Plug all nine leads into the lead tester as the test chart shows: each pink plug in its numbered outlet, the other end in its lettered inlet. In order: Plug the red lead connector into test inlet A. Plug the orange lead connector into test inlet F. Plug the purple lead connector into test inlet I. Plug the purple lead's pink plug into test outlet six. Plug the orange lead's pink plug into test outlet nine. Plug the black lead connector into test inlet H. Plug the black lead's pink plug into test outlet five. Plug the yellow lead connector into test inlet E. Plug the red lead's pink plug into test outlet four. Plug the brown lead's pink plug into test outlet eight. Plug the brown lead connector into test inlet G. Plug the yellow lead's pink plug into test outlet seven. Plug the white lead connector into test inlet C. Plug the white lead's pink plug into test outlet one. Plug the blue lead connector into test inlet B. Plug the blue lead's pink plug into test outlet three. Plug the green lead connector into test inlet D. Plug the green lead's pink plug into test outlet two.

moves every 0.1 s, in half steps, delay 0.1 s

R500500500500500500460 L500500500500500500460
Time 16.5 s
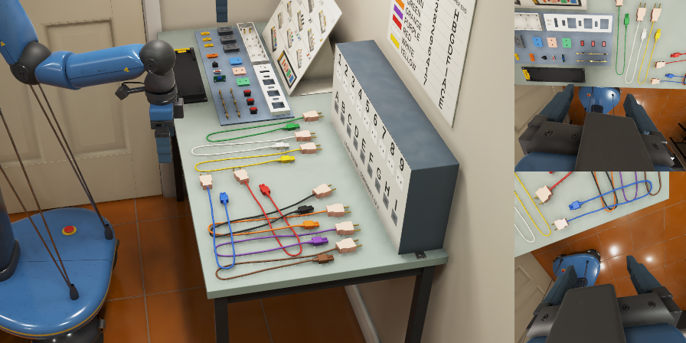C538 R446747589500600500504500400094e372705612 L475717702500600500504500400094e400683717

R500490508501500496460 L496498505500500494460
R503474519501500490460 L493494510502500486460
R504458532500500484460 L487492515501498482500
R504442545500500479463 L487490517501498482460
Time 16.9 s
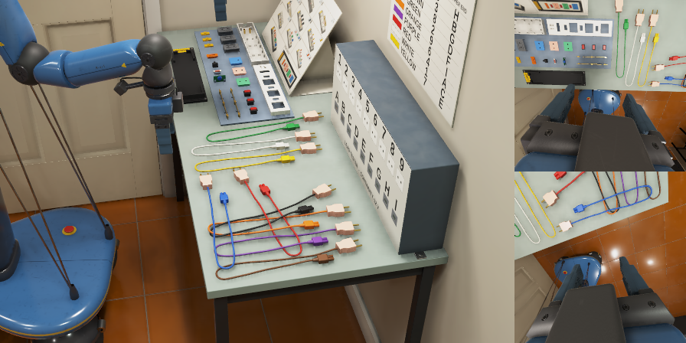C538 R447744591505600500504500400062e370705612 L474717704507600501504500400084e397686717

R505432555501500475500 L477486529502498478460
R509426558502500471500 L464478546502496471471
R510424561502500471500 L450472559502496471500
R508422560502500471500 L445468564503496474500
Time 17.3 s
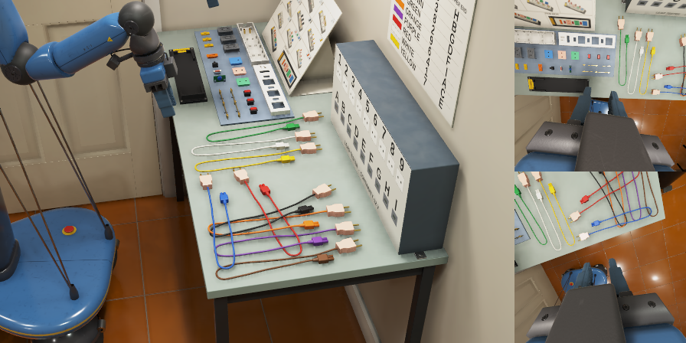C538 R449728603525597501504500400033e364707616 L468713712526596502507500400033e386695721

R508422560502500469500 L444468566503494476500
R508424560502500471500 L443468565502494478500
R508428554501500473500 L446468562502494478500
R508438548501500475500 L453472556503496476500
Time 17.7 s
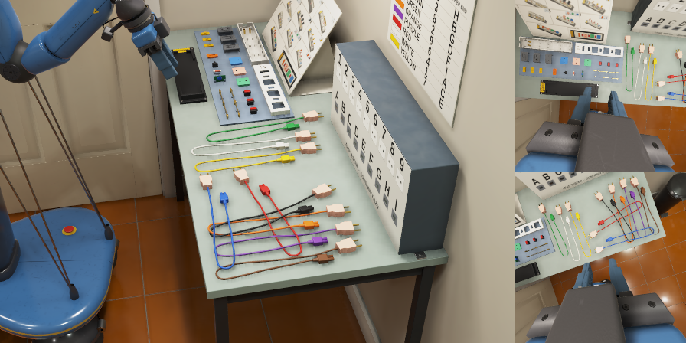C538 R450711617546589502504500400033e361708620 L455705726544590505511500401033e370704726

R506452537501500482500 L465478544502496478500
R504466524501500488500 L477484529502496484500
R503482513 L487490515502498492500
R503494503501500498500 L496498505501500498500
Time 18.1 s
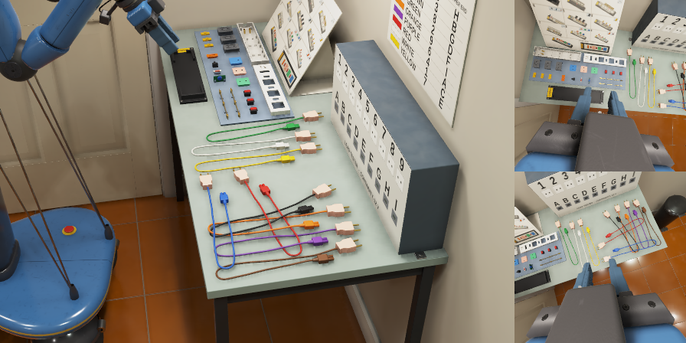C538 R451701624557582502503500400033e360708622 L447701735556582508513500401033e358708729

R502500499
hold
hold
L498498499
hold
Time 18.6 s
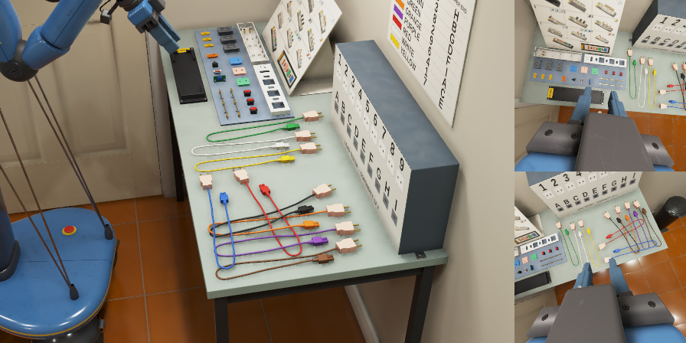C538 R452701624557582502503500400033e360708622 L447701735557582508513500401033e357708730

hold
B500499500
B503495501
B507487503
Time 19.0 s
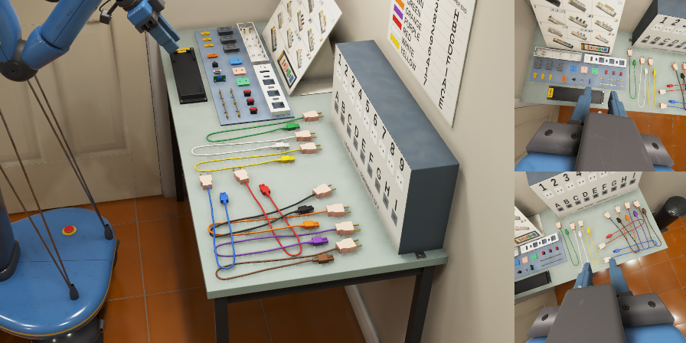C538 R451701624557582502503500400033e360708622 L447701735557582507513500401033e357708729

B512479506
B516470508
B520463509
B523456510
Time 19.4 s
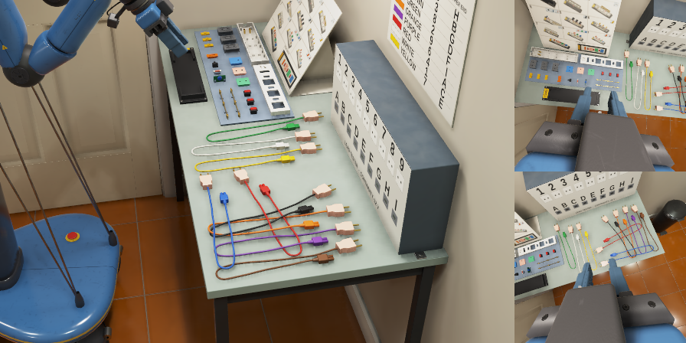C538 R458701617557582503505500400033e366708614 L452701728557582508515500401033e361708722

B526451512
B528448513
B530445514
B531443515
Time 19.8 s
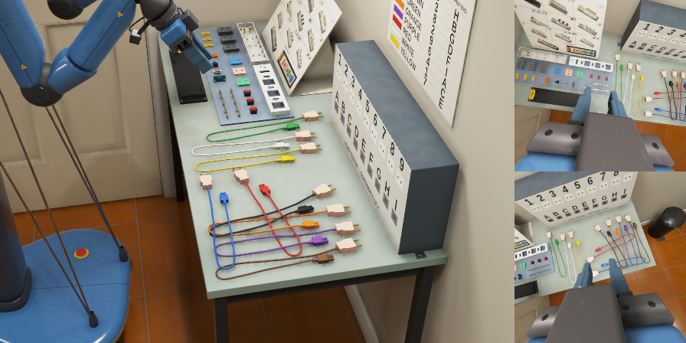C538 R474701600557582505509500400033e381708595 L463701710556582511519500402033e372708702

B532442515
B532442515
B531443514
B529447513
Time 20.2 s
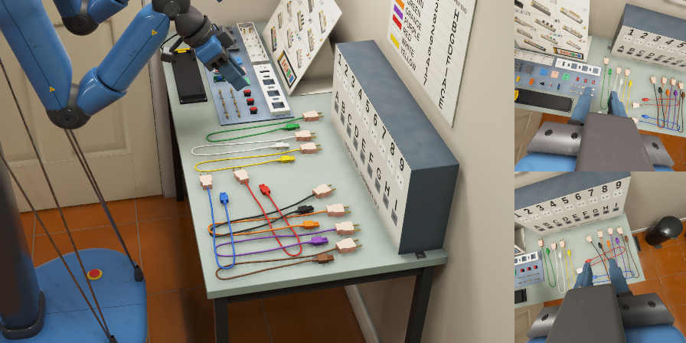C538 R493701582557582508514500401033e400708573 L477701691555582513523500403033e386708679

B526451512
B523456512
B520462510
B517469508
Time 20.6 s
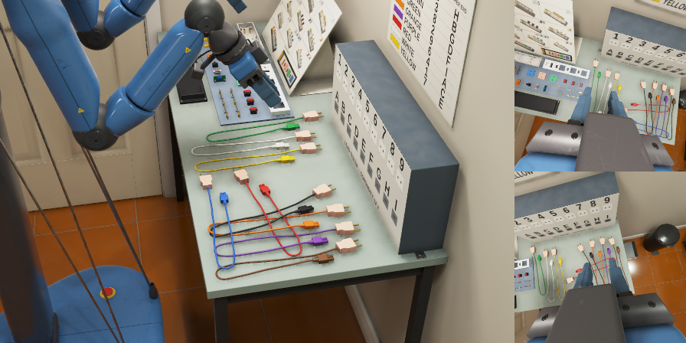C538 R509701567556582510517500402033e417708554 L489701676555582516527500404033e399708660

B513476506
B509484504
B504492502
hold
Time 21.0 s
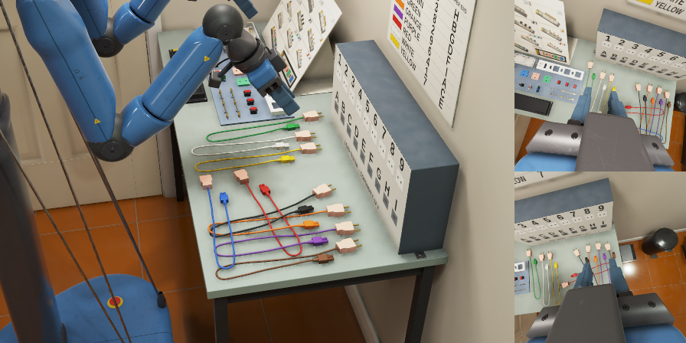C538 R516701561556582511519500402033e426708545 L495701669554582517529500404033e405708651

hold
R495496505
hold
hold
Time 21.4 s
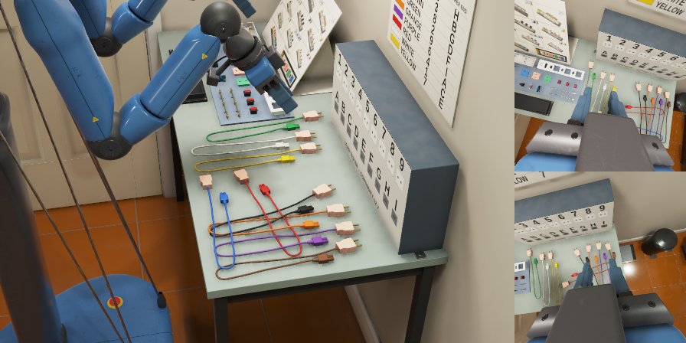C538 R515701562556582511519500402033e426708545 L493701671555582516529500404033e405708650

B500500500
hold
hold
hold
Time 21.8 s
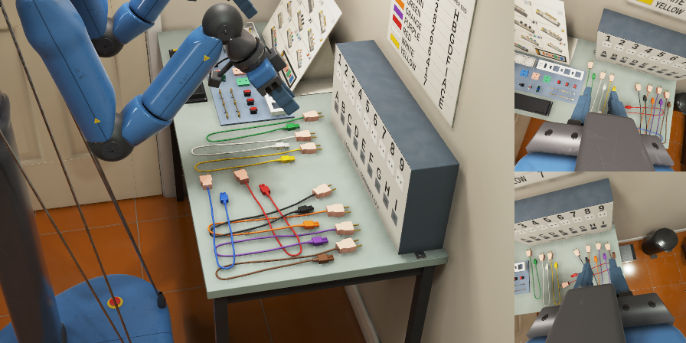C538 R516701562556582511519500402033e426708545 L494701670555582516529500404033e405708650

hold
hold
hold
hold
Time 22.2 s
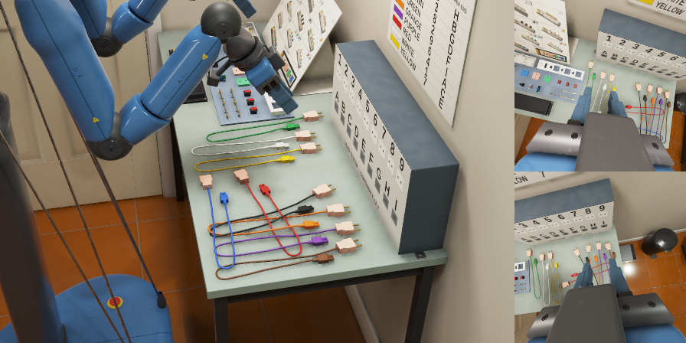C538 R515701562556582511519500402033e426708545 L494701670555582516529500404033e405708651

hold
R498500501 L498502501
R498506501e500508500 L498508501e500508500
R500516500e500518500 L500516500e502518501
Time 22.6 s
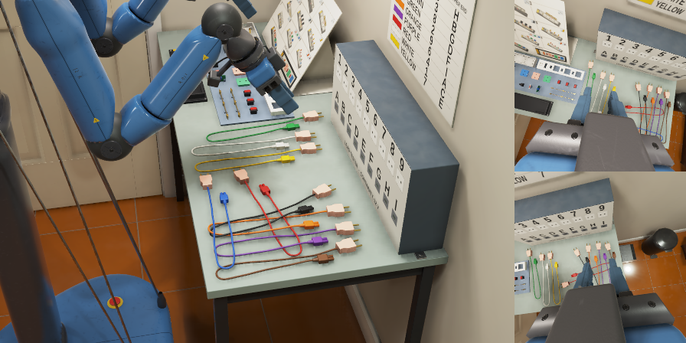C538 R515701562556582511519500402033e426708545 L494701670555582516529500404033e405708650

R501526498e502528501 L501526498e502528501
R502534499e502536501 L501534498e502536501
R500542500e500540500 L500540500e500540500
R500548500e494542498 L500546500e496542499
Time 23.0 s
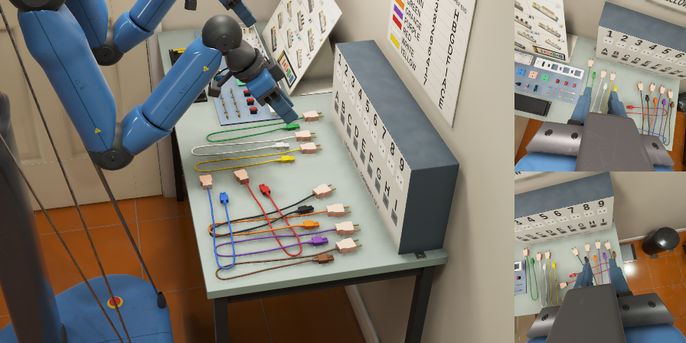C538 R516708562556582511519500402033e426714545 L494708670555582516529500404033e405714650

R500552500e490542497 L499552502e492542500
R498544499e496540499 L499546502e496540499
R498538499e500540500 L500538500e500540500
R500538500e502540501 L501538498e500540500
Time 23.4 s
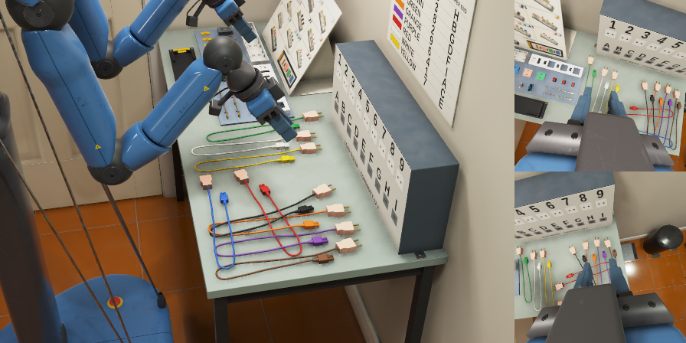C538 R515719562556582511519500402033e425724545 L494719670555582516529500404033e404724650

R502536501e502540501 L500536500e502540501
R500538500e502540501 L500538500e502540501
R500542500e500542500 L500540500e500540500
R500538500e500540500 L498540499e500540500
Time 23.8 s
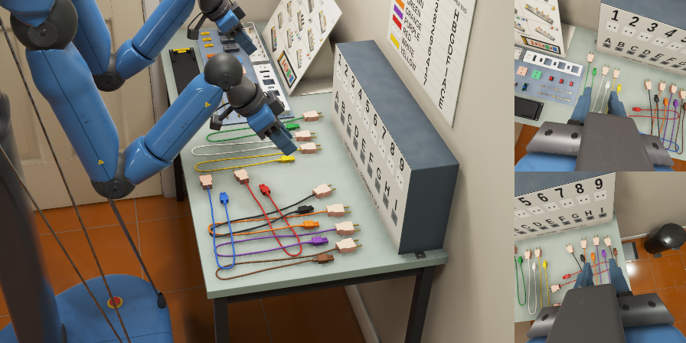C538 R516728562556582511519500402033e425733545 L494728670555582516529500404033e404733650

R500538500e500540500 L498540499e498540499
R500538500e500540500 L500538500e500540500
R498540499e498540499 L500540500e500540500
R500538500e500540500 L500538500e502540501
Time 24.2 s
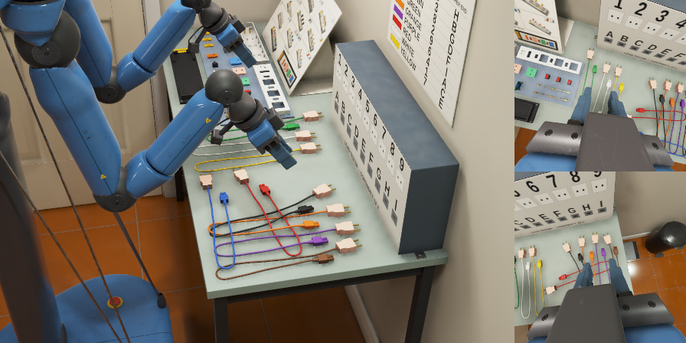C538 R516737562556582511519500402033e425742545 L494737670555582516529500404033e404742650

R500540500e500540500 L500538500e502540501
R500538500e502540501 L500536500e502540501
R500538500e502540501 L500538500e502540501
R500540500e500540500 L500542500e498540499
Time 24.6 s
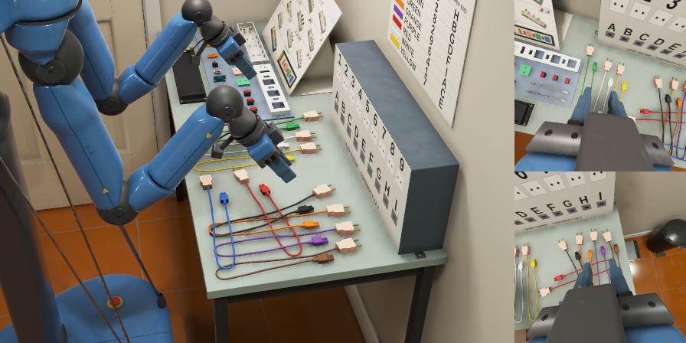C538 R516746562556582511519500402033e425751545 L494746670555582516529500404033e404751650

R500540500e500540500 L500540500e498540499
R498538499e500540500 L498538499e500540500
R498538499e500540500 L500538500e502540501
R500538500e500540500 L500538500e502540501
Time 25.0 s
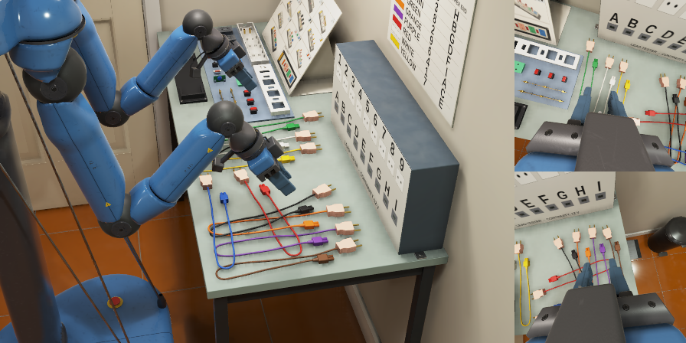C538 R516755562556582511519500402033e425760545 L494755670555582516529500404033e404760650

R500538500e502540501 L500538500e500540500
R500536500e502540501 L500538500e502540501
R500532500e506538502 L500532500e506538502
R500524500e508532502 L500522500e508532502
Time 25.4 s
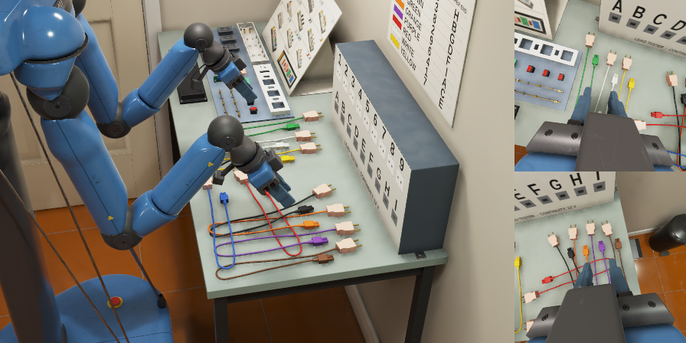C538 R516763562556582511519500402033e425769545 L494763670555582516529500404033e404769650

R500514500e506520502 L498514499e504520501
hold
hold
hold
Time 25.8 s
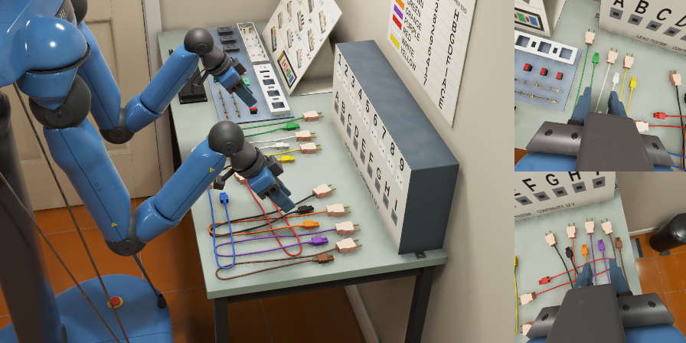C538 R516766562556582511519500402033e426773545 L494766670555582516529500404033e406773651

L500502500
hold
L500500500
R498490499e500492500 L500490500e500490500
R498474501e500474500 L500474500e500474500
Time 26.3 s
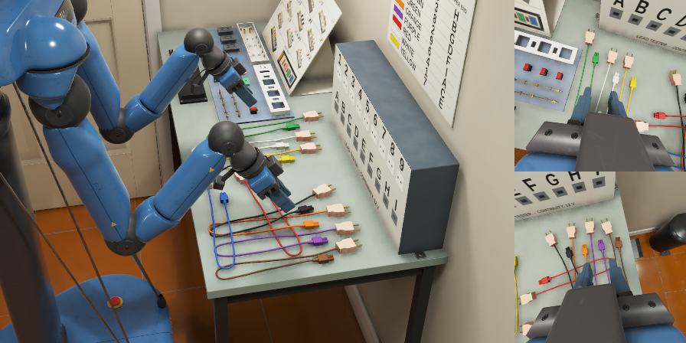C538 R516766562556582511519500402033e426773545 L494766670555582516529500404033e405773650

R500460500e502462501 L500460500e502462501
R500452500e506458502 L498450499e506458502
R500452500e506458502 L498452499e506458502
R500458500e502460501 L500458500e502460501
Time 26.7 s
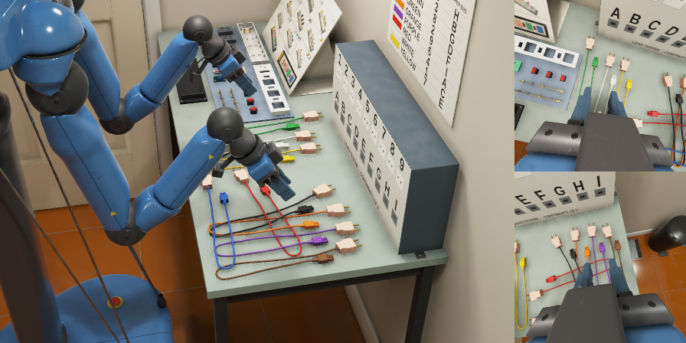C538 R516756562556582511519500402033e427766545 L494756670555582516529500404033e406766651

R500462500e500460500 L500462500e500460500
R500470500e492462498 L500470500e492462498
R500484500e488474499 L500484500e488474499
hold
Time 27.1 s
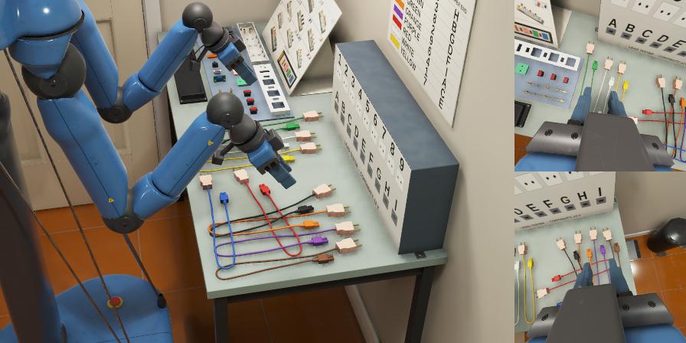C538 R516748562556582511519500402033e427757545 L494748670555582516529500404033e406757651

hold
hold
hold
R501504490500494500512 L503510488500492500500
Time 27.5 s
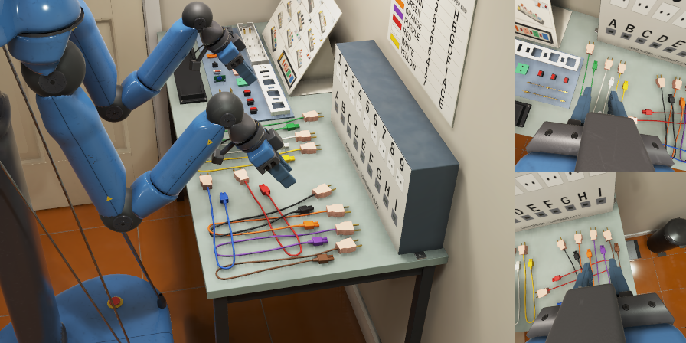C538 R516749562556582511519500402033e426756545 L494748670555582516529500404033e405756650

R502510478501486498500 L504524476500484500500
R506516464501478498500 L508538463500476500500
R508522457501472498500 L511546451500470500500
R510524451502470499500 L513552447500468500500
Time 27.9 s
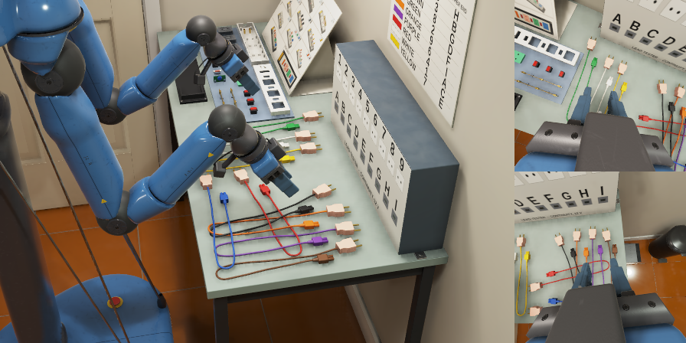C538 R517751556555581518532500405044e425756543 L496755664552582524542500409033e403756648

R510526449502468499500 L513556446500466500500
R510526449501466498500 L511556445500464500500
R510526449501468496500 L511554445500464500500
R508524448501468496500 L512550441500466500500
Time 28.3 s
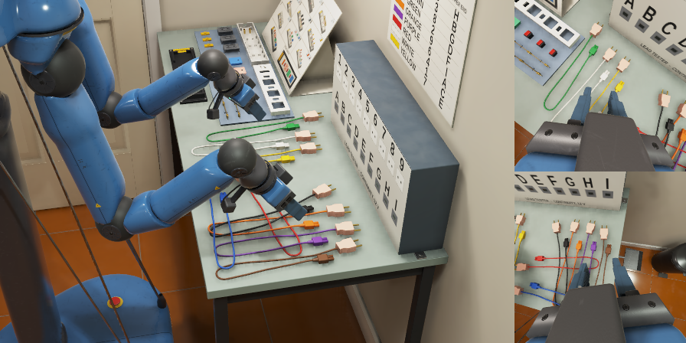C538 R519757545550580533555501416045e425756538 L498767652543582537565500424033e403756644

R508524448501468498500 L513546439501466498500
R507522452501472498500 L510540443499464498500
R505520460501476498500 L509532444498464499500
R504514472498482499500 L507524452498464501500
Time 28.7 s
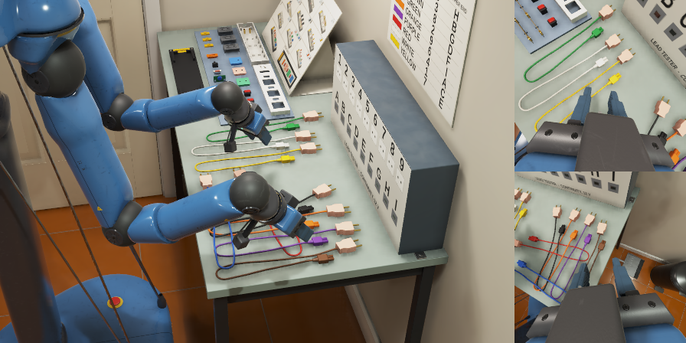C538 R521763534542579545572501431045e430755533 L501777639532582548583500445033e410754638

R503510482498488499500 L505518460498466499500
R502504492500494500500 L504514462500466500500
R499500498 L502512461500464500500
L503512459498464499500
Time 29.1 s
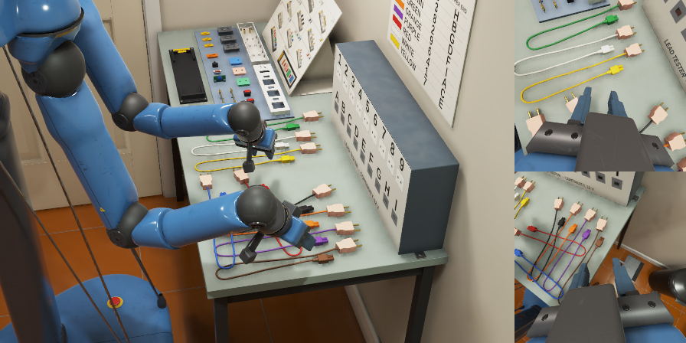C538 R521764530538579548578500437045e433754530 L503781629517582555595500470033e420750631

L503510459498466499500
L504508457500466500500
L504508455500464500500
L504506455498464499500
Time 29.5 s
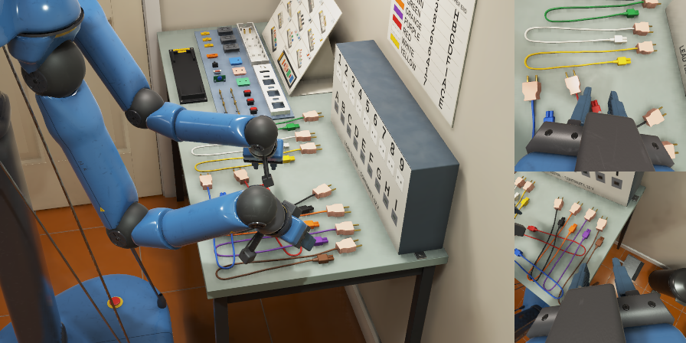C538 R521764530539579548578500437045e433754530 L503784620502582558600500497033e430743624

L504506455498466499500
L503506459500468500500
L503504466500472500500
L503502474498480499500
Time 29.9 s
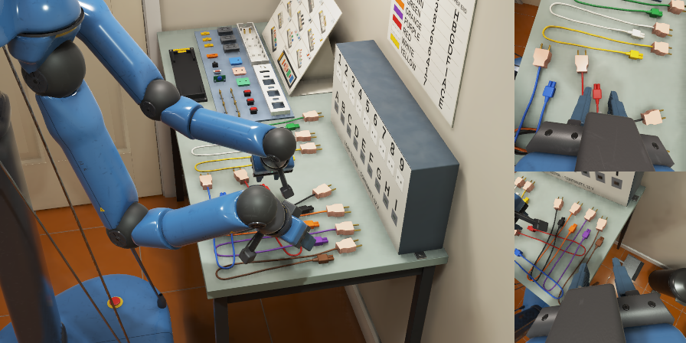C538 R521764530539579548578500437045e432754530 L504785610487581557597500522033e441732616

L500502484498486499500
L500502492
L501500498
hold
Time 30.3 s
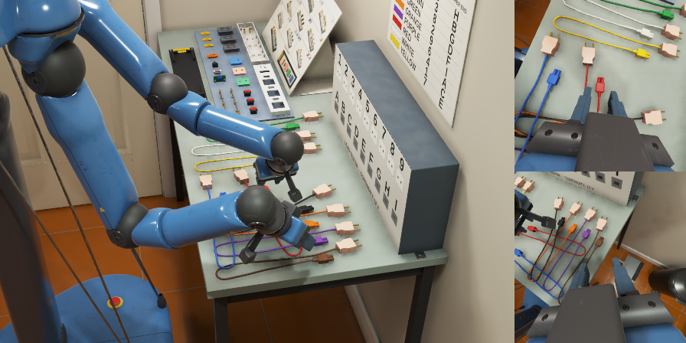C538 R521764530539579548578500437045e432754530 L505786607482582555595500531033e446726613

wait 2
L501504504500494500500
L501512511500488500500
L499524518500490500500
L494534523
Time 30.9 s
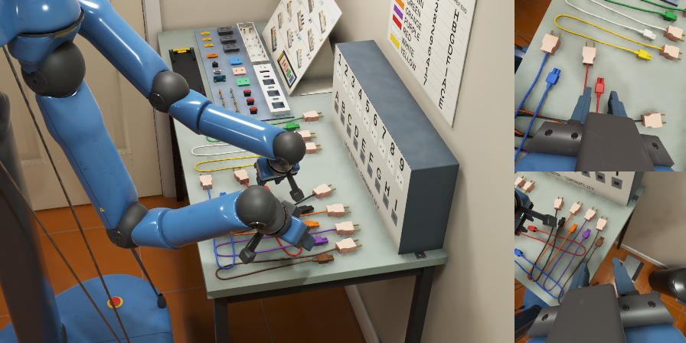C538 R521764530539579548578500437045e432754530 L505787608480582554594500535033e447725614

L492534521500498500500
L494530515
L498524508
L499518502
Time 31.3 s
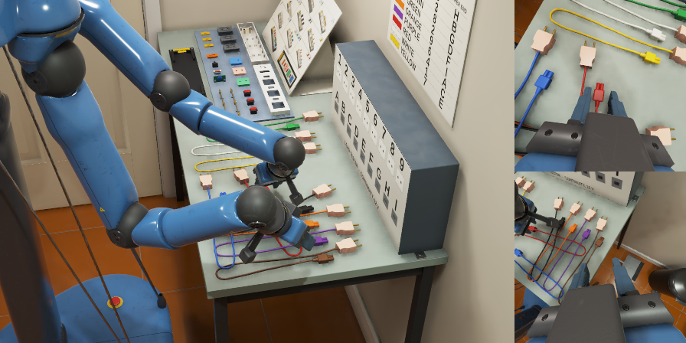C538 R521764530539579548578500437045e433754530 L503794613479582553593500537033e447726616

L501510498
hold
hold
L498498501500500500467
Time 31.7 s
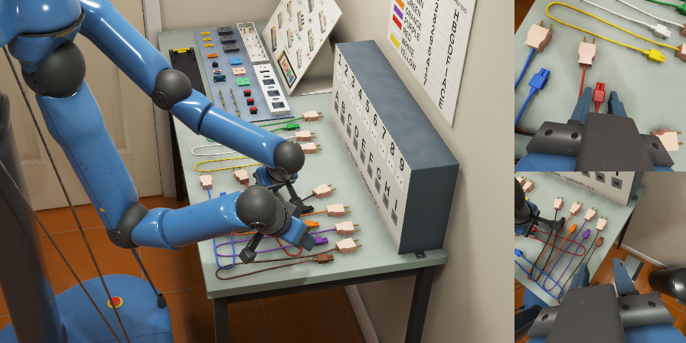C538 R521764530539579548578500437045e432754530 L504797613479582553593500537033e448725615

hold
L500500500
hold
hold
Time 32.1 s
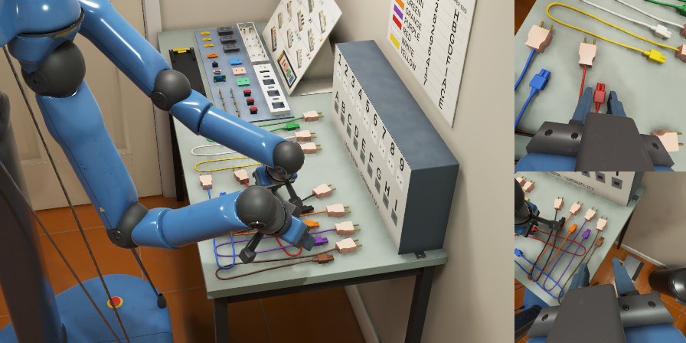C538 R521764530539579548578500437045e432754530 L503797613479582553593500537023e448725615

hold
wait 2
L499488512500504500500
L494478528500508500500
L492482543500516500500
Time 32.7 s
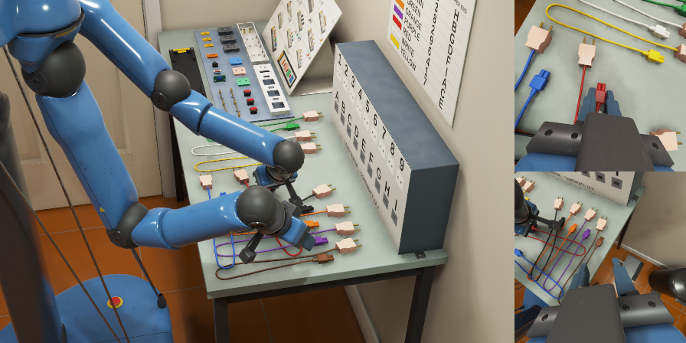C538 R521764530539579548578500437045e432754530 L503796614479582554593500536019e446727616

L493488556500526500500
L494492565502532501500
L495492569502534499500
L498488568502536499500
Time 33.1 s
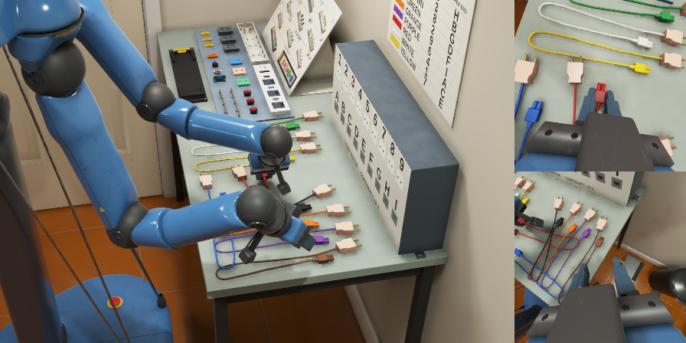C538 R521764530539579548578500437045e433754530 L502793625489582556598500519019e435740625

L503484565502536501500
L510480561502536501500
L516478556502536499500
L523474552502536499500
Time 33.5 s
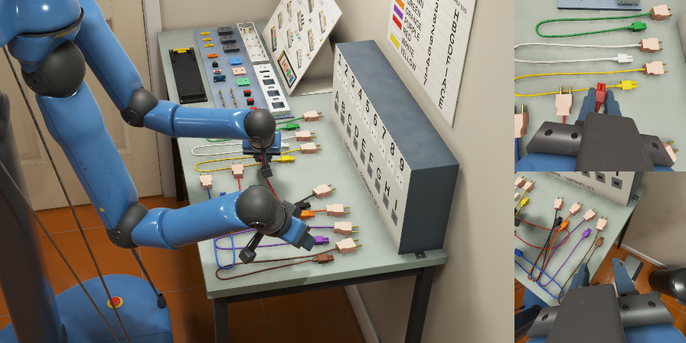C538 R521764530539579548578500437045e433754530 L503790640506582557600499491019e424748633

L527468551502536501500
L529466552500536500500
L528468549501536498500
L530468548501536498500
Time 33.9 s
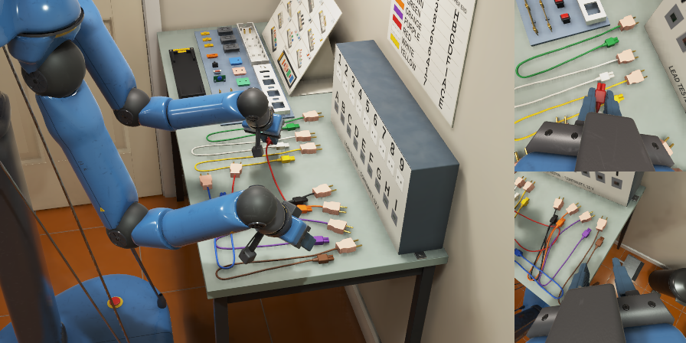C538 R521764530539579548578500437045e433754530 L508783651522581554593499464019e419751638

L530468548502536499500
L531472546502536499500
L534478543500536500500
L538482542500536500500
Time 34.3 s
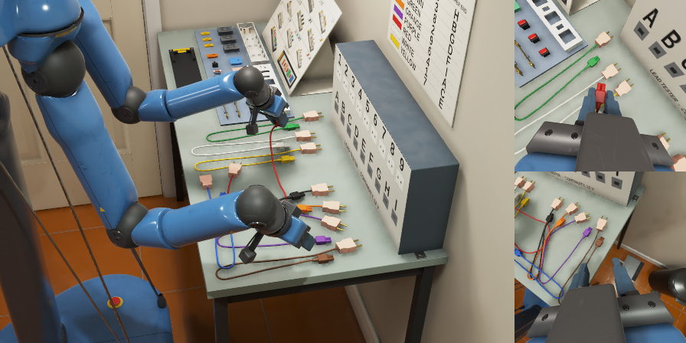C538 R521764530539579548578500437045e432754530 L515776662537581546579499439019e417752643

L541486540501536498500
L544492537501536498500
L547496534502536499500
L547500532502536499500
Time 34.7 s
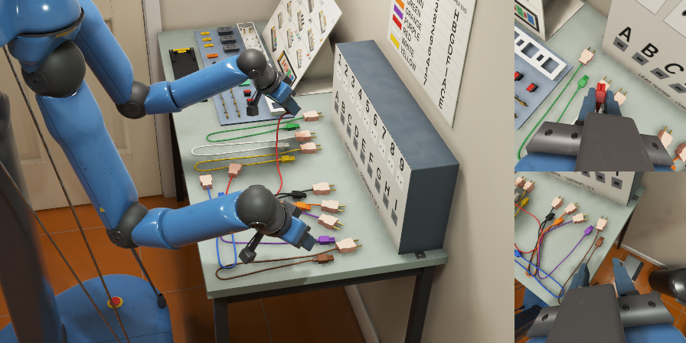C538 R521764530539579548578500437045e432754530 L524774671548580534560498420019e420751648

L550504530500536500500
L548506530500536500500
L546506527501534498500
L540512521501526498500
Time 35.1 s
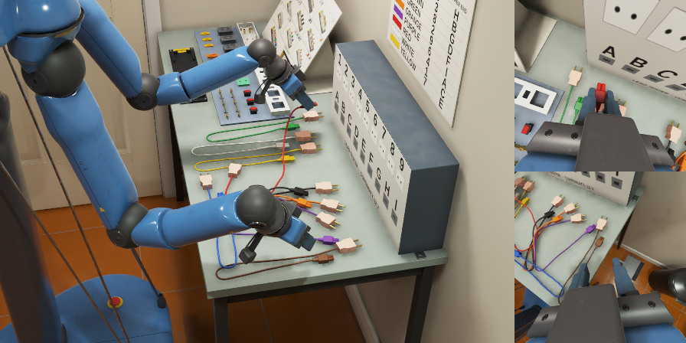C538 R521764530539579548578500437045e432754530 L535774678556580520535499406019e426748654

L533516515500516500500
L526520509500508500500
L521522506
L512514503
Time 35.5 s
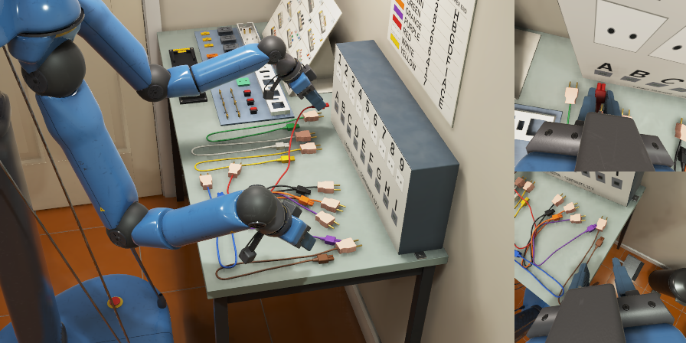C538 R521764530539579548578500437045e432754530 L543778682559580512522499402019e432745657

L504502501
hold
hold
hold
L508500500501502502500
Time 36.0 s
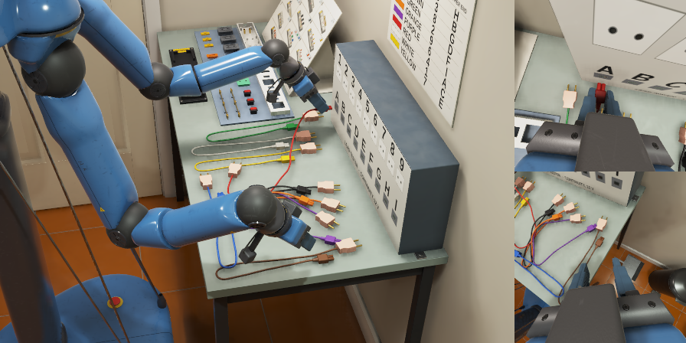C538 R521764530539579548578500437045e432754530 L545780682559580512522499402019e433744658

L518498503503504503500
L520498503
L518498503
L518498503
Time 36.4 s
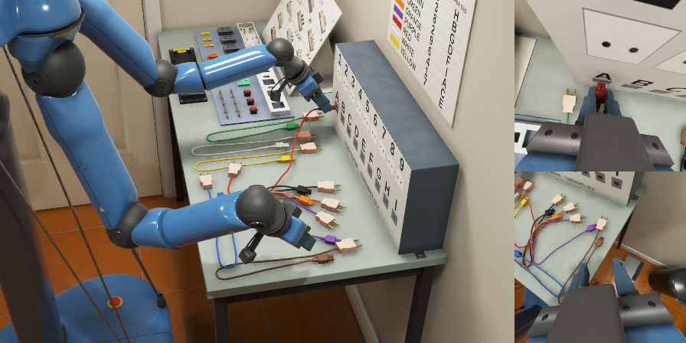C538 R521764530539579548578500437045e432754530 L548780683558580512520501402019e436742658

L518498503
L522500504
L526500505501500496500
L529500506502500494500
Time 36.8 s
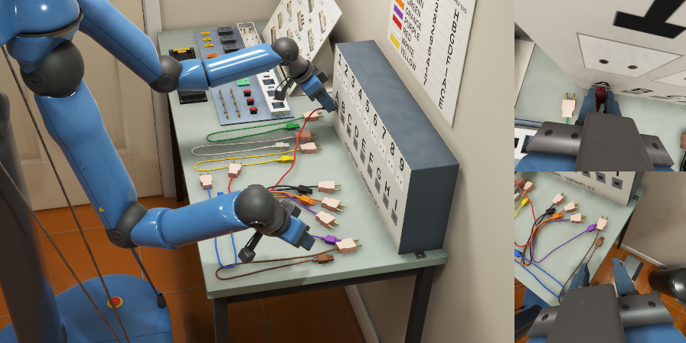C538 R521764530539579548578500437045e432754530 L550780683557581512520501402019e439739659

L531500507500500492500
L531500507
L526500505
L513500504501500496500
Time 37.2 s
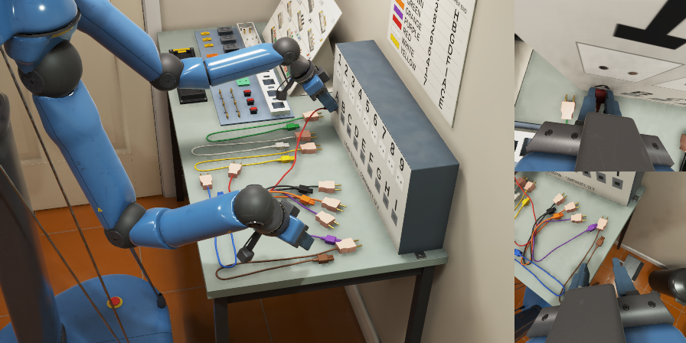C538 R520764530539579548578500437045e432754530 L551780684558581512520500402019e440738659

L504498501501500498500
L502498499500500500500
hold
hold
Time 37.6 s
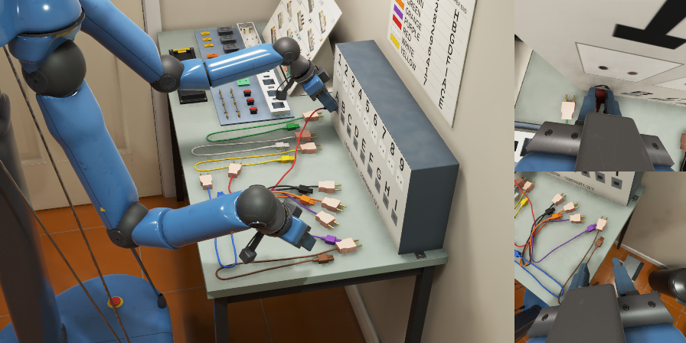C538 R522764530539579548578500437045e433754530 L551780684558581512520501402019e439739659

hold
hold
L504498499
hold
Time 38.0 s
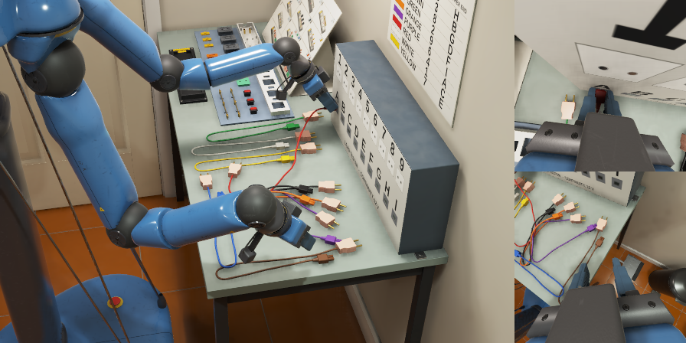C538 R521764530539579548578500437045e433754530 L551780684558581512520501402019e440739659

L501498498
L499498498500500500512
hold
hold
hold
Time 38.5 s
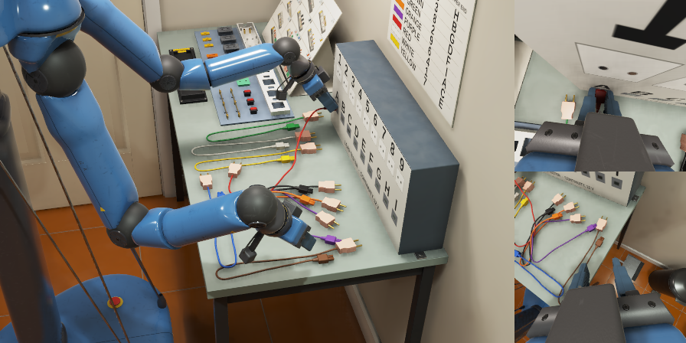C538 R521764530539579548578500437045e433754530 L551780684558581512520501402019e439739659

L498500499
hold
R501500504500502500487 L498498501
R501504519500506500500 L488484499
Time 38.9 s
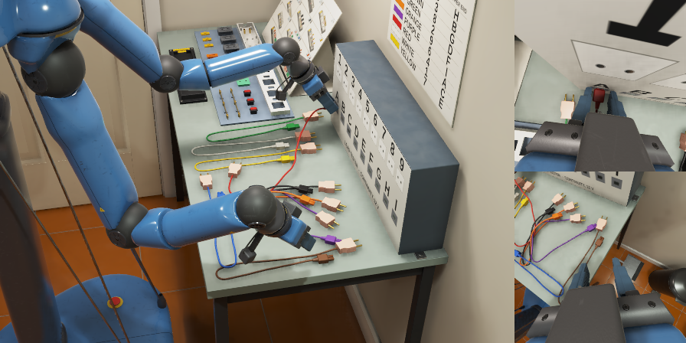C538 R521764530539579548578500437045e432754530 L551780683558581512520501402031e439739659

R501510535500514500500 L476468497500500500513
R501514556499522502500 L457460498500506500500
R502518575499528502500 L437462501500512500500
R504520584498532499500 L422470505501516498500
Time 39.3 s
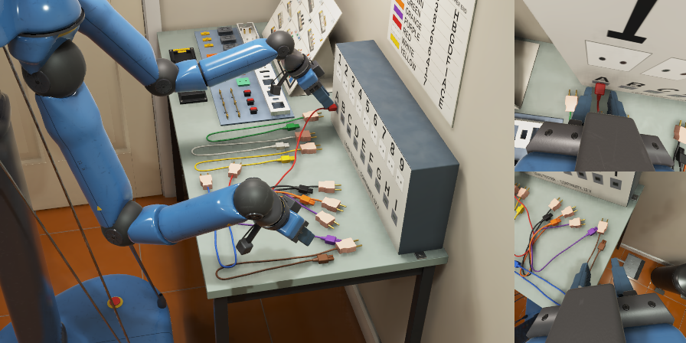C538 R522767538543579543571501429033e428755534 L546774683558581511518501402031e435742659

R503522586498534499500 L411480508499522498500
R501522585499534502500 L406486509498524499500
R501522587501534502500 L406486509501524498500
R503522586500536500500 L406486509501526498500
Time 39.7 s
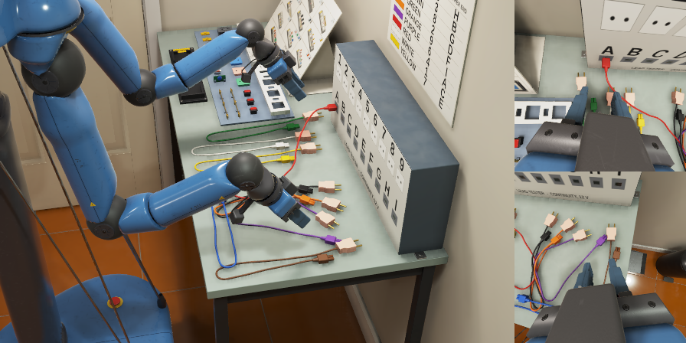C538 R522772557551580530550500414032e419757541 L526769684560580502503500400044e420750659

R503524586500536500500 L409486508498526499500
R501524585501534502500 L417488508498522499500
R501522585501534502500 L429490507500518500500
R501522587499534502500 L449492505500514500500
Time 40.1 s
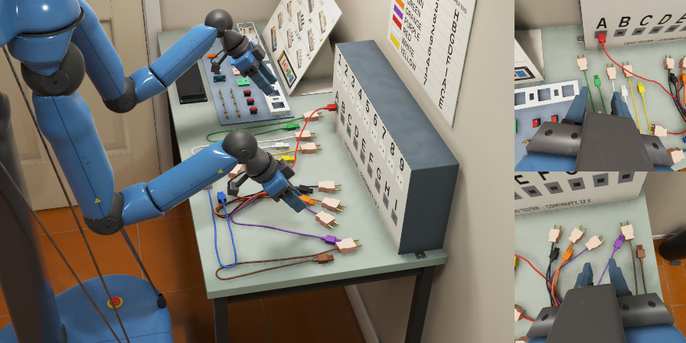C538 R523777577557581515525500403032e418757545 L506765686561579491485500401044e407755659

R501522585499534502500 L466496503500510500500
R499520577499530502500 L483498502
R498518566502526501500
R499514549502520501500
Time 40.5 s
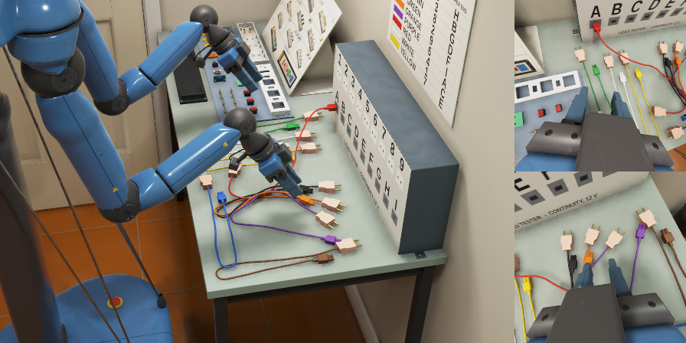C538 R523782595558582499500499400032e424756553 L498764687560579486477500403044e403756658

R500508531499514502500
R500502515
L500500500
hold
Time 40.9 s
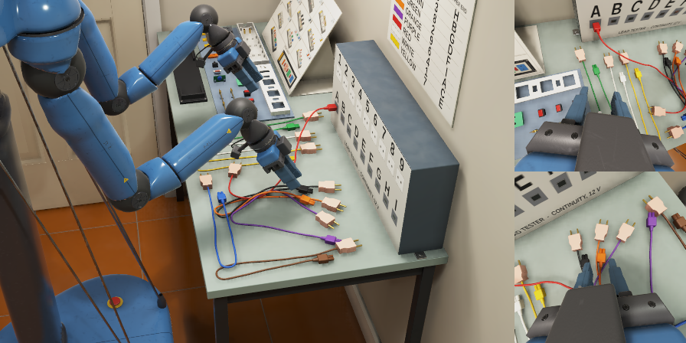C538 R523784603557582493489499401032e428754559 L498764687560579486477500403044e403756658

hold
hold
R500502500500508500496
R502504501500518500500
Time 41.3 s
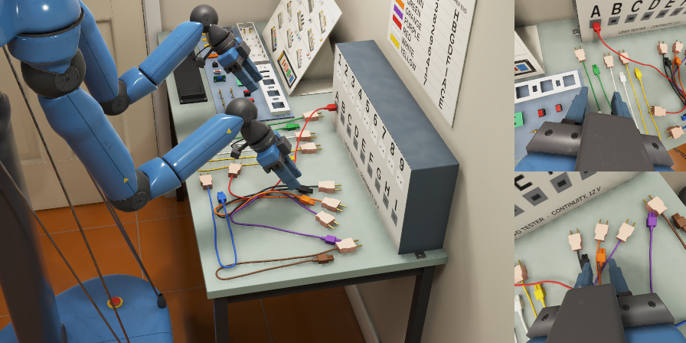C538 R523784603557582493489500401032e428754559 L498764687560579486477500403044e403756658

R504504501500524500500
R506506502501528498500
R513520499500520500500
R520532495500510500500
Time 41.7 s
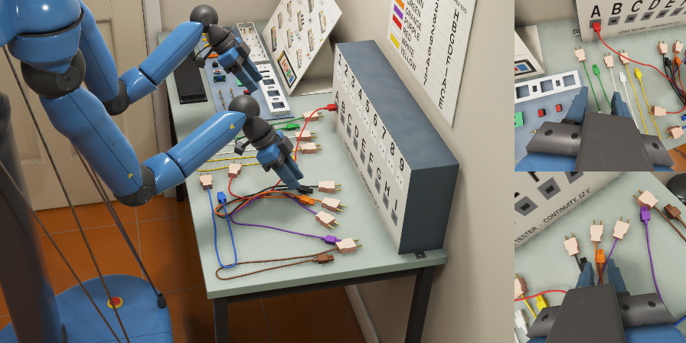C538 R523785603555582483472500404028e431752562 L498764687560579486477500403044e403756658

R521536493
R516534494502502501500
R509526496
R504520499500500500500
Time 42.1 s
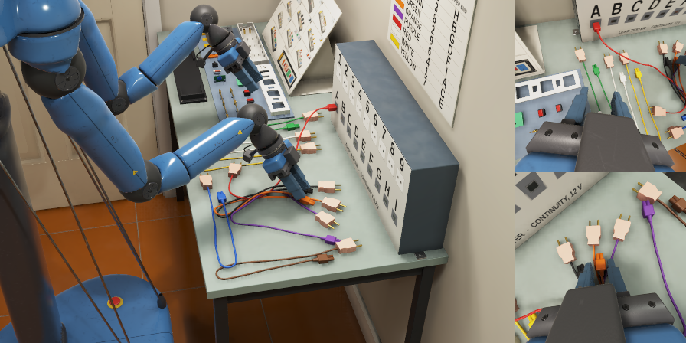C538 R528793602554582481467500406028e434751563 L498764687560579486477500403044e403756658

R500512500
hold
hold
R500498500500500500472
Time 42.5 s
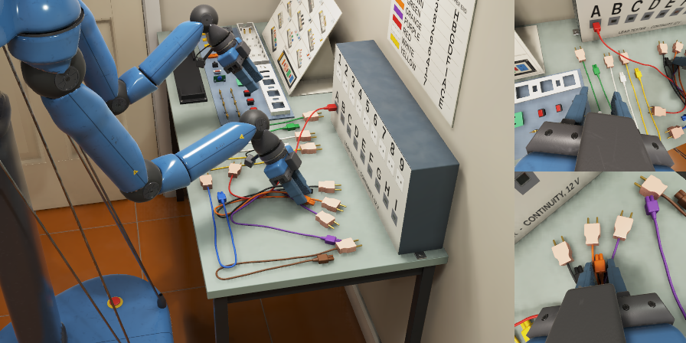C538 R528796602554582481467500406028e434751563 L498764687560579486477500403044e403756658

hold
hold
hold
hold
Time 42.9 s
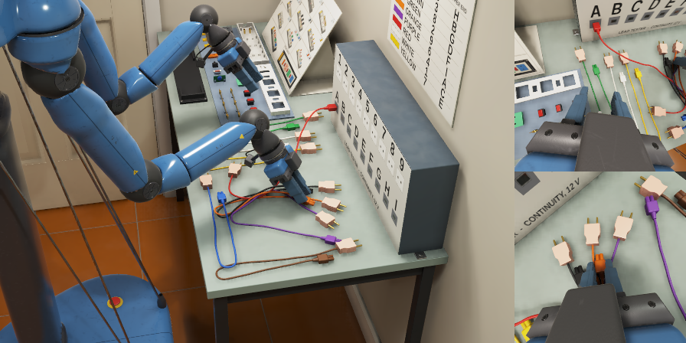C538 R528796602554582481467500406020e434751564 L498764687560579486477500403044e403756658

hold
R505476497
R513456497500498500500
R527452501499490496500
R538456504500482492500
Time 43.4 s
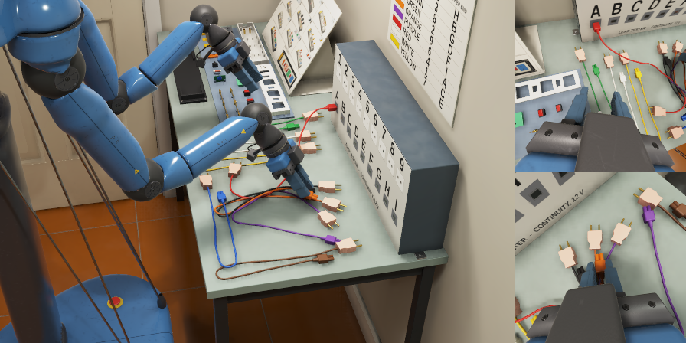C538 R530790602555582482468500405020e435750564 L498764687560579486477500403044e403756658

R548460507501474490500
R555464511499470487500
R556468514500466485500
R554470513500466485500
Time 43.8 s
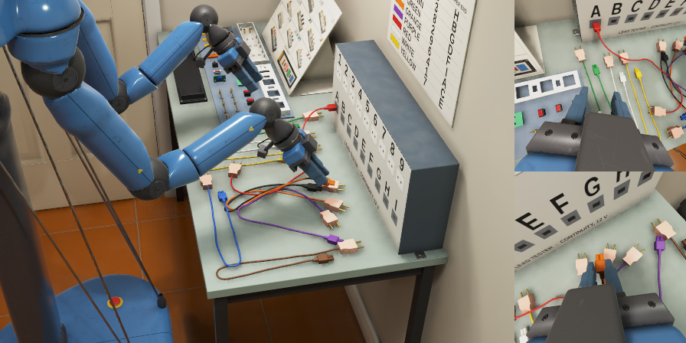C538 R541781604564577494489502401020e438749563 L498764687560579486477500403044e403756658

R554470515500468485500
R552474514500468485500
R545488510501474490500
R535504508500484494500
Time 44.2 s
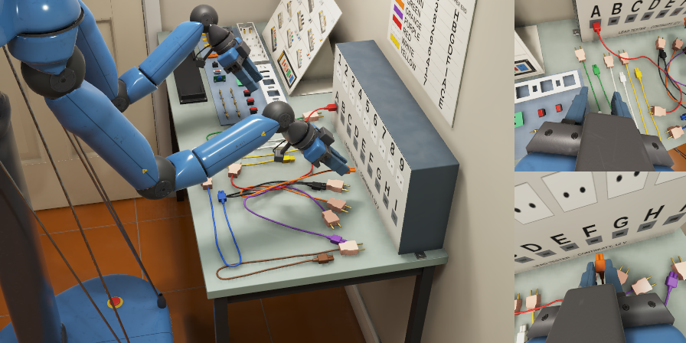C538 R553776607571570511514501401020e442748562 L498764687560579486477500403044e403756658

R527516507499492496500
R519522505
R510516501
hold
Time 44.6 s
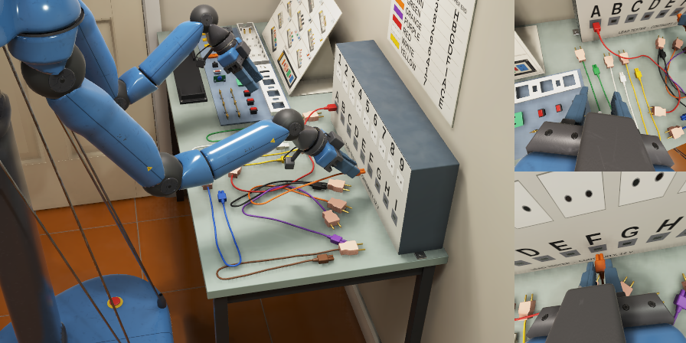C538 R559780609572568514519501402020e446746563 L498764687560579486477500403044e403756658

hold
hold
hold
R505498504
R511498505498500499500
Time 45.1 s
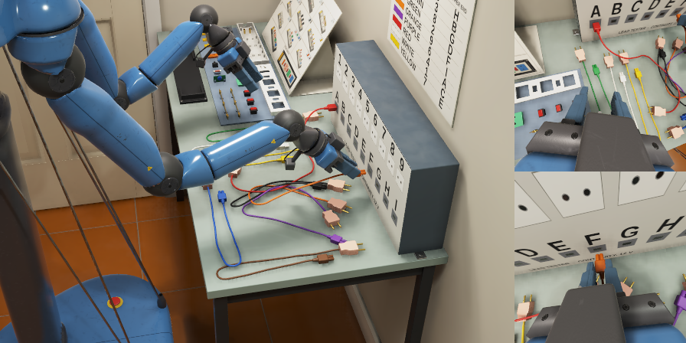C538 R559780608572568514519501402020e446746563 L498764687560579486477500403044e403756658

R512500503
R510500503
R512498501
R514498502
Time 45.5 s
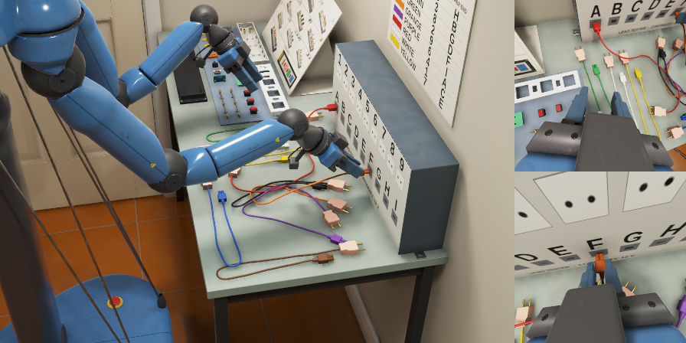C538 R562780609572568514519500402020e448744564 L498764687560579486477500403044e403756658

R514500502501500498500
R516500502
R522500504
R526500505501500496500
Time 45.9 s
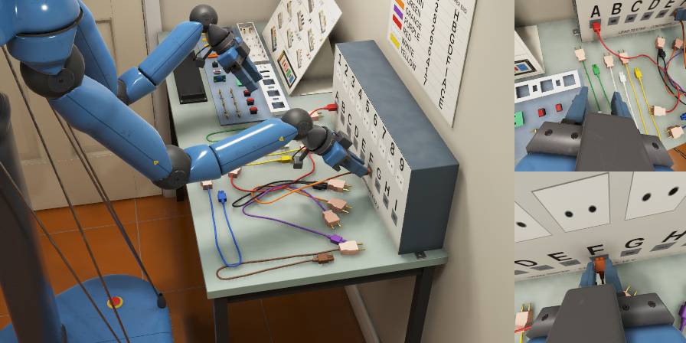C538 R564780610572568514519500402020e451743565 L498764687560579486477500403044e403756658

R530500504502500494500
R528500506
hold
R526500505
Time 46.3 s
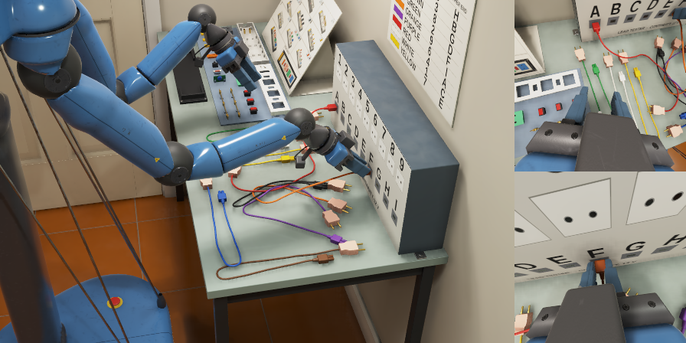C538 R565780610572568514519500402020e453741565 L497764686560579486477501403044e403756658

R514500502501502496500
R504498501501500498500
R502498501
hold
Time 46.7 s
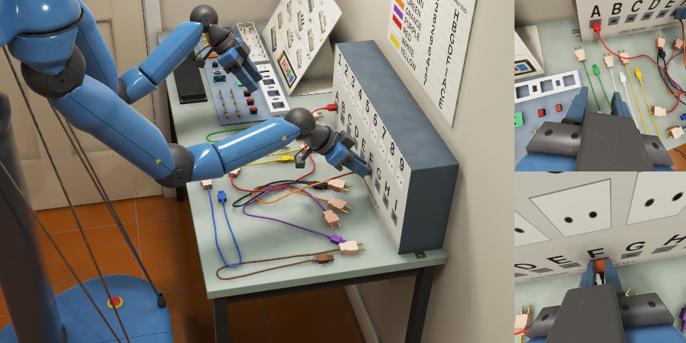C538 R565780610572568514519500402020e452742565 L498764687560579486477500403044e403756658

hold
hold
hold
R500498500500500500500
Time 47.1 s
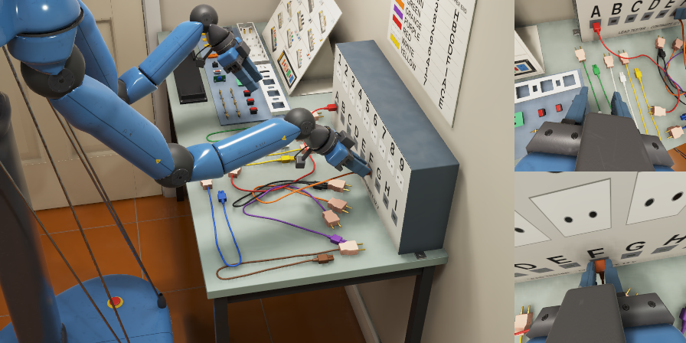C538 R565780610572568514519500402020e452742565 L498764687560579486477500403044e403756658

R498498499500500500512
hold
hold
hold
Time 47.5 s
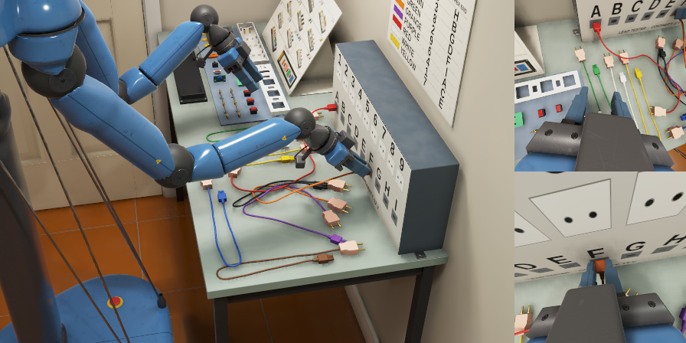C538 R565780610572568514519500402020e452742565 L498764687560579486477500403044e403756658

hold
hold
R496498501
R486486498
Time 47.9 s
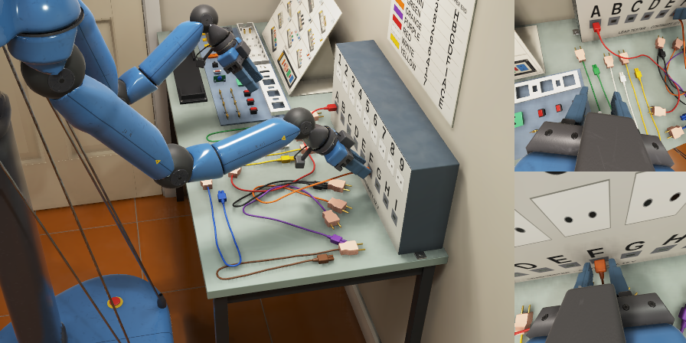C538 R565779610572568514519500402032e452742565 L498764687560579486477500403044e403756658

R473474493500502500500
R461476475501508502500
R454486456500516506500
R454502440500524508500
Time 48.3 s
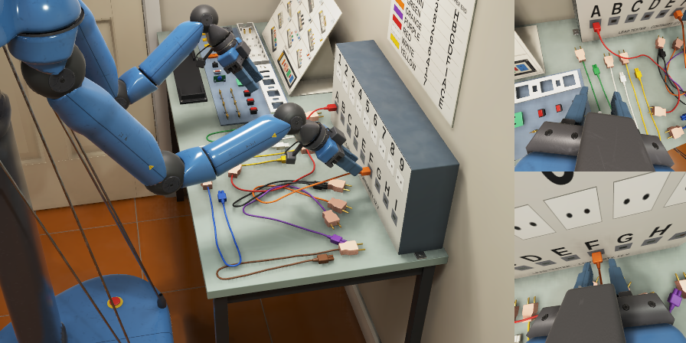C538 R558775606571569511515501401032e447745563 L498764687560579486477500403044e403756658

R456518428501528511500
R457526422501530513500
R455526421501532513500
R456524419501532513500
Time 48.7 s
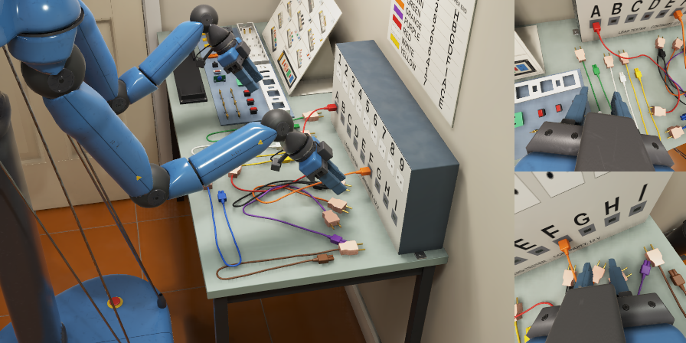C538 R548779590566575497493501400032e440750558 L498764687560579486477500403044e403756658

R455524423501530511500
R459522431501528511500
R467518441501524511500
R476512458500516506500
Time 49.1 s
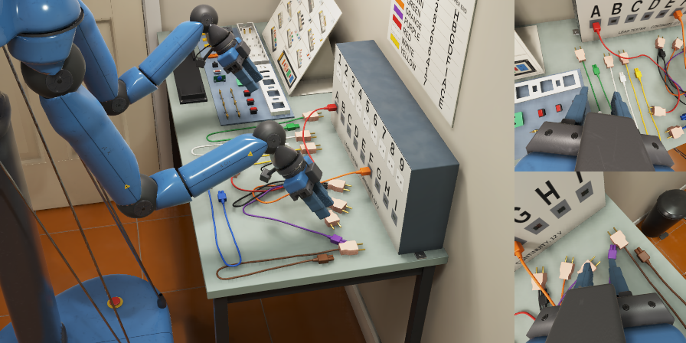C538 R539784573557580484471501404032e433753553 L498764687560579486477500403044e403756658

R483508472499510504500
R491506487499506502500
hold
hold
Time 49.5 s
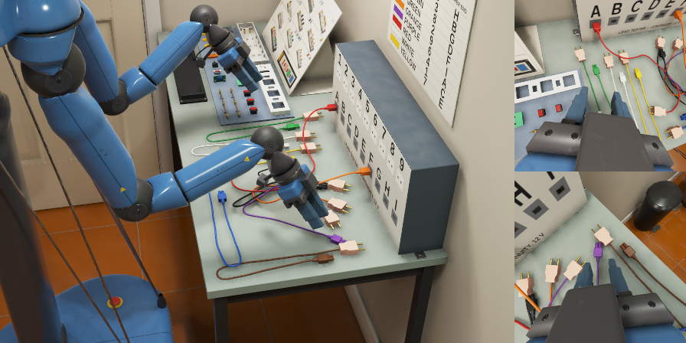C538 R536786568554582480465500406032e431754551 L498764687560579486477500403044e403756658

hold
hold
R506500500500508500500
R512502501500514500500
R516504500499520502500
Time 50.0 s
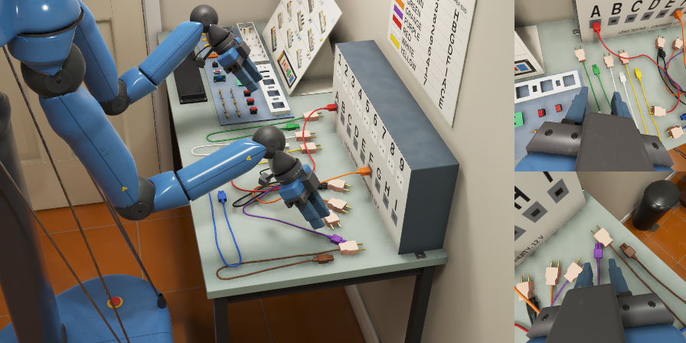C538 R537786568553582478461500408032e432754552 L498764687560579486477500403044e403756658

R519510499499524502500
R524522494500516500500
R528534489500506500500
R522534489
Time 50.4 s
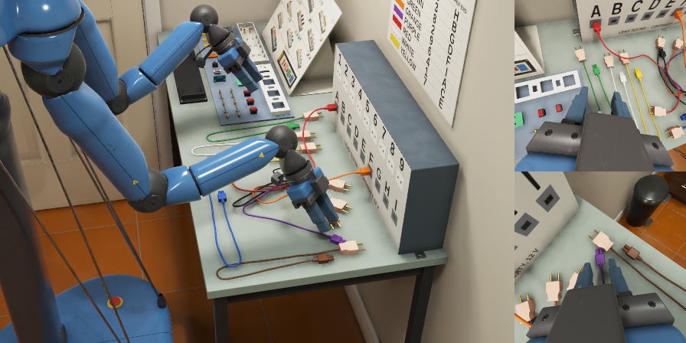C538 R542790568549582471449500414032e439751555 L498764687560579486477500403044e403756658

R512528493
R505524497
R501518498
R500510500
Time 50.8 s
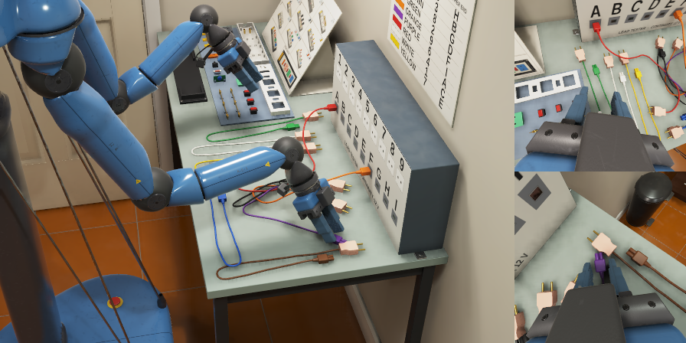C538 R544796566549582471449500414032e441750555 L498764687560579486477500403044e403756658

hold
hold
R500500500500500500468
hold
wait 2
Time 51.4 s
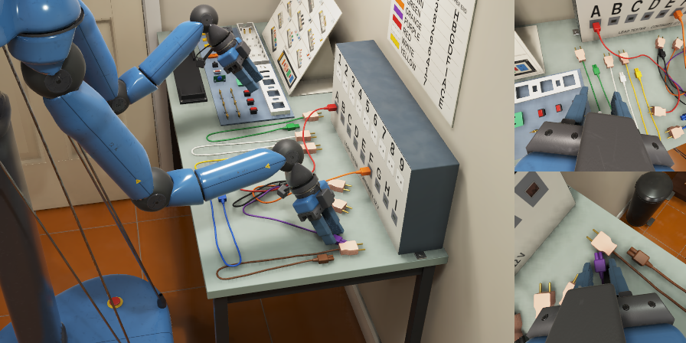C538 R544797566549582471449500414032e441750555 L498764687560579486477500403044e403756658

hold
hold
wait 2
R503480497
R508460494
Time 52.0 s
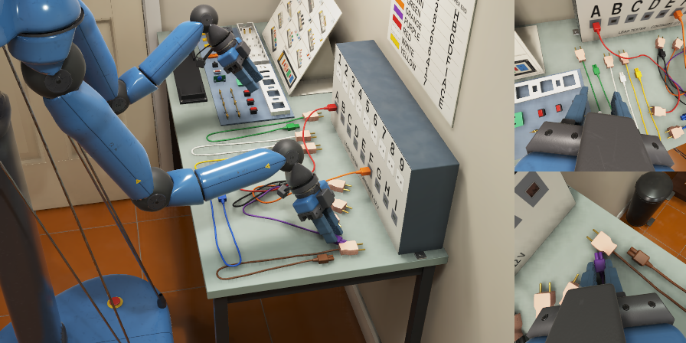C538 R544797566549582471449500414019e441750555 L498764687560579486477500403044e403756658

R517452492500494500500
R522456494500486500500
R524466496500478500500
R526474497501470498500
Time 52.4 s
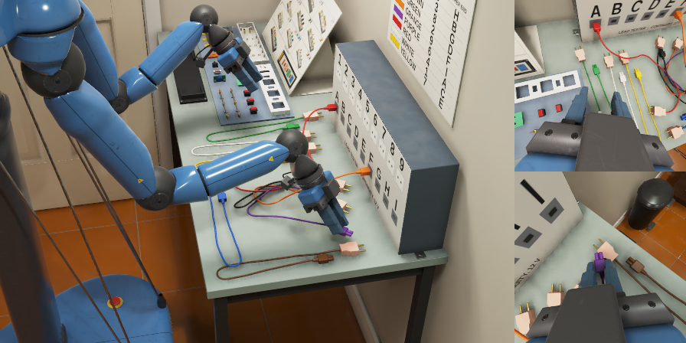C538 R548788565550582473453500411019e443749554 L498764687560579486477500403044e403756658

R526478497501468498500
R528478497500468500500
R528476497500466500500
R528476497500466500500
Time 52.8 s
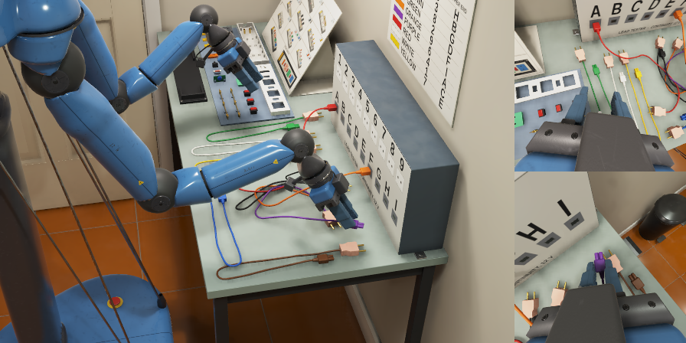C538 R554783565555582486476500403019e445749552 L498764687560579486477500403044e403756658

R527478499500468500500
R525478499500468500500
R523480498500468500500
R523488498500470500500
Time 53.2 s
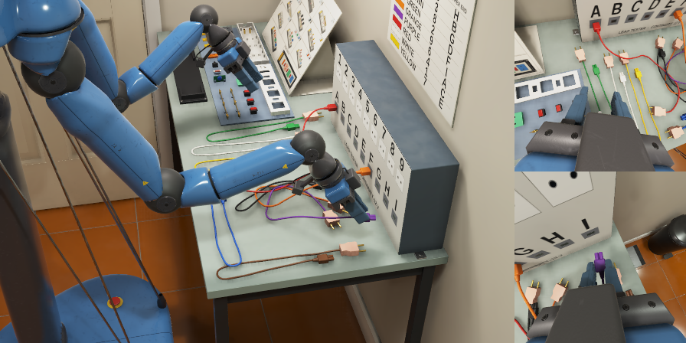C538 R560778564557582501501500400019e450747549 L498764687560579486477500403044e403756658

R525498499500478500500
R525508501500486500500
R520516501
R514520502500498500500
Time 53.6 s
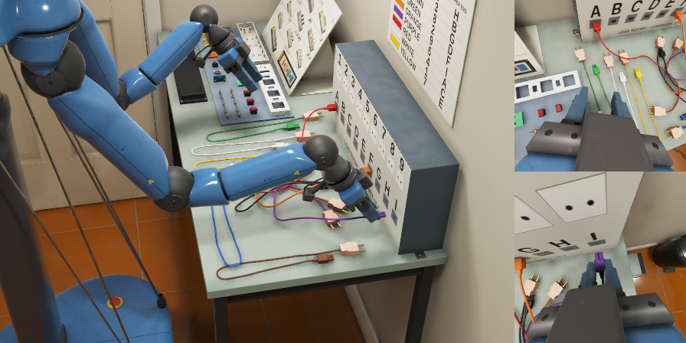C538 R565777564556582511519500402019e455744548 L498764687560579486477500403044e403756658

R508512502
R502502501
hold
hold
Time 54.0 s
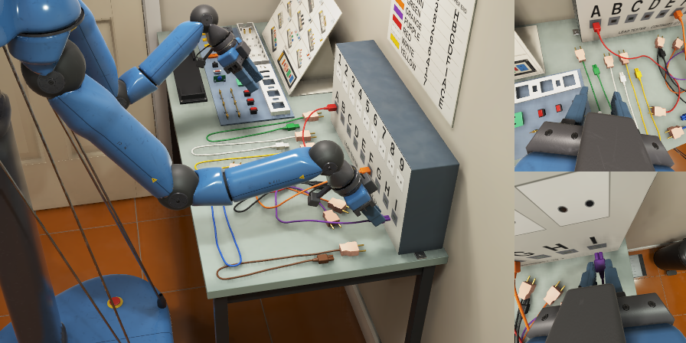C538 R568780564556582511520500402019e456743548 L498764687560579486477500403044e403756658

hold
R508500502
R516500502498502499500
R518498503
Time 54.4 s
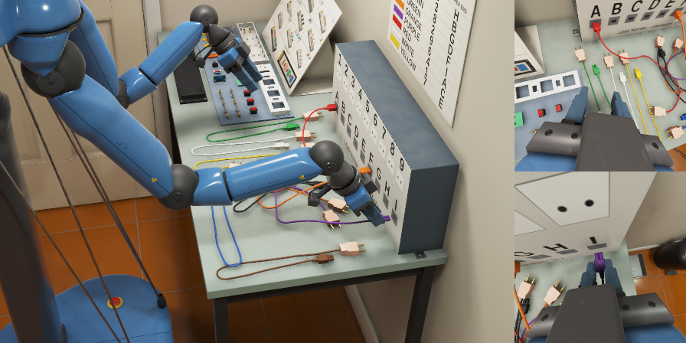C538 R568780565556582511520500402019e457742548 L498764687560579486477500403044e403756658

R515498504501500498500
R518498503
R518498503
R522500502
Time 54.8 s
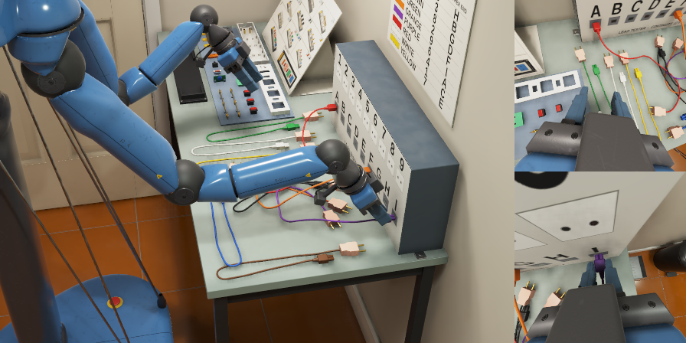C538 R572780565556582511519500402019e460740548 L498764687560579486477500403044e403756658

R526500503499500496500
R530500504500500492500
R534500503
hold
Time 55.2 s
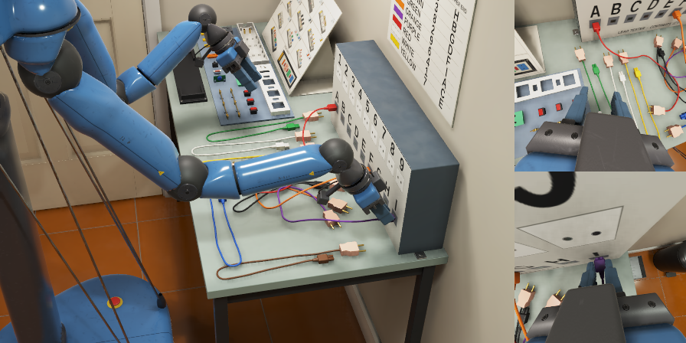C538 R573780566556582510519499402019e462738549 L497764686560579486477500403044e403756658

R524500503
R515498500501500496500
R504498499501500498500
R502498499
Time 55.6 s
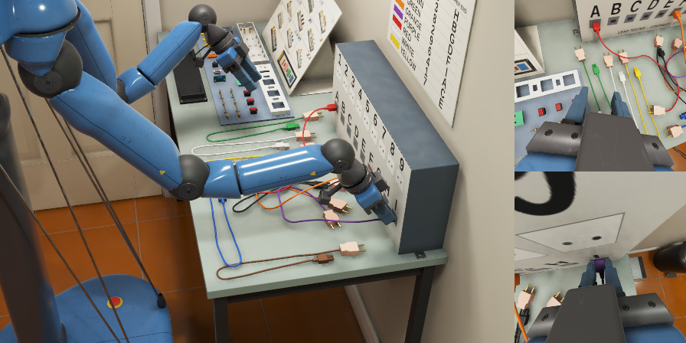C538 R574780566556582510519499402019e463738549 L498764687560579486477500403044e403756658

hold
hold
hold
hold
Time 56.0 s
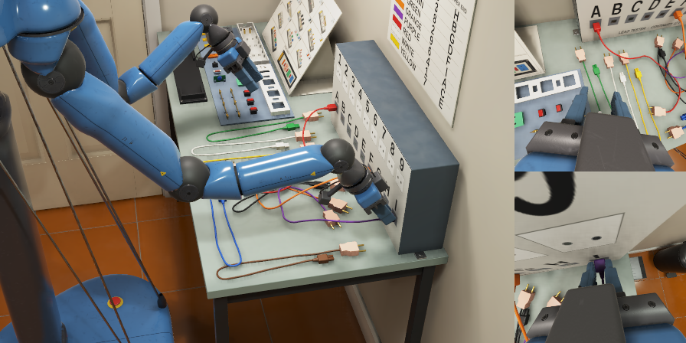C538 R574780566556582510519499402019e462739549 L498764687560579486477500403044e403756658

R500498500500500500500
R498498499500500500512
hold
hold
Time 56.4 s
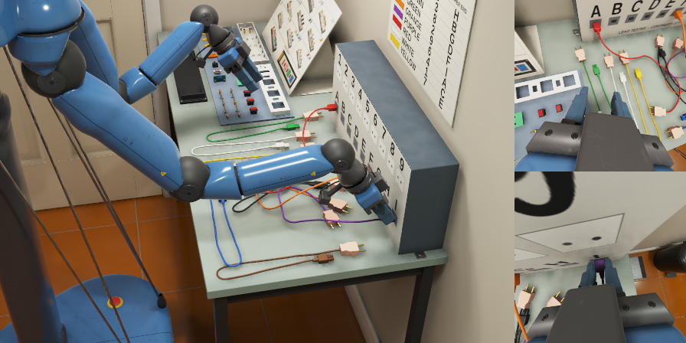C538 R574780566556582510519499402019e462739549 L498764687560579486477500403044e403756658

hold
R496498499
R486482498
R476466497500502500512
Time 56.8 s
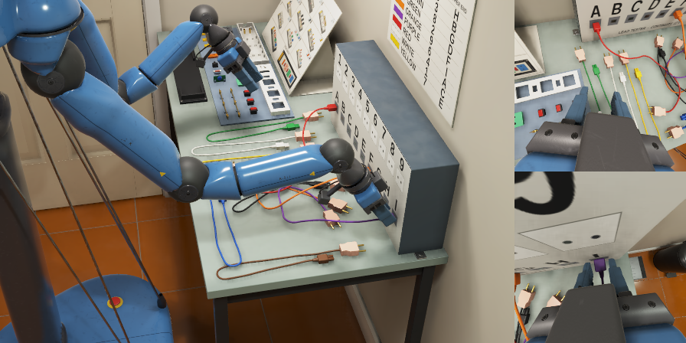C538 R573780566556582510519499402031e461739549 L498764687560579486477500403044e403756658

R472464505500512500500
R470474512500522500500
R472488519500528500500
R477500523500534500500
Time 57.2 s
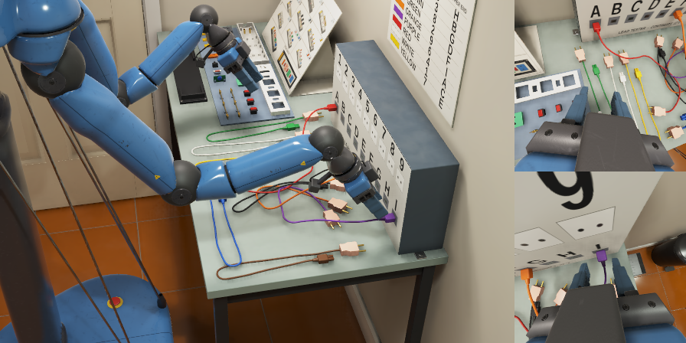C538 R567773566557582505510499401043e457742550 L498764687560579486477500403044e403756658

R477504525500536500500
R477504525500536500500
R475504524500536500500
R474504526500536500500
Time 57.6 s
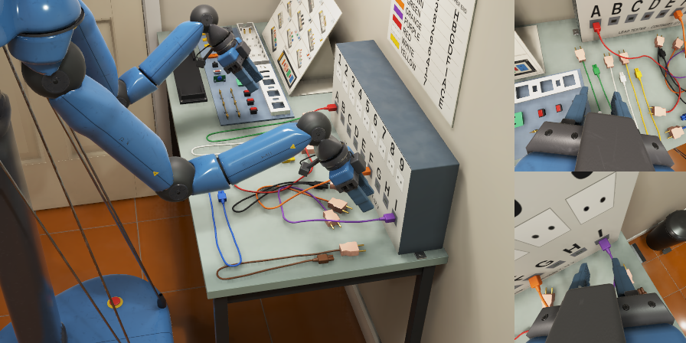C538 R562774572556582490484499401043e454743555 L498764687560579486477500403044e403756658

R474504526500538500500
R474504526500538500500
R474504526500536500500
R474504526500536500500
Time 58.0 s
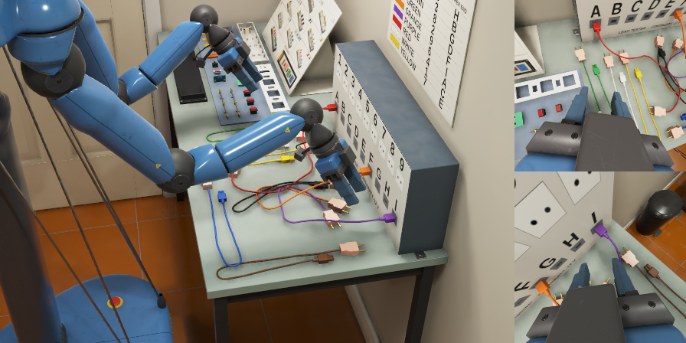C538 R556774578552582475456500410043e454742562 L498764687560579486477500403044e403756658

R472504525500536500500
R472504525500536500500
R472504525500536500500
R472504525502536501500
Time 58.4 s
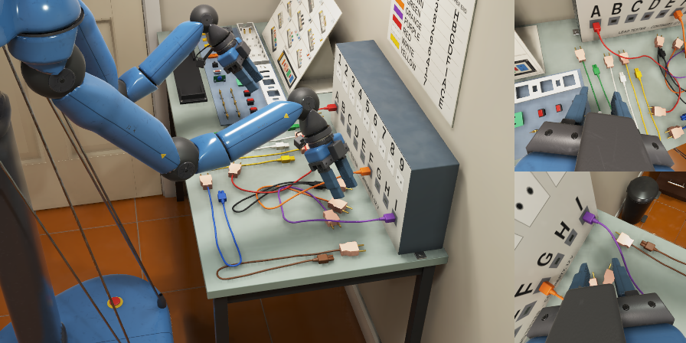C538 R550776583543582461433500426043e455739568 L498764687560579486477500403044e403756658

R472504527502536501500
R472504527500536500500
R474504526500534500500
R477502523500530500500
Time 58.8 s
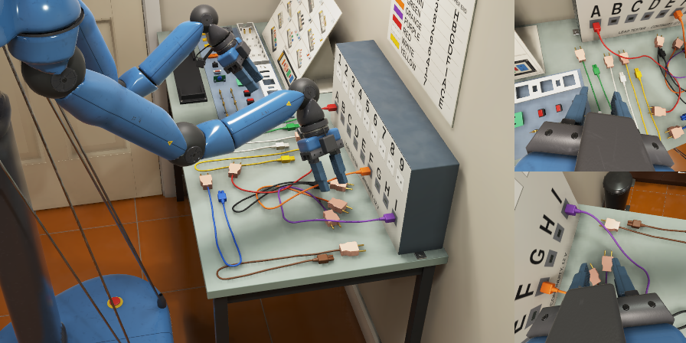C538 R544777589530582451415500447043e459733575 L498764687560579486477500403044e403756658

R481502516500522500500
R489502511502514501500
R495500505
hold
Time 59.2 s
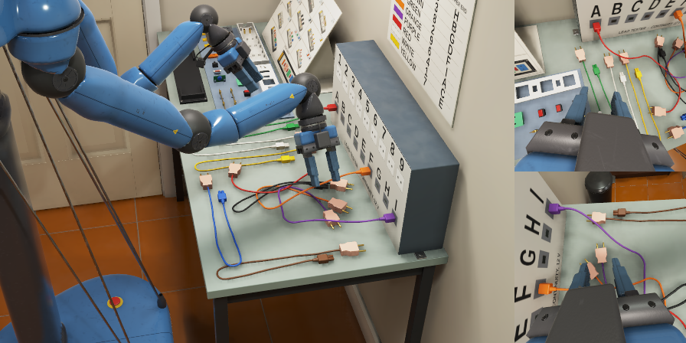C538 R540777593521582447407500463043e461729579 L498764687560579486477500403044e403756658

hold
hold
hold
R500510494500494500500
R500522485500490500500
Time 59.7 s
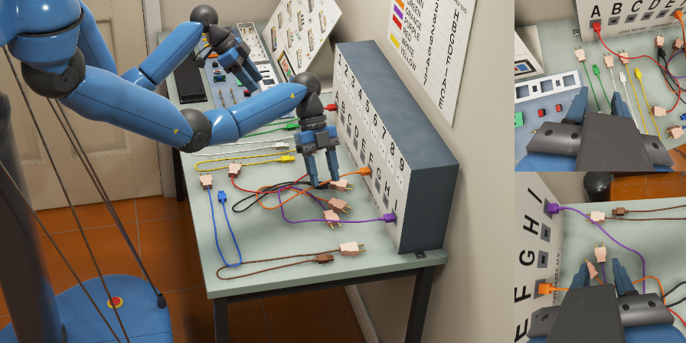C538 R540777593521582447407500464043e461729579 L498764687560579486477500403044e403756658

R503538476
R510546470
R513550468
R514546471
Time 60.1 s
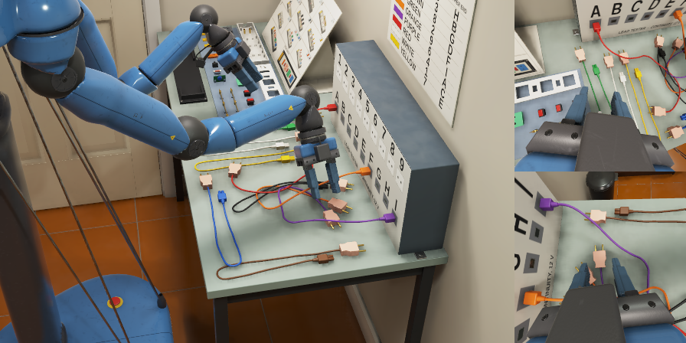C538 R541785588523582448409500460043e460732576 L498764687560579486477500403044e403756658

R510538480
R505530489
R501526496
R499522498
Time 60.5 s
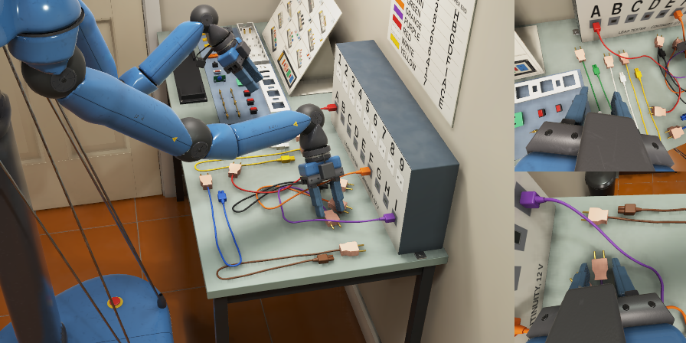C538 R543794584523582448408500460043e462731574 L498764687560579486477500403044e403756658

hold
R500502500
R499500502500500500460
R499500502500500500460
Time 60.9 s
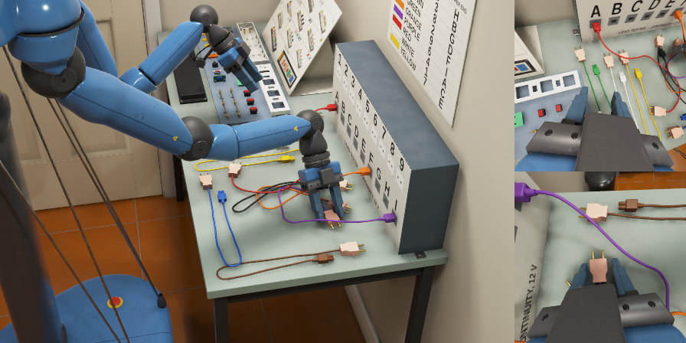C538 R543797583523582448409500460043e462731574 L498764687560579486477500403044e403756658

R500498500500498500460
R500498500500500500464
hold
hold
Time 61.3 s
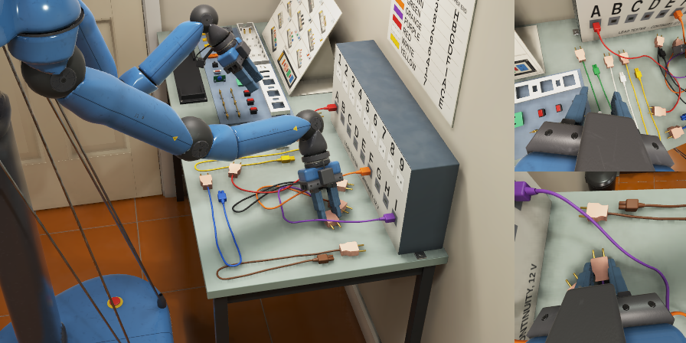C538 R543797583523582448409500459029e462731574 L498764687560579486477500403044e403756658

hold
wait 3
R501478498
R501458498500498500500
R501452498500494500500
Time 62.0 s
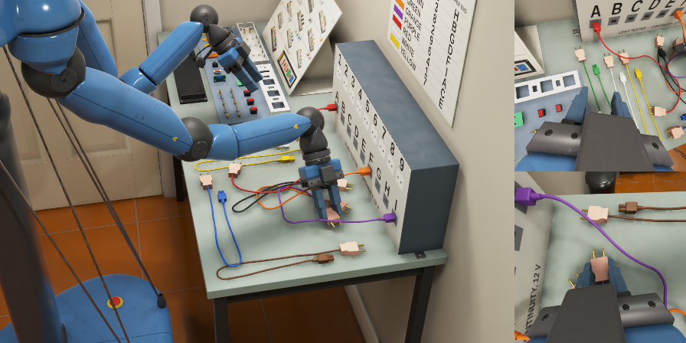C538 R543794583524582448409500459029e462731574 L498764687560579486477500403044e403756658

R501452498498488499500
R504452501498478499500
R505454504500470500500
R505454505498466499500
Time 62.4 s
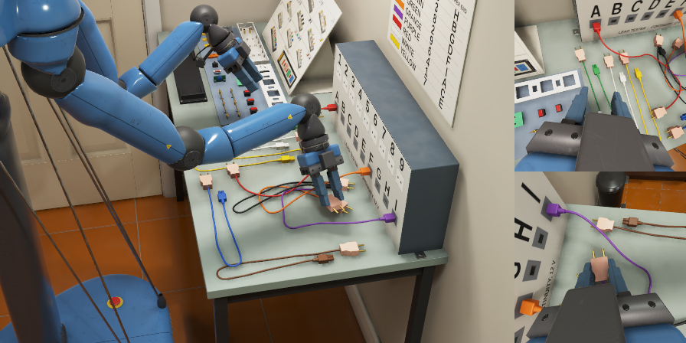C538 R544783584530582451415500447029e458735572 L498764687560579486477500403044e403756658

R506456508498466499500
R509458513500466500500
R510462517500466500500
R509466519498466499500
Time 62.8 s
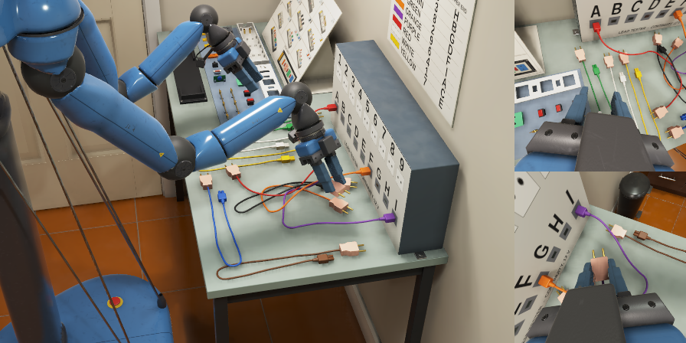C538 R545774586542582461432500427029e453740569 L498764687560579486477500403044e403756658

R507470521498464499500
R508472523500464500500
R510472525500466500500
R509472527500466500500
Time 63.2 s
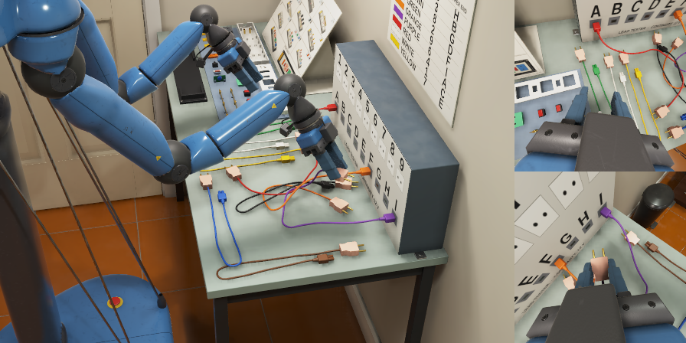C538 R547767591552581473454500411029e451742568 L498764687560579486477500403044e403756658

R509472527500466500500
R509472527500466500500
R509472527500466500500
R509472527500466500500
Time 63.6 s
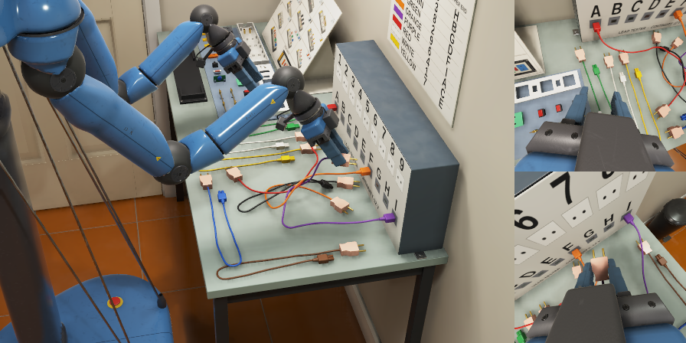C538 R549761597557581488480499402029e451742567 L498764687560579486477500403044e403756658

R509470527501466498500
R509472527501466498500
R509474527500466500500
R512480524500474500500
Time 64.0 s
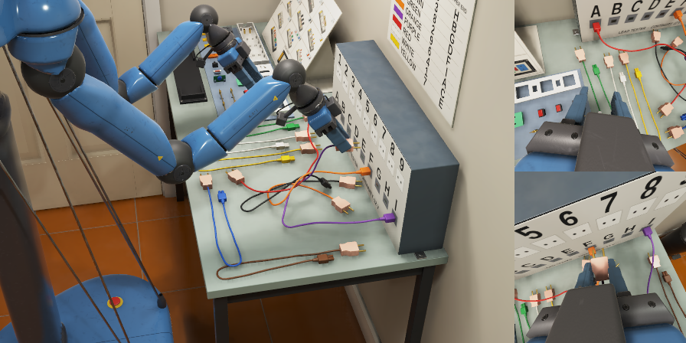C538 R551755604559581503506499400029e453741567 L498764687560579486477500403044e403756658

R517488519500482500500
R522496517500490500500
R523500513
R515500506
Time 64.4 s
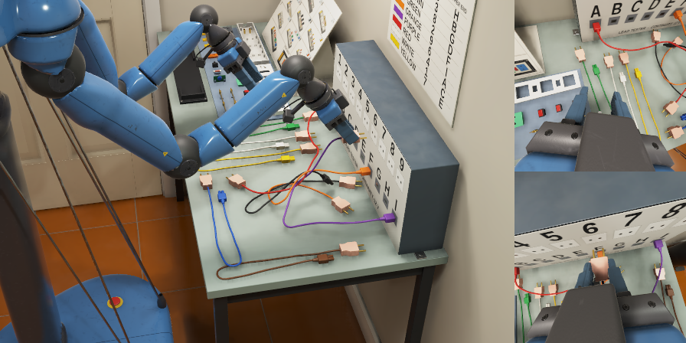C538 R556753608558581510518499402029e456738568 L498764687560579486477500403044e403756658

hold
R500500500
hold
hold
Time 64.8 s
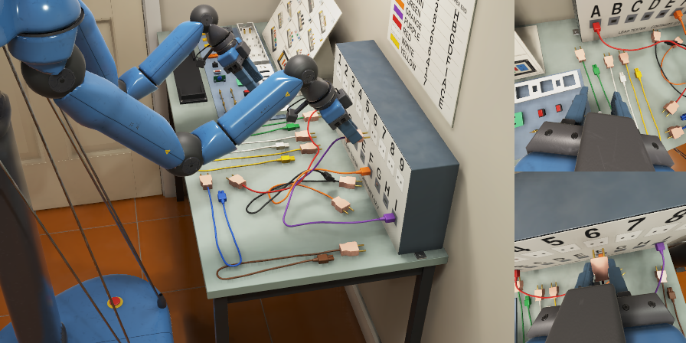C538 R557753609558581510518499402029e458737568 L498764687560579486477500403044e403756658

hold
hold
R506498500502498501500
R514498502502496499500
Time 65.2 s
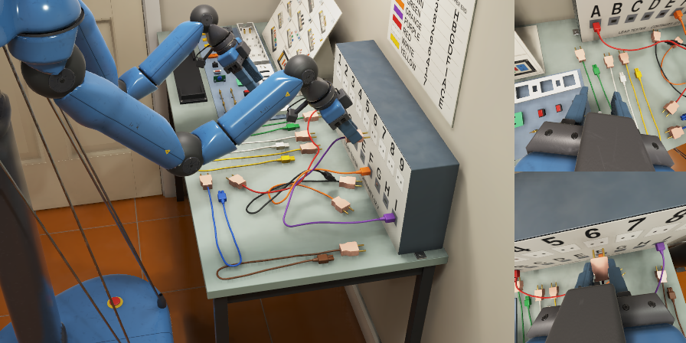C538 R557753609558581510518499402029e458737569 L498764687560579486477500403044e403756658

R518498503501496498500
R518500503
R522500504
R526498505
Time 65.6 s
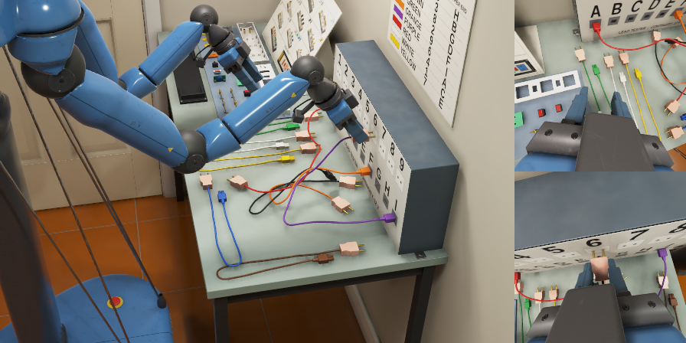C538 R561753609558581512520500402029e460735569 L498764687560579486477500403044e403756658

R526498505501500498500
R526500505502500494500
R530500504
R534500505
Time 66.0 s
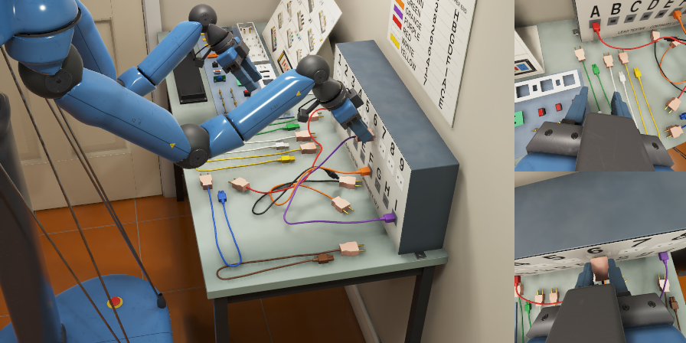C538 R563753610558581512520500402029e463732569 L497764686560579486477501403044e403756658

R530500504502500494500
R524500504
R514500502501500496500
R502498499501500498500
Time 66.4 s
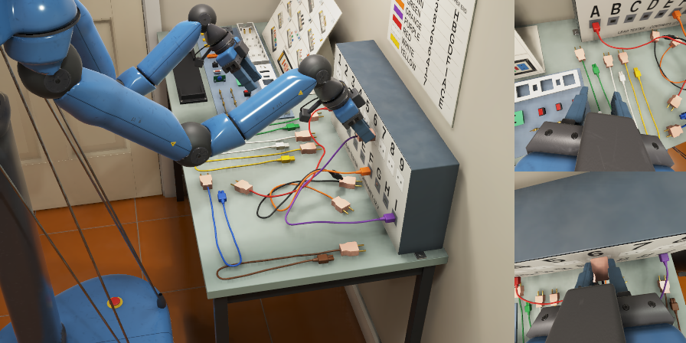C538 R564753610557581512520500402029e464731570 L497764686560579486477500403044e403756658

R500498500
hold
hold
hold
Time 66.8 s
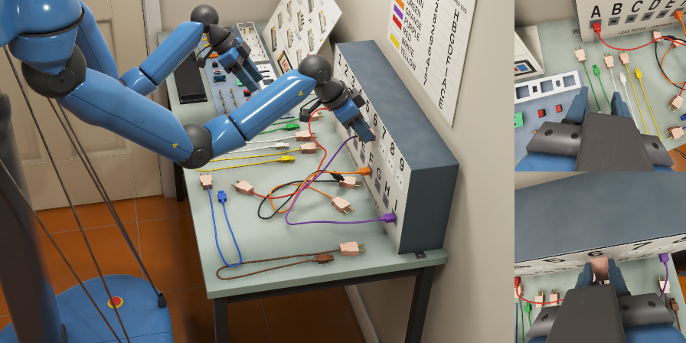C538 R564753610558581512520500402029e463732569 L498764687560579486477500403044e403756658

hold
hold
R500498500500500500500
R498500499500500500512
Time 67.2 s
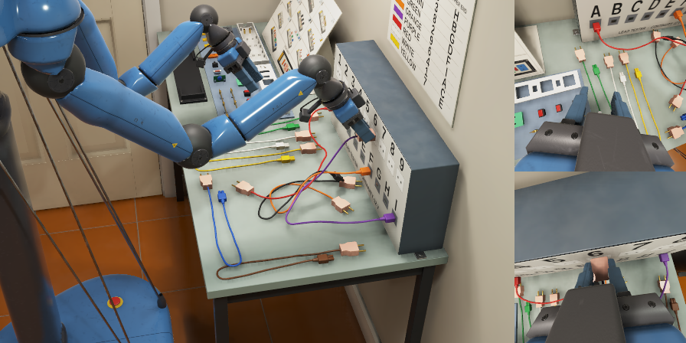C538 R564753610558581512520500402029e463732569 L498764687560579486477500403044e403756658

hold
hold
hold
R498498499
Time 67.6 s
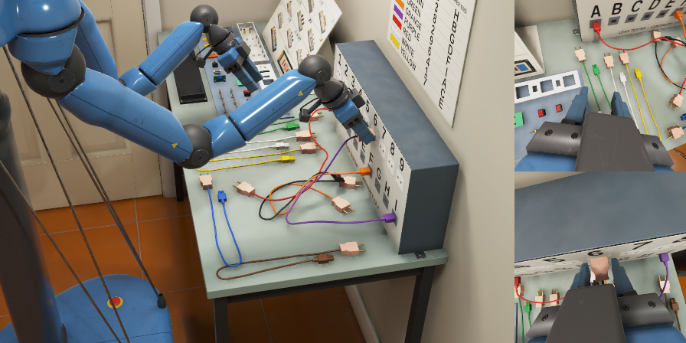C538 R564753610558581512520500402041e463732569 L498764687560579486477500403044e403756658

hold
R498496499
R487480496
R475466491500502500504
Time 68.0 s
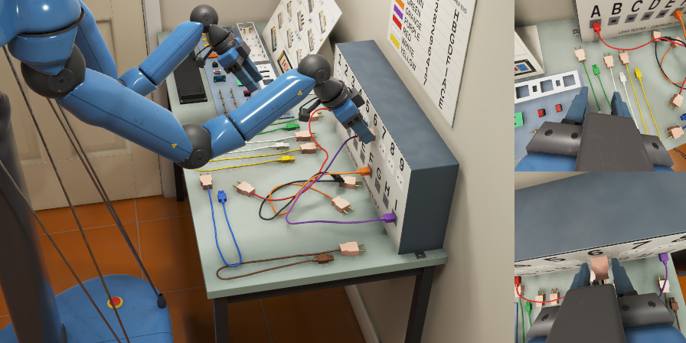C538 R564752610558581512520500402041e463732569 L498764687560579486477500403044e403756658

R470472475501510504500
R466488457500522506500
R470506444502530509500
R474522437503534511500
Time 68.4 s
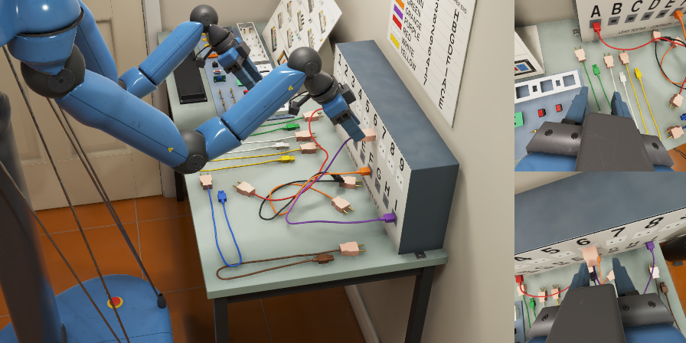C538 R557747603556582506509501400045e460735568 L498764687560579486477500403044e403756658

R477534440501534511500
R478542450501534511500
R479560463501536511500
R482578474503536511500
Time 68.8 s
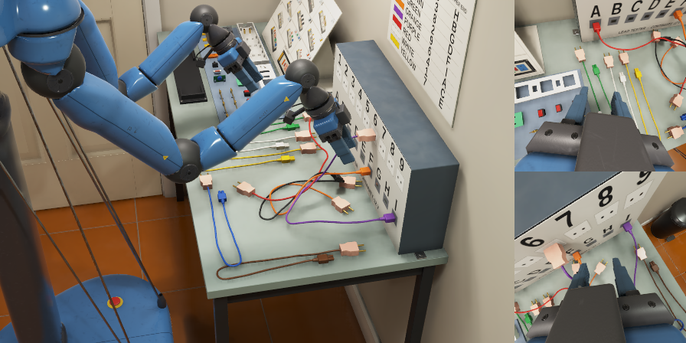C538 R552756590549587494482503402045e458738565 L498764687560579486477500403044e403756658

R484590483503534511500
R485592487501534511500
R486588492501532511500
R487578494502528509500
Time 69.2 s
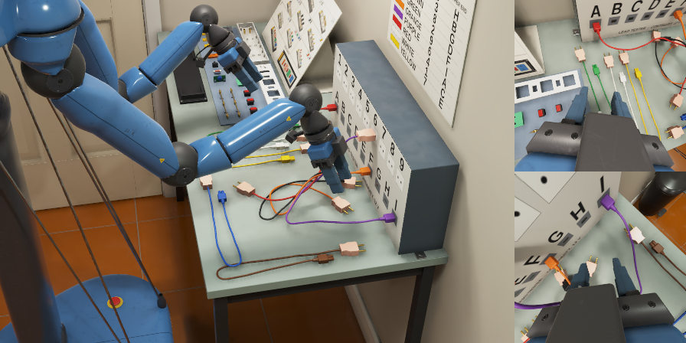C538 R548776587538591483456501410045e455740564 L498764687560579486477500403044e403756658

R491556495502520507500
R492536498501512504500
R496516499
R498502499500502500500
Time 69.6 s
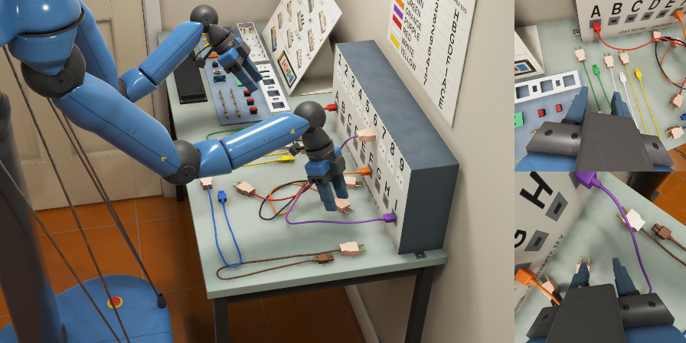C538 R547788586531593479444500417045e456739565 L498764687560579486477500403044e403756658

hold
hold
hold
R506510514500510500500
R512520530500520500500
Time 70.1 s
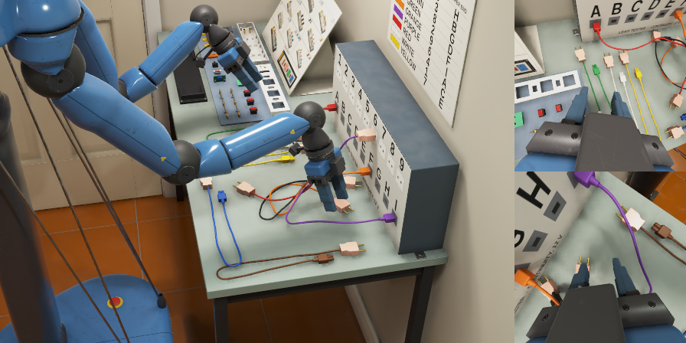C538 R546788586531593479444500417045e456740565 L498764687560579486477500403044e403756658

R515522542500520500500
R515520542502514501500
R512518532502508501500
R507520521
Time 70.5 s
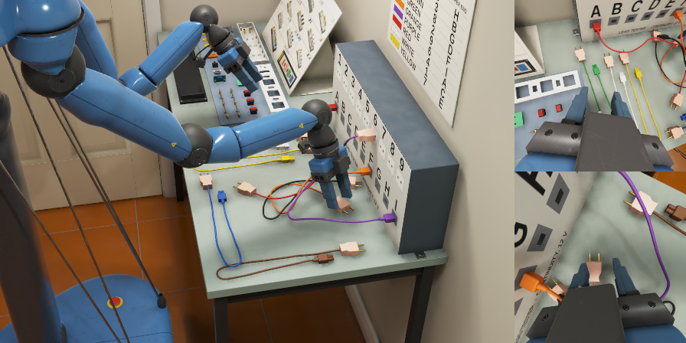C538 R550792594528593475433500426045e463731571 L498764687560579486477500403044e403756658

R502522509
R499522502
R499512502
hold
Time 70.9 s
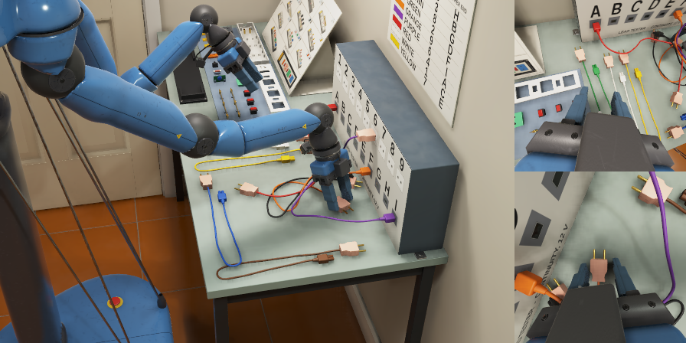C538 R550797596527593475432500427045e465728574 L498764687560579486477500403044e403756658

R500500500
R500500500498500499460
R500500500498500499460
R500500500500500500460
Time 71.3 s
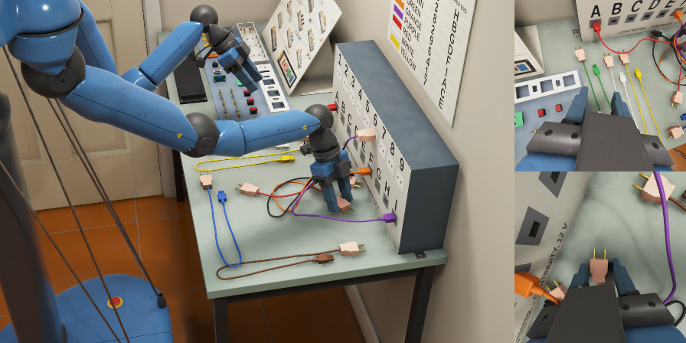C538 R550798597527593475432500427045e466728574 L498764687560579486477500403044e403756658

hold
hold
R500498500498500499466
hold
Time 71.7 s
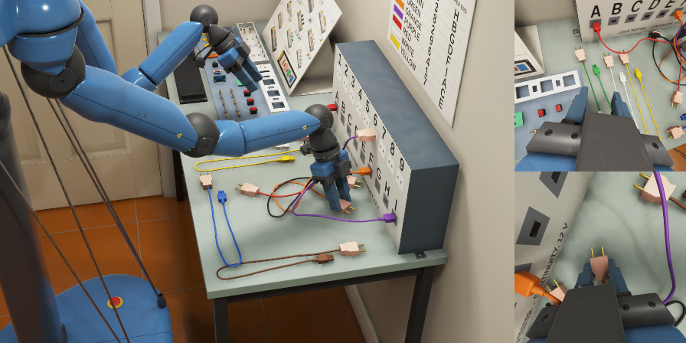C538 R551798597528593475432501427030e465728574 L498764687560579486477500403044e403756658

R500500500
hold
hold
hold
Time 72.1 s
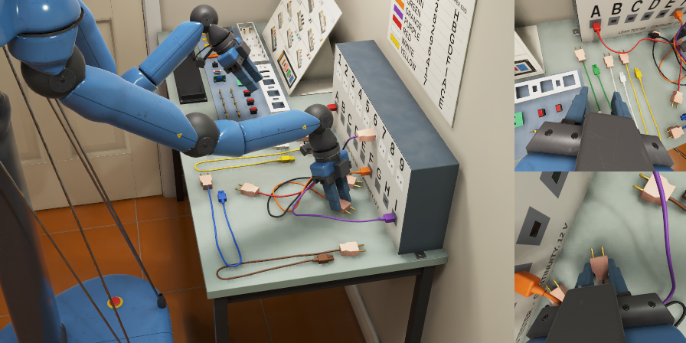C538 R551798597528593475432500427030e465728574 L498764687560579486477500403044e403756658

hold
hold
hold
hold
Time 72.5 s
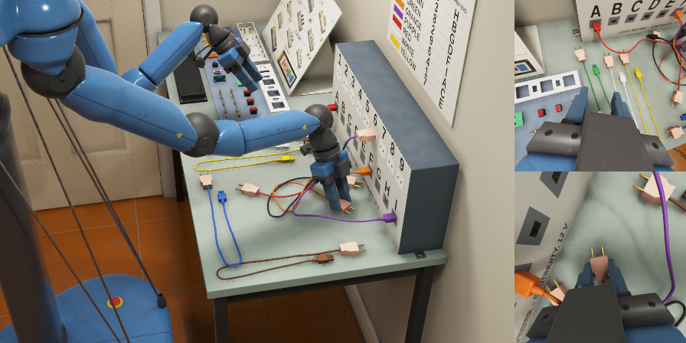C538 R551798597528593475432500427030e465728574 L498764687560579486477500403044e403756658

hold
hold
hold
hold
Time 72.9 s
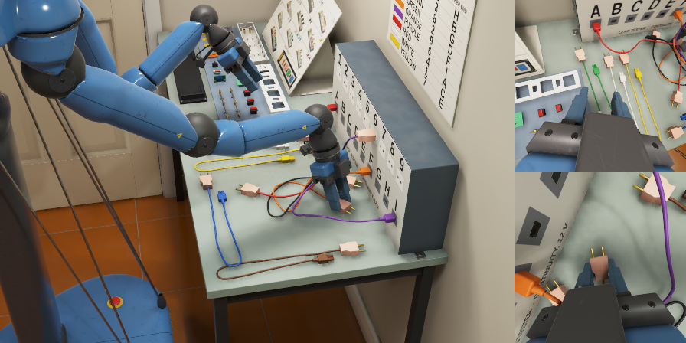C538 R551798597528593475432500427030e465728574 L498764687560579486477500403044e403756658

hold
hold
hold
hold
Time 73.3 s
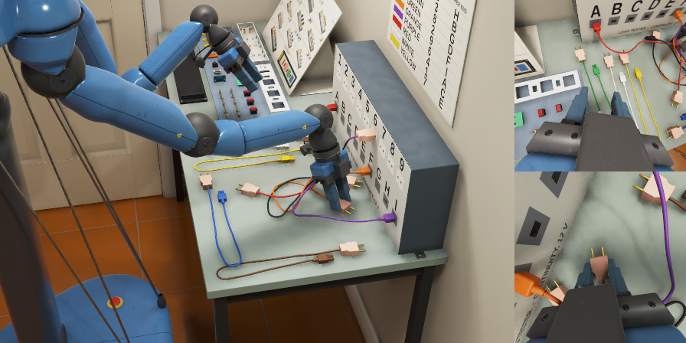C538 R551798597528593475432500427030e465728574 L498764687560579486477500403044e403756658

hold
hold
hold
hold
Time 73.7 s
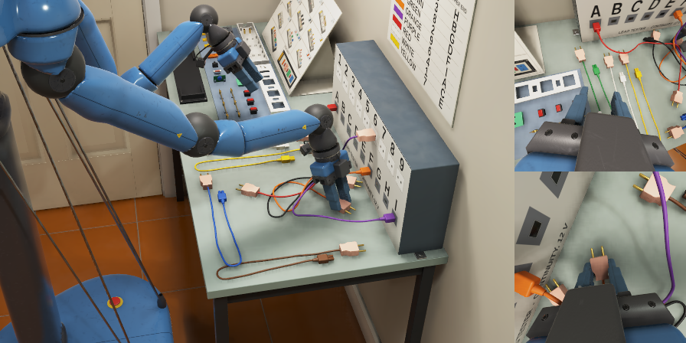C538 R551798597528593475432500427030e465728574 L498764687560579486477500403044e403756658

R497486487
R497474474500498500500
R498466468500492500500
R499462466500484500500
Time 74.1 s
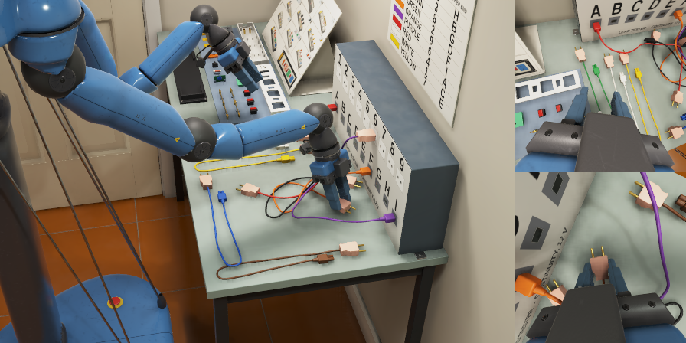C538 R550795594528593475433500426030e463731572 L498764687560579486477500403044e403756658

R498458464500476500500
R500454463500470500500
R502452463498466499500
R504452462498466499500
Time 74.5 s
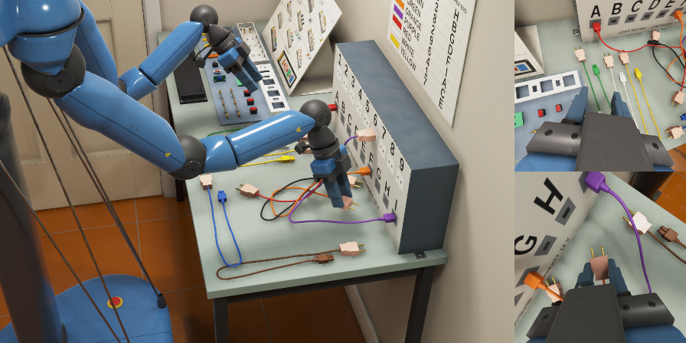C538 R550785586532593481447501415030e459738565 L498764687560579486477500403044e403756658

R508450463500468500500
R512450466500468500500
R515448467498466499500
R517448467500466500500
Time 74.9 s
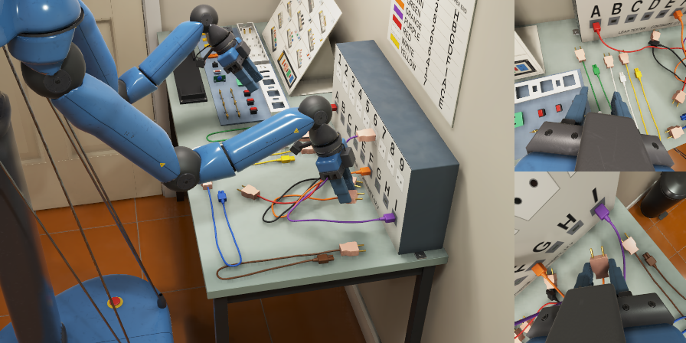C538 R552774578537592489470501404032e457740559 L498764687560579486477500403044e403756658

R519448468500466500500
R519448468498466499500
R519446470500466500500
R521448470500468500500
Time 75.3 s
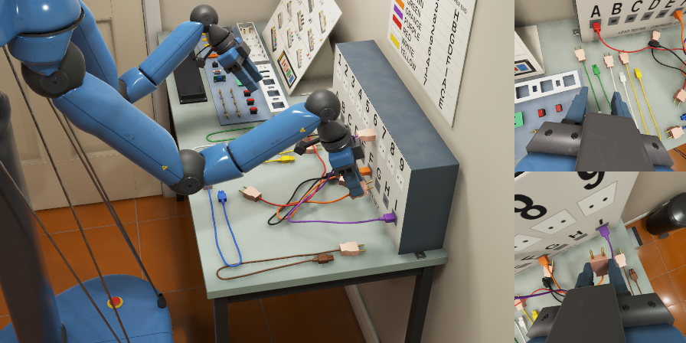C538 R556763571538592499497500400030e461738554 L498764687560579486477500403044e403756658

R524460473500474500500
R528474481500482500500
R530486488500490500500
R529496492
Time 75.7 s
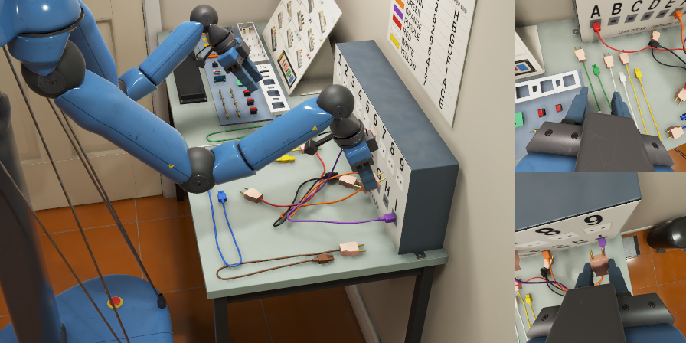C538 R561754565538592507517501401030e468733550 L498764687560579486477500403044e403756658

R516500496
hold
R500498500
hold
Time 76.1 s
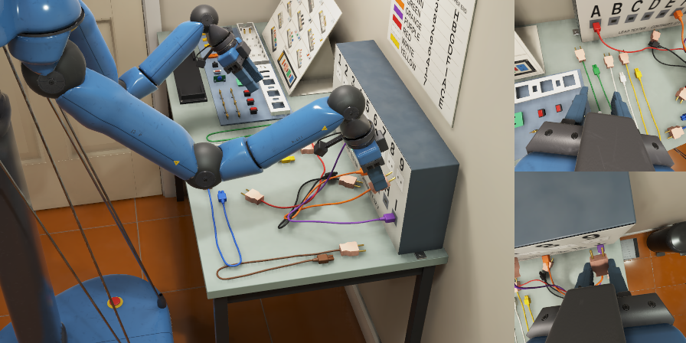C538 R565754564537592508519501402030e471731550 L498764687560579486477500403044e403756658

hold
hold
R489510509499508502500
R476524520500518506500
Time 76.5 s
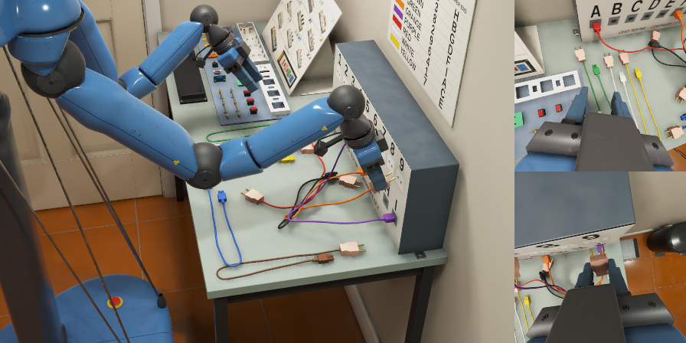C538 R565754564537592507517501402030e471731550 L498764687560579486477500403044e403756658

R467534528503524511500
R464540534504528516500
R464544532502532515500
R471544531502532515500
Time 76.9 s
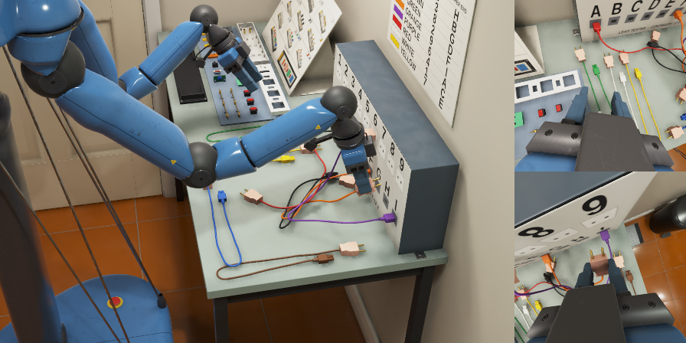C538 R558762571530595502498503400030e468733554 L498764687560579486477500403044e403756658

R477542525504530516500
R483536522504530516500
R486536521504532516500
R488538520502532515500
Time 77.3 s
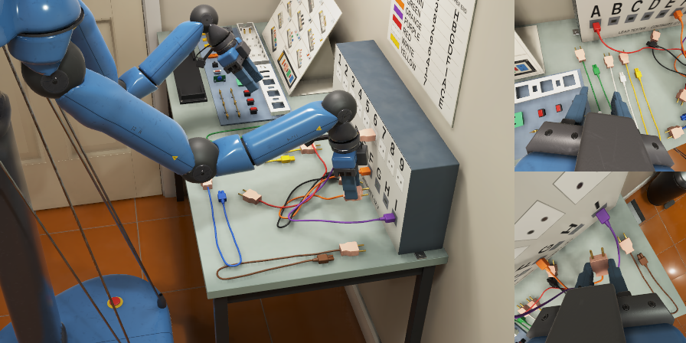C538 R553771577518598498473503404030e467733557 L498764687560579486477500403044e403756658

R488540520503532513500
R489538518505530514500
R492534514505526512500
R493530510502520509500
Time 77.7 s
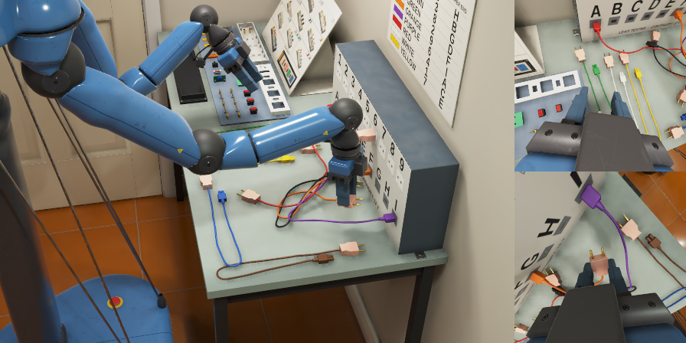C538 R551780581507600498450501413030e470729560 L498764687560579486477500403044e403756658

R496532507500512506500
R498534506
R497536503
R497536503
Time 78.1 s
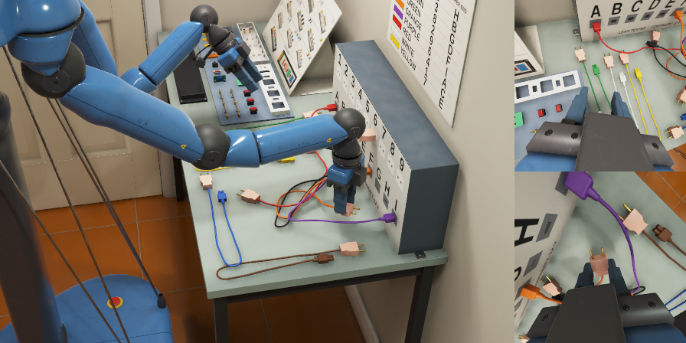C538 R550788582502600498444499417030e472726561 L498764687560579486477500403044e403756658

R499534502
R500528500
R501514498
R500504500
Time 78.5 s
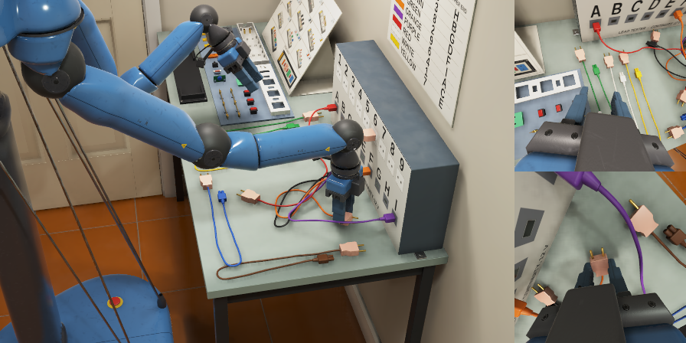C538 R550795582502600498444499417030e472726561 L498764687560579486477500403044e403756658

hold
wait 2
R500502500
R500506500
R500510500
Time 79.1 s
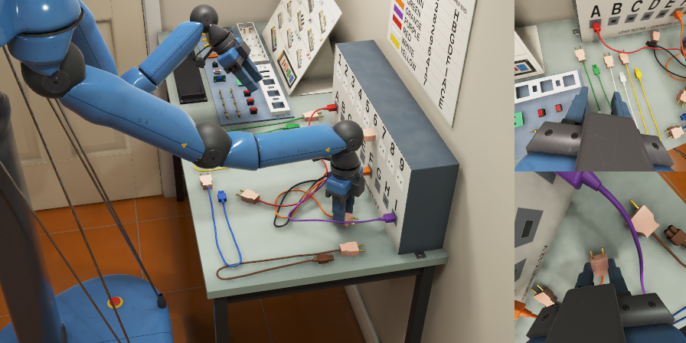C538 R550795582502600498444499417030e473726561 L498764687560579486477500403044e403756658

R500512500501500498510
R498512499500500500507
R498514499
R498516499
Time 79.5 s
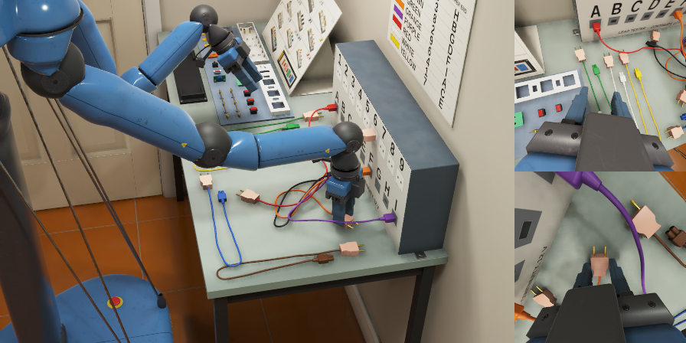C538 R550797582502600498444499417040e473726561 L498764687560579486477500403044e403756658

R500510500499500496500
R501506498492500485500
R503500497484500475500
R503496497479500471500
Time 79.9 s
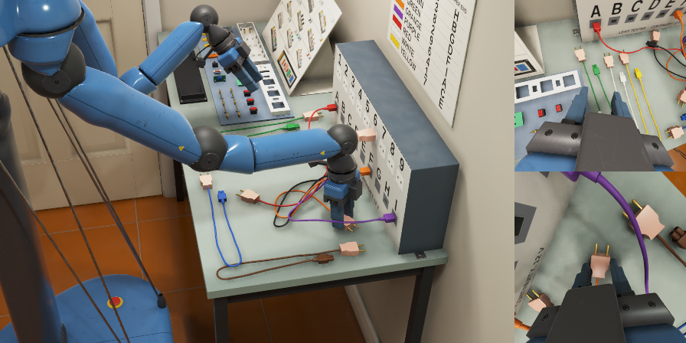C538 R550799582510599493444500417037e470728562 L498764687560579486477500403044e403756658

R502494499479500469500
R502496499479500469500
R503496497478500469500
R502496499478500469500
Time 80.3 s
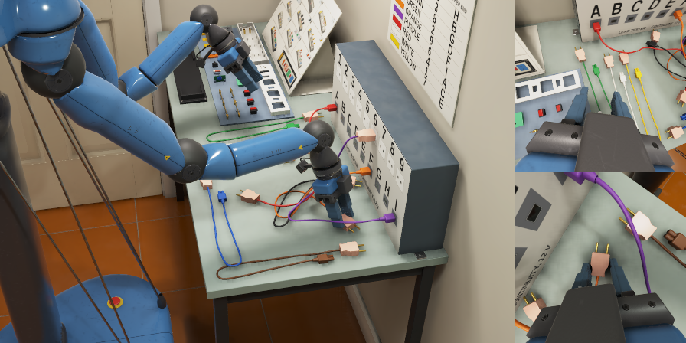C538 R551798582533592478444500417037e460737563 L498764687560579486477500403044e403756658

R501498498481500472500
R500498500488500482500
R500500500
hold
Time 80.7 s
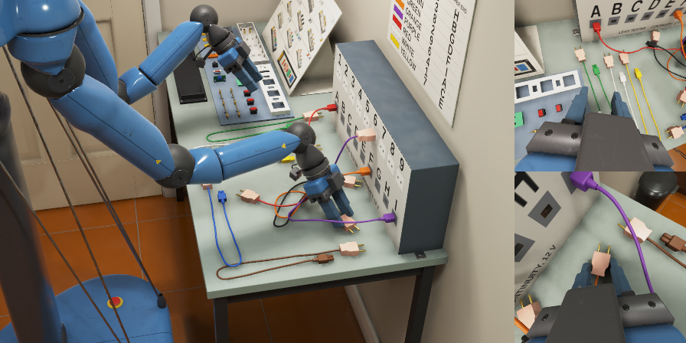C538 R551797582548582468444500417037e452742565 L498764687560579486477500403044e403756658

hold
hold
R501500498500504500507
R503500497500512500500
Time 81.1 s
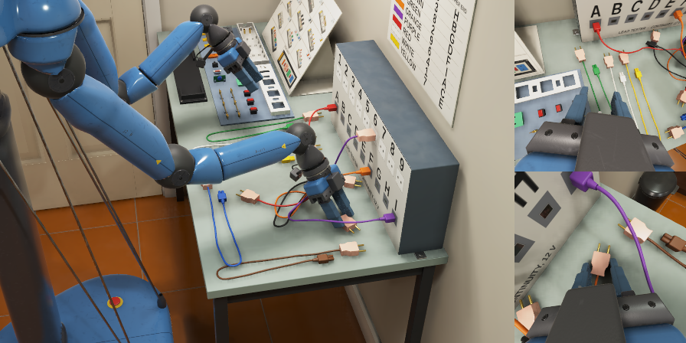C538 R551797581547582468444500417037e452742565 L498764687560579486477500403044e403756658

R505498495500522500500
R506498493500528500500
R504500493500530500500
R504500493500530500500
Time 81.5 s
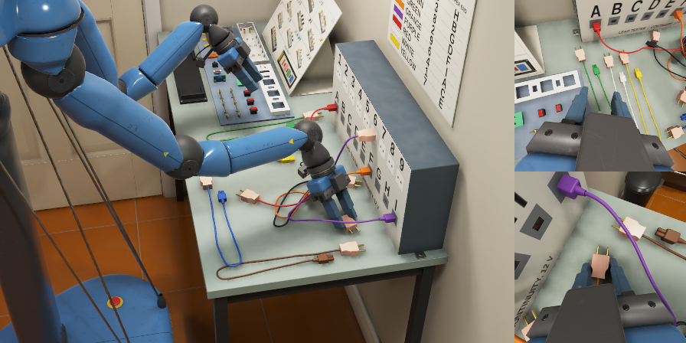C538 R552797580541582460430500429037e457738567 L498764687560579486477500403044e403756658

R503498497500518500500
R501498498500506500500
hold
hold
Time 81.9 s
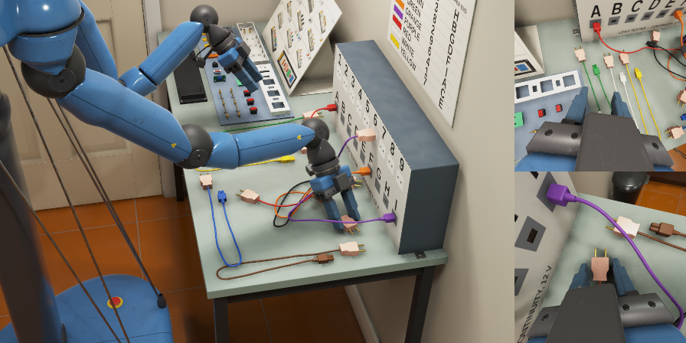C538 R553797579536582455422500437044e462733570 L498764687560579486477500403044e403756658

hold
hold
R501500496500510500500
R502498492500518500460
R501498496500512500460
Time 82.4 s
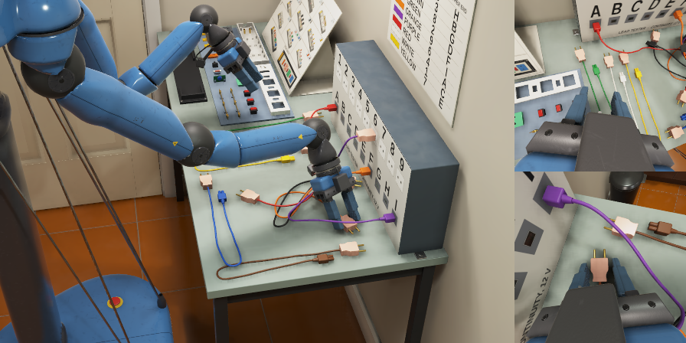C538 R553797579534582453419500441044e463732570 L498764687560579486477500403044e403756658

R498500499500504500460
R498498499500500500465
hold
R500500500
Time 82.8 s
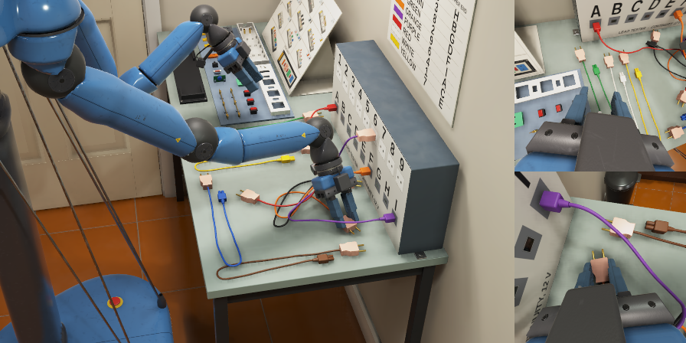C538 R553797578532582452417500444029e465729571 L498764687560579486477500403044e403756658

hold
hold
hold
R499482498
R498464493
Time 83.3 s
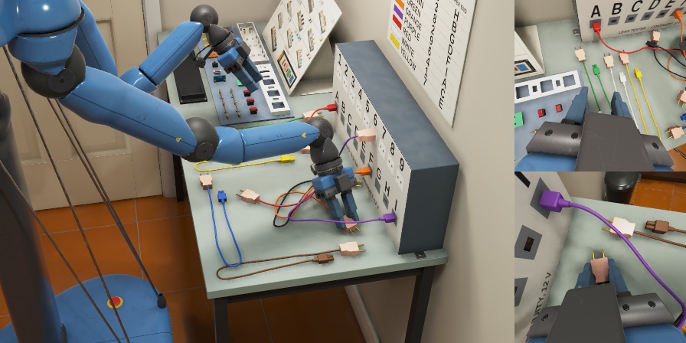C538 R553797578532582452417500444029e465729571 L498764687560579486477500403044e403756658

R498456493499494498500
R498454493495488496500
R500454492493480494500
R500456492492472492500
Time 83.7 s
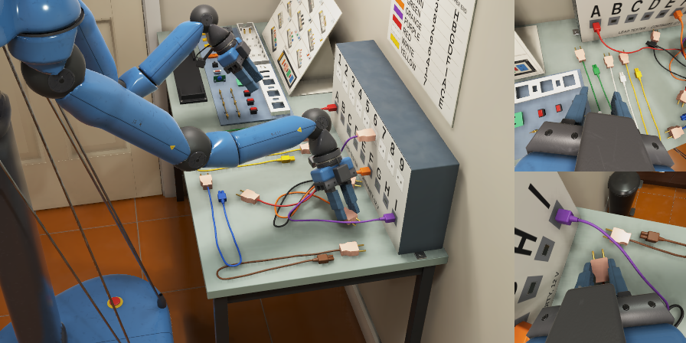C538 R553788577536581453420500440029e461734569 L498764687560579486477500403044e403756658

R500456492489468489500
R502456492489468489500
R505456491490468491500
R508456488491468493500
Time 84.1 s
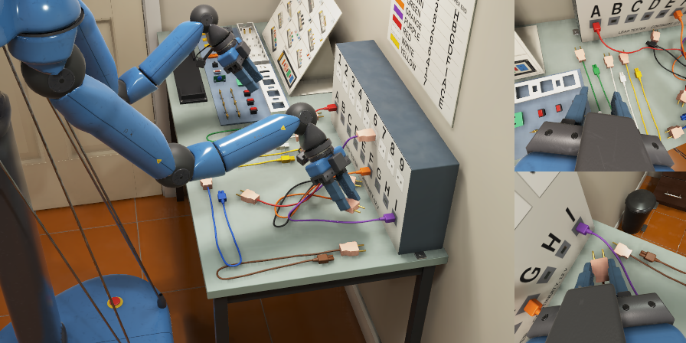C538 R553778576552574458436501423029e452742564 L498764687560579486477500403044e403756658

R510460488497468497500
R510462486500466500500
R513464485499466502500
R515462483501466504500
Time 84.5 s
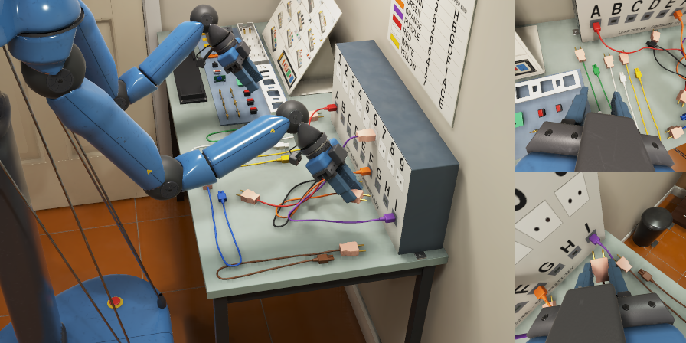C538 R555769573563572470458500409029e447747559 L498764687560579486477500403044e403756658

R515462483501466504500
R517462484501466502500
R517464482501466502500
R516464481501466504500
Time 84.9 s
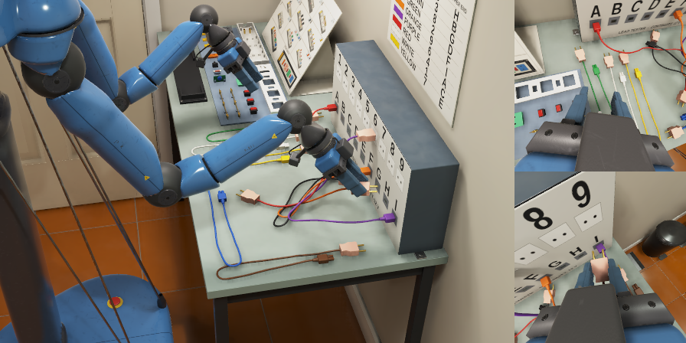C538 R559761569567573488483499401029e448747554 L498764687560579486477500403044e403756658

R519468484500466508500
R525474486499470512500
R524484488498476514500
R521492491498482514500
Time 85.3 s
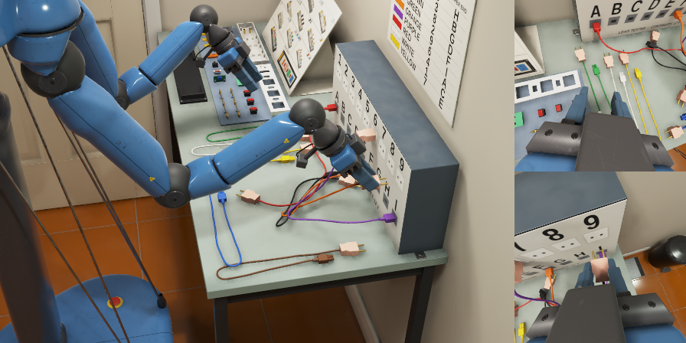C538 R563754566563577505509499400029e455743550 L498764687560579486477500403044e403756658

R512496495500490508500
hold
hold
R500498500
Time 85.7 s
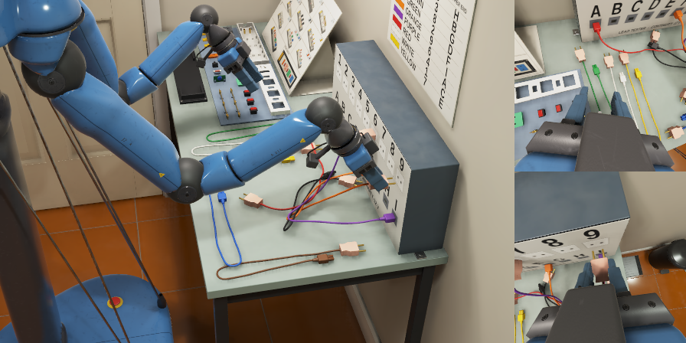C538 R566753564557581510518500402029e461739549 L498764687560579486477500403044e403756658

hold
hold
hold
R506498502
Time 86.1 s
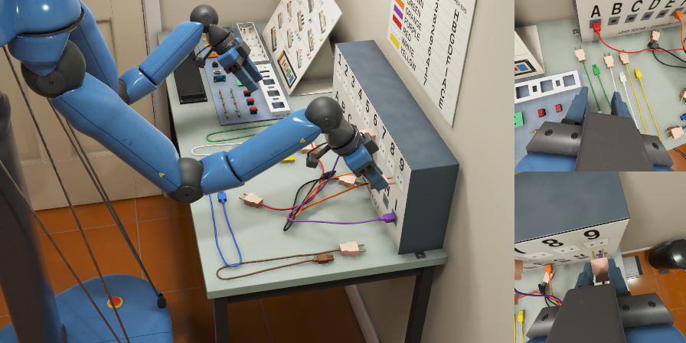C538 R566753564557581510517500402029e461739549 L498764687560579486477500403044e403756658

R514498502500498500500
R518498503
R518500503
R522500504
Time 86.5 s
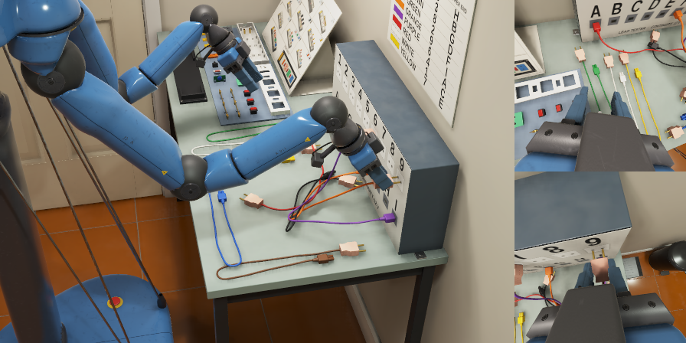C538 R569753565557581510518500402029e463738549 L498764687560579486477500403044e403756658

R526498505501500498500
R528498506501500496500
R528500506
R530500504500500494500
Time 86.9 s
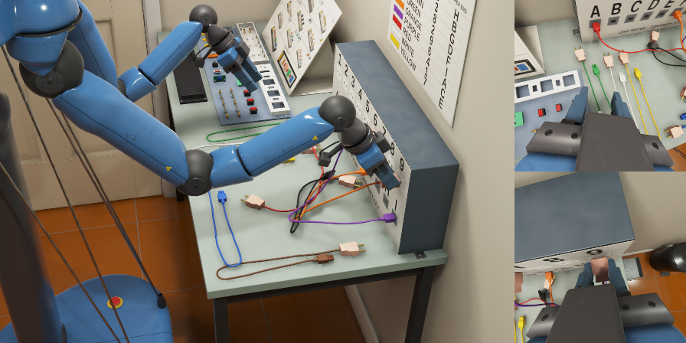C538 R573753566557582510518500402029e466735549 L498764686560579486477500403044e403756658

R530500504500500492500
hold
hold
R514500502501500496500
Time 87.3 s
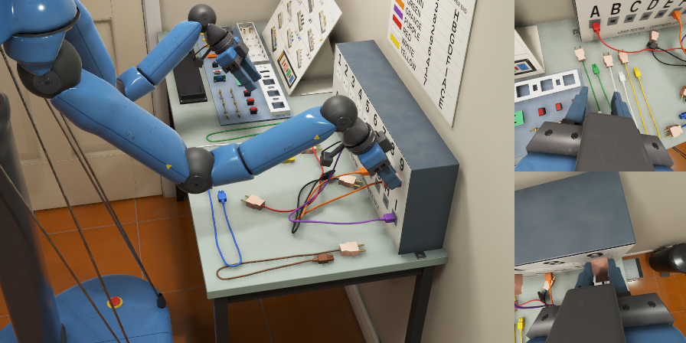C538 R574753566557581510518500402029e467734550 L497764686560579486477500403044e403756658

R504498501501500498500
R502498501
hold
hold
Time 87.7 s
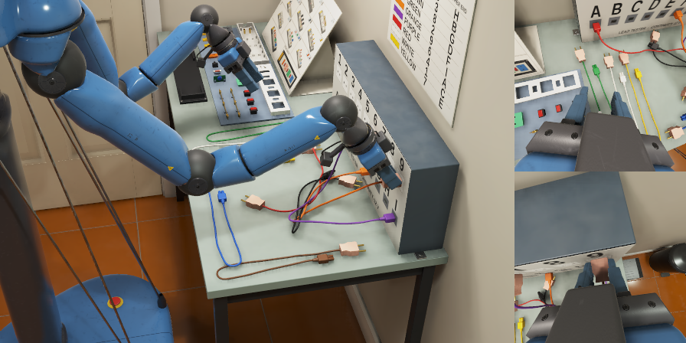C538 R574753566557582510518500402029e467735550 L498764687560579486477500403044e403756658

R502498501
R499498502500500500512
hold
hold
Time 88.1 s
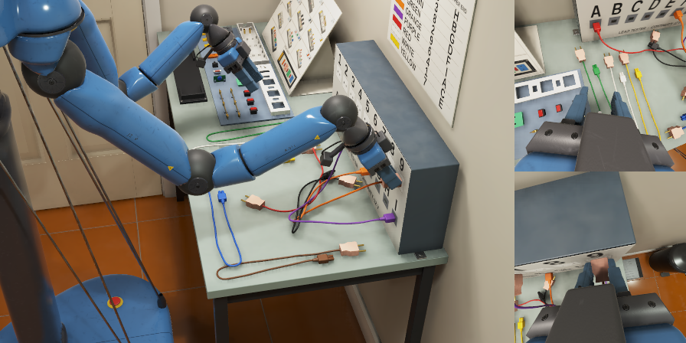C538 R574753566557582510518500402029e467735550 L498764687560579486477500403044e403756658

hold
R498500499
hold
R499498498
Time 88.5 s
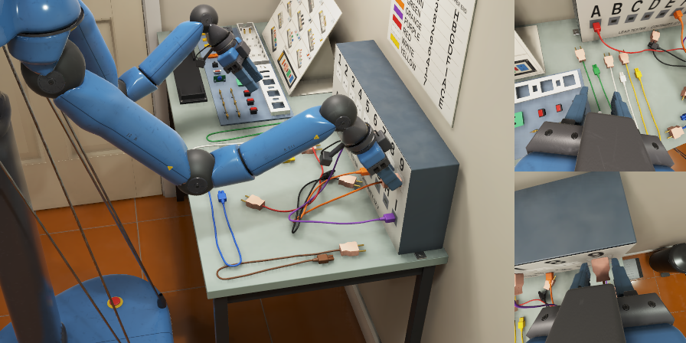C538 R573753566557581510518500402041e466735550 L498764687560579486477500403044e403756658

R487480496
R471464498
R445464505498496499500
R420474517494492498500
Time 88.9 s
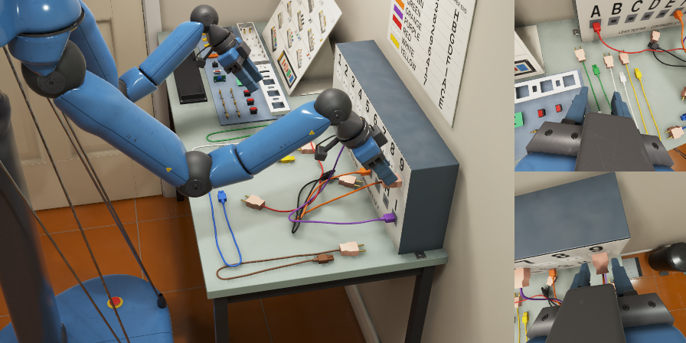C538 R569748566557581510519499402041e465736549 L498764687560579486477500403044e403756658

R409488529492490500500
R406502540492486500500
R414514557488480499500
R428524571484476500500
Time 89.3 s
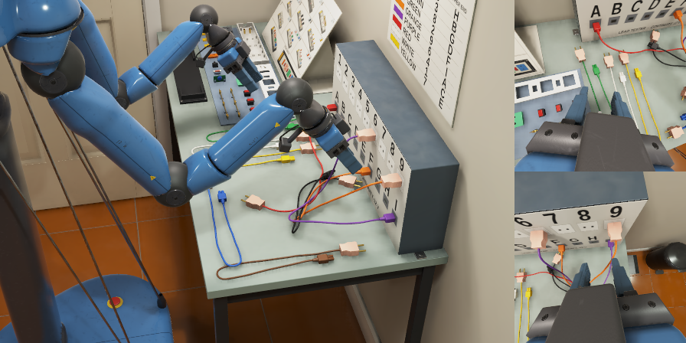C538 R549746573557581511528493404041e454744551 L498764687560579486477500403044e403756658

R443530586481472501500
R455532593482470499500
R461532595482470499500
R463536596482472499492
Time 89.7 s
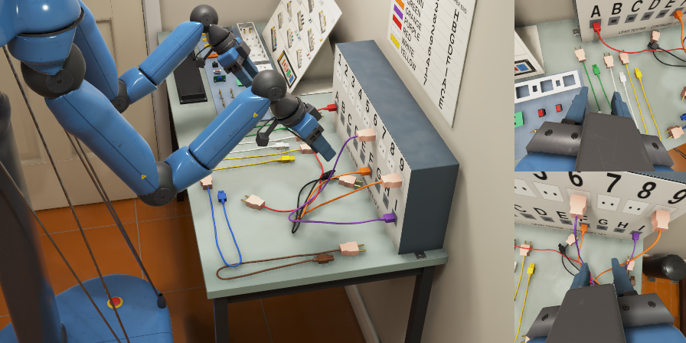C538 R537753592556582511547480414041e444748557 L498764687560579486477500403044e403756658

R472540592482472499500
R484548587482470499500
R502560582486476498500
R519568574490482499500
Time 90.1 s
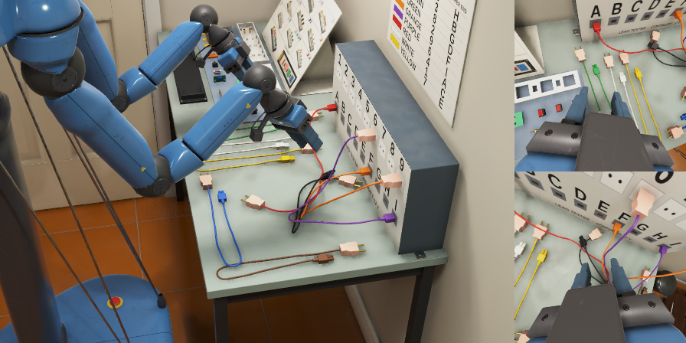C538 R532763612554583511564468430034e440748564 L498764687560579486477500403044e403756658

R528570562492484500500
R532562548492488500500
R526546532496492499500
R517530521498494499500
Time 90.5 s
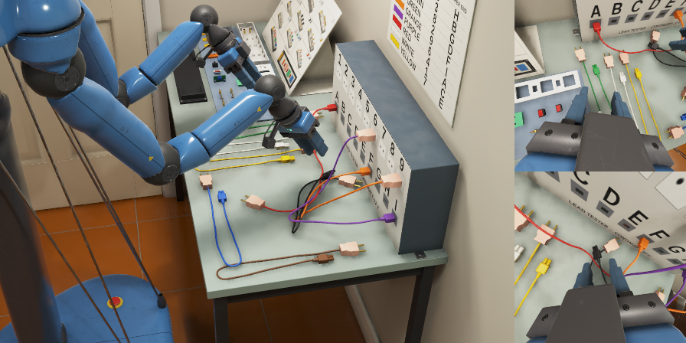C538 R538778625553584511571463440033e444745570 L498764687560579486477500403044e403756658

R508514508
hold
hold
hold
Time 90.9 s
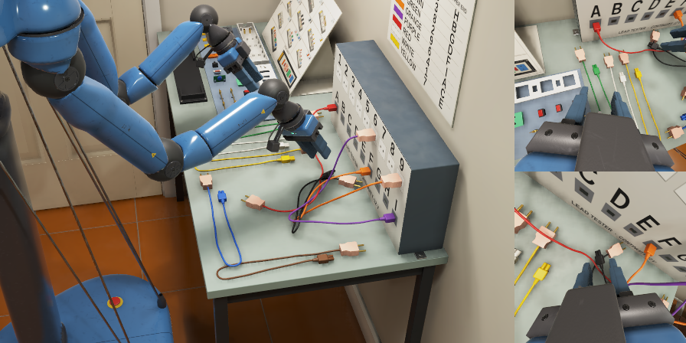C538 R539781627553584511572462442033e446743572 L498764687560579486477500403044e403756658

hold
R514510508497496497500
R529520516491492495500
R534526520487490494500
R536528520487490494500
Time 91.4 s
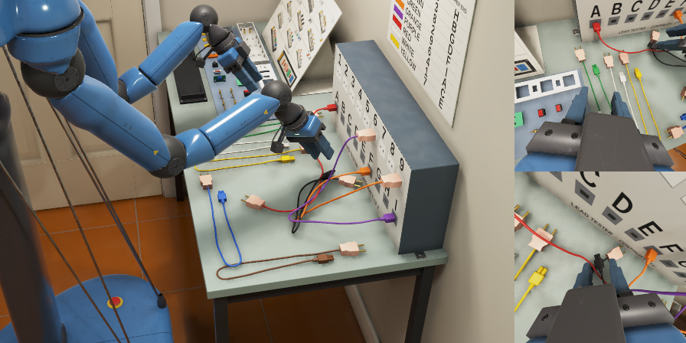C538 R542783629554584510573459445033e448741574 L498764687560579486477500403044e403756658

R532528519489490495500
R527528516489492495500
R516530511
R505528504
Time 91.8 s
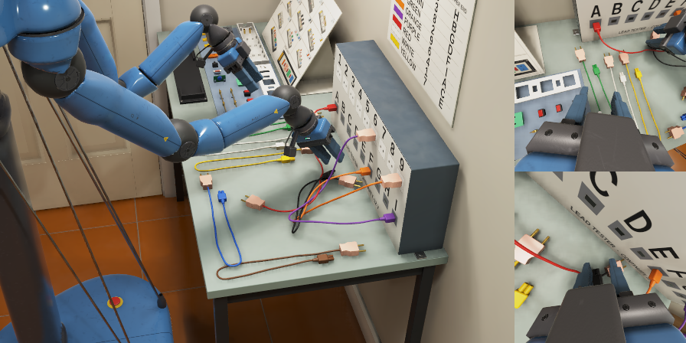C538 R550790633557582506575452455033e454734580 L498764687560579486477500403044e403756658

R497520495
R491510489
R486506484
R486502482
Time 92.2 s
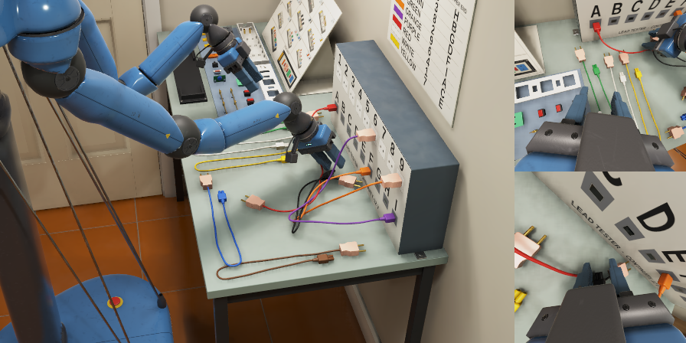C538 R550794633557582506575451455033e454734580 L498764687560579486477500403044e403756658

R486498482
R484498481
R484500483
R487500486
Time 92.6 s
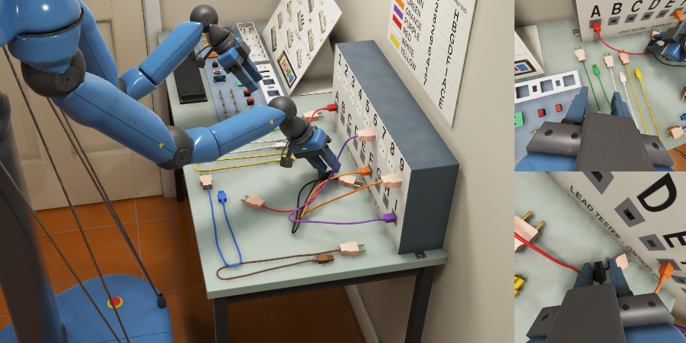C538 R546794628557582506575451455033e450739576 L498764687560579486477500403044e403756658

R492500492
hold
hold
R500498500
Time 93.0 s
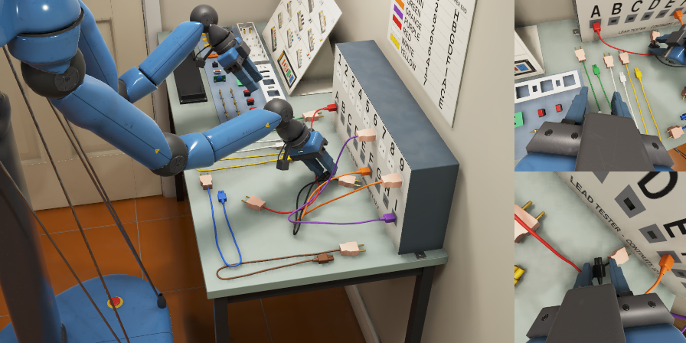C538 R544794626557582506575451455033e448741574 L498764687560579486477500403044e403756658

hold
hold
hold
R499498498493498488500
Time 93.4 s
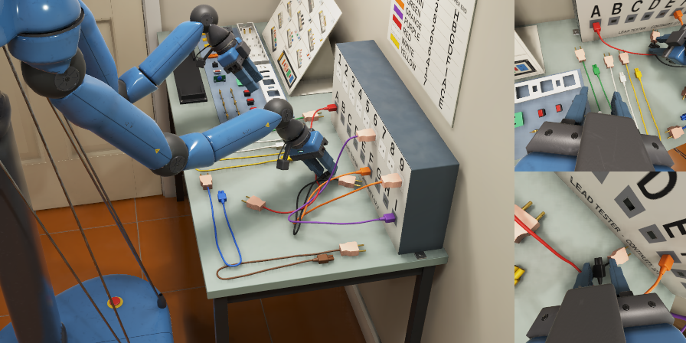C538 R545794626557582506575451455033e448741574 L498764687560579486477500403044e403756658

R499498498484496475500
R497496497483496470500
R495494496484496469500
R495494496483496470500
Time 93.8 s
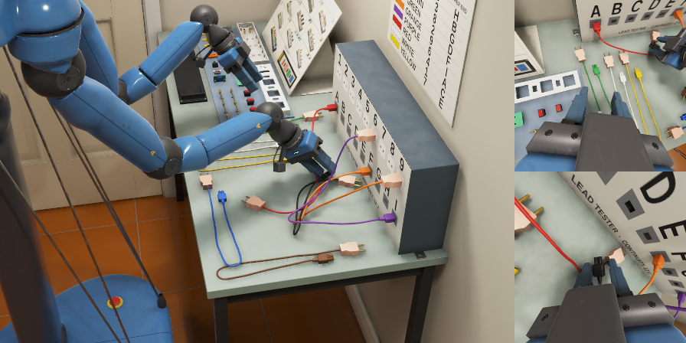C538 R544794626569573501567437462033e444744574 L498764687560579486477500403044e403756658

R496496499486498475500
R498496499492498485500
hold
hold
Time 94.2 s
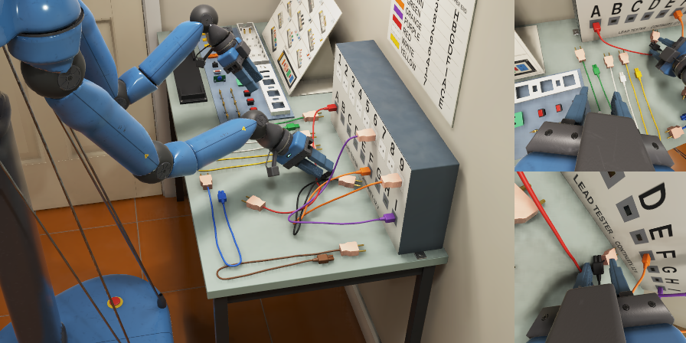C538 R543793626581559496555422470033e439746573 L498764687560579486477500403044e403756658

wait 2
R501500496
R502500494500500500467
hold
R501500498
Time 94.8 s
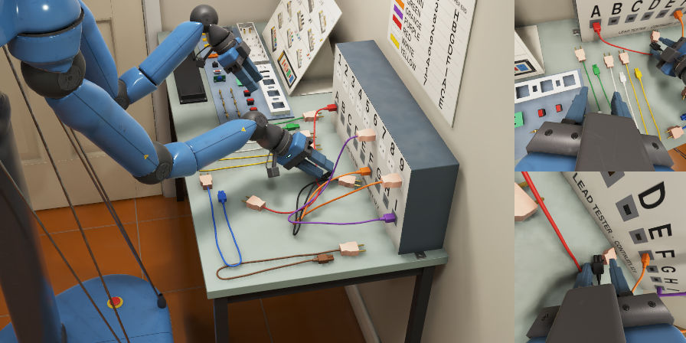C538 R544793625581559496555422470033e439746573 L498764687560579486477500403044e403756658

hold
hold
hold
hold
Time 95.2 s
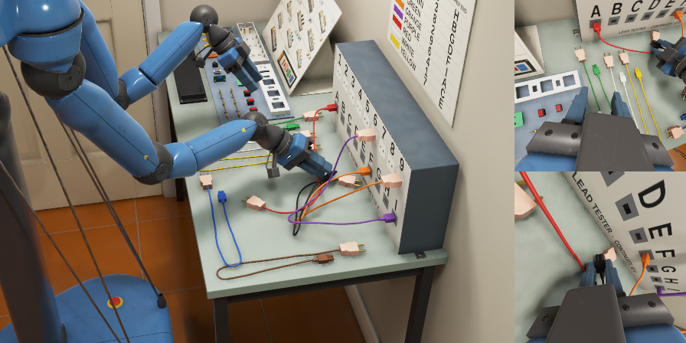C538 R544793625581559496555422470020e439746573 L498764687560579486477500403044e403756658

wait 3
R501500498508504508500
R502502499517508519500
R502504499521508522500
R503504497519508522500
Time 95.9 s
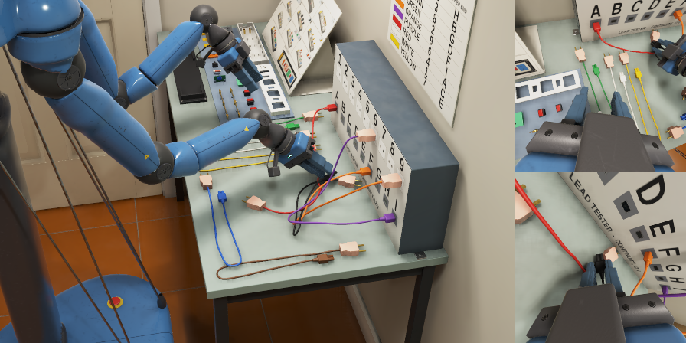C538 R544793625576565498559428464019e440745573 L498764687560579486477500403044e403756658

R503504497517506521500
R502502499516506519510
R500500500509504511500
R501502498
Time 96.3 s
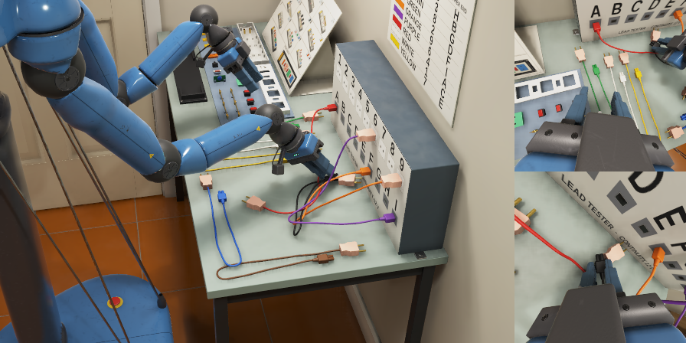C538 R545794624565576503567444451019e444744572 L498764687560579486477500403044e403756658

R501504496
R501504496
R499504496500500500492
hold
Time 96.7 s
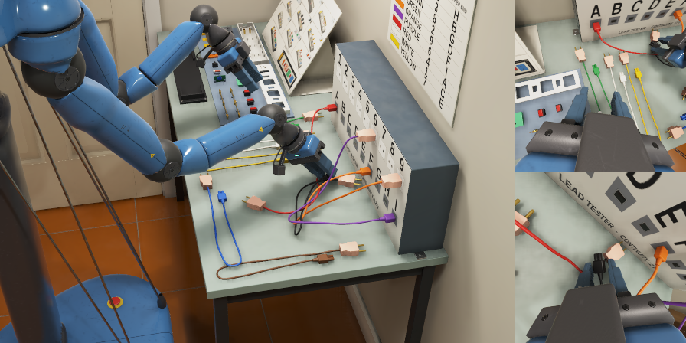C538 R545795624564577504568446450029e445744572 L498764687560579486477500403044e403756658

hold
hold
hold
hold
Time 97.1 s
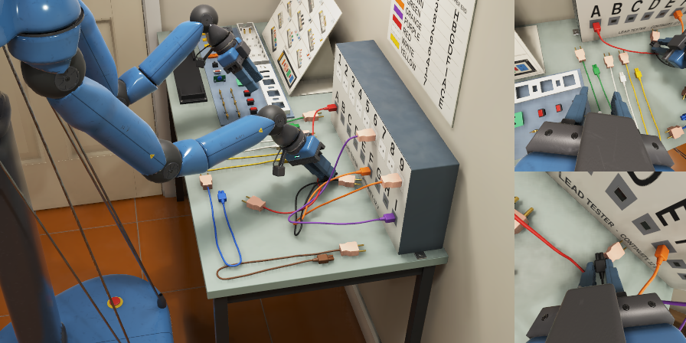C538 R545795623564577504568446450021e445744572 L498764687560579486477500403044e403756658

hold
R501500502
R503500503500500500490
R504500501500500500490
R502500501500500500490
R500498500
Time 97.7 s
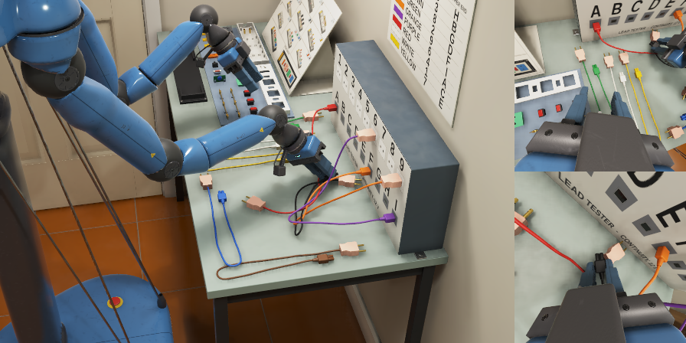C538 R545795624564577504568446450021e445743572 L498764687560579486477500403044e403756658

hold
hold
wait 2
R492482500504504501500
R486464498508508500500
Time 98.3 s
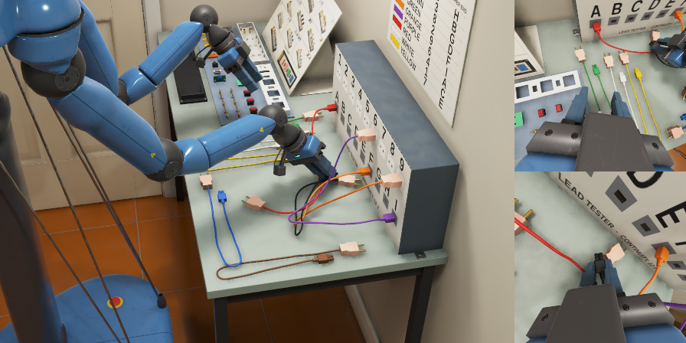C538 R545795624564577504568446450020e445743572 L498764687560579486477500403044e403756658

R481458495512512501500
R478458488514516502500
R476460481518520503500
R476464475522524504500
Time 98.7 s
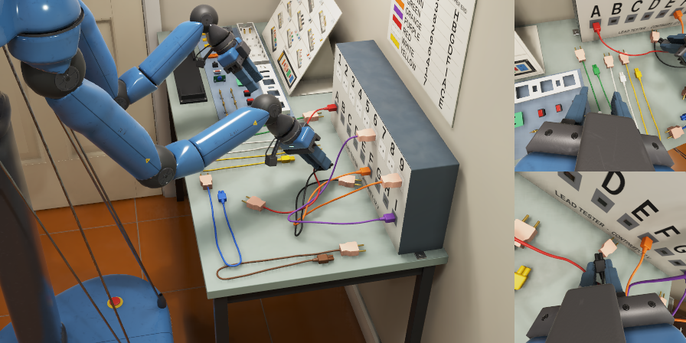C538 R540785622563577505562453438020e442746570 L498764687560579486477500403044e403756658

R477466471522526504500
R478466469522526504500
R483472464524526503500
R488476459524526503500
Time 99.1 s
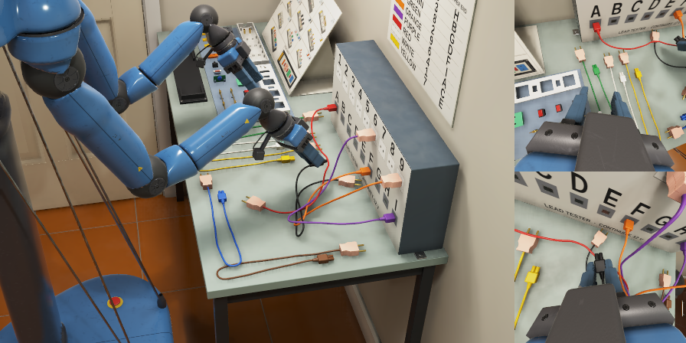C538 R535778615562578507549467420020e437749565 L498764687560579486477500403044e403756658

R495480451522524504500
R502484440520524503500
R511488437520522503500
R518494436518520503500
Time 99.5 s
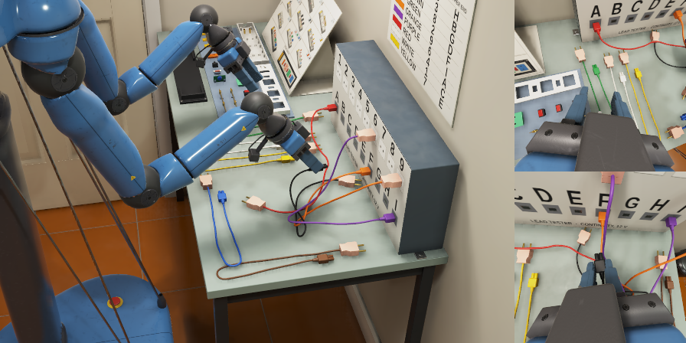C538 R535774604562578508534483407020e434752559 L498764687560579486477500403044e403756658

R528498443516520502500
R536502454514516502500
R543506464508510500500
R546508475504506499500
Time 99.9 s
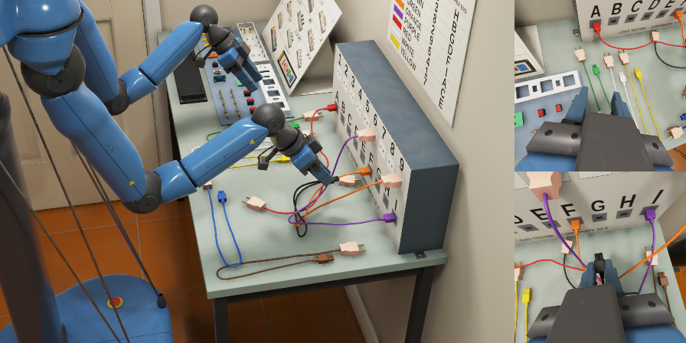C538 R542774592561578509521495402020e436752555 L498764687560579486477500403044e403756658

R549510480502504501500
R550508483502502501500
R547510482
R544512477502502501500
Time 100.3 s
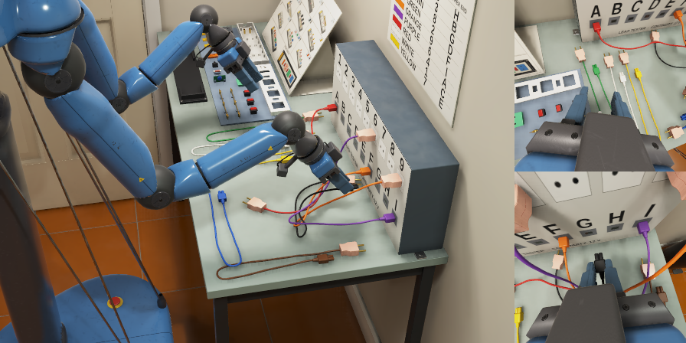C538 R553776588561579509519497402020e443749555 L498764687560579486477500403044e403756658

R540512474
R537514471
R530512475
R522508479
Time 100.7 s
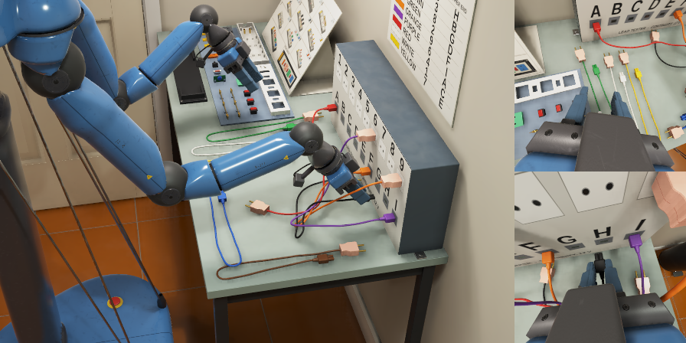C538 R562779582561579509518498402020e450746554 L498764687560579486477500403044e403756658

R511504489
R503500497
hold
hold
hold
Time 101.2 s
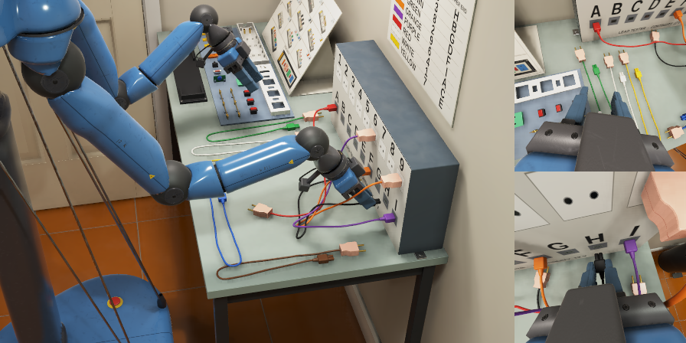C538 R564780580561579509518498402020e452745554 L498764687560579486477500403044e403756658

R506500500
R515498498502500501500
R515498498
R512500501
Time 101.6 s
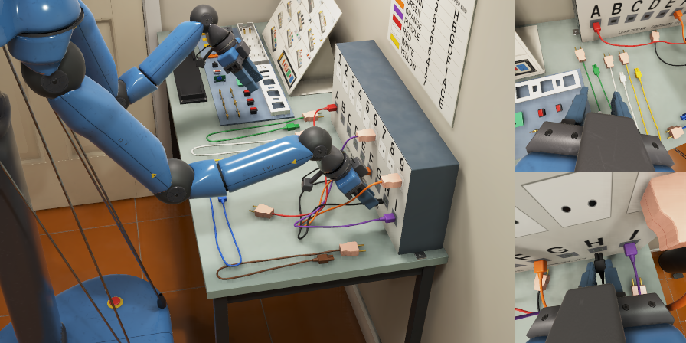C538 R566780580561579510518499402020e453744554 L498764687560579486477500403044e403756658

R512500503
R513498504
R513498504
R518498503
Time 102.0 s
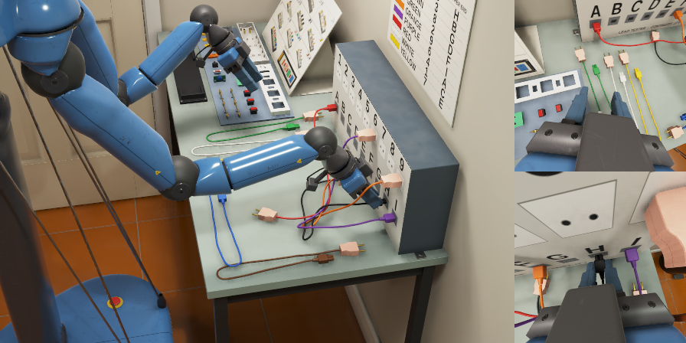C538 R569780580561579510518499402020e456742554 L498764687560579486477500403044e403756658

R526498505501500496500
R528500506502500494500
R532500505
R534500505502500492500
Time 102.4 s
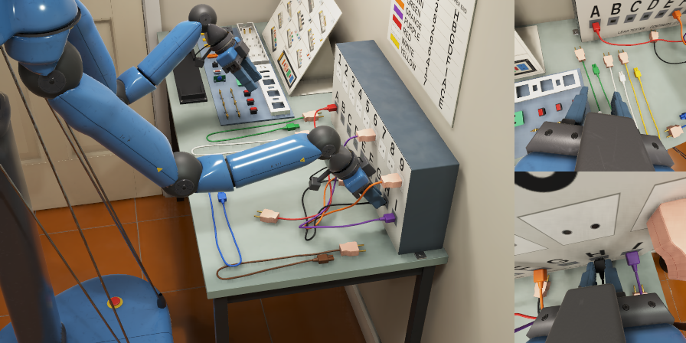C538 R571780581561579510517499402020e458740555 L497764686560579486477500403044e403756658

R528500504
R526500503
R516498502501500496500
R506498500501500498500
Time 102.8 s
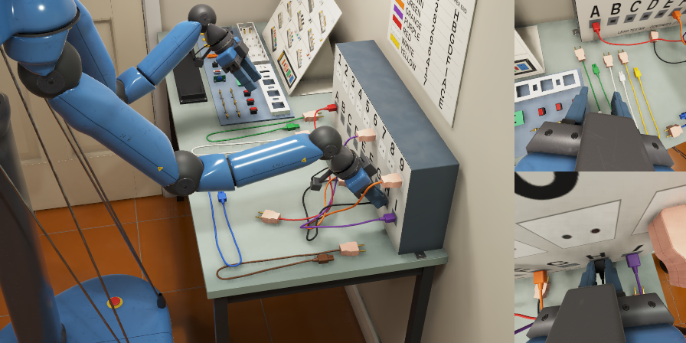C538 R571780581560579510518499402020e459740555 L497764686560579486477500403044e403756658

R504498501501500498500
R504498501
hold
hold
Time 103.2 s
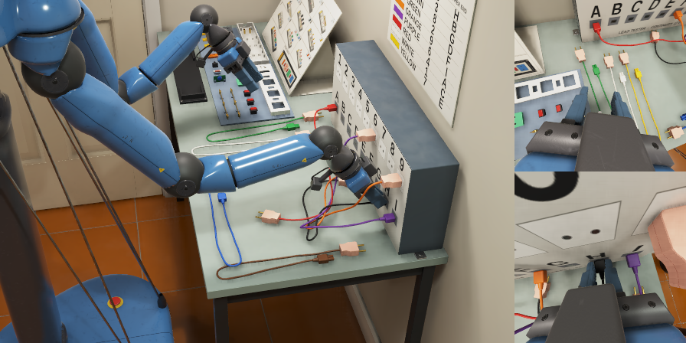C538 R571780581560579511518499402020e459740555 L498764687560579486477500403044e403756658

hold
R502498501 L510504480
R500498500500500500512 L520510458500498500500
R498498499 L528516435499496502500
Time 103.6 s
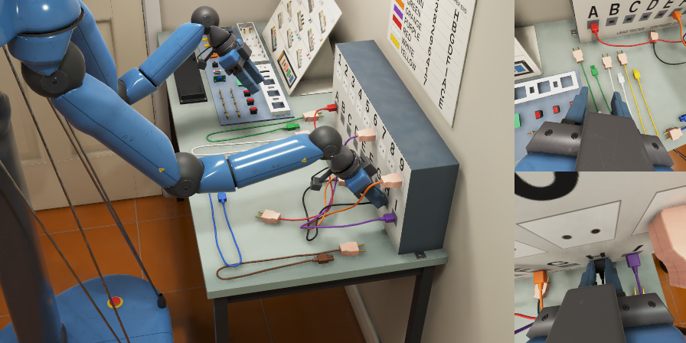C538 R571780581560579510518499402020e458740555 L500765684560579486477500403044e403756657

R496496499 L533518418499494502500
R486482498 L537518411499494502500
R472464496 L540520407499496502500
R458444495 L543522406501496502500
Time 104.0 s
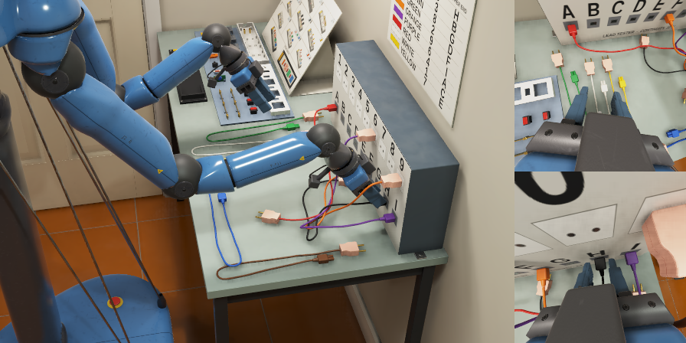C538 R569777580560579510518499402032e457741554 L508769665559580489482500402044e403756653

R446432493 L545524407501496502500
R436428491 L547526411500496500500
R427430486 L553530415500496500500
R418446473500490500500 L556532418499496502500
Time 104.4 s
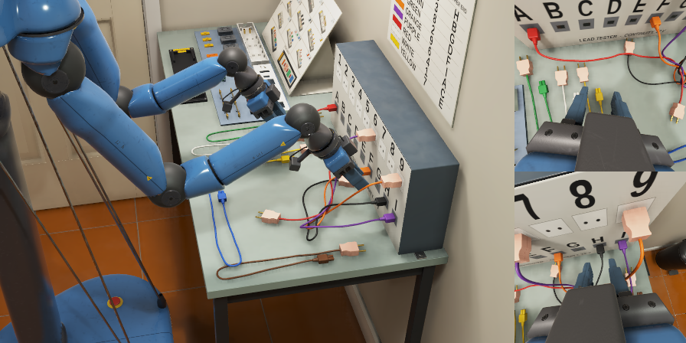C538 R556762578561579511518499402032e450746553 L519775645558581491485500401044e408755648

R416464458500480500500 L559534423499496502500
R418486444500474500500 L557534431499496502500
R423504433500472500513 L550530439500496500500
R436518422499470502500 L537520456
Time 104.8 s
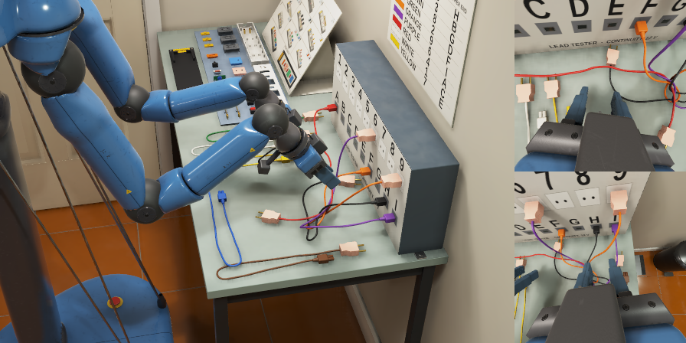C538 R538756568559578520533499406032e439752547 L532783628557582493488500401044e419751643

R451526416499470502500 L524512473500498500500
R465530418502474501500 L511506489
R475528427502480501500
R484522446500486500500
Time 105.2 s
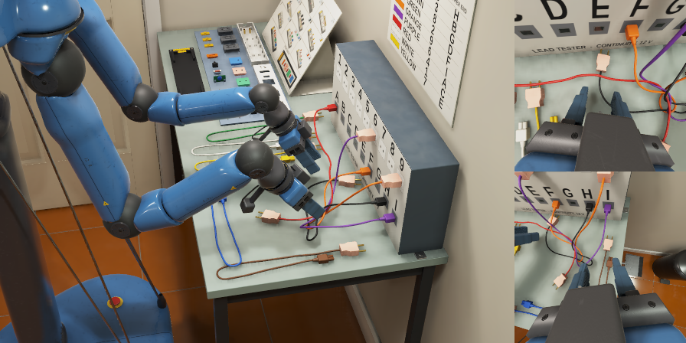C538 R528762550553578532552500414045e429755539 L536786623557582494490501401044e424749640

R489514466498490499500
R494506484
R499502496499498502500
hold
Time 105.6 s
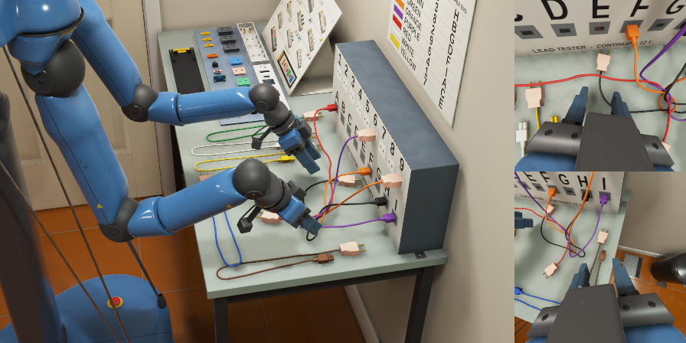C538 R526764543551579535557500418045e427756537 L536786623557582494489500401044e424749640

hold
hold
L515514498499500496500
L530528498498500491500
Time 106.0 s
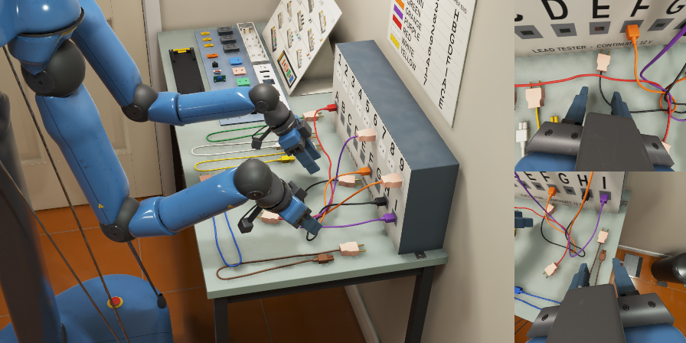C538 R526764543550579535558500418045e428756537 L537786623558581494489500401044e424749640

L538536498497502487500
L542536497498502485500
L545530496499500489500
L547518494500500494500
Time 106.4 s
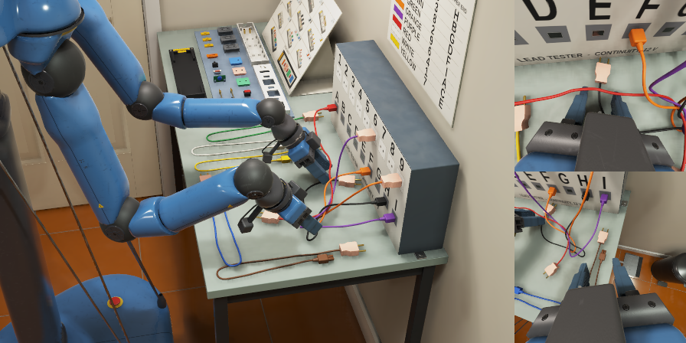C538 R526764543550579535558500418045e428756537 L545794622565576493489500401044e427747640

L547510494
L543504495499500498497
L537502496
L526502497500500500500
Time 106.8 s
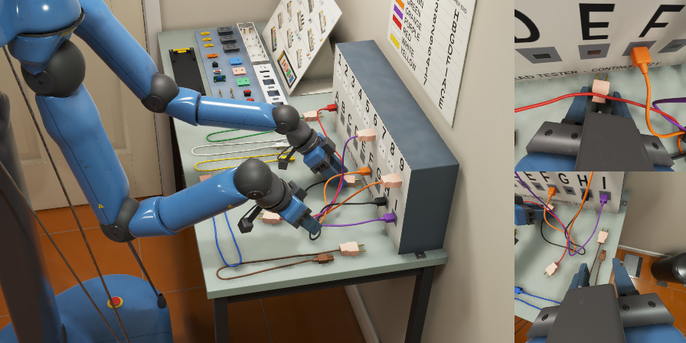C538 R526764543550579535558500418045e428756537 L555796621567574492489500401044e437741638

L513500499
hold
hold
L500498500500500500490
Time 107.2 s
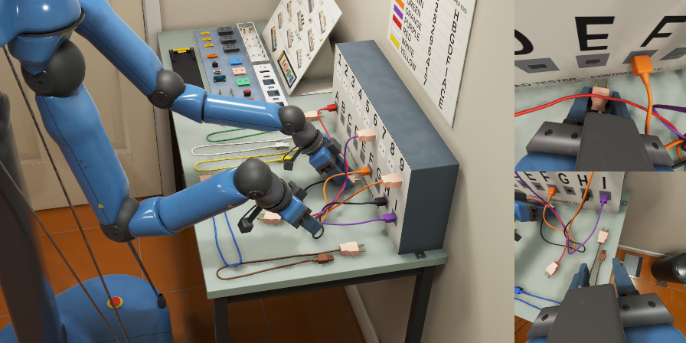C538 R526764543550579535558500418045e428756537 L558797621567574492489500401041e441738638

L501500498500500500490
L500500500500500500490
L500500500500500500490
L500500500500500500490
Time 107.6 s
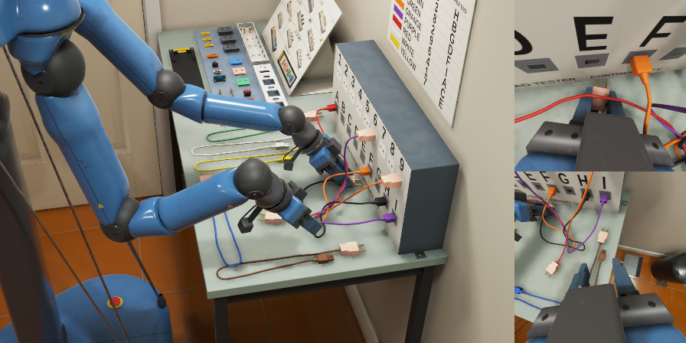C538 R526764543550579535558500418045e428756537 L558797621567574492488500401029e441738638

L500500500500500500490
L500500500500500500490
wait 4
L481496503
L458492503
L443492503500496500500
R498498499 L434490505500492500500
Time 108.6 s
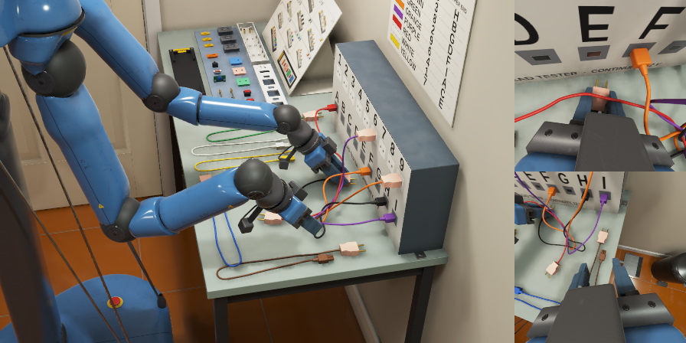C538 R527765543550579535558500418045e428756537 L554796621566574492488500401029e436742639

L428492505500490500500
L428490505500488500500
L432476504500484500500
L443460503501482498500
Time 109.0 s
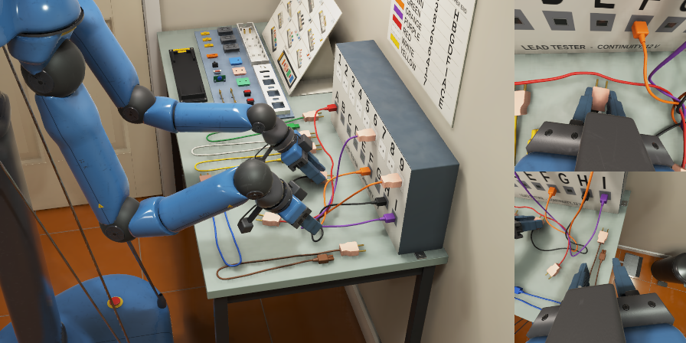C538 R526764543550579535558500418045e428756537 L538794622567574497496500400029e420751640

L466444501501484498500
L490430499500484500500
L505424497499484502500
L515424498500486500500
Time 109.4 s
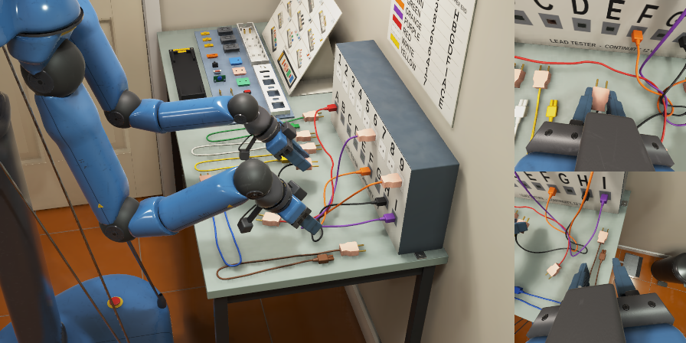C538 R526764543550579535558500418045e428756537 L530782623567574506509500400029e414753639

L521428498502488501500
L528434497500492500500
L538442498500494500500
L544448500
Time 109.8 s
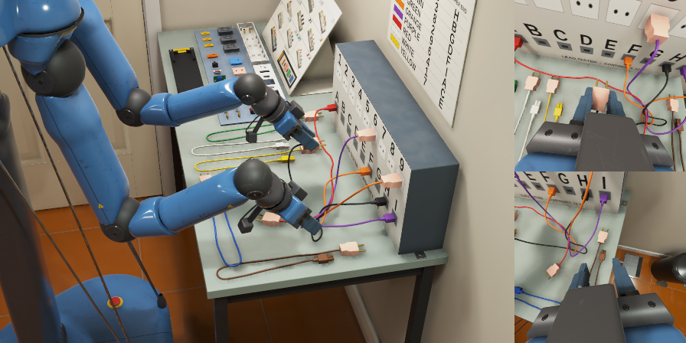C538 R526764543550579535558500418045e428756537 L534766622566574512518500402029e423749636

L548452501500498500500
L551458502500498500500
L551470502500498500500
L549480503
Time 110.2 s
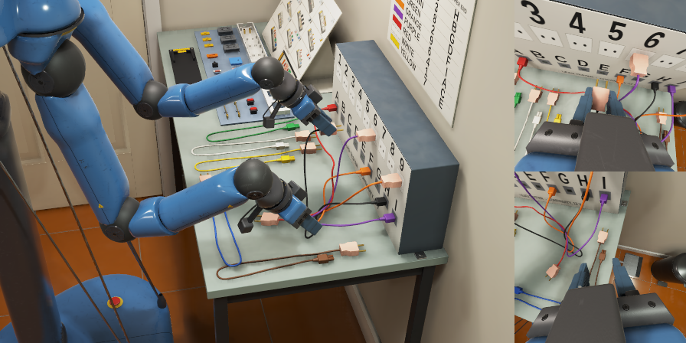C538 R526764543550579535557500418045e428756537 L545755622566574514520500402029e435742633

L541490503
L532496505
L518498503
hold
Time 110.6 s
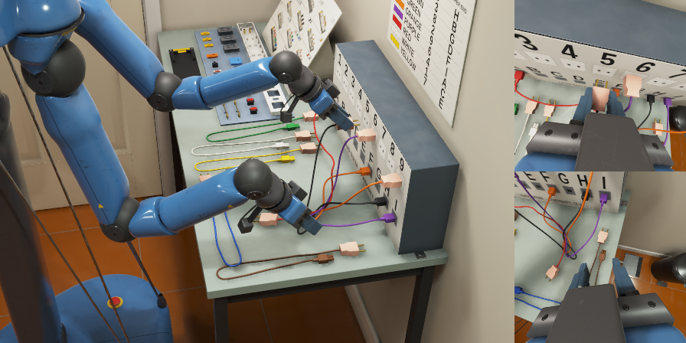C538 R526764543550579535557500418045e428756537 L554753623566574514521500402029e442736633

hold
hold
hold
hold
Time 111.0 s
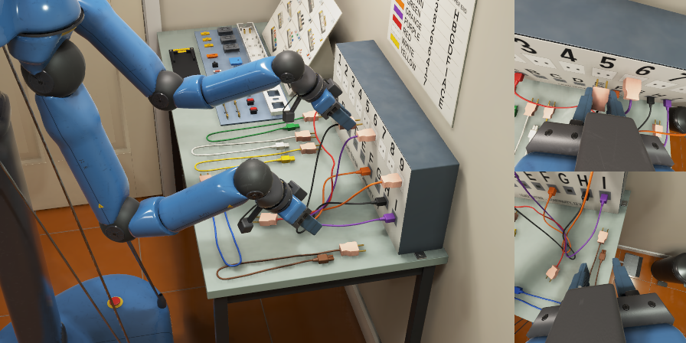C538 R526764543550579535558500418045e428756537 L555753623566574514521500402029e443736633

hold
L508498502501498498500
L515498504
L517498505
L518498503
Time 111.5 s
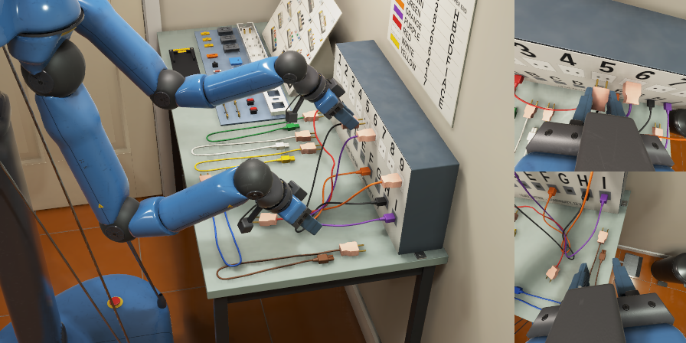C538 R526764543550579535558500418045e428756537 L557753624566573515522500402029e444735633

L522498504
L528500506
L529500506501500498500
L528500506501500496500
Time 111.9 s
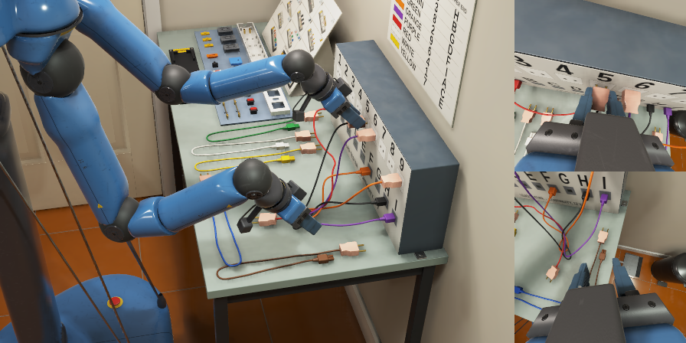C538 R526764543550579535558500418045e428756537 L561753624566574515522500402029e447732633

L531502509500500492500
L535502510
L533502507
L527502507
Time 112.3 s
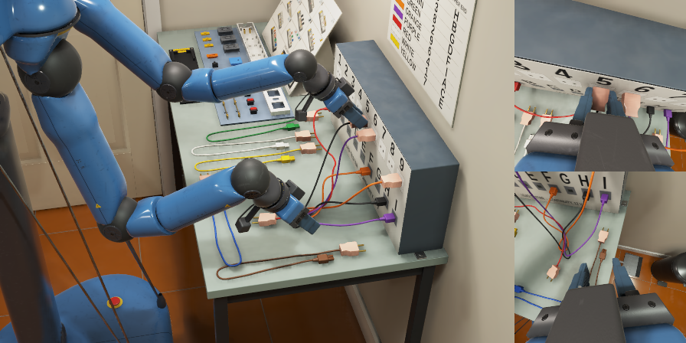C538 R525764543551579535558500418045e427756537 L562753625566574515522500402029e449730633

L515500504501500496500
L506500502501500498500
L504500501
hold
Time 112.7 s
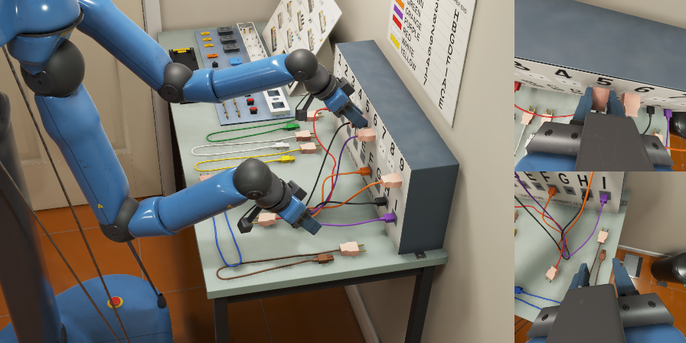C538 R527764543550579535558500418045e428756537 L562752625565574515522500402029e449730633

hold
hold
hold
L502500501
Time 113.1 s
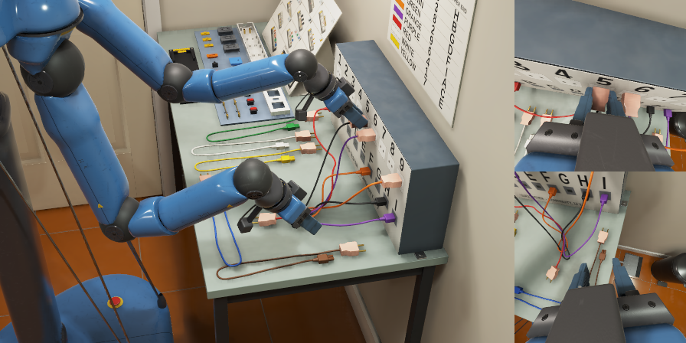C538 R526764543550579535558500418045e428756537 L562753625566574515521500402029e449731633

L498500501500500500512
hold
hold
hold
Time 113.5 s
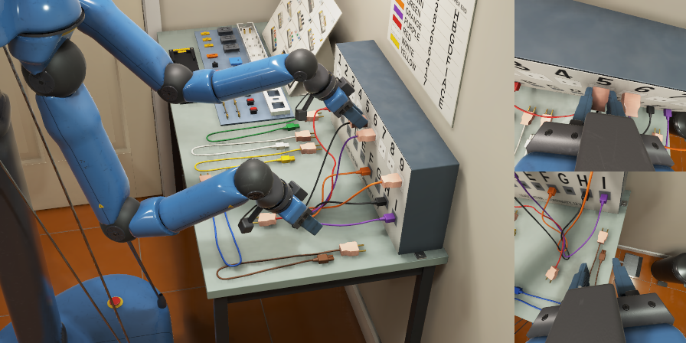C538 R527764543550579535557500418045e428756537 L562753625566574514521500402029e448731633

hold
hold
L498496499
L487484496
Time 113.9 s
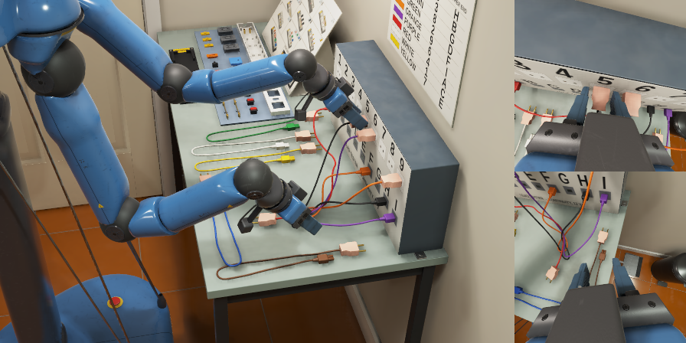C538 R526764543550579535558500418045e428756537 L562753625566574515522500402041e448731633

L472470496501500498492
L450472507
L433484519501500496500
L428516528502502494500
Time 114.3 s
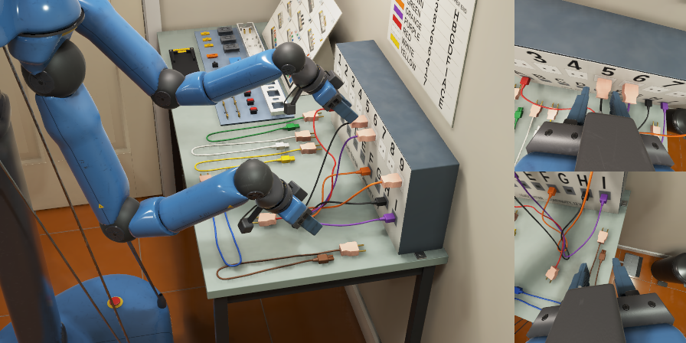C538 R526764543550579535558500418045e428756537 L554747625567573515521500402034e444735633

L428548534502502494500
L432566535502500494500
L435570534502500494500
L435570532501502496500
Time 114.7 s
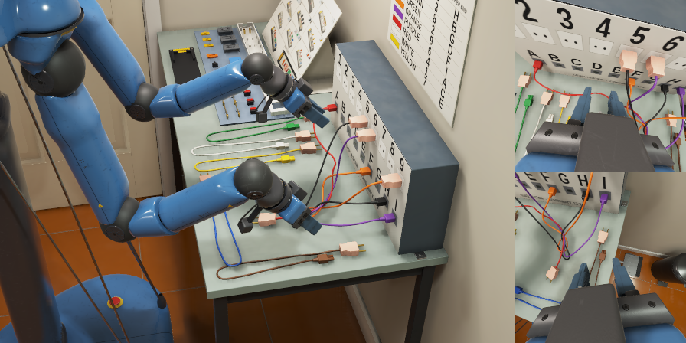C538 R526764543550579535558500418045e428756537 L538758633570570515520500402033e427747638

L435568532501502496500
L435568534500502494500
L435568532500502494500
L442562530502500494500
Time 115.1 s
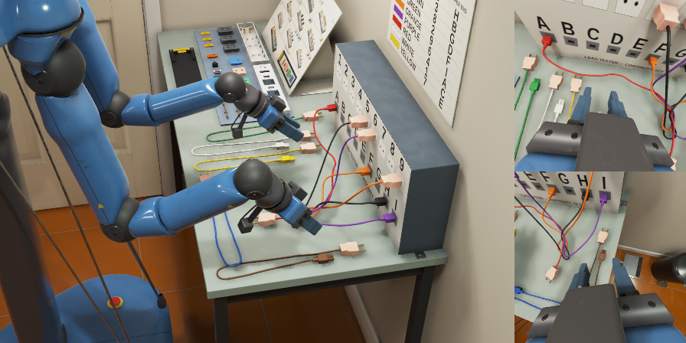C538 R526764543550579535558500418045e428756537 L523774640573567514519500402033e407756643

L449552525501500496500
L462538516
L476526512501500498500
L490512507
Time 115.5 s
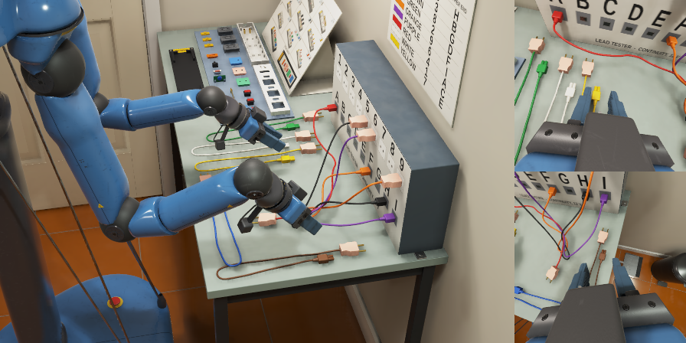C538 R526764543550579535558500418045e428756537 L513784644575565514518500402033e391758646

L498504501
hold
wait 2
L510516501
L522534502
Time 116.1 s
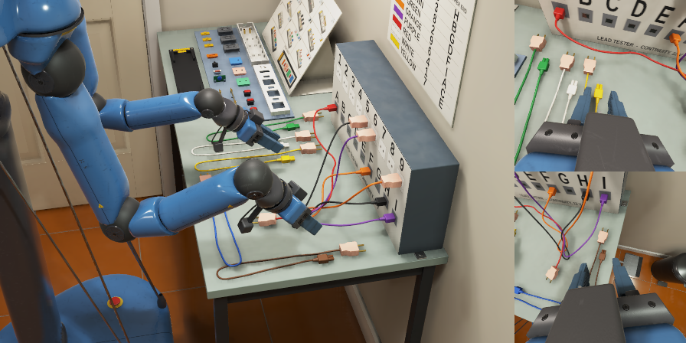C538 R526764543550579535558500418045e428756537 L512785645575564514519500402033e389758646

L524540503
L518538503
L510530501
L504522501
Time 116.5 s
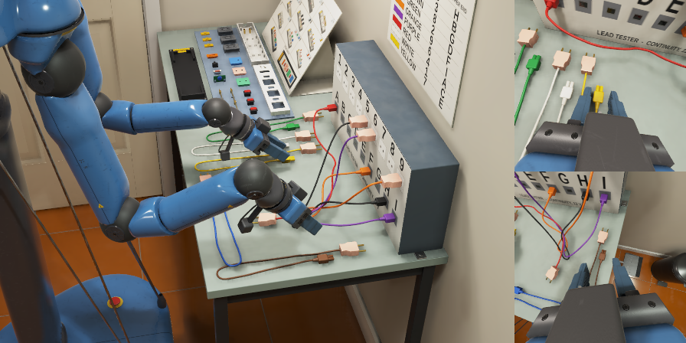C538 R527764543550579535558500418045e428756537 L517793646575564514519500402033e393758646

L500512500
L498504499
hold
L500500500500498500467
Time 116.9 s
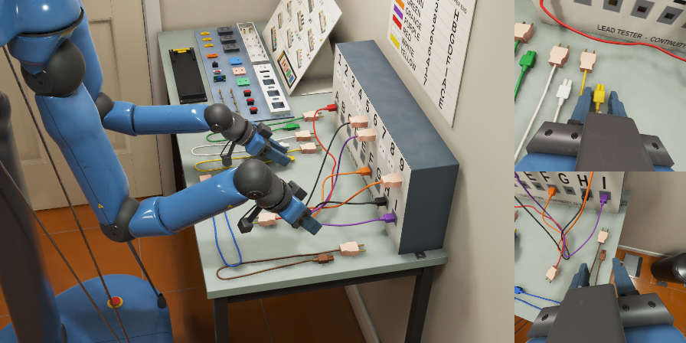C538 R526764543550579535558500418045e428756537 L518797646575564514519500402033e394758646

hold
L500498500500500500500
hold
hold
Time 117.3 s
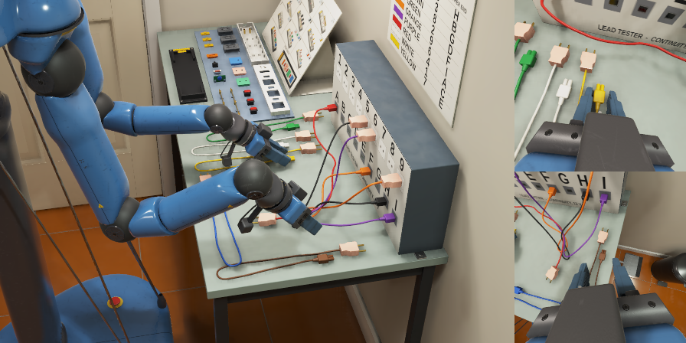C538 R526764543550579535558500418045e428756537 L518797646575564515519500402022e394758646

hold
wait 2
L502482499
L509462496
L525450490501500498500
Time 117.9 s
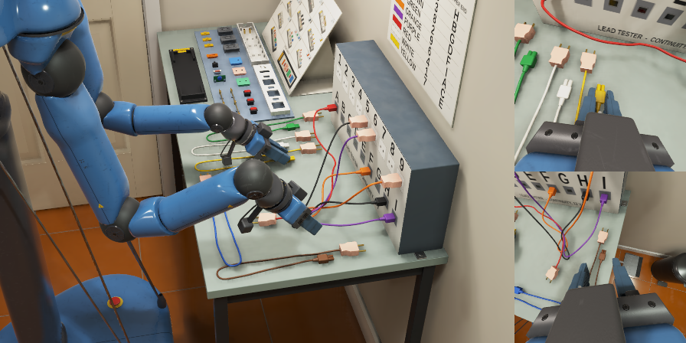C538 R526764543550579535558500418045e428756537 L518795646575564515519500402019e394758646

L540448484502500494500
L551450475502500492500
L558458470502500492500
L559468469502500494500
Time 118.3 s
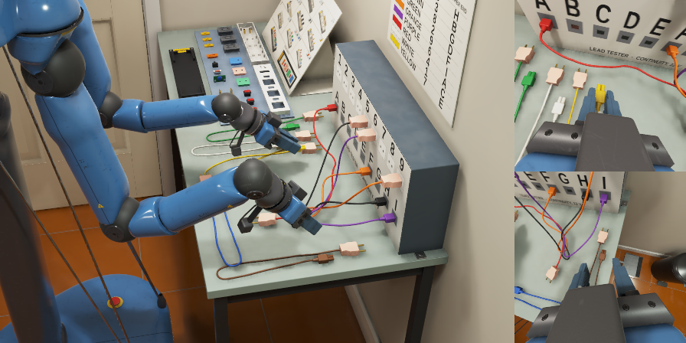C538 R526764543550579535558500418045e428756537 L526784642577561515519500402019e402757644

L555480466
L553488465
L553494465
L551496464
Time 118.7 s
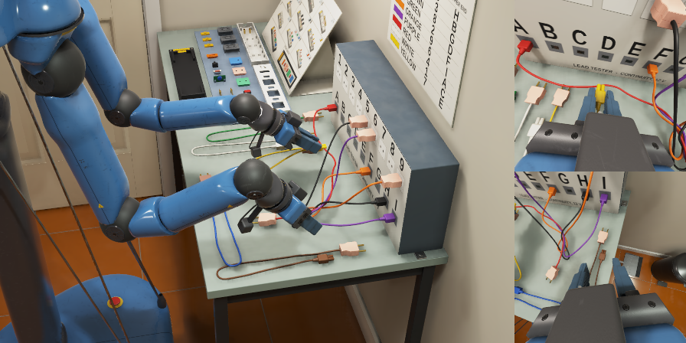C538 R526764543550579535557500418045e428756537 L539779635579559516519500402019e414753641

L549498464
L546500469
L541502472
L532502476
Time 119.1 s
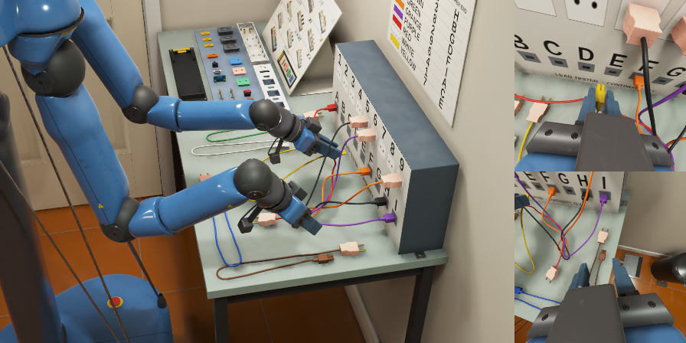C538 R526764543550579535557500418045e428756537 L550779627579559516519500402019e426748637

L524502482
L513500491
hold
hold
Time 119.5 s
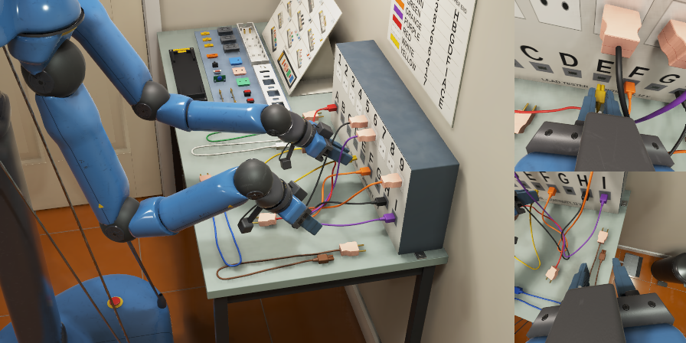C538 R526764543550579535557500418045e428756537 L556780623579559516519500402019e432744634

hold
hold
L506498502498498508500
L513498504496498513500
L513498504497498512500
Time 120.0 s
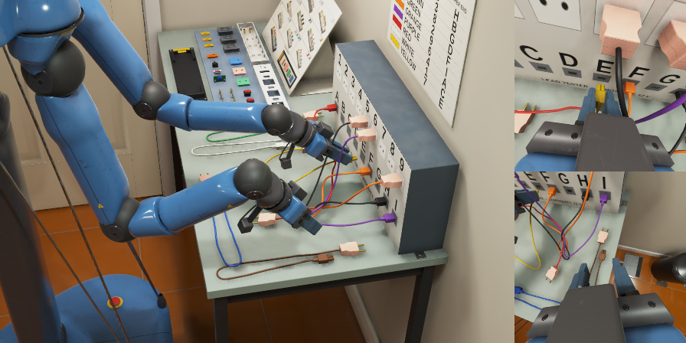C538 R526764543550579535558500418045e428756537 L556779623578561516520500402019e433743634

L511500505
L512498503
L512498501
L516498502
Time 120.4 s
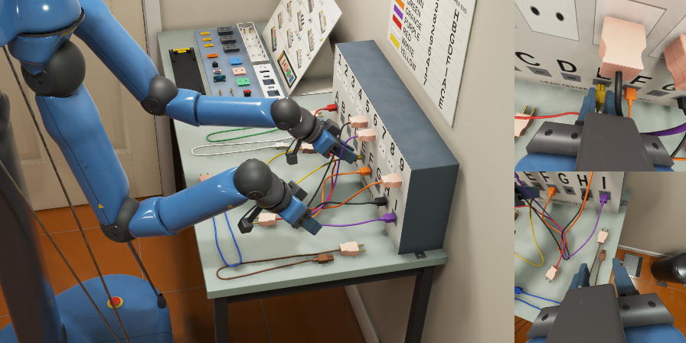C538 R526764543550579535558500418045e428756537 L559779624574565516521500402019e438740634

L517500505500500500500
L522498504501500498500
L526498505
L526498505499500498500
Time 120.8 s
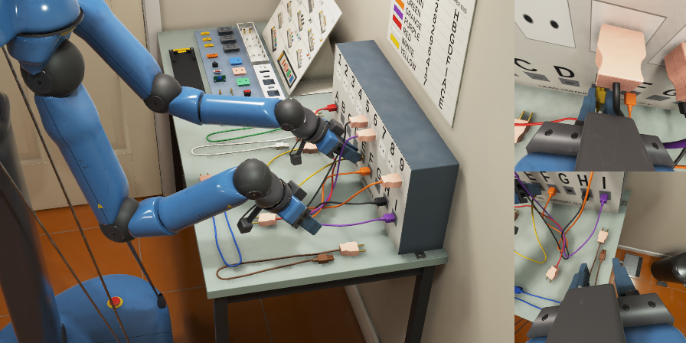C538 R526764543550579535557500418045e428756537 L562779625575564516521501402019e440738634

L528498506
L524498504
L522498504
L512498503498500499500
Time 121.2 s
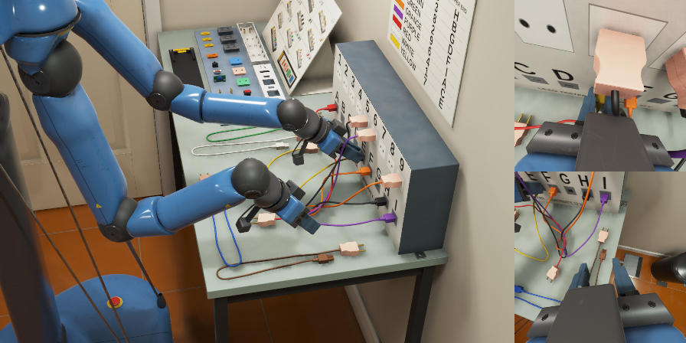C538 R525764543551579535558500418045e428756537 L563779625575564516521501402019e442736633

L500498500497500503500
L498498499
hold
hold
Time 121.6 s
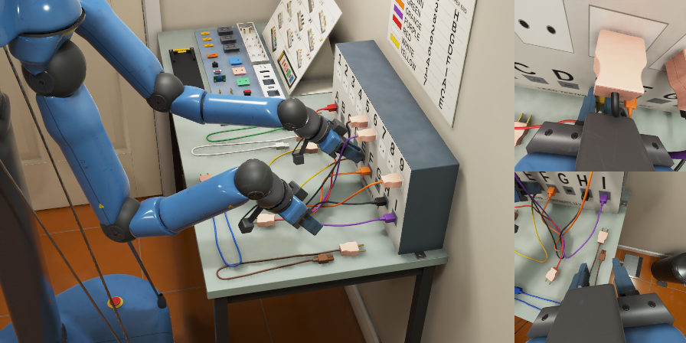C538 R527765543550579535558500418045e428756537 L563779625575564516521501402019e441738634

hold
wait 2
L498498499
L496498499499500504512
hold
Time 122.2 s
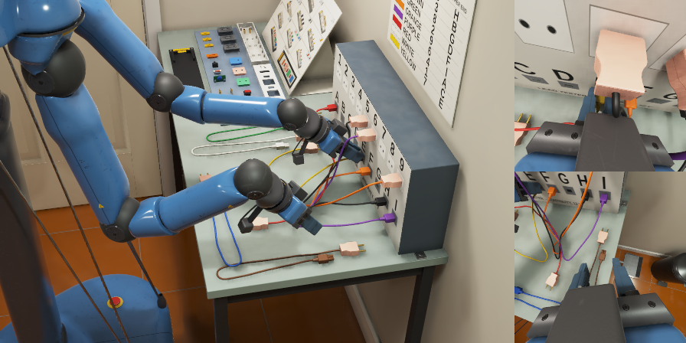C538 R527764543550579535558500418045e428756537 L563779625575564516521500402019e441737634

hold
hold
L496496501
L482486497
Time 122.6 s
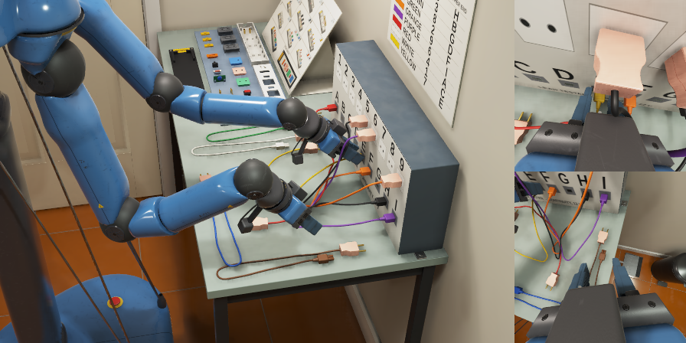C538 R526764543550579535558500418045e428756537 L562779625574565516521501402031e441737633

L464476494498502501500
L445474495499506502500
L432474500501508502500
L416478510501514504500
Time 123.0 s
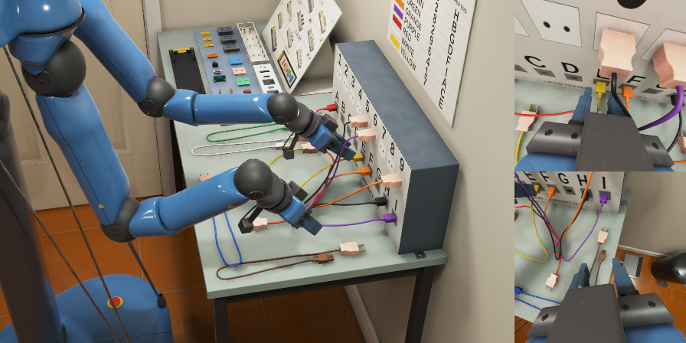C538 R527764543550579535558500418045e428756537 L555775624574566514519500402031e434743635

L409486522500522506513
L410494541502528507500
L416500558502532507500
L423504570502532509500
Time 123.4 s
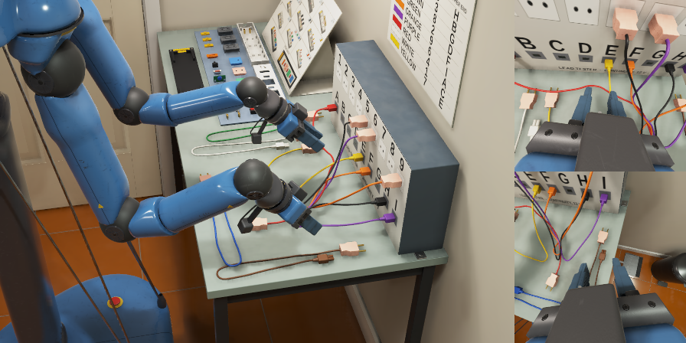C538 R526764543550579535558500418045e428756537 L536771628573568503503502400031e417752641

L429506576502530509500
L431508578502530509500
L430508580502530509500
L430506580502530509500
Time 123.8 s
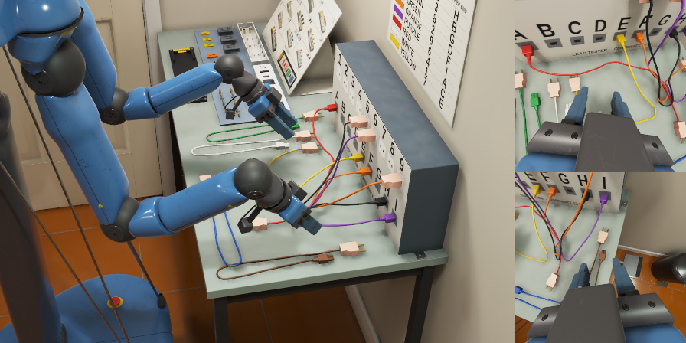C538 R526764543550579535558500418045e428756537 L519772644567573487479502402044e404756648

L431508578502530509500
L436508574502528509500
L443506565502524509500
L458504548500518506500
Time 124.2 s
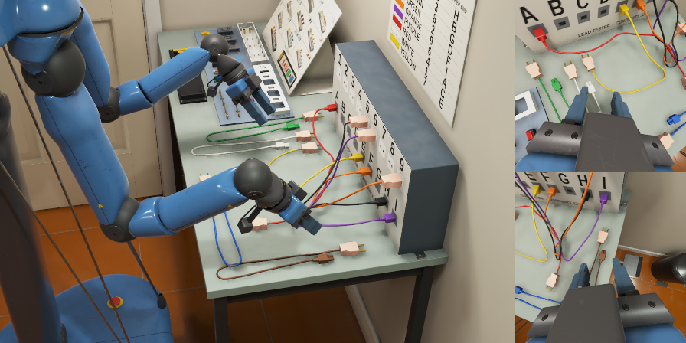C538 R526764543550579535558500418045e428756537 L504774661558577473457501410044e399757652

L472504532501512504500
L487502515
L496500505
hold
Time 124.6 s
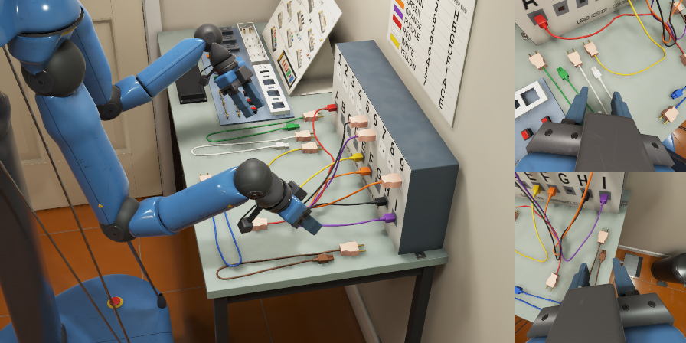C538 R526764543550579535558500418045e428756537 L497774668553579468449500414044e399757654

L500500500500500500500
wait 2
R500498500
R500490500e498492499 L500490500e500490500
R500476500e498476501 L500476500e500476500
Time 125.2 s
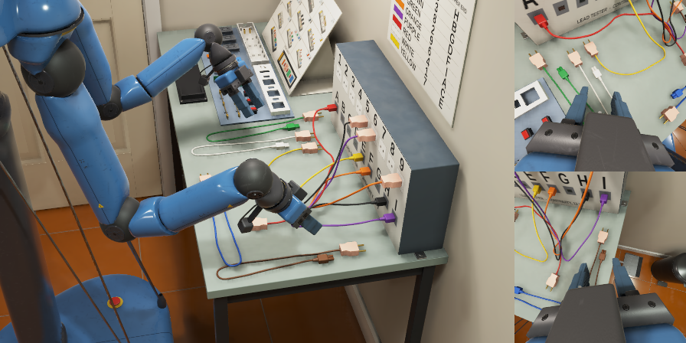C538 R526764543550579535558500418045e428756537 L497774669553579468449500414044e399757654

R500460500e498464499 L500460500e502462501
R498450499e502458501 L498450499e504458501
R498450499e502458499 L498450499e504458501
R500456500e500460500 L500456500e502460501
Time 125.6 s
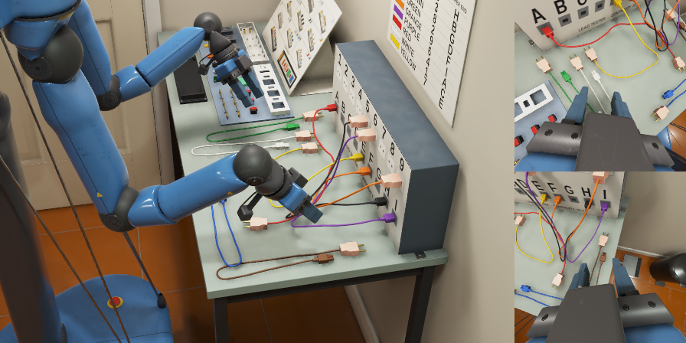C538 R526755543550579535557500418045e428748537 L497764668553579468449500414044e400750654

R500460500e500460500 L500458500e502460501
R500462500e498460501 L500462500e500460500
R500464500e496460501 L500464500e498460499
R498474499e491462502 L500474500e496462499
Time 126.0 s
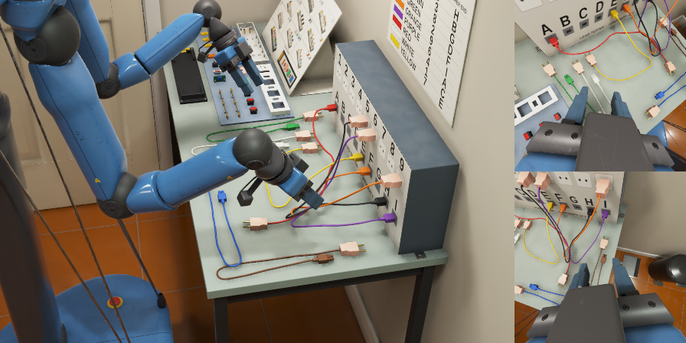C538 R527745543550579535557500418045e428739536 L497755668553579468449500414044e400741654

R498488499 L500488500
hold
hold
hold
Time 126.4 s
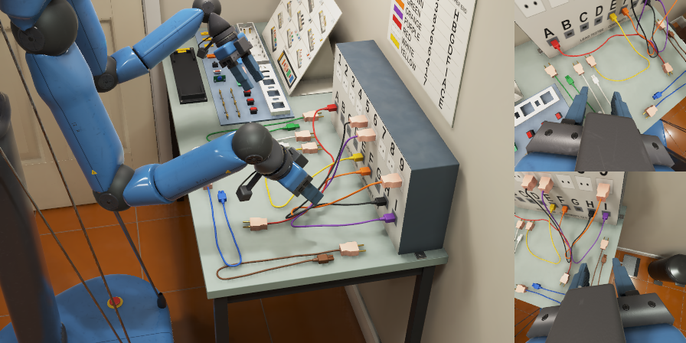C538 R526743543550579535558500418045e427734537 L497753668553579468449500414044e399736654

hold
R497504503496496499500
R495510505490488499500
R493516509483482502500
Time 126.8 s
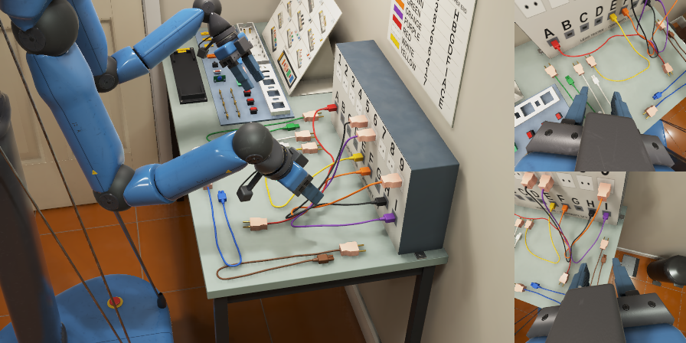C538 R526744544550580535560498420045e427734537 L497753668553579468449500414044e399736654

R493520510479478502500
R491522510479474502500
R491524510477472500500
R489524509477472500500
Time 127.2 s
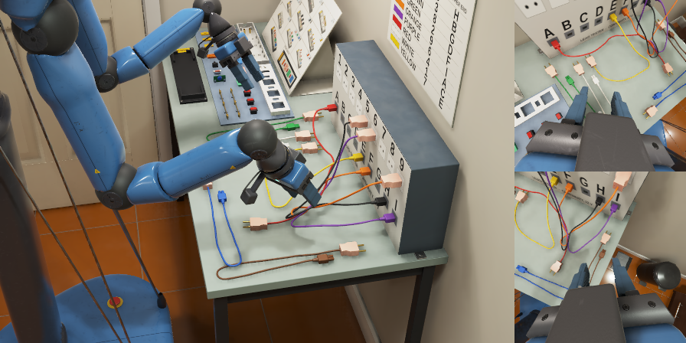C538 R524749546543585530573487433045e428734538 L497753669553579468449500414044e399736654

R489524509477474502500
R491522510477474502500
R491522510477474502500
R490522512477474502500
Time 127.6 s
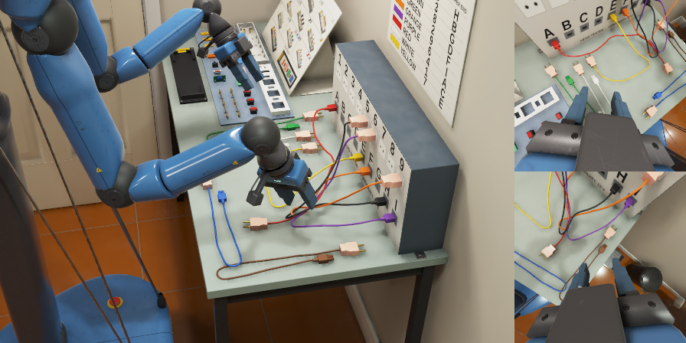C538 R522754548537590522585477453045e428734539 L497753668553579468449500414044e399736654

R490522512477474502500
R491522510477472502500
R491520510477472502500
R490520512477474502500
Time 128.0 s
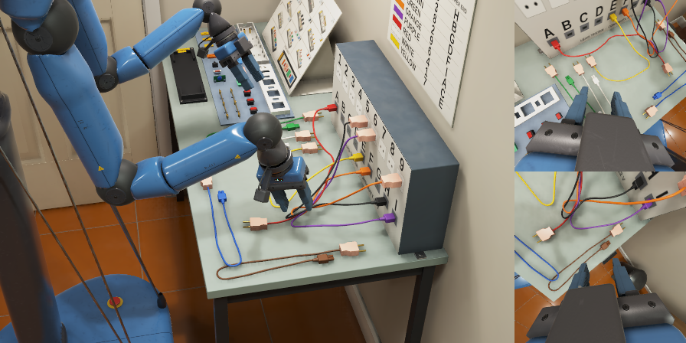C538 R520759550532594513593472477045e428735541 L497753669553579468449500414044e399736654

R489520511481472503500
R487520515486470505500
R486522519492468508500
R486522519492468512500
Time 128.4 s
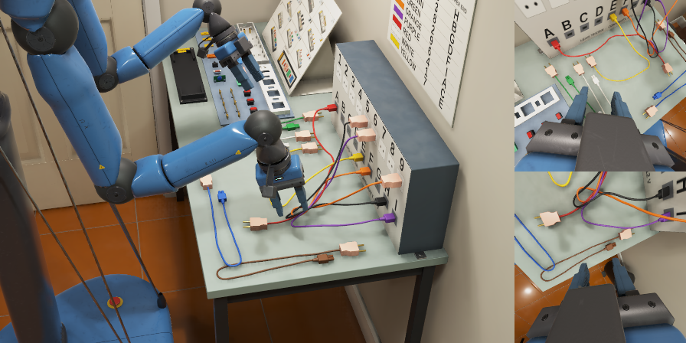C538 R518764554527596507596473503045e427735543 L497753669553579468449500414044e399736654

R488520520494468513500
R488520522495466511500
R486520521493466510500
R486518521493468510500
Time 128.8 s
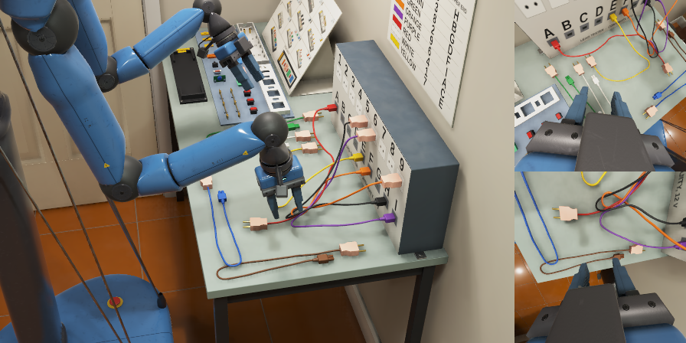C538 R515769558516598507594483529045e429734544 L497753668553579468449500414044e399736654

R486516521492468512500
R486516521492468512500
R488518522495466511500
R488518522495466511500
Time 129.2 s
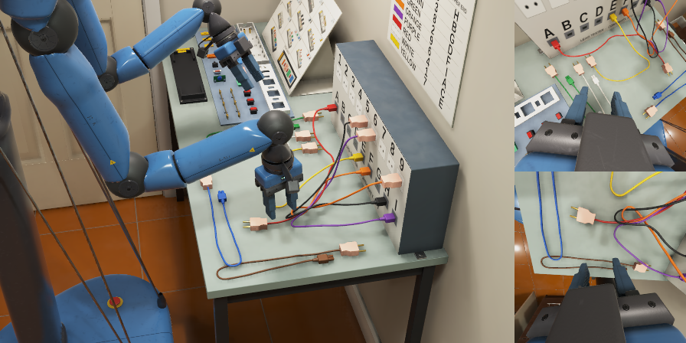C538 R512773563505600504585493553045e432733546 L497753669553579468449500414044e399736654

R488518522495468511500
R488516520497468512500
R488516520499468512500
R488516520501468513500
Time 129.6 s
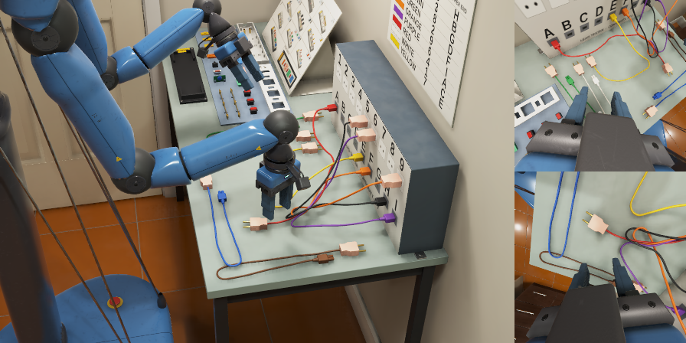C538 R509777567496600501569502573045e434732548 L497753669553579468449500414044e399736654

R489514518505468512500
R491512518507468512500
R490512520506468514500
R490512520506468514500
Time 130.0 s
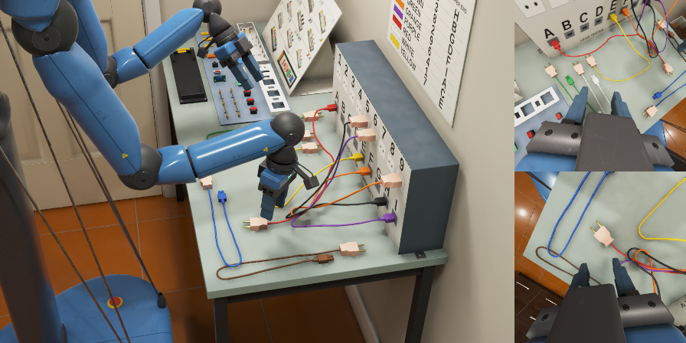C538 R507781572485599502548505588045e438731550 L497753668553579468449500414044e399736654

R491514518507468512500
R491514516507468512500
R489512518506466514500
R491512518505466514500
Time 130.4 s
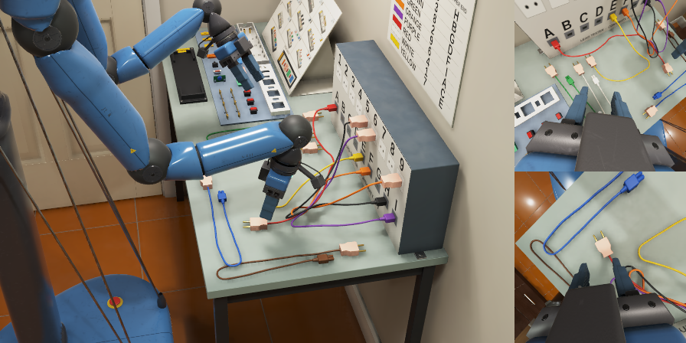C538 R504784576474597502524505597045e442729552 L497753669553579468449500414044e399736654

R491512518505468512500
R491512516507472510500
R492510514506476510500
R495506509502482507500
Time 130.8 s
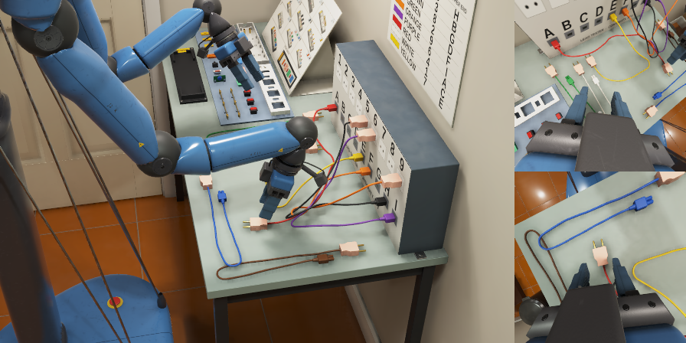C538 R502787580465594499500501600045e447726555 L497753669553579468449500414044e399736654

R498504506503488505500
R499502504501494502500
hold
R500500500500500500500
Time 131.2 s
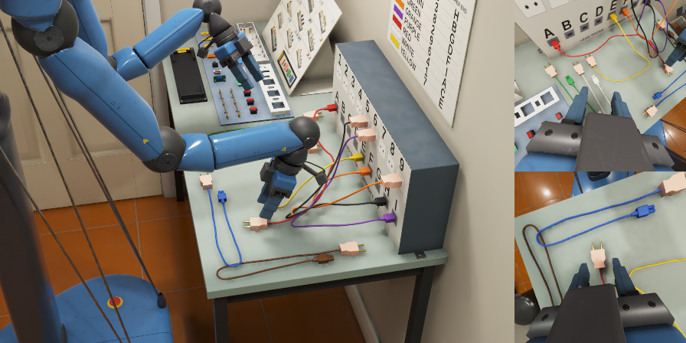C538 R502788581462593497491500600045e449725556 L497753669553579468449500414044e399736654

hold
hold
R486512498499504510500
R476526497499508520500
R478532498499506518500
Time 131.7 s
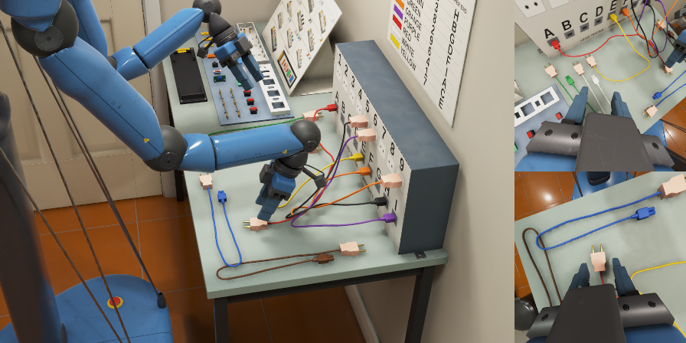C538 R500790581457590497493500600045e450724556 L497753669553579468449500414044e399736654

R486530498501504513500
R492526498500502506500
R498520499
R499512502
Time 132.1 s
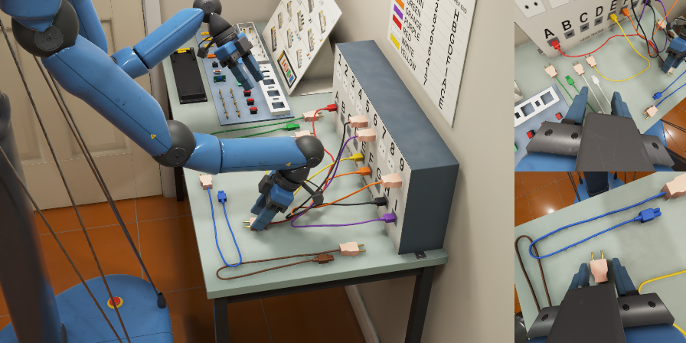C538 R497796580450586498496500600045e454722557 L497753669553579468449500414044e399736654

hold
hold
R498498499500500500460
R498498499500500500460
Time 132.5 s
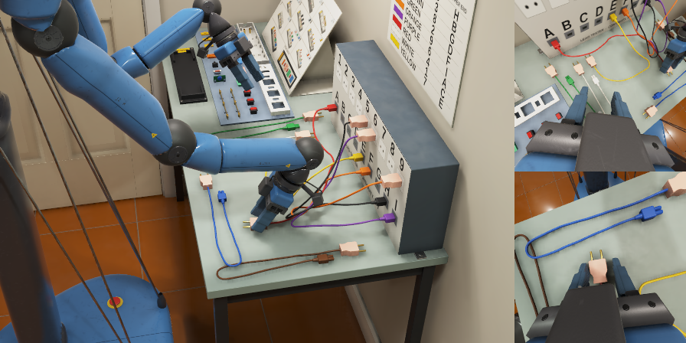C538 R497797581450587498496500600045e455721557 L497753669553579468449500414044e399736654

R500500500500500500460
R500500500500500500461
hold
hold
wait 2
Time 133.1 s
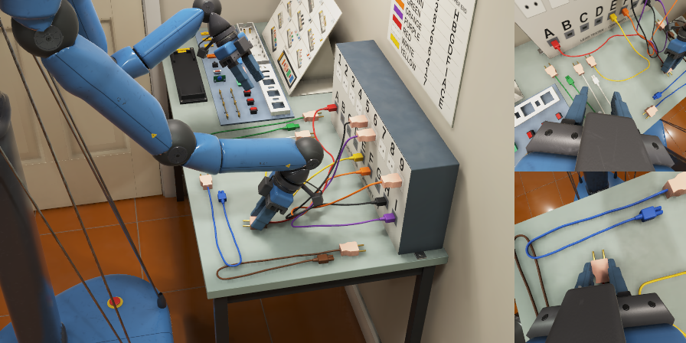C538 R497797581450587498496500600029e454721557 L497753669553579468449500414044e399736654

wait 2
R506484500500500492500
R512468503500502484500
R513464506499508481500
R512464508497518481500
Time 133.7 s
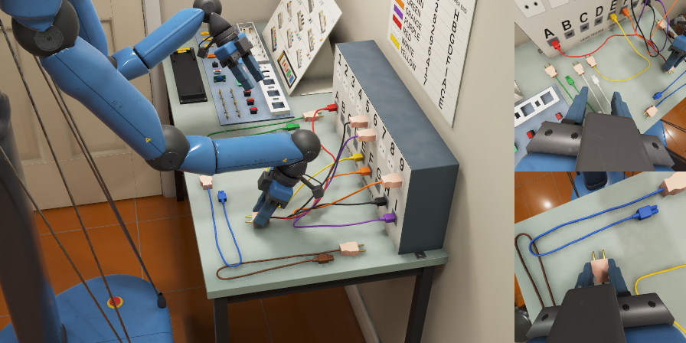C538 R499793581457590499498500600029e451724556 L497753669553579468449500414044e399736654

R513466512498524479500
R515468514498528479500
R519466516496530478500
R520466518496528478500
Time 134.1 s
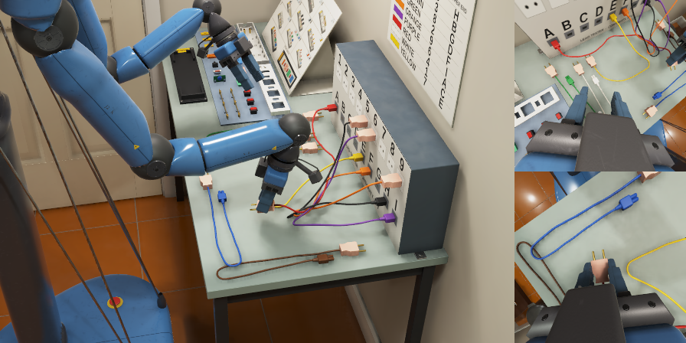C538 R502785584473596504517501599029e443728554 L497753669553579468449500414044e399736654

R518470517497530481500
R516474517500532484500
R514476516500532484500
R516478517500532484500
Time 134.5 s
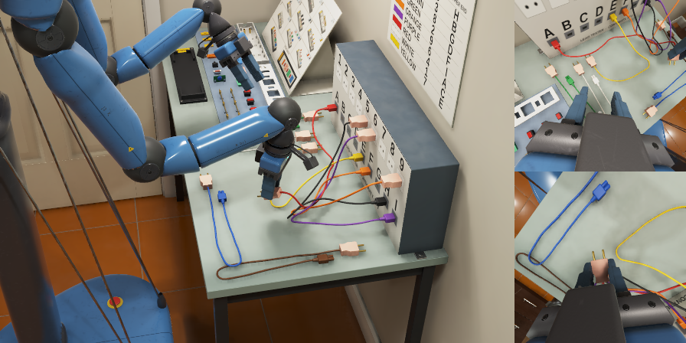C538 R506779588489599507540498592029e439730554 L497753669553579468449500414044e399736654

R516478517500532485500
R516478517500534485500
R517478519500534485500
R517478519500532484500
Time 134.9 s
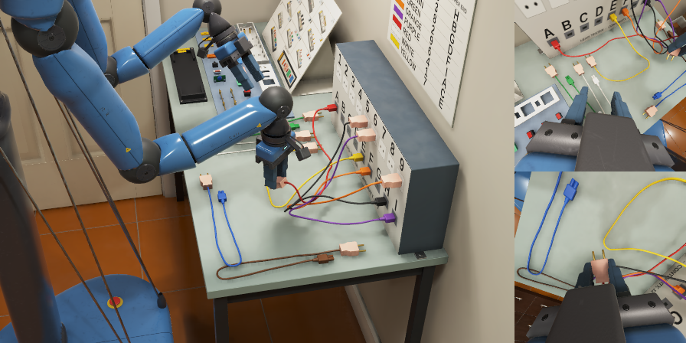C538 R510774592503600508562492578029e437731555 L497753669553579468449500414044e399736654

R517478519500532484500
R517478519500532485500
R517478519502534486500
R517480521504534487500
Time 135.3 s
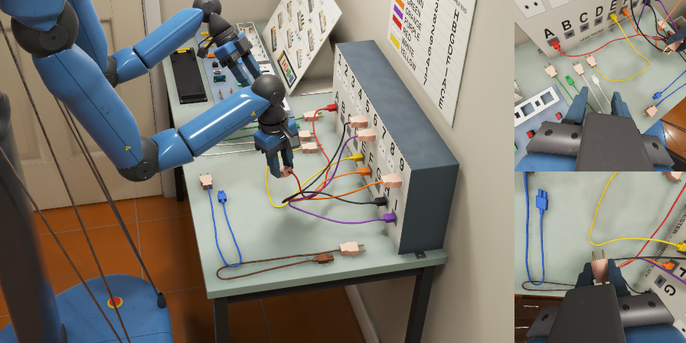C538 R514769596516599506578484560029e436731556 L497753668553579468449500414044e399736654

R517480521507532490500
R516480523510532493500
R516482525512534493500
R516482525512534493500
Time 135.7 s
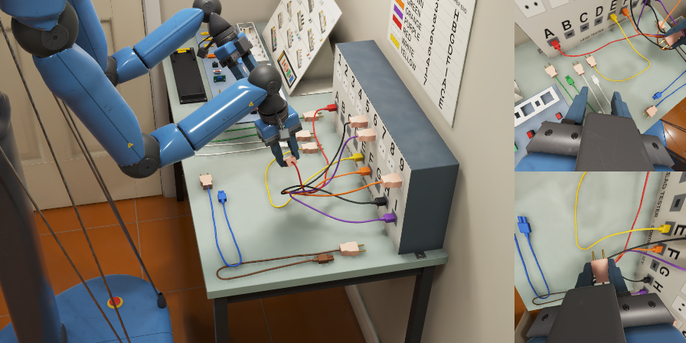C538 R517765601525597507589474537029e436730558 L497753669553579468449500414044e399736654

R516482523512534493500
R516482525512534493500
R516484525512534493500
R516484525512532493500
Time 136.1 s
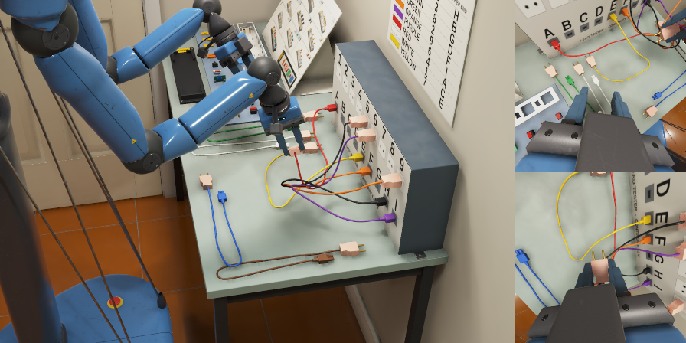C538 R521761607532594508594467509029e438729561 L497753669553579468449500414044e399736654

R516484525512532493500
R518486524512534493500
R518488524514534495500
R518488526516532496500
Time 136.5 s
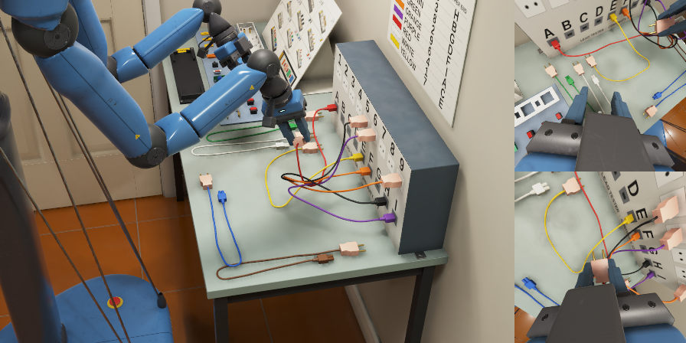C538 R525758612539592508591463481029e439728564 L497753669553579468449500414044e399736654

R518488526515532498500
R516488525515532498500
R518490526517532498500
R520492526517532498500
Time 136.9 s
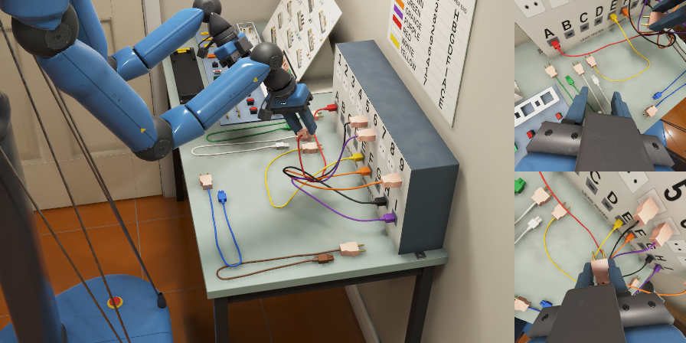C538 R529756618543590509582466455029e442725567 L497753669553579468449500414044e399736654

R520492526516532500500
R520492526516532500500
R520492524517532498500
R521494522517532498500
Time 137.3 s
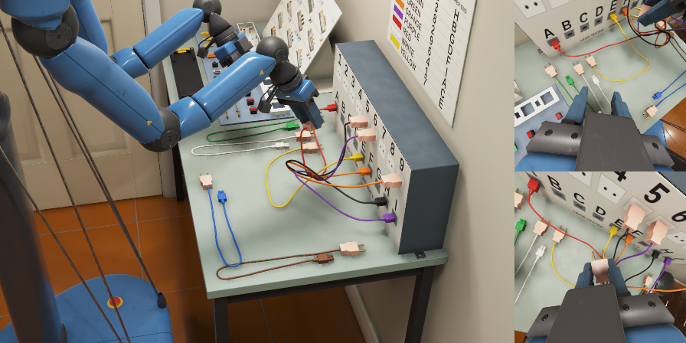C538 R534754624545589509568473432029e445722571 L497753669553579468449500414044e399736654

R523494523517532498500
R525494523517532498500
R532494526516532500500
R540496530516532500500
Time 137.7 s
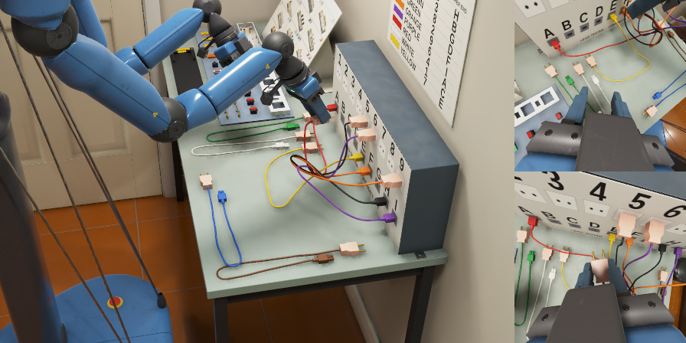C538 R539753629548587509548483414029e449719575 L497753668553579468449500414044e399736654

R543498531516532500500
R542498528516530500500
R537498523515526500500
R531498517510522501500
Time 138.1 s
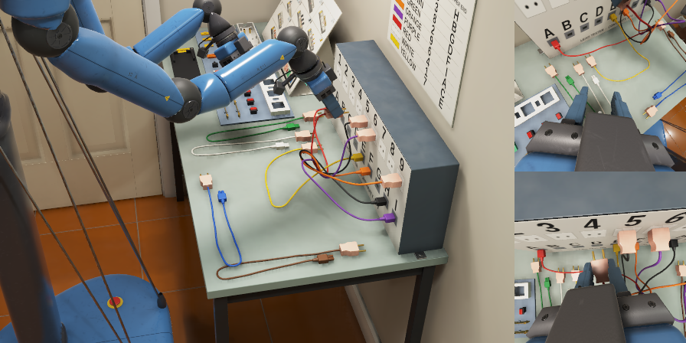C538 R549753636549587508526494404029e456710581 L497753669553579468449500414044e399736654

R516498509506512500500
R503498503
hold
hold
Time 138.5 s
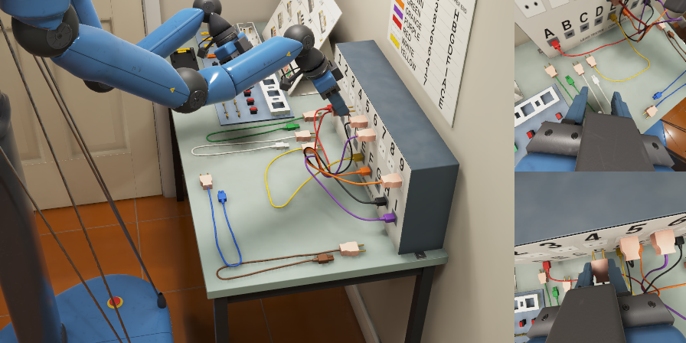C538 R552753638550586508519498402029e460706584 L497753669553579468449500414044e399736654

hold
hold
R505500504502502501500
R509500505502502499500
R512498503502500499500
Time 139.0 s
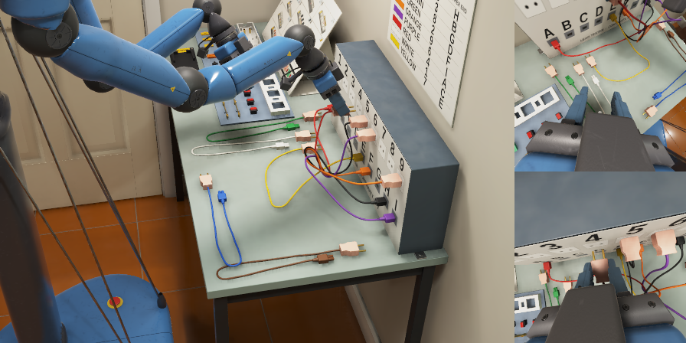C538 R553753638550586508518499402029e460705584 L497753669553579468449500414044e399736654

R512498503
R512498503
R512498501
R520498503501500498500
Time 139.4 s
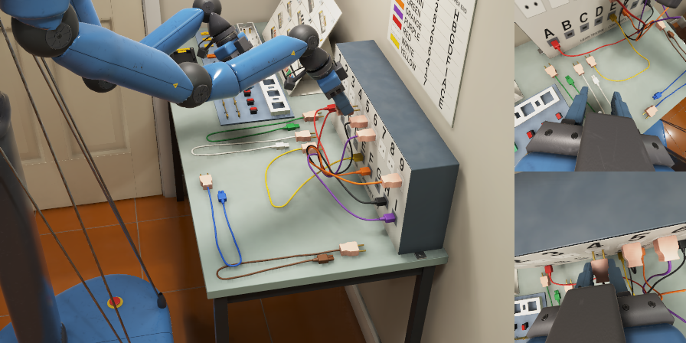C538 R555753639550586509518499402029e462703585 L497753668553579468449500414044e399736654

R526498505
R528498506501500496500
R528498506
R531500507502500494500
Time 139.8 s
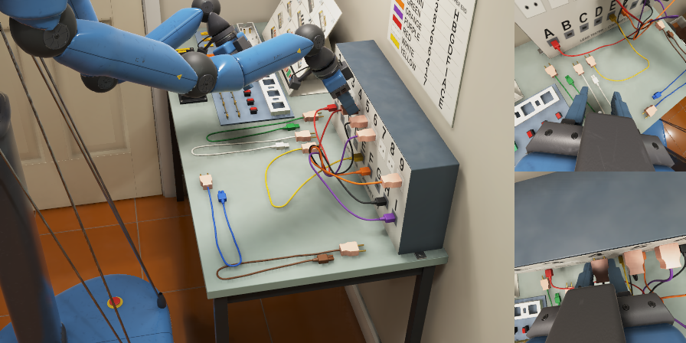C538 R558753639550586509518499402029e466698586 L496752668553578468449500414044e399736654

R534500505502500492500
hold
R526500505
R516498502502500494500
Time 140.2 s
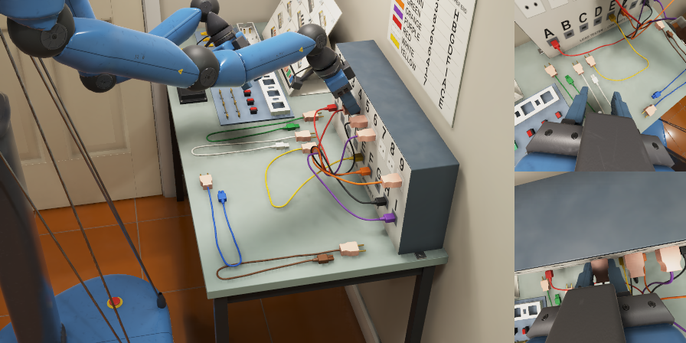C538 R559753639550586509518499402029e468694587 L496752668553578468449500414044e399736654

R506498502501500496500
R504498501501500498500
R504498501
hold
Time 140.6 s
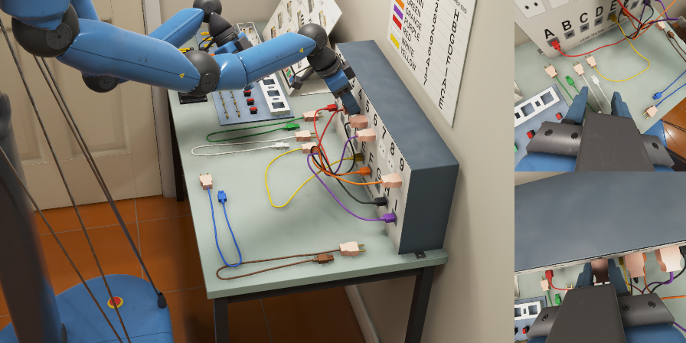C538 R559753639549587509518499402029e466697586 L497753669553579468449500414044e399736654

hold
hold
hold
R502498501
R498498499501500498512
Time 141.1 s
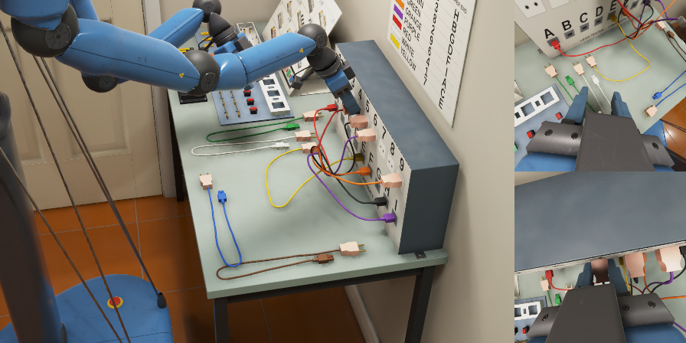C538 R559753639549586509518499402029e466697586 L497753669553579468449500414044e399736654

hold
hold
hold
R498496499
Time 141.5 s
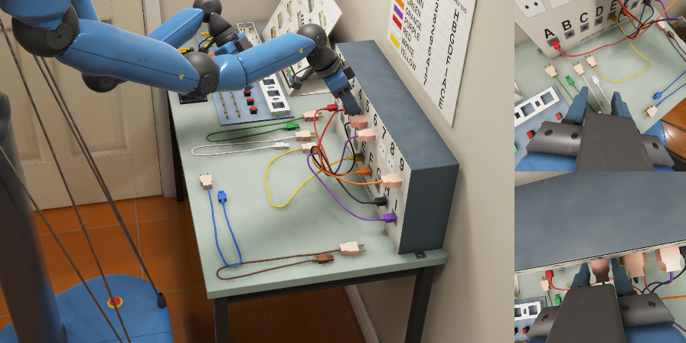C538 R559753639550586509518500402041e466698586 L497753669553579468449500414044e399736654

R490482499
R479468494
R465464478500498500500
R449466459500494500500
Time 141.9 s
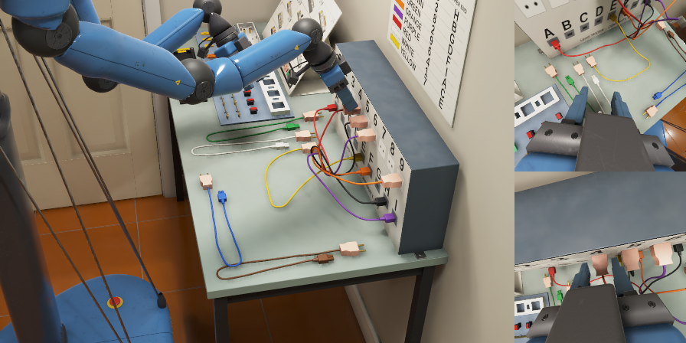C538 R556748638550586509519500402041e464701585 L497753669553579468449500414044e399736654

R438478439499490502500
R435492426499488502500
R439502421499486502500
R444506418499488502500
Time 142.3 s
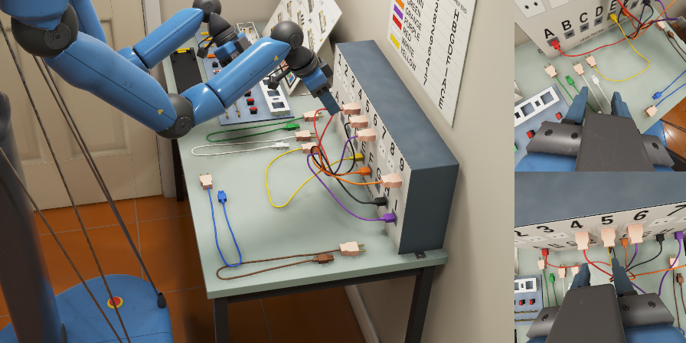C538 R542744624549586514527500404041e453716575 L497753668553579468449500414044e399736654

R456508413
R465514407
R477520404500502500500
R486522401500506500500
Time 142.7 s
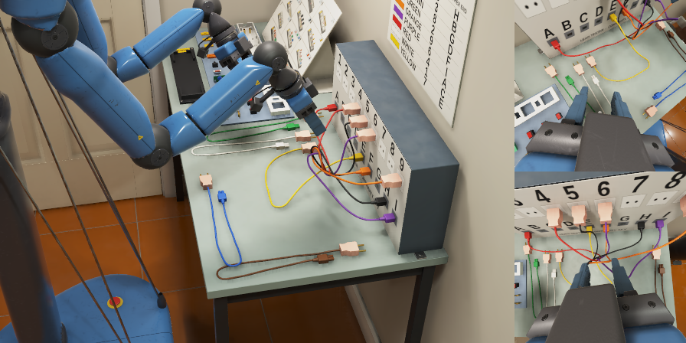C538 R533746605548586515530500405041e442727562 L497753669553579468449500414044e399736654

R492522400499506502500
R494522401498506501500
R494524403498508499500
R494524403500508500500
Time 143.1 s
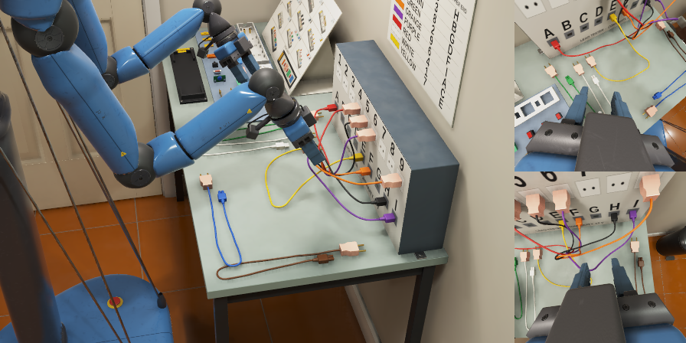C538 R532751583548587513526500403041e435732552 L497753668553579468449500414044e399736654

R494522403500506500500
R494520403500506500500
R493520413500506500500
R496518426498506499500
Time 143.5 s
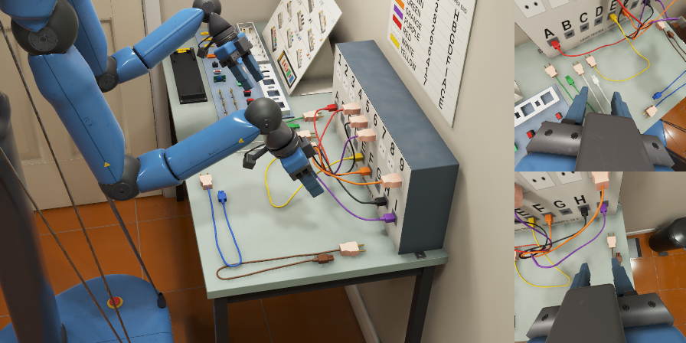C538 R530756561549587511521501402041e429734545 L497753668553579468449500414044e399736654

R497512445
R497508466
R498504485500502500500
R499500496
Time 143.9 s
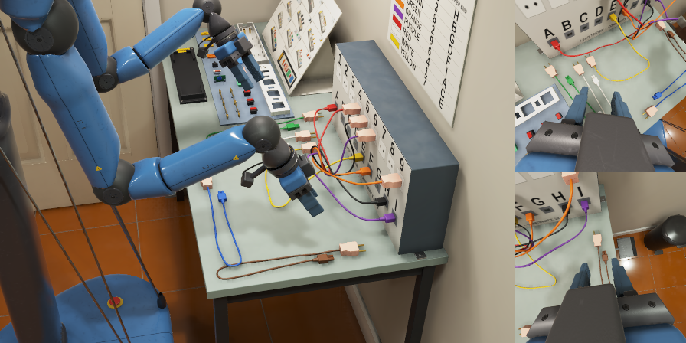C538 R530759550549587510519500402041e426735542 L497753668553579468449500414044e399736654

hold
hold
hold
R500504500 L500504500
R500518500e500518500 L500518500e500518500
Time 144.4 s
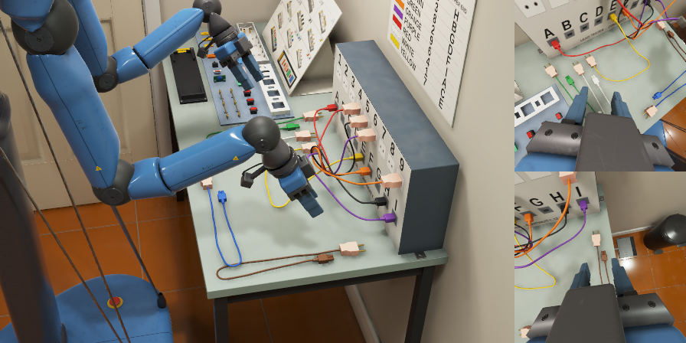C538 R530759550549587509519500402041e426735542 L497753669553579468449500414044e399736654

R500534500e500536500 L498534499e500536500
R500544500e500544500 L500544500e500544500
R500542500e500542500 L502542501e500542500
R500538500e502540501 L500536500e502540501
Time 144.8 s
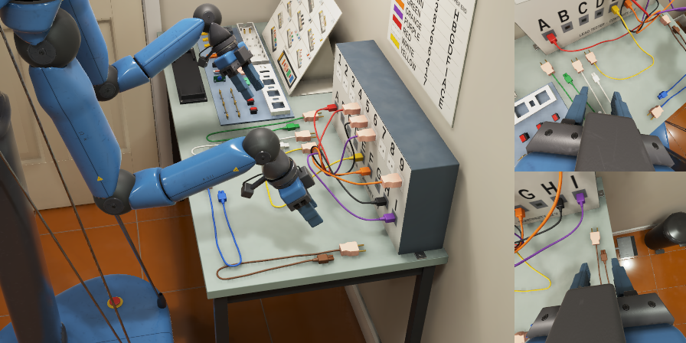C538 R530767550549587509519500402041e425741542 L497761669553579468449500414044e399742654

R500524500e502530501 L498524499e502530501
hold
hold
hold
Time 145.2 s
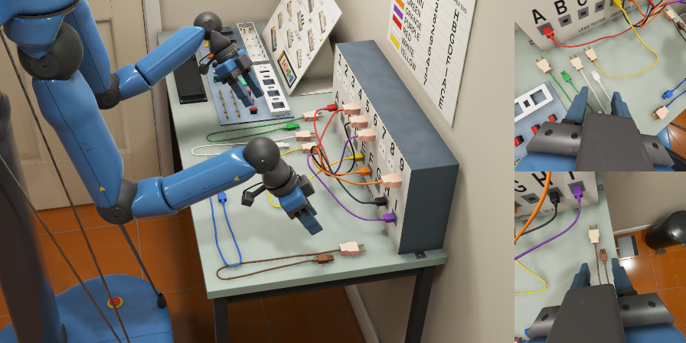C538 R530771550549587509519500402041e426748542 L497765668553579468449500414044e399748654

hold
L500500500
R506504502500500500504
R519516505501502498500
R536532512502504494500
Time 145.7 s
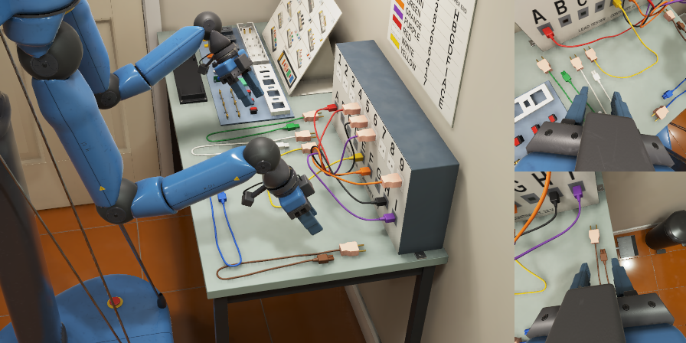C538 R530772550549587509519500402041e426747542 L497765668553579468449500414044e399748654

R555548519500504492500
R564554522500506492500
R561550521502506492500
R553546517502504492500
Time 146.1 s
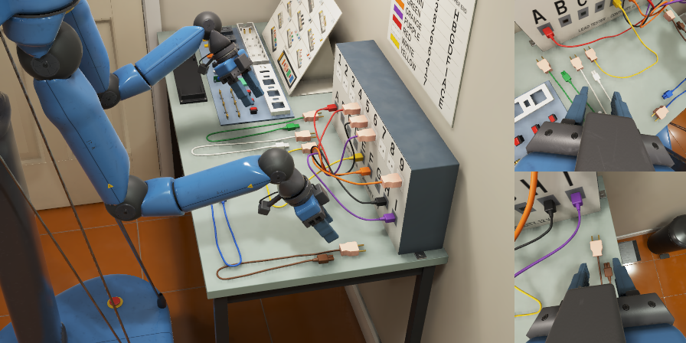C538 R541781554554584508515500401045e431746543 L497765668553579468449500414044e399748654

R542540512
R531534509
R522530504
R512530501
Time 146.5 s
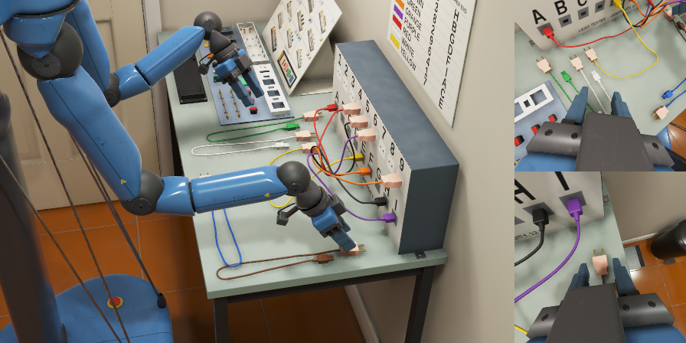C538 R551791557556582508513500401045e438744544 L497765668553579468449500414044e399748654

R506528502
R500520500
R498508499
hold
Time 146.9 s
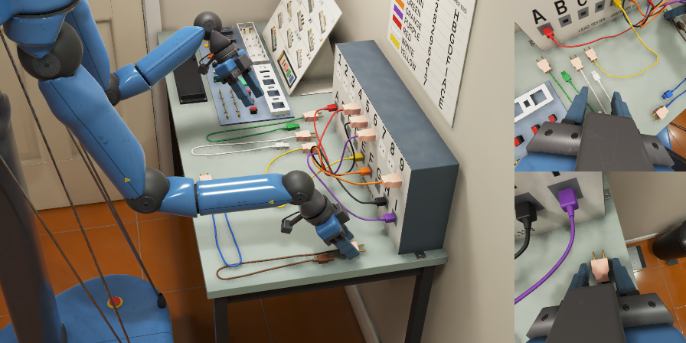C538 R553797558556582508513500401045e440743545 L497765668553579468449500414044e399748654

hold
R500500500500500500460
R500500500500500500460
R500498500500500500460
R500498500
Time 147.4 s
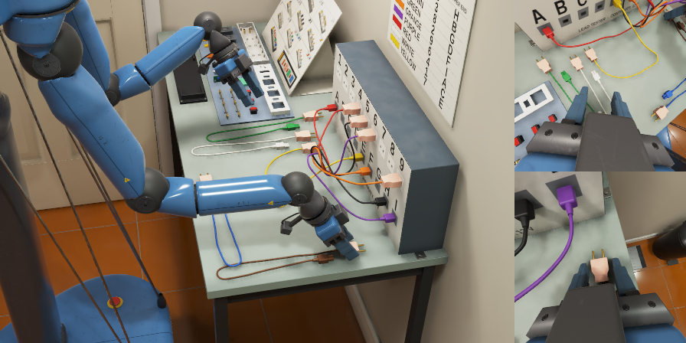C538 R553797557556582508513500401040e440743545 L497765668553579468449500414044e399748654

R500500500501500498467
hold
hold
hold
R495484495
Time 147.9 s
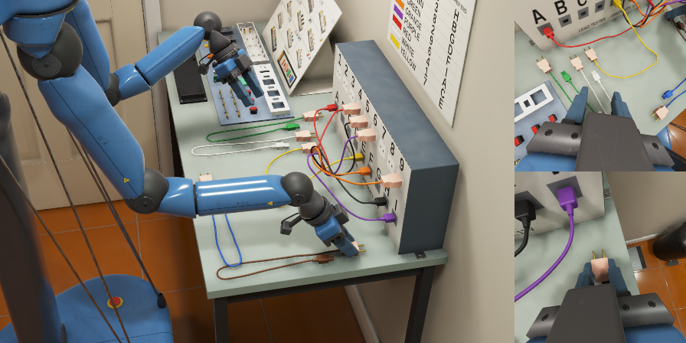C538 R553797558557582508513500401029e440743545 L497765669553579468449500414044e399748654

R491466487
R484456477499498502500
R478452467499496502500
R474446458498494501500
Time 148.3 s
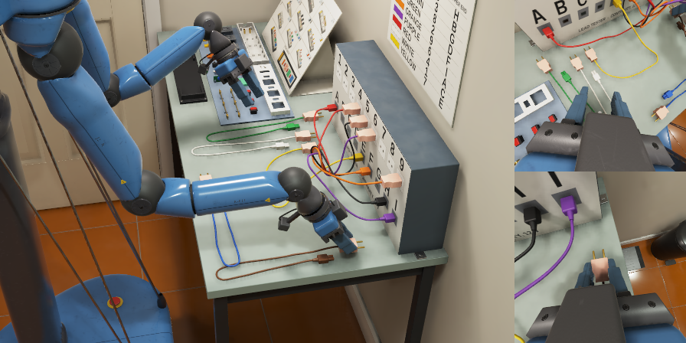C538 R551791555557582508514500401029e438744544 L497766669553579468449500414044e399748654

R474438453497492503500
R481426464
R490418476
R497412489
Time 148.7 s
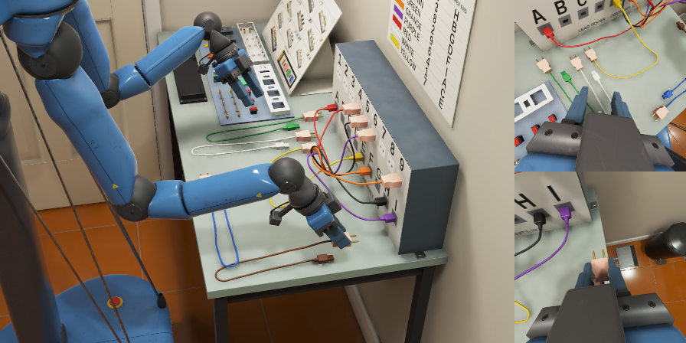C538 R546777546555583510518499402029e435745541 L497765668553579468449500414044e399748654

R503412503
R510420525
R516432546500498500500
R521452566
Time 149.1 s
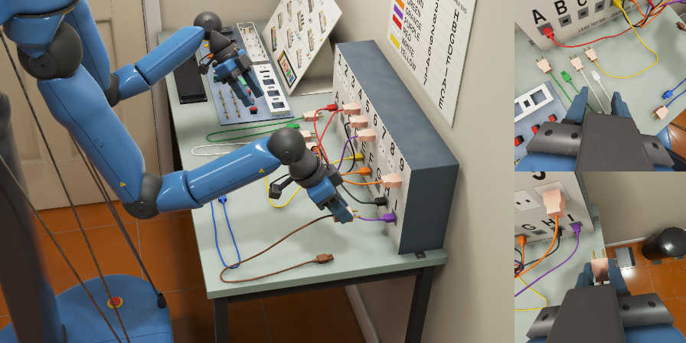C538 R546758547555583509518499402029e441743541 L497765668553579468449500414044e399748654

R526470578
R527478582
R526482578
R527490566
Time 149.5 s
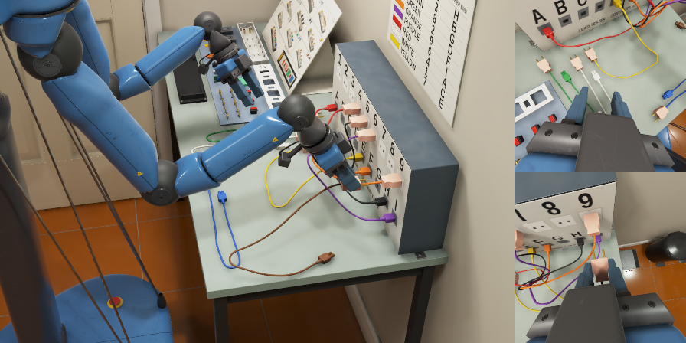C538 R551750563555583510519499402029e449738547 L497765669553579468449500414044e399748654

R530500550
R533510538
R533514530
R529514523
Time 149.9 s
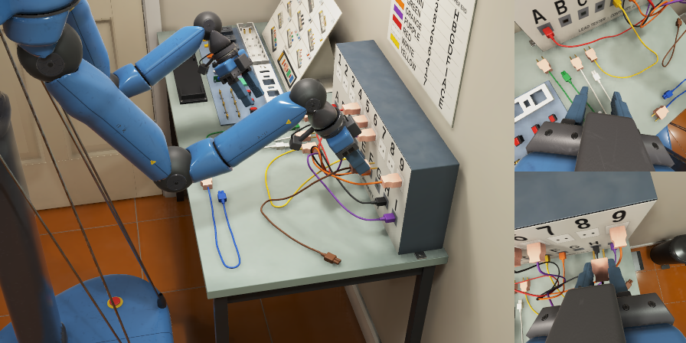C538 R558750575555583510519499402029e455734553 L497765669553579468449500414044e399748654

R523512515
R512506508
hold
hold
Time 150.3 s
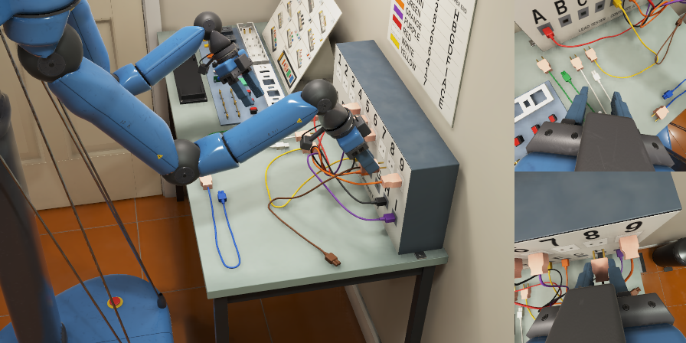C538 R563753579555583510519499402029e458732554 L497766669553579468449500414044e399748654

hold
hold
R506500502501500498500
R510500503501500496500
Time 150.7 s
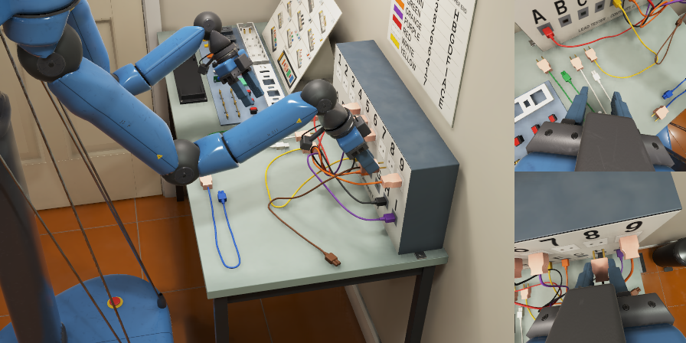C538 R563752579555583510519499402029e458732554 L497765668553579468449500414044e399748654

R512500503501500496500
R510500503
R512498501
R514498502
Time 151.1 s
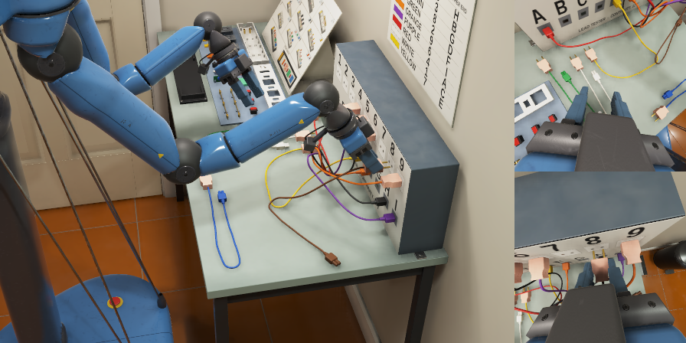C538 R566753579557582510519499402029e459731555 L497765668553579468449500414044e399748654

R520500503
R526500503501502498500
R528500504
R528500504499500496500
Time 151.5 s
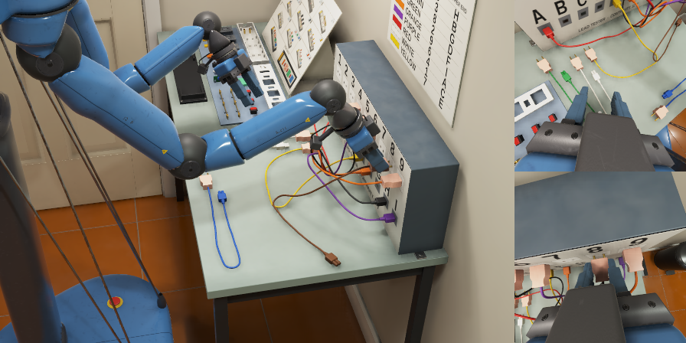C538 R569753580556582511519500402029e462729555 L497765668553579468449500414044e399748654

R531500502500500492500
R534500503
R534500503
R529500502
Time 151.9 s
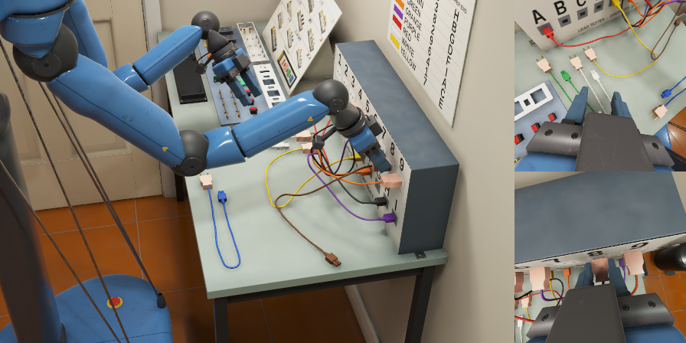C538 R571753580556582511519500402029e464727556 L496765668553578468449500414044e399748654

R513500499501502496500
R502498499501502498500
R501498498
hold
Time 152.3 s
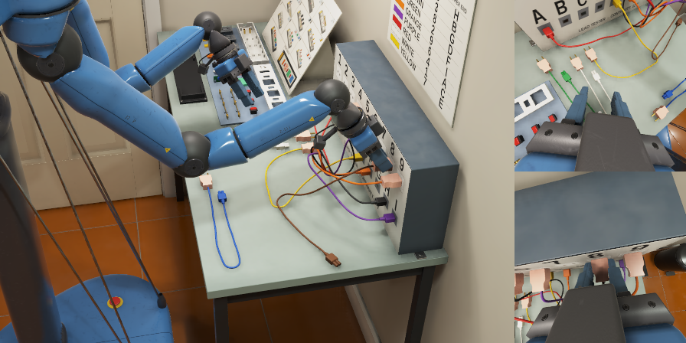C538 R571753580556582511519500402029e464728556 L497765669553579468449500414044e399748654

hold
hold
R500498500500502500512
R498498499
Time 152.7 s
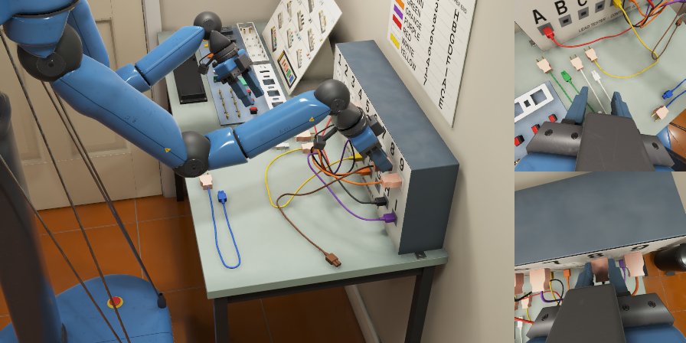C538 R571753580556582511519500402029e464728556 L497765669553579468449500414044e399748654

hold
hold
hold
hold
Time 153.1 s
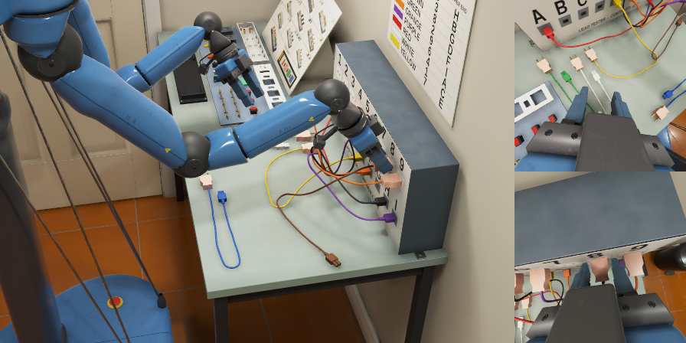C538 R571752580556582510519500402041e463728556 L497765669553579468449500414044e399748654

R498498499
R488482497
R475466493500502500495
R464464480500510500500
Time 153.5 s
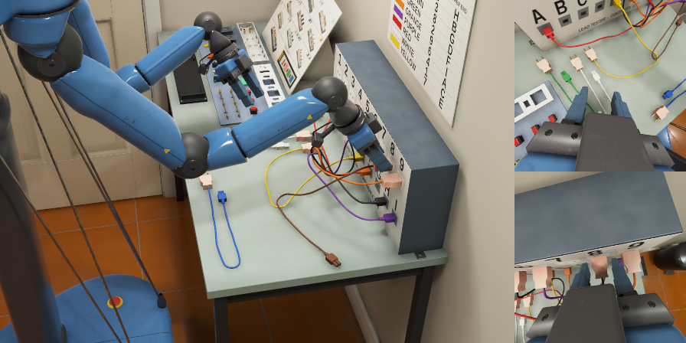C538 R569750580556582510518500402041e463728555 L497766669553579468449500414044e399748654

R455472467500520500500
R452486456500528500500
R454500448500534500500
R455508446500536500500
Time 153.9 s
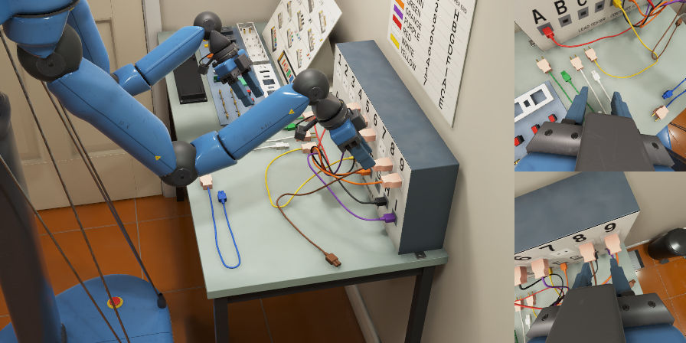C538 R559745572558582501501500400036e457733554 L497765668553579468449500414044e399748654

R456514450500536500500
R459522453500538500500
R460528458498538499500
R463536463498536499500
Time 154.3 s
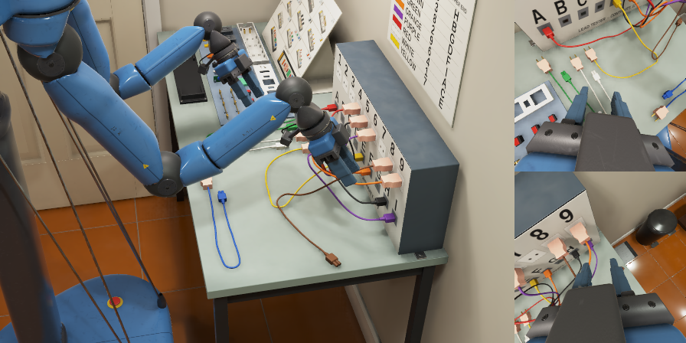C538 R549749561556582484473500404036e449738552 L497765668553579468449500414044e399748654

R468544466499536498500
R471550469499536498500
R472554474499536498500
R477562479499536498500
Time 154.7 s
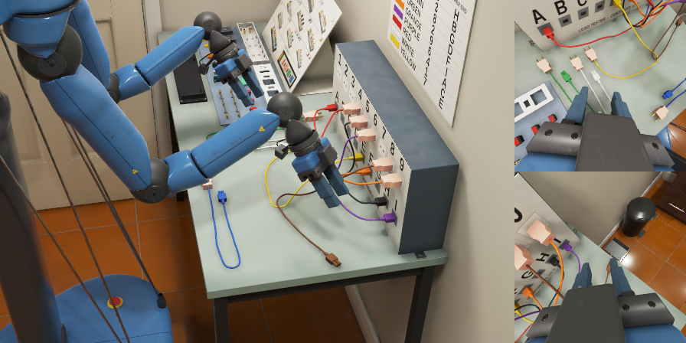C538 R542759553550581469447500415036e442741551 L497765668553579468449500414044e399748654

R480570484498534499500
R486574492500532500500
R492574500500530500500
R497556503500522500500
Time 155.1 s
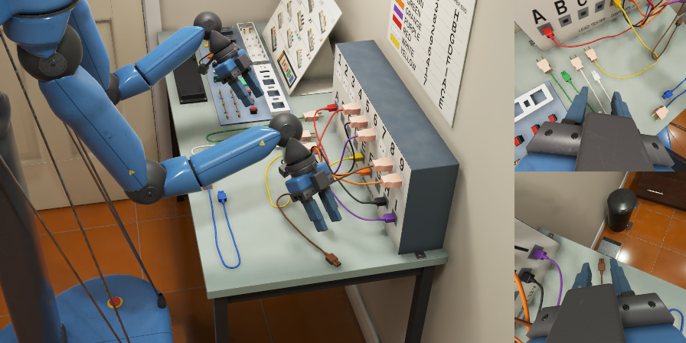C538 R538775550541580456427500432036e439743552 L497765668553579468449500414044e399748654

R499536504500514500500
R498518501
hold
hold
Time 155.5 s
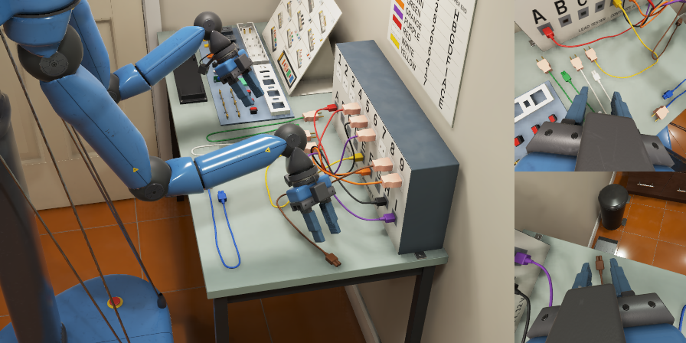C538 R538782551537580452421500439036e441742553 L497766669553579468449500414044e399748654

hold
hold
R504516499
R507532498500502500500
R509538498500504500500
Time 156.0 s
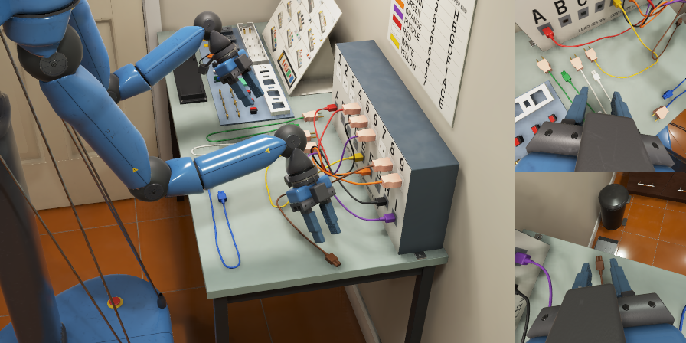C538 R538784551537580452421500439036e441742553 L497765669553579468449500414044e399748654

R509540498
R507538498
R504532499500502500500
R502524501
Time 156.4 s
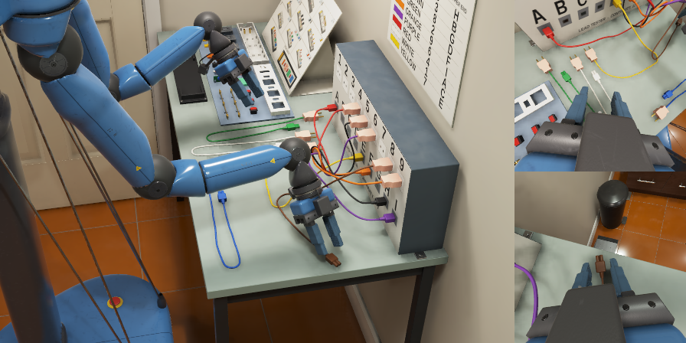C538 R540792550536580452420500440036e443741554 L497765669553579468449500414044e399748654

R500520500
R500512500
hold
hold
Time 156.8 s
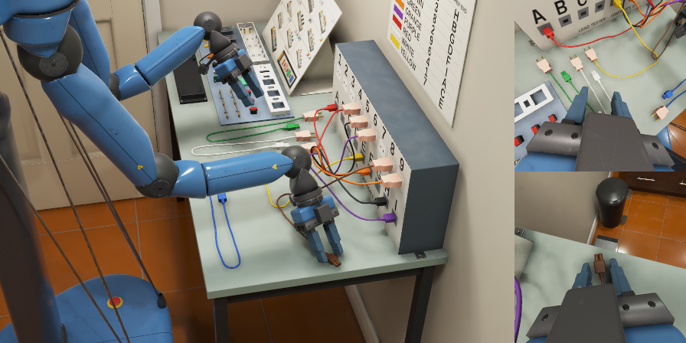C538 R541797550535580451419500441036e444740554 L497765669553579468449500414044e399748654

R500498500502500501464
hold
hold
hold
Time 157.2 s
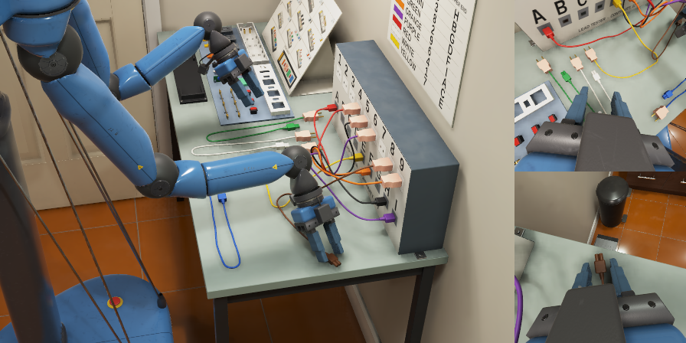C538 R541797550535580452419500441036e445740554 L497765668553579468449500414044e399748654

hold
hold
hold
hold
R496478499
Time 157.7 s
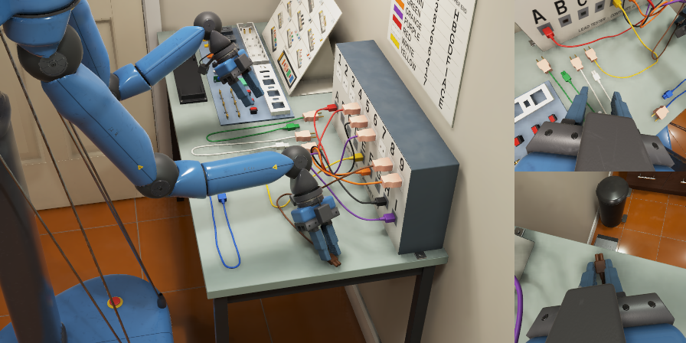C538 R541797550535580452419500441020e445740554 L497765668553579468449500414044e399748654

R494456498500498500500
R494448500500494500500
R494446500498486499500
R495444503498476499500
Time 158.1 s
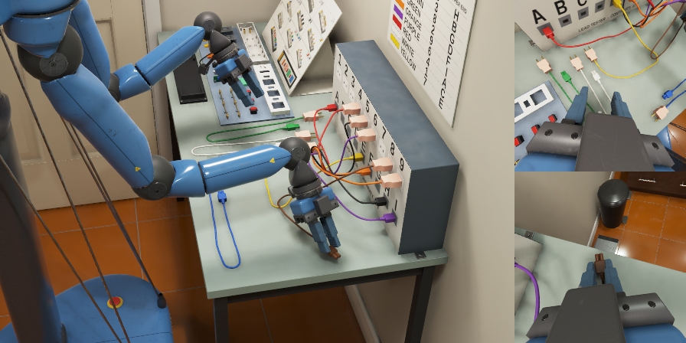C538 R540789550536580453421500439020e442741553 L497765668553579468449500414044e399748654

R495444505500470500500
R495442505500466500500
R494442507500464500500
R496446513500464500500
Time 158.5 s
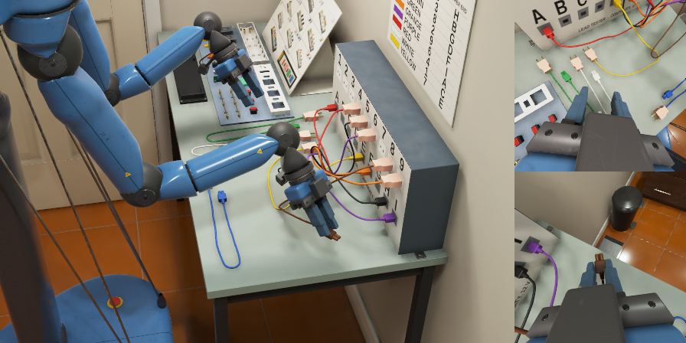C538 R539776551546580462436500423020e436744550 L497765669553579468449500414044e399748654

R499450520500464500500
R498450529500466500500
R501452535500466500500
R502456544500464500500
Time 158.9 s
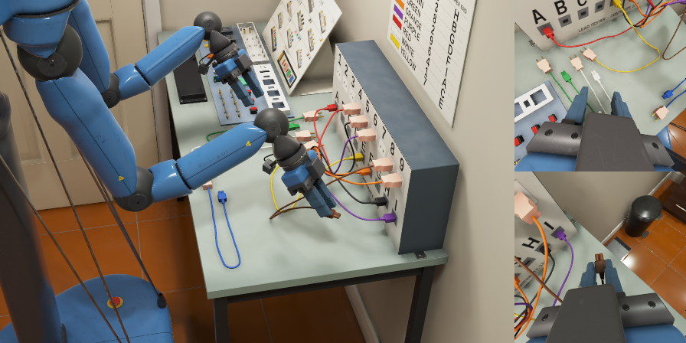C538 R538765555555580476460500408019e433745549 L497765668553579468449500414044e399748654

R504460553500464500500
R507464558500466500500
R511466559500466500500
R517474557500466500500
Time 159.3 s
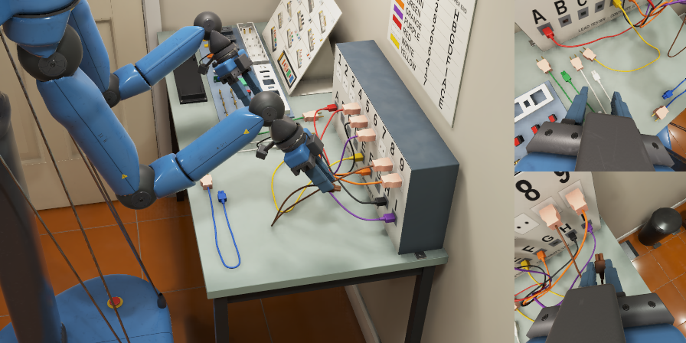C538 R539756567560580492486500401019e435744550 L497765668553579468449500414044e399748654

R526482557500470500500
R535490560500478500500
R546496560500482500500
R553506556502484501500
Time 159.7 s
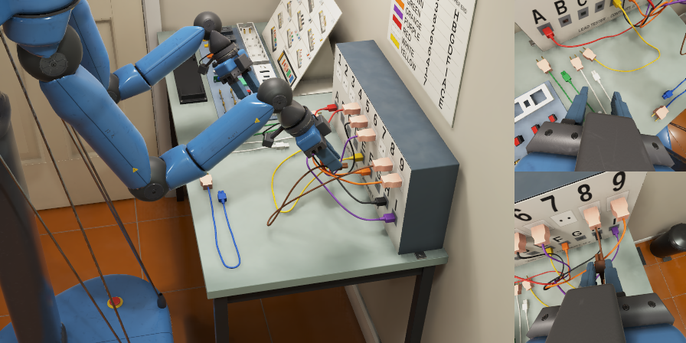C538 R544751580560580505509499400019e442741554 L497765668553579468449500414044e399748654

R553516550502486501500
R543528539500490500500
R532538526501494498500
R522546512
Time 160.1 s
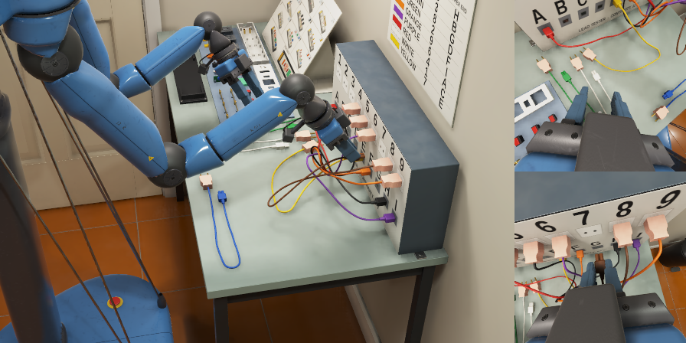C538 R555755591558580511519500402019e451736558 L497766669553579468449500414044e399748654

R513552504
R510556501
R510556501
R510552501
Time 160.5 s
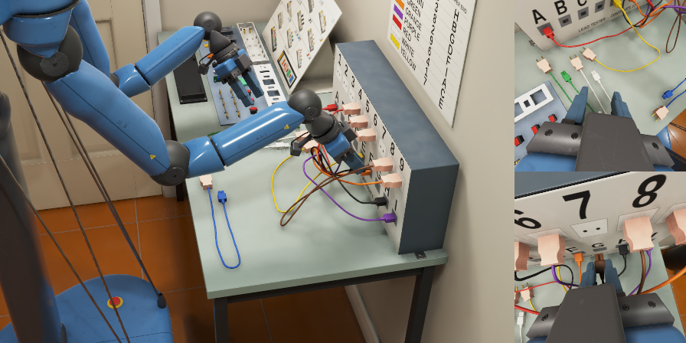C538 R559766593559580512520500402019e452735558 L497765668553579468449500414044e399748654

R510548501
R508542500
R506532500
R504516501
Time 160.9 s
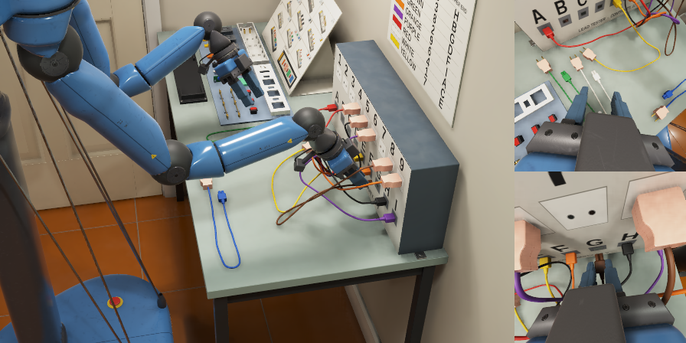C538 R562778594559580512520500402019e452735559 L497765669553579468449500414044e399748654

R500504500
hold
hold
hold
R505500504
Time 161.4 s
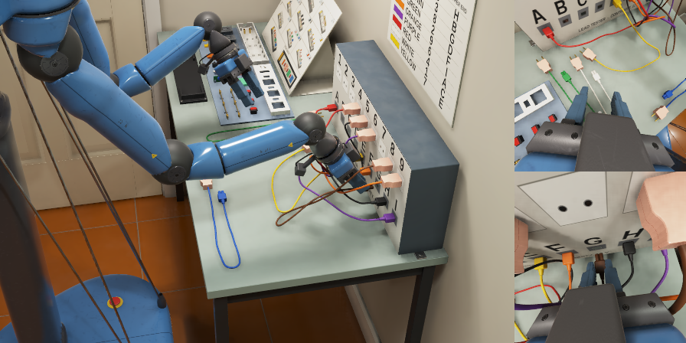C538 R562780594559580512520500402019e453735559 L497765669553579468449500414044e399748654

R509500505
R512498503
R512500503
R512500503
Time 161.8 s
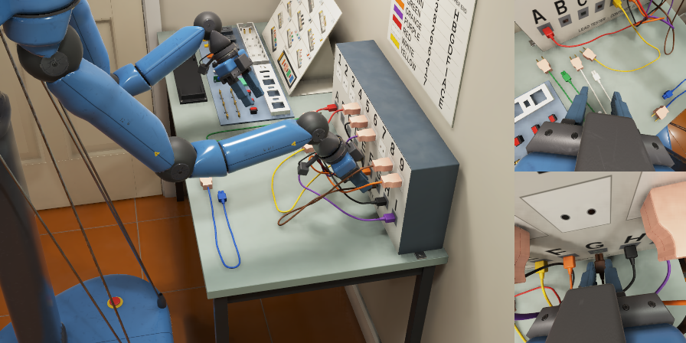C538 R564780594559580512520500402019e454733559 L497765669553579468449500414044e399748654

R512500501
R516498502
R518500503
R522500504501500496500
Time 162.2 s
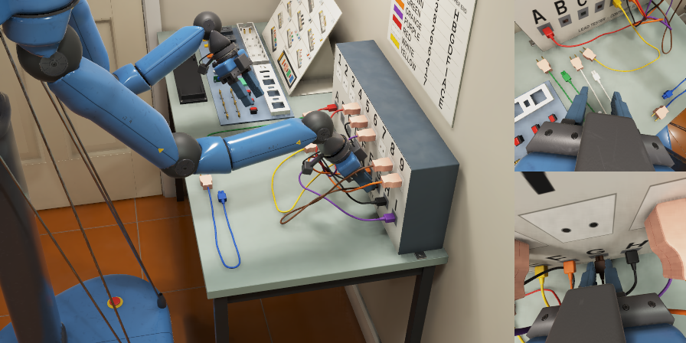C538 R567780595558580512520500402019e457731560 L497765668553579468449500414044e399748654

R526500505
R530500504500500494500
R532500505
R526500503502500494500
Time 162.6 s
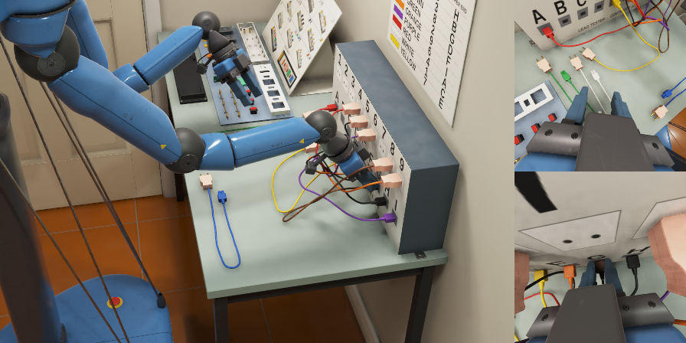C538 R568780595559580512520500402020e460729561 L496765668553578468449500414044e399748654

hold
R514500502501500496500
R504498499501500498500
R502498501
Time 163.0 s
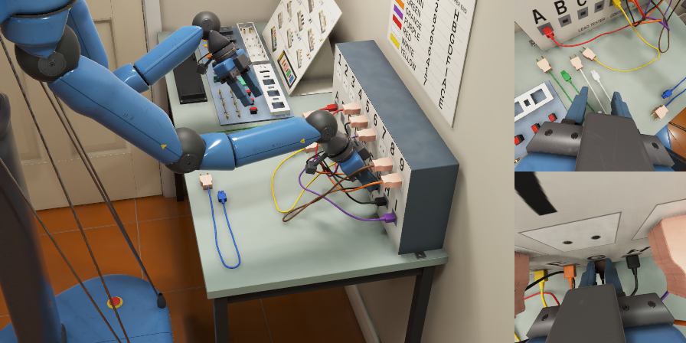C538 R568780595558580512520500402020e460729561 L497765668553579468449500414044e399748654

hold
hold
hold
hold
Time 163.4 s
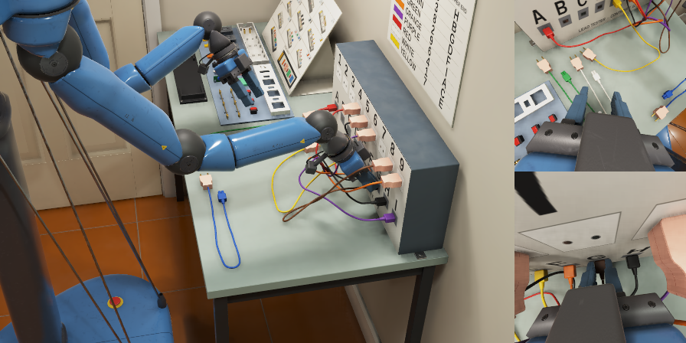C538 R568780595558580512520500402020e459730561 L497765668553579468449500414044e399748654

R500498500 L509504496500494500495
R498498499500500500512 L519508493501484498500
L526512489499476498500
R496496499 L533516486499470498500
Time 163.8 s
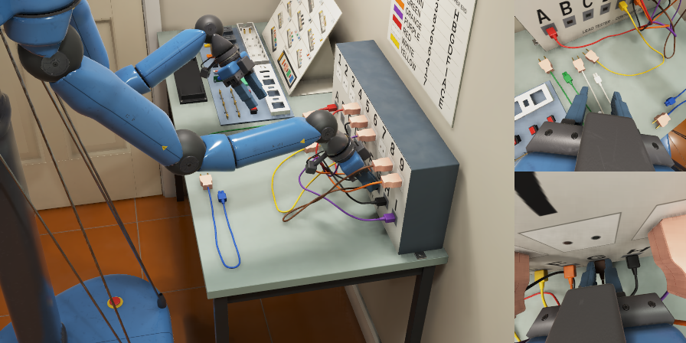C538 R568780595558581512520500402020e459730561 L500767668556578473456500410040e399748653

R486482498 L537518485499466498500
R474464495 L538518484499464496500
R469444493 L538518484501464496500
R465426492 L537518485501464496500
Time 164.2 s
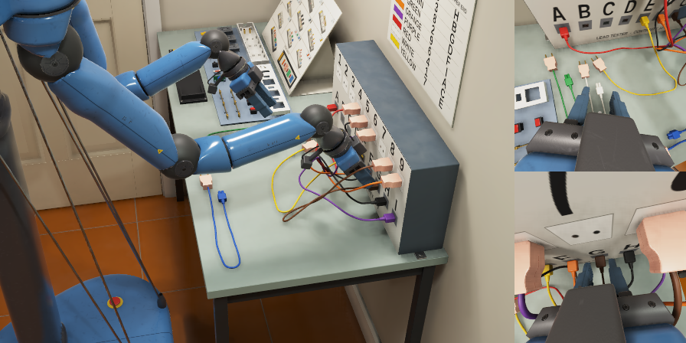C538 R565774594558580512520500402032e456732560 L508771664563577488481500402039e398749651

R465416492 L539518486499466496500
R463412490500498500500 L537520485499466498500
R458420472500494500500 L537522487501464498500
R452438449500490500500 L537524487501464498500
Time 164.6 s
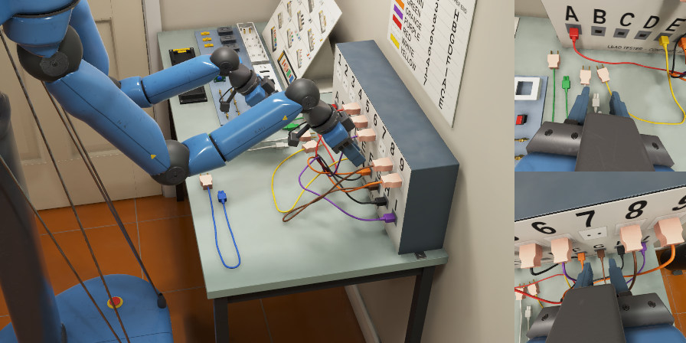C538 R556755592559580513521500402032e452735559 L517776661565576505508500400039e400748649

R448460432501484498500 L537524485501464498500
R448478419501480498513 L535524485501464498500
R451492414501480498500 L532522488501468498500
R453502414501480498500 L529518492500472500500
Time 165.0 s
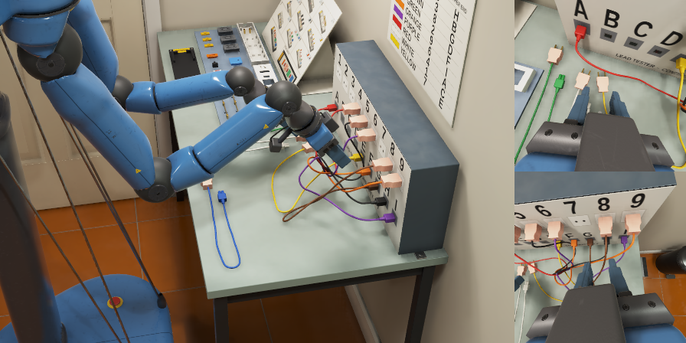C538 R545747576558579520533500406032e445740551 L526781658563574524535501406039e408747647

R454514412500482500500 L521512493498480499500
R458522414500482500500 L512508495499486498500
R459530416500482500500 L505504497
R463534417500484500500
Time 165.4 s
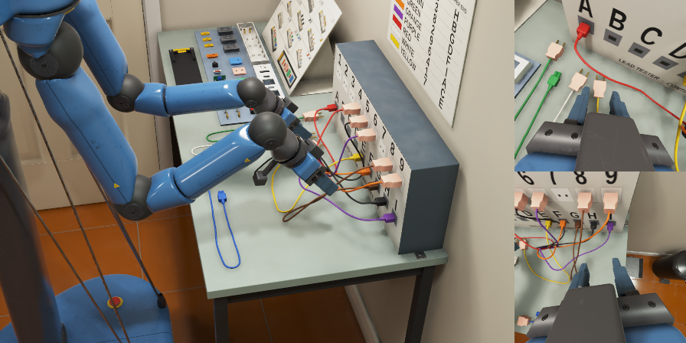C538 R535751557555578529547500412045e435745542 L530784657559574532548500412039e415744644

R467532424499486502500
R470528436499488502500
R480522453500492500500
R488516470498494499500
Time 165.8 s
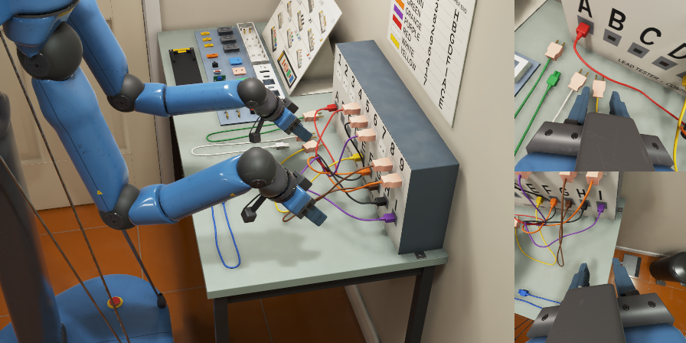C538 R528758541551579535556501417045e429747536 L530784657559574532548500412039e415744644

R494506486
R497500495
hold
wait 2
L505516504499498502500
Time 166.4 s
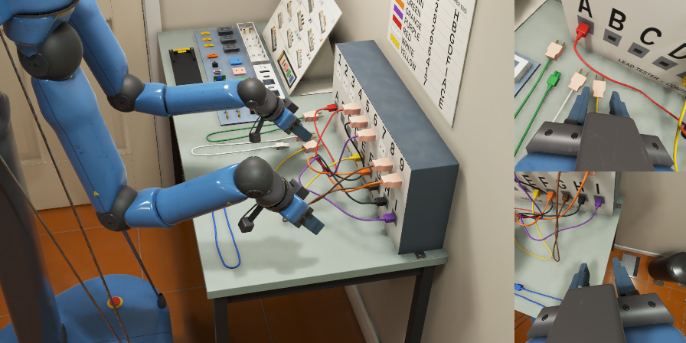C538 R527759538550579535557500418045e427747536 L530784657559574532548500412039e415744644

L512530508
L516536509500498500500
L516536509
L516530509500498500500
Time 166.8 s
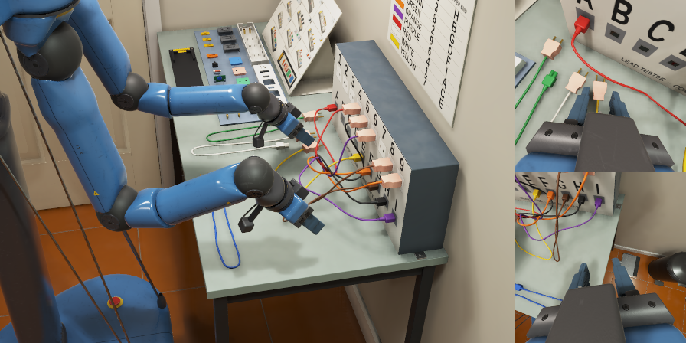C538 R527759538550579535557500418045e427747536 L532790658558574532549500413039e418743644

L514522508
L514516508
L510514507
L505508504
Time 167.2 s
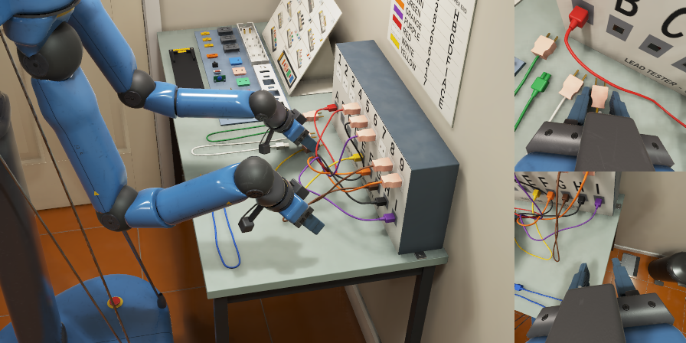C538 R527759538550579535557500418045e427747536 L536795660558575533550500413039e422741645

L502502501
hold
L500498500500500500460
hold
hold
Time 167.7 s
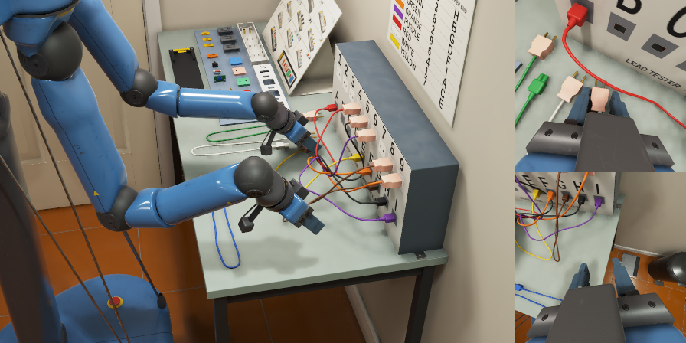C538 R527759538550579535557500418045e427747536 L537796660558575533550500413039e424741645

hold
hold
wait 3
L486486492
L471472484
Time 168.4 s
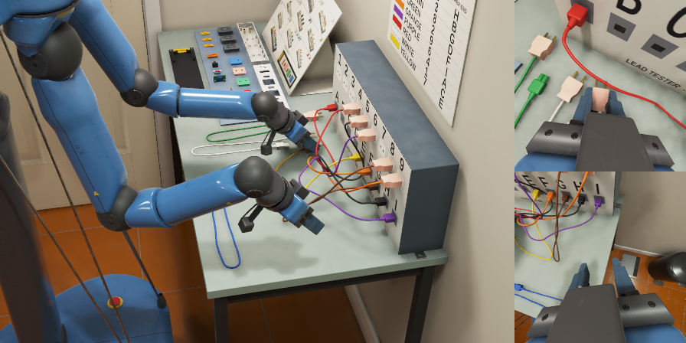C538 R527759538550579535557500418045e427747536 L537796660558575533550500413029e424741645

L455462475
L445456466
L449444459500506500500
L461428454502512501500
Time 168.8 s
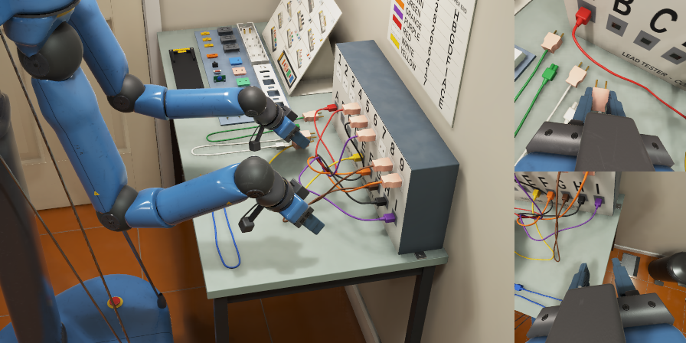C538 R527759538550579535557500418045e427747536 L527789655558575533549500413029e414745644

L473418449500516500500
L483412443500518500500
L493414436500520500500
L504420426500518500500
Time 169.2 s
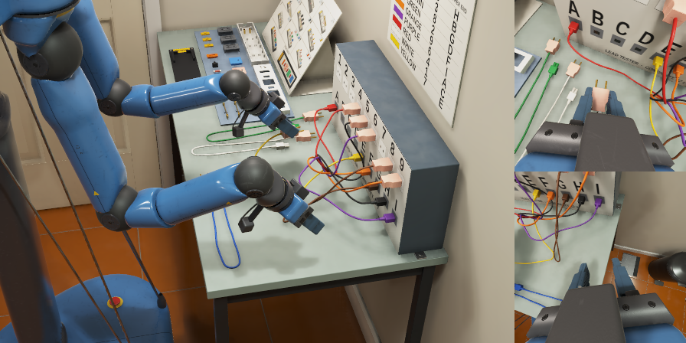C538 R527759538550579535557500418045e427747536 L521771643562574526539500408029e408746642

L514428419500516500500
R500500500 L522438413499514502500
L530448409499512502500
L538454407500510500500
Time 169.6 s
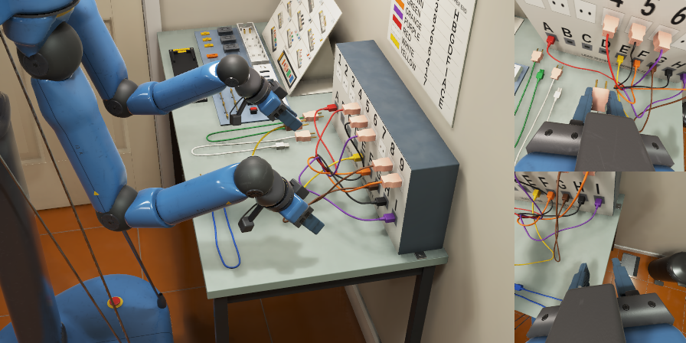C538 R527759538551579535557500418045e427747536 L523755626564574518527500404029e416744637

L549462412500510500500
L558472417500508500500
L571486424
L580498435498502499500
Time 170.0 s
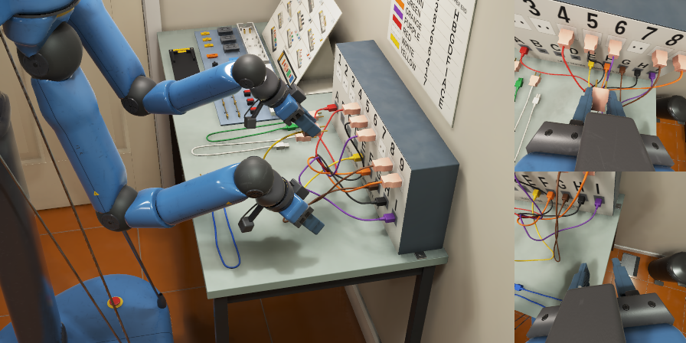C538 R527759538551579535557500418045e427747536 L534747606565575514521501402029e429735627

L576504451
L567510467
L557518483
L547520496
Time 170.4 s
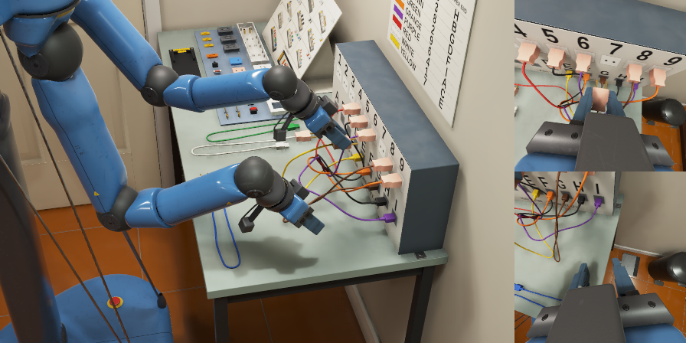C538 R527759538550579535557500418045e427747536 L551747594565575514520500402029e443723619

L539520502
L530518504
L515512504
hold
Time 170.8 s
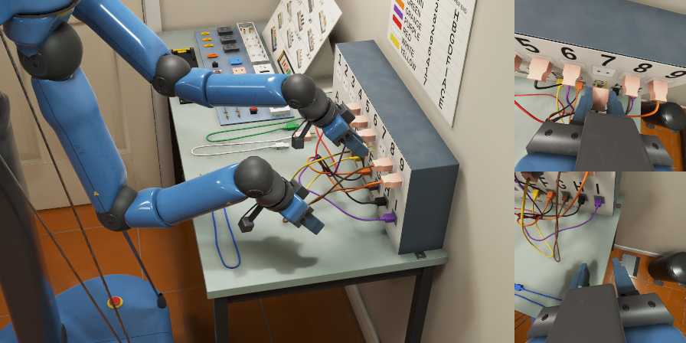C538 R527759538550579535557500418045e427747536 L560752594565575513520500402029e449716618

hold
hold
hold
L500500500
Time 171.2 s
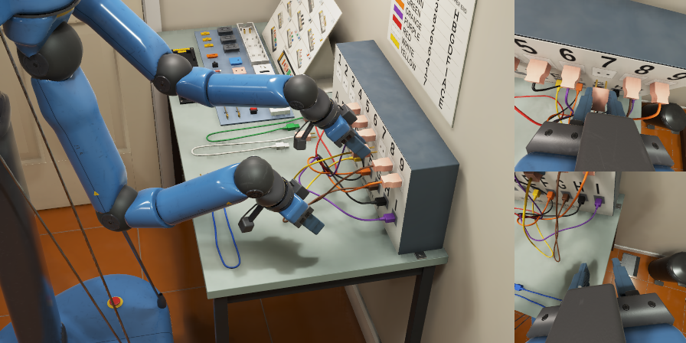C538 R527759538550579535557500418045e427747536 L560752594565575513520500402029e449716618

hold
L500498500
hold
hold
hold
L500498500
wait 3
L510498503501502498500
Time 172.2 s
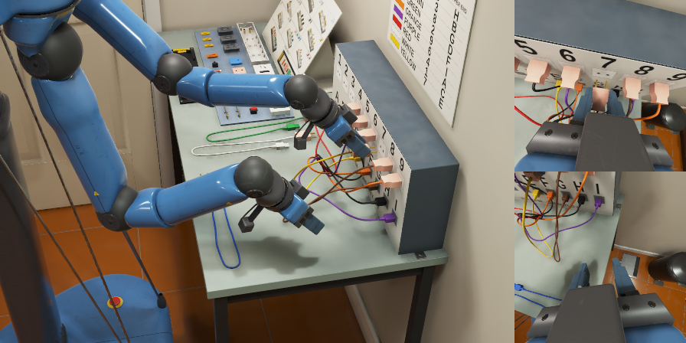C538 R527759538550579535557500418045e427747536 L561752594565575513520500402029e449716618

L518498503501504496500
L520500503
L520500503
L524498504
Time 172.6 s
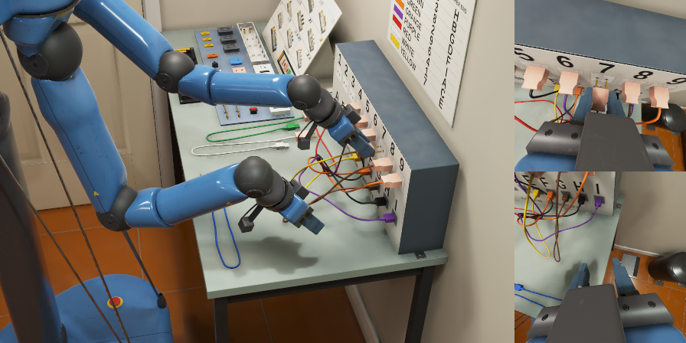C538 R527759538550579535557500418045e427747536 L564752594567574513518500402029e451714618

L526498505501500498500
L528498506
L528498506501500496500
L531500507
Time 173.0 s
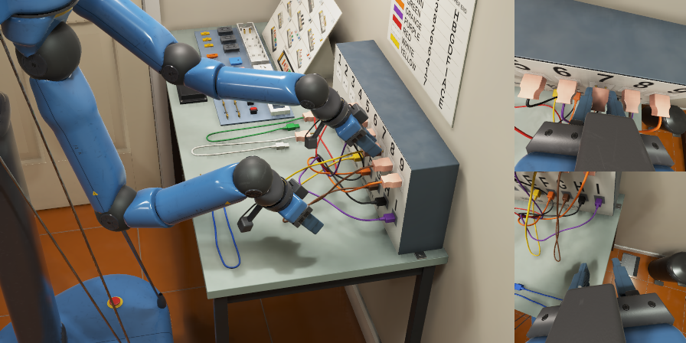C538 R526759538551579535557500418045e427747536 L567752595566574513518501402029e455709618

L535500508500500492500
L533500507
hold
L515498504502502494500
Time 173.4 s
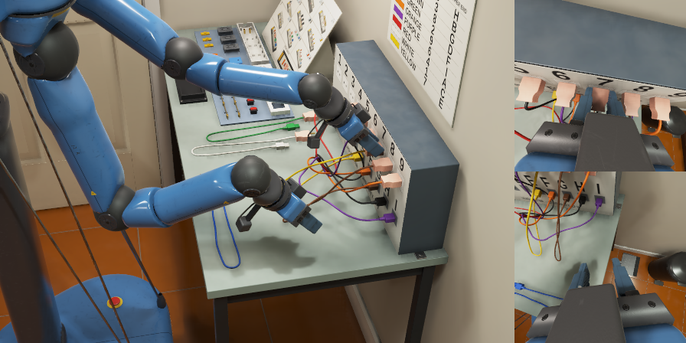C538 R526759538551579535557499418045e427747536 L568752595566574513519500402029e457706618

L506498502501502498500
L504498501
hold
hold
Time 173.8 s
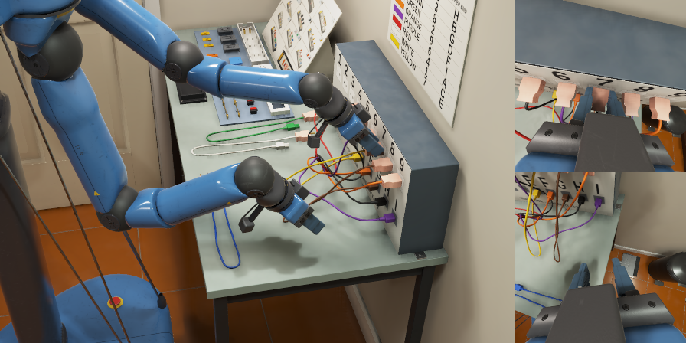C538 R527759538550579535557500418045e427747536 L568752595566574513518500402029e456708618

hold
hold
L502498501
L498498499501500498512
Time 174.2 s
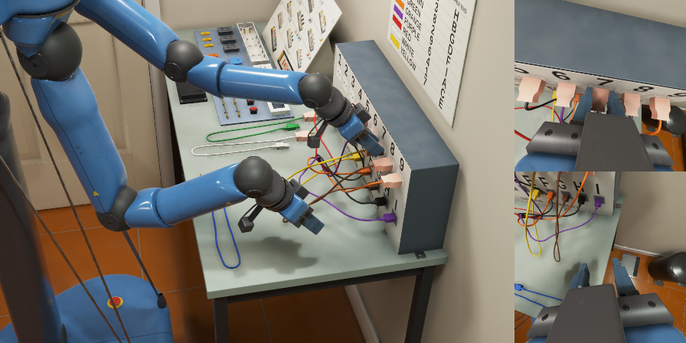C538 R527759538551579535557500418045e427747536 L568752595566574513518500402029e456708618

hold
hold
hold
hold
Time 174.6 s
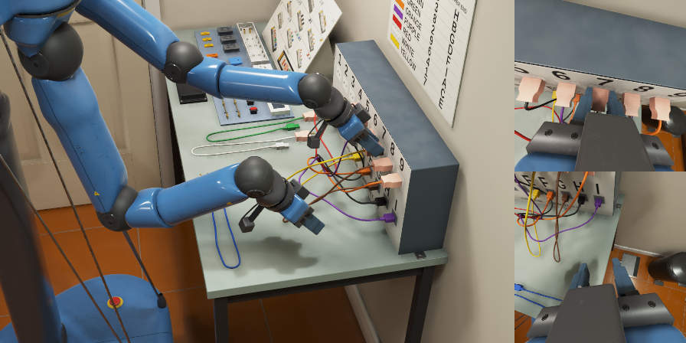C538 R527759538550579535557500418045e427747536 L568752595566574513519500402032e455708618

hold
L498498499
L486484498
L470468496
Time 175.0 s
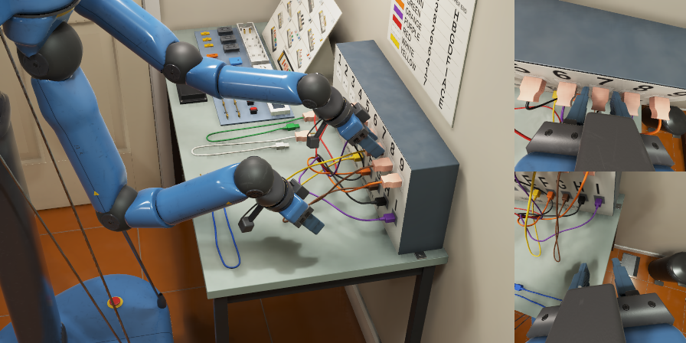C538 R527759538550579535557500418045e427747536 L568752595566574513518501402041e455709618

L448460500
L430460512
L423478537499500502500
L425496562498500506500
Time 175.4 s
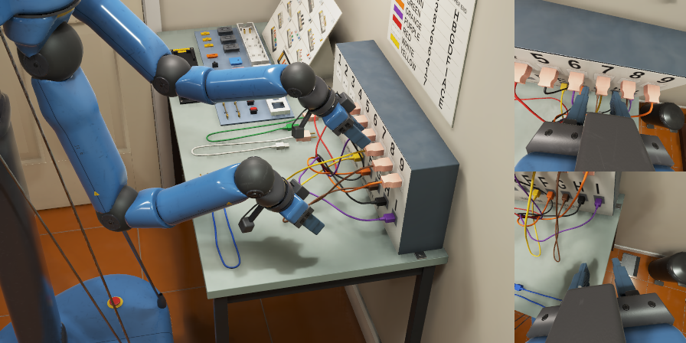C538 R527759538550579535557500418045e427747536 L557744596566574513518500402041e447719620

L429508576500498506500
L432512581500498506500
L434518581498498506500
L436524580498500506493
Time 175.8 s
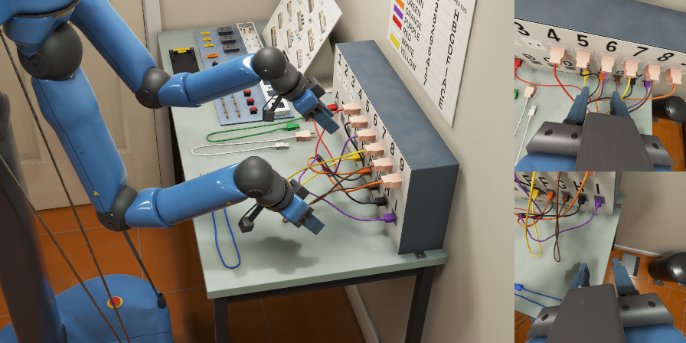C538 R527759538550579535557500418045e427747536 L541744611564576512518500402041e435732628

L440530581500500506500
L444538582500500506500
L448544581498500506500
L451550578499502504500
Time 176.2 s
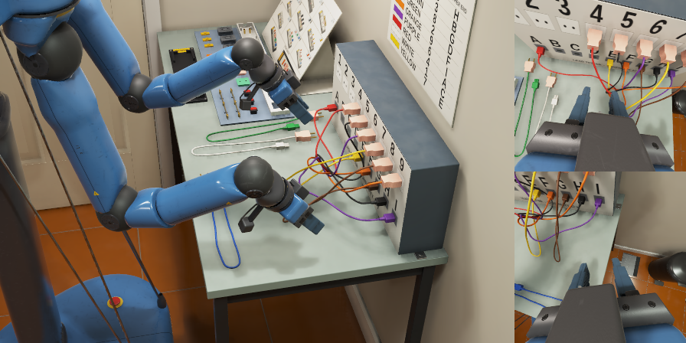C538 R527759538550579535557500418045e427747536 L527751628560579511518500402034e422741638

L456554577501502504500
L458558576501502504500
L461562572499502504500
L462564568
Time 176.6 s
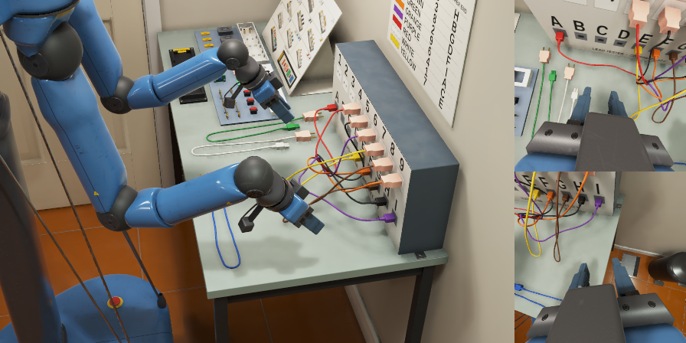C538 R527759538550579535557500418045e427747536 L517763646558581510516500401034e409746645

L470566556501500502500
L478564542
L484550527
L489534516
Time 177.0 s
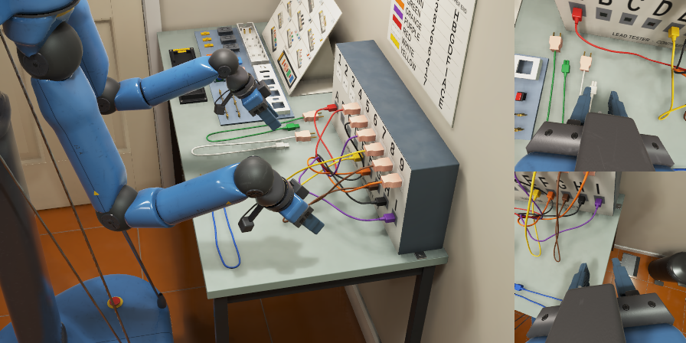C538 R527759538550579535557500418045e427747536 L510777658557582509516500401034e400748648

L496516507
hold
hold
L500498500
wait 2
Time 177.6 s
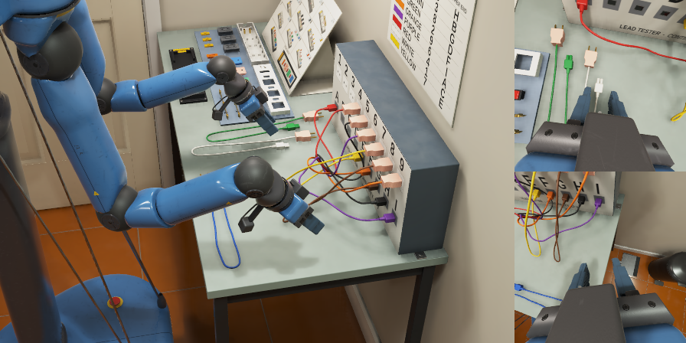C538 R527759538550579535557500418045e427747536 L509782660556582509516501401034e397749648

L508514502
L514530502
L518538503
L517540505
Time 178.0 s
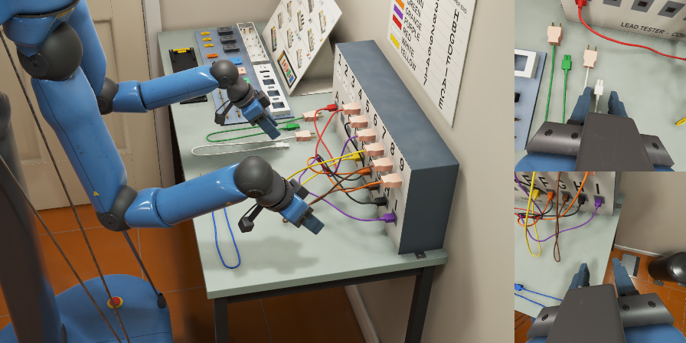C538 R527759538550579535557500418045e427747536 L511787661556582509516501401034e398749648

L513536504
L508532502
L504526501
L500520500
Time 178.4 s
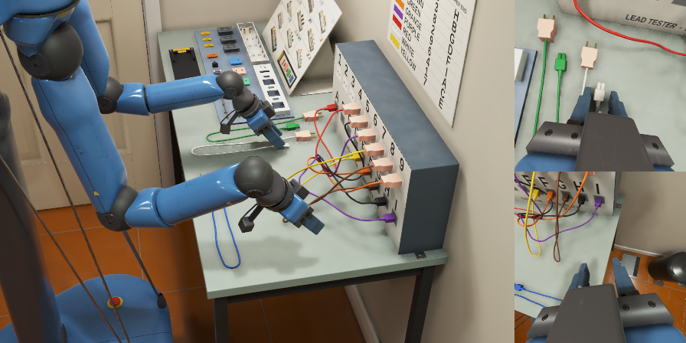C538 R527759538550579535557500418045e427747536 L514795661556582509516501401034e401748648

L500512500
hold
hold
L500498500498500499466
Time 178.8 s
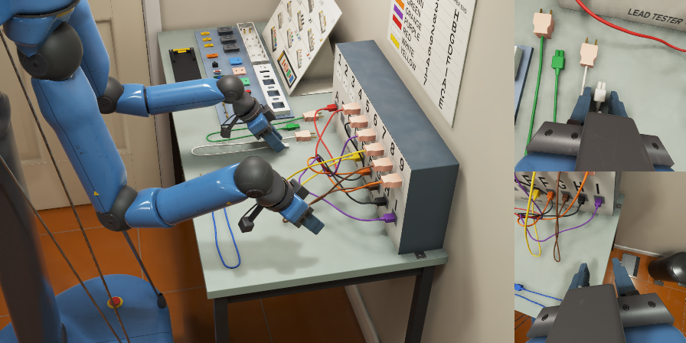C538 R527759538550579535557500418045e427747536 L514797661556582510516501401034e401748648

hold
hold
hold
hold
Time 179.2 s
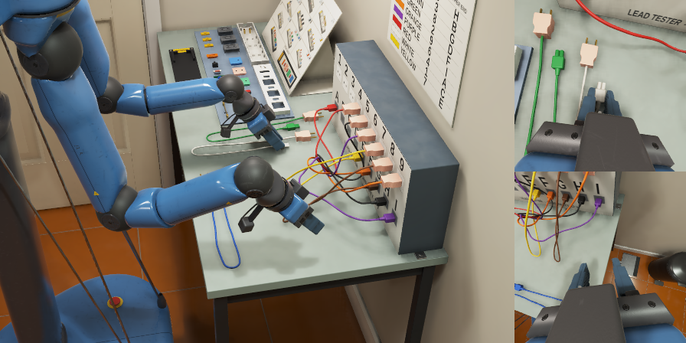C538 R527759538550579535557500418045e427747536 L514797661557582509516500401020e401748648

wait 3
L502478499
L509456496
L526446489500498500500
L545444481500496500500
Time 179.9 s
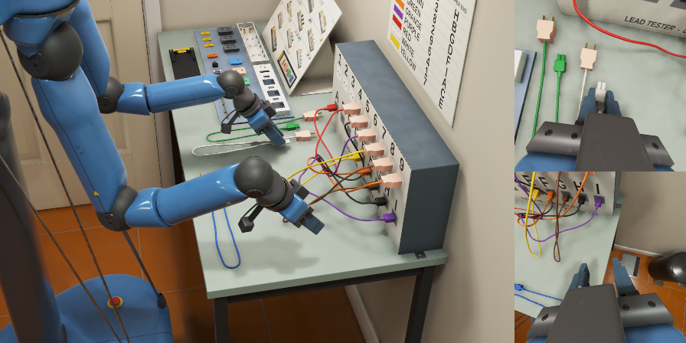C538 R527759538550579535557500418045e427747536 L515792661557582509516500401019e402748648

L563442474499494502500
L579446470498494501500
L589462471
L590480475
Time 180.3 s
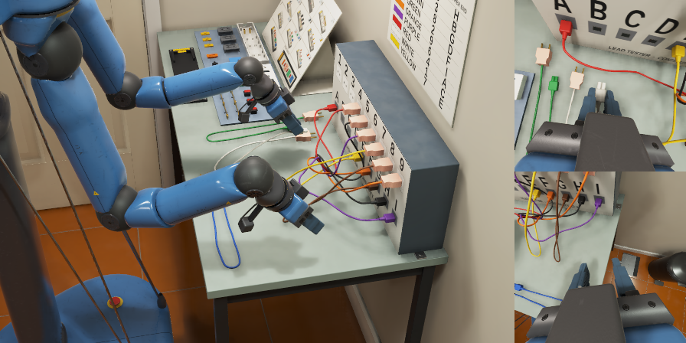C538 R527759538551579535557500418045e427747536 L528780656556582511520499402019e417744648

L579494485
L564506495
L546510500
L532510505
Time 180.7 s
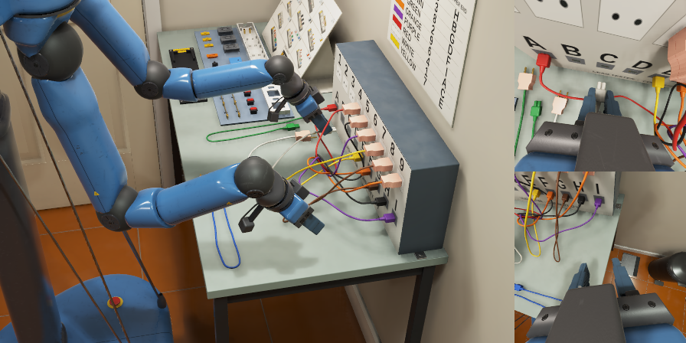C538 R527759538550579535557500418045e427747536 L546778652556582510520499402019e434735647

L515506504
L504502501
hold
hold
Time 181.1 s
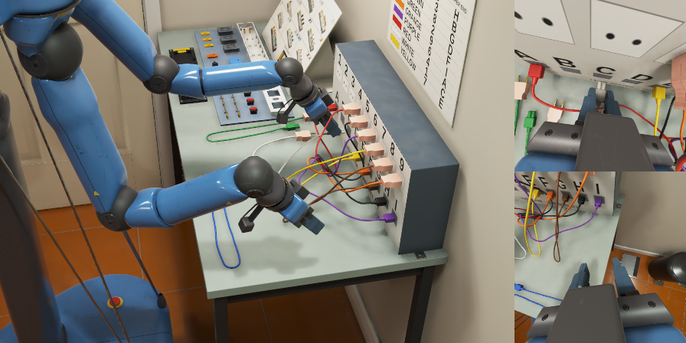C538 R527759538550579535557500418045e427747536 L551780653556582510520499402019e438733647

hold
L506500502499500504500
L512500503500500508500
L512498503
L510498503499500502500
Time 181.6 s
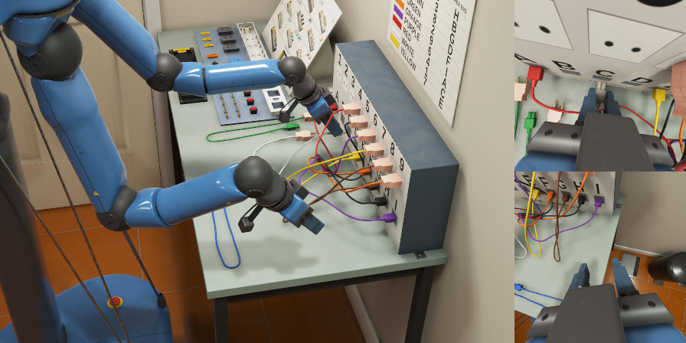C538 R527759538551579535557500418045e427747536 L552780653553584510520499402019e441730647

L510500503
L512498503
L515498504
L518498503
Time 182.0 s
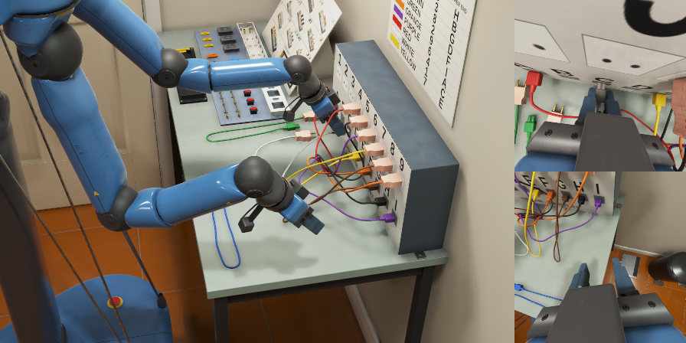C538 R527759538550579535557500418045e427747536 L554780654553585510520499402019e444728647

L524498504501500496500
L528500506
L531500507502500492500
L533500507
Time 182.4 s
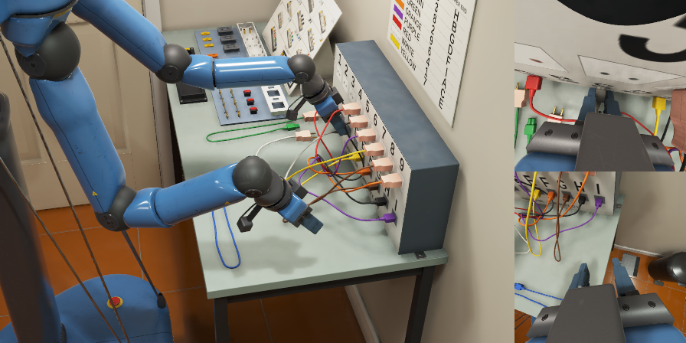C538 R526759538551579535557500418045e427747536 L556780654552585510520499402019e447725648

L528500506
L526500505500500494500
L515500504499500496500
L506498502499500498500
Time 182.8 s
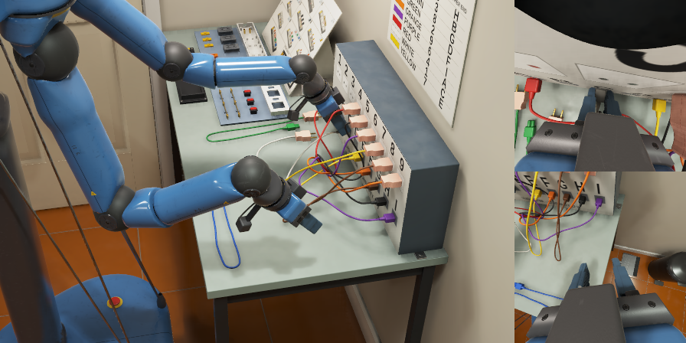C538 R526759538551579535557499418045e427747536 L557780654552585510520500402019e448724648

L504498501498500499500
L504498499
hold
hold
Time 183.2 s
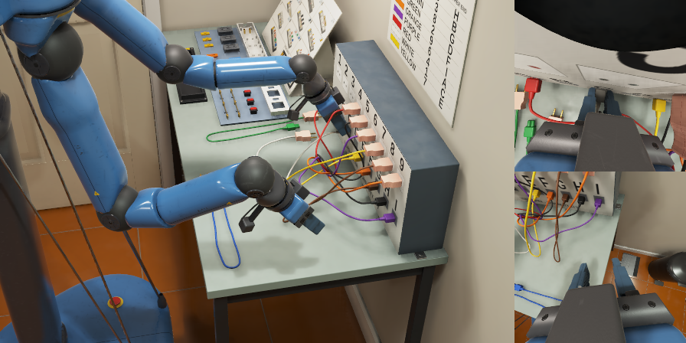C538 R527759538551579535557500418045e427747536 L557780654552585510520499402019e447726648

hold
L502498501
L498498499500500500512
hold
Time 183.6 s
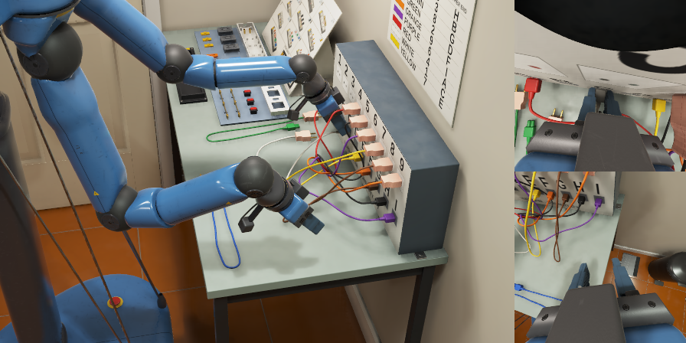C538 R527759538551579535557500418045e427747536 L557780654552585510520499402019e446726648

hold
hold
hold
hold
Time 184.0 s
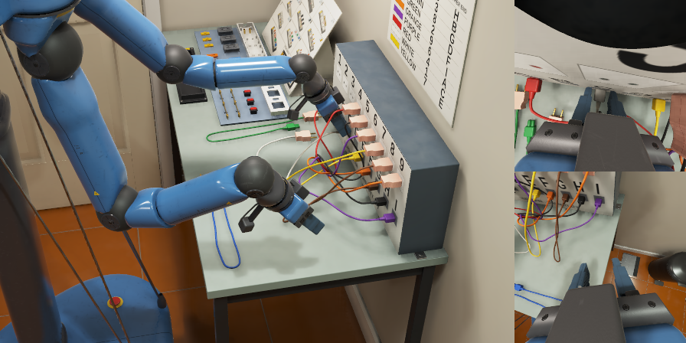C538 R527759538550579535557500418045e427747536 L557779654552585510520499402031e446726648

L496498499
L482486499
L464472502501500498510
L441466517502504494500
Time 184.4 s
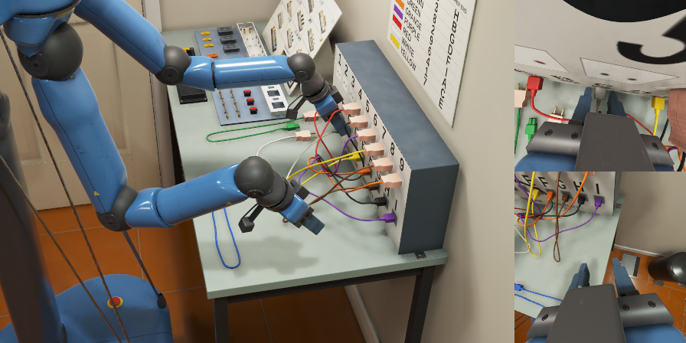C538 R527759538550579535557500418045e427747536 L555778654552585510520499402031e444727647

L425470531503508488500
L417494545504510487500
L419518554503508488500
L431538554
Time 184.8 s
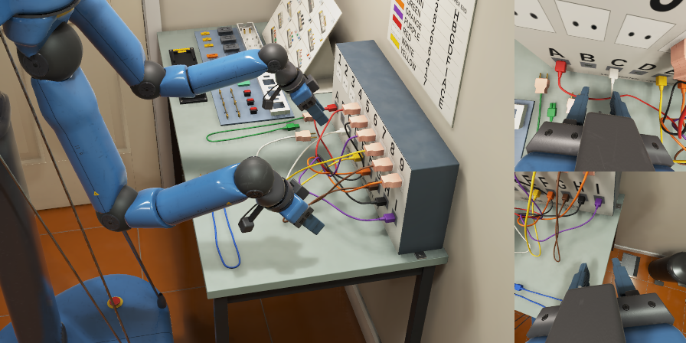C538 R527759538550579535557500418045e427747536 L540773660559581509515500401041e427739650

L447548548501502498500
L463542535
L477528523
L489512511
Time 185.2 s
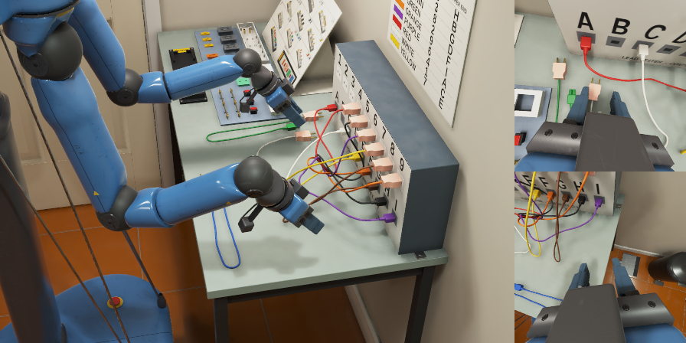C538 R527759538550579535557500418045e427747536 L527782670561579508512500401041e413745652

hold
L500500500
hold
hold
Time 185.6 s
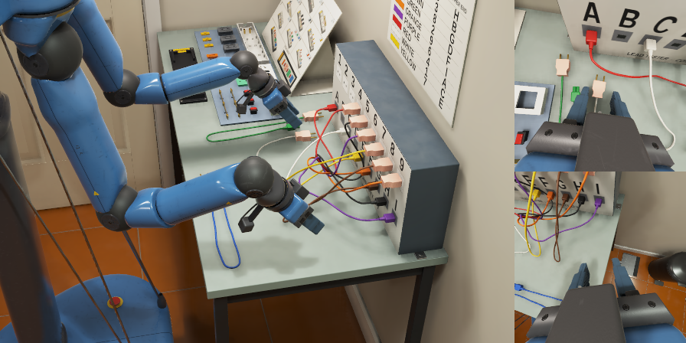C538 R527759538550579535557500418045e427747536 L526784672561579508512500401041e412745652

hold
L506514502
L514530502500502500500
L518536503
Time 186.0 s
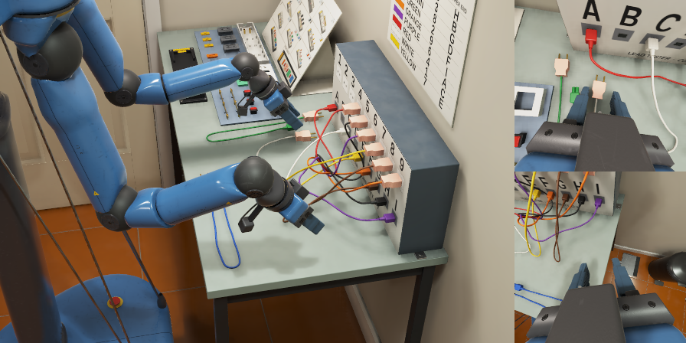C538 R527759538551579535557500418045e427747536 L527786672561579508512500401041e412745652

L515536504500502500500
L513532504
L512526501
L510522501
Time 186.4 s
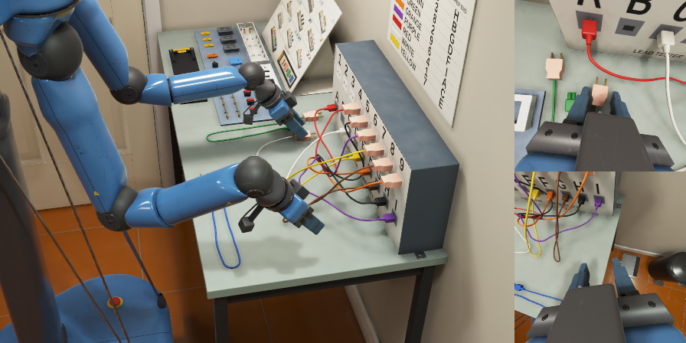C538 R527759538550579535557500418045e427747536 L530794673561579507511500401041e416744653

L508518500
L506508500
hold
hold
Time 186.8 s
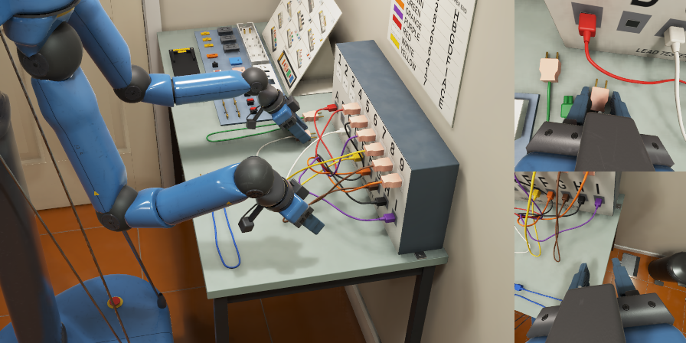C538 R527759538550579535557500418045e427747536 L532797673561579507511500401041e418743653

L498500499500500500460
L498500499500500500460
L499500502500500500460
hold
L500500500500500500467
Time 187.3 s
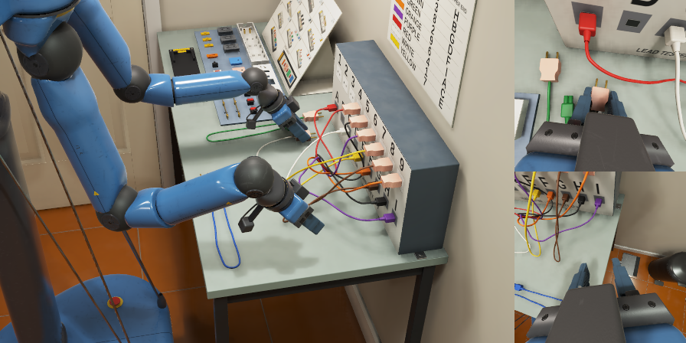C538 R527759538550579535557500418045e427747536 L532797673561579507511500401030e418743653

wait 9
L500502500
hold
hold
L488486497
L476472496
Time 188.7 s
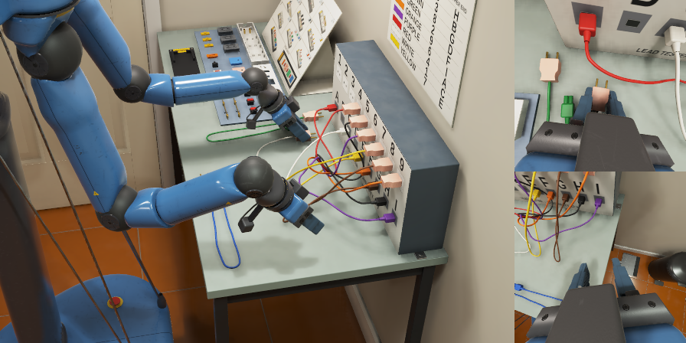C538 R527759538550579535557500418045e427747536 L532797673561579507511500401029e418743653

L464460494
L452452493
L461436499500498500500
L478422506499494502500
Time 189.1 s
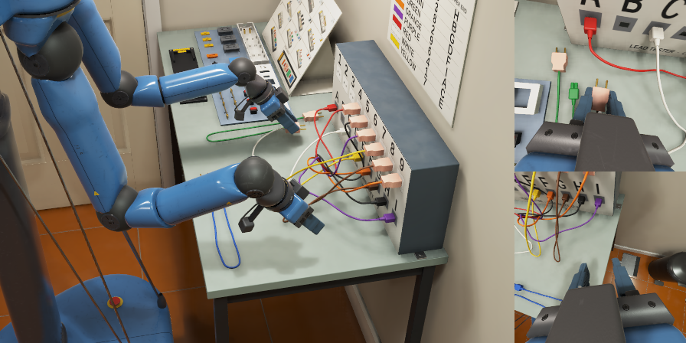C538 R527759538550579535557500418045e427747536 L523787671561579507511500401029e410746652

L498412514499490504500
L516410519498490501500
L533410524498492501500
L543418524
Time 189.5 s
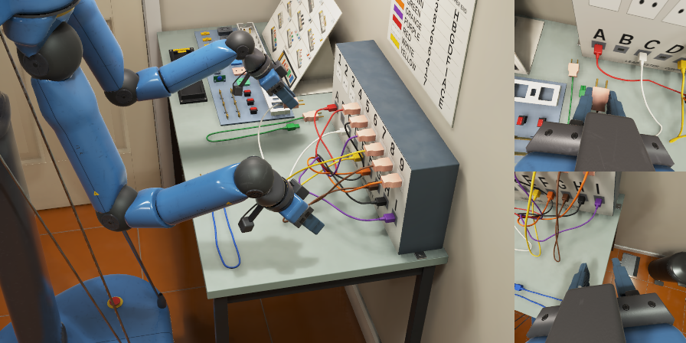C538 R527759538550579535557500418045e427747536 L523768675560580510518499402029e412745653

L553430525
L556446524
L553466519
L548484513
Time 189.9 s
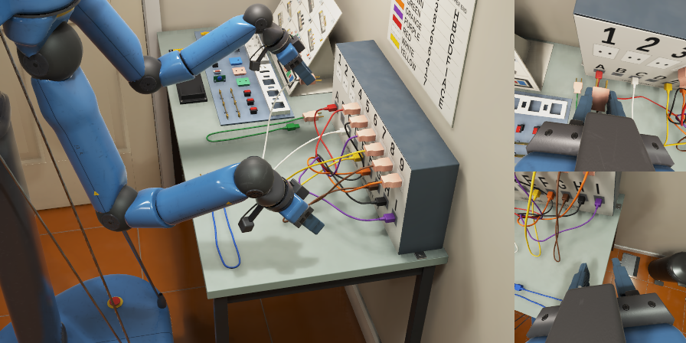C538 R527759538550579535557500418045e427747536 L535754680559580510519499402029e427738657

L539494509
L528498506
L516500502
hold
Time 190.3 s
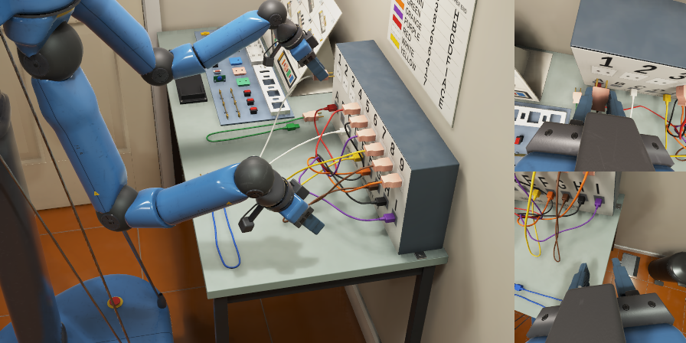C538 R527759538550579535557500418045e427747536 L543753682559580510519499402029e435734659

hold
hold
hold
L508498502501498496500
L515498504504498493500
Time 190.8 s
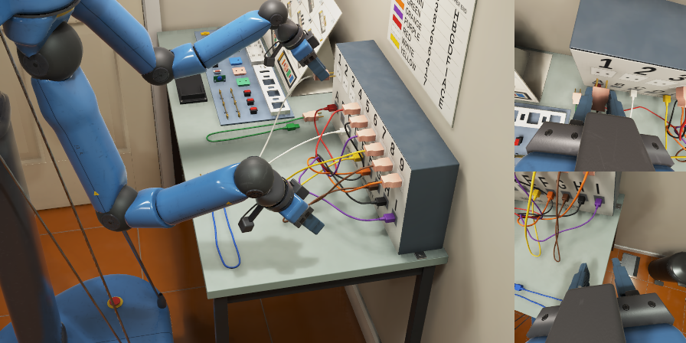C538 R527759538550579535557500418045e427747536 L543753682559580511519499402029e435733659

L517498505
L518500503501500498500
L522500504
L526500505
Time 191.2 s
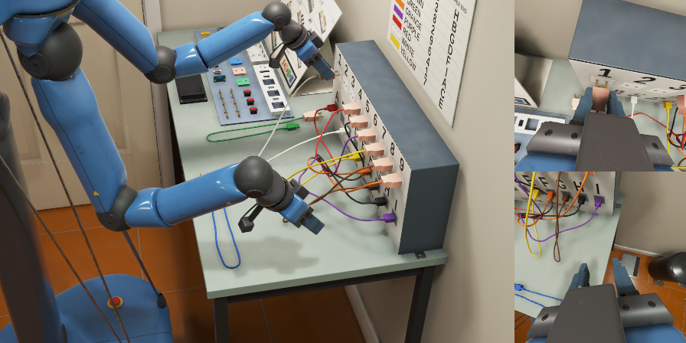C538 R527759538551579535557500418045e427747536 L547753683562578513520500402029e437732659

L529500506501502498500
L528500506501500496500
L531502507500500492500
L533502507
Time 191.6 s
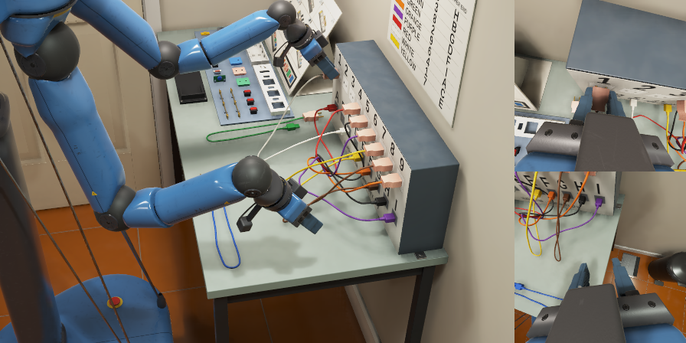C538 R526759538551579535557500418045e427747536 L550753683561578512519500402029e440730659

L529502506
L528502506
L515500504502500494500
L506500502501500498500
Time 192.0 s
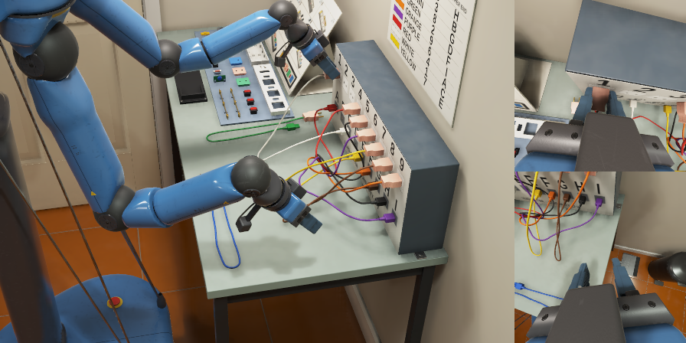C538 R526759538551579535557499418045e427747536 L551753684561578512519500402029e441729660

L504500499
hold
L506500500
hold
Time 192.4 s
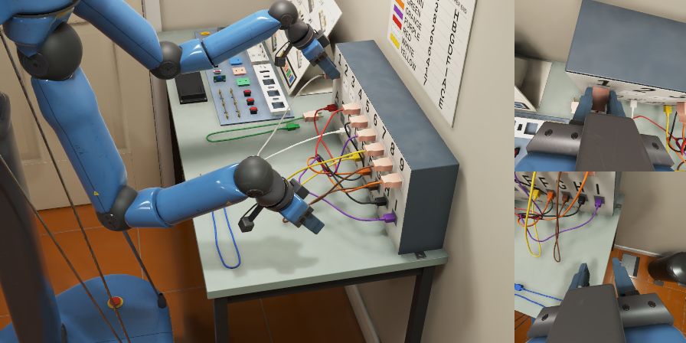C538 R527759538551579535557500418045e427747536 L551753684561579512520500402029e440730659

hold
L502500499
L498500499501500498512
hold
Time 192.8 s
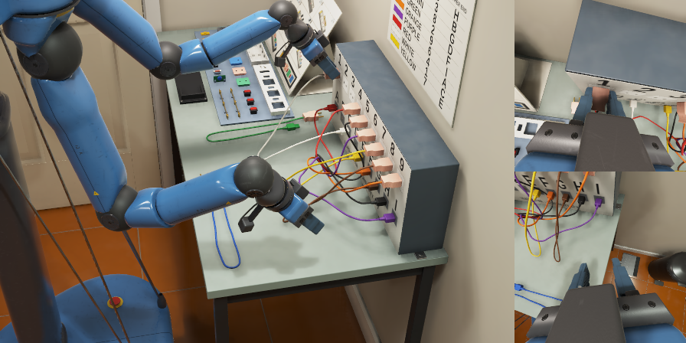C538 R527759538551579535557500418045e427747536 L551753684561578512519500402029e440730659

hold
hold
L496496499
L487482496
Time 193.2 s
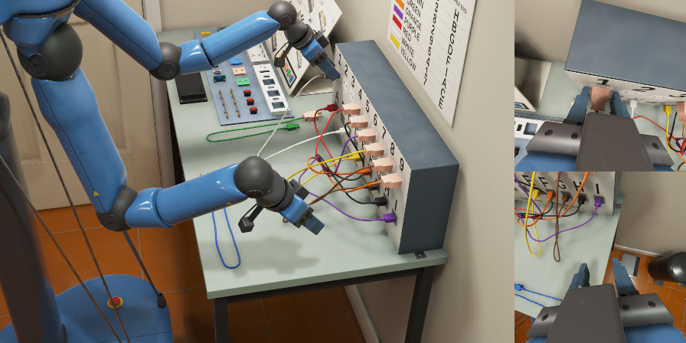C538 R527759538551579535557500418045e427747536 L550753683561578512519500402041e440730659

L471466494
L447462481498496506500
L426468469497492512500
L410482456496490515500
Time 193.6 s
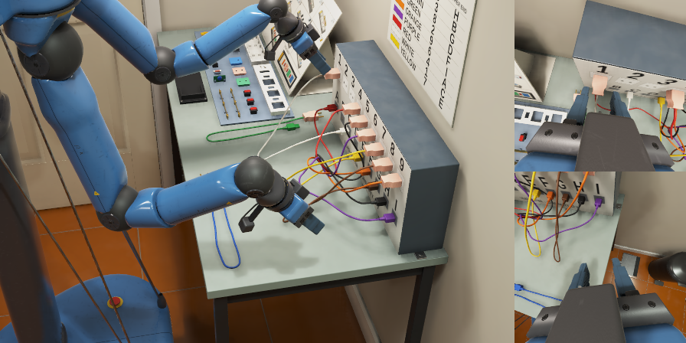C538 R527759538550579535557500418045e427747536 L541746680559580513522500402041e437733658

L405498447495488517493
L411514438495482517500
L420526430496476513500
L428536424495472511500
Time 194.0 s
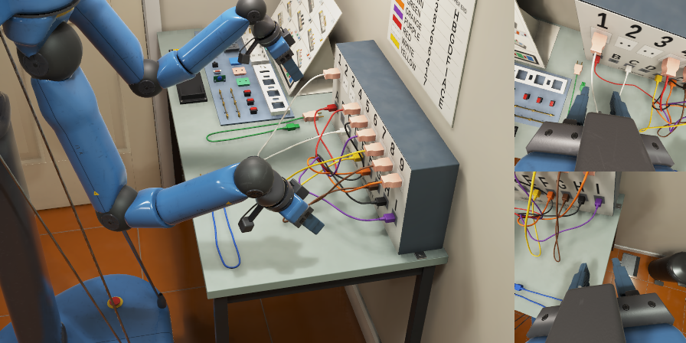C538 R527759538550579535557500418045e427747536 L522747668548586516533500406041e428738652

L433542421495470509500
L437544420496470507500
L439546421496472507500
L441548421496472507500
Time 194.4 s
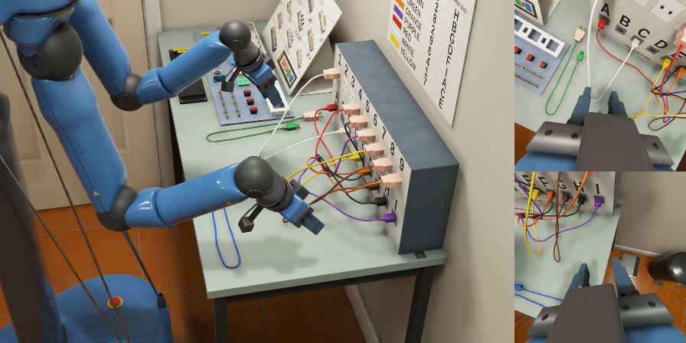C538 R527759538550579535557500418045e427747536 L507756650538589523553499415034e417744644

L441548421496470507500
L443548422496470507500
L445550422494470507500
L447552421495468505500
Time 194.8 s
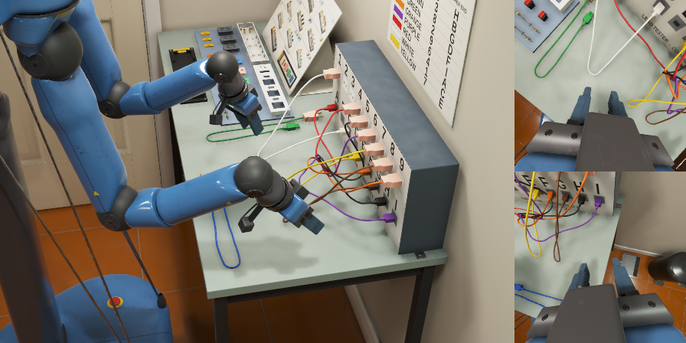C538 R527759538550579535557500418045e427747536 L494767633528592528571500430034e410746639

L451552422495466503500
L454554425495466503500
L458556426497466503500
L463552430498466501500
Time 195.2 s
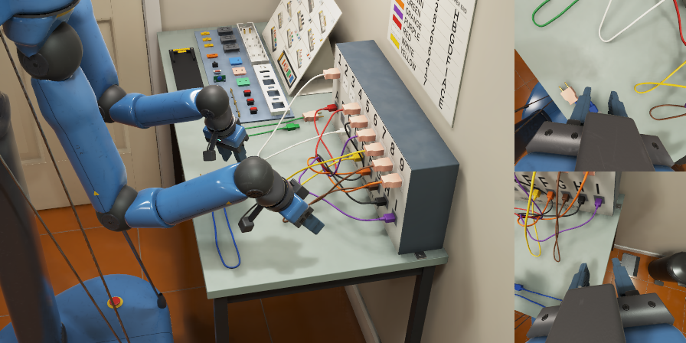C538 R527759538550579535557500418045e427747536 L483779615518593532587500451034e406746635

L468546437496470501500
L475534456496478501500
L483522470498486501500
hold
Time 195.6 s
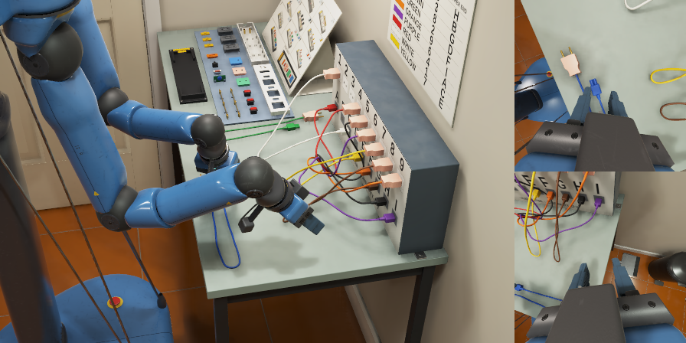C538 R527759538550579535557500418045e427747536 L477788603510594533595500469034e407745631

L499502498
L500500500
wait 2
R500496500 L500500500
R500490500e500490500 Le498490501
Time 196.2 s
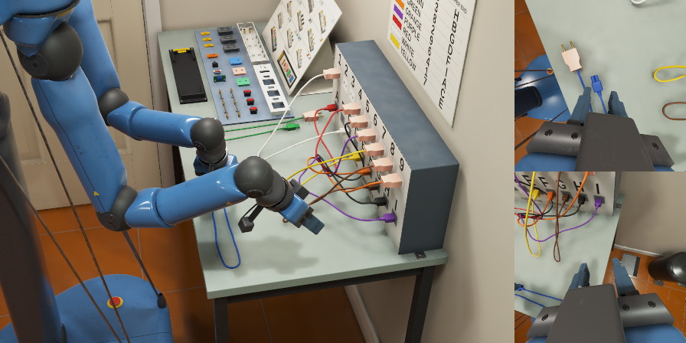C538 R527759538550579535557500418045e427747536 L477789602510594533596500470034e407745630

R500480500e500478500 Le498480501
R500474500e500472500 Le497472503
R498470499e500468500 Le497470503
R498470499e500468500 Le498470501
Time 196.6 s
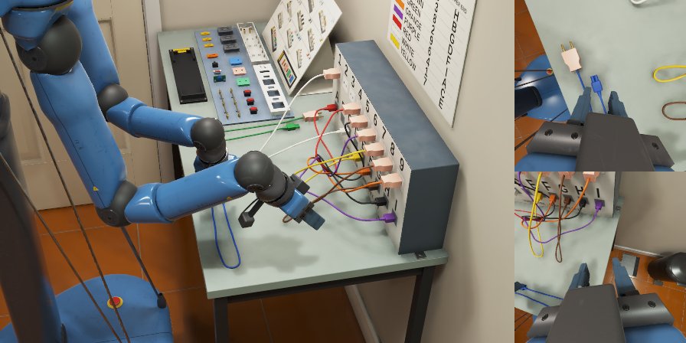C538 R527755538550579535557500418045e427743536 L477789602510594533595501470034e407741630

R500474500e500474500 Le498474501
R500480500e500480500 L500498500e498482501
hold
hold
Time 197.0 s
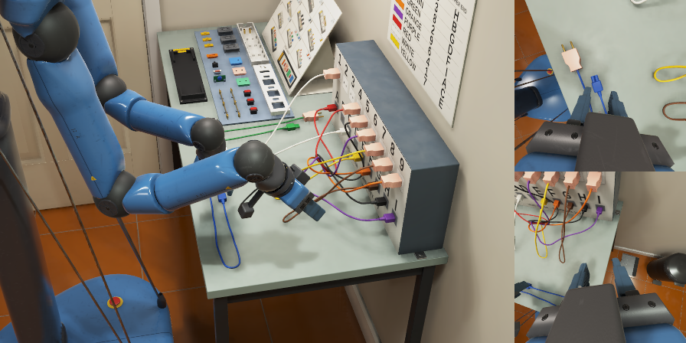C538 R527750538550579535557500418045e427737536 L477789602510594533595500470034e407736630

hold
hold
L499500502502494499496
L499502502507488498500
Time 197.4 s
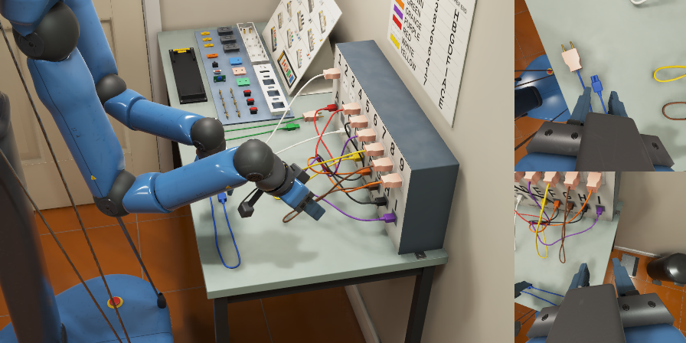C538 R527749538550579535557500418045e427737536 L477789602510594533596500471034e407736630

L499504502511482499500
L501506504513478499500
L500508506515474500500
L500506506515472498500
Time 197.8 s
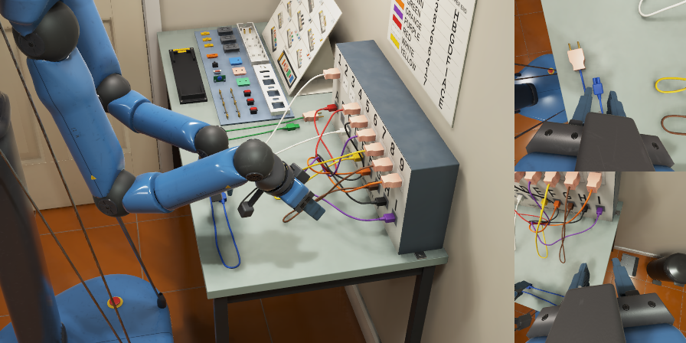C538 R527749538551579535557500418045e427737536 L477790603505591542599501486030e410734628

L498506506515474498500
L498506506515474500500
L498504506515476500500
L499506504513478499500
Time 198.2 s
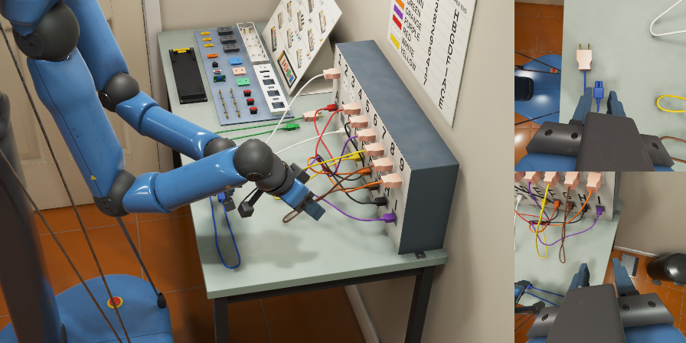C538 R527749538551579535557500418045e427737536 L477792604496585553600501507030e416731623

L499512504509486498500
L499518504504494499500
R499498502 L499520502
L500520500
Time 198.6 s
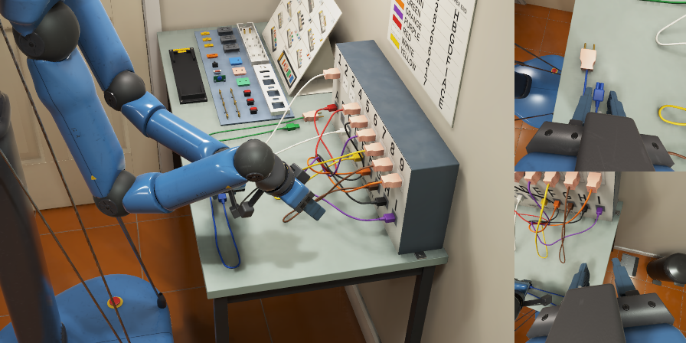C538 R527749538550579535557500418045e427737536 L476795605491582557599500516030e420728619

L500512500
hold
hold
L500500500500498500470
hold
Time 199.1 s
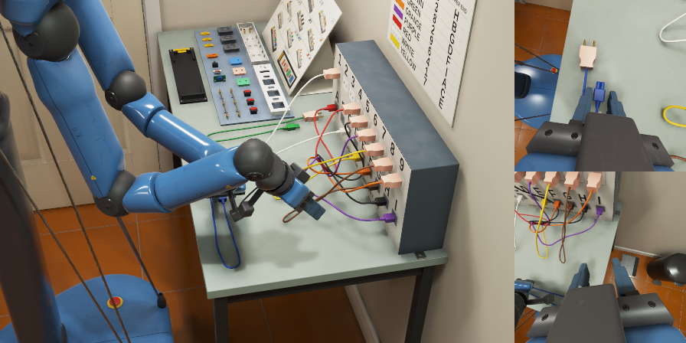C538 R527749538550579535557500418045e427737536 L476797605491582557599500516030e421727619

hold
hold
hold
hold
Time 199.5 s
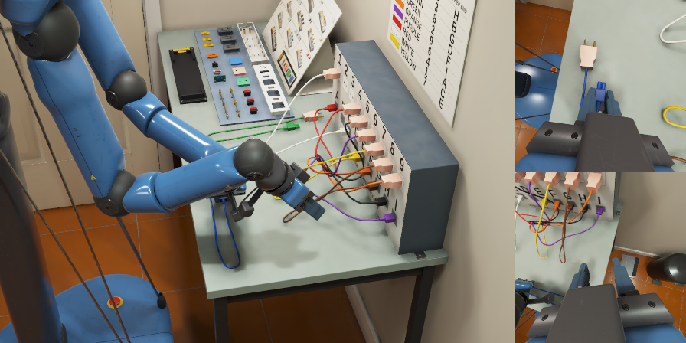C538 R527749538550579535557500418045e427737536 L476797605490582557599500517020e421727619

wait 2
L504482507496514499500
L508466515494526500500
L510462524494530500500
L512462530496532499500
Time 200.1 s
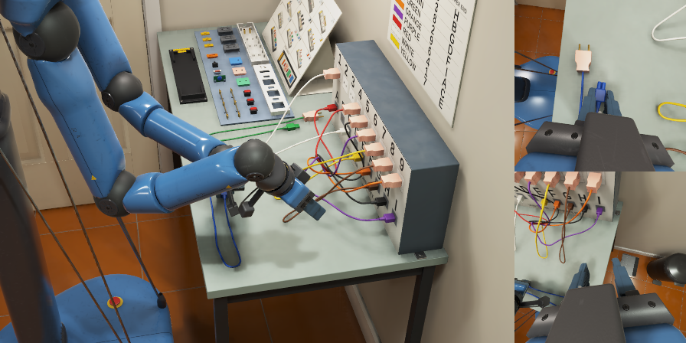C538 R527749538550579535557500418045e427737536 L477793607496583555600500507019e417730622

L515464537498534501500
L517464542498536501500
L521466545498536501500
L521466543498536501500
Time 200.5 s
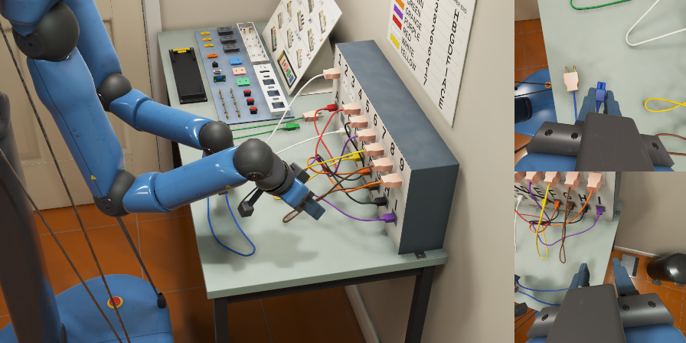C538 R527749538550579535557500418045e427737536 L481785615510585551598500480019e409735630

L524468542498536499500
L526470542498536499500
L531468546500536500500
L538466550501536498500
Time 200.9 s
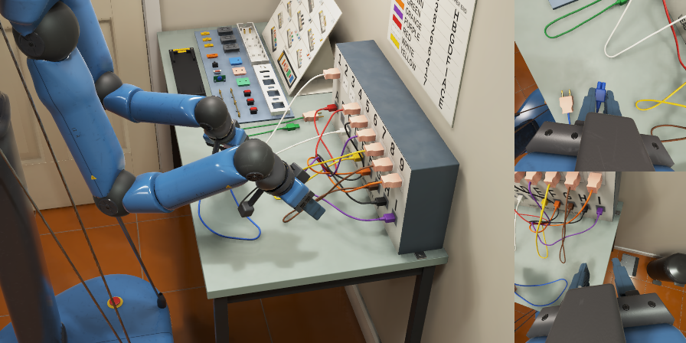C538 R527749538550579535557500418045e427737536 L486778624523586545589500454019e403737637

L542468551503536497500
L544470550503538497500
L546472550503538497500
L549472549503536497500
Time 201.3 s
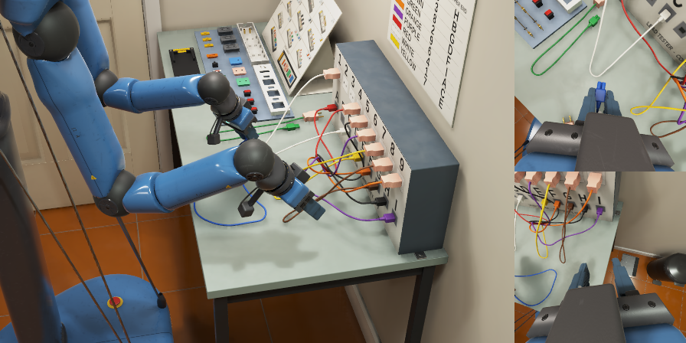C538 R527749538550579535557500418045e427737536 L495771636536586537572499431019e401738641

L551476547503536497500
L556482545503536497500
L568488548503534497500
L577494551503530497500
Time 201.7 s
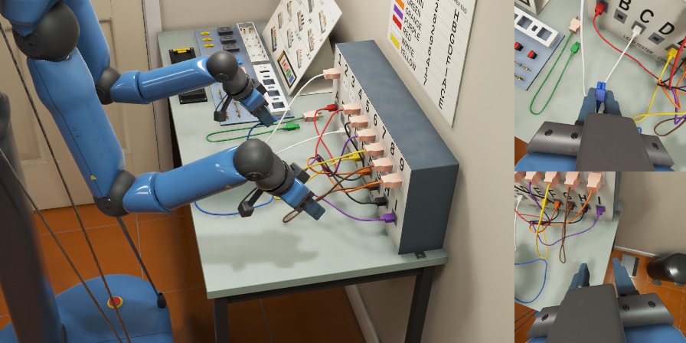C538 R527749538551579535557500418045e427737536 L507766646547584527550499413019e403738644

L584500548501530496500
L585506544501530496500
L578512540501524496500
L569520536503518497500
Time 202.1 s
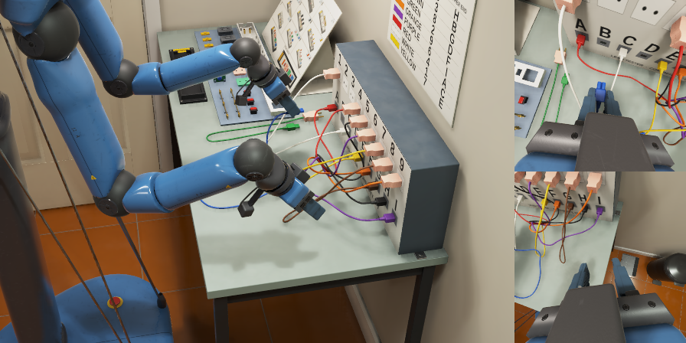C538 R527749538550579535557500418045e427737536 L525766657554582516528500404019e415734647

L562528530501510498500
L556534524500504500500
L549538518
L542538514
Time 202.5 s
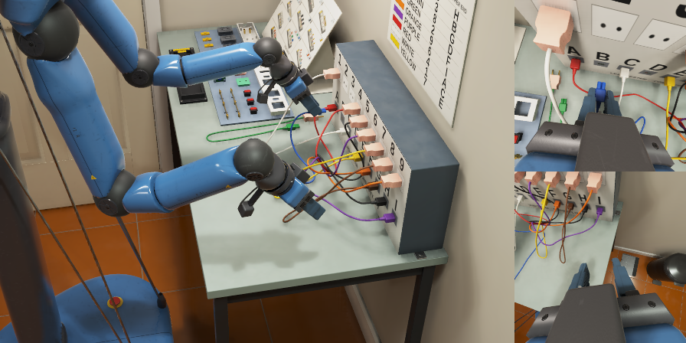C538 R527749538551579535557500418045e427737536 L540772665557582512519500402019e427729651

L531534509
L520528503
L510516501
hold
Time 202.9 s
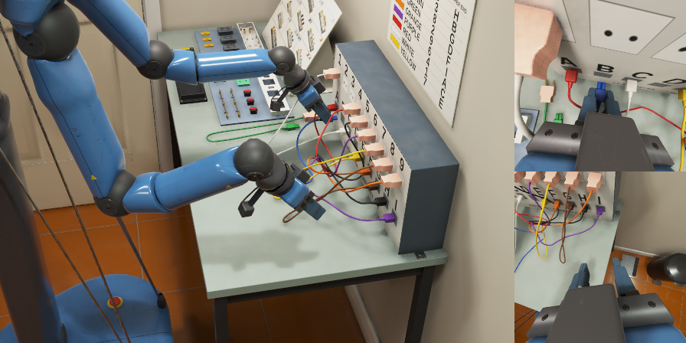C538 R527749538550579535557500418045e427737536 L547779668557582512519501402019e435725652

hold
hold
hold
L508500502
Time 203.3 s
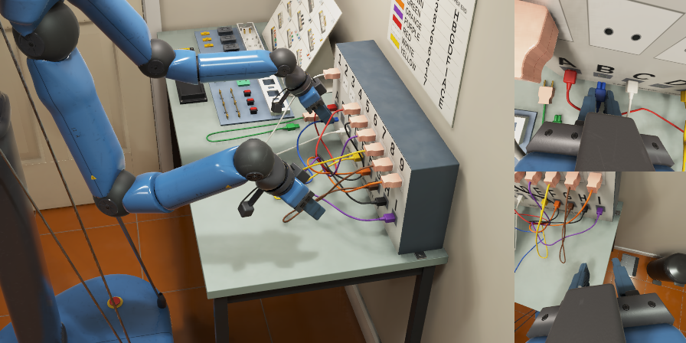C538 R527749538550579535557500418045e427737536 L548780668557582512519501402019e435724652

L516498502
L520498503
L518500503
L518498503
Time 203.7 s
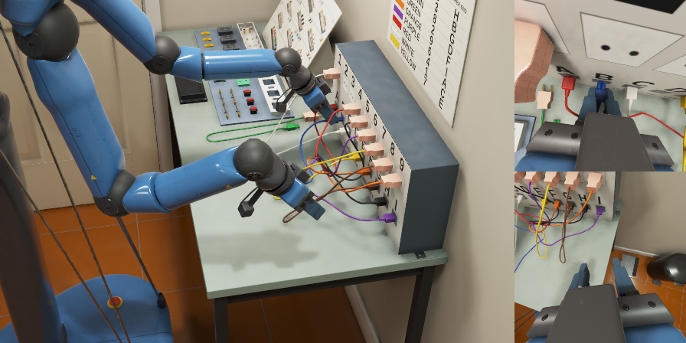C538 R527749538550579535557500418045e427737536 L551780668557582512519501402019e438722653

L518500503
L524500504
L526500505501502496500
L531500507
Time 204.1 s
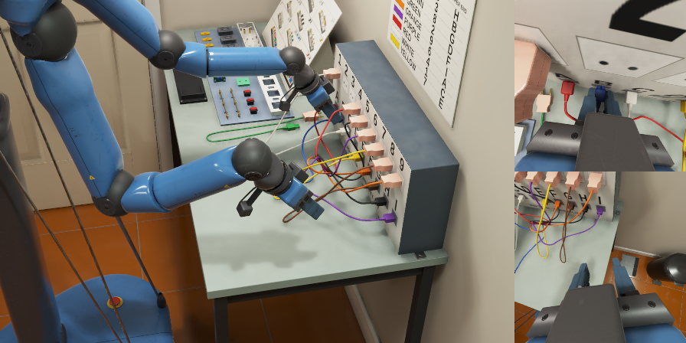C538 R526749538551579535557500418045e427737536 L553780669556582511519501402019e442719653

L535502508502500492500
hold
L526500505
L516500502501500496500
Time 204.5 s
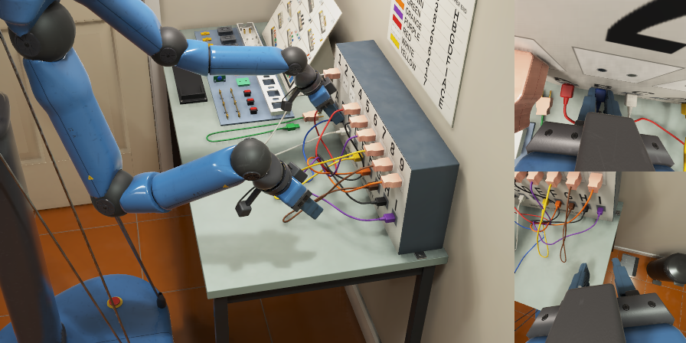C538 R526749538551579535557499418045e427737536 L554780669556582512519501402019e444717654

L506500502501500498500
L504500499
L504500499501500498500
hold
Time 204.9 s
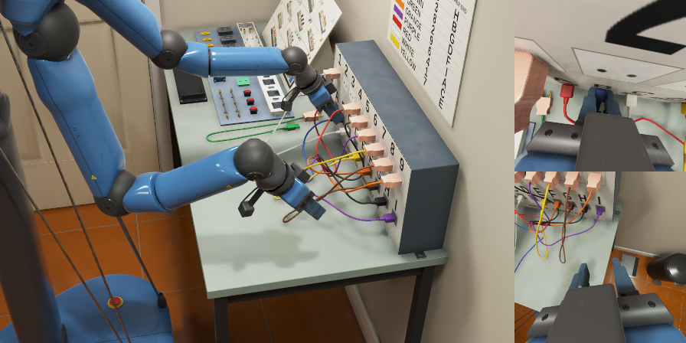C538 R527749538551579535557500418045e427737536 L554780669556582512519501402019e443719653

hold
hold
R487504515502492501500 L502500499
R471508536502484499500 L499500498500500500512
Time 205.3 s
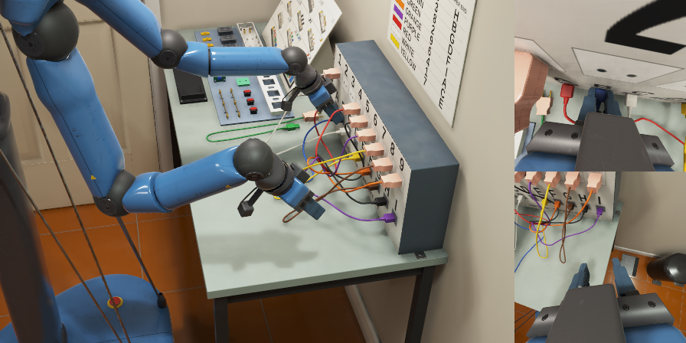C538 R527749539550579536558500419045e427737536 L554780669556582512519501402019e443718653

R456512554502476499500
R444514567502470499500 L495496496
R438514574503466497500 L484484491
R435516577503464497500 L467468485500500500509
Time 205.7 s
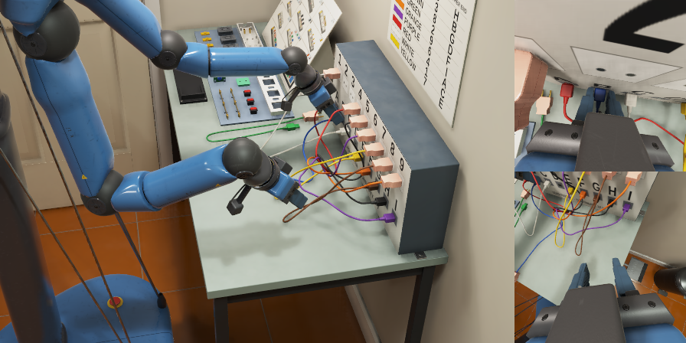C538 R516752552543578546573500432045e420739538 L553780668555582512519501402031e443719653

R432516579504464499500 L448456479499500498500
R432516579504464499500 L431448479
R437520578505464497500 L420444480
R439522577505464497500 L415444485501500498500
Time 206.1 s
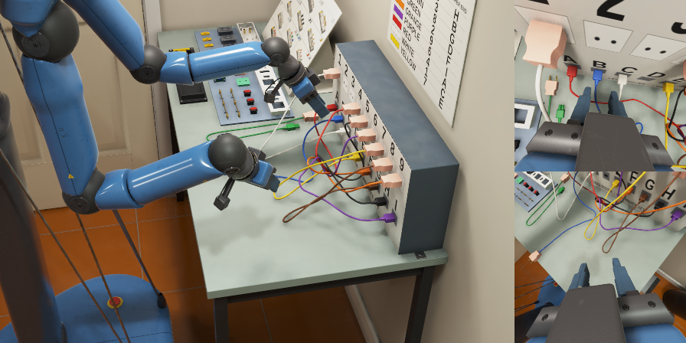C538 R501756569530576558589500454045e410740541 L540769664557582511519500402034e430727651

R441524577502464499500 L409454500500500494500
R443528578502464501500 L406464517500500492500
R445530578504464501500 L409480537501500488500
R446534576504464501500 L416498556502500484500
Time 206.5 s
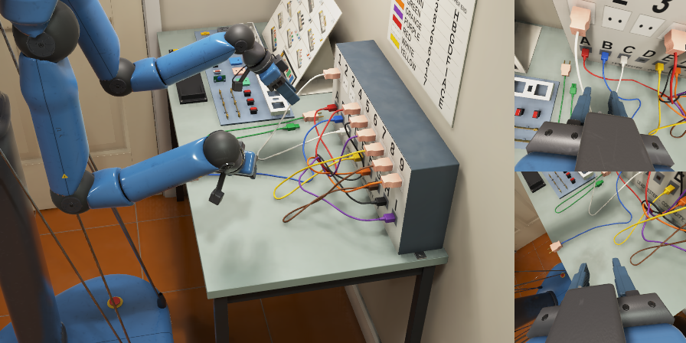C538 R488762586513574566598500481045e404740541 L520759665561579511519500402034e411736650

R448536577504464501500 L439520570505498483500
R449536577504464501500 L466536578505496483500
R452536576502464499500 L497550570504494485500
R454536575502466499500 L522554556504492487500
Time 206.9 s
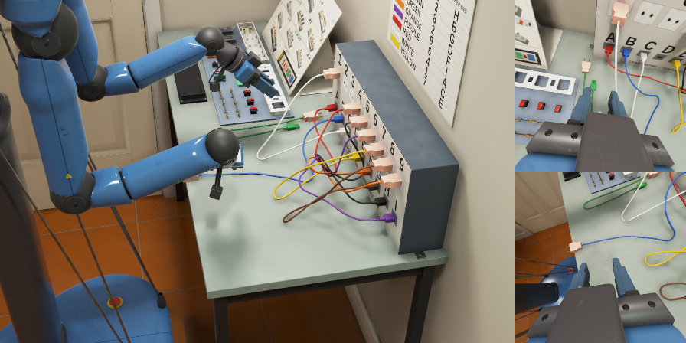C538 R476770604493572569600501509045e404740541 L509765680570570515521500402034e393739649

R456534569504468501500 L527542539503494490500
R460528562504472501500 L520528524502496494500
R471520544502480501500 L509514511501498496500
R482512528500486500500
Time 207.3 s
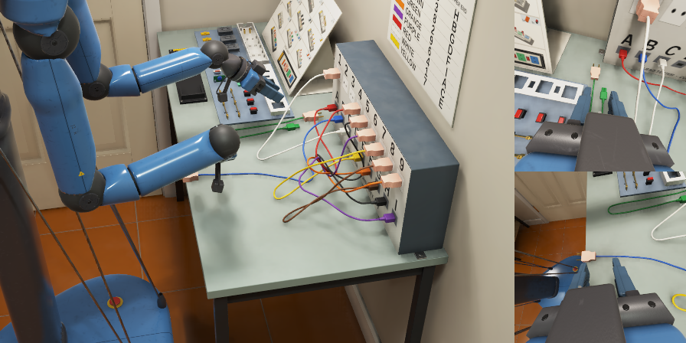C538 R466777618477571567595500532045e408740542 L514773688574565519524500403034e395739650

hold
R499500502
hold
hold
R500500500
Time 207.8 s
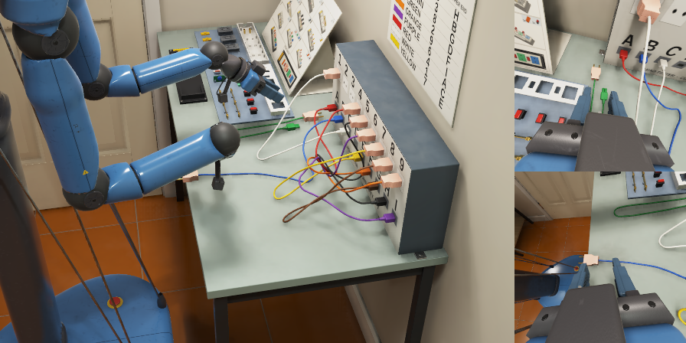C538 R465778621475571566593500536045e410740543 L514773688574564519524500403034e395739650

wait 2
R497502503500492500505
R493504504501484498500
R490506506501476498500
R488508507498470499500
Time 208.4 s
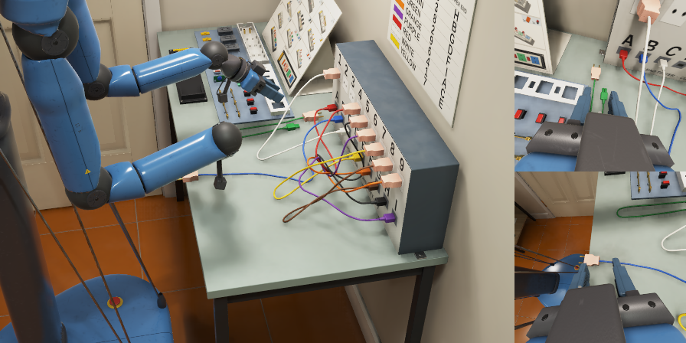C538 R464779621471571564591500541045e411739544 L514773688574564519524500403034e395739650

R487508509497466497500
R487510509499464498500
R486510506498464499500
R486510506497464497500
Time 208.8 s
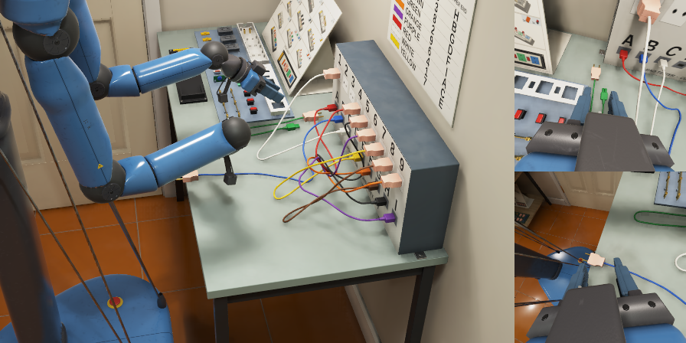C538 R461781623457572554578499563050e419738549 L514773688574564519524500403034e395739650

R488510507499464498500
R488508507498466499500
R488510505497466497500
R488510505499464498500
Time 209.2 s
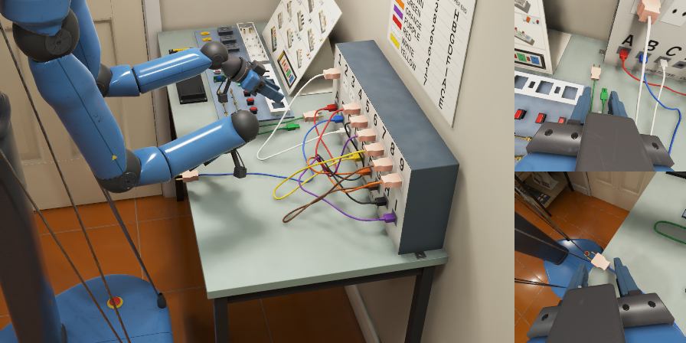C538 R458783625445574539558499582050e426736555 L514773688574564519524500403034e395739650

R490508506499466498500
R492508506499472498500
R493506504498480499500
R496502501498488499500
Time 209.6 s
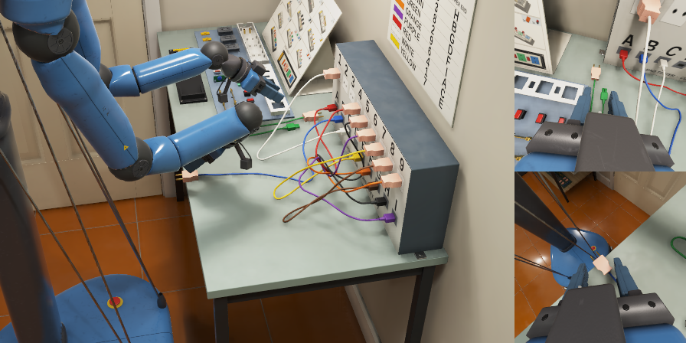C538 R456786626438575523535500594050e431734562 L514773688574564519524500403034e395739650

R498500499501494498500
hold
R500500500500500500500
hold
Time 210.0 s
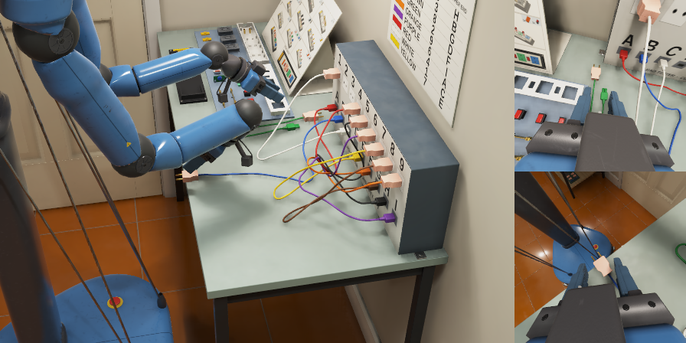C538 R455786626437576519529500596050e432733563 L514773688574564519524500403034e395739650

hold
hold
R496506501500488500500
R491512502500474500500
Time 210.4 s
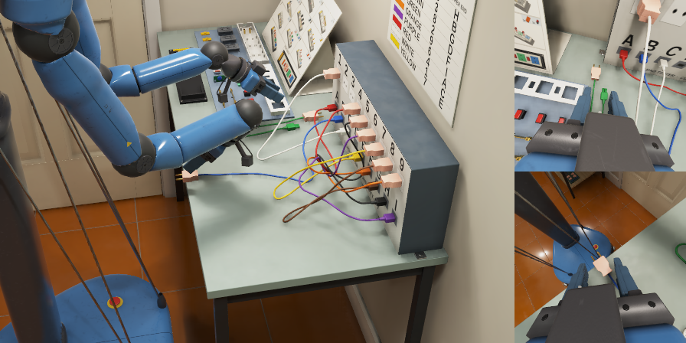C538 R455786626437575519528500596050e432733563 L514773688574564519524500403034e395739650

R491514504500468500500
R493514504500468500500
R493516502500468500500
R493516502500468500500
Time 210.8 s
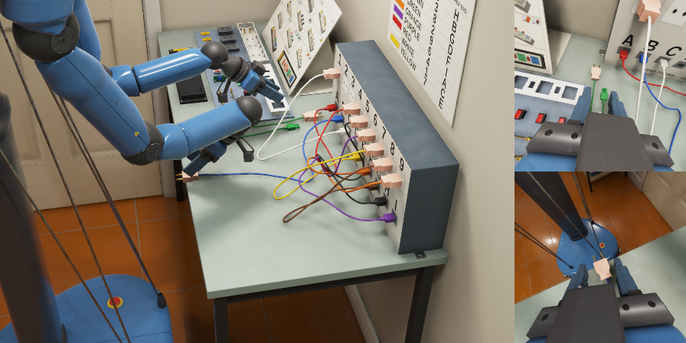C538 R453790627434575503504500600050e435730569 L514773688574564519524500403034e395739650

R496518501500476500500
R498520501501486498500
R498522499501494498500
R498522499
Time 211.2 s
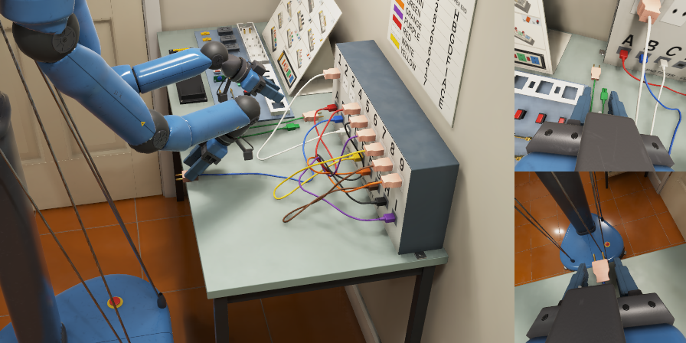C538 R453794627435575493488500599050e438726576 L514773688574564519524500403034e395739650

R500512500
hold
R500500500
R500500500500500500460
R500500500500500500460
R500500500500500500460
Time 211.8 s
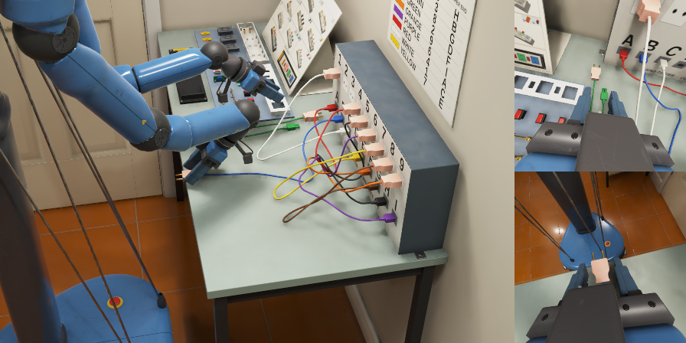C538 R452797627435575492488500599050e439726577 L514773688574564519524500403034e395739650

hold
R500498500500500500460
R500498500500500500470
hold
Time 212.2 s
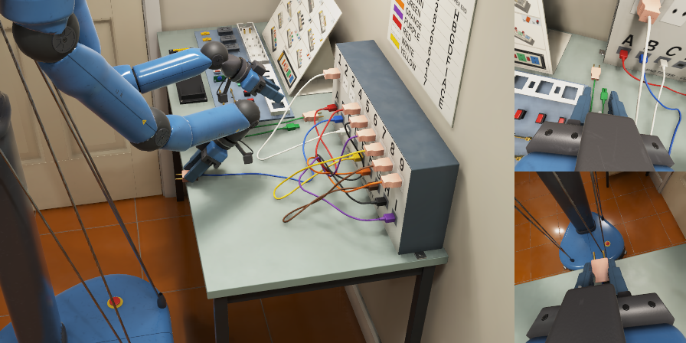C538 R453797627435575492488500599030e439726577 L514773688574564519524500403034e395739650

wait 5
R502494501500508500500
R504488501500516500500
R508482502500524500500
R510480503500530500500
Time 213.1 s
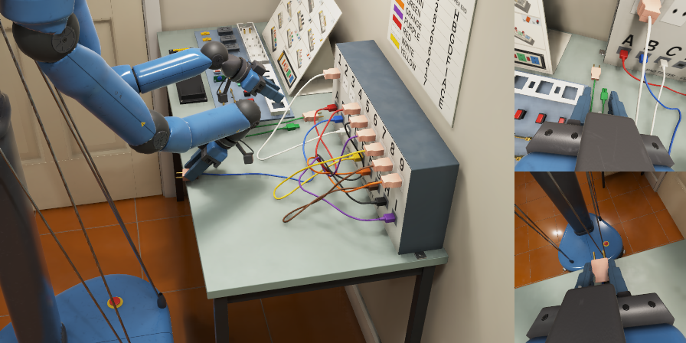C538 R453795627435576496494500600029e438727575 L514773688574564519524500403034e395739650

R512480503500532500500
R512484503499534502500
R511486505499536502500
R513486506500536500500
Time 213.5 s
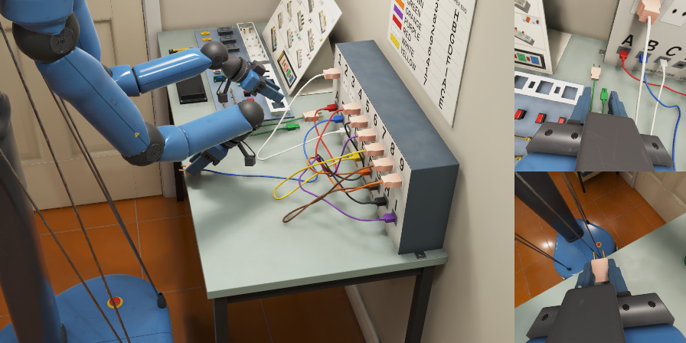C538 R455791628435575512519500598029e436730568 L514773688574564519524500403034e395739650

R513486506500536500500
R515486504500536500500
R515486504500536500500
R515486504500536500500
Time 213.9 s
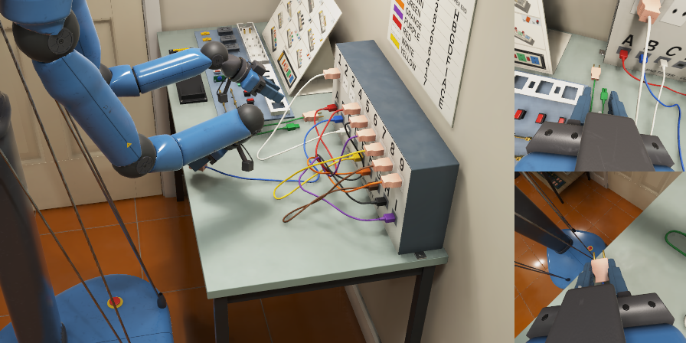C538 R459788629442575530545500589029e432734562 L514773688574564519524500403034e395739650

R515486504500534500500
R517486505500534500500
R519486505500536500500
R521484506500536500500
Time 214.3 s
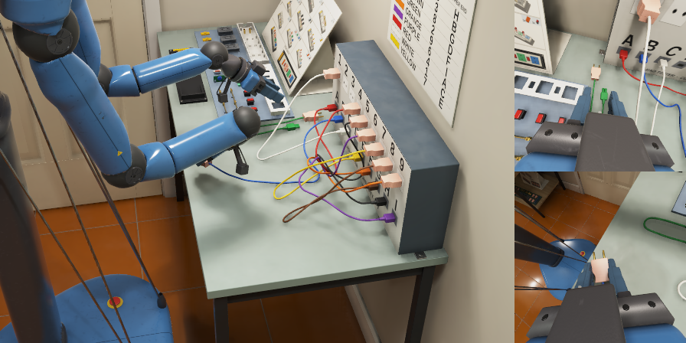C538 R462785630452576544568500573029e427736557 L514773688574564519524500403034e395739650

R521484508500536500500
R521484508500534500500
R523484506500534500500
R523484506500536500500
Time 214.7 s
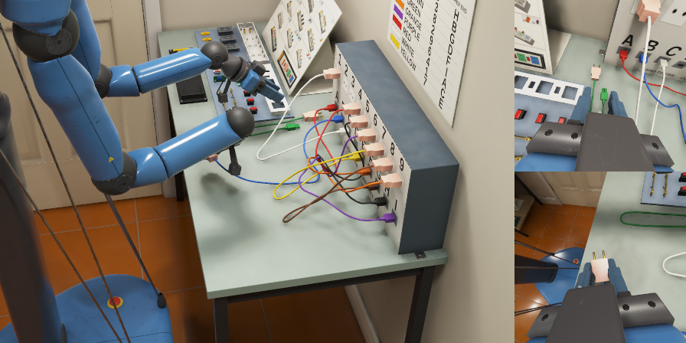C538 R467781632466576556585501552029e422737553 L514773688574564519524500403034e395739650

R525482507501536498500
R525482507501536498500
R525482507502536501500
R526480509502534501500
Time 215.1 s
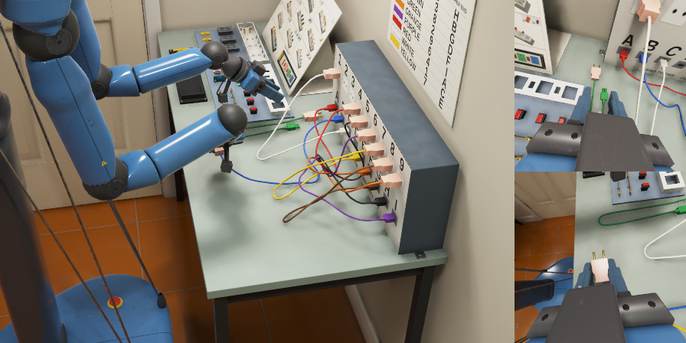C538 R473778634483576563597500526029e418738550 L514773688574564519524500403034e395739650

R528480510500534500500
R528480510500536500500
R529480508500536500500
R529480508500536500500
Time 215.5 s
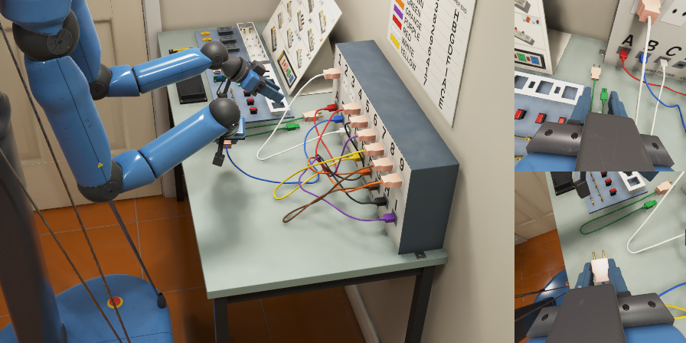C538 R479773636500575566600501499029e416739549 L514773688574564519524500403034e395739650

R529480508500536500500
R529482506500534500500
R529482506500534500500
R531482507501536498500
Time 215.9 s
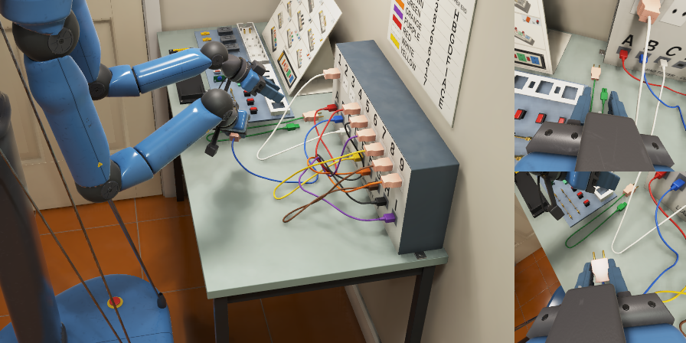C538 R486769637518575563596501472029e415739549 L514773688574564519524500403034e395739650

R531482507501536498500
R531482509500536500500
R539480511500536500500
R549478511500536500500
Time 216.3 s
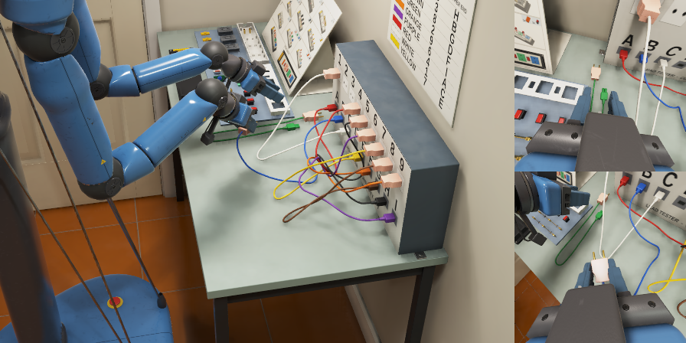C538 R493765639535575556584500446029e417738552 L514773688574564519524500403034e395739650

R553476513500536500500
R554478515500536500500
R554478515500534500500
R554478515500534500500
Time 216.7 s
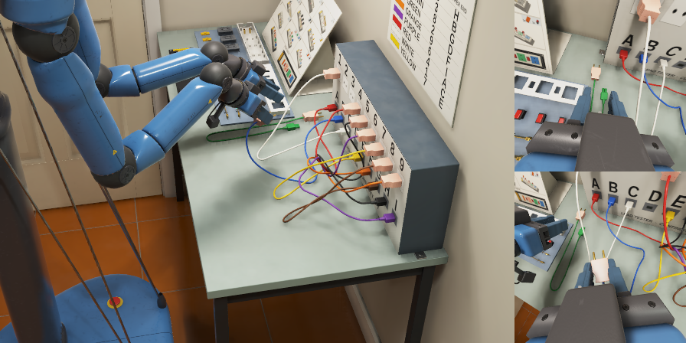C538 R504760642549575544566500425029e423736559 L514773688574564519524500403034e395739650

R554480513500536500500
R554482513500536500500
R554482513500536500500
R553482513500534500500
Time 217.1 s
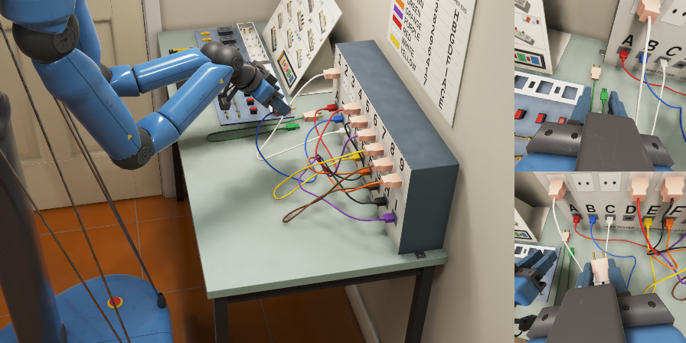C538 R517756645559575529544501410029e431731570 L514773688574564519524500403034e395739650

R547486509500532500500
R543490508500526500500
R545492510500514500500
R547492511
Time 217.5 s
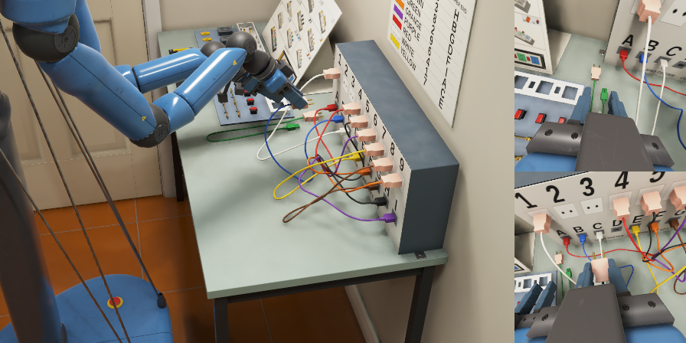C538 R528753648564575514521501402029e439724580 L514773688574564519524500403034e395739650

R549496510500500500500
R549498510
R549498510
R547498509
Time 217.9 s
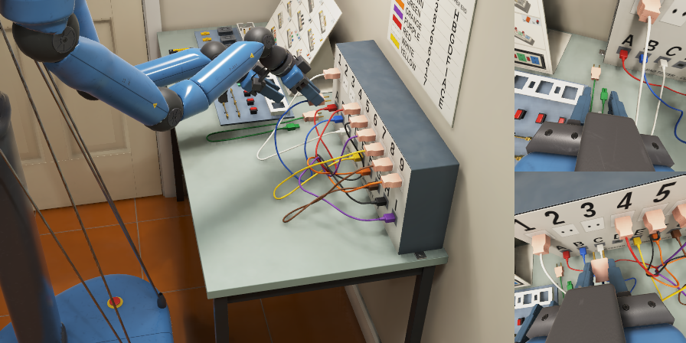C538 R539753650565575513519500402029e447717585 L514773688574564519524500403034e395739650

R542500507
R533500507
R518498503
R504498499
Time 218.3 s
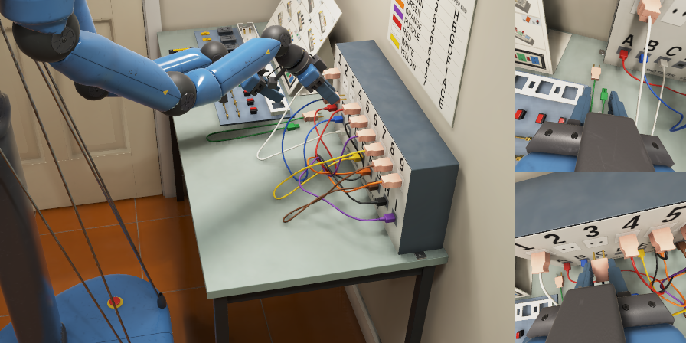C538 R548753652565575513519500402029e454710589 L514773688574564519524500403034e395739650

hold
hold
hold
hold
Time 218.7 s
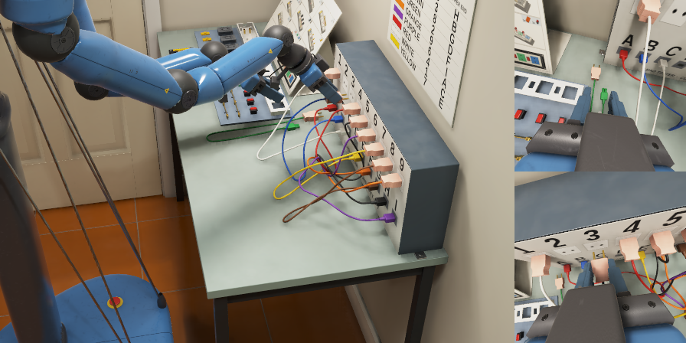C538 R549753652565575513519500402029e454709589 L514773688574564519524500403034e395739650

R505500504501500498500
R509500505
R512498503499500498500
R512500501
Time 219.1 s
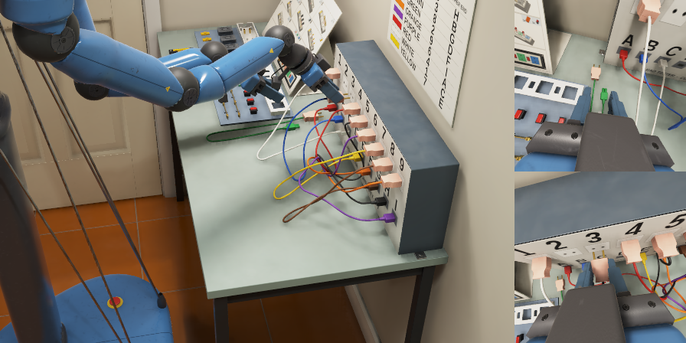C538 R550753653565575513519500402029e455708589 L514773688574564519524500403034e395739650

R512500501
R512498501
R518498503502500499500
R526500505
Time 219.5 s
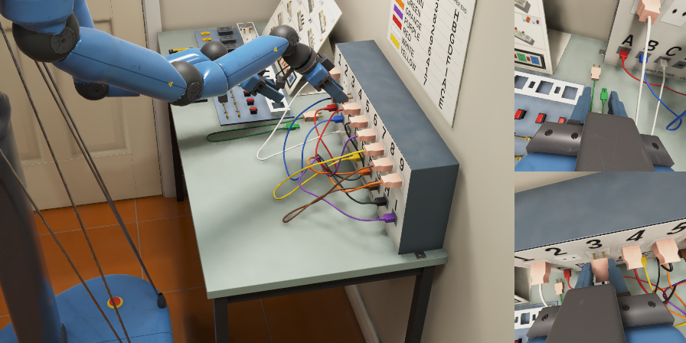C538 R553753653566574512519500402029e457706591 L514773688574564519524500403034e395739650

R531500507501500496500
R531500507
R535500508502500494500
R538500506502500492500
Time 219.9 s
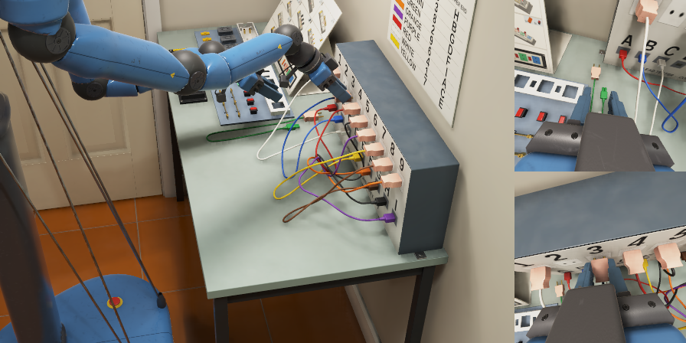C538 R555753654565575512518500402029e460700593 L512772688575564519524500403034e394739650

hold
hold
R518500503502500494500
R508500502502500499500
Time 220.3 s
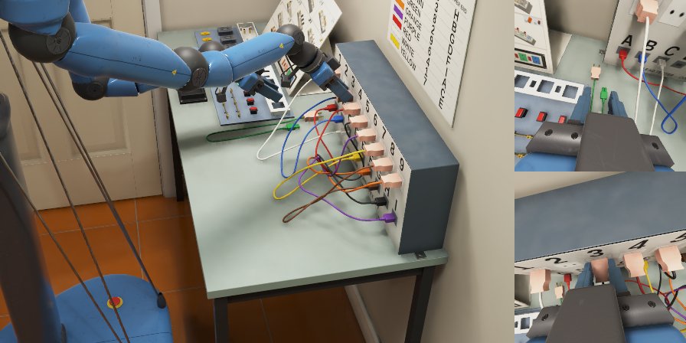C538 R556753654565575512518500402029e461699593 L513773688575564519524500403034e394739650

R506500502
R506500502
hold
hold
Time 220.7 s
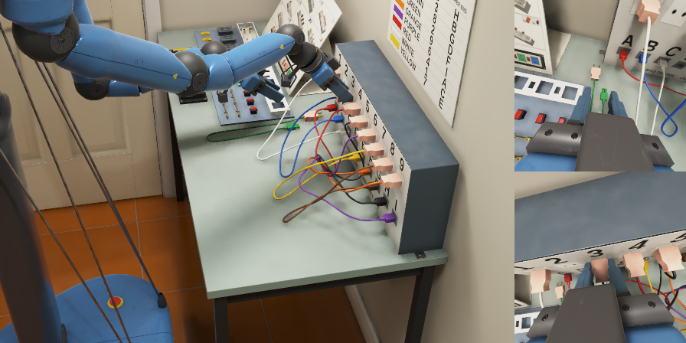C538 R556753654565575512518500402029e460701592 L514773688574564519524500403034e395739650

hold
hold
R502500501501500498500
R500500500501500498512
R498500499
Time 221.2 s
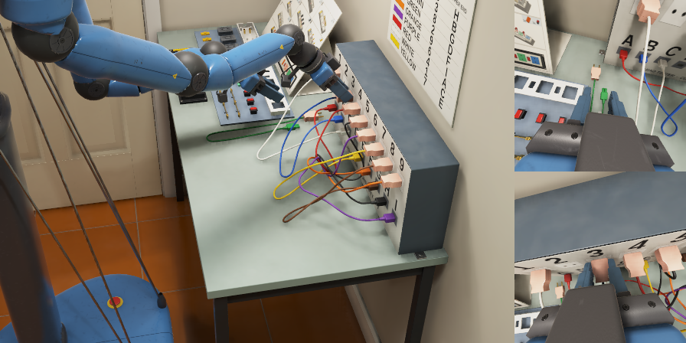C538 R556753654565575512519500402029e460701592 L513773688574564519524500403034e395739650

hold
hold
R498500499500500500500
hold
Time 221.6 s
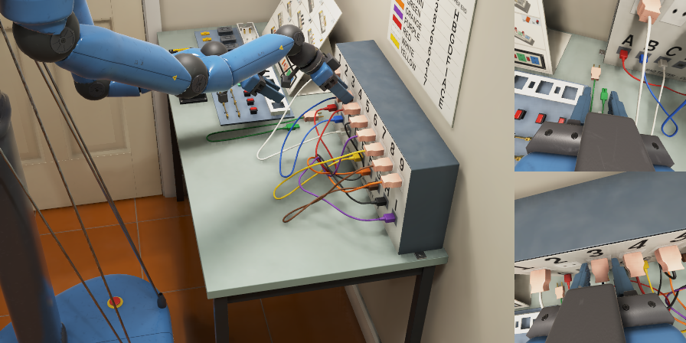C538 R556753654566574513518500402041e460702592 L514773688574564519524500403034e395739650

R498496501 L500502500
R488484499 L505514495
R475470493 L510528488500498500500
R458462480500496500500 L513538485500496500500
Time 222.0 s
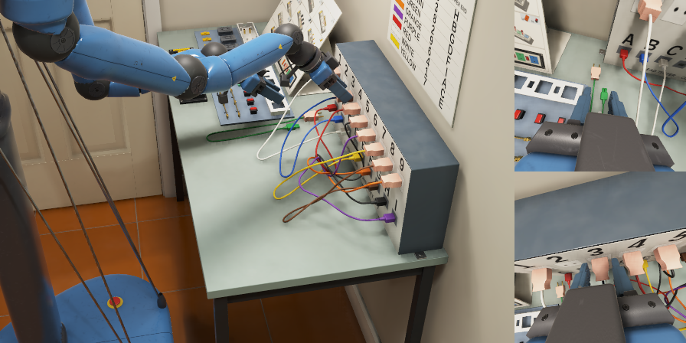C538 R555751654565575513519500402041e459703591 L514775688574564519524500403034e395739650

R444462464500494500500 L513540485500496500500
R436470447500490500500 L510534486
R435478434500488500504 L507526490500498500500
R445486422500488500500 L504512495
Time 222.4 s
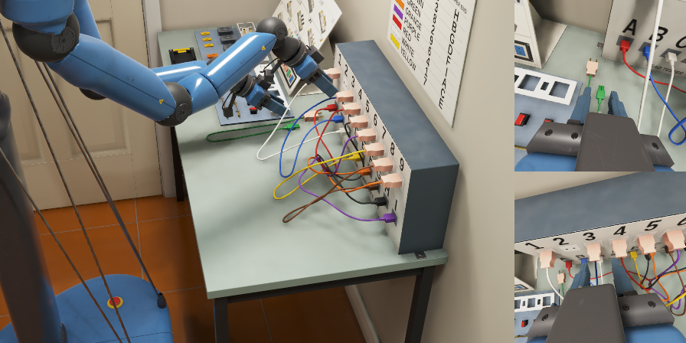C538 R543743647565575516524501403041e449717583 L517783685574564520527500404034e397739650

R456492413501486498500 L501502498
R468500406501486498500
R479504403500488500500
R486506401498488499500
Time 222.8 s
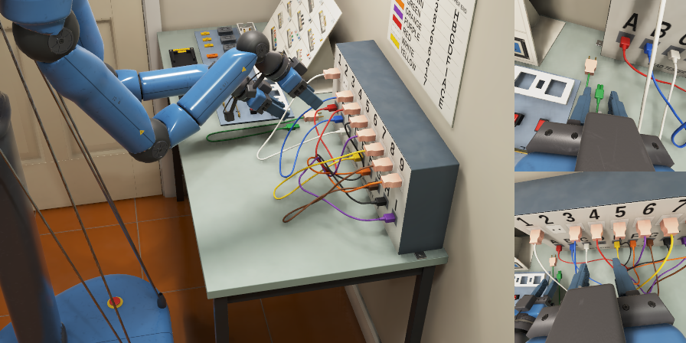C538 R533741628563574523534501406045e439729568 L517785684574564521527500404034e397739650

R488506401501488498500
R488508401501488498500
R487508403501488498500
R487506403501488498500
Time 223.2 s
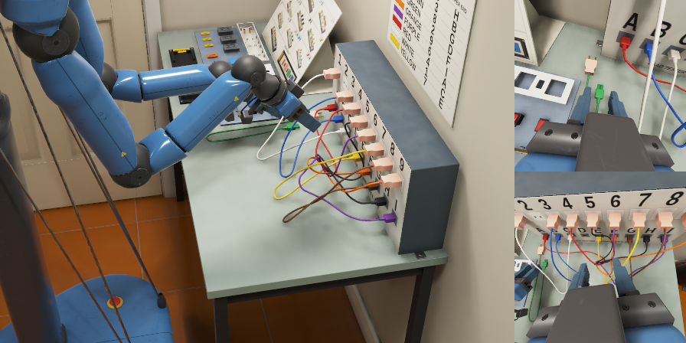C538 R530743606561573530543501410045e431735554 L517785684574564521527500404034e397739650

R487506403501488498500
R487506403501488498500
R487506403500488500500
R486506403500488500500
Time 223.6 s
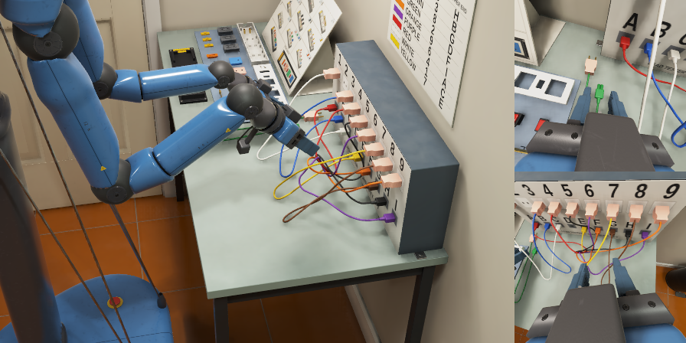C538 R527744584559572536551501414045e423738545 L517785684574564521527500404034e397739650

R487508403501488498500
R489506412501488498500
R490506425498490499500
R493504444498494499500
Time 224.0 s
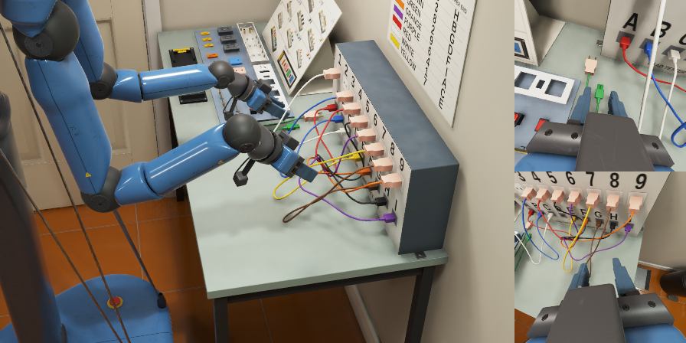C538 R524746563556571543560501420045e420739541 L517785684574564521527500404034e397739650

R496502463500496500500 L500500500
R497500481500498500500
hold
R500500500
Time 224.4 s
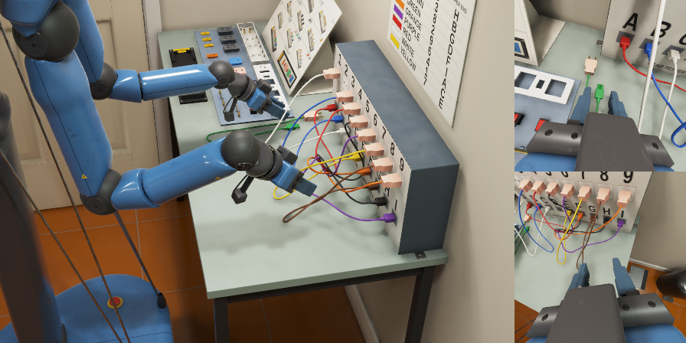C538 R523746554555571545563500422045e420739539 L517785684574564521527500404034e397739650

hold
hold
L512516501
L522532504
L526536505
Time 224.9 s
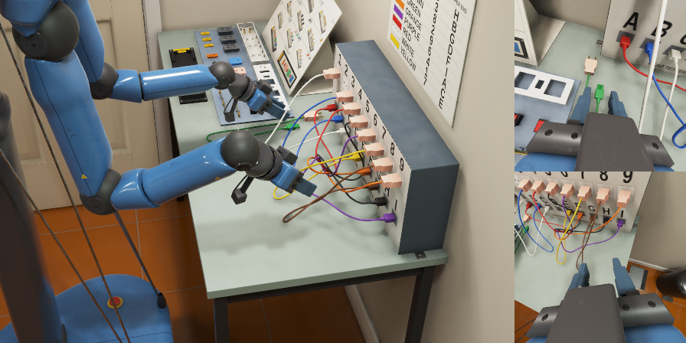C538 R523746554555571544563500422045e420739539 L518787684574564521527500404034e399739651

L520536501
L510532501
L502524501
L500512500
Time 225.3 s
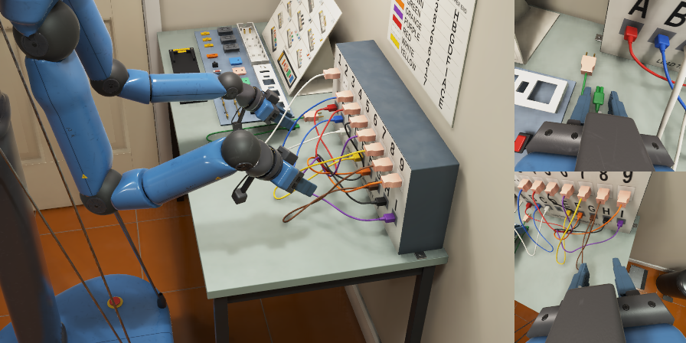C538 R523746554555571544563500422045e420739539 L523795685574564521527500404034e404737652

hold
hold
L498500499500500500466
hold
L500500500
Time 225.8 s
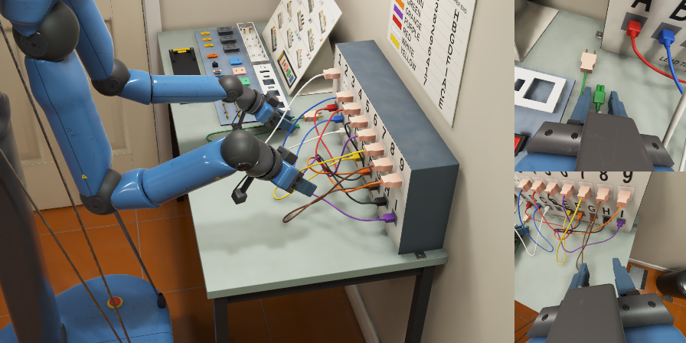C538 R523746554555571544563500422045e420739539 L523796685574564521527500404034e405737652

hold
hold
hold
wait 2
L490478499
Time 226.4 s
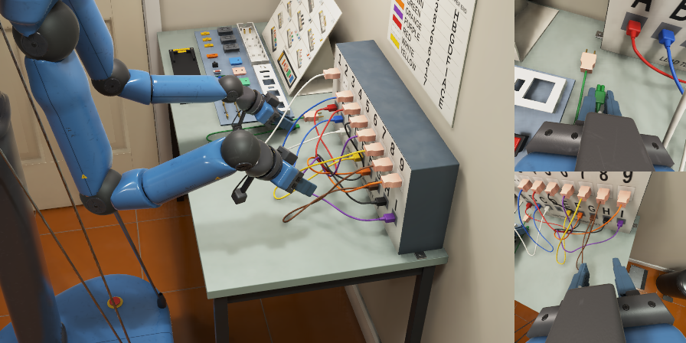C538 R523746554555571544563500422045e420739539 L523796685574564521527500404019e405737652

L480454497
L466436488500502500500
L452424478500504500500
L446420462500506500500
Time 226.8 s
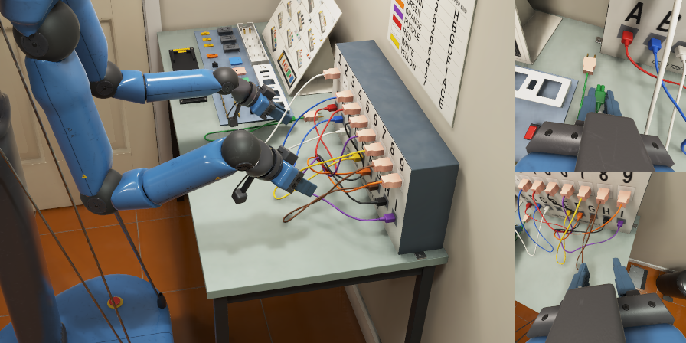C538 R523746554555571544563500422045e420739539 L518788683574565521527500404019e399739651

L450426447501508498500
L471446425499508496500
L491468404500506494500
L505486393502504494500
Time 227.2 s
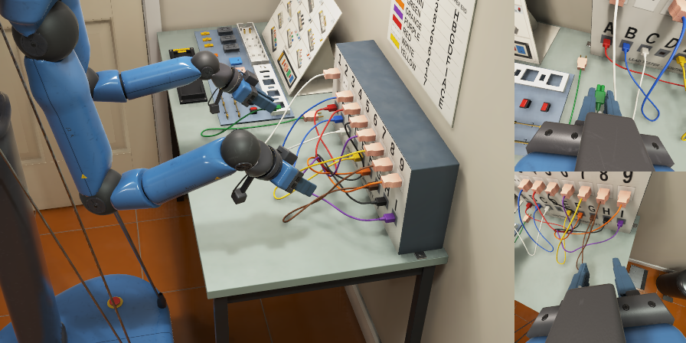C538 R523746554555571544563500422045e420739539 L508772672575563517522500402019e386740647

L513496392502504494500
L524502392500504494500
L534508399500506494500
L555520422499504496500
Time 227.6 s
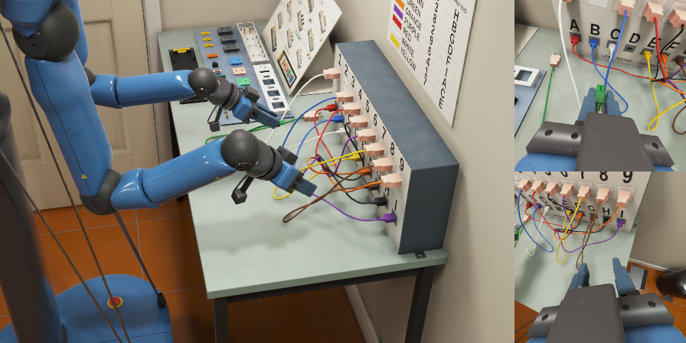C538 R523746554555571544563500422045e420739539 L511771648579560516520500402019e386740647

L577528447
L587532470
L588528489500502500500
L584518505
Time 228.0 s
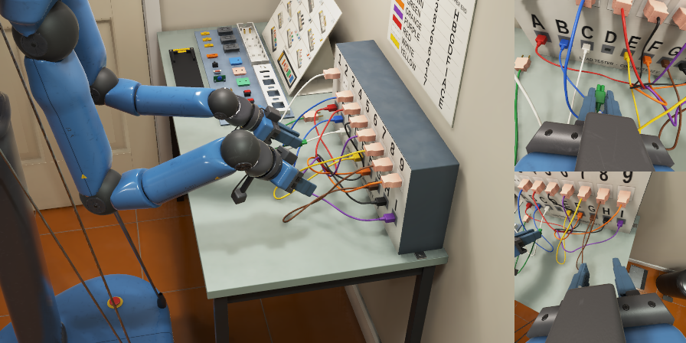C538 R523746554555571544563500422045e420739539 L527776635580558514518499402019e402738643

L578510511
L570504515
L562500515
L549500511
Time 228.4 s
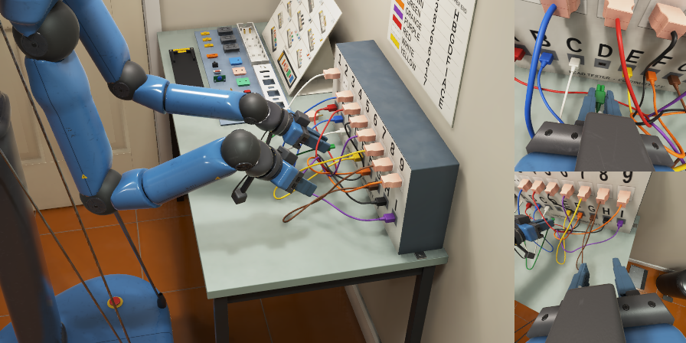C538 R523746554555571544563500422045e420739539 L545779636580558514517499402019e420733641

L535498508
L517498505
hold
hold
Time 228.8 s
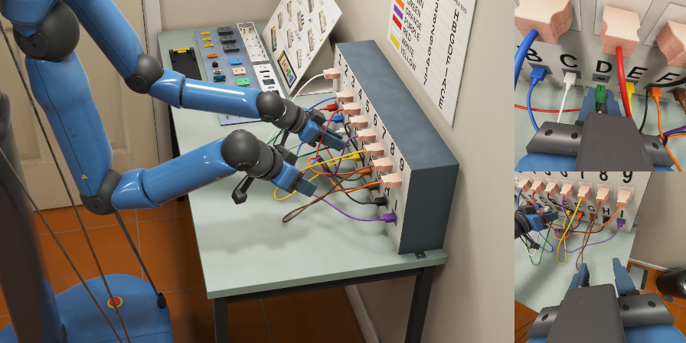C538 R523746554555571544563500422045e420739539 L553779638580558514517499402019e428728641

hold
L500500500
hold
hold
hold
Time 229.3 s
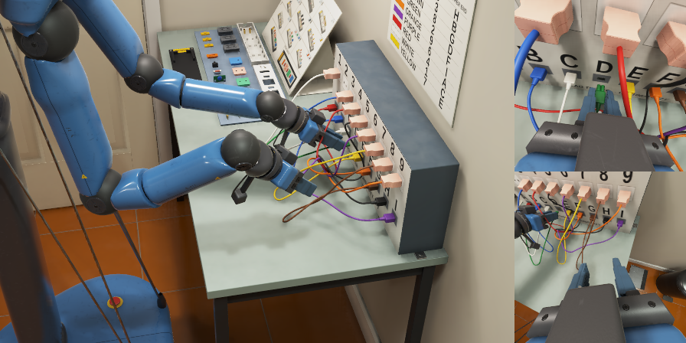C538 R523746554555571544563500422045e420739539 L553779638580558514517499402019e428728641

L506498502498496508500
L514496502498494516500
L516496502498496514500
L513500504
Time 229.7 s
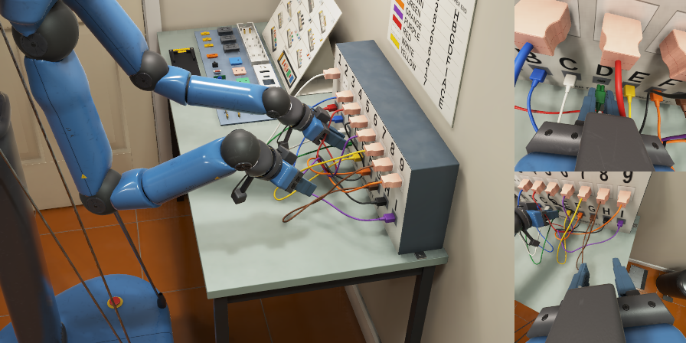C538 R523746554555571544563500422045e420739539 L555779638576563515520499402019e432726640

L512500503
L512498503
L515498504500500500500
L520498503
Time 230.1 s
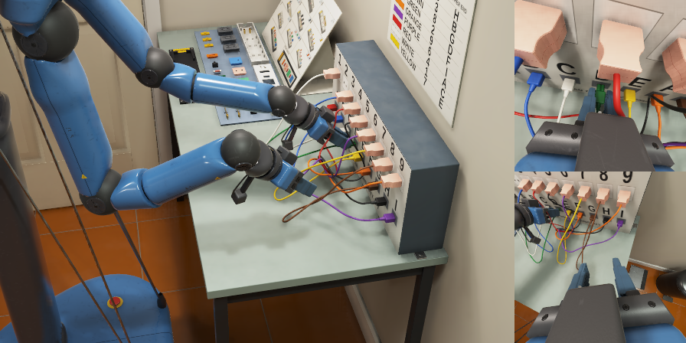C538 R523746554555571544563500422045e420739539 L557779639575564515520500402019e435724640

L524498504499500498500
L528498506
L528498506498500499500
L529498506499500498500
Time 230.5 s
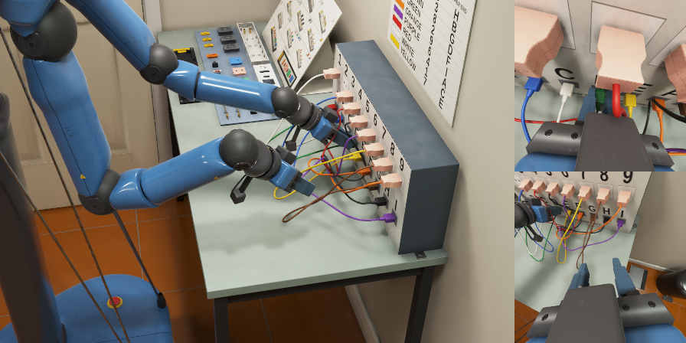C538 R523746553555571544563500422045e420739539 L559779639576563516520500402019e439722640

L528498506
L522498504
L512498503498500501500
L502496501497500503500
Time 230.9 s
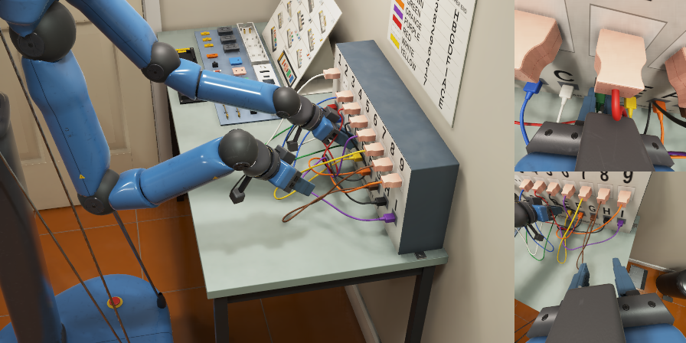C538 R522746553555571544563500422045e419739539 L560779640576563516520500402019e440720640

L500496500497502503500
hold
hold
L501496498497500503500
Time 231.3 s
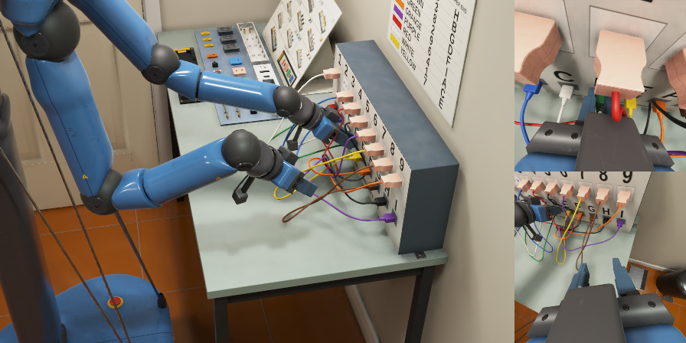C538 R524746554555571544563500422045e420739539 L560779640576563516520500402019e439722640

L499496498497500503512
hold
hold
hold
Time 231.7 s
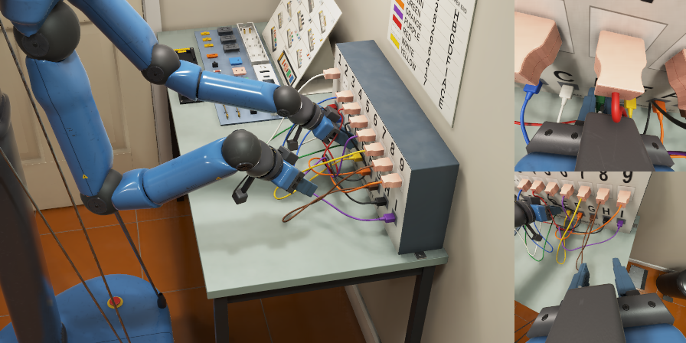C538 R524746554555571544563500422045e420739539 L560779640576564516520500402019e439722640

hold
L499500502
L497500503
L482494499
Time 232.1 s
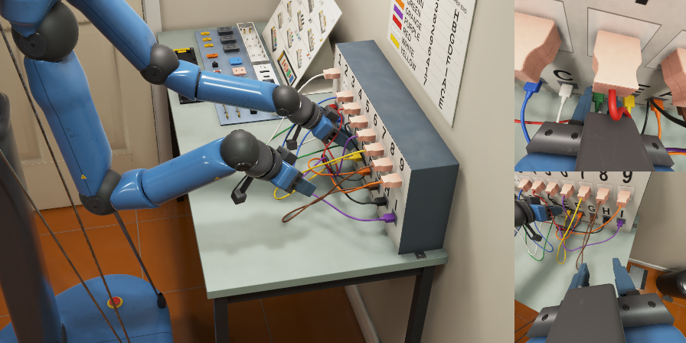C538 R523746553555571544563500422045e420739539 L560779639575564515520500402031e439722640

L460486495
L433482488499500502503
L411482484499500504500
L402482487498502506500
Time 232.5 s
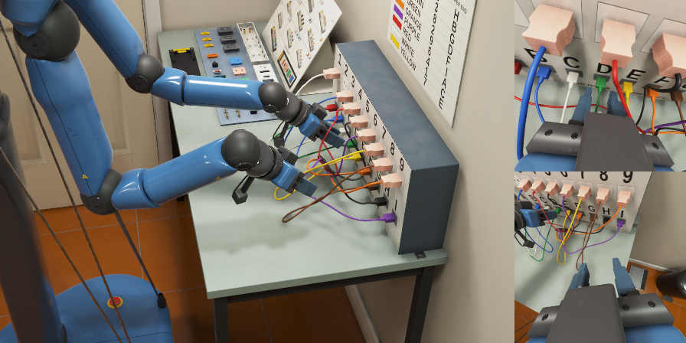C538 R523746554555571544563500422045e420739539 L549776637575565515520500402031e429728640

L398482493500502506500
L399478503500500508500
L404470517498500508509
L414468540497500510500
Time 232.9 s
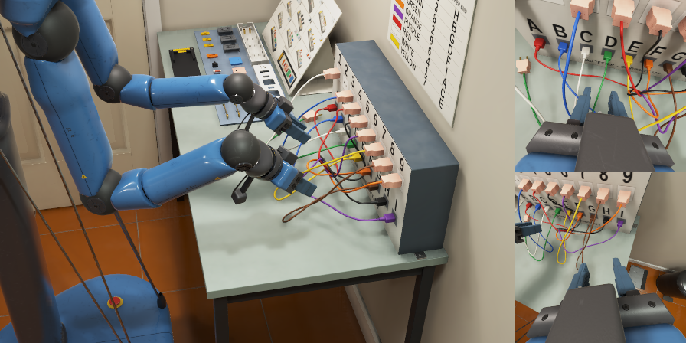C538 R523746554555571544563500422045e420739539 L527770636571569513519500402041e409736642

L425474562499498510500
L448482583499498510500
L471492598500498508500
L483498605500496506500
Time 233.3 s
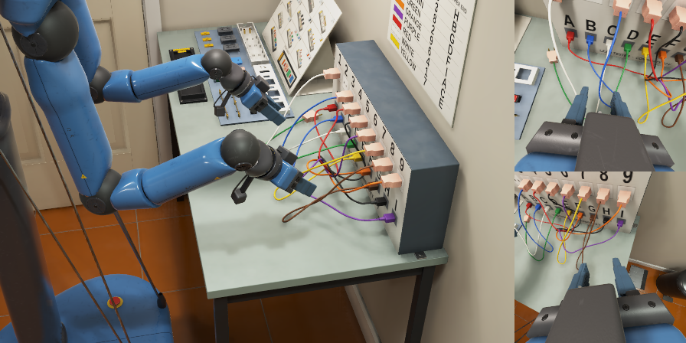C538 R523746554555571544563500422045e420739539 L512765651567574513519499402043e396739646

L487498606498496506500
L491500606498498508500
L498506603500496508504
L517520596500494506500
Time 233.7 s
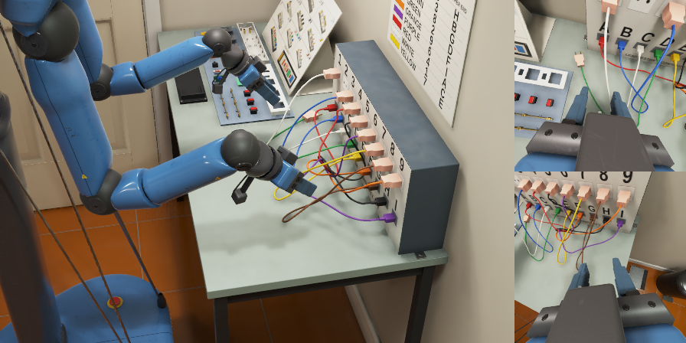C538 R523746554555571544563500422045e420739539 L510765675562577513521499402043e397739649

L537536585500492506500
L557550565498490506500
L569556544498488506500
L569554529500488506500
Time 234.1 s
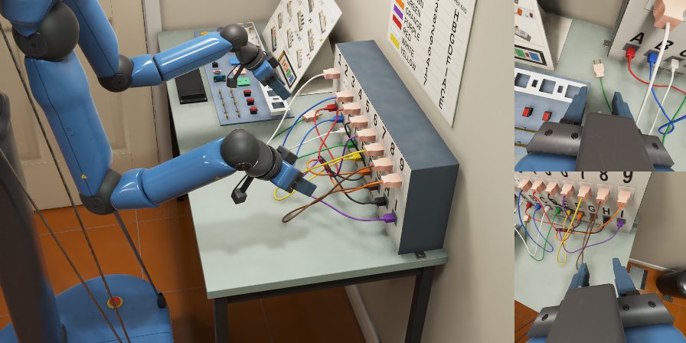C538 R523746554555571544563500422045e420739539 L519774692558580516527499404047e408736655

L561548521501490504500
L546536515499492502500
L529524506
L514512502
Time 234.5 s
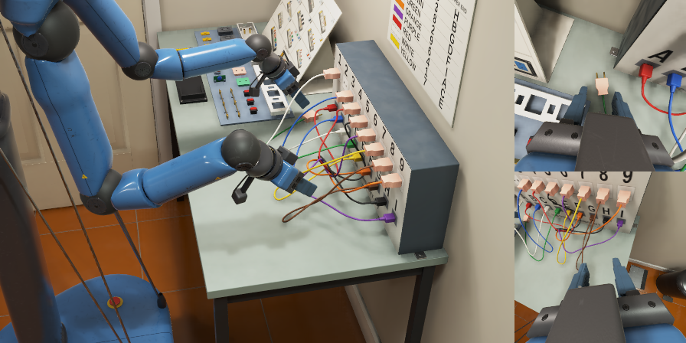C538 R523746554555571544563500422045e420739539 L531784697554582519534500406047e423730660

hold
hold
hold
hold
L510512501500494500500
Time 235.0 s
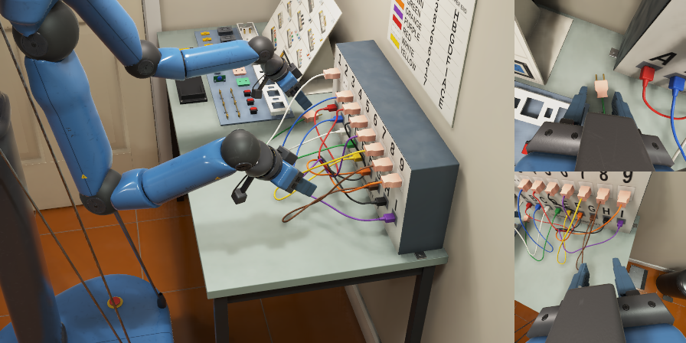C538 R523746554555571544563500422045e420739539 L532785697554582519534500406047e425729660

L520524501500488500500
L524530503500488500500
L524532504500488500500
L518528503500490500500
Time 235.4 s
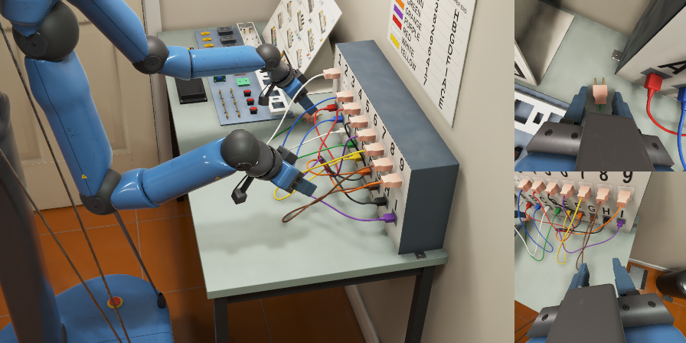C538 R523746554555571544563500422045e420739539 L537790698552582523541500409047e430726661

L508524500
L500522500
L498518499
L498510499
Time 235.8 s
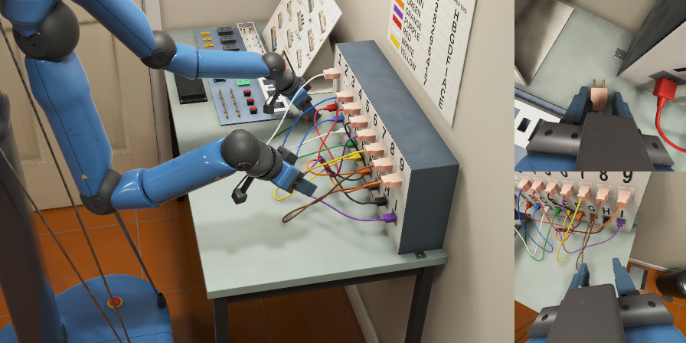C538 R523746554555571544563500422045e420739539 L538796698552582525544500410047e435723662

hold
hold
L500500500500500500460
L500500500500500500460
L500498500500500500460
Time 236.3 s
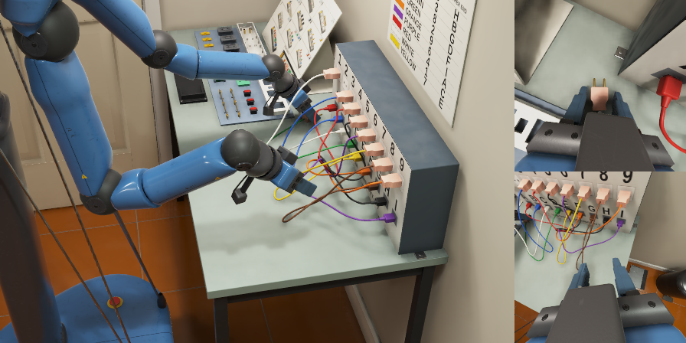C538 R523746554555571544563500422045e420739539 L538797698552582525544500410047e435723662

hold
L500500500500500500461
hold
hold
hold
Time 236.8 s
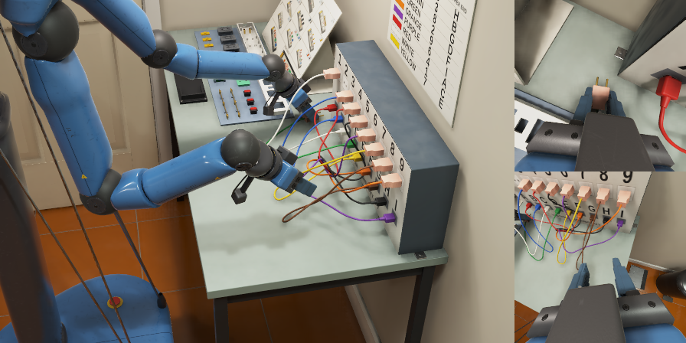C538 R523746554555571544563500422045e420739539 L538797698552582525544500410029e435723662

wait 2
L498486501500508500500
L493470502500516500500
L485452502500520500500
L475434499500522500500
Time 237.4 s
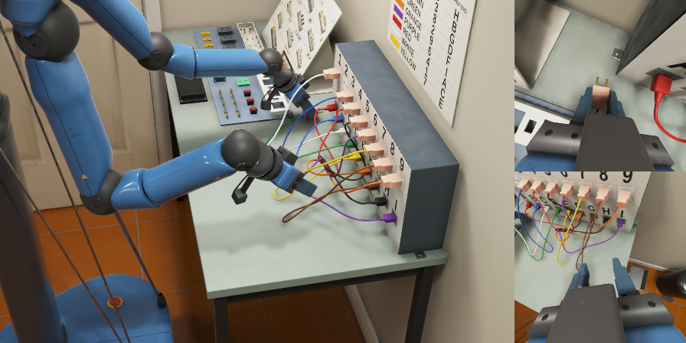C538 R523746554555571544563500422045e420739539 L537792698553582521537500407029e433724662

L466418497500518500500
L458410493500514500500
L458406488500514500500
L462406481500514500500
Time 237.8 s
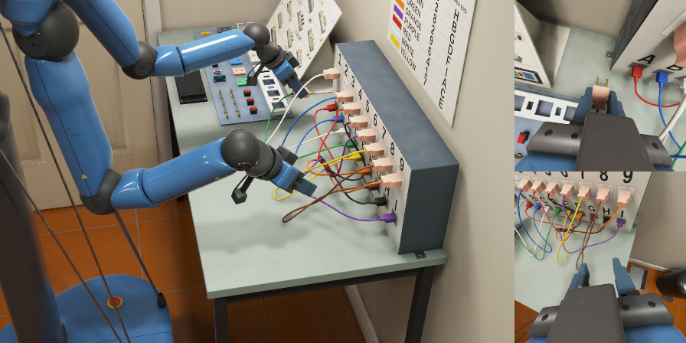C538 R523746554555571544563500422045e420739539 L529774697556582514524500403029e423730661

L469406469
L479410455
L495426436
L510444420498500501500
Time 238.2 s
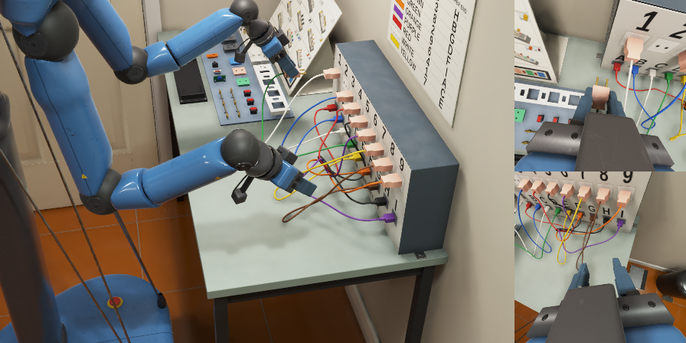C538 R523746554555571544563500422045e420739539 L523754689557582511519500402029e418732659

L523472409
L534498408
L547512428
L558516456500500500500
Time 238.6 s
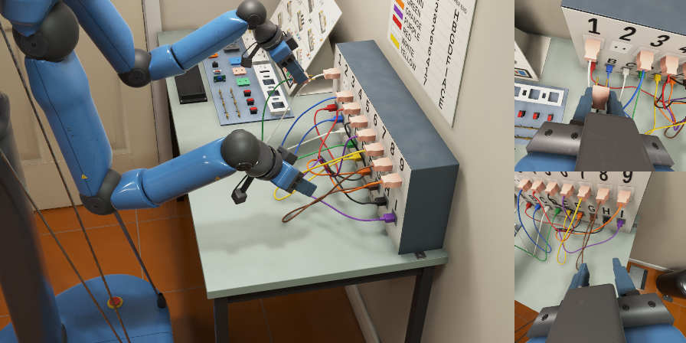C538 R523746554555571544563500422045e420739539 L529749669556582510519499402029e422731653

L561516482
L557512503
L547506511
L535500510
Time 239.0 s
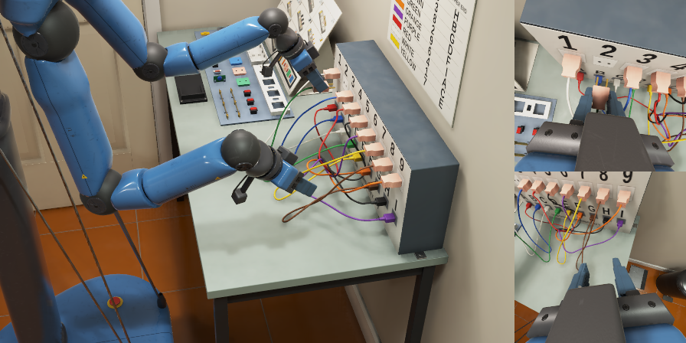C538 R523746554555571544563500422045e420739539 L542753666556582510519499402029e432726652

L518498503
L504498501
hold
hold
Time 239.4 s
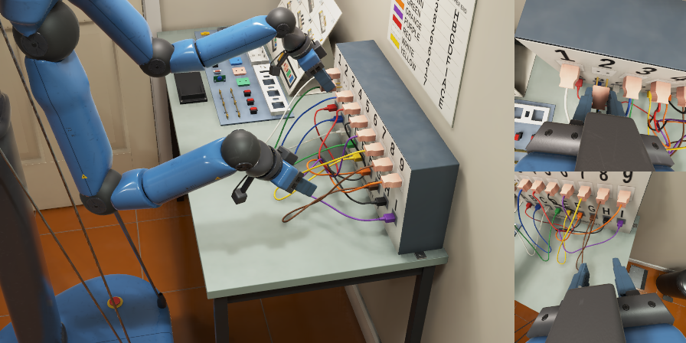C538 R523746554555571544563500422045e420739539 L546753667556582510519499402029e436724652

hold
L508500502502498499500
L513500504502496499500
L518498503
L518498503
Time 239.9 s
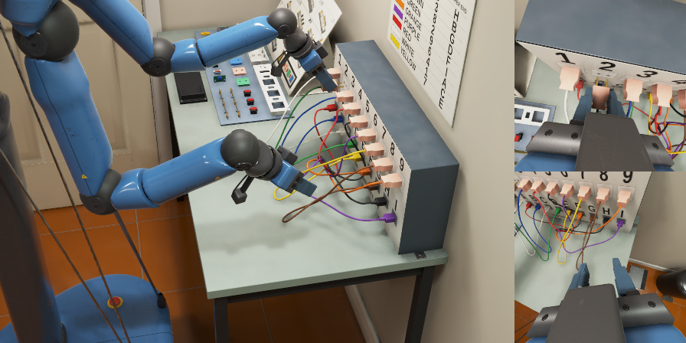C538 R523746554555571544563500422045e420739539 L547753668556582512521500402029e437723652

L522498504501500498500
L528502506
L528502506501500498500
L525502507501500496500
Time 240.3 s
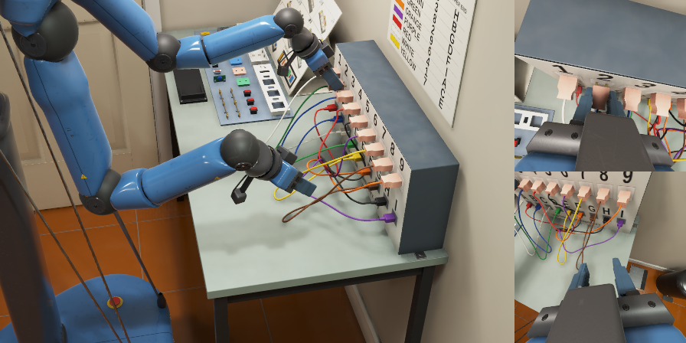C538 R523746554555571544563500422045e420739539 L552753668557582512521500402029e441720653

L529502508
L529502506502500494500
hold
hold
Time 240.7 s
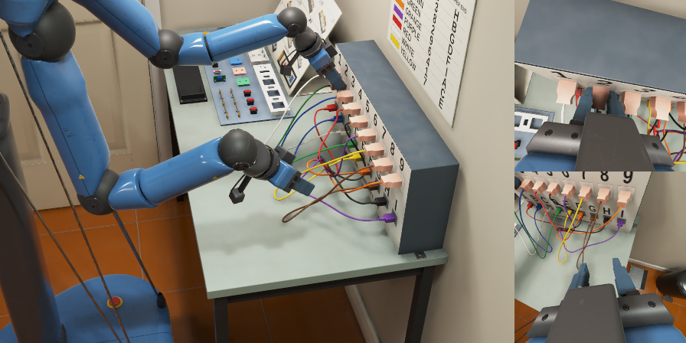C538 R522746553555571544563500422045e419739539 L553753669556582512521500402029e443718653

L515502504501498496500
L506500502501498498500
L504500501500498500500
hold
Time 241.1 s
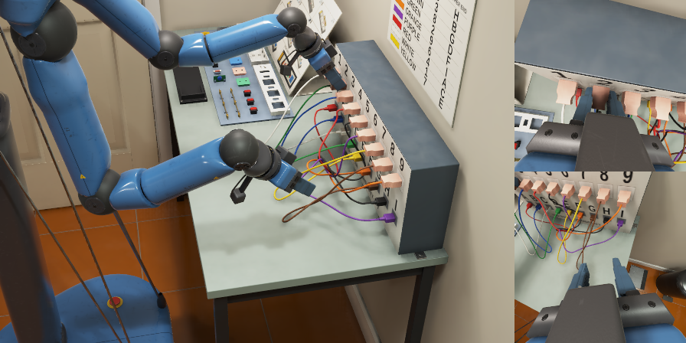C538 R523746554555571544563500422045e420739539 L553752669556582512521500402029e442719653

hold
L502500501
L500500500500498500512
hold
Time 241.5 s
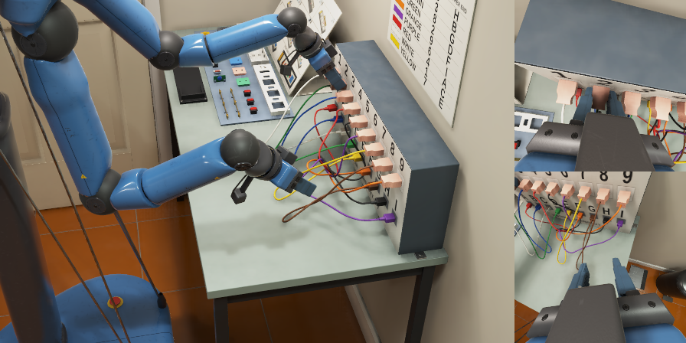C538 R523746554555571544563500422045e420739539 L553752669556582512521500402029e442719653

hold
hold
L498500499
hold
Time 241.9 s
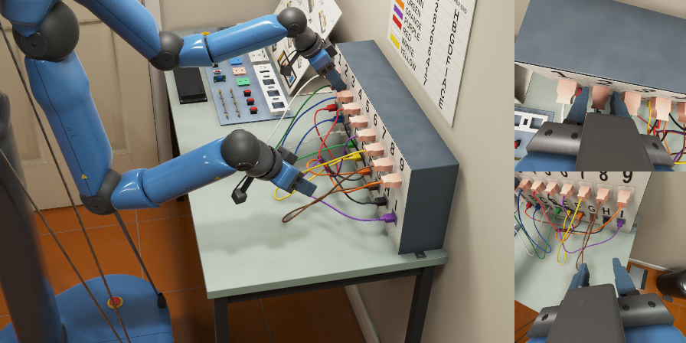C538 R523746554555571544563500422045e420739539 L553753669556582512521500402041e442719653

L498498499
L488482497
L476466496500502500509
L455462492501504498500
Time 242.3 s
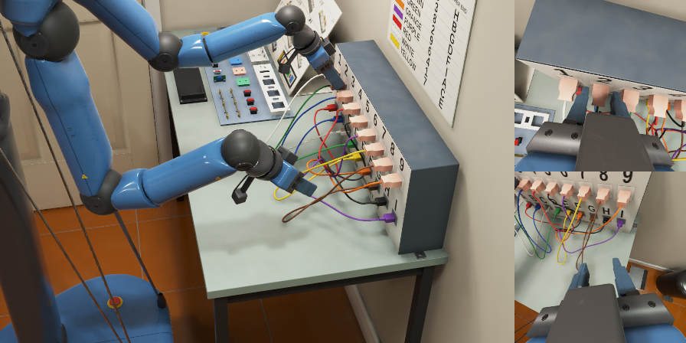C538 R523746554555571544563500422045e420739539 L551750668556582513521500402041e441720653

L435464488501508496529
L419474486500512494500
L408488487500516492500
L402498485501522490500
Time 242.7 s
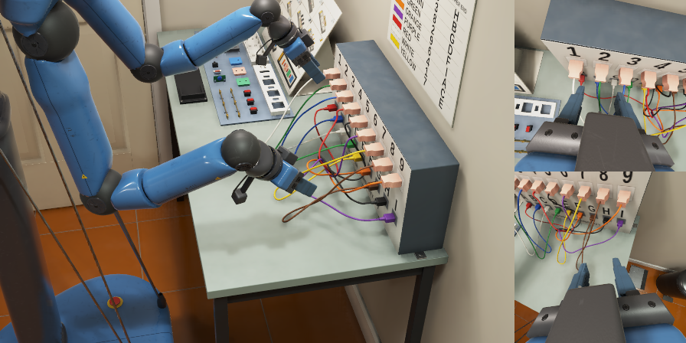C538 R523746554555571544563500422045e420739539 L536743665560579509514500401064e430727652

L404502486499524489500
L413504486498522491500
L427504488500518492500
L446504491502514494500
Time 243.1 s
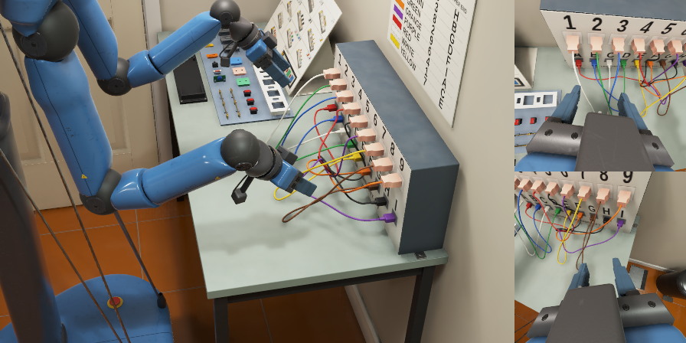C538 R523746554555571544563500422045e420739539 L516743662567575498497500400070e409736651

L466504495501510498500
L484502498
hold
L500500500
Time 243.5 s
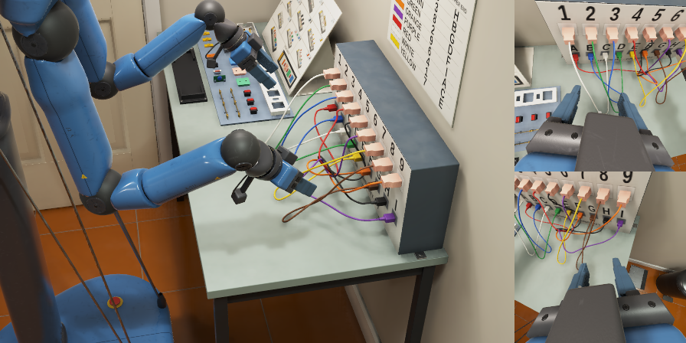C538 R523746554555571544563500422045e420739539 L509744661568573494492500400070e400738650

hold
hold
hold
hold
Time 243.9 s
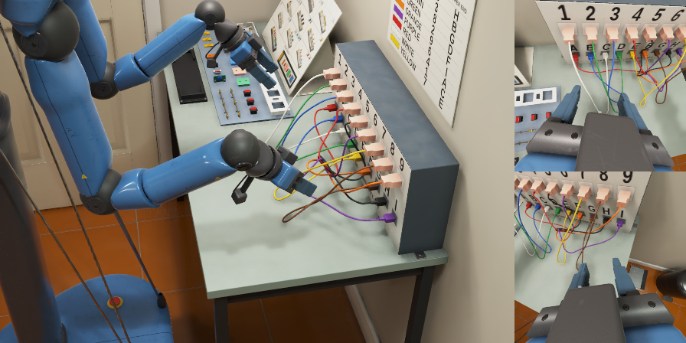C538 R523746554555571544563500422045e420739539 L509744661568573494492500400070e400738650

hold
hold
hold
hold
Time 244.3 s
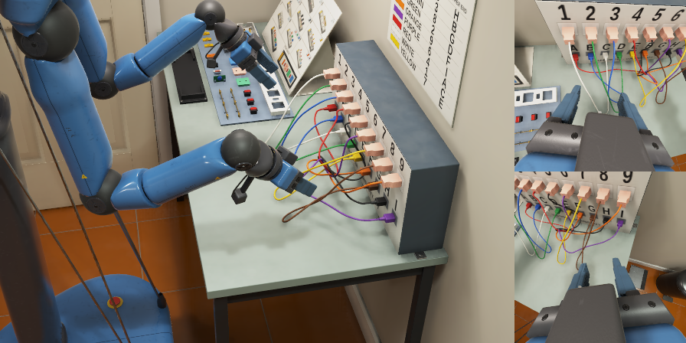C538 R523746554555571544563500422045e420739539 L509744661568573494492500400070e400738650

done
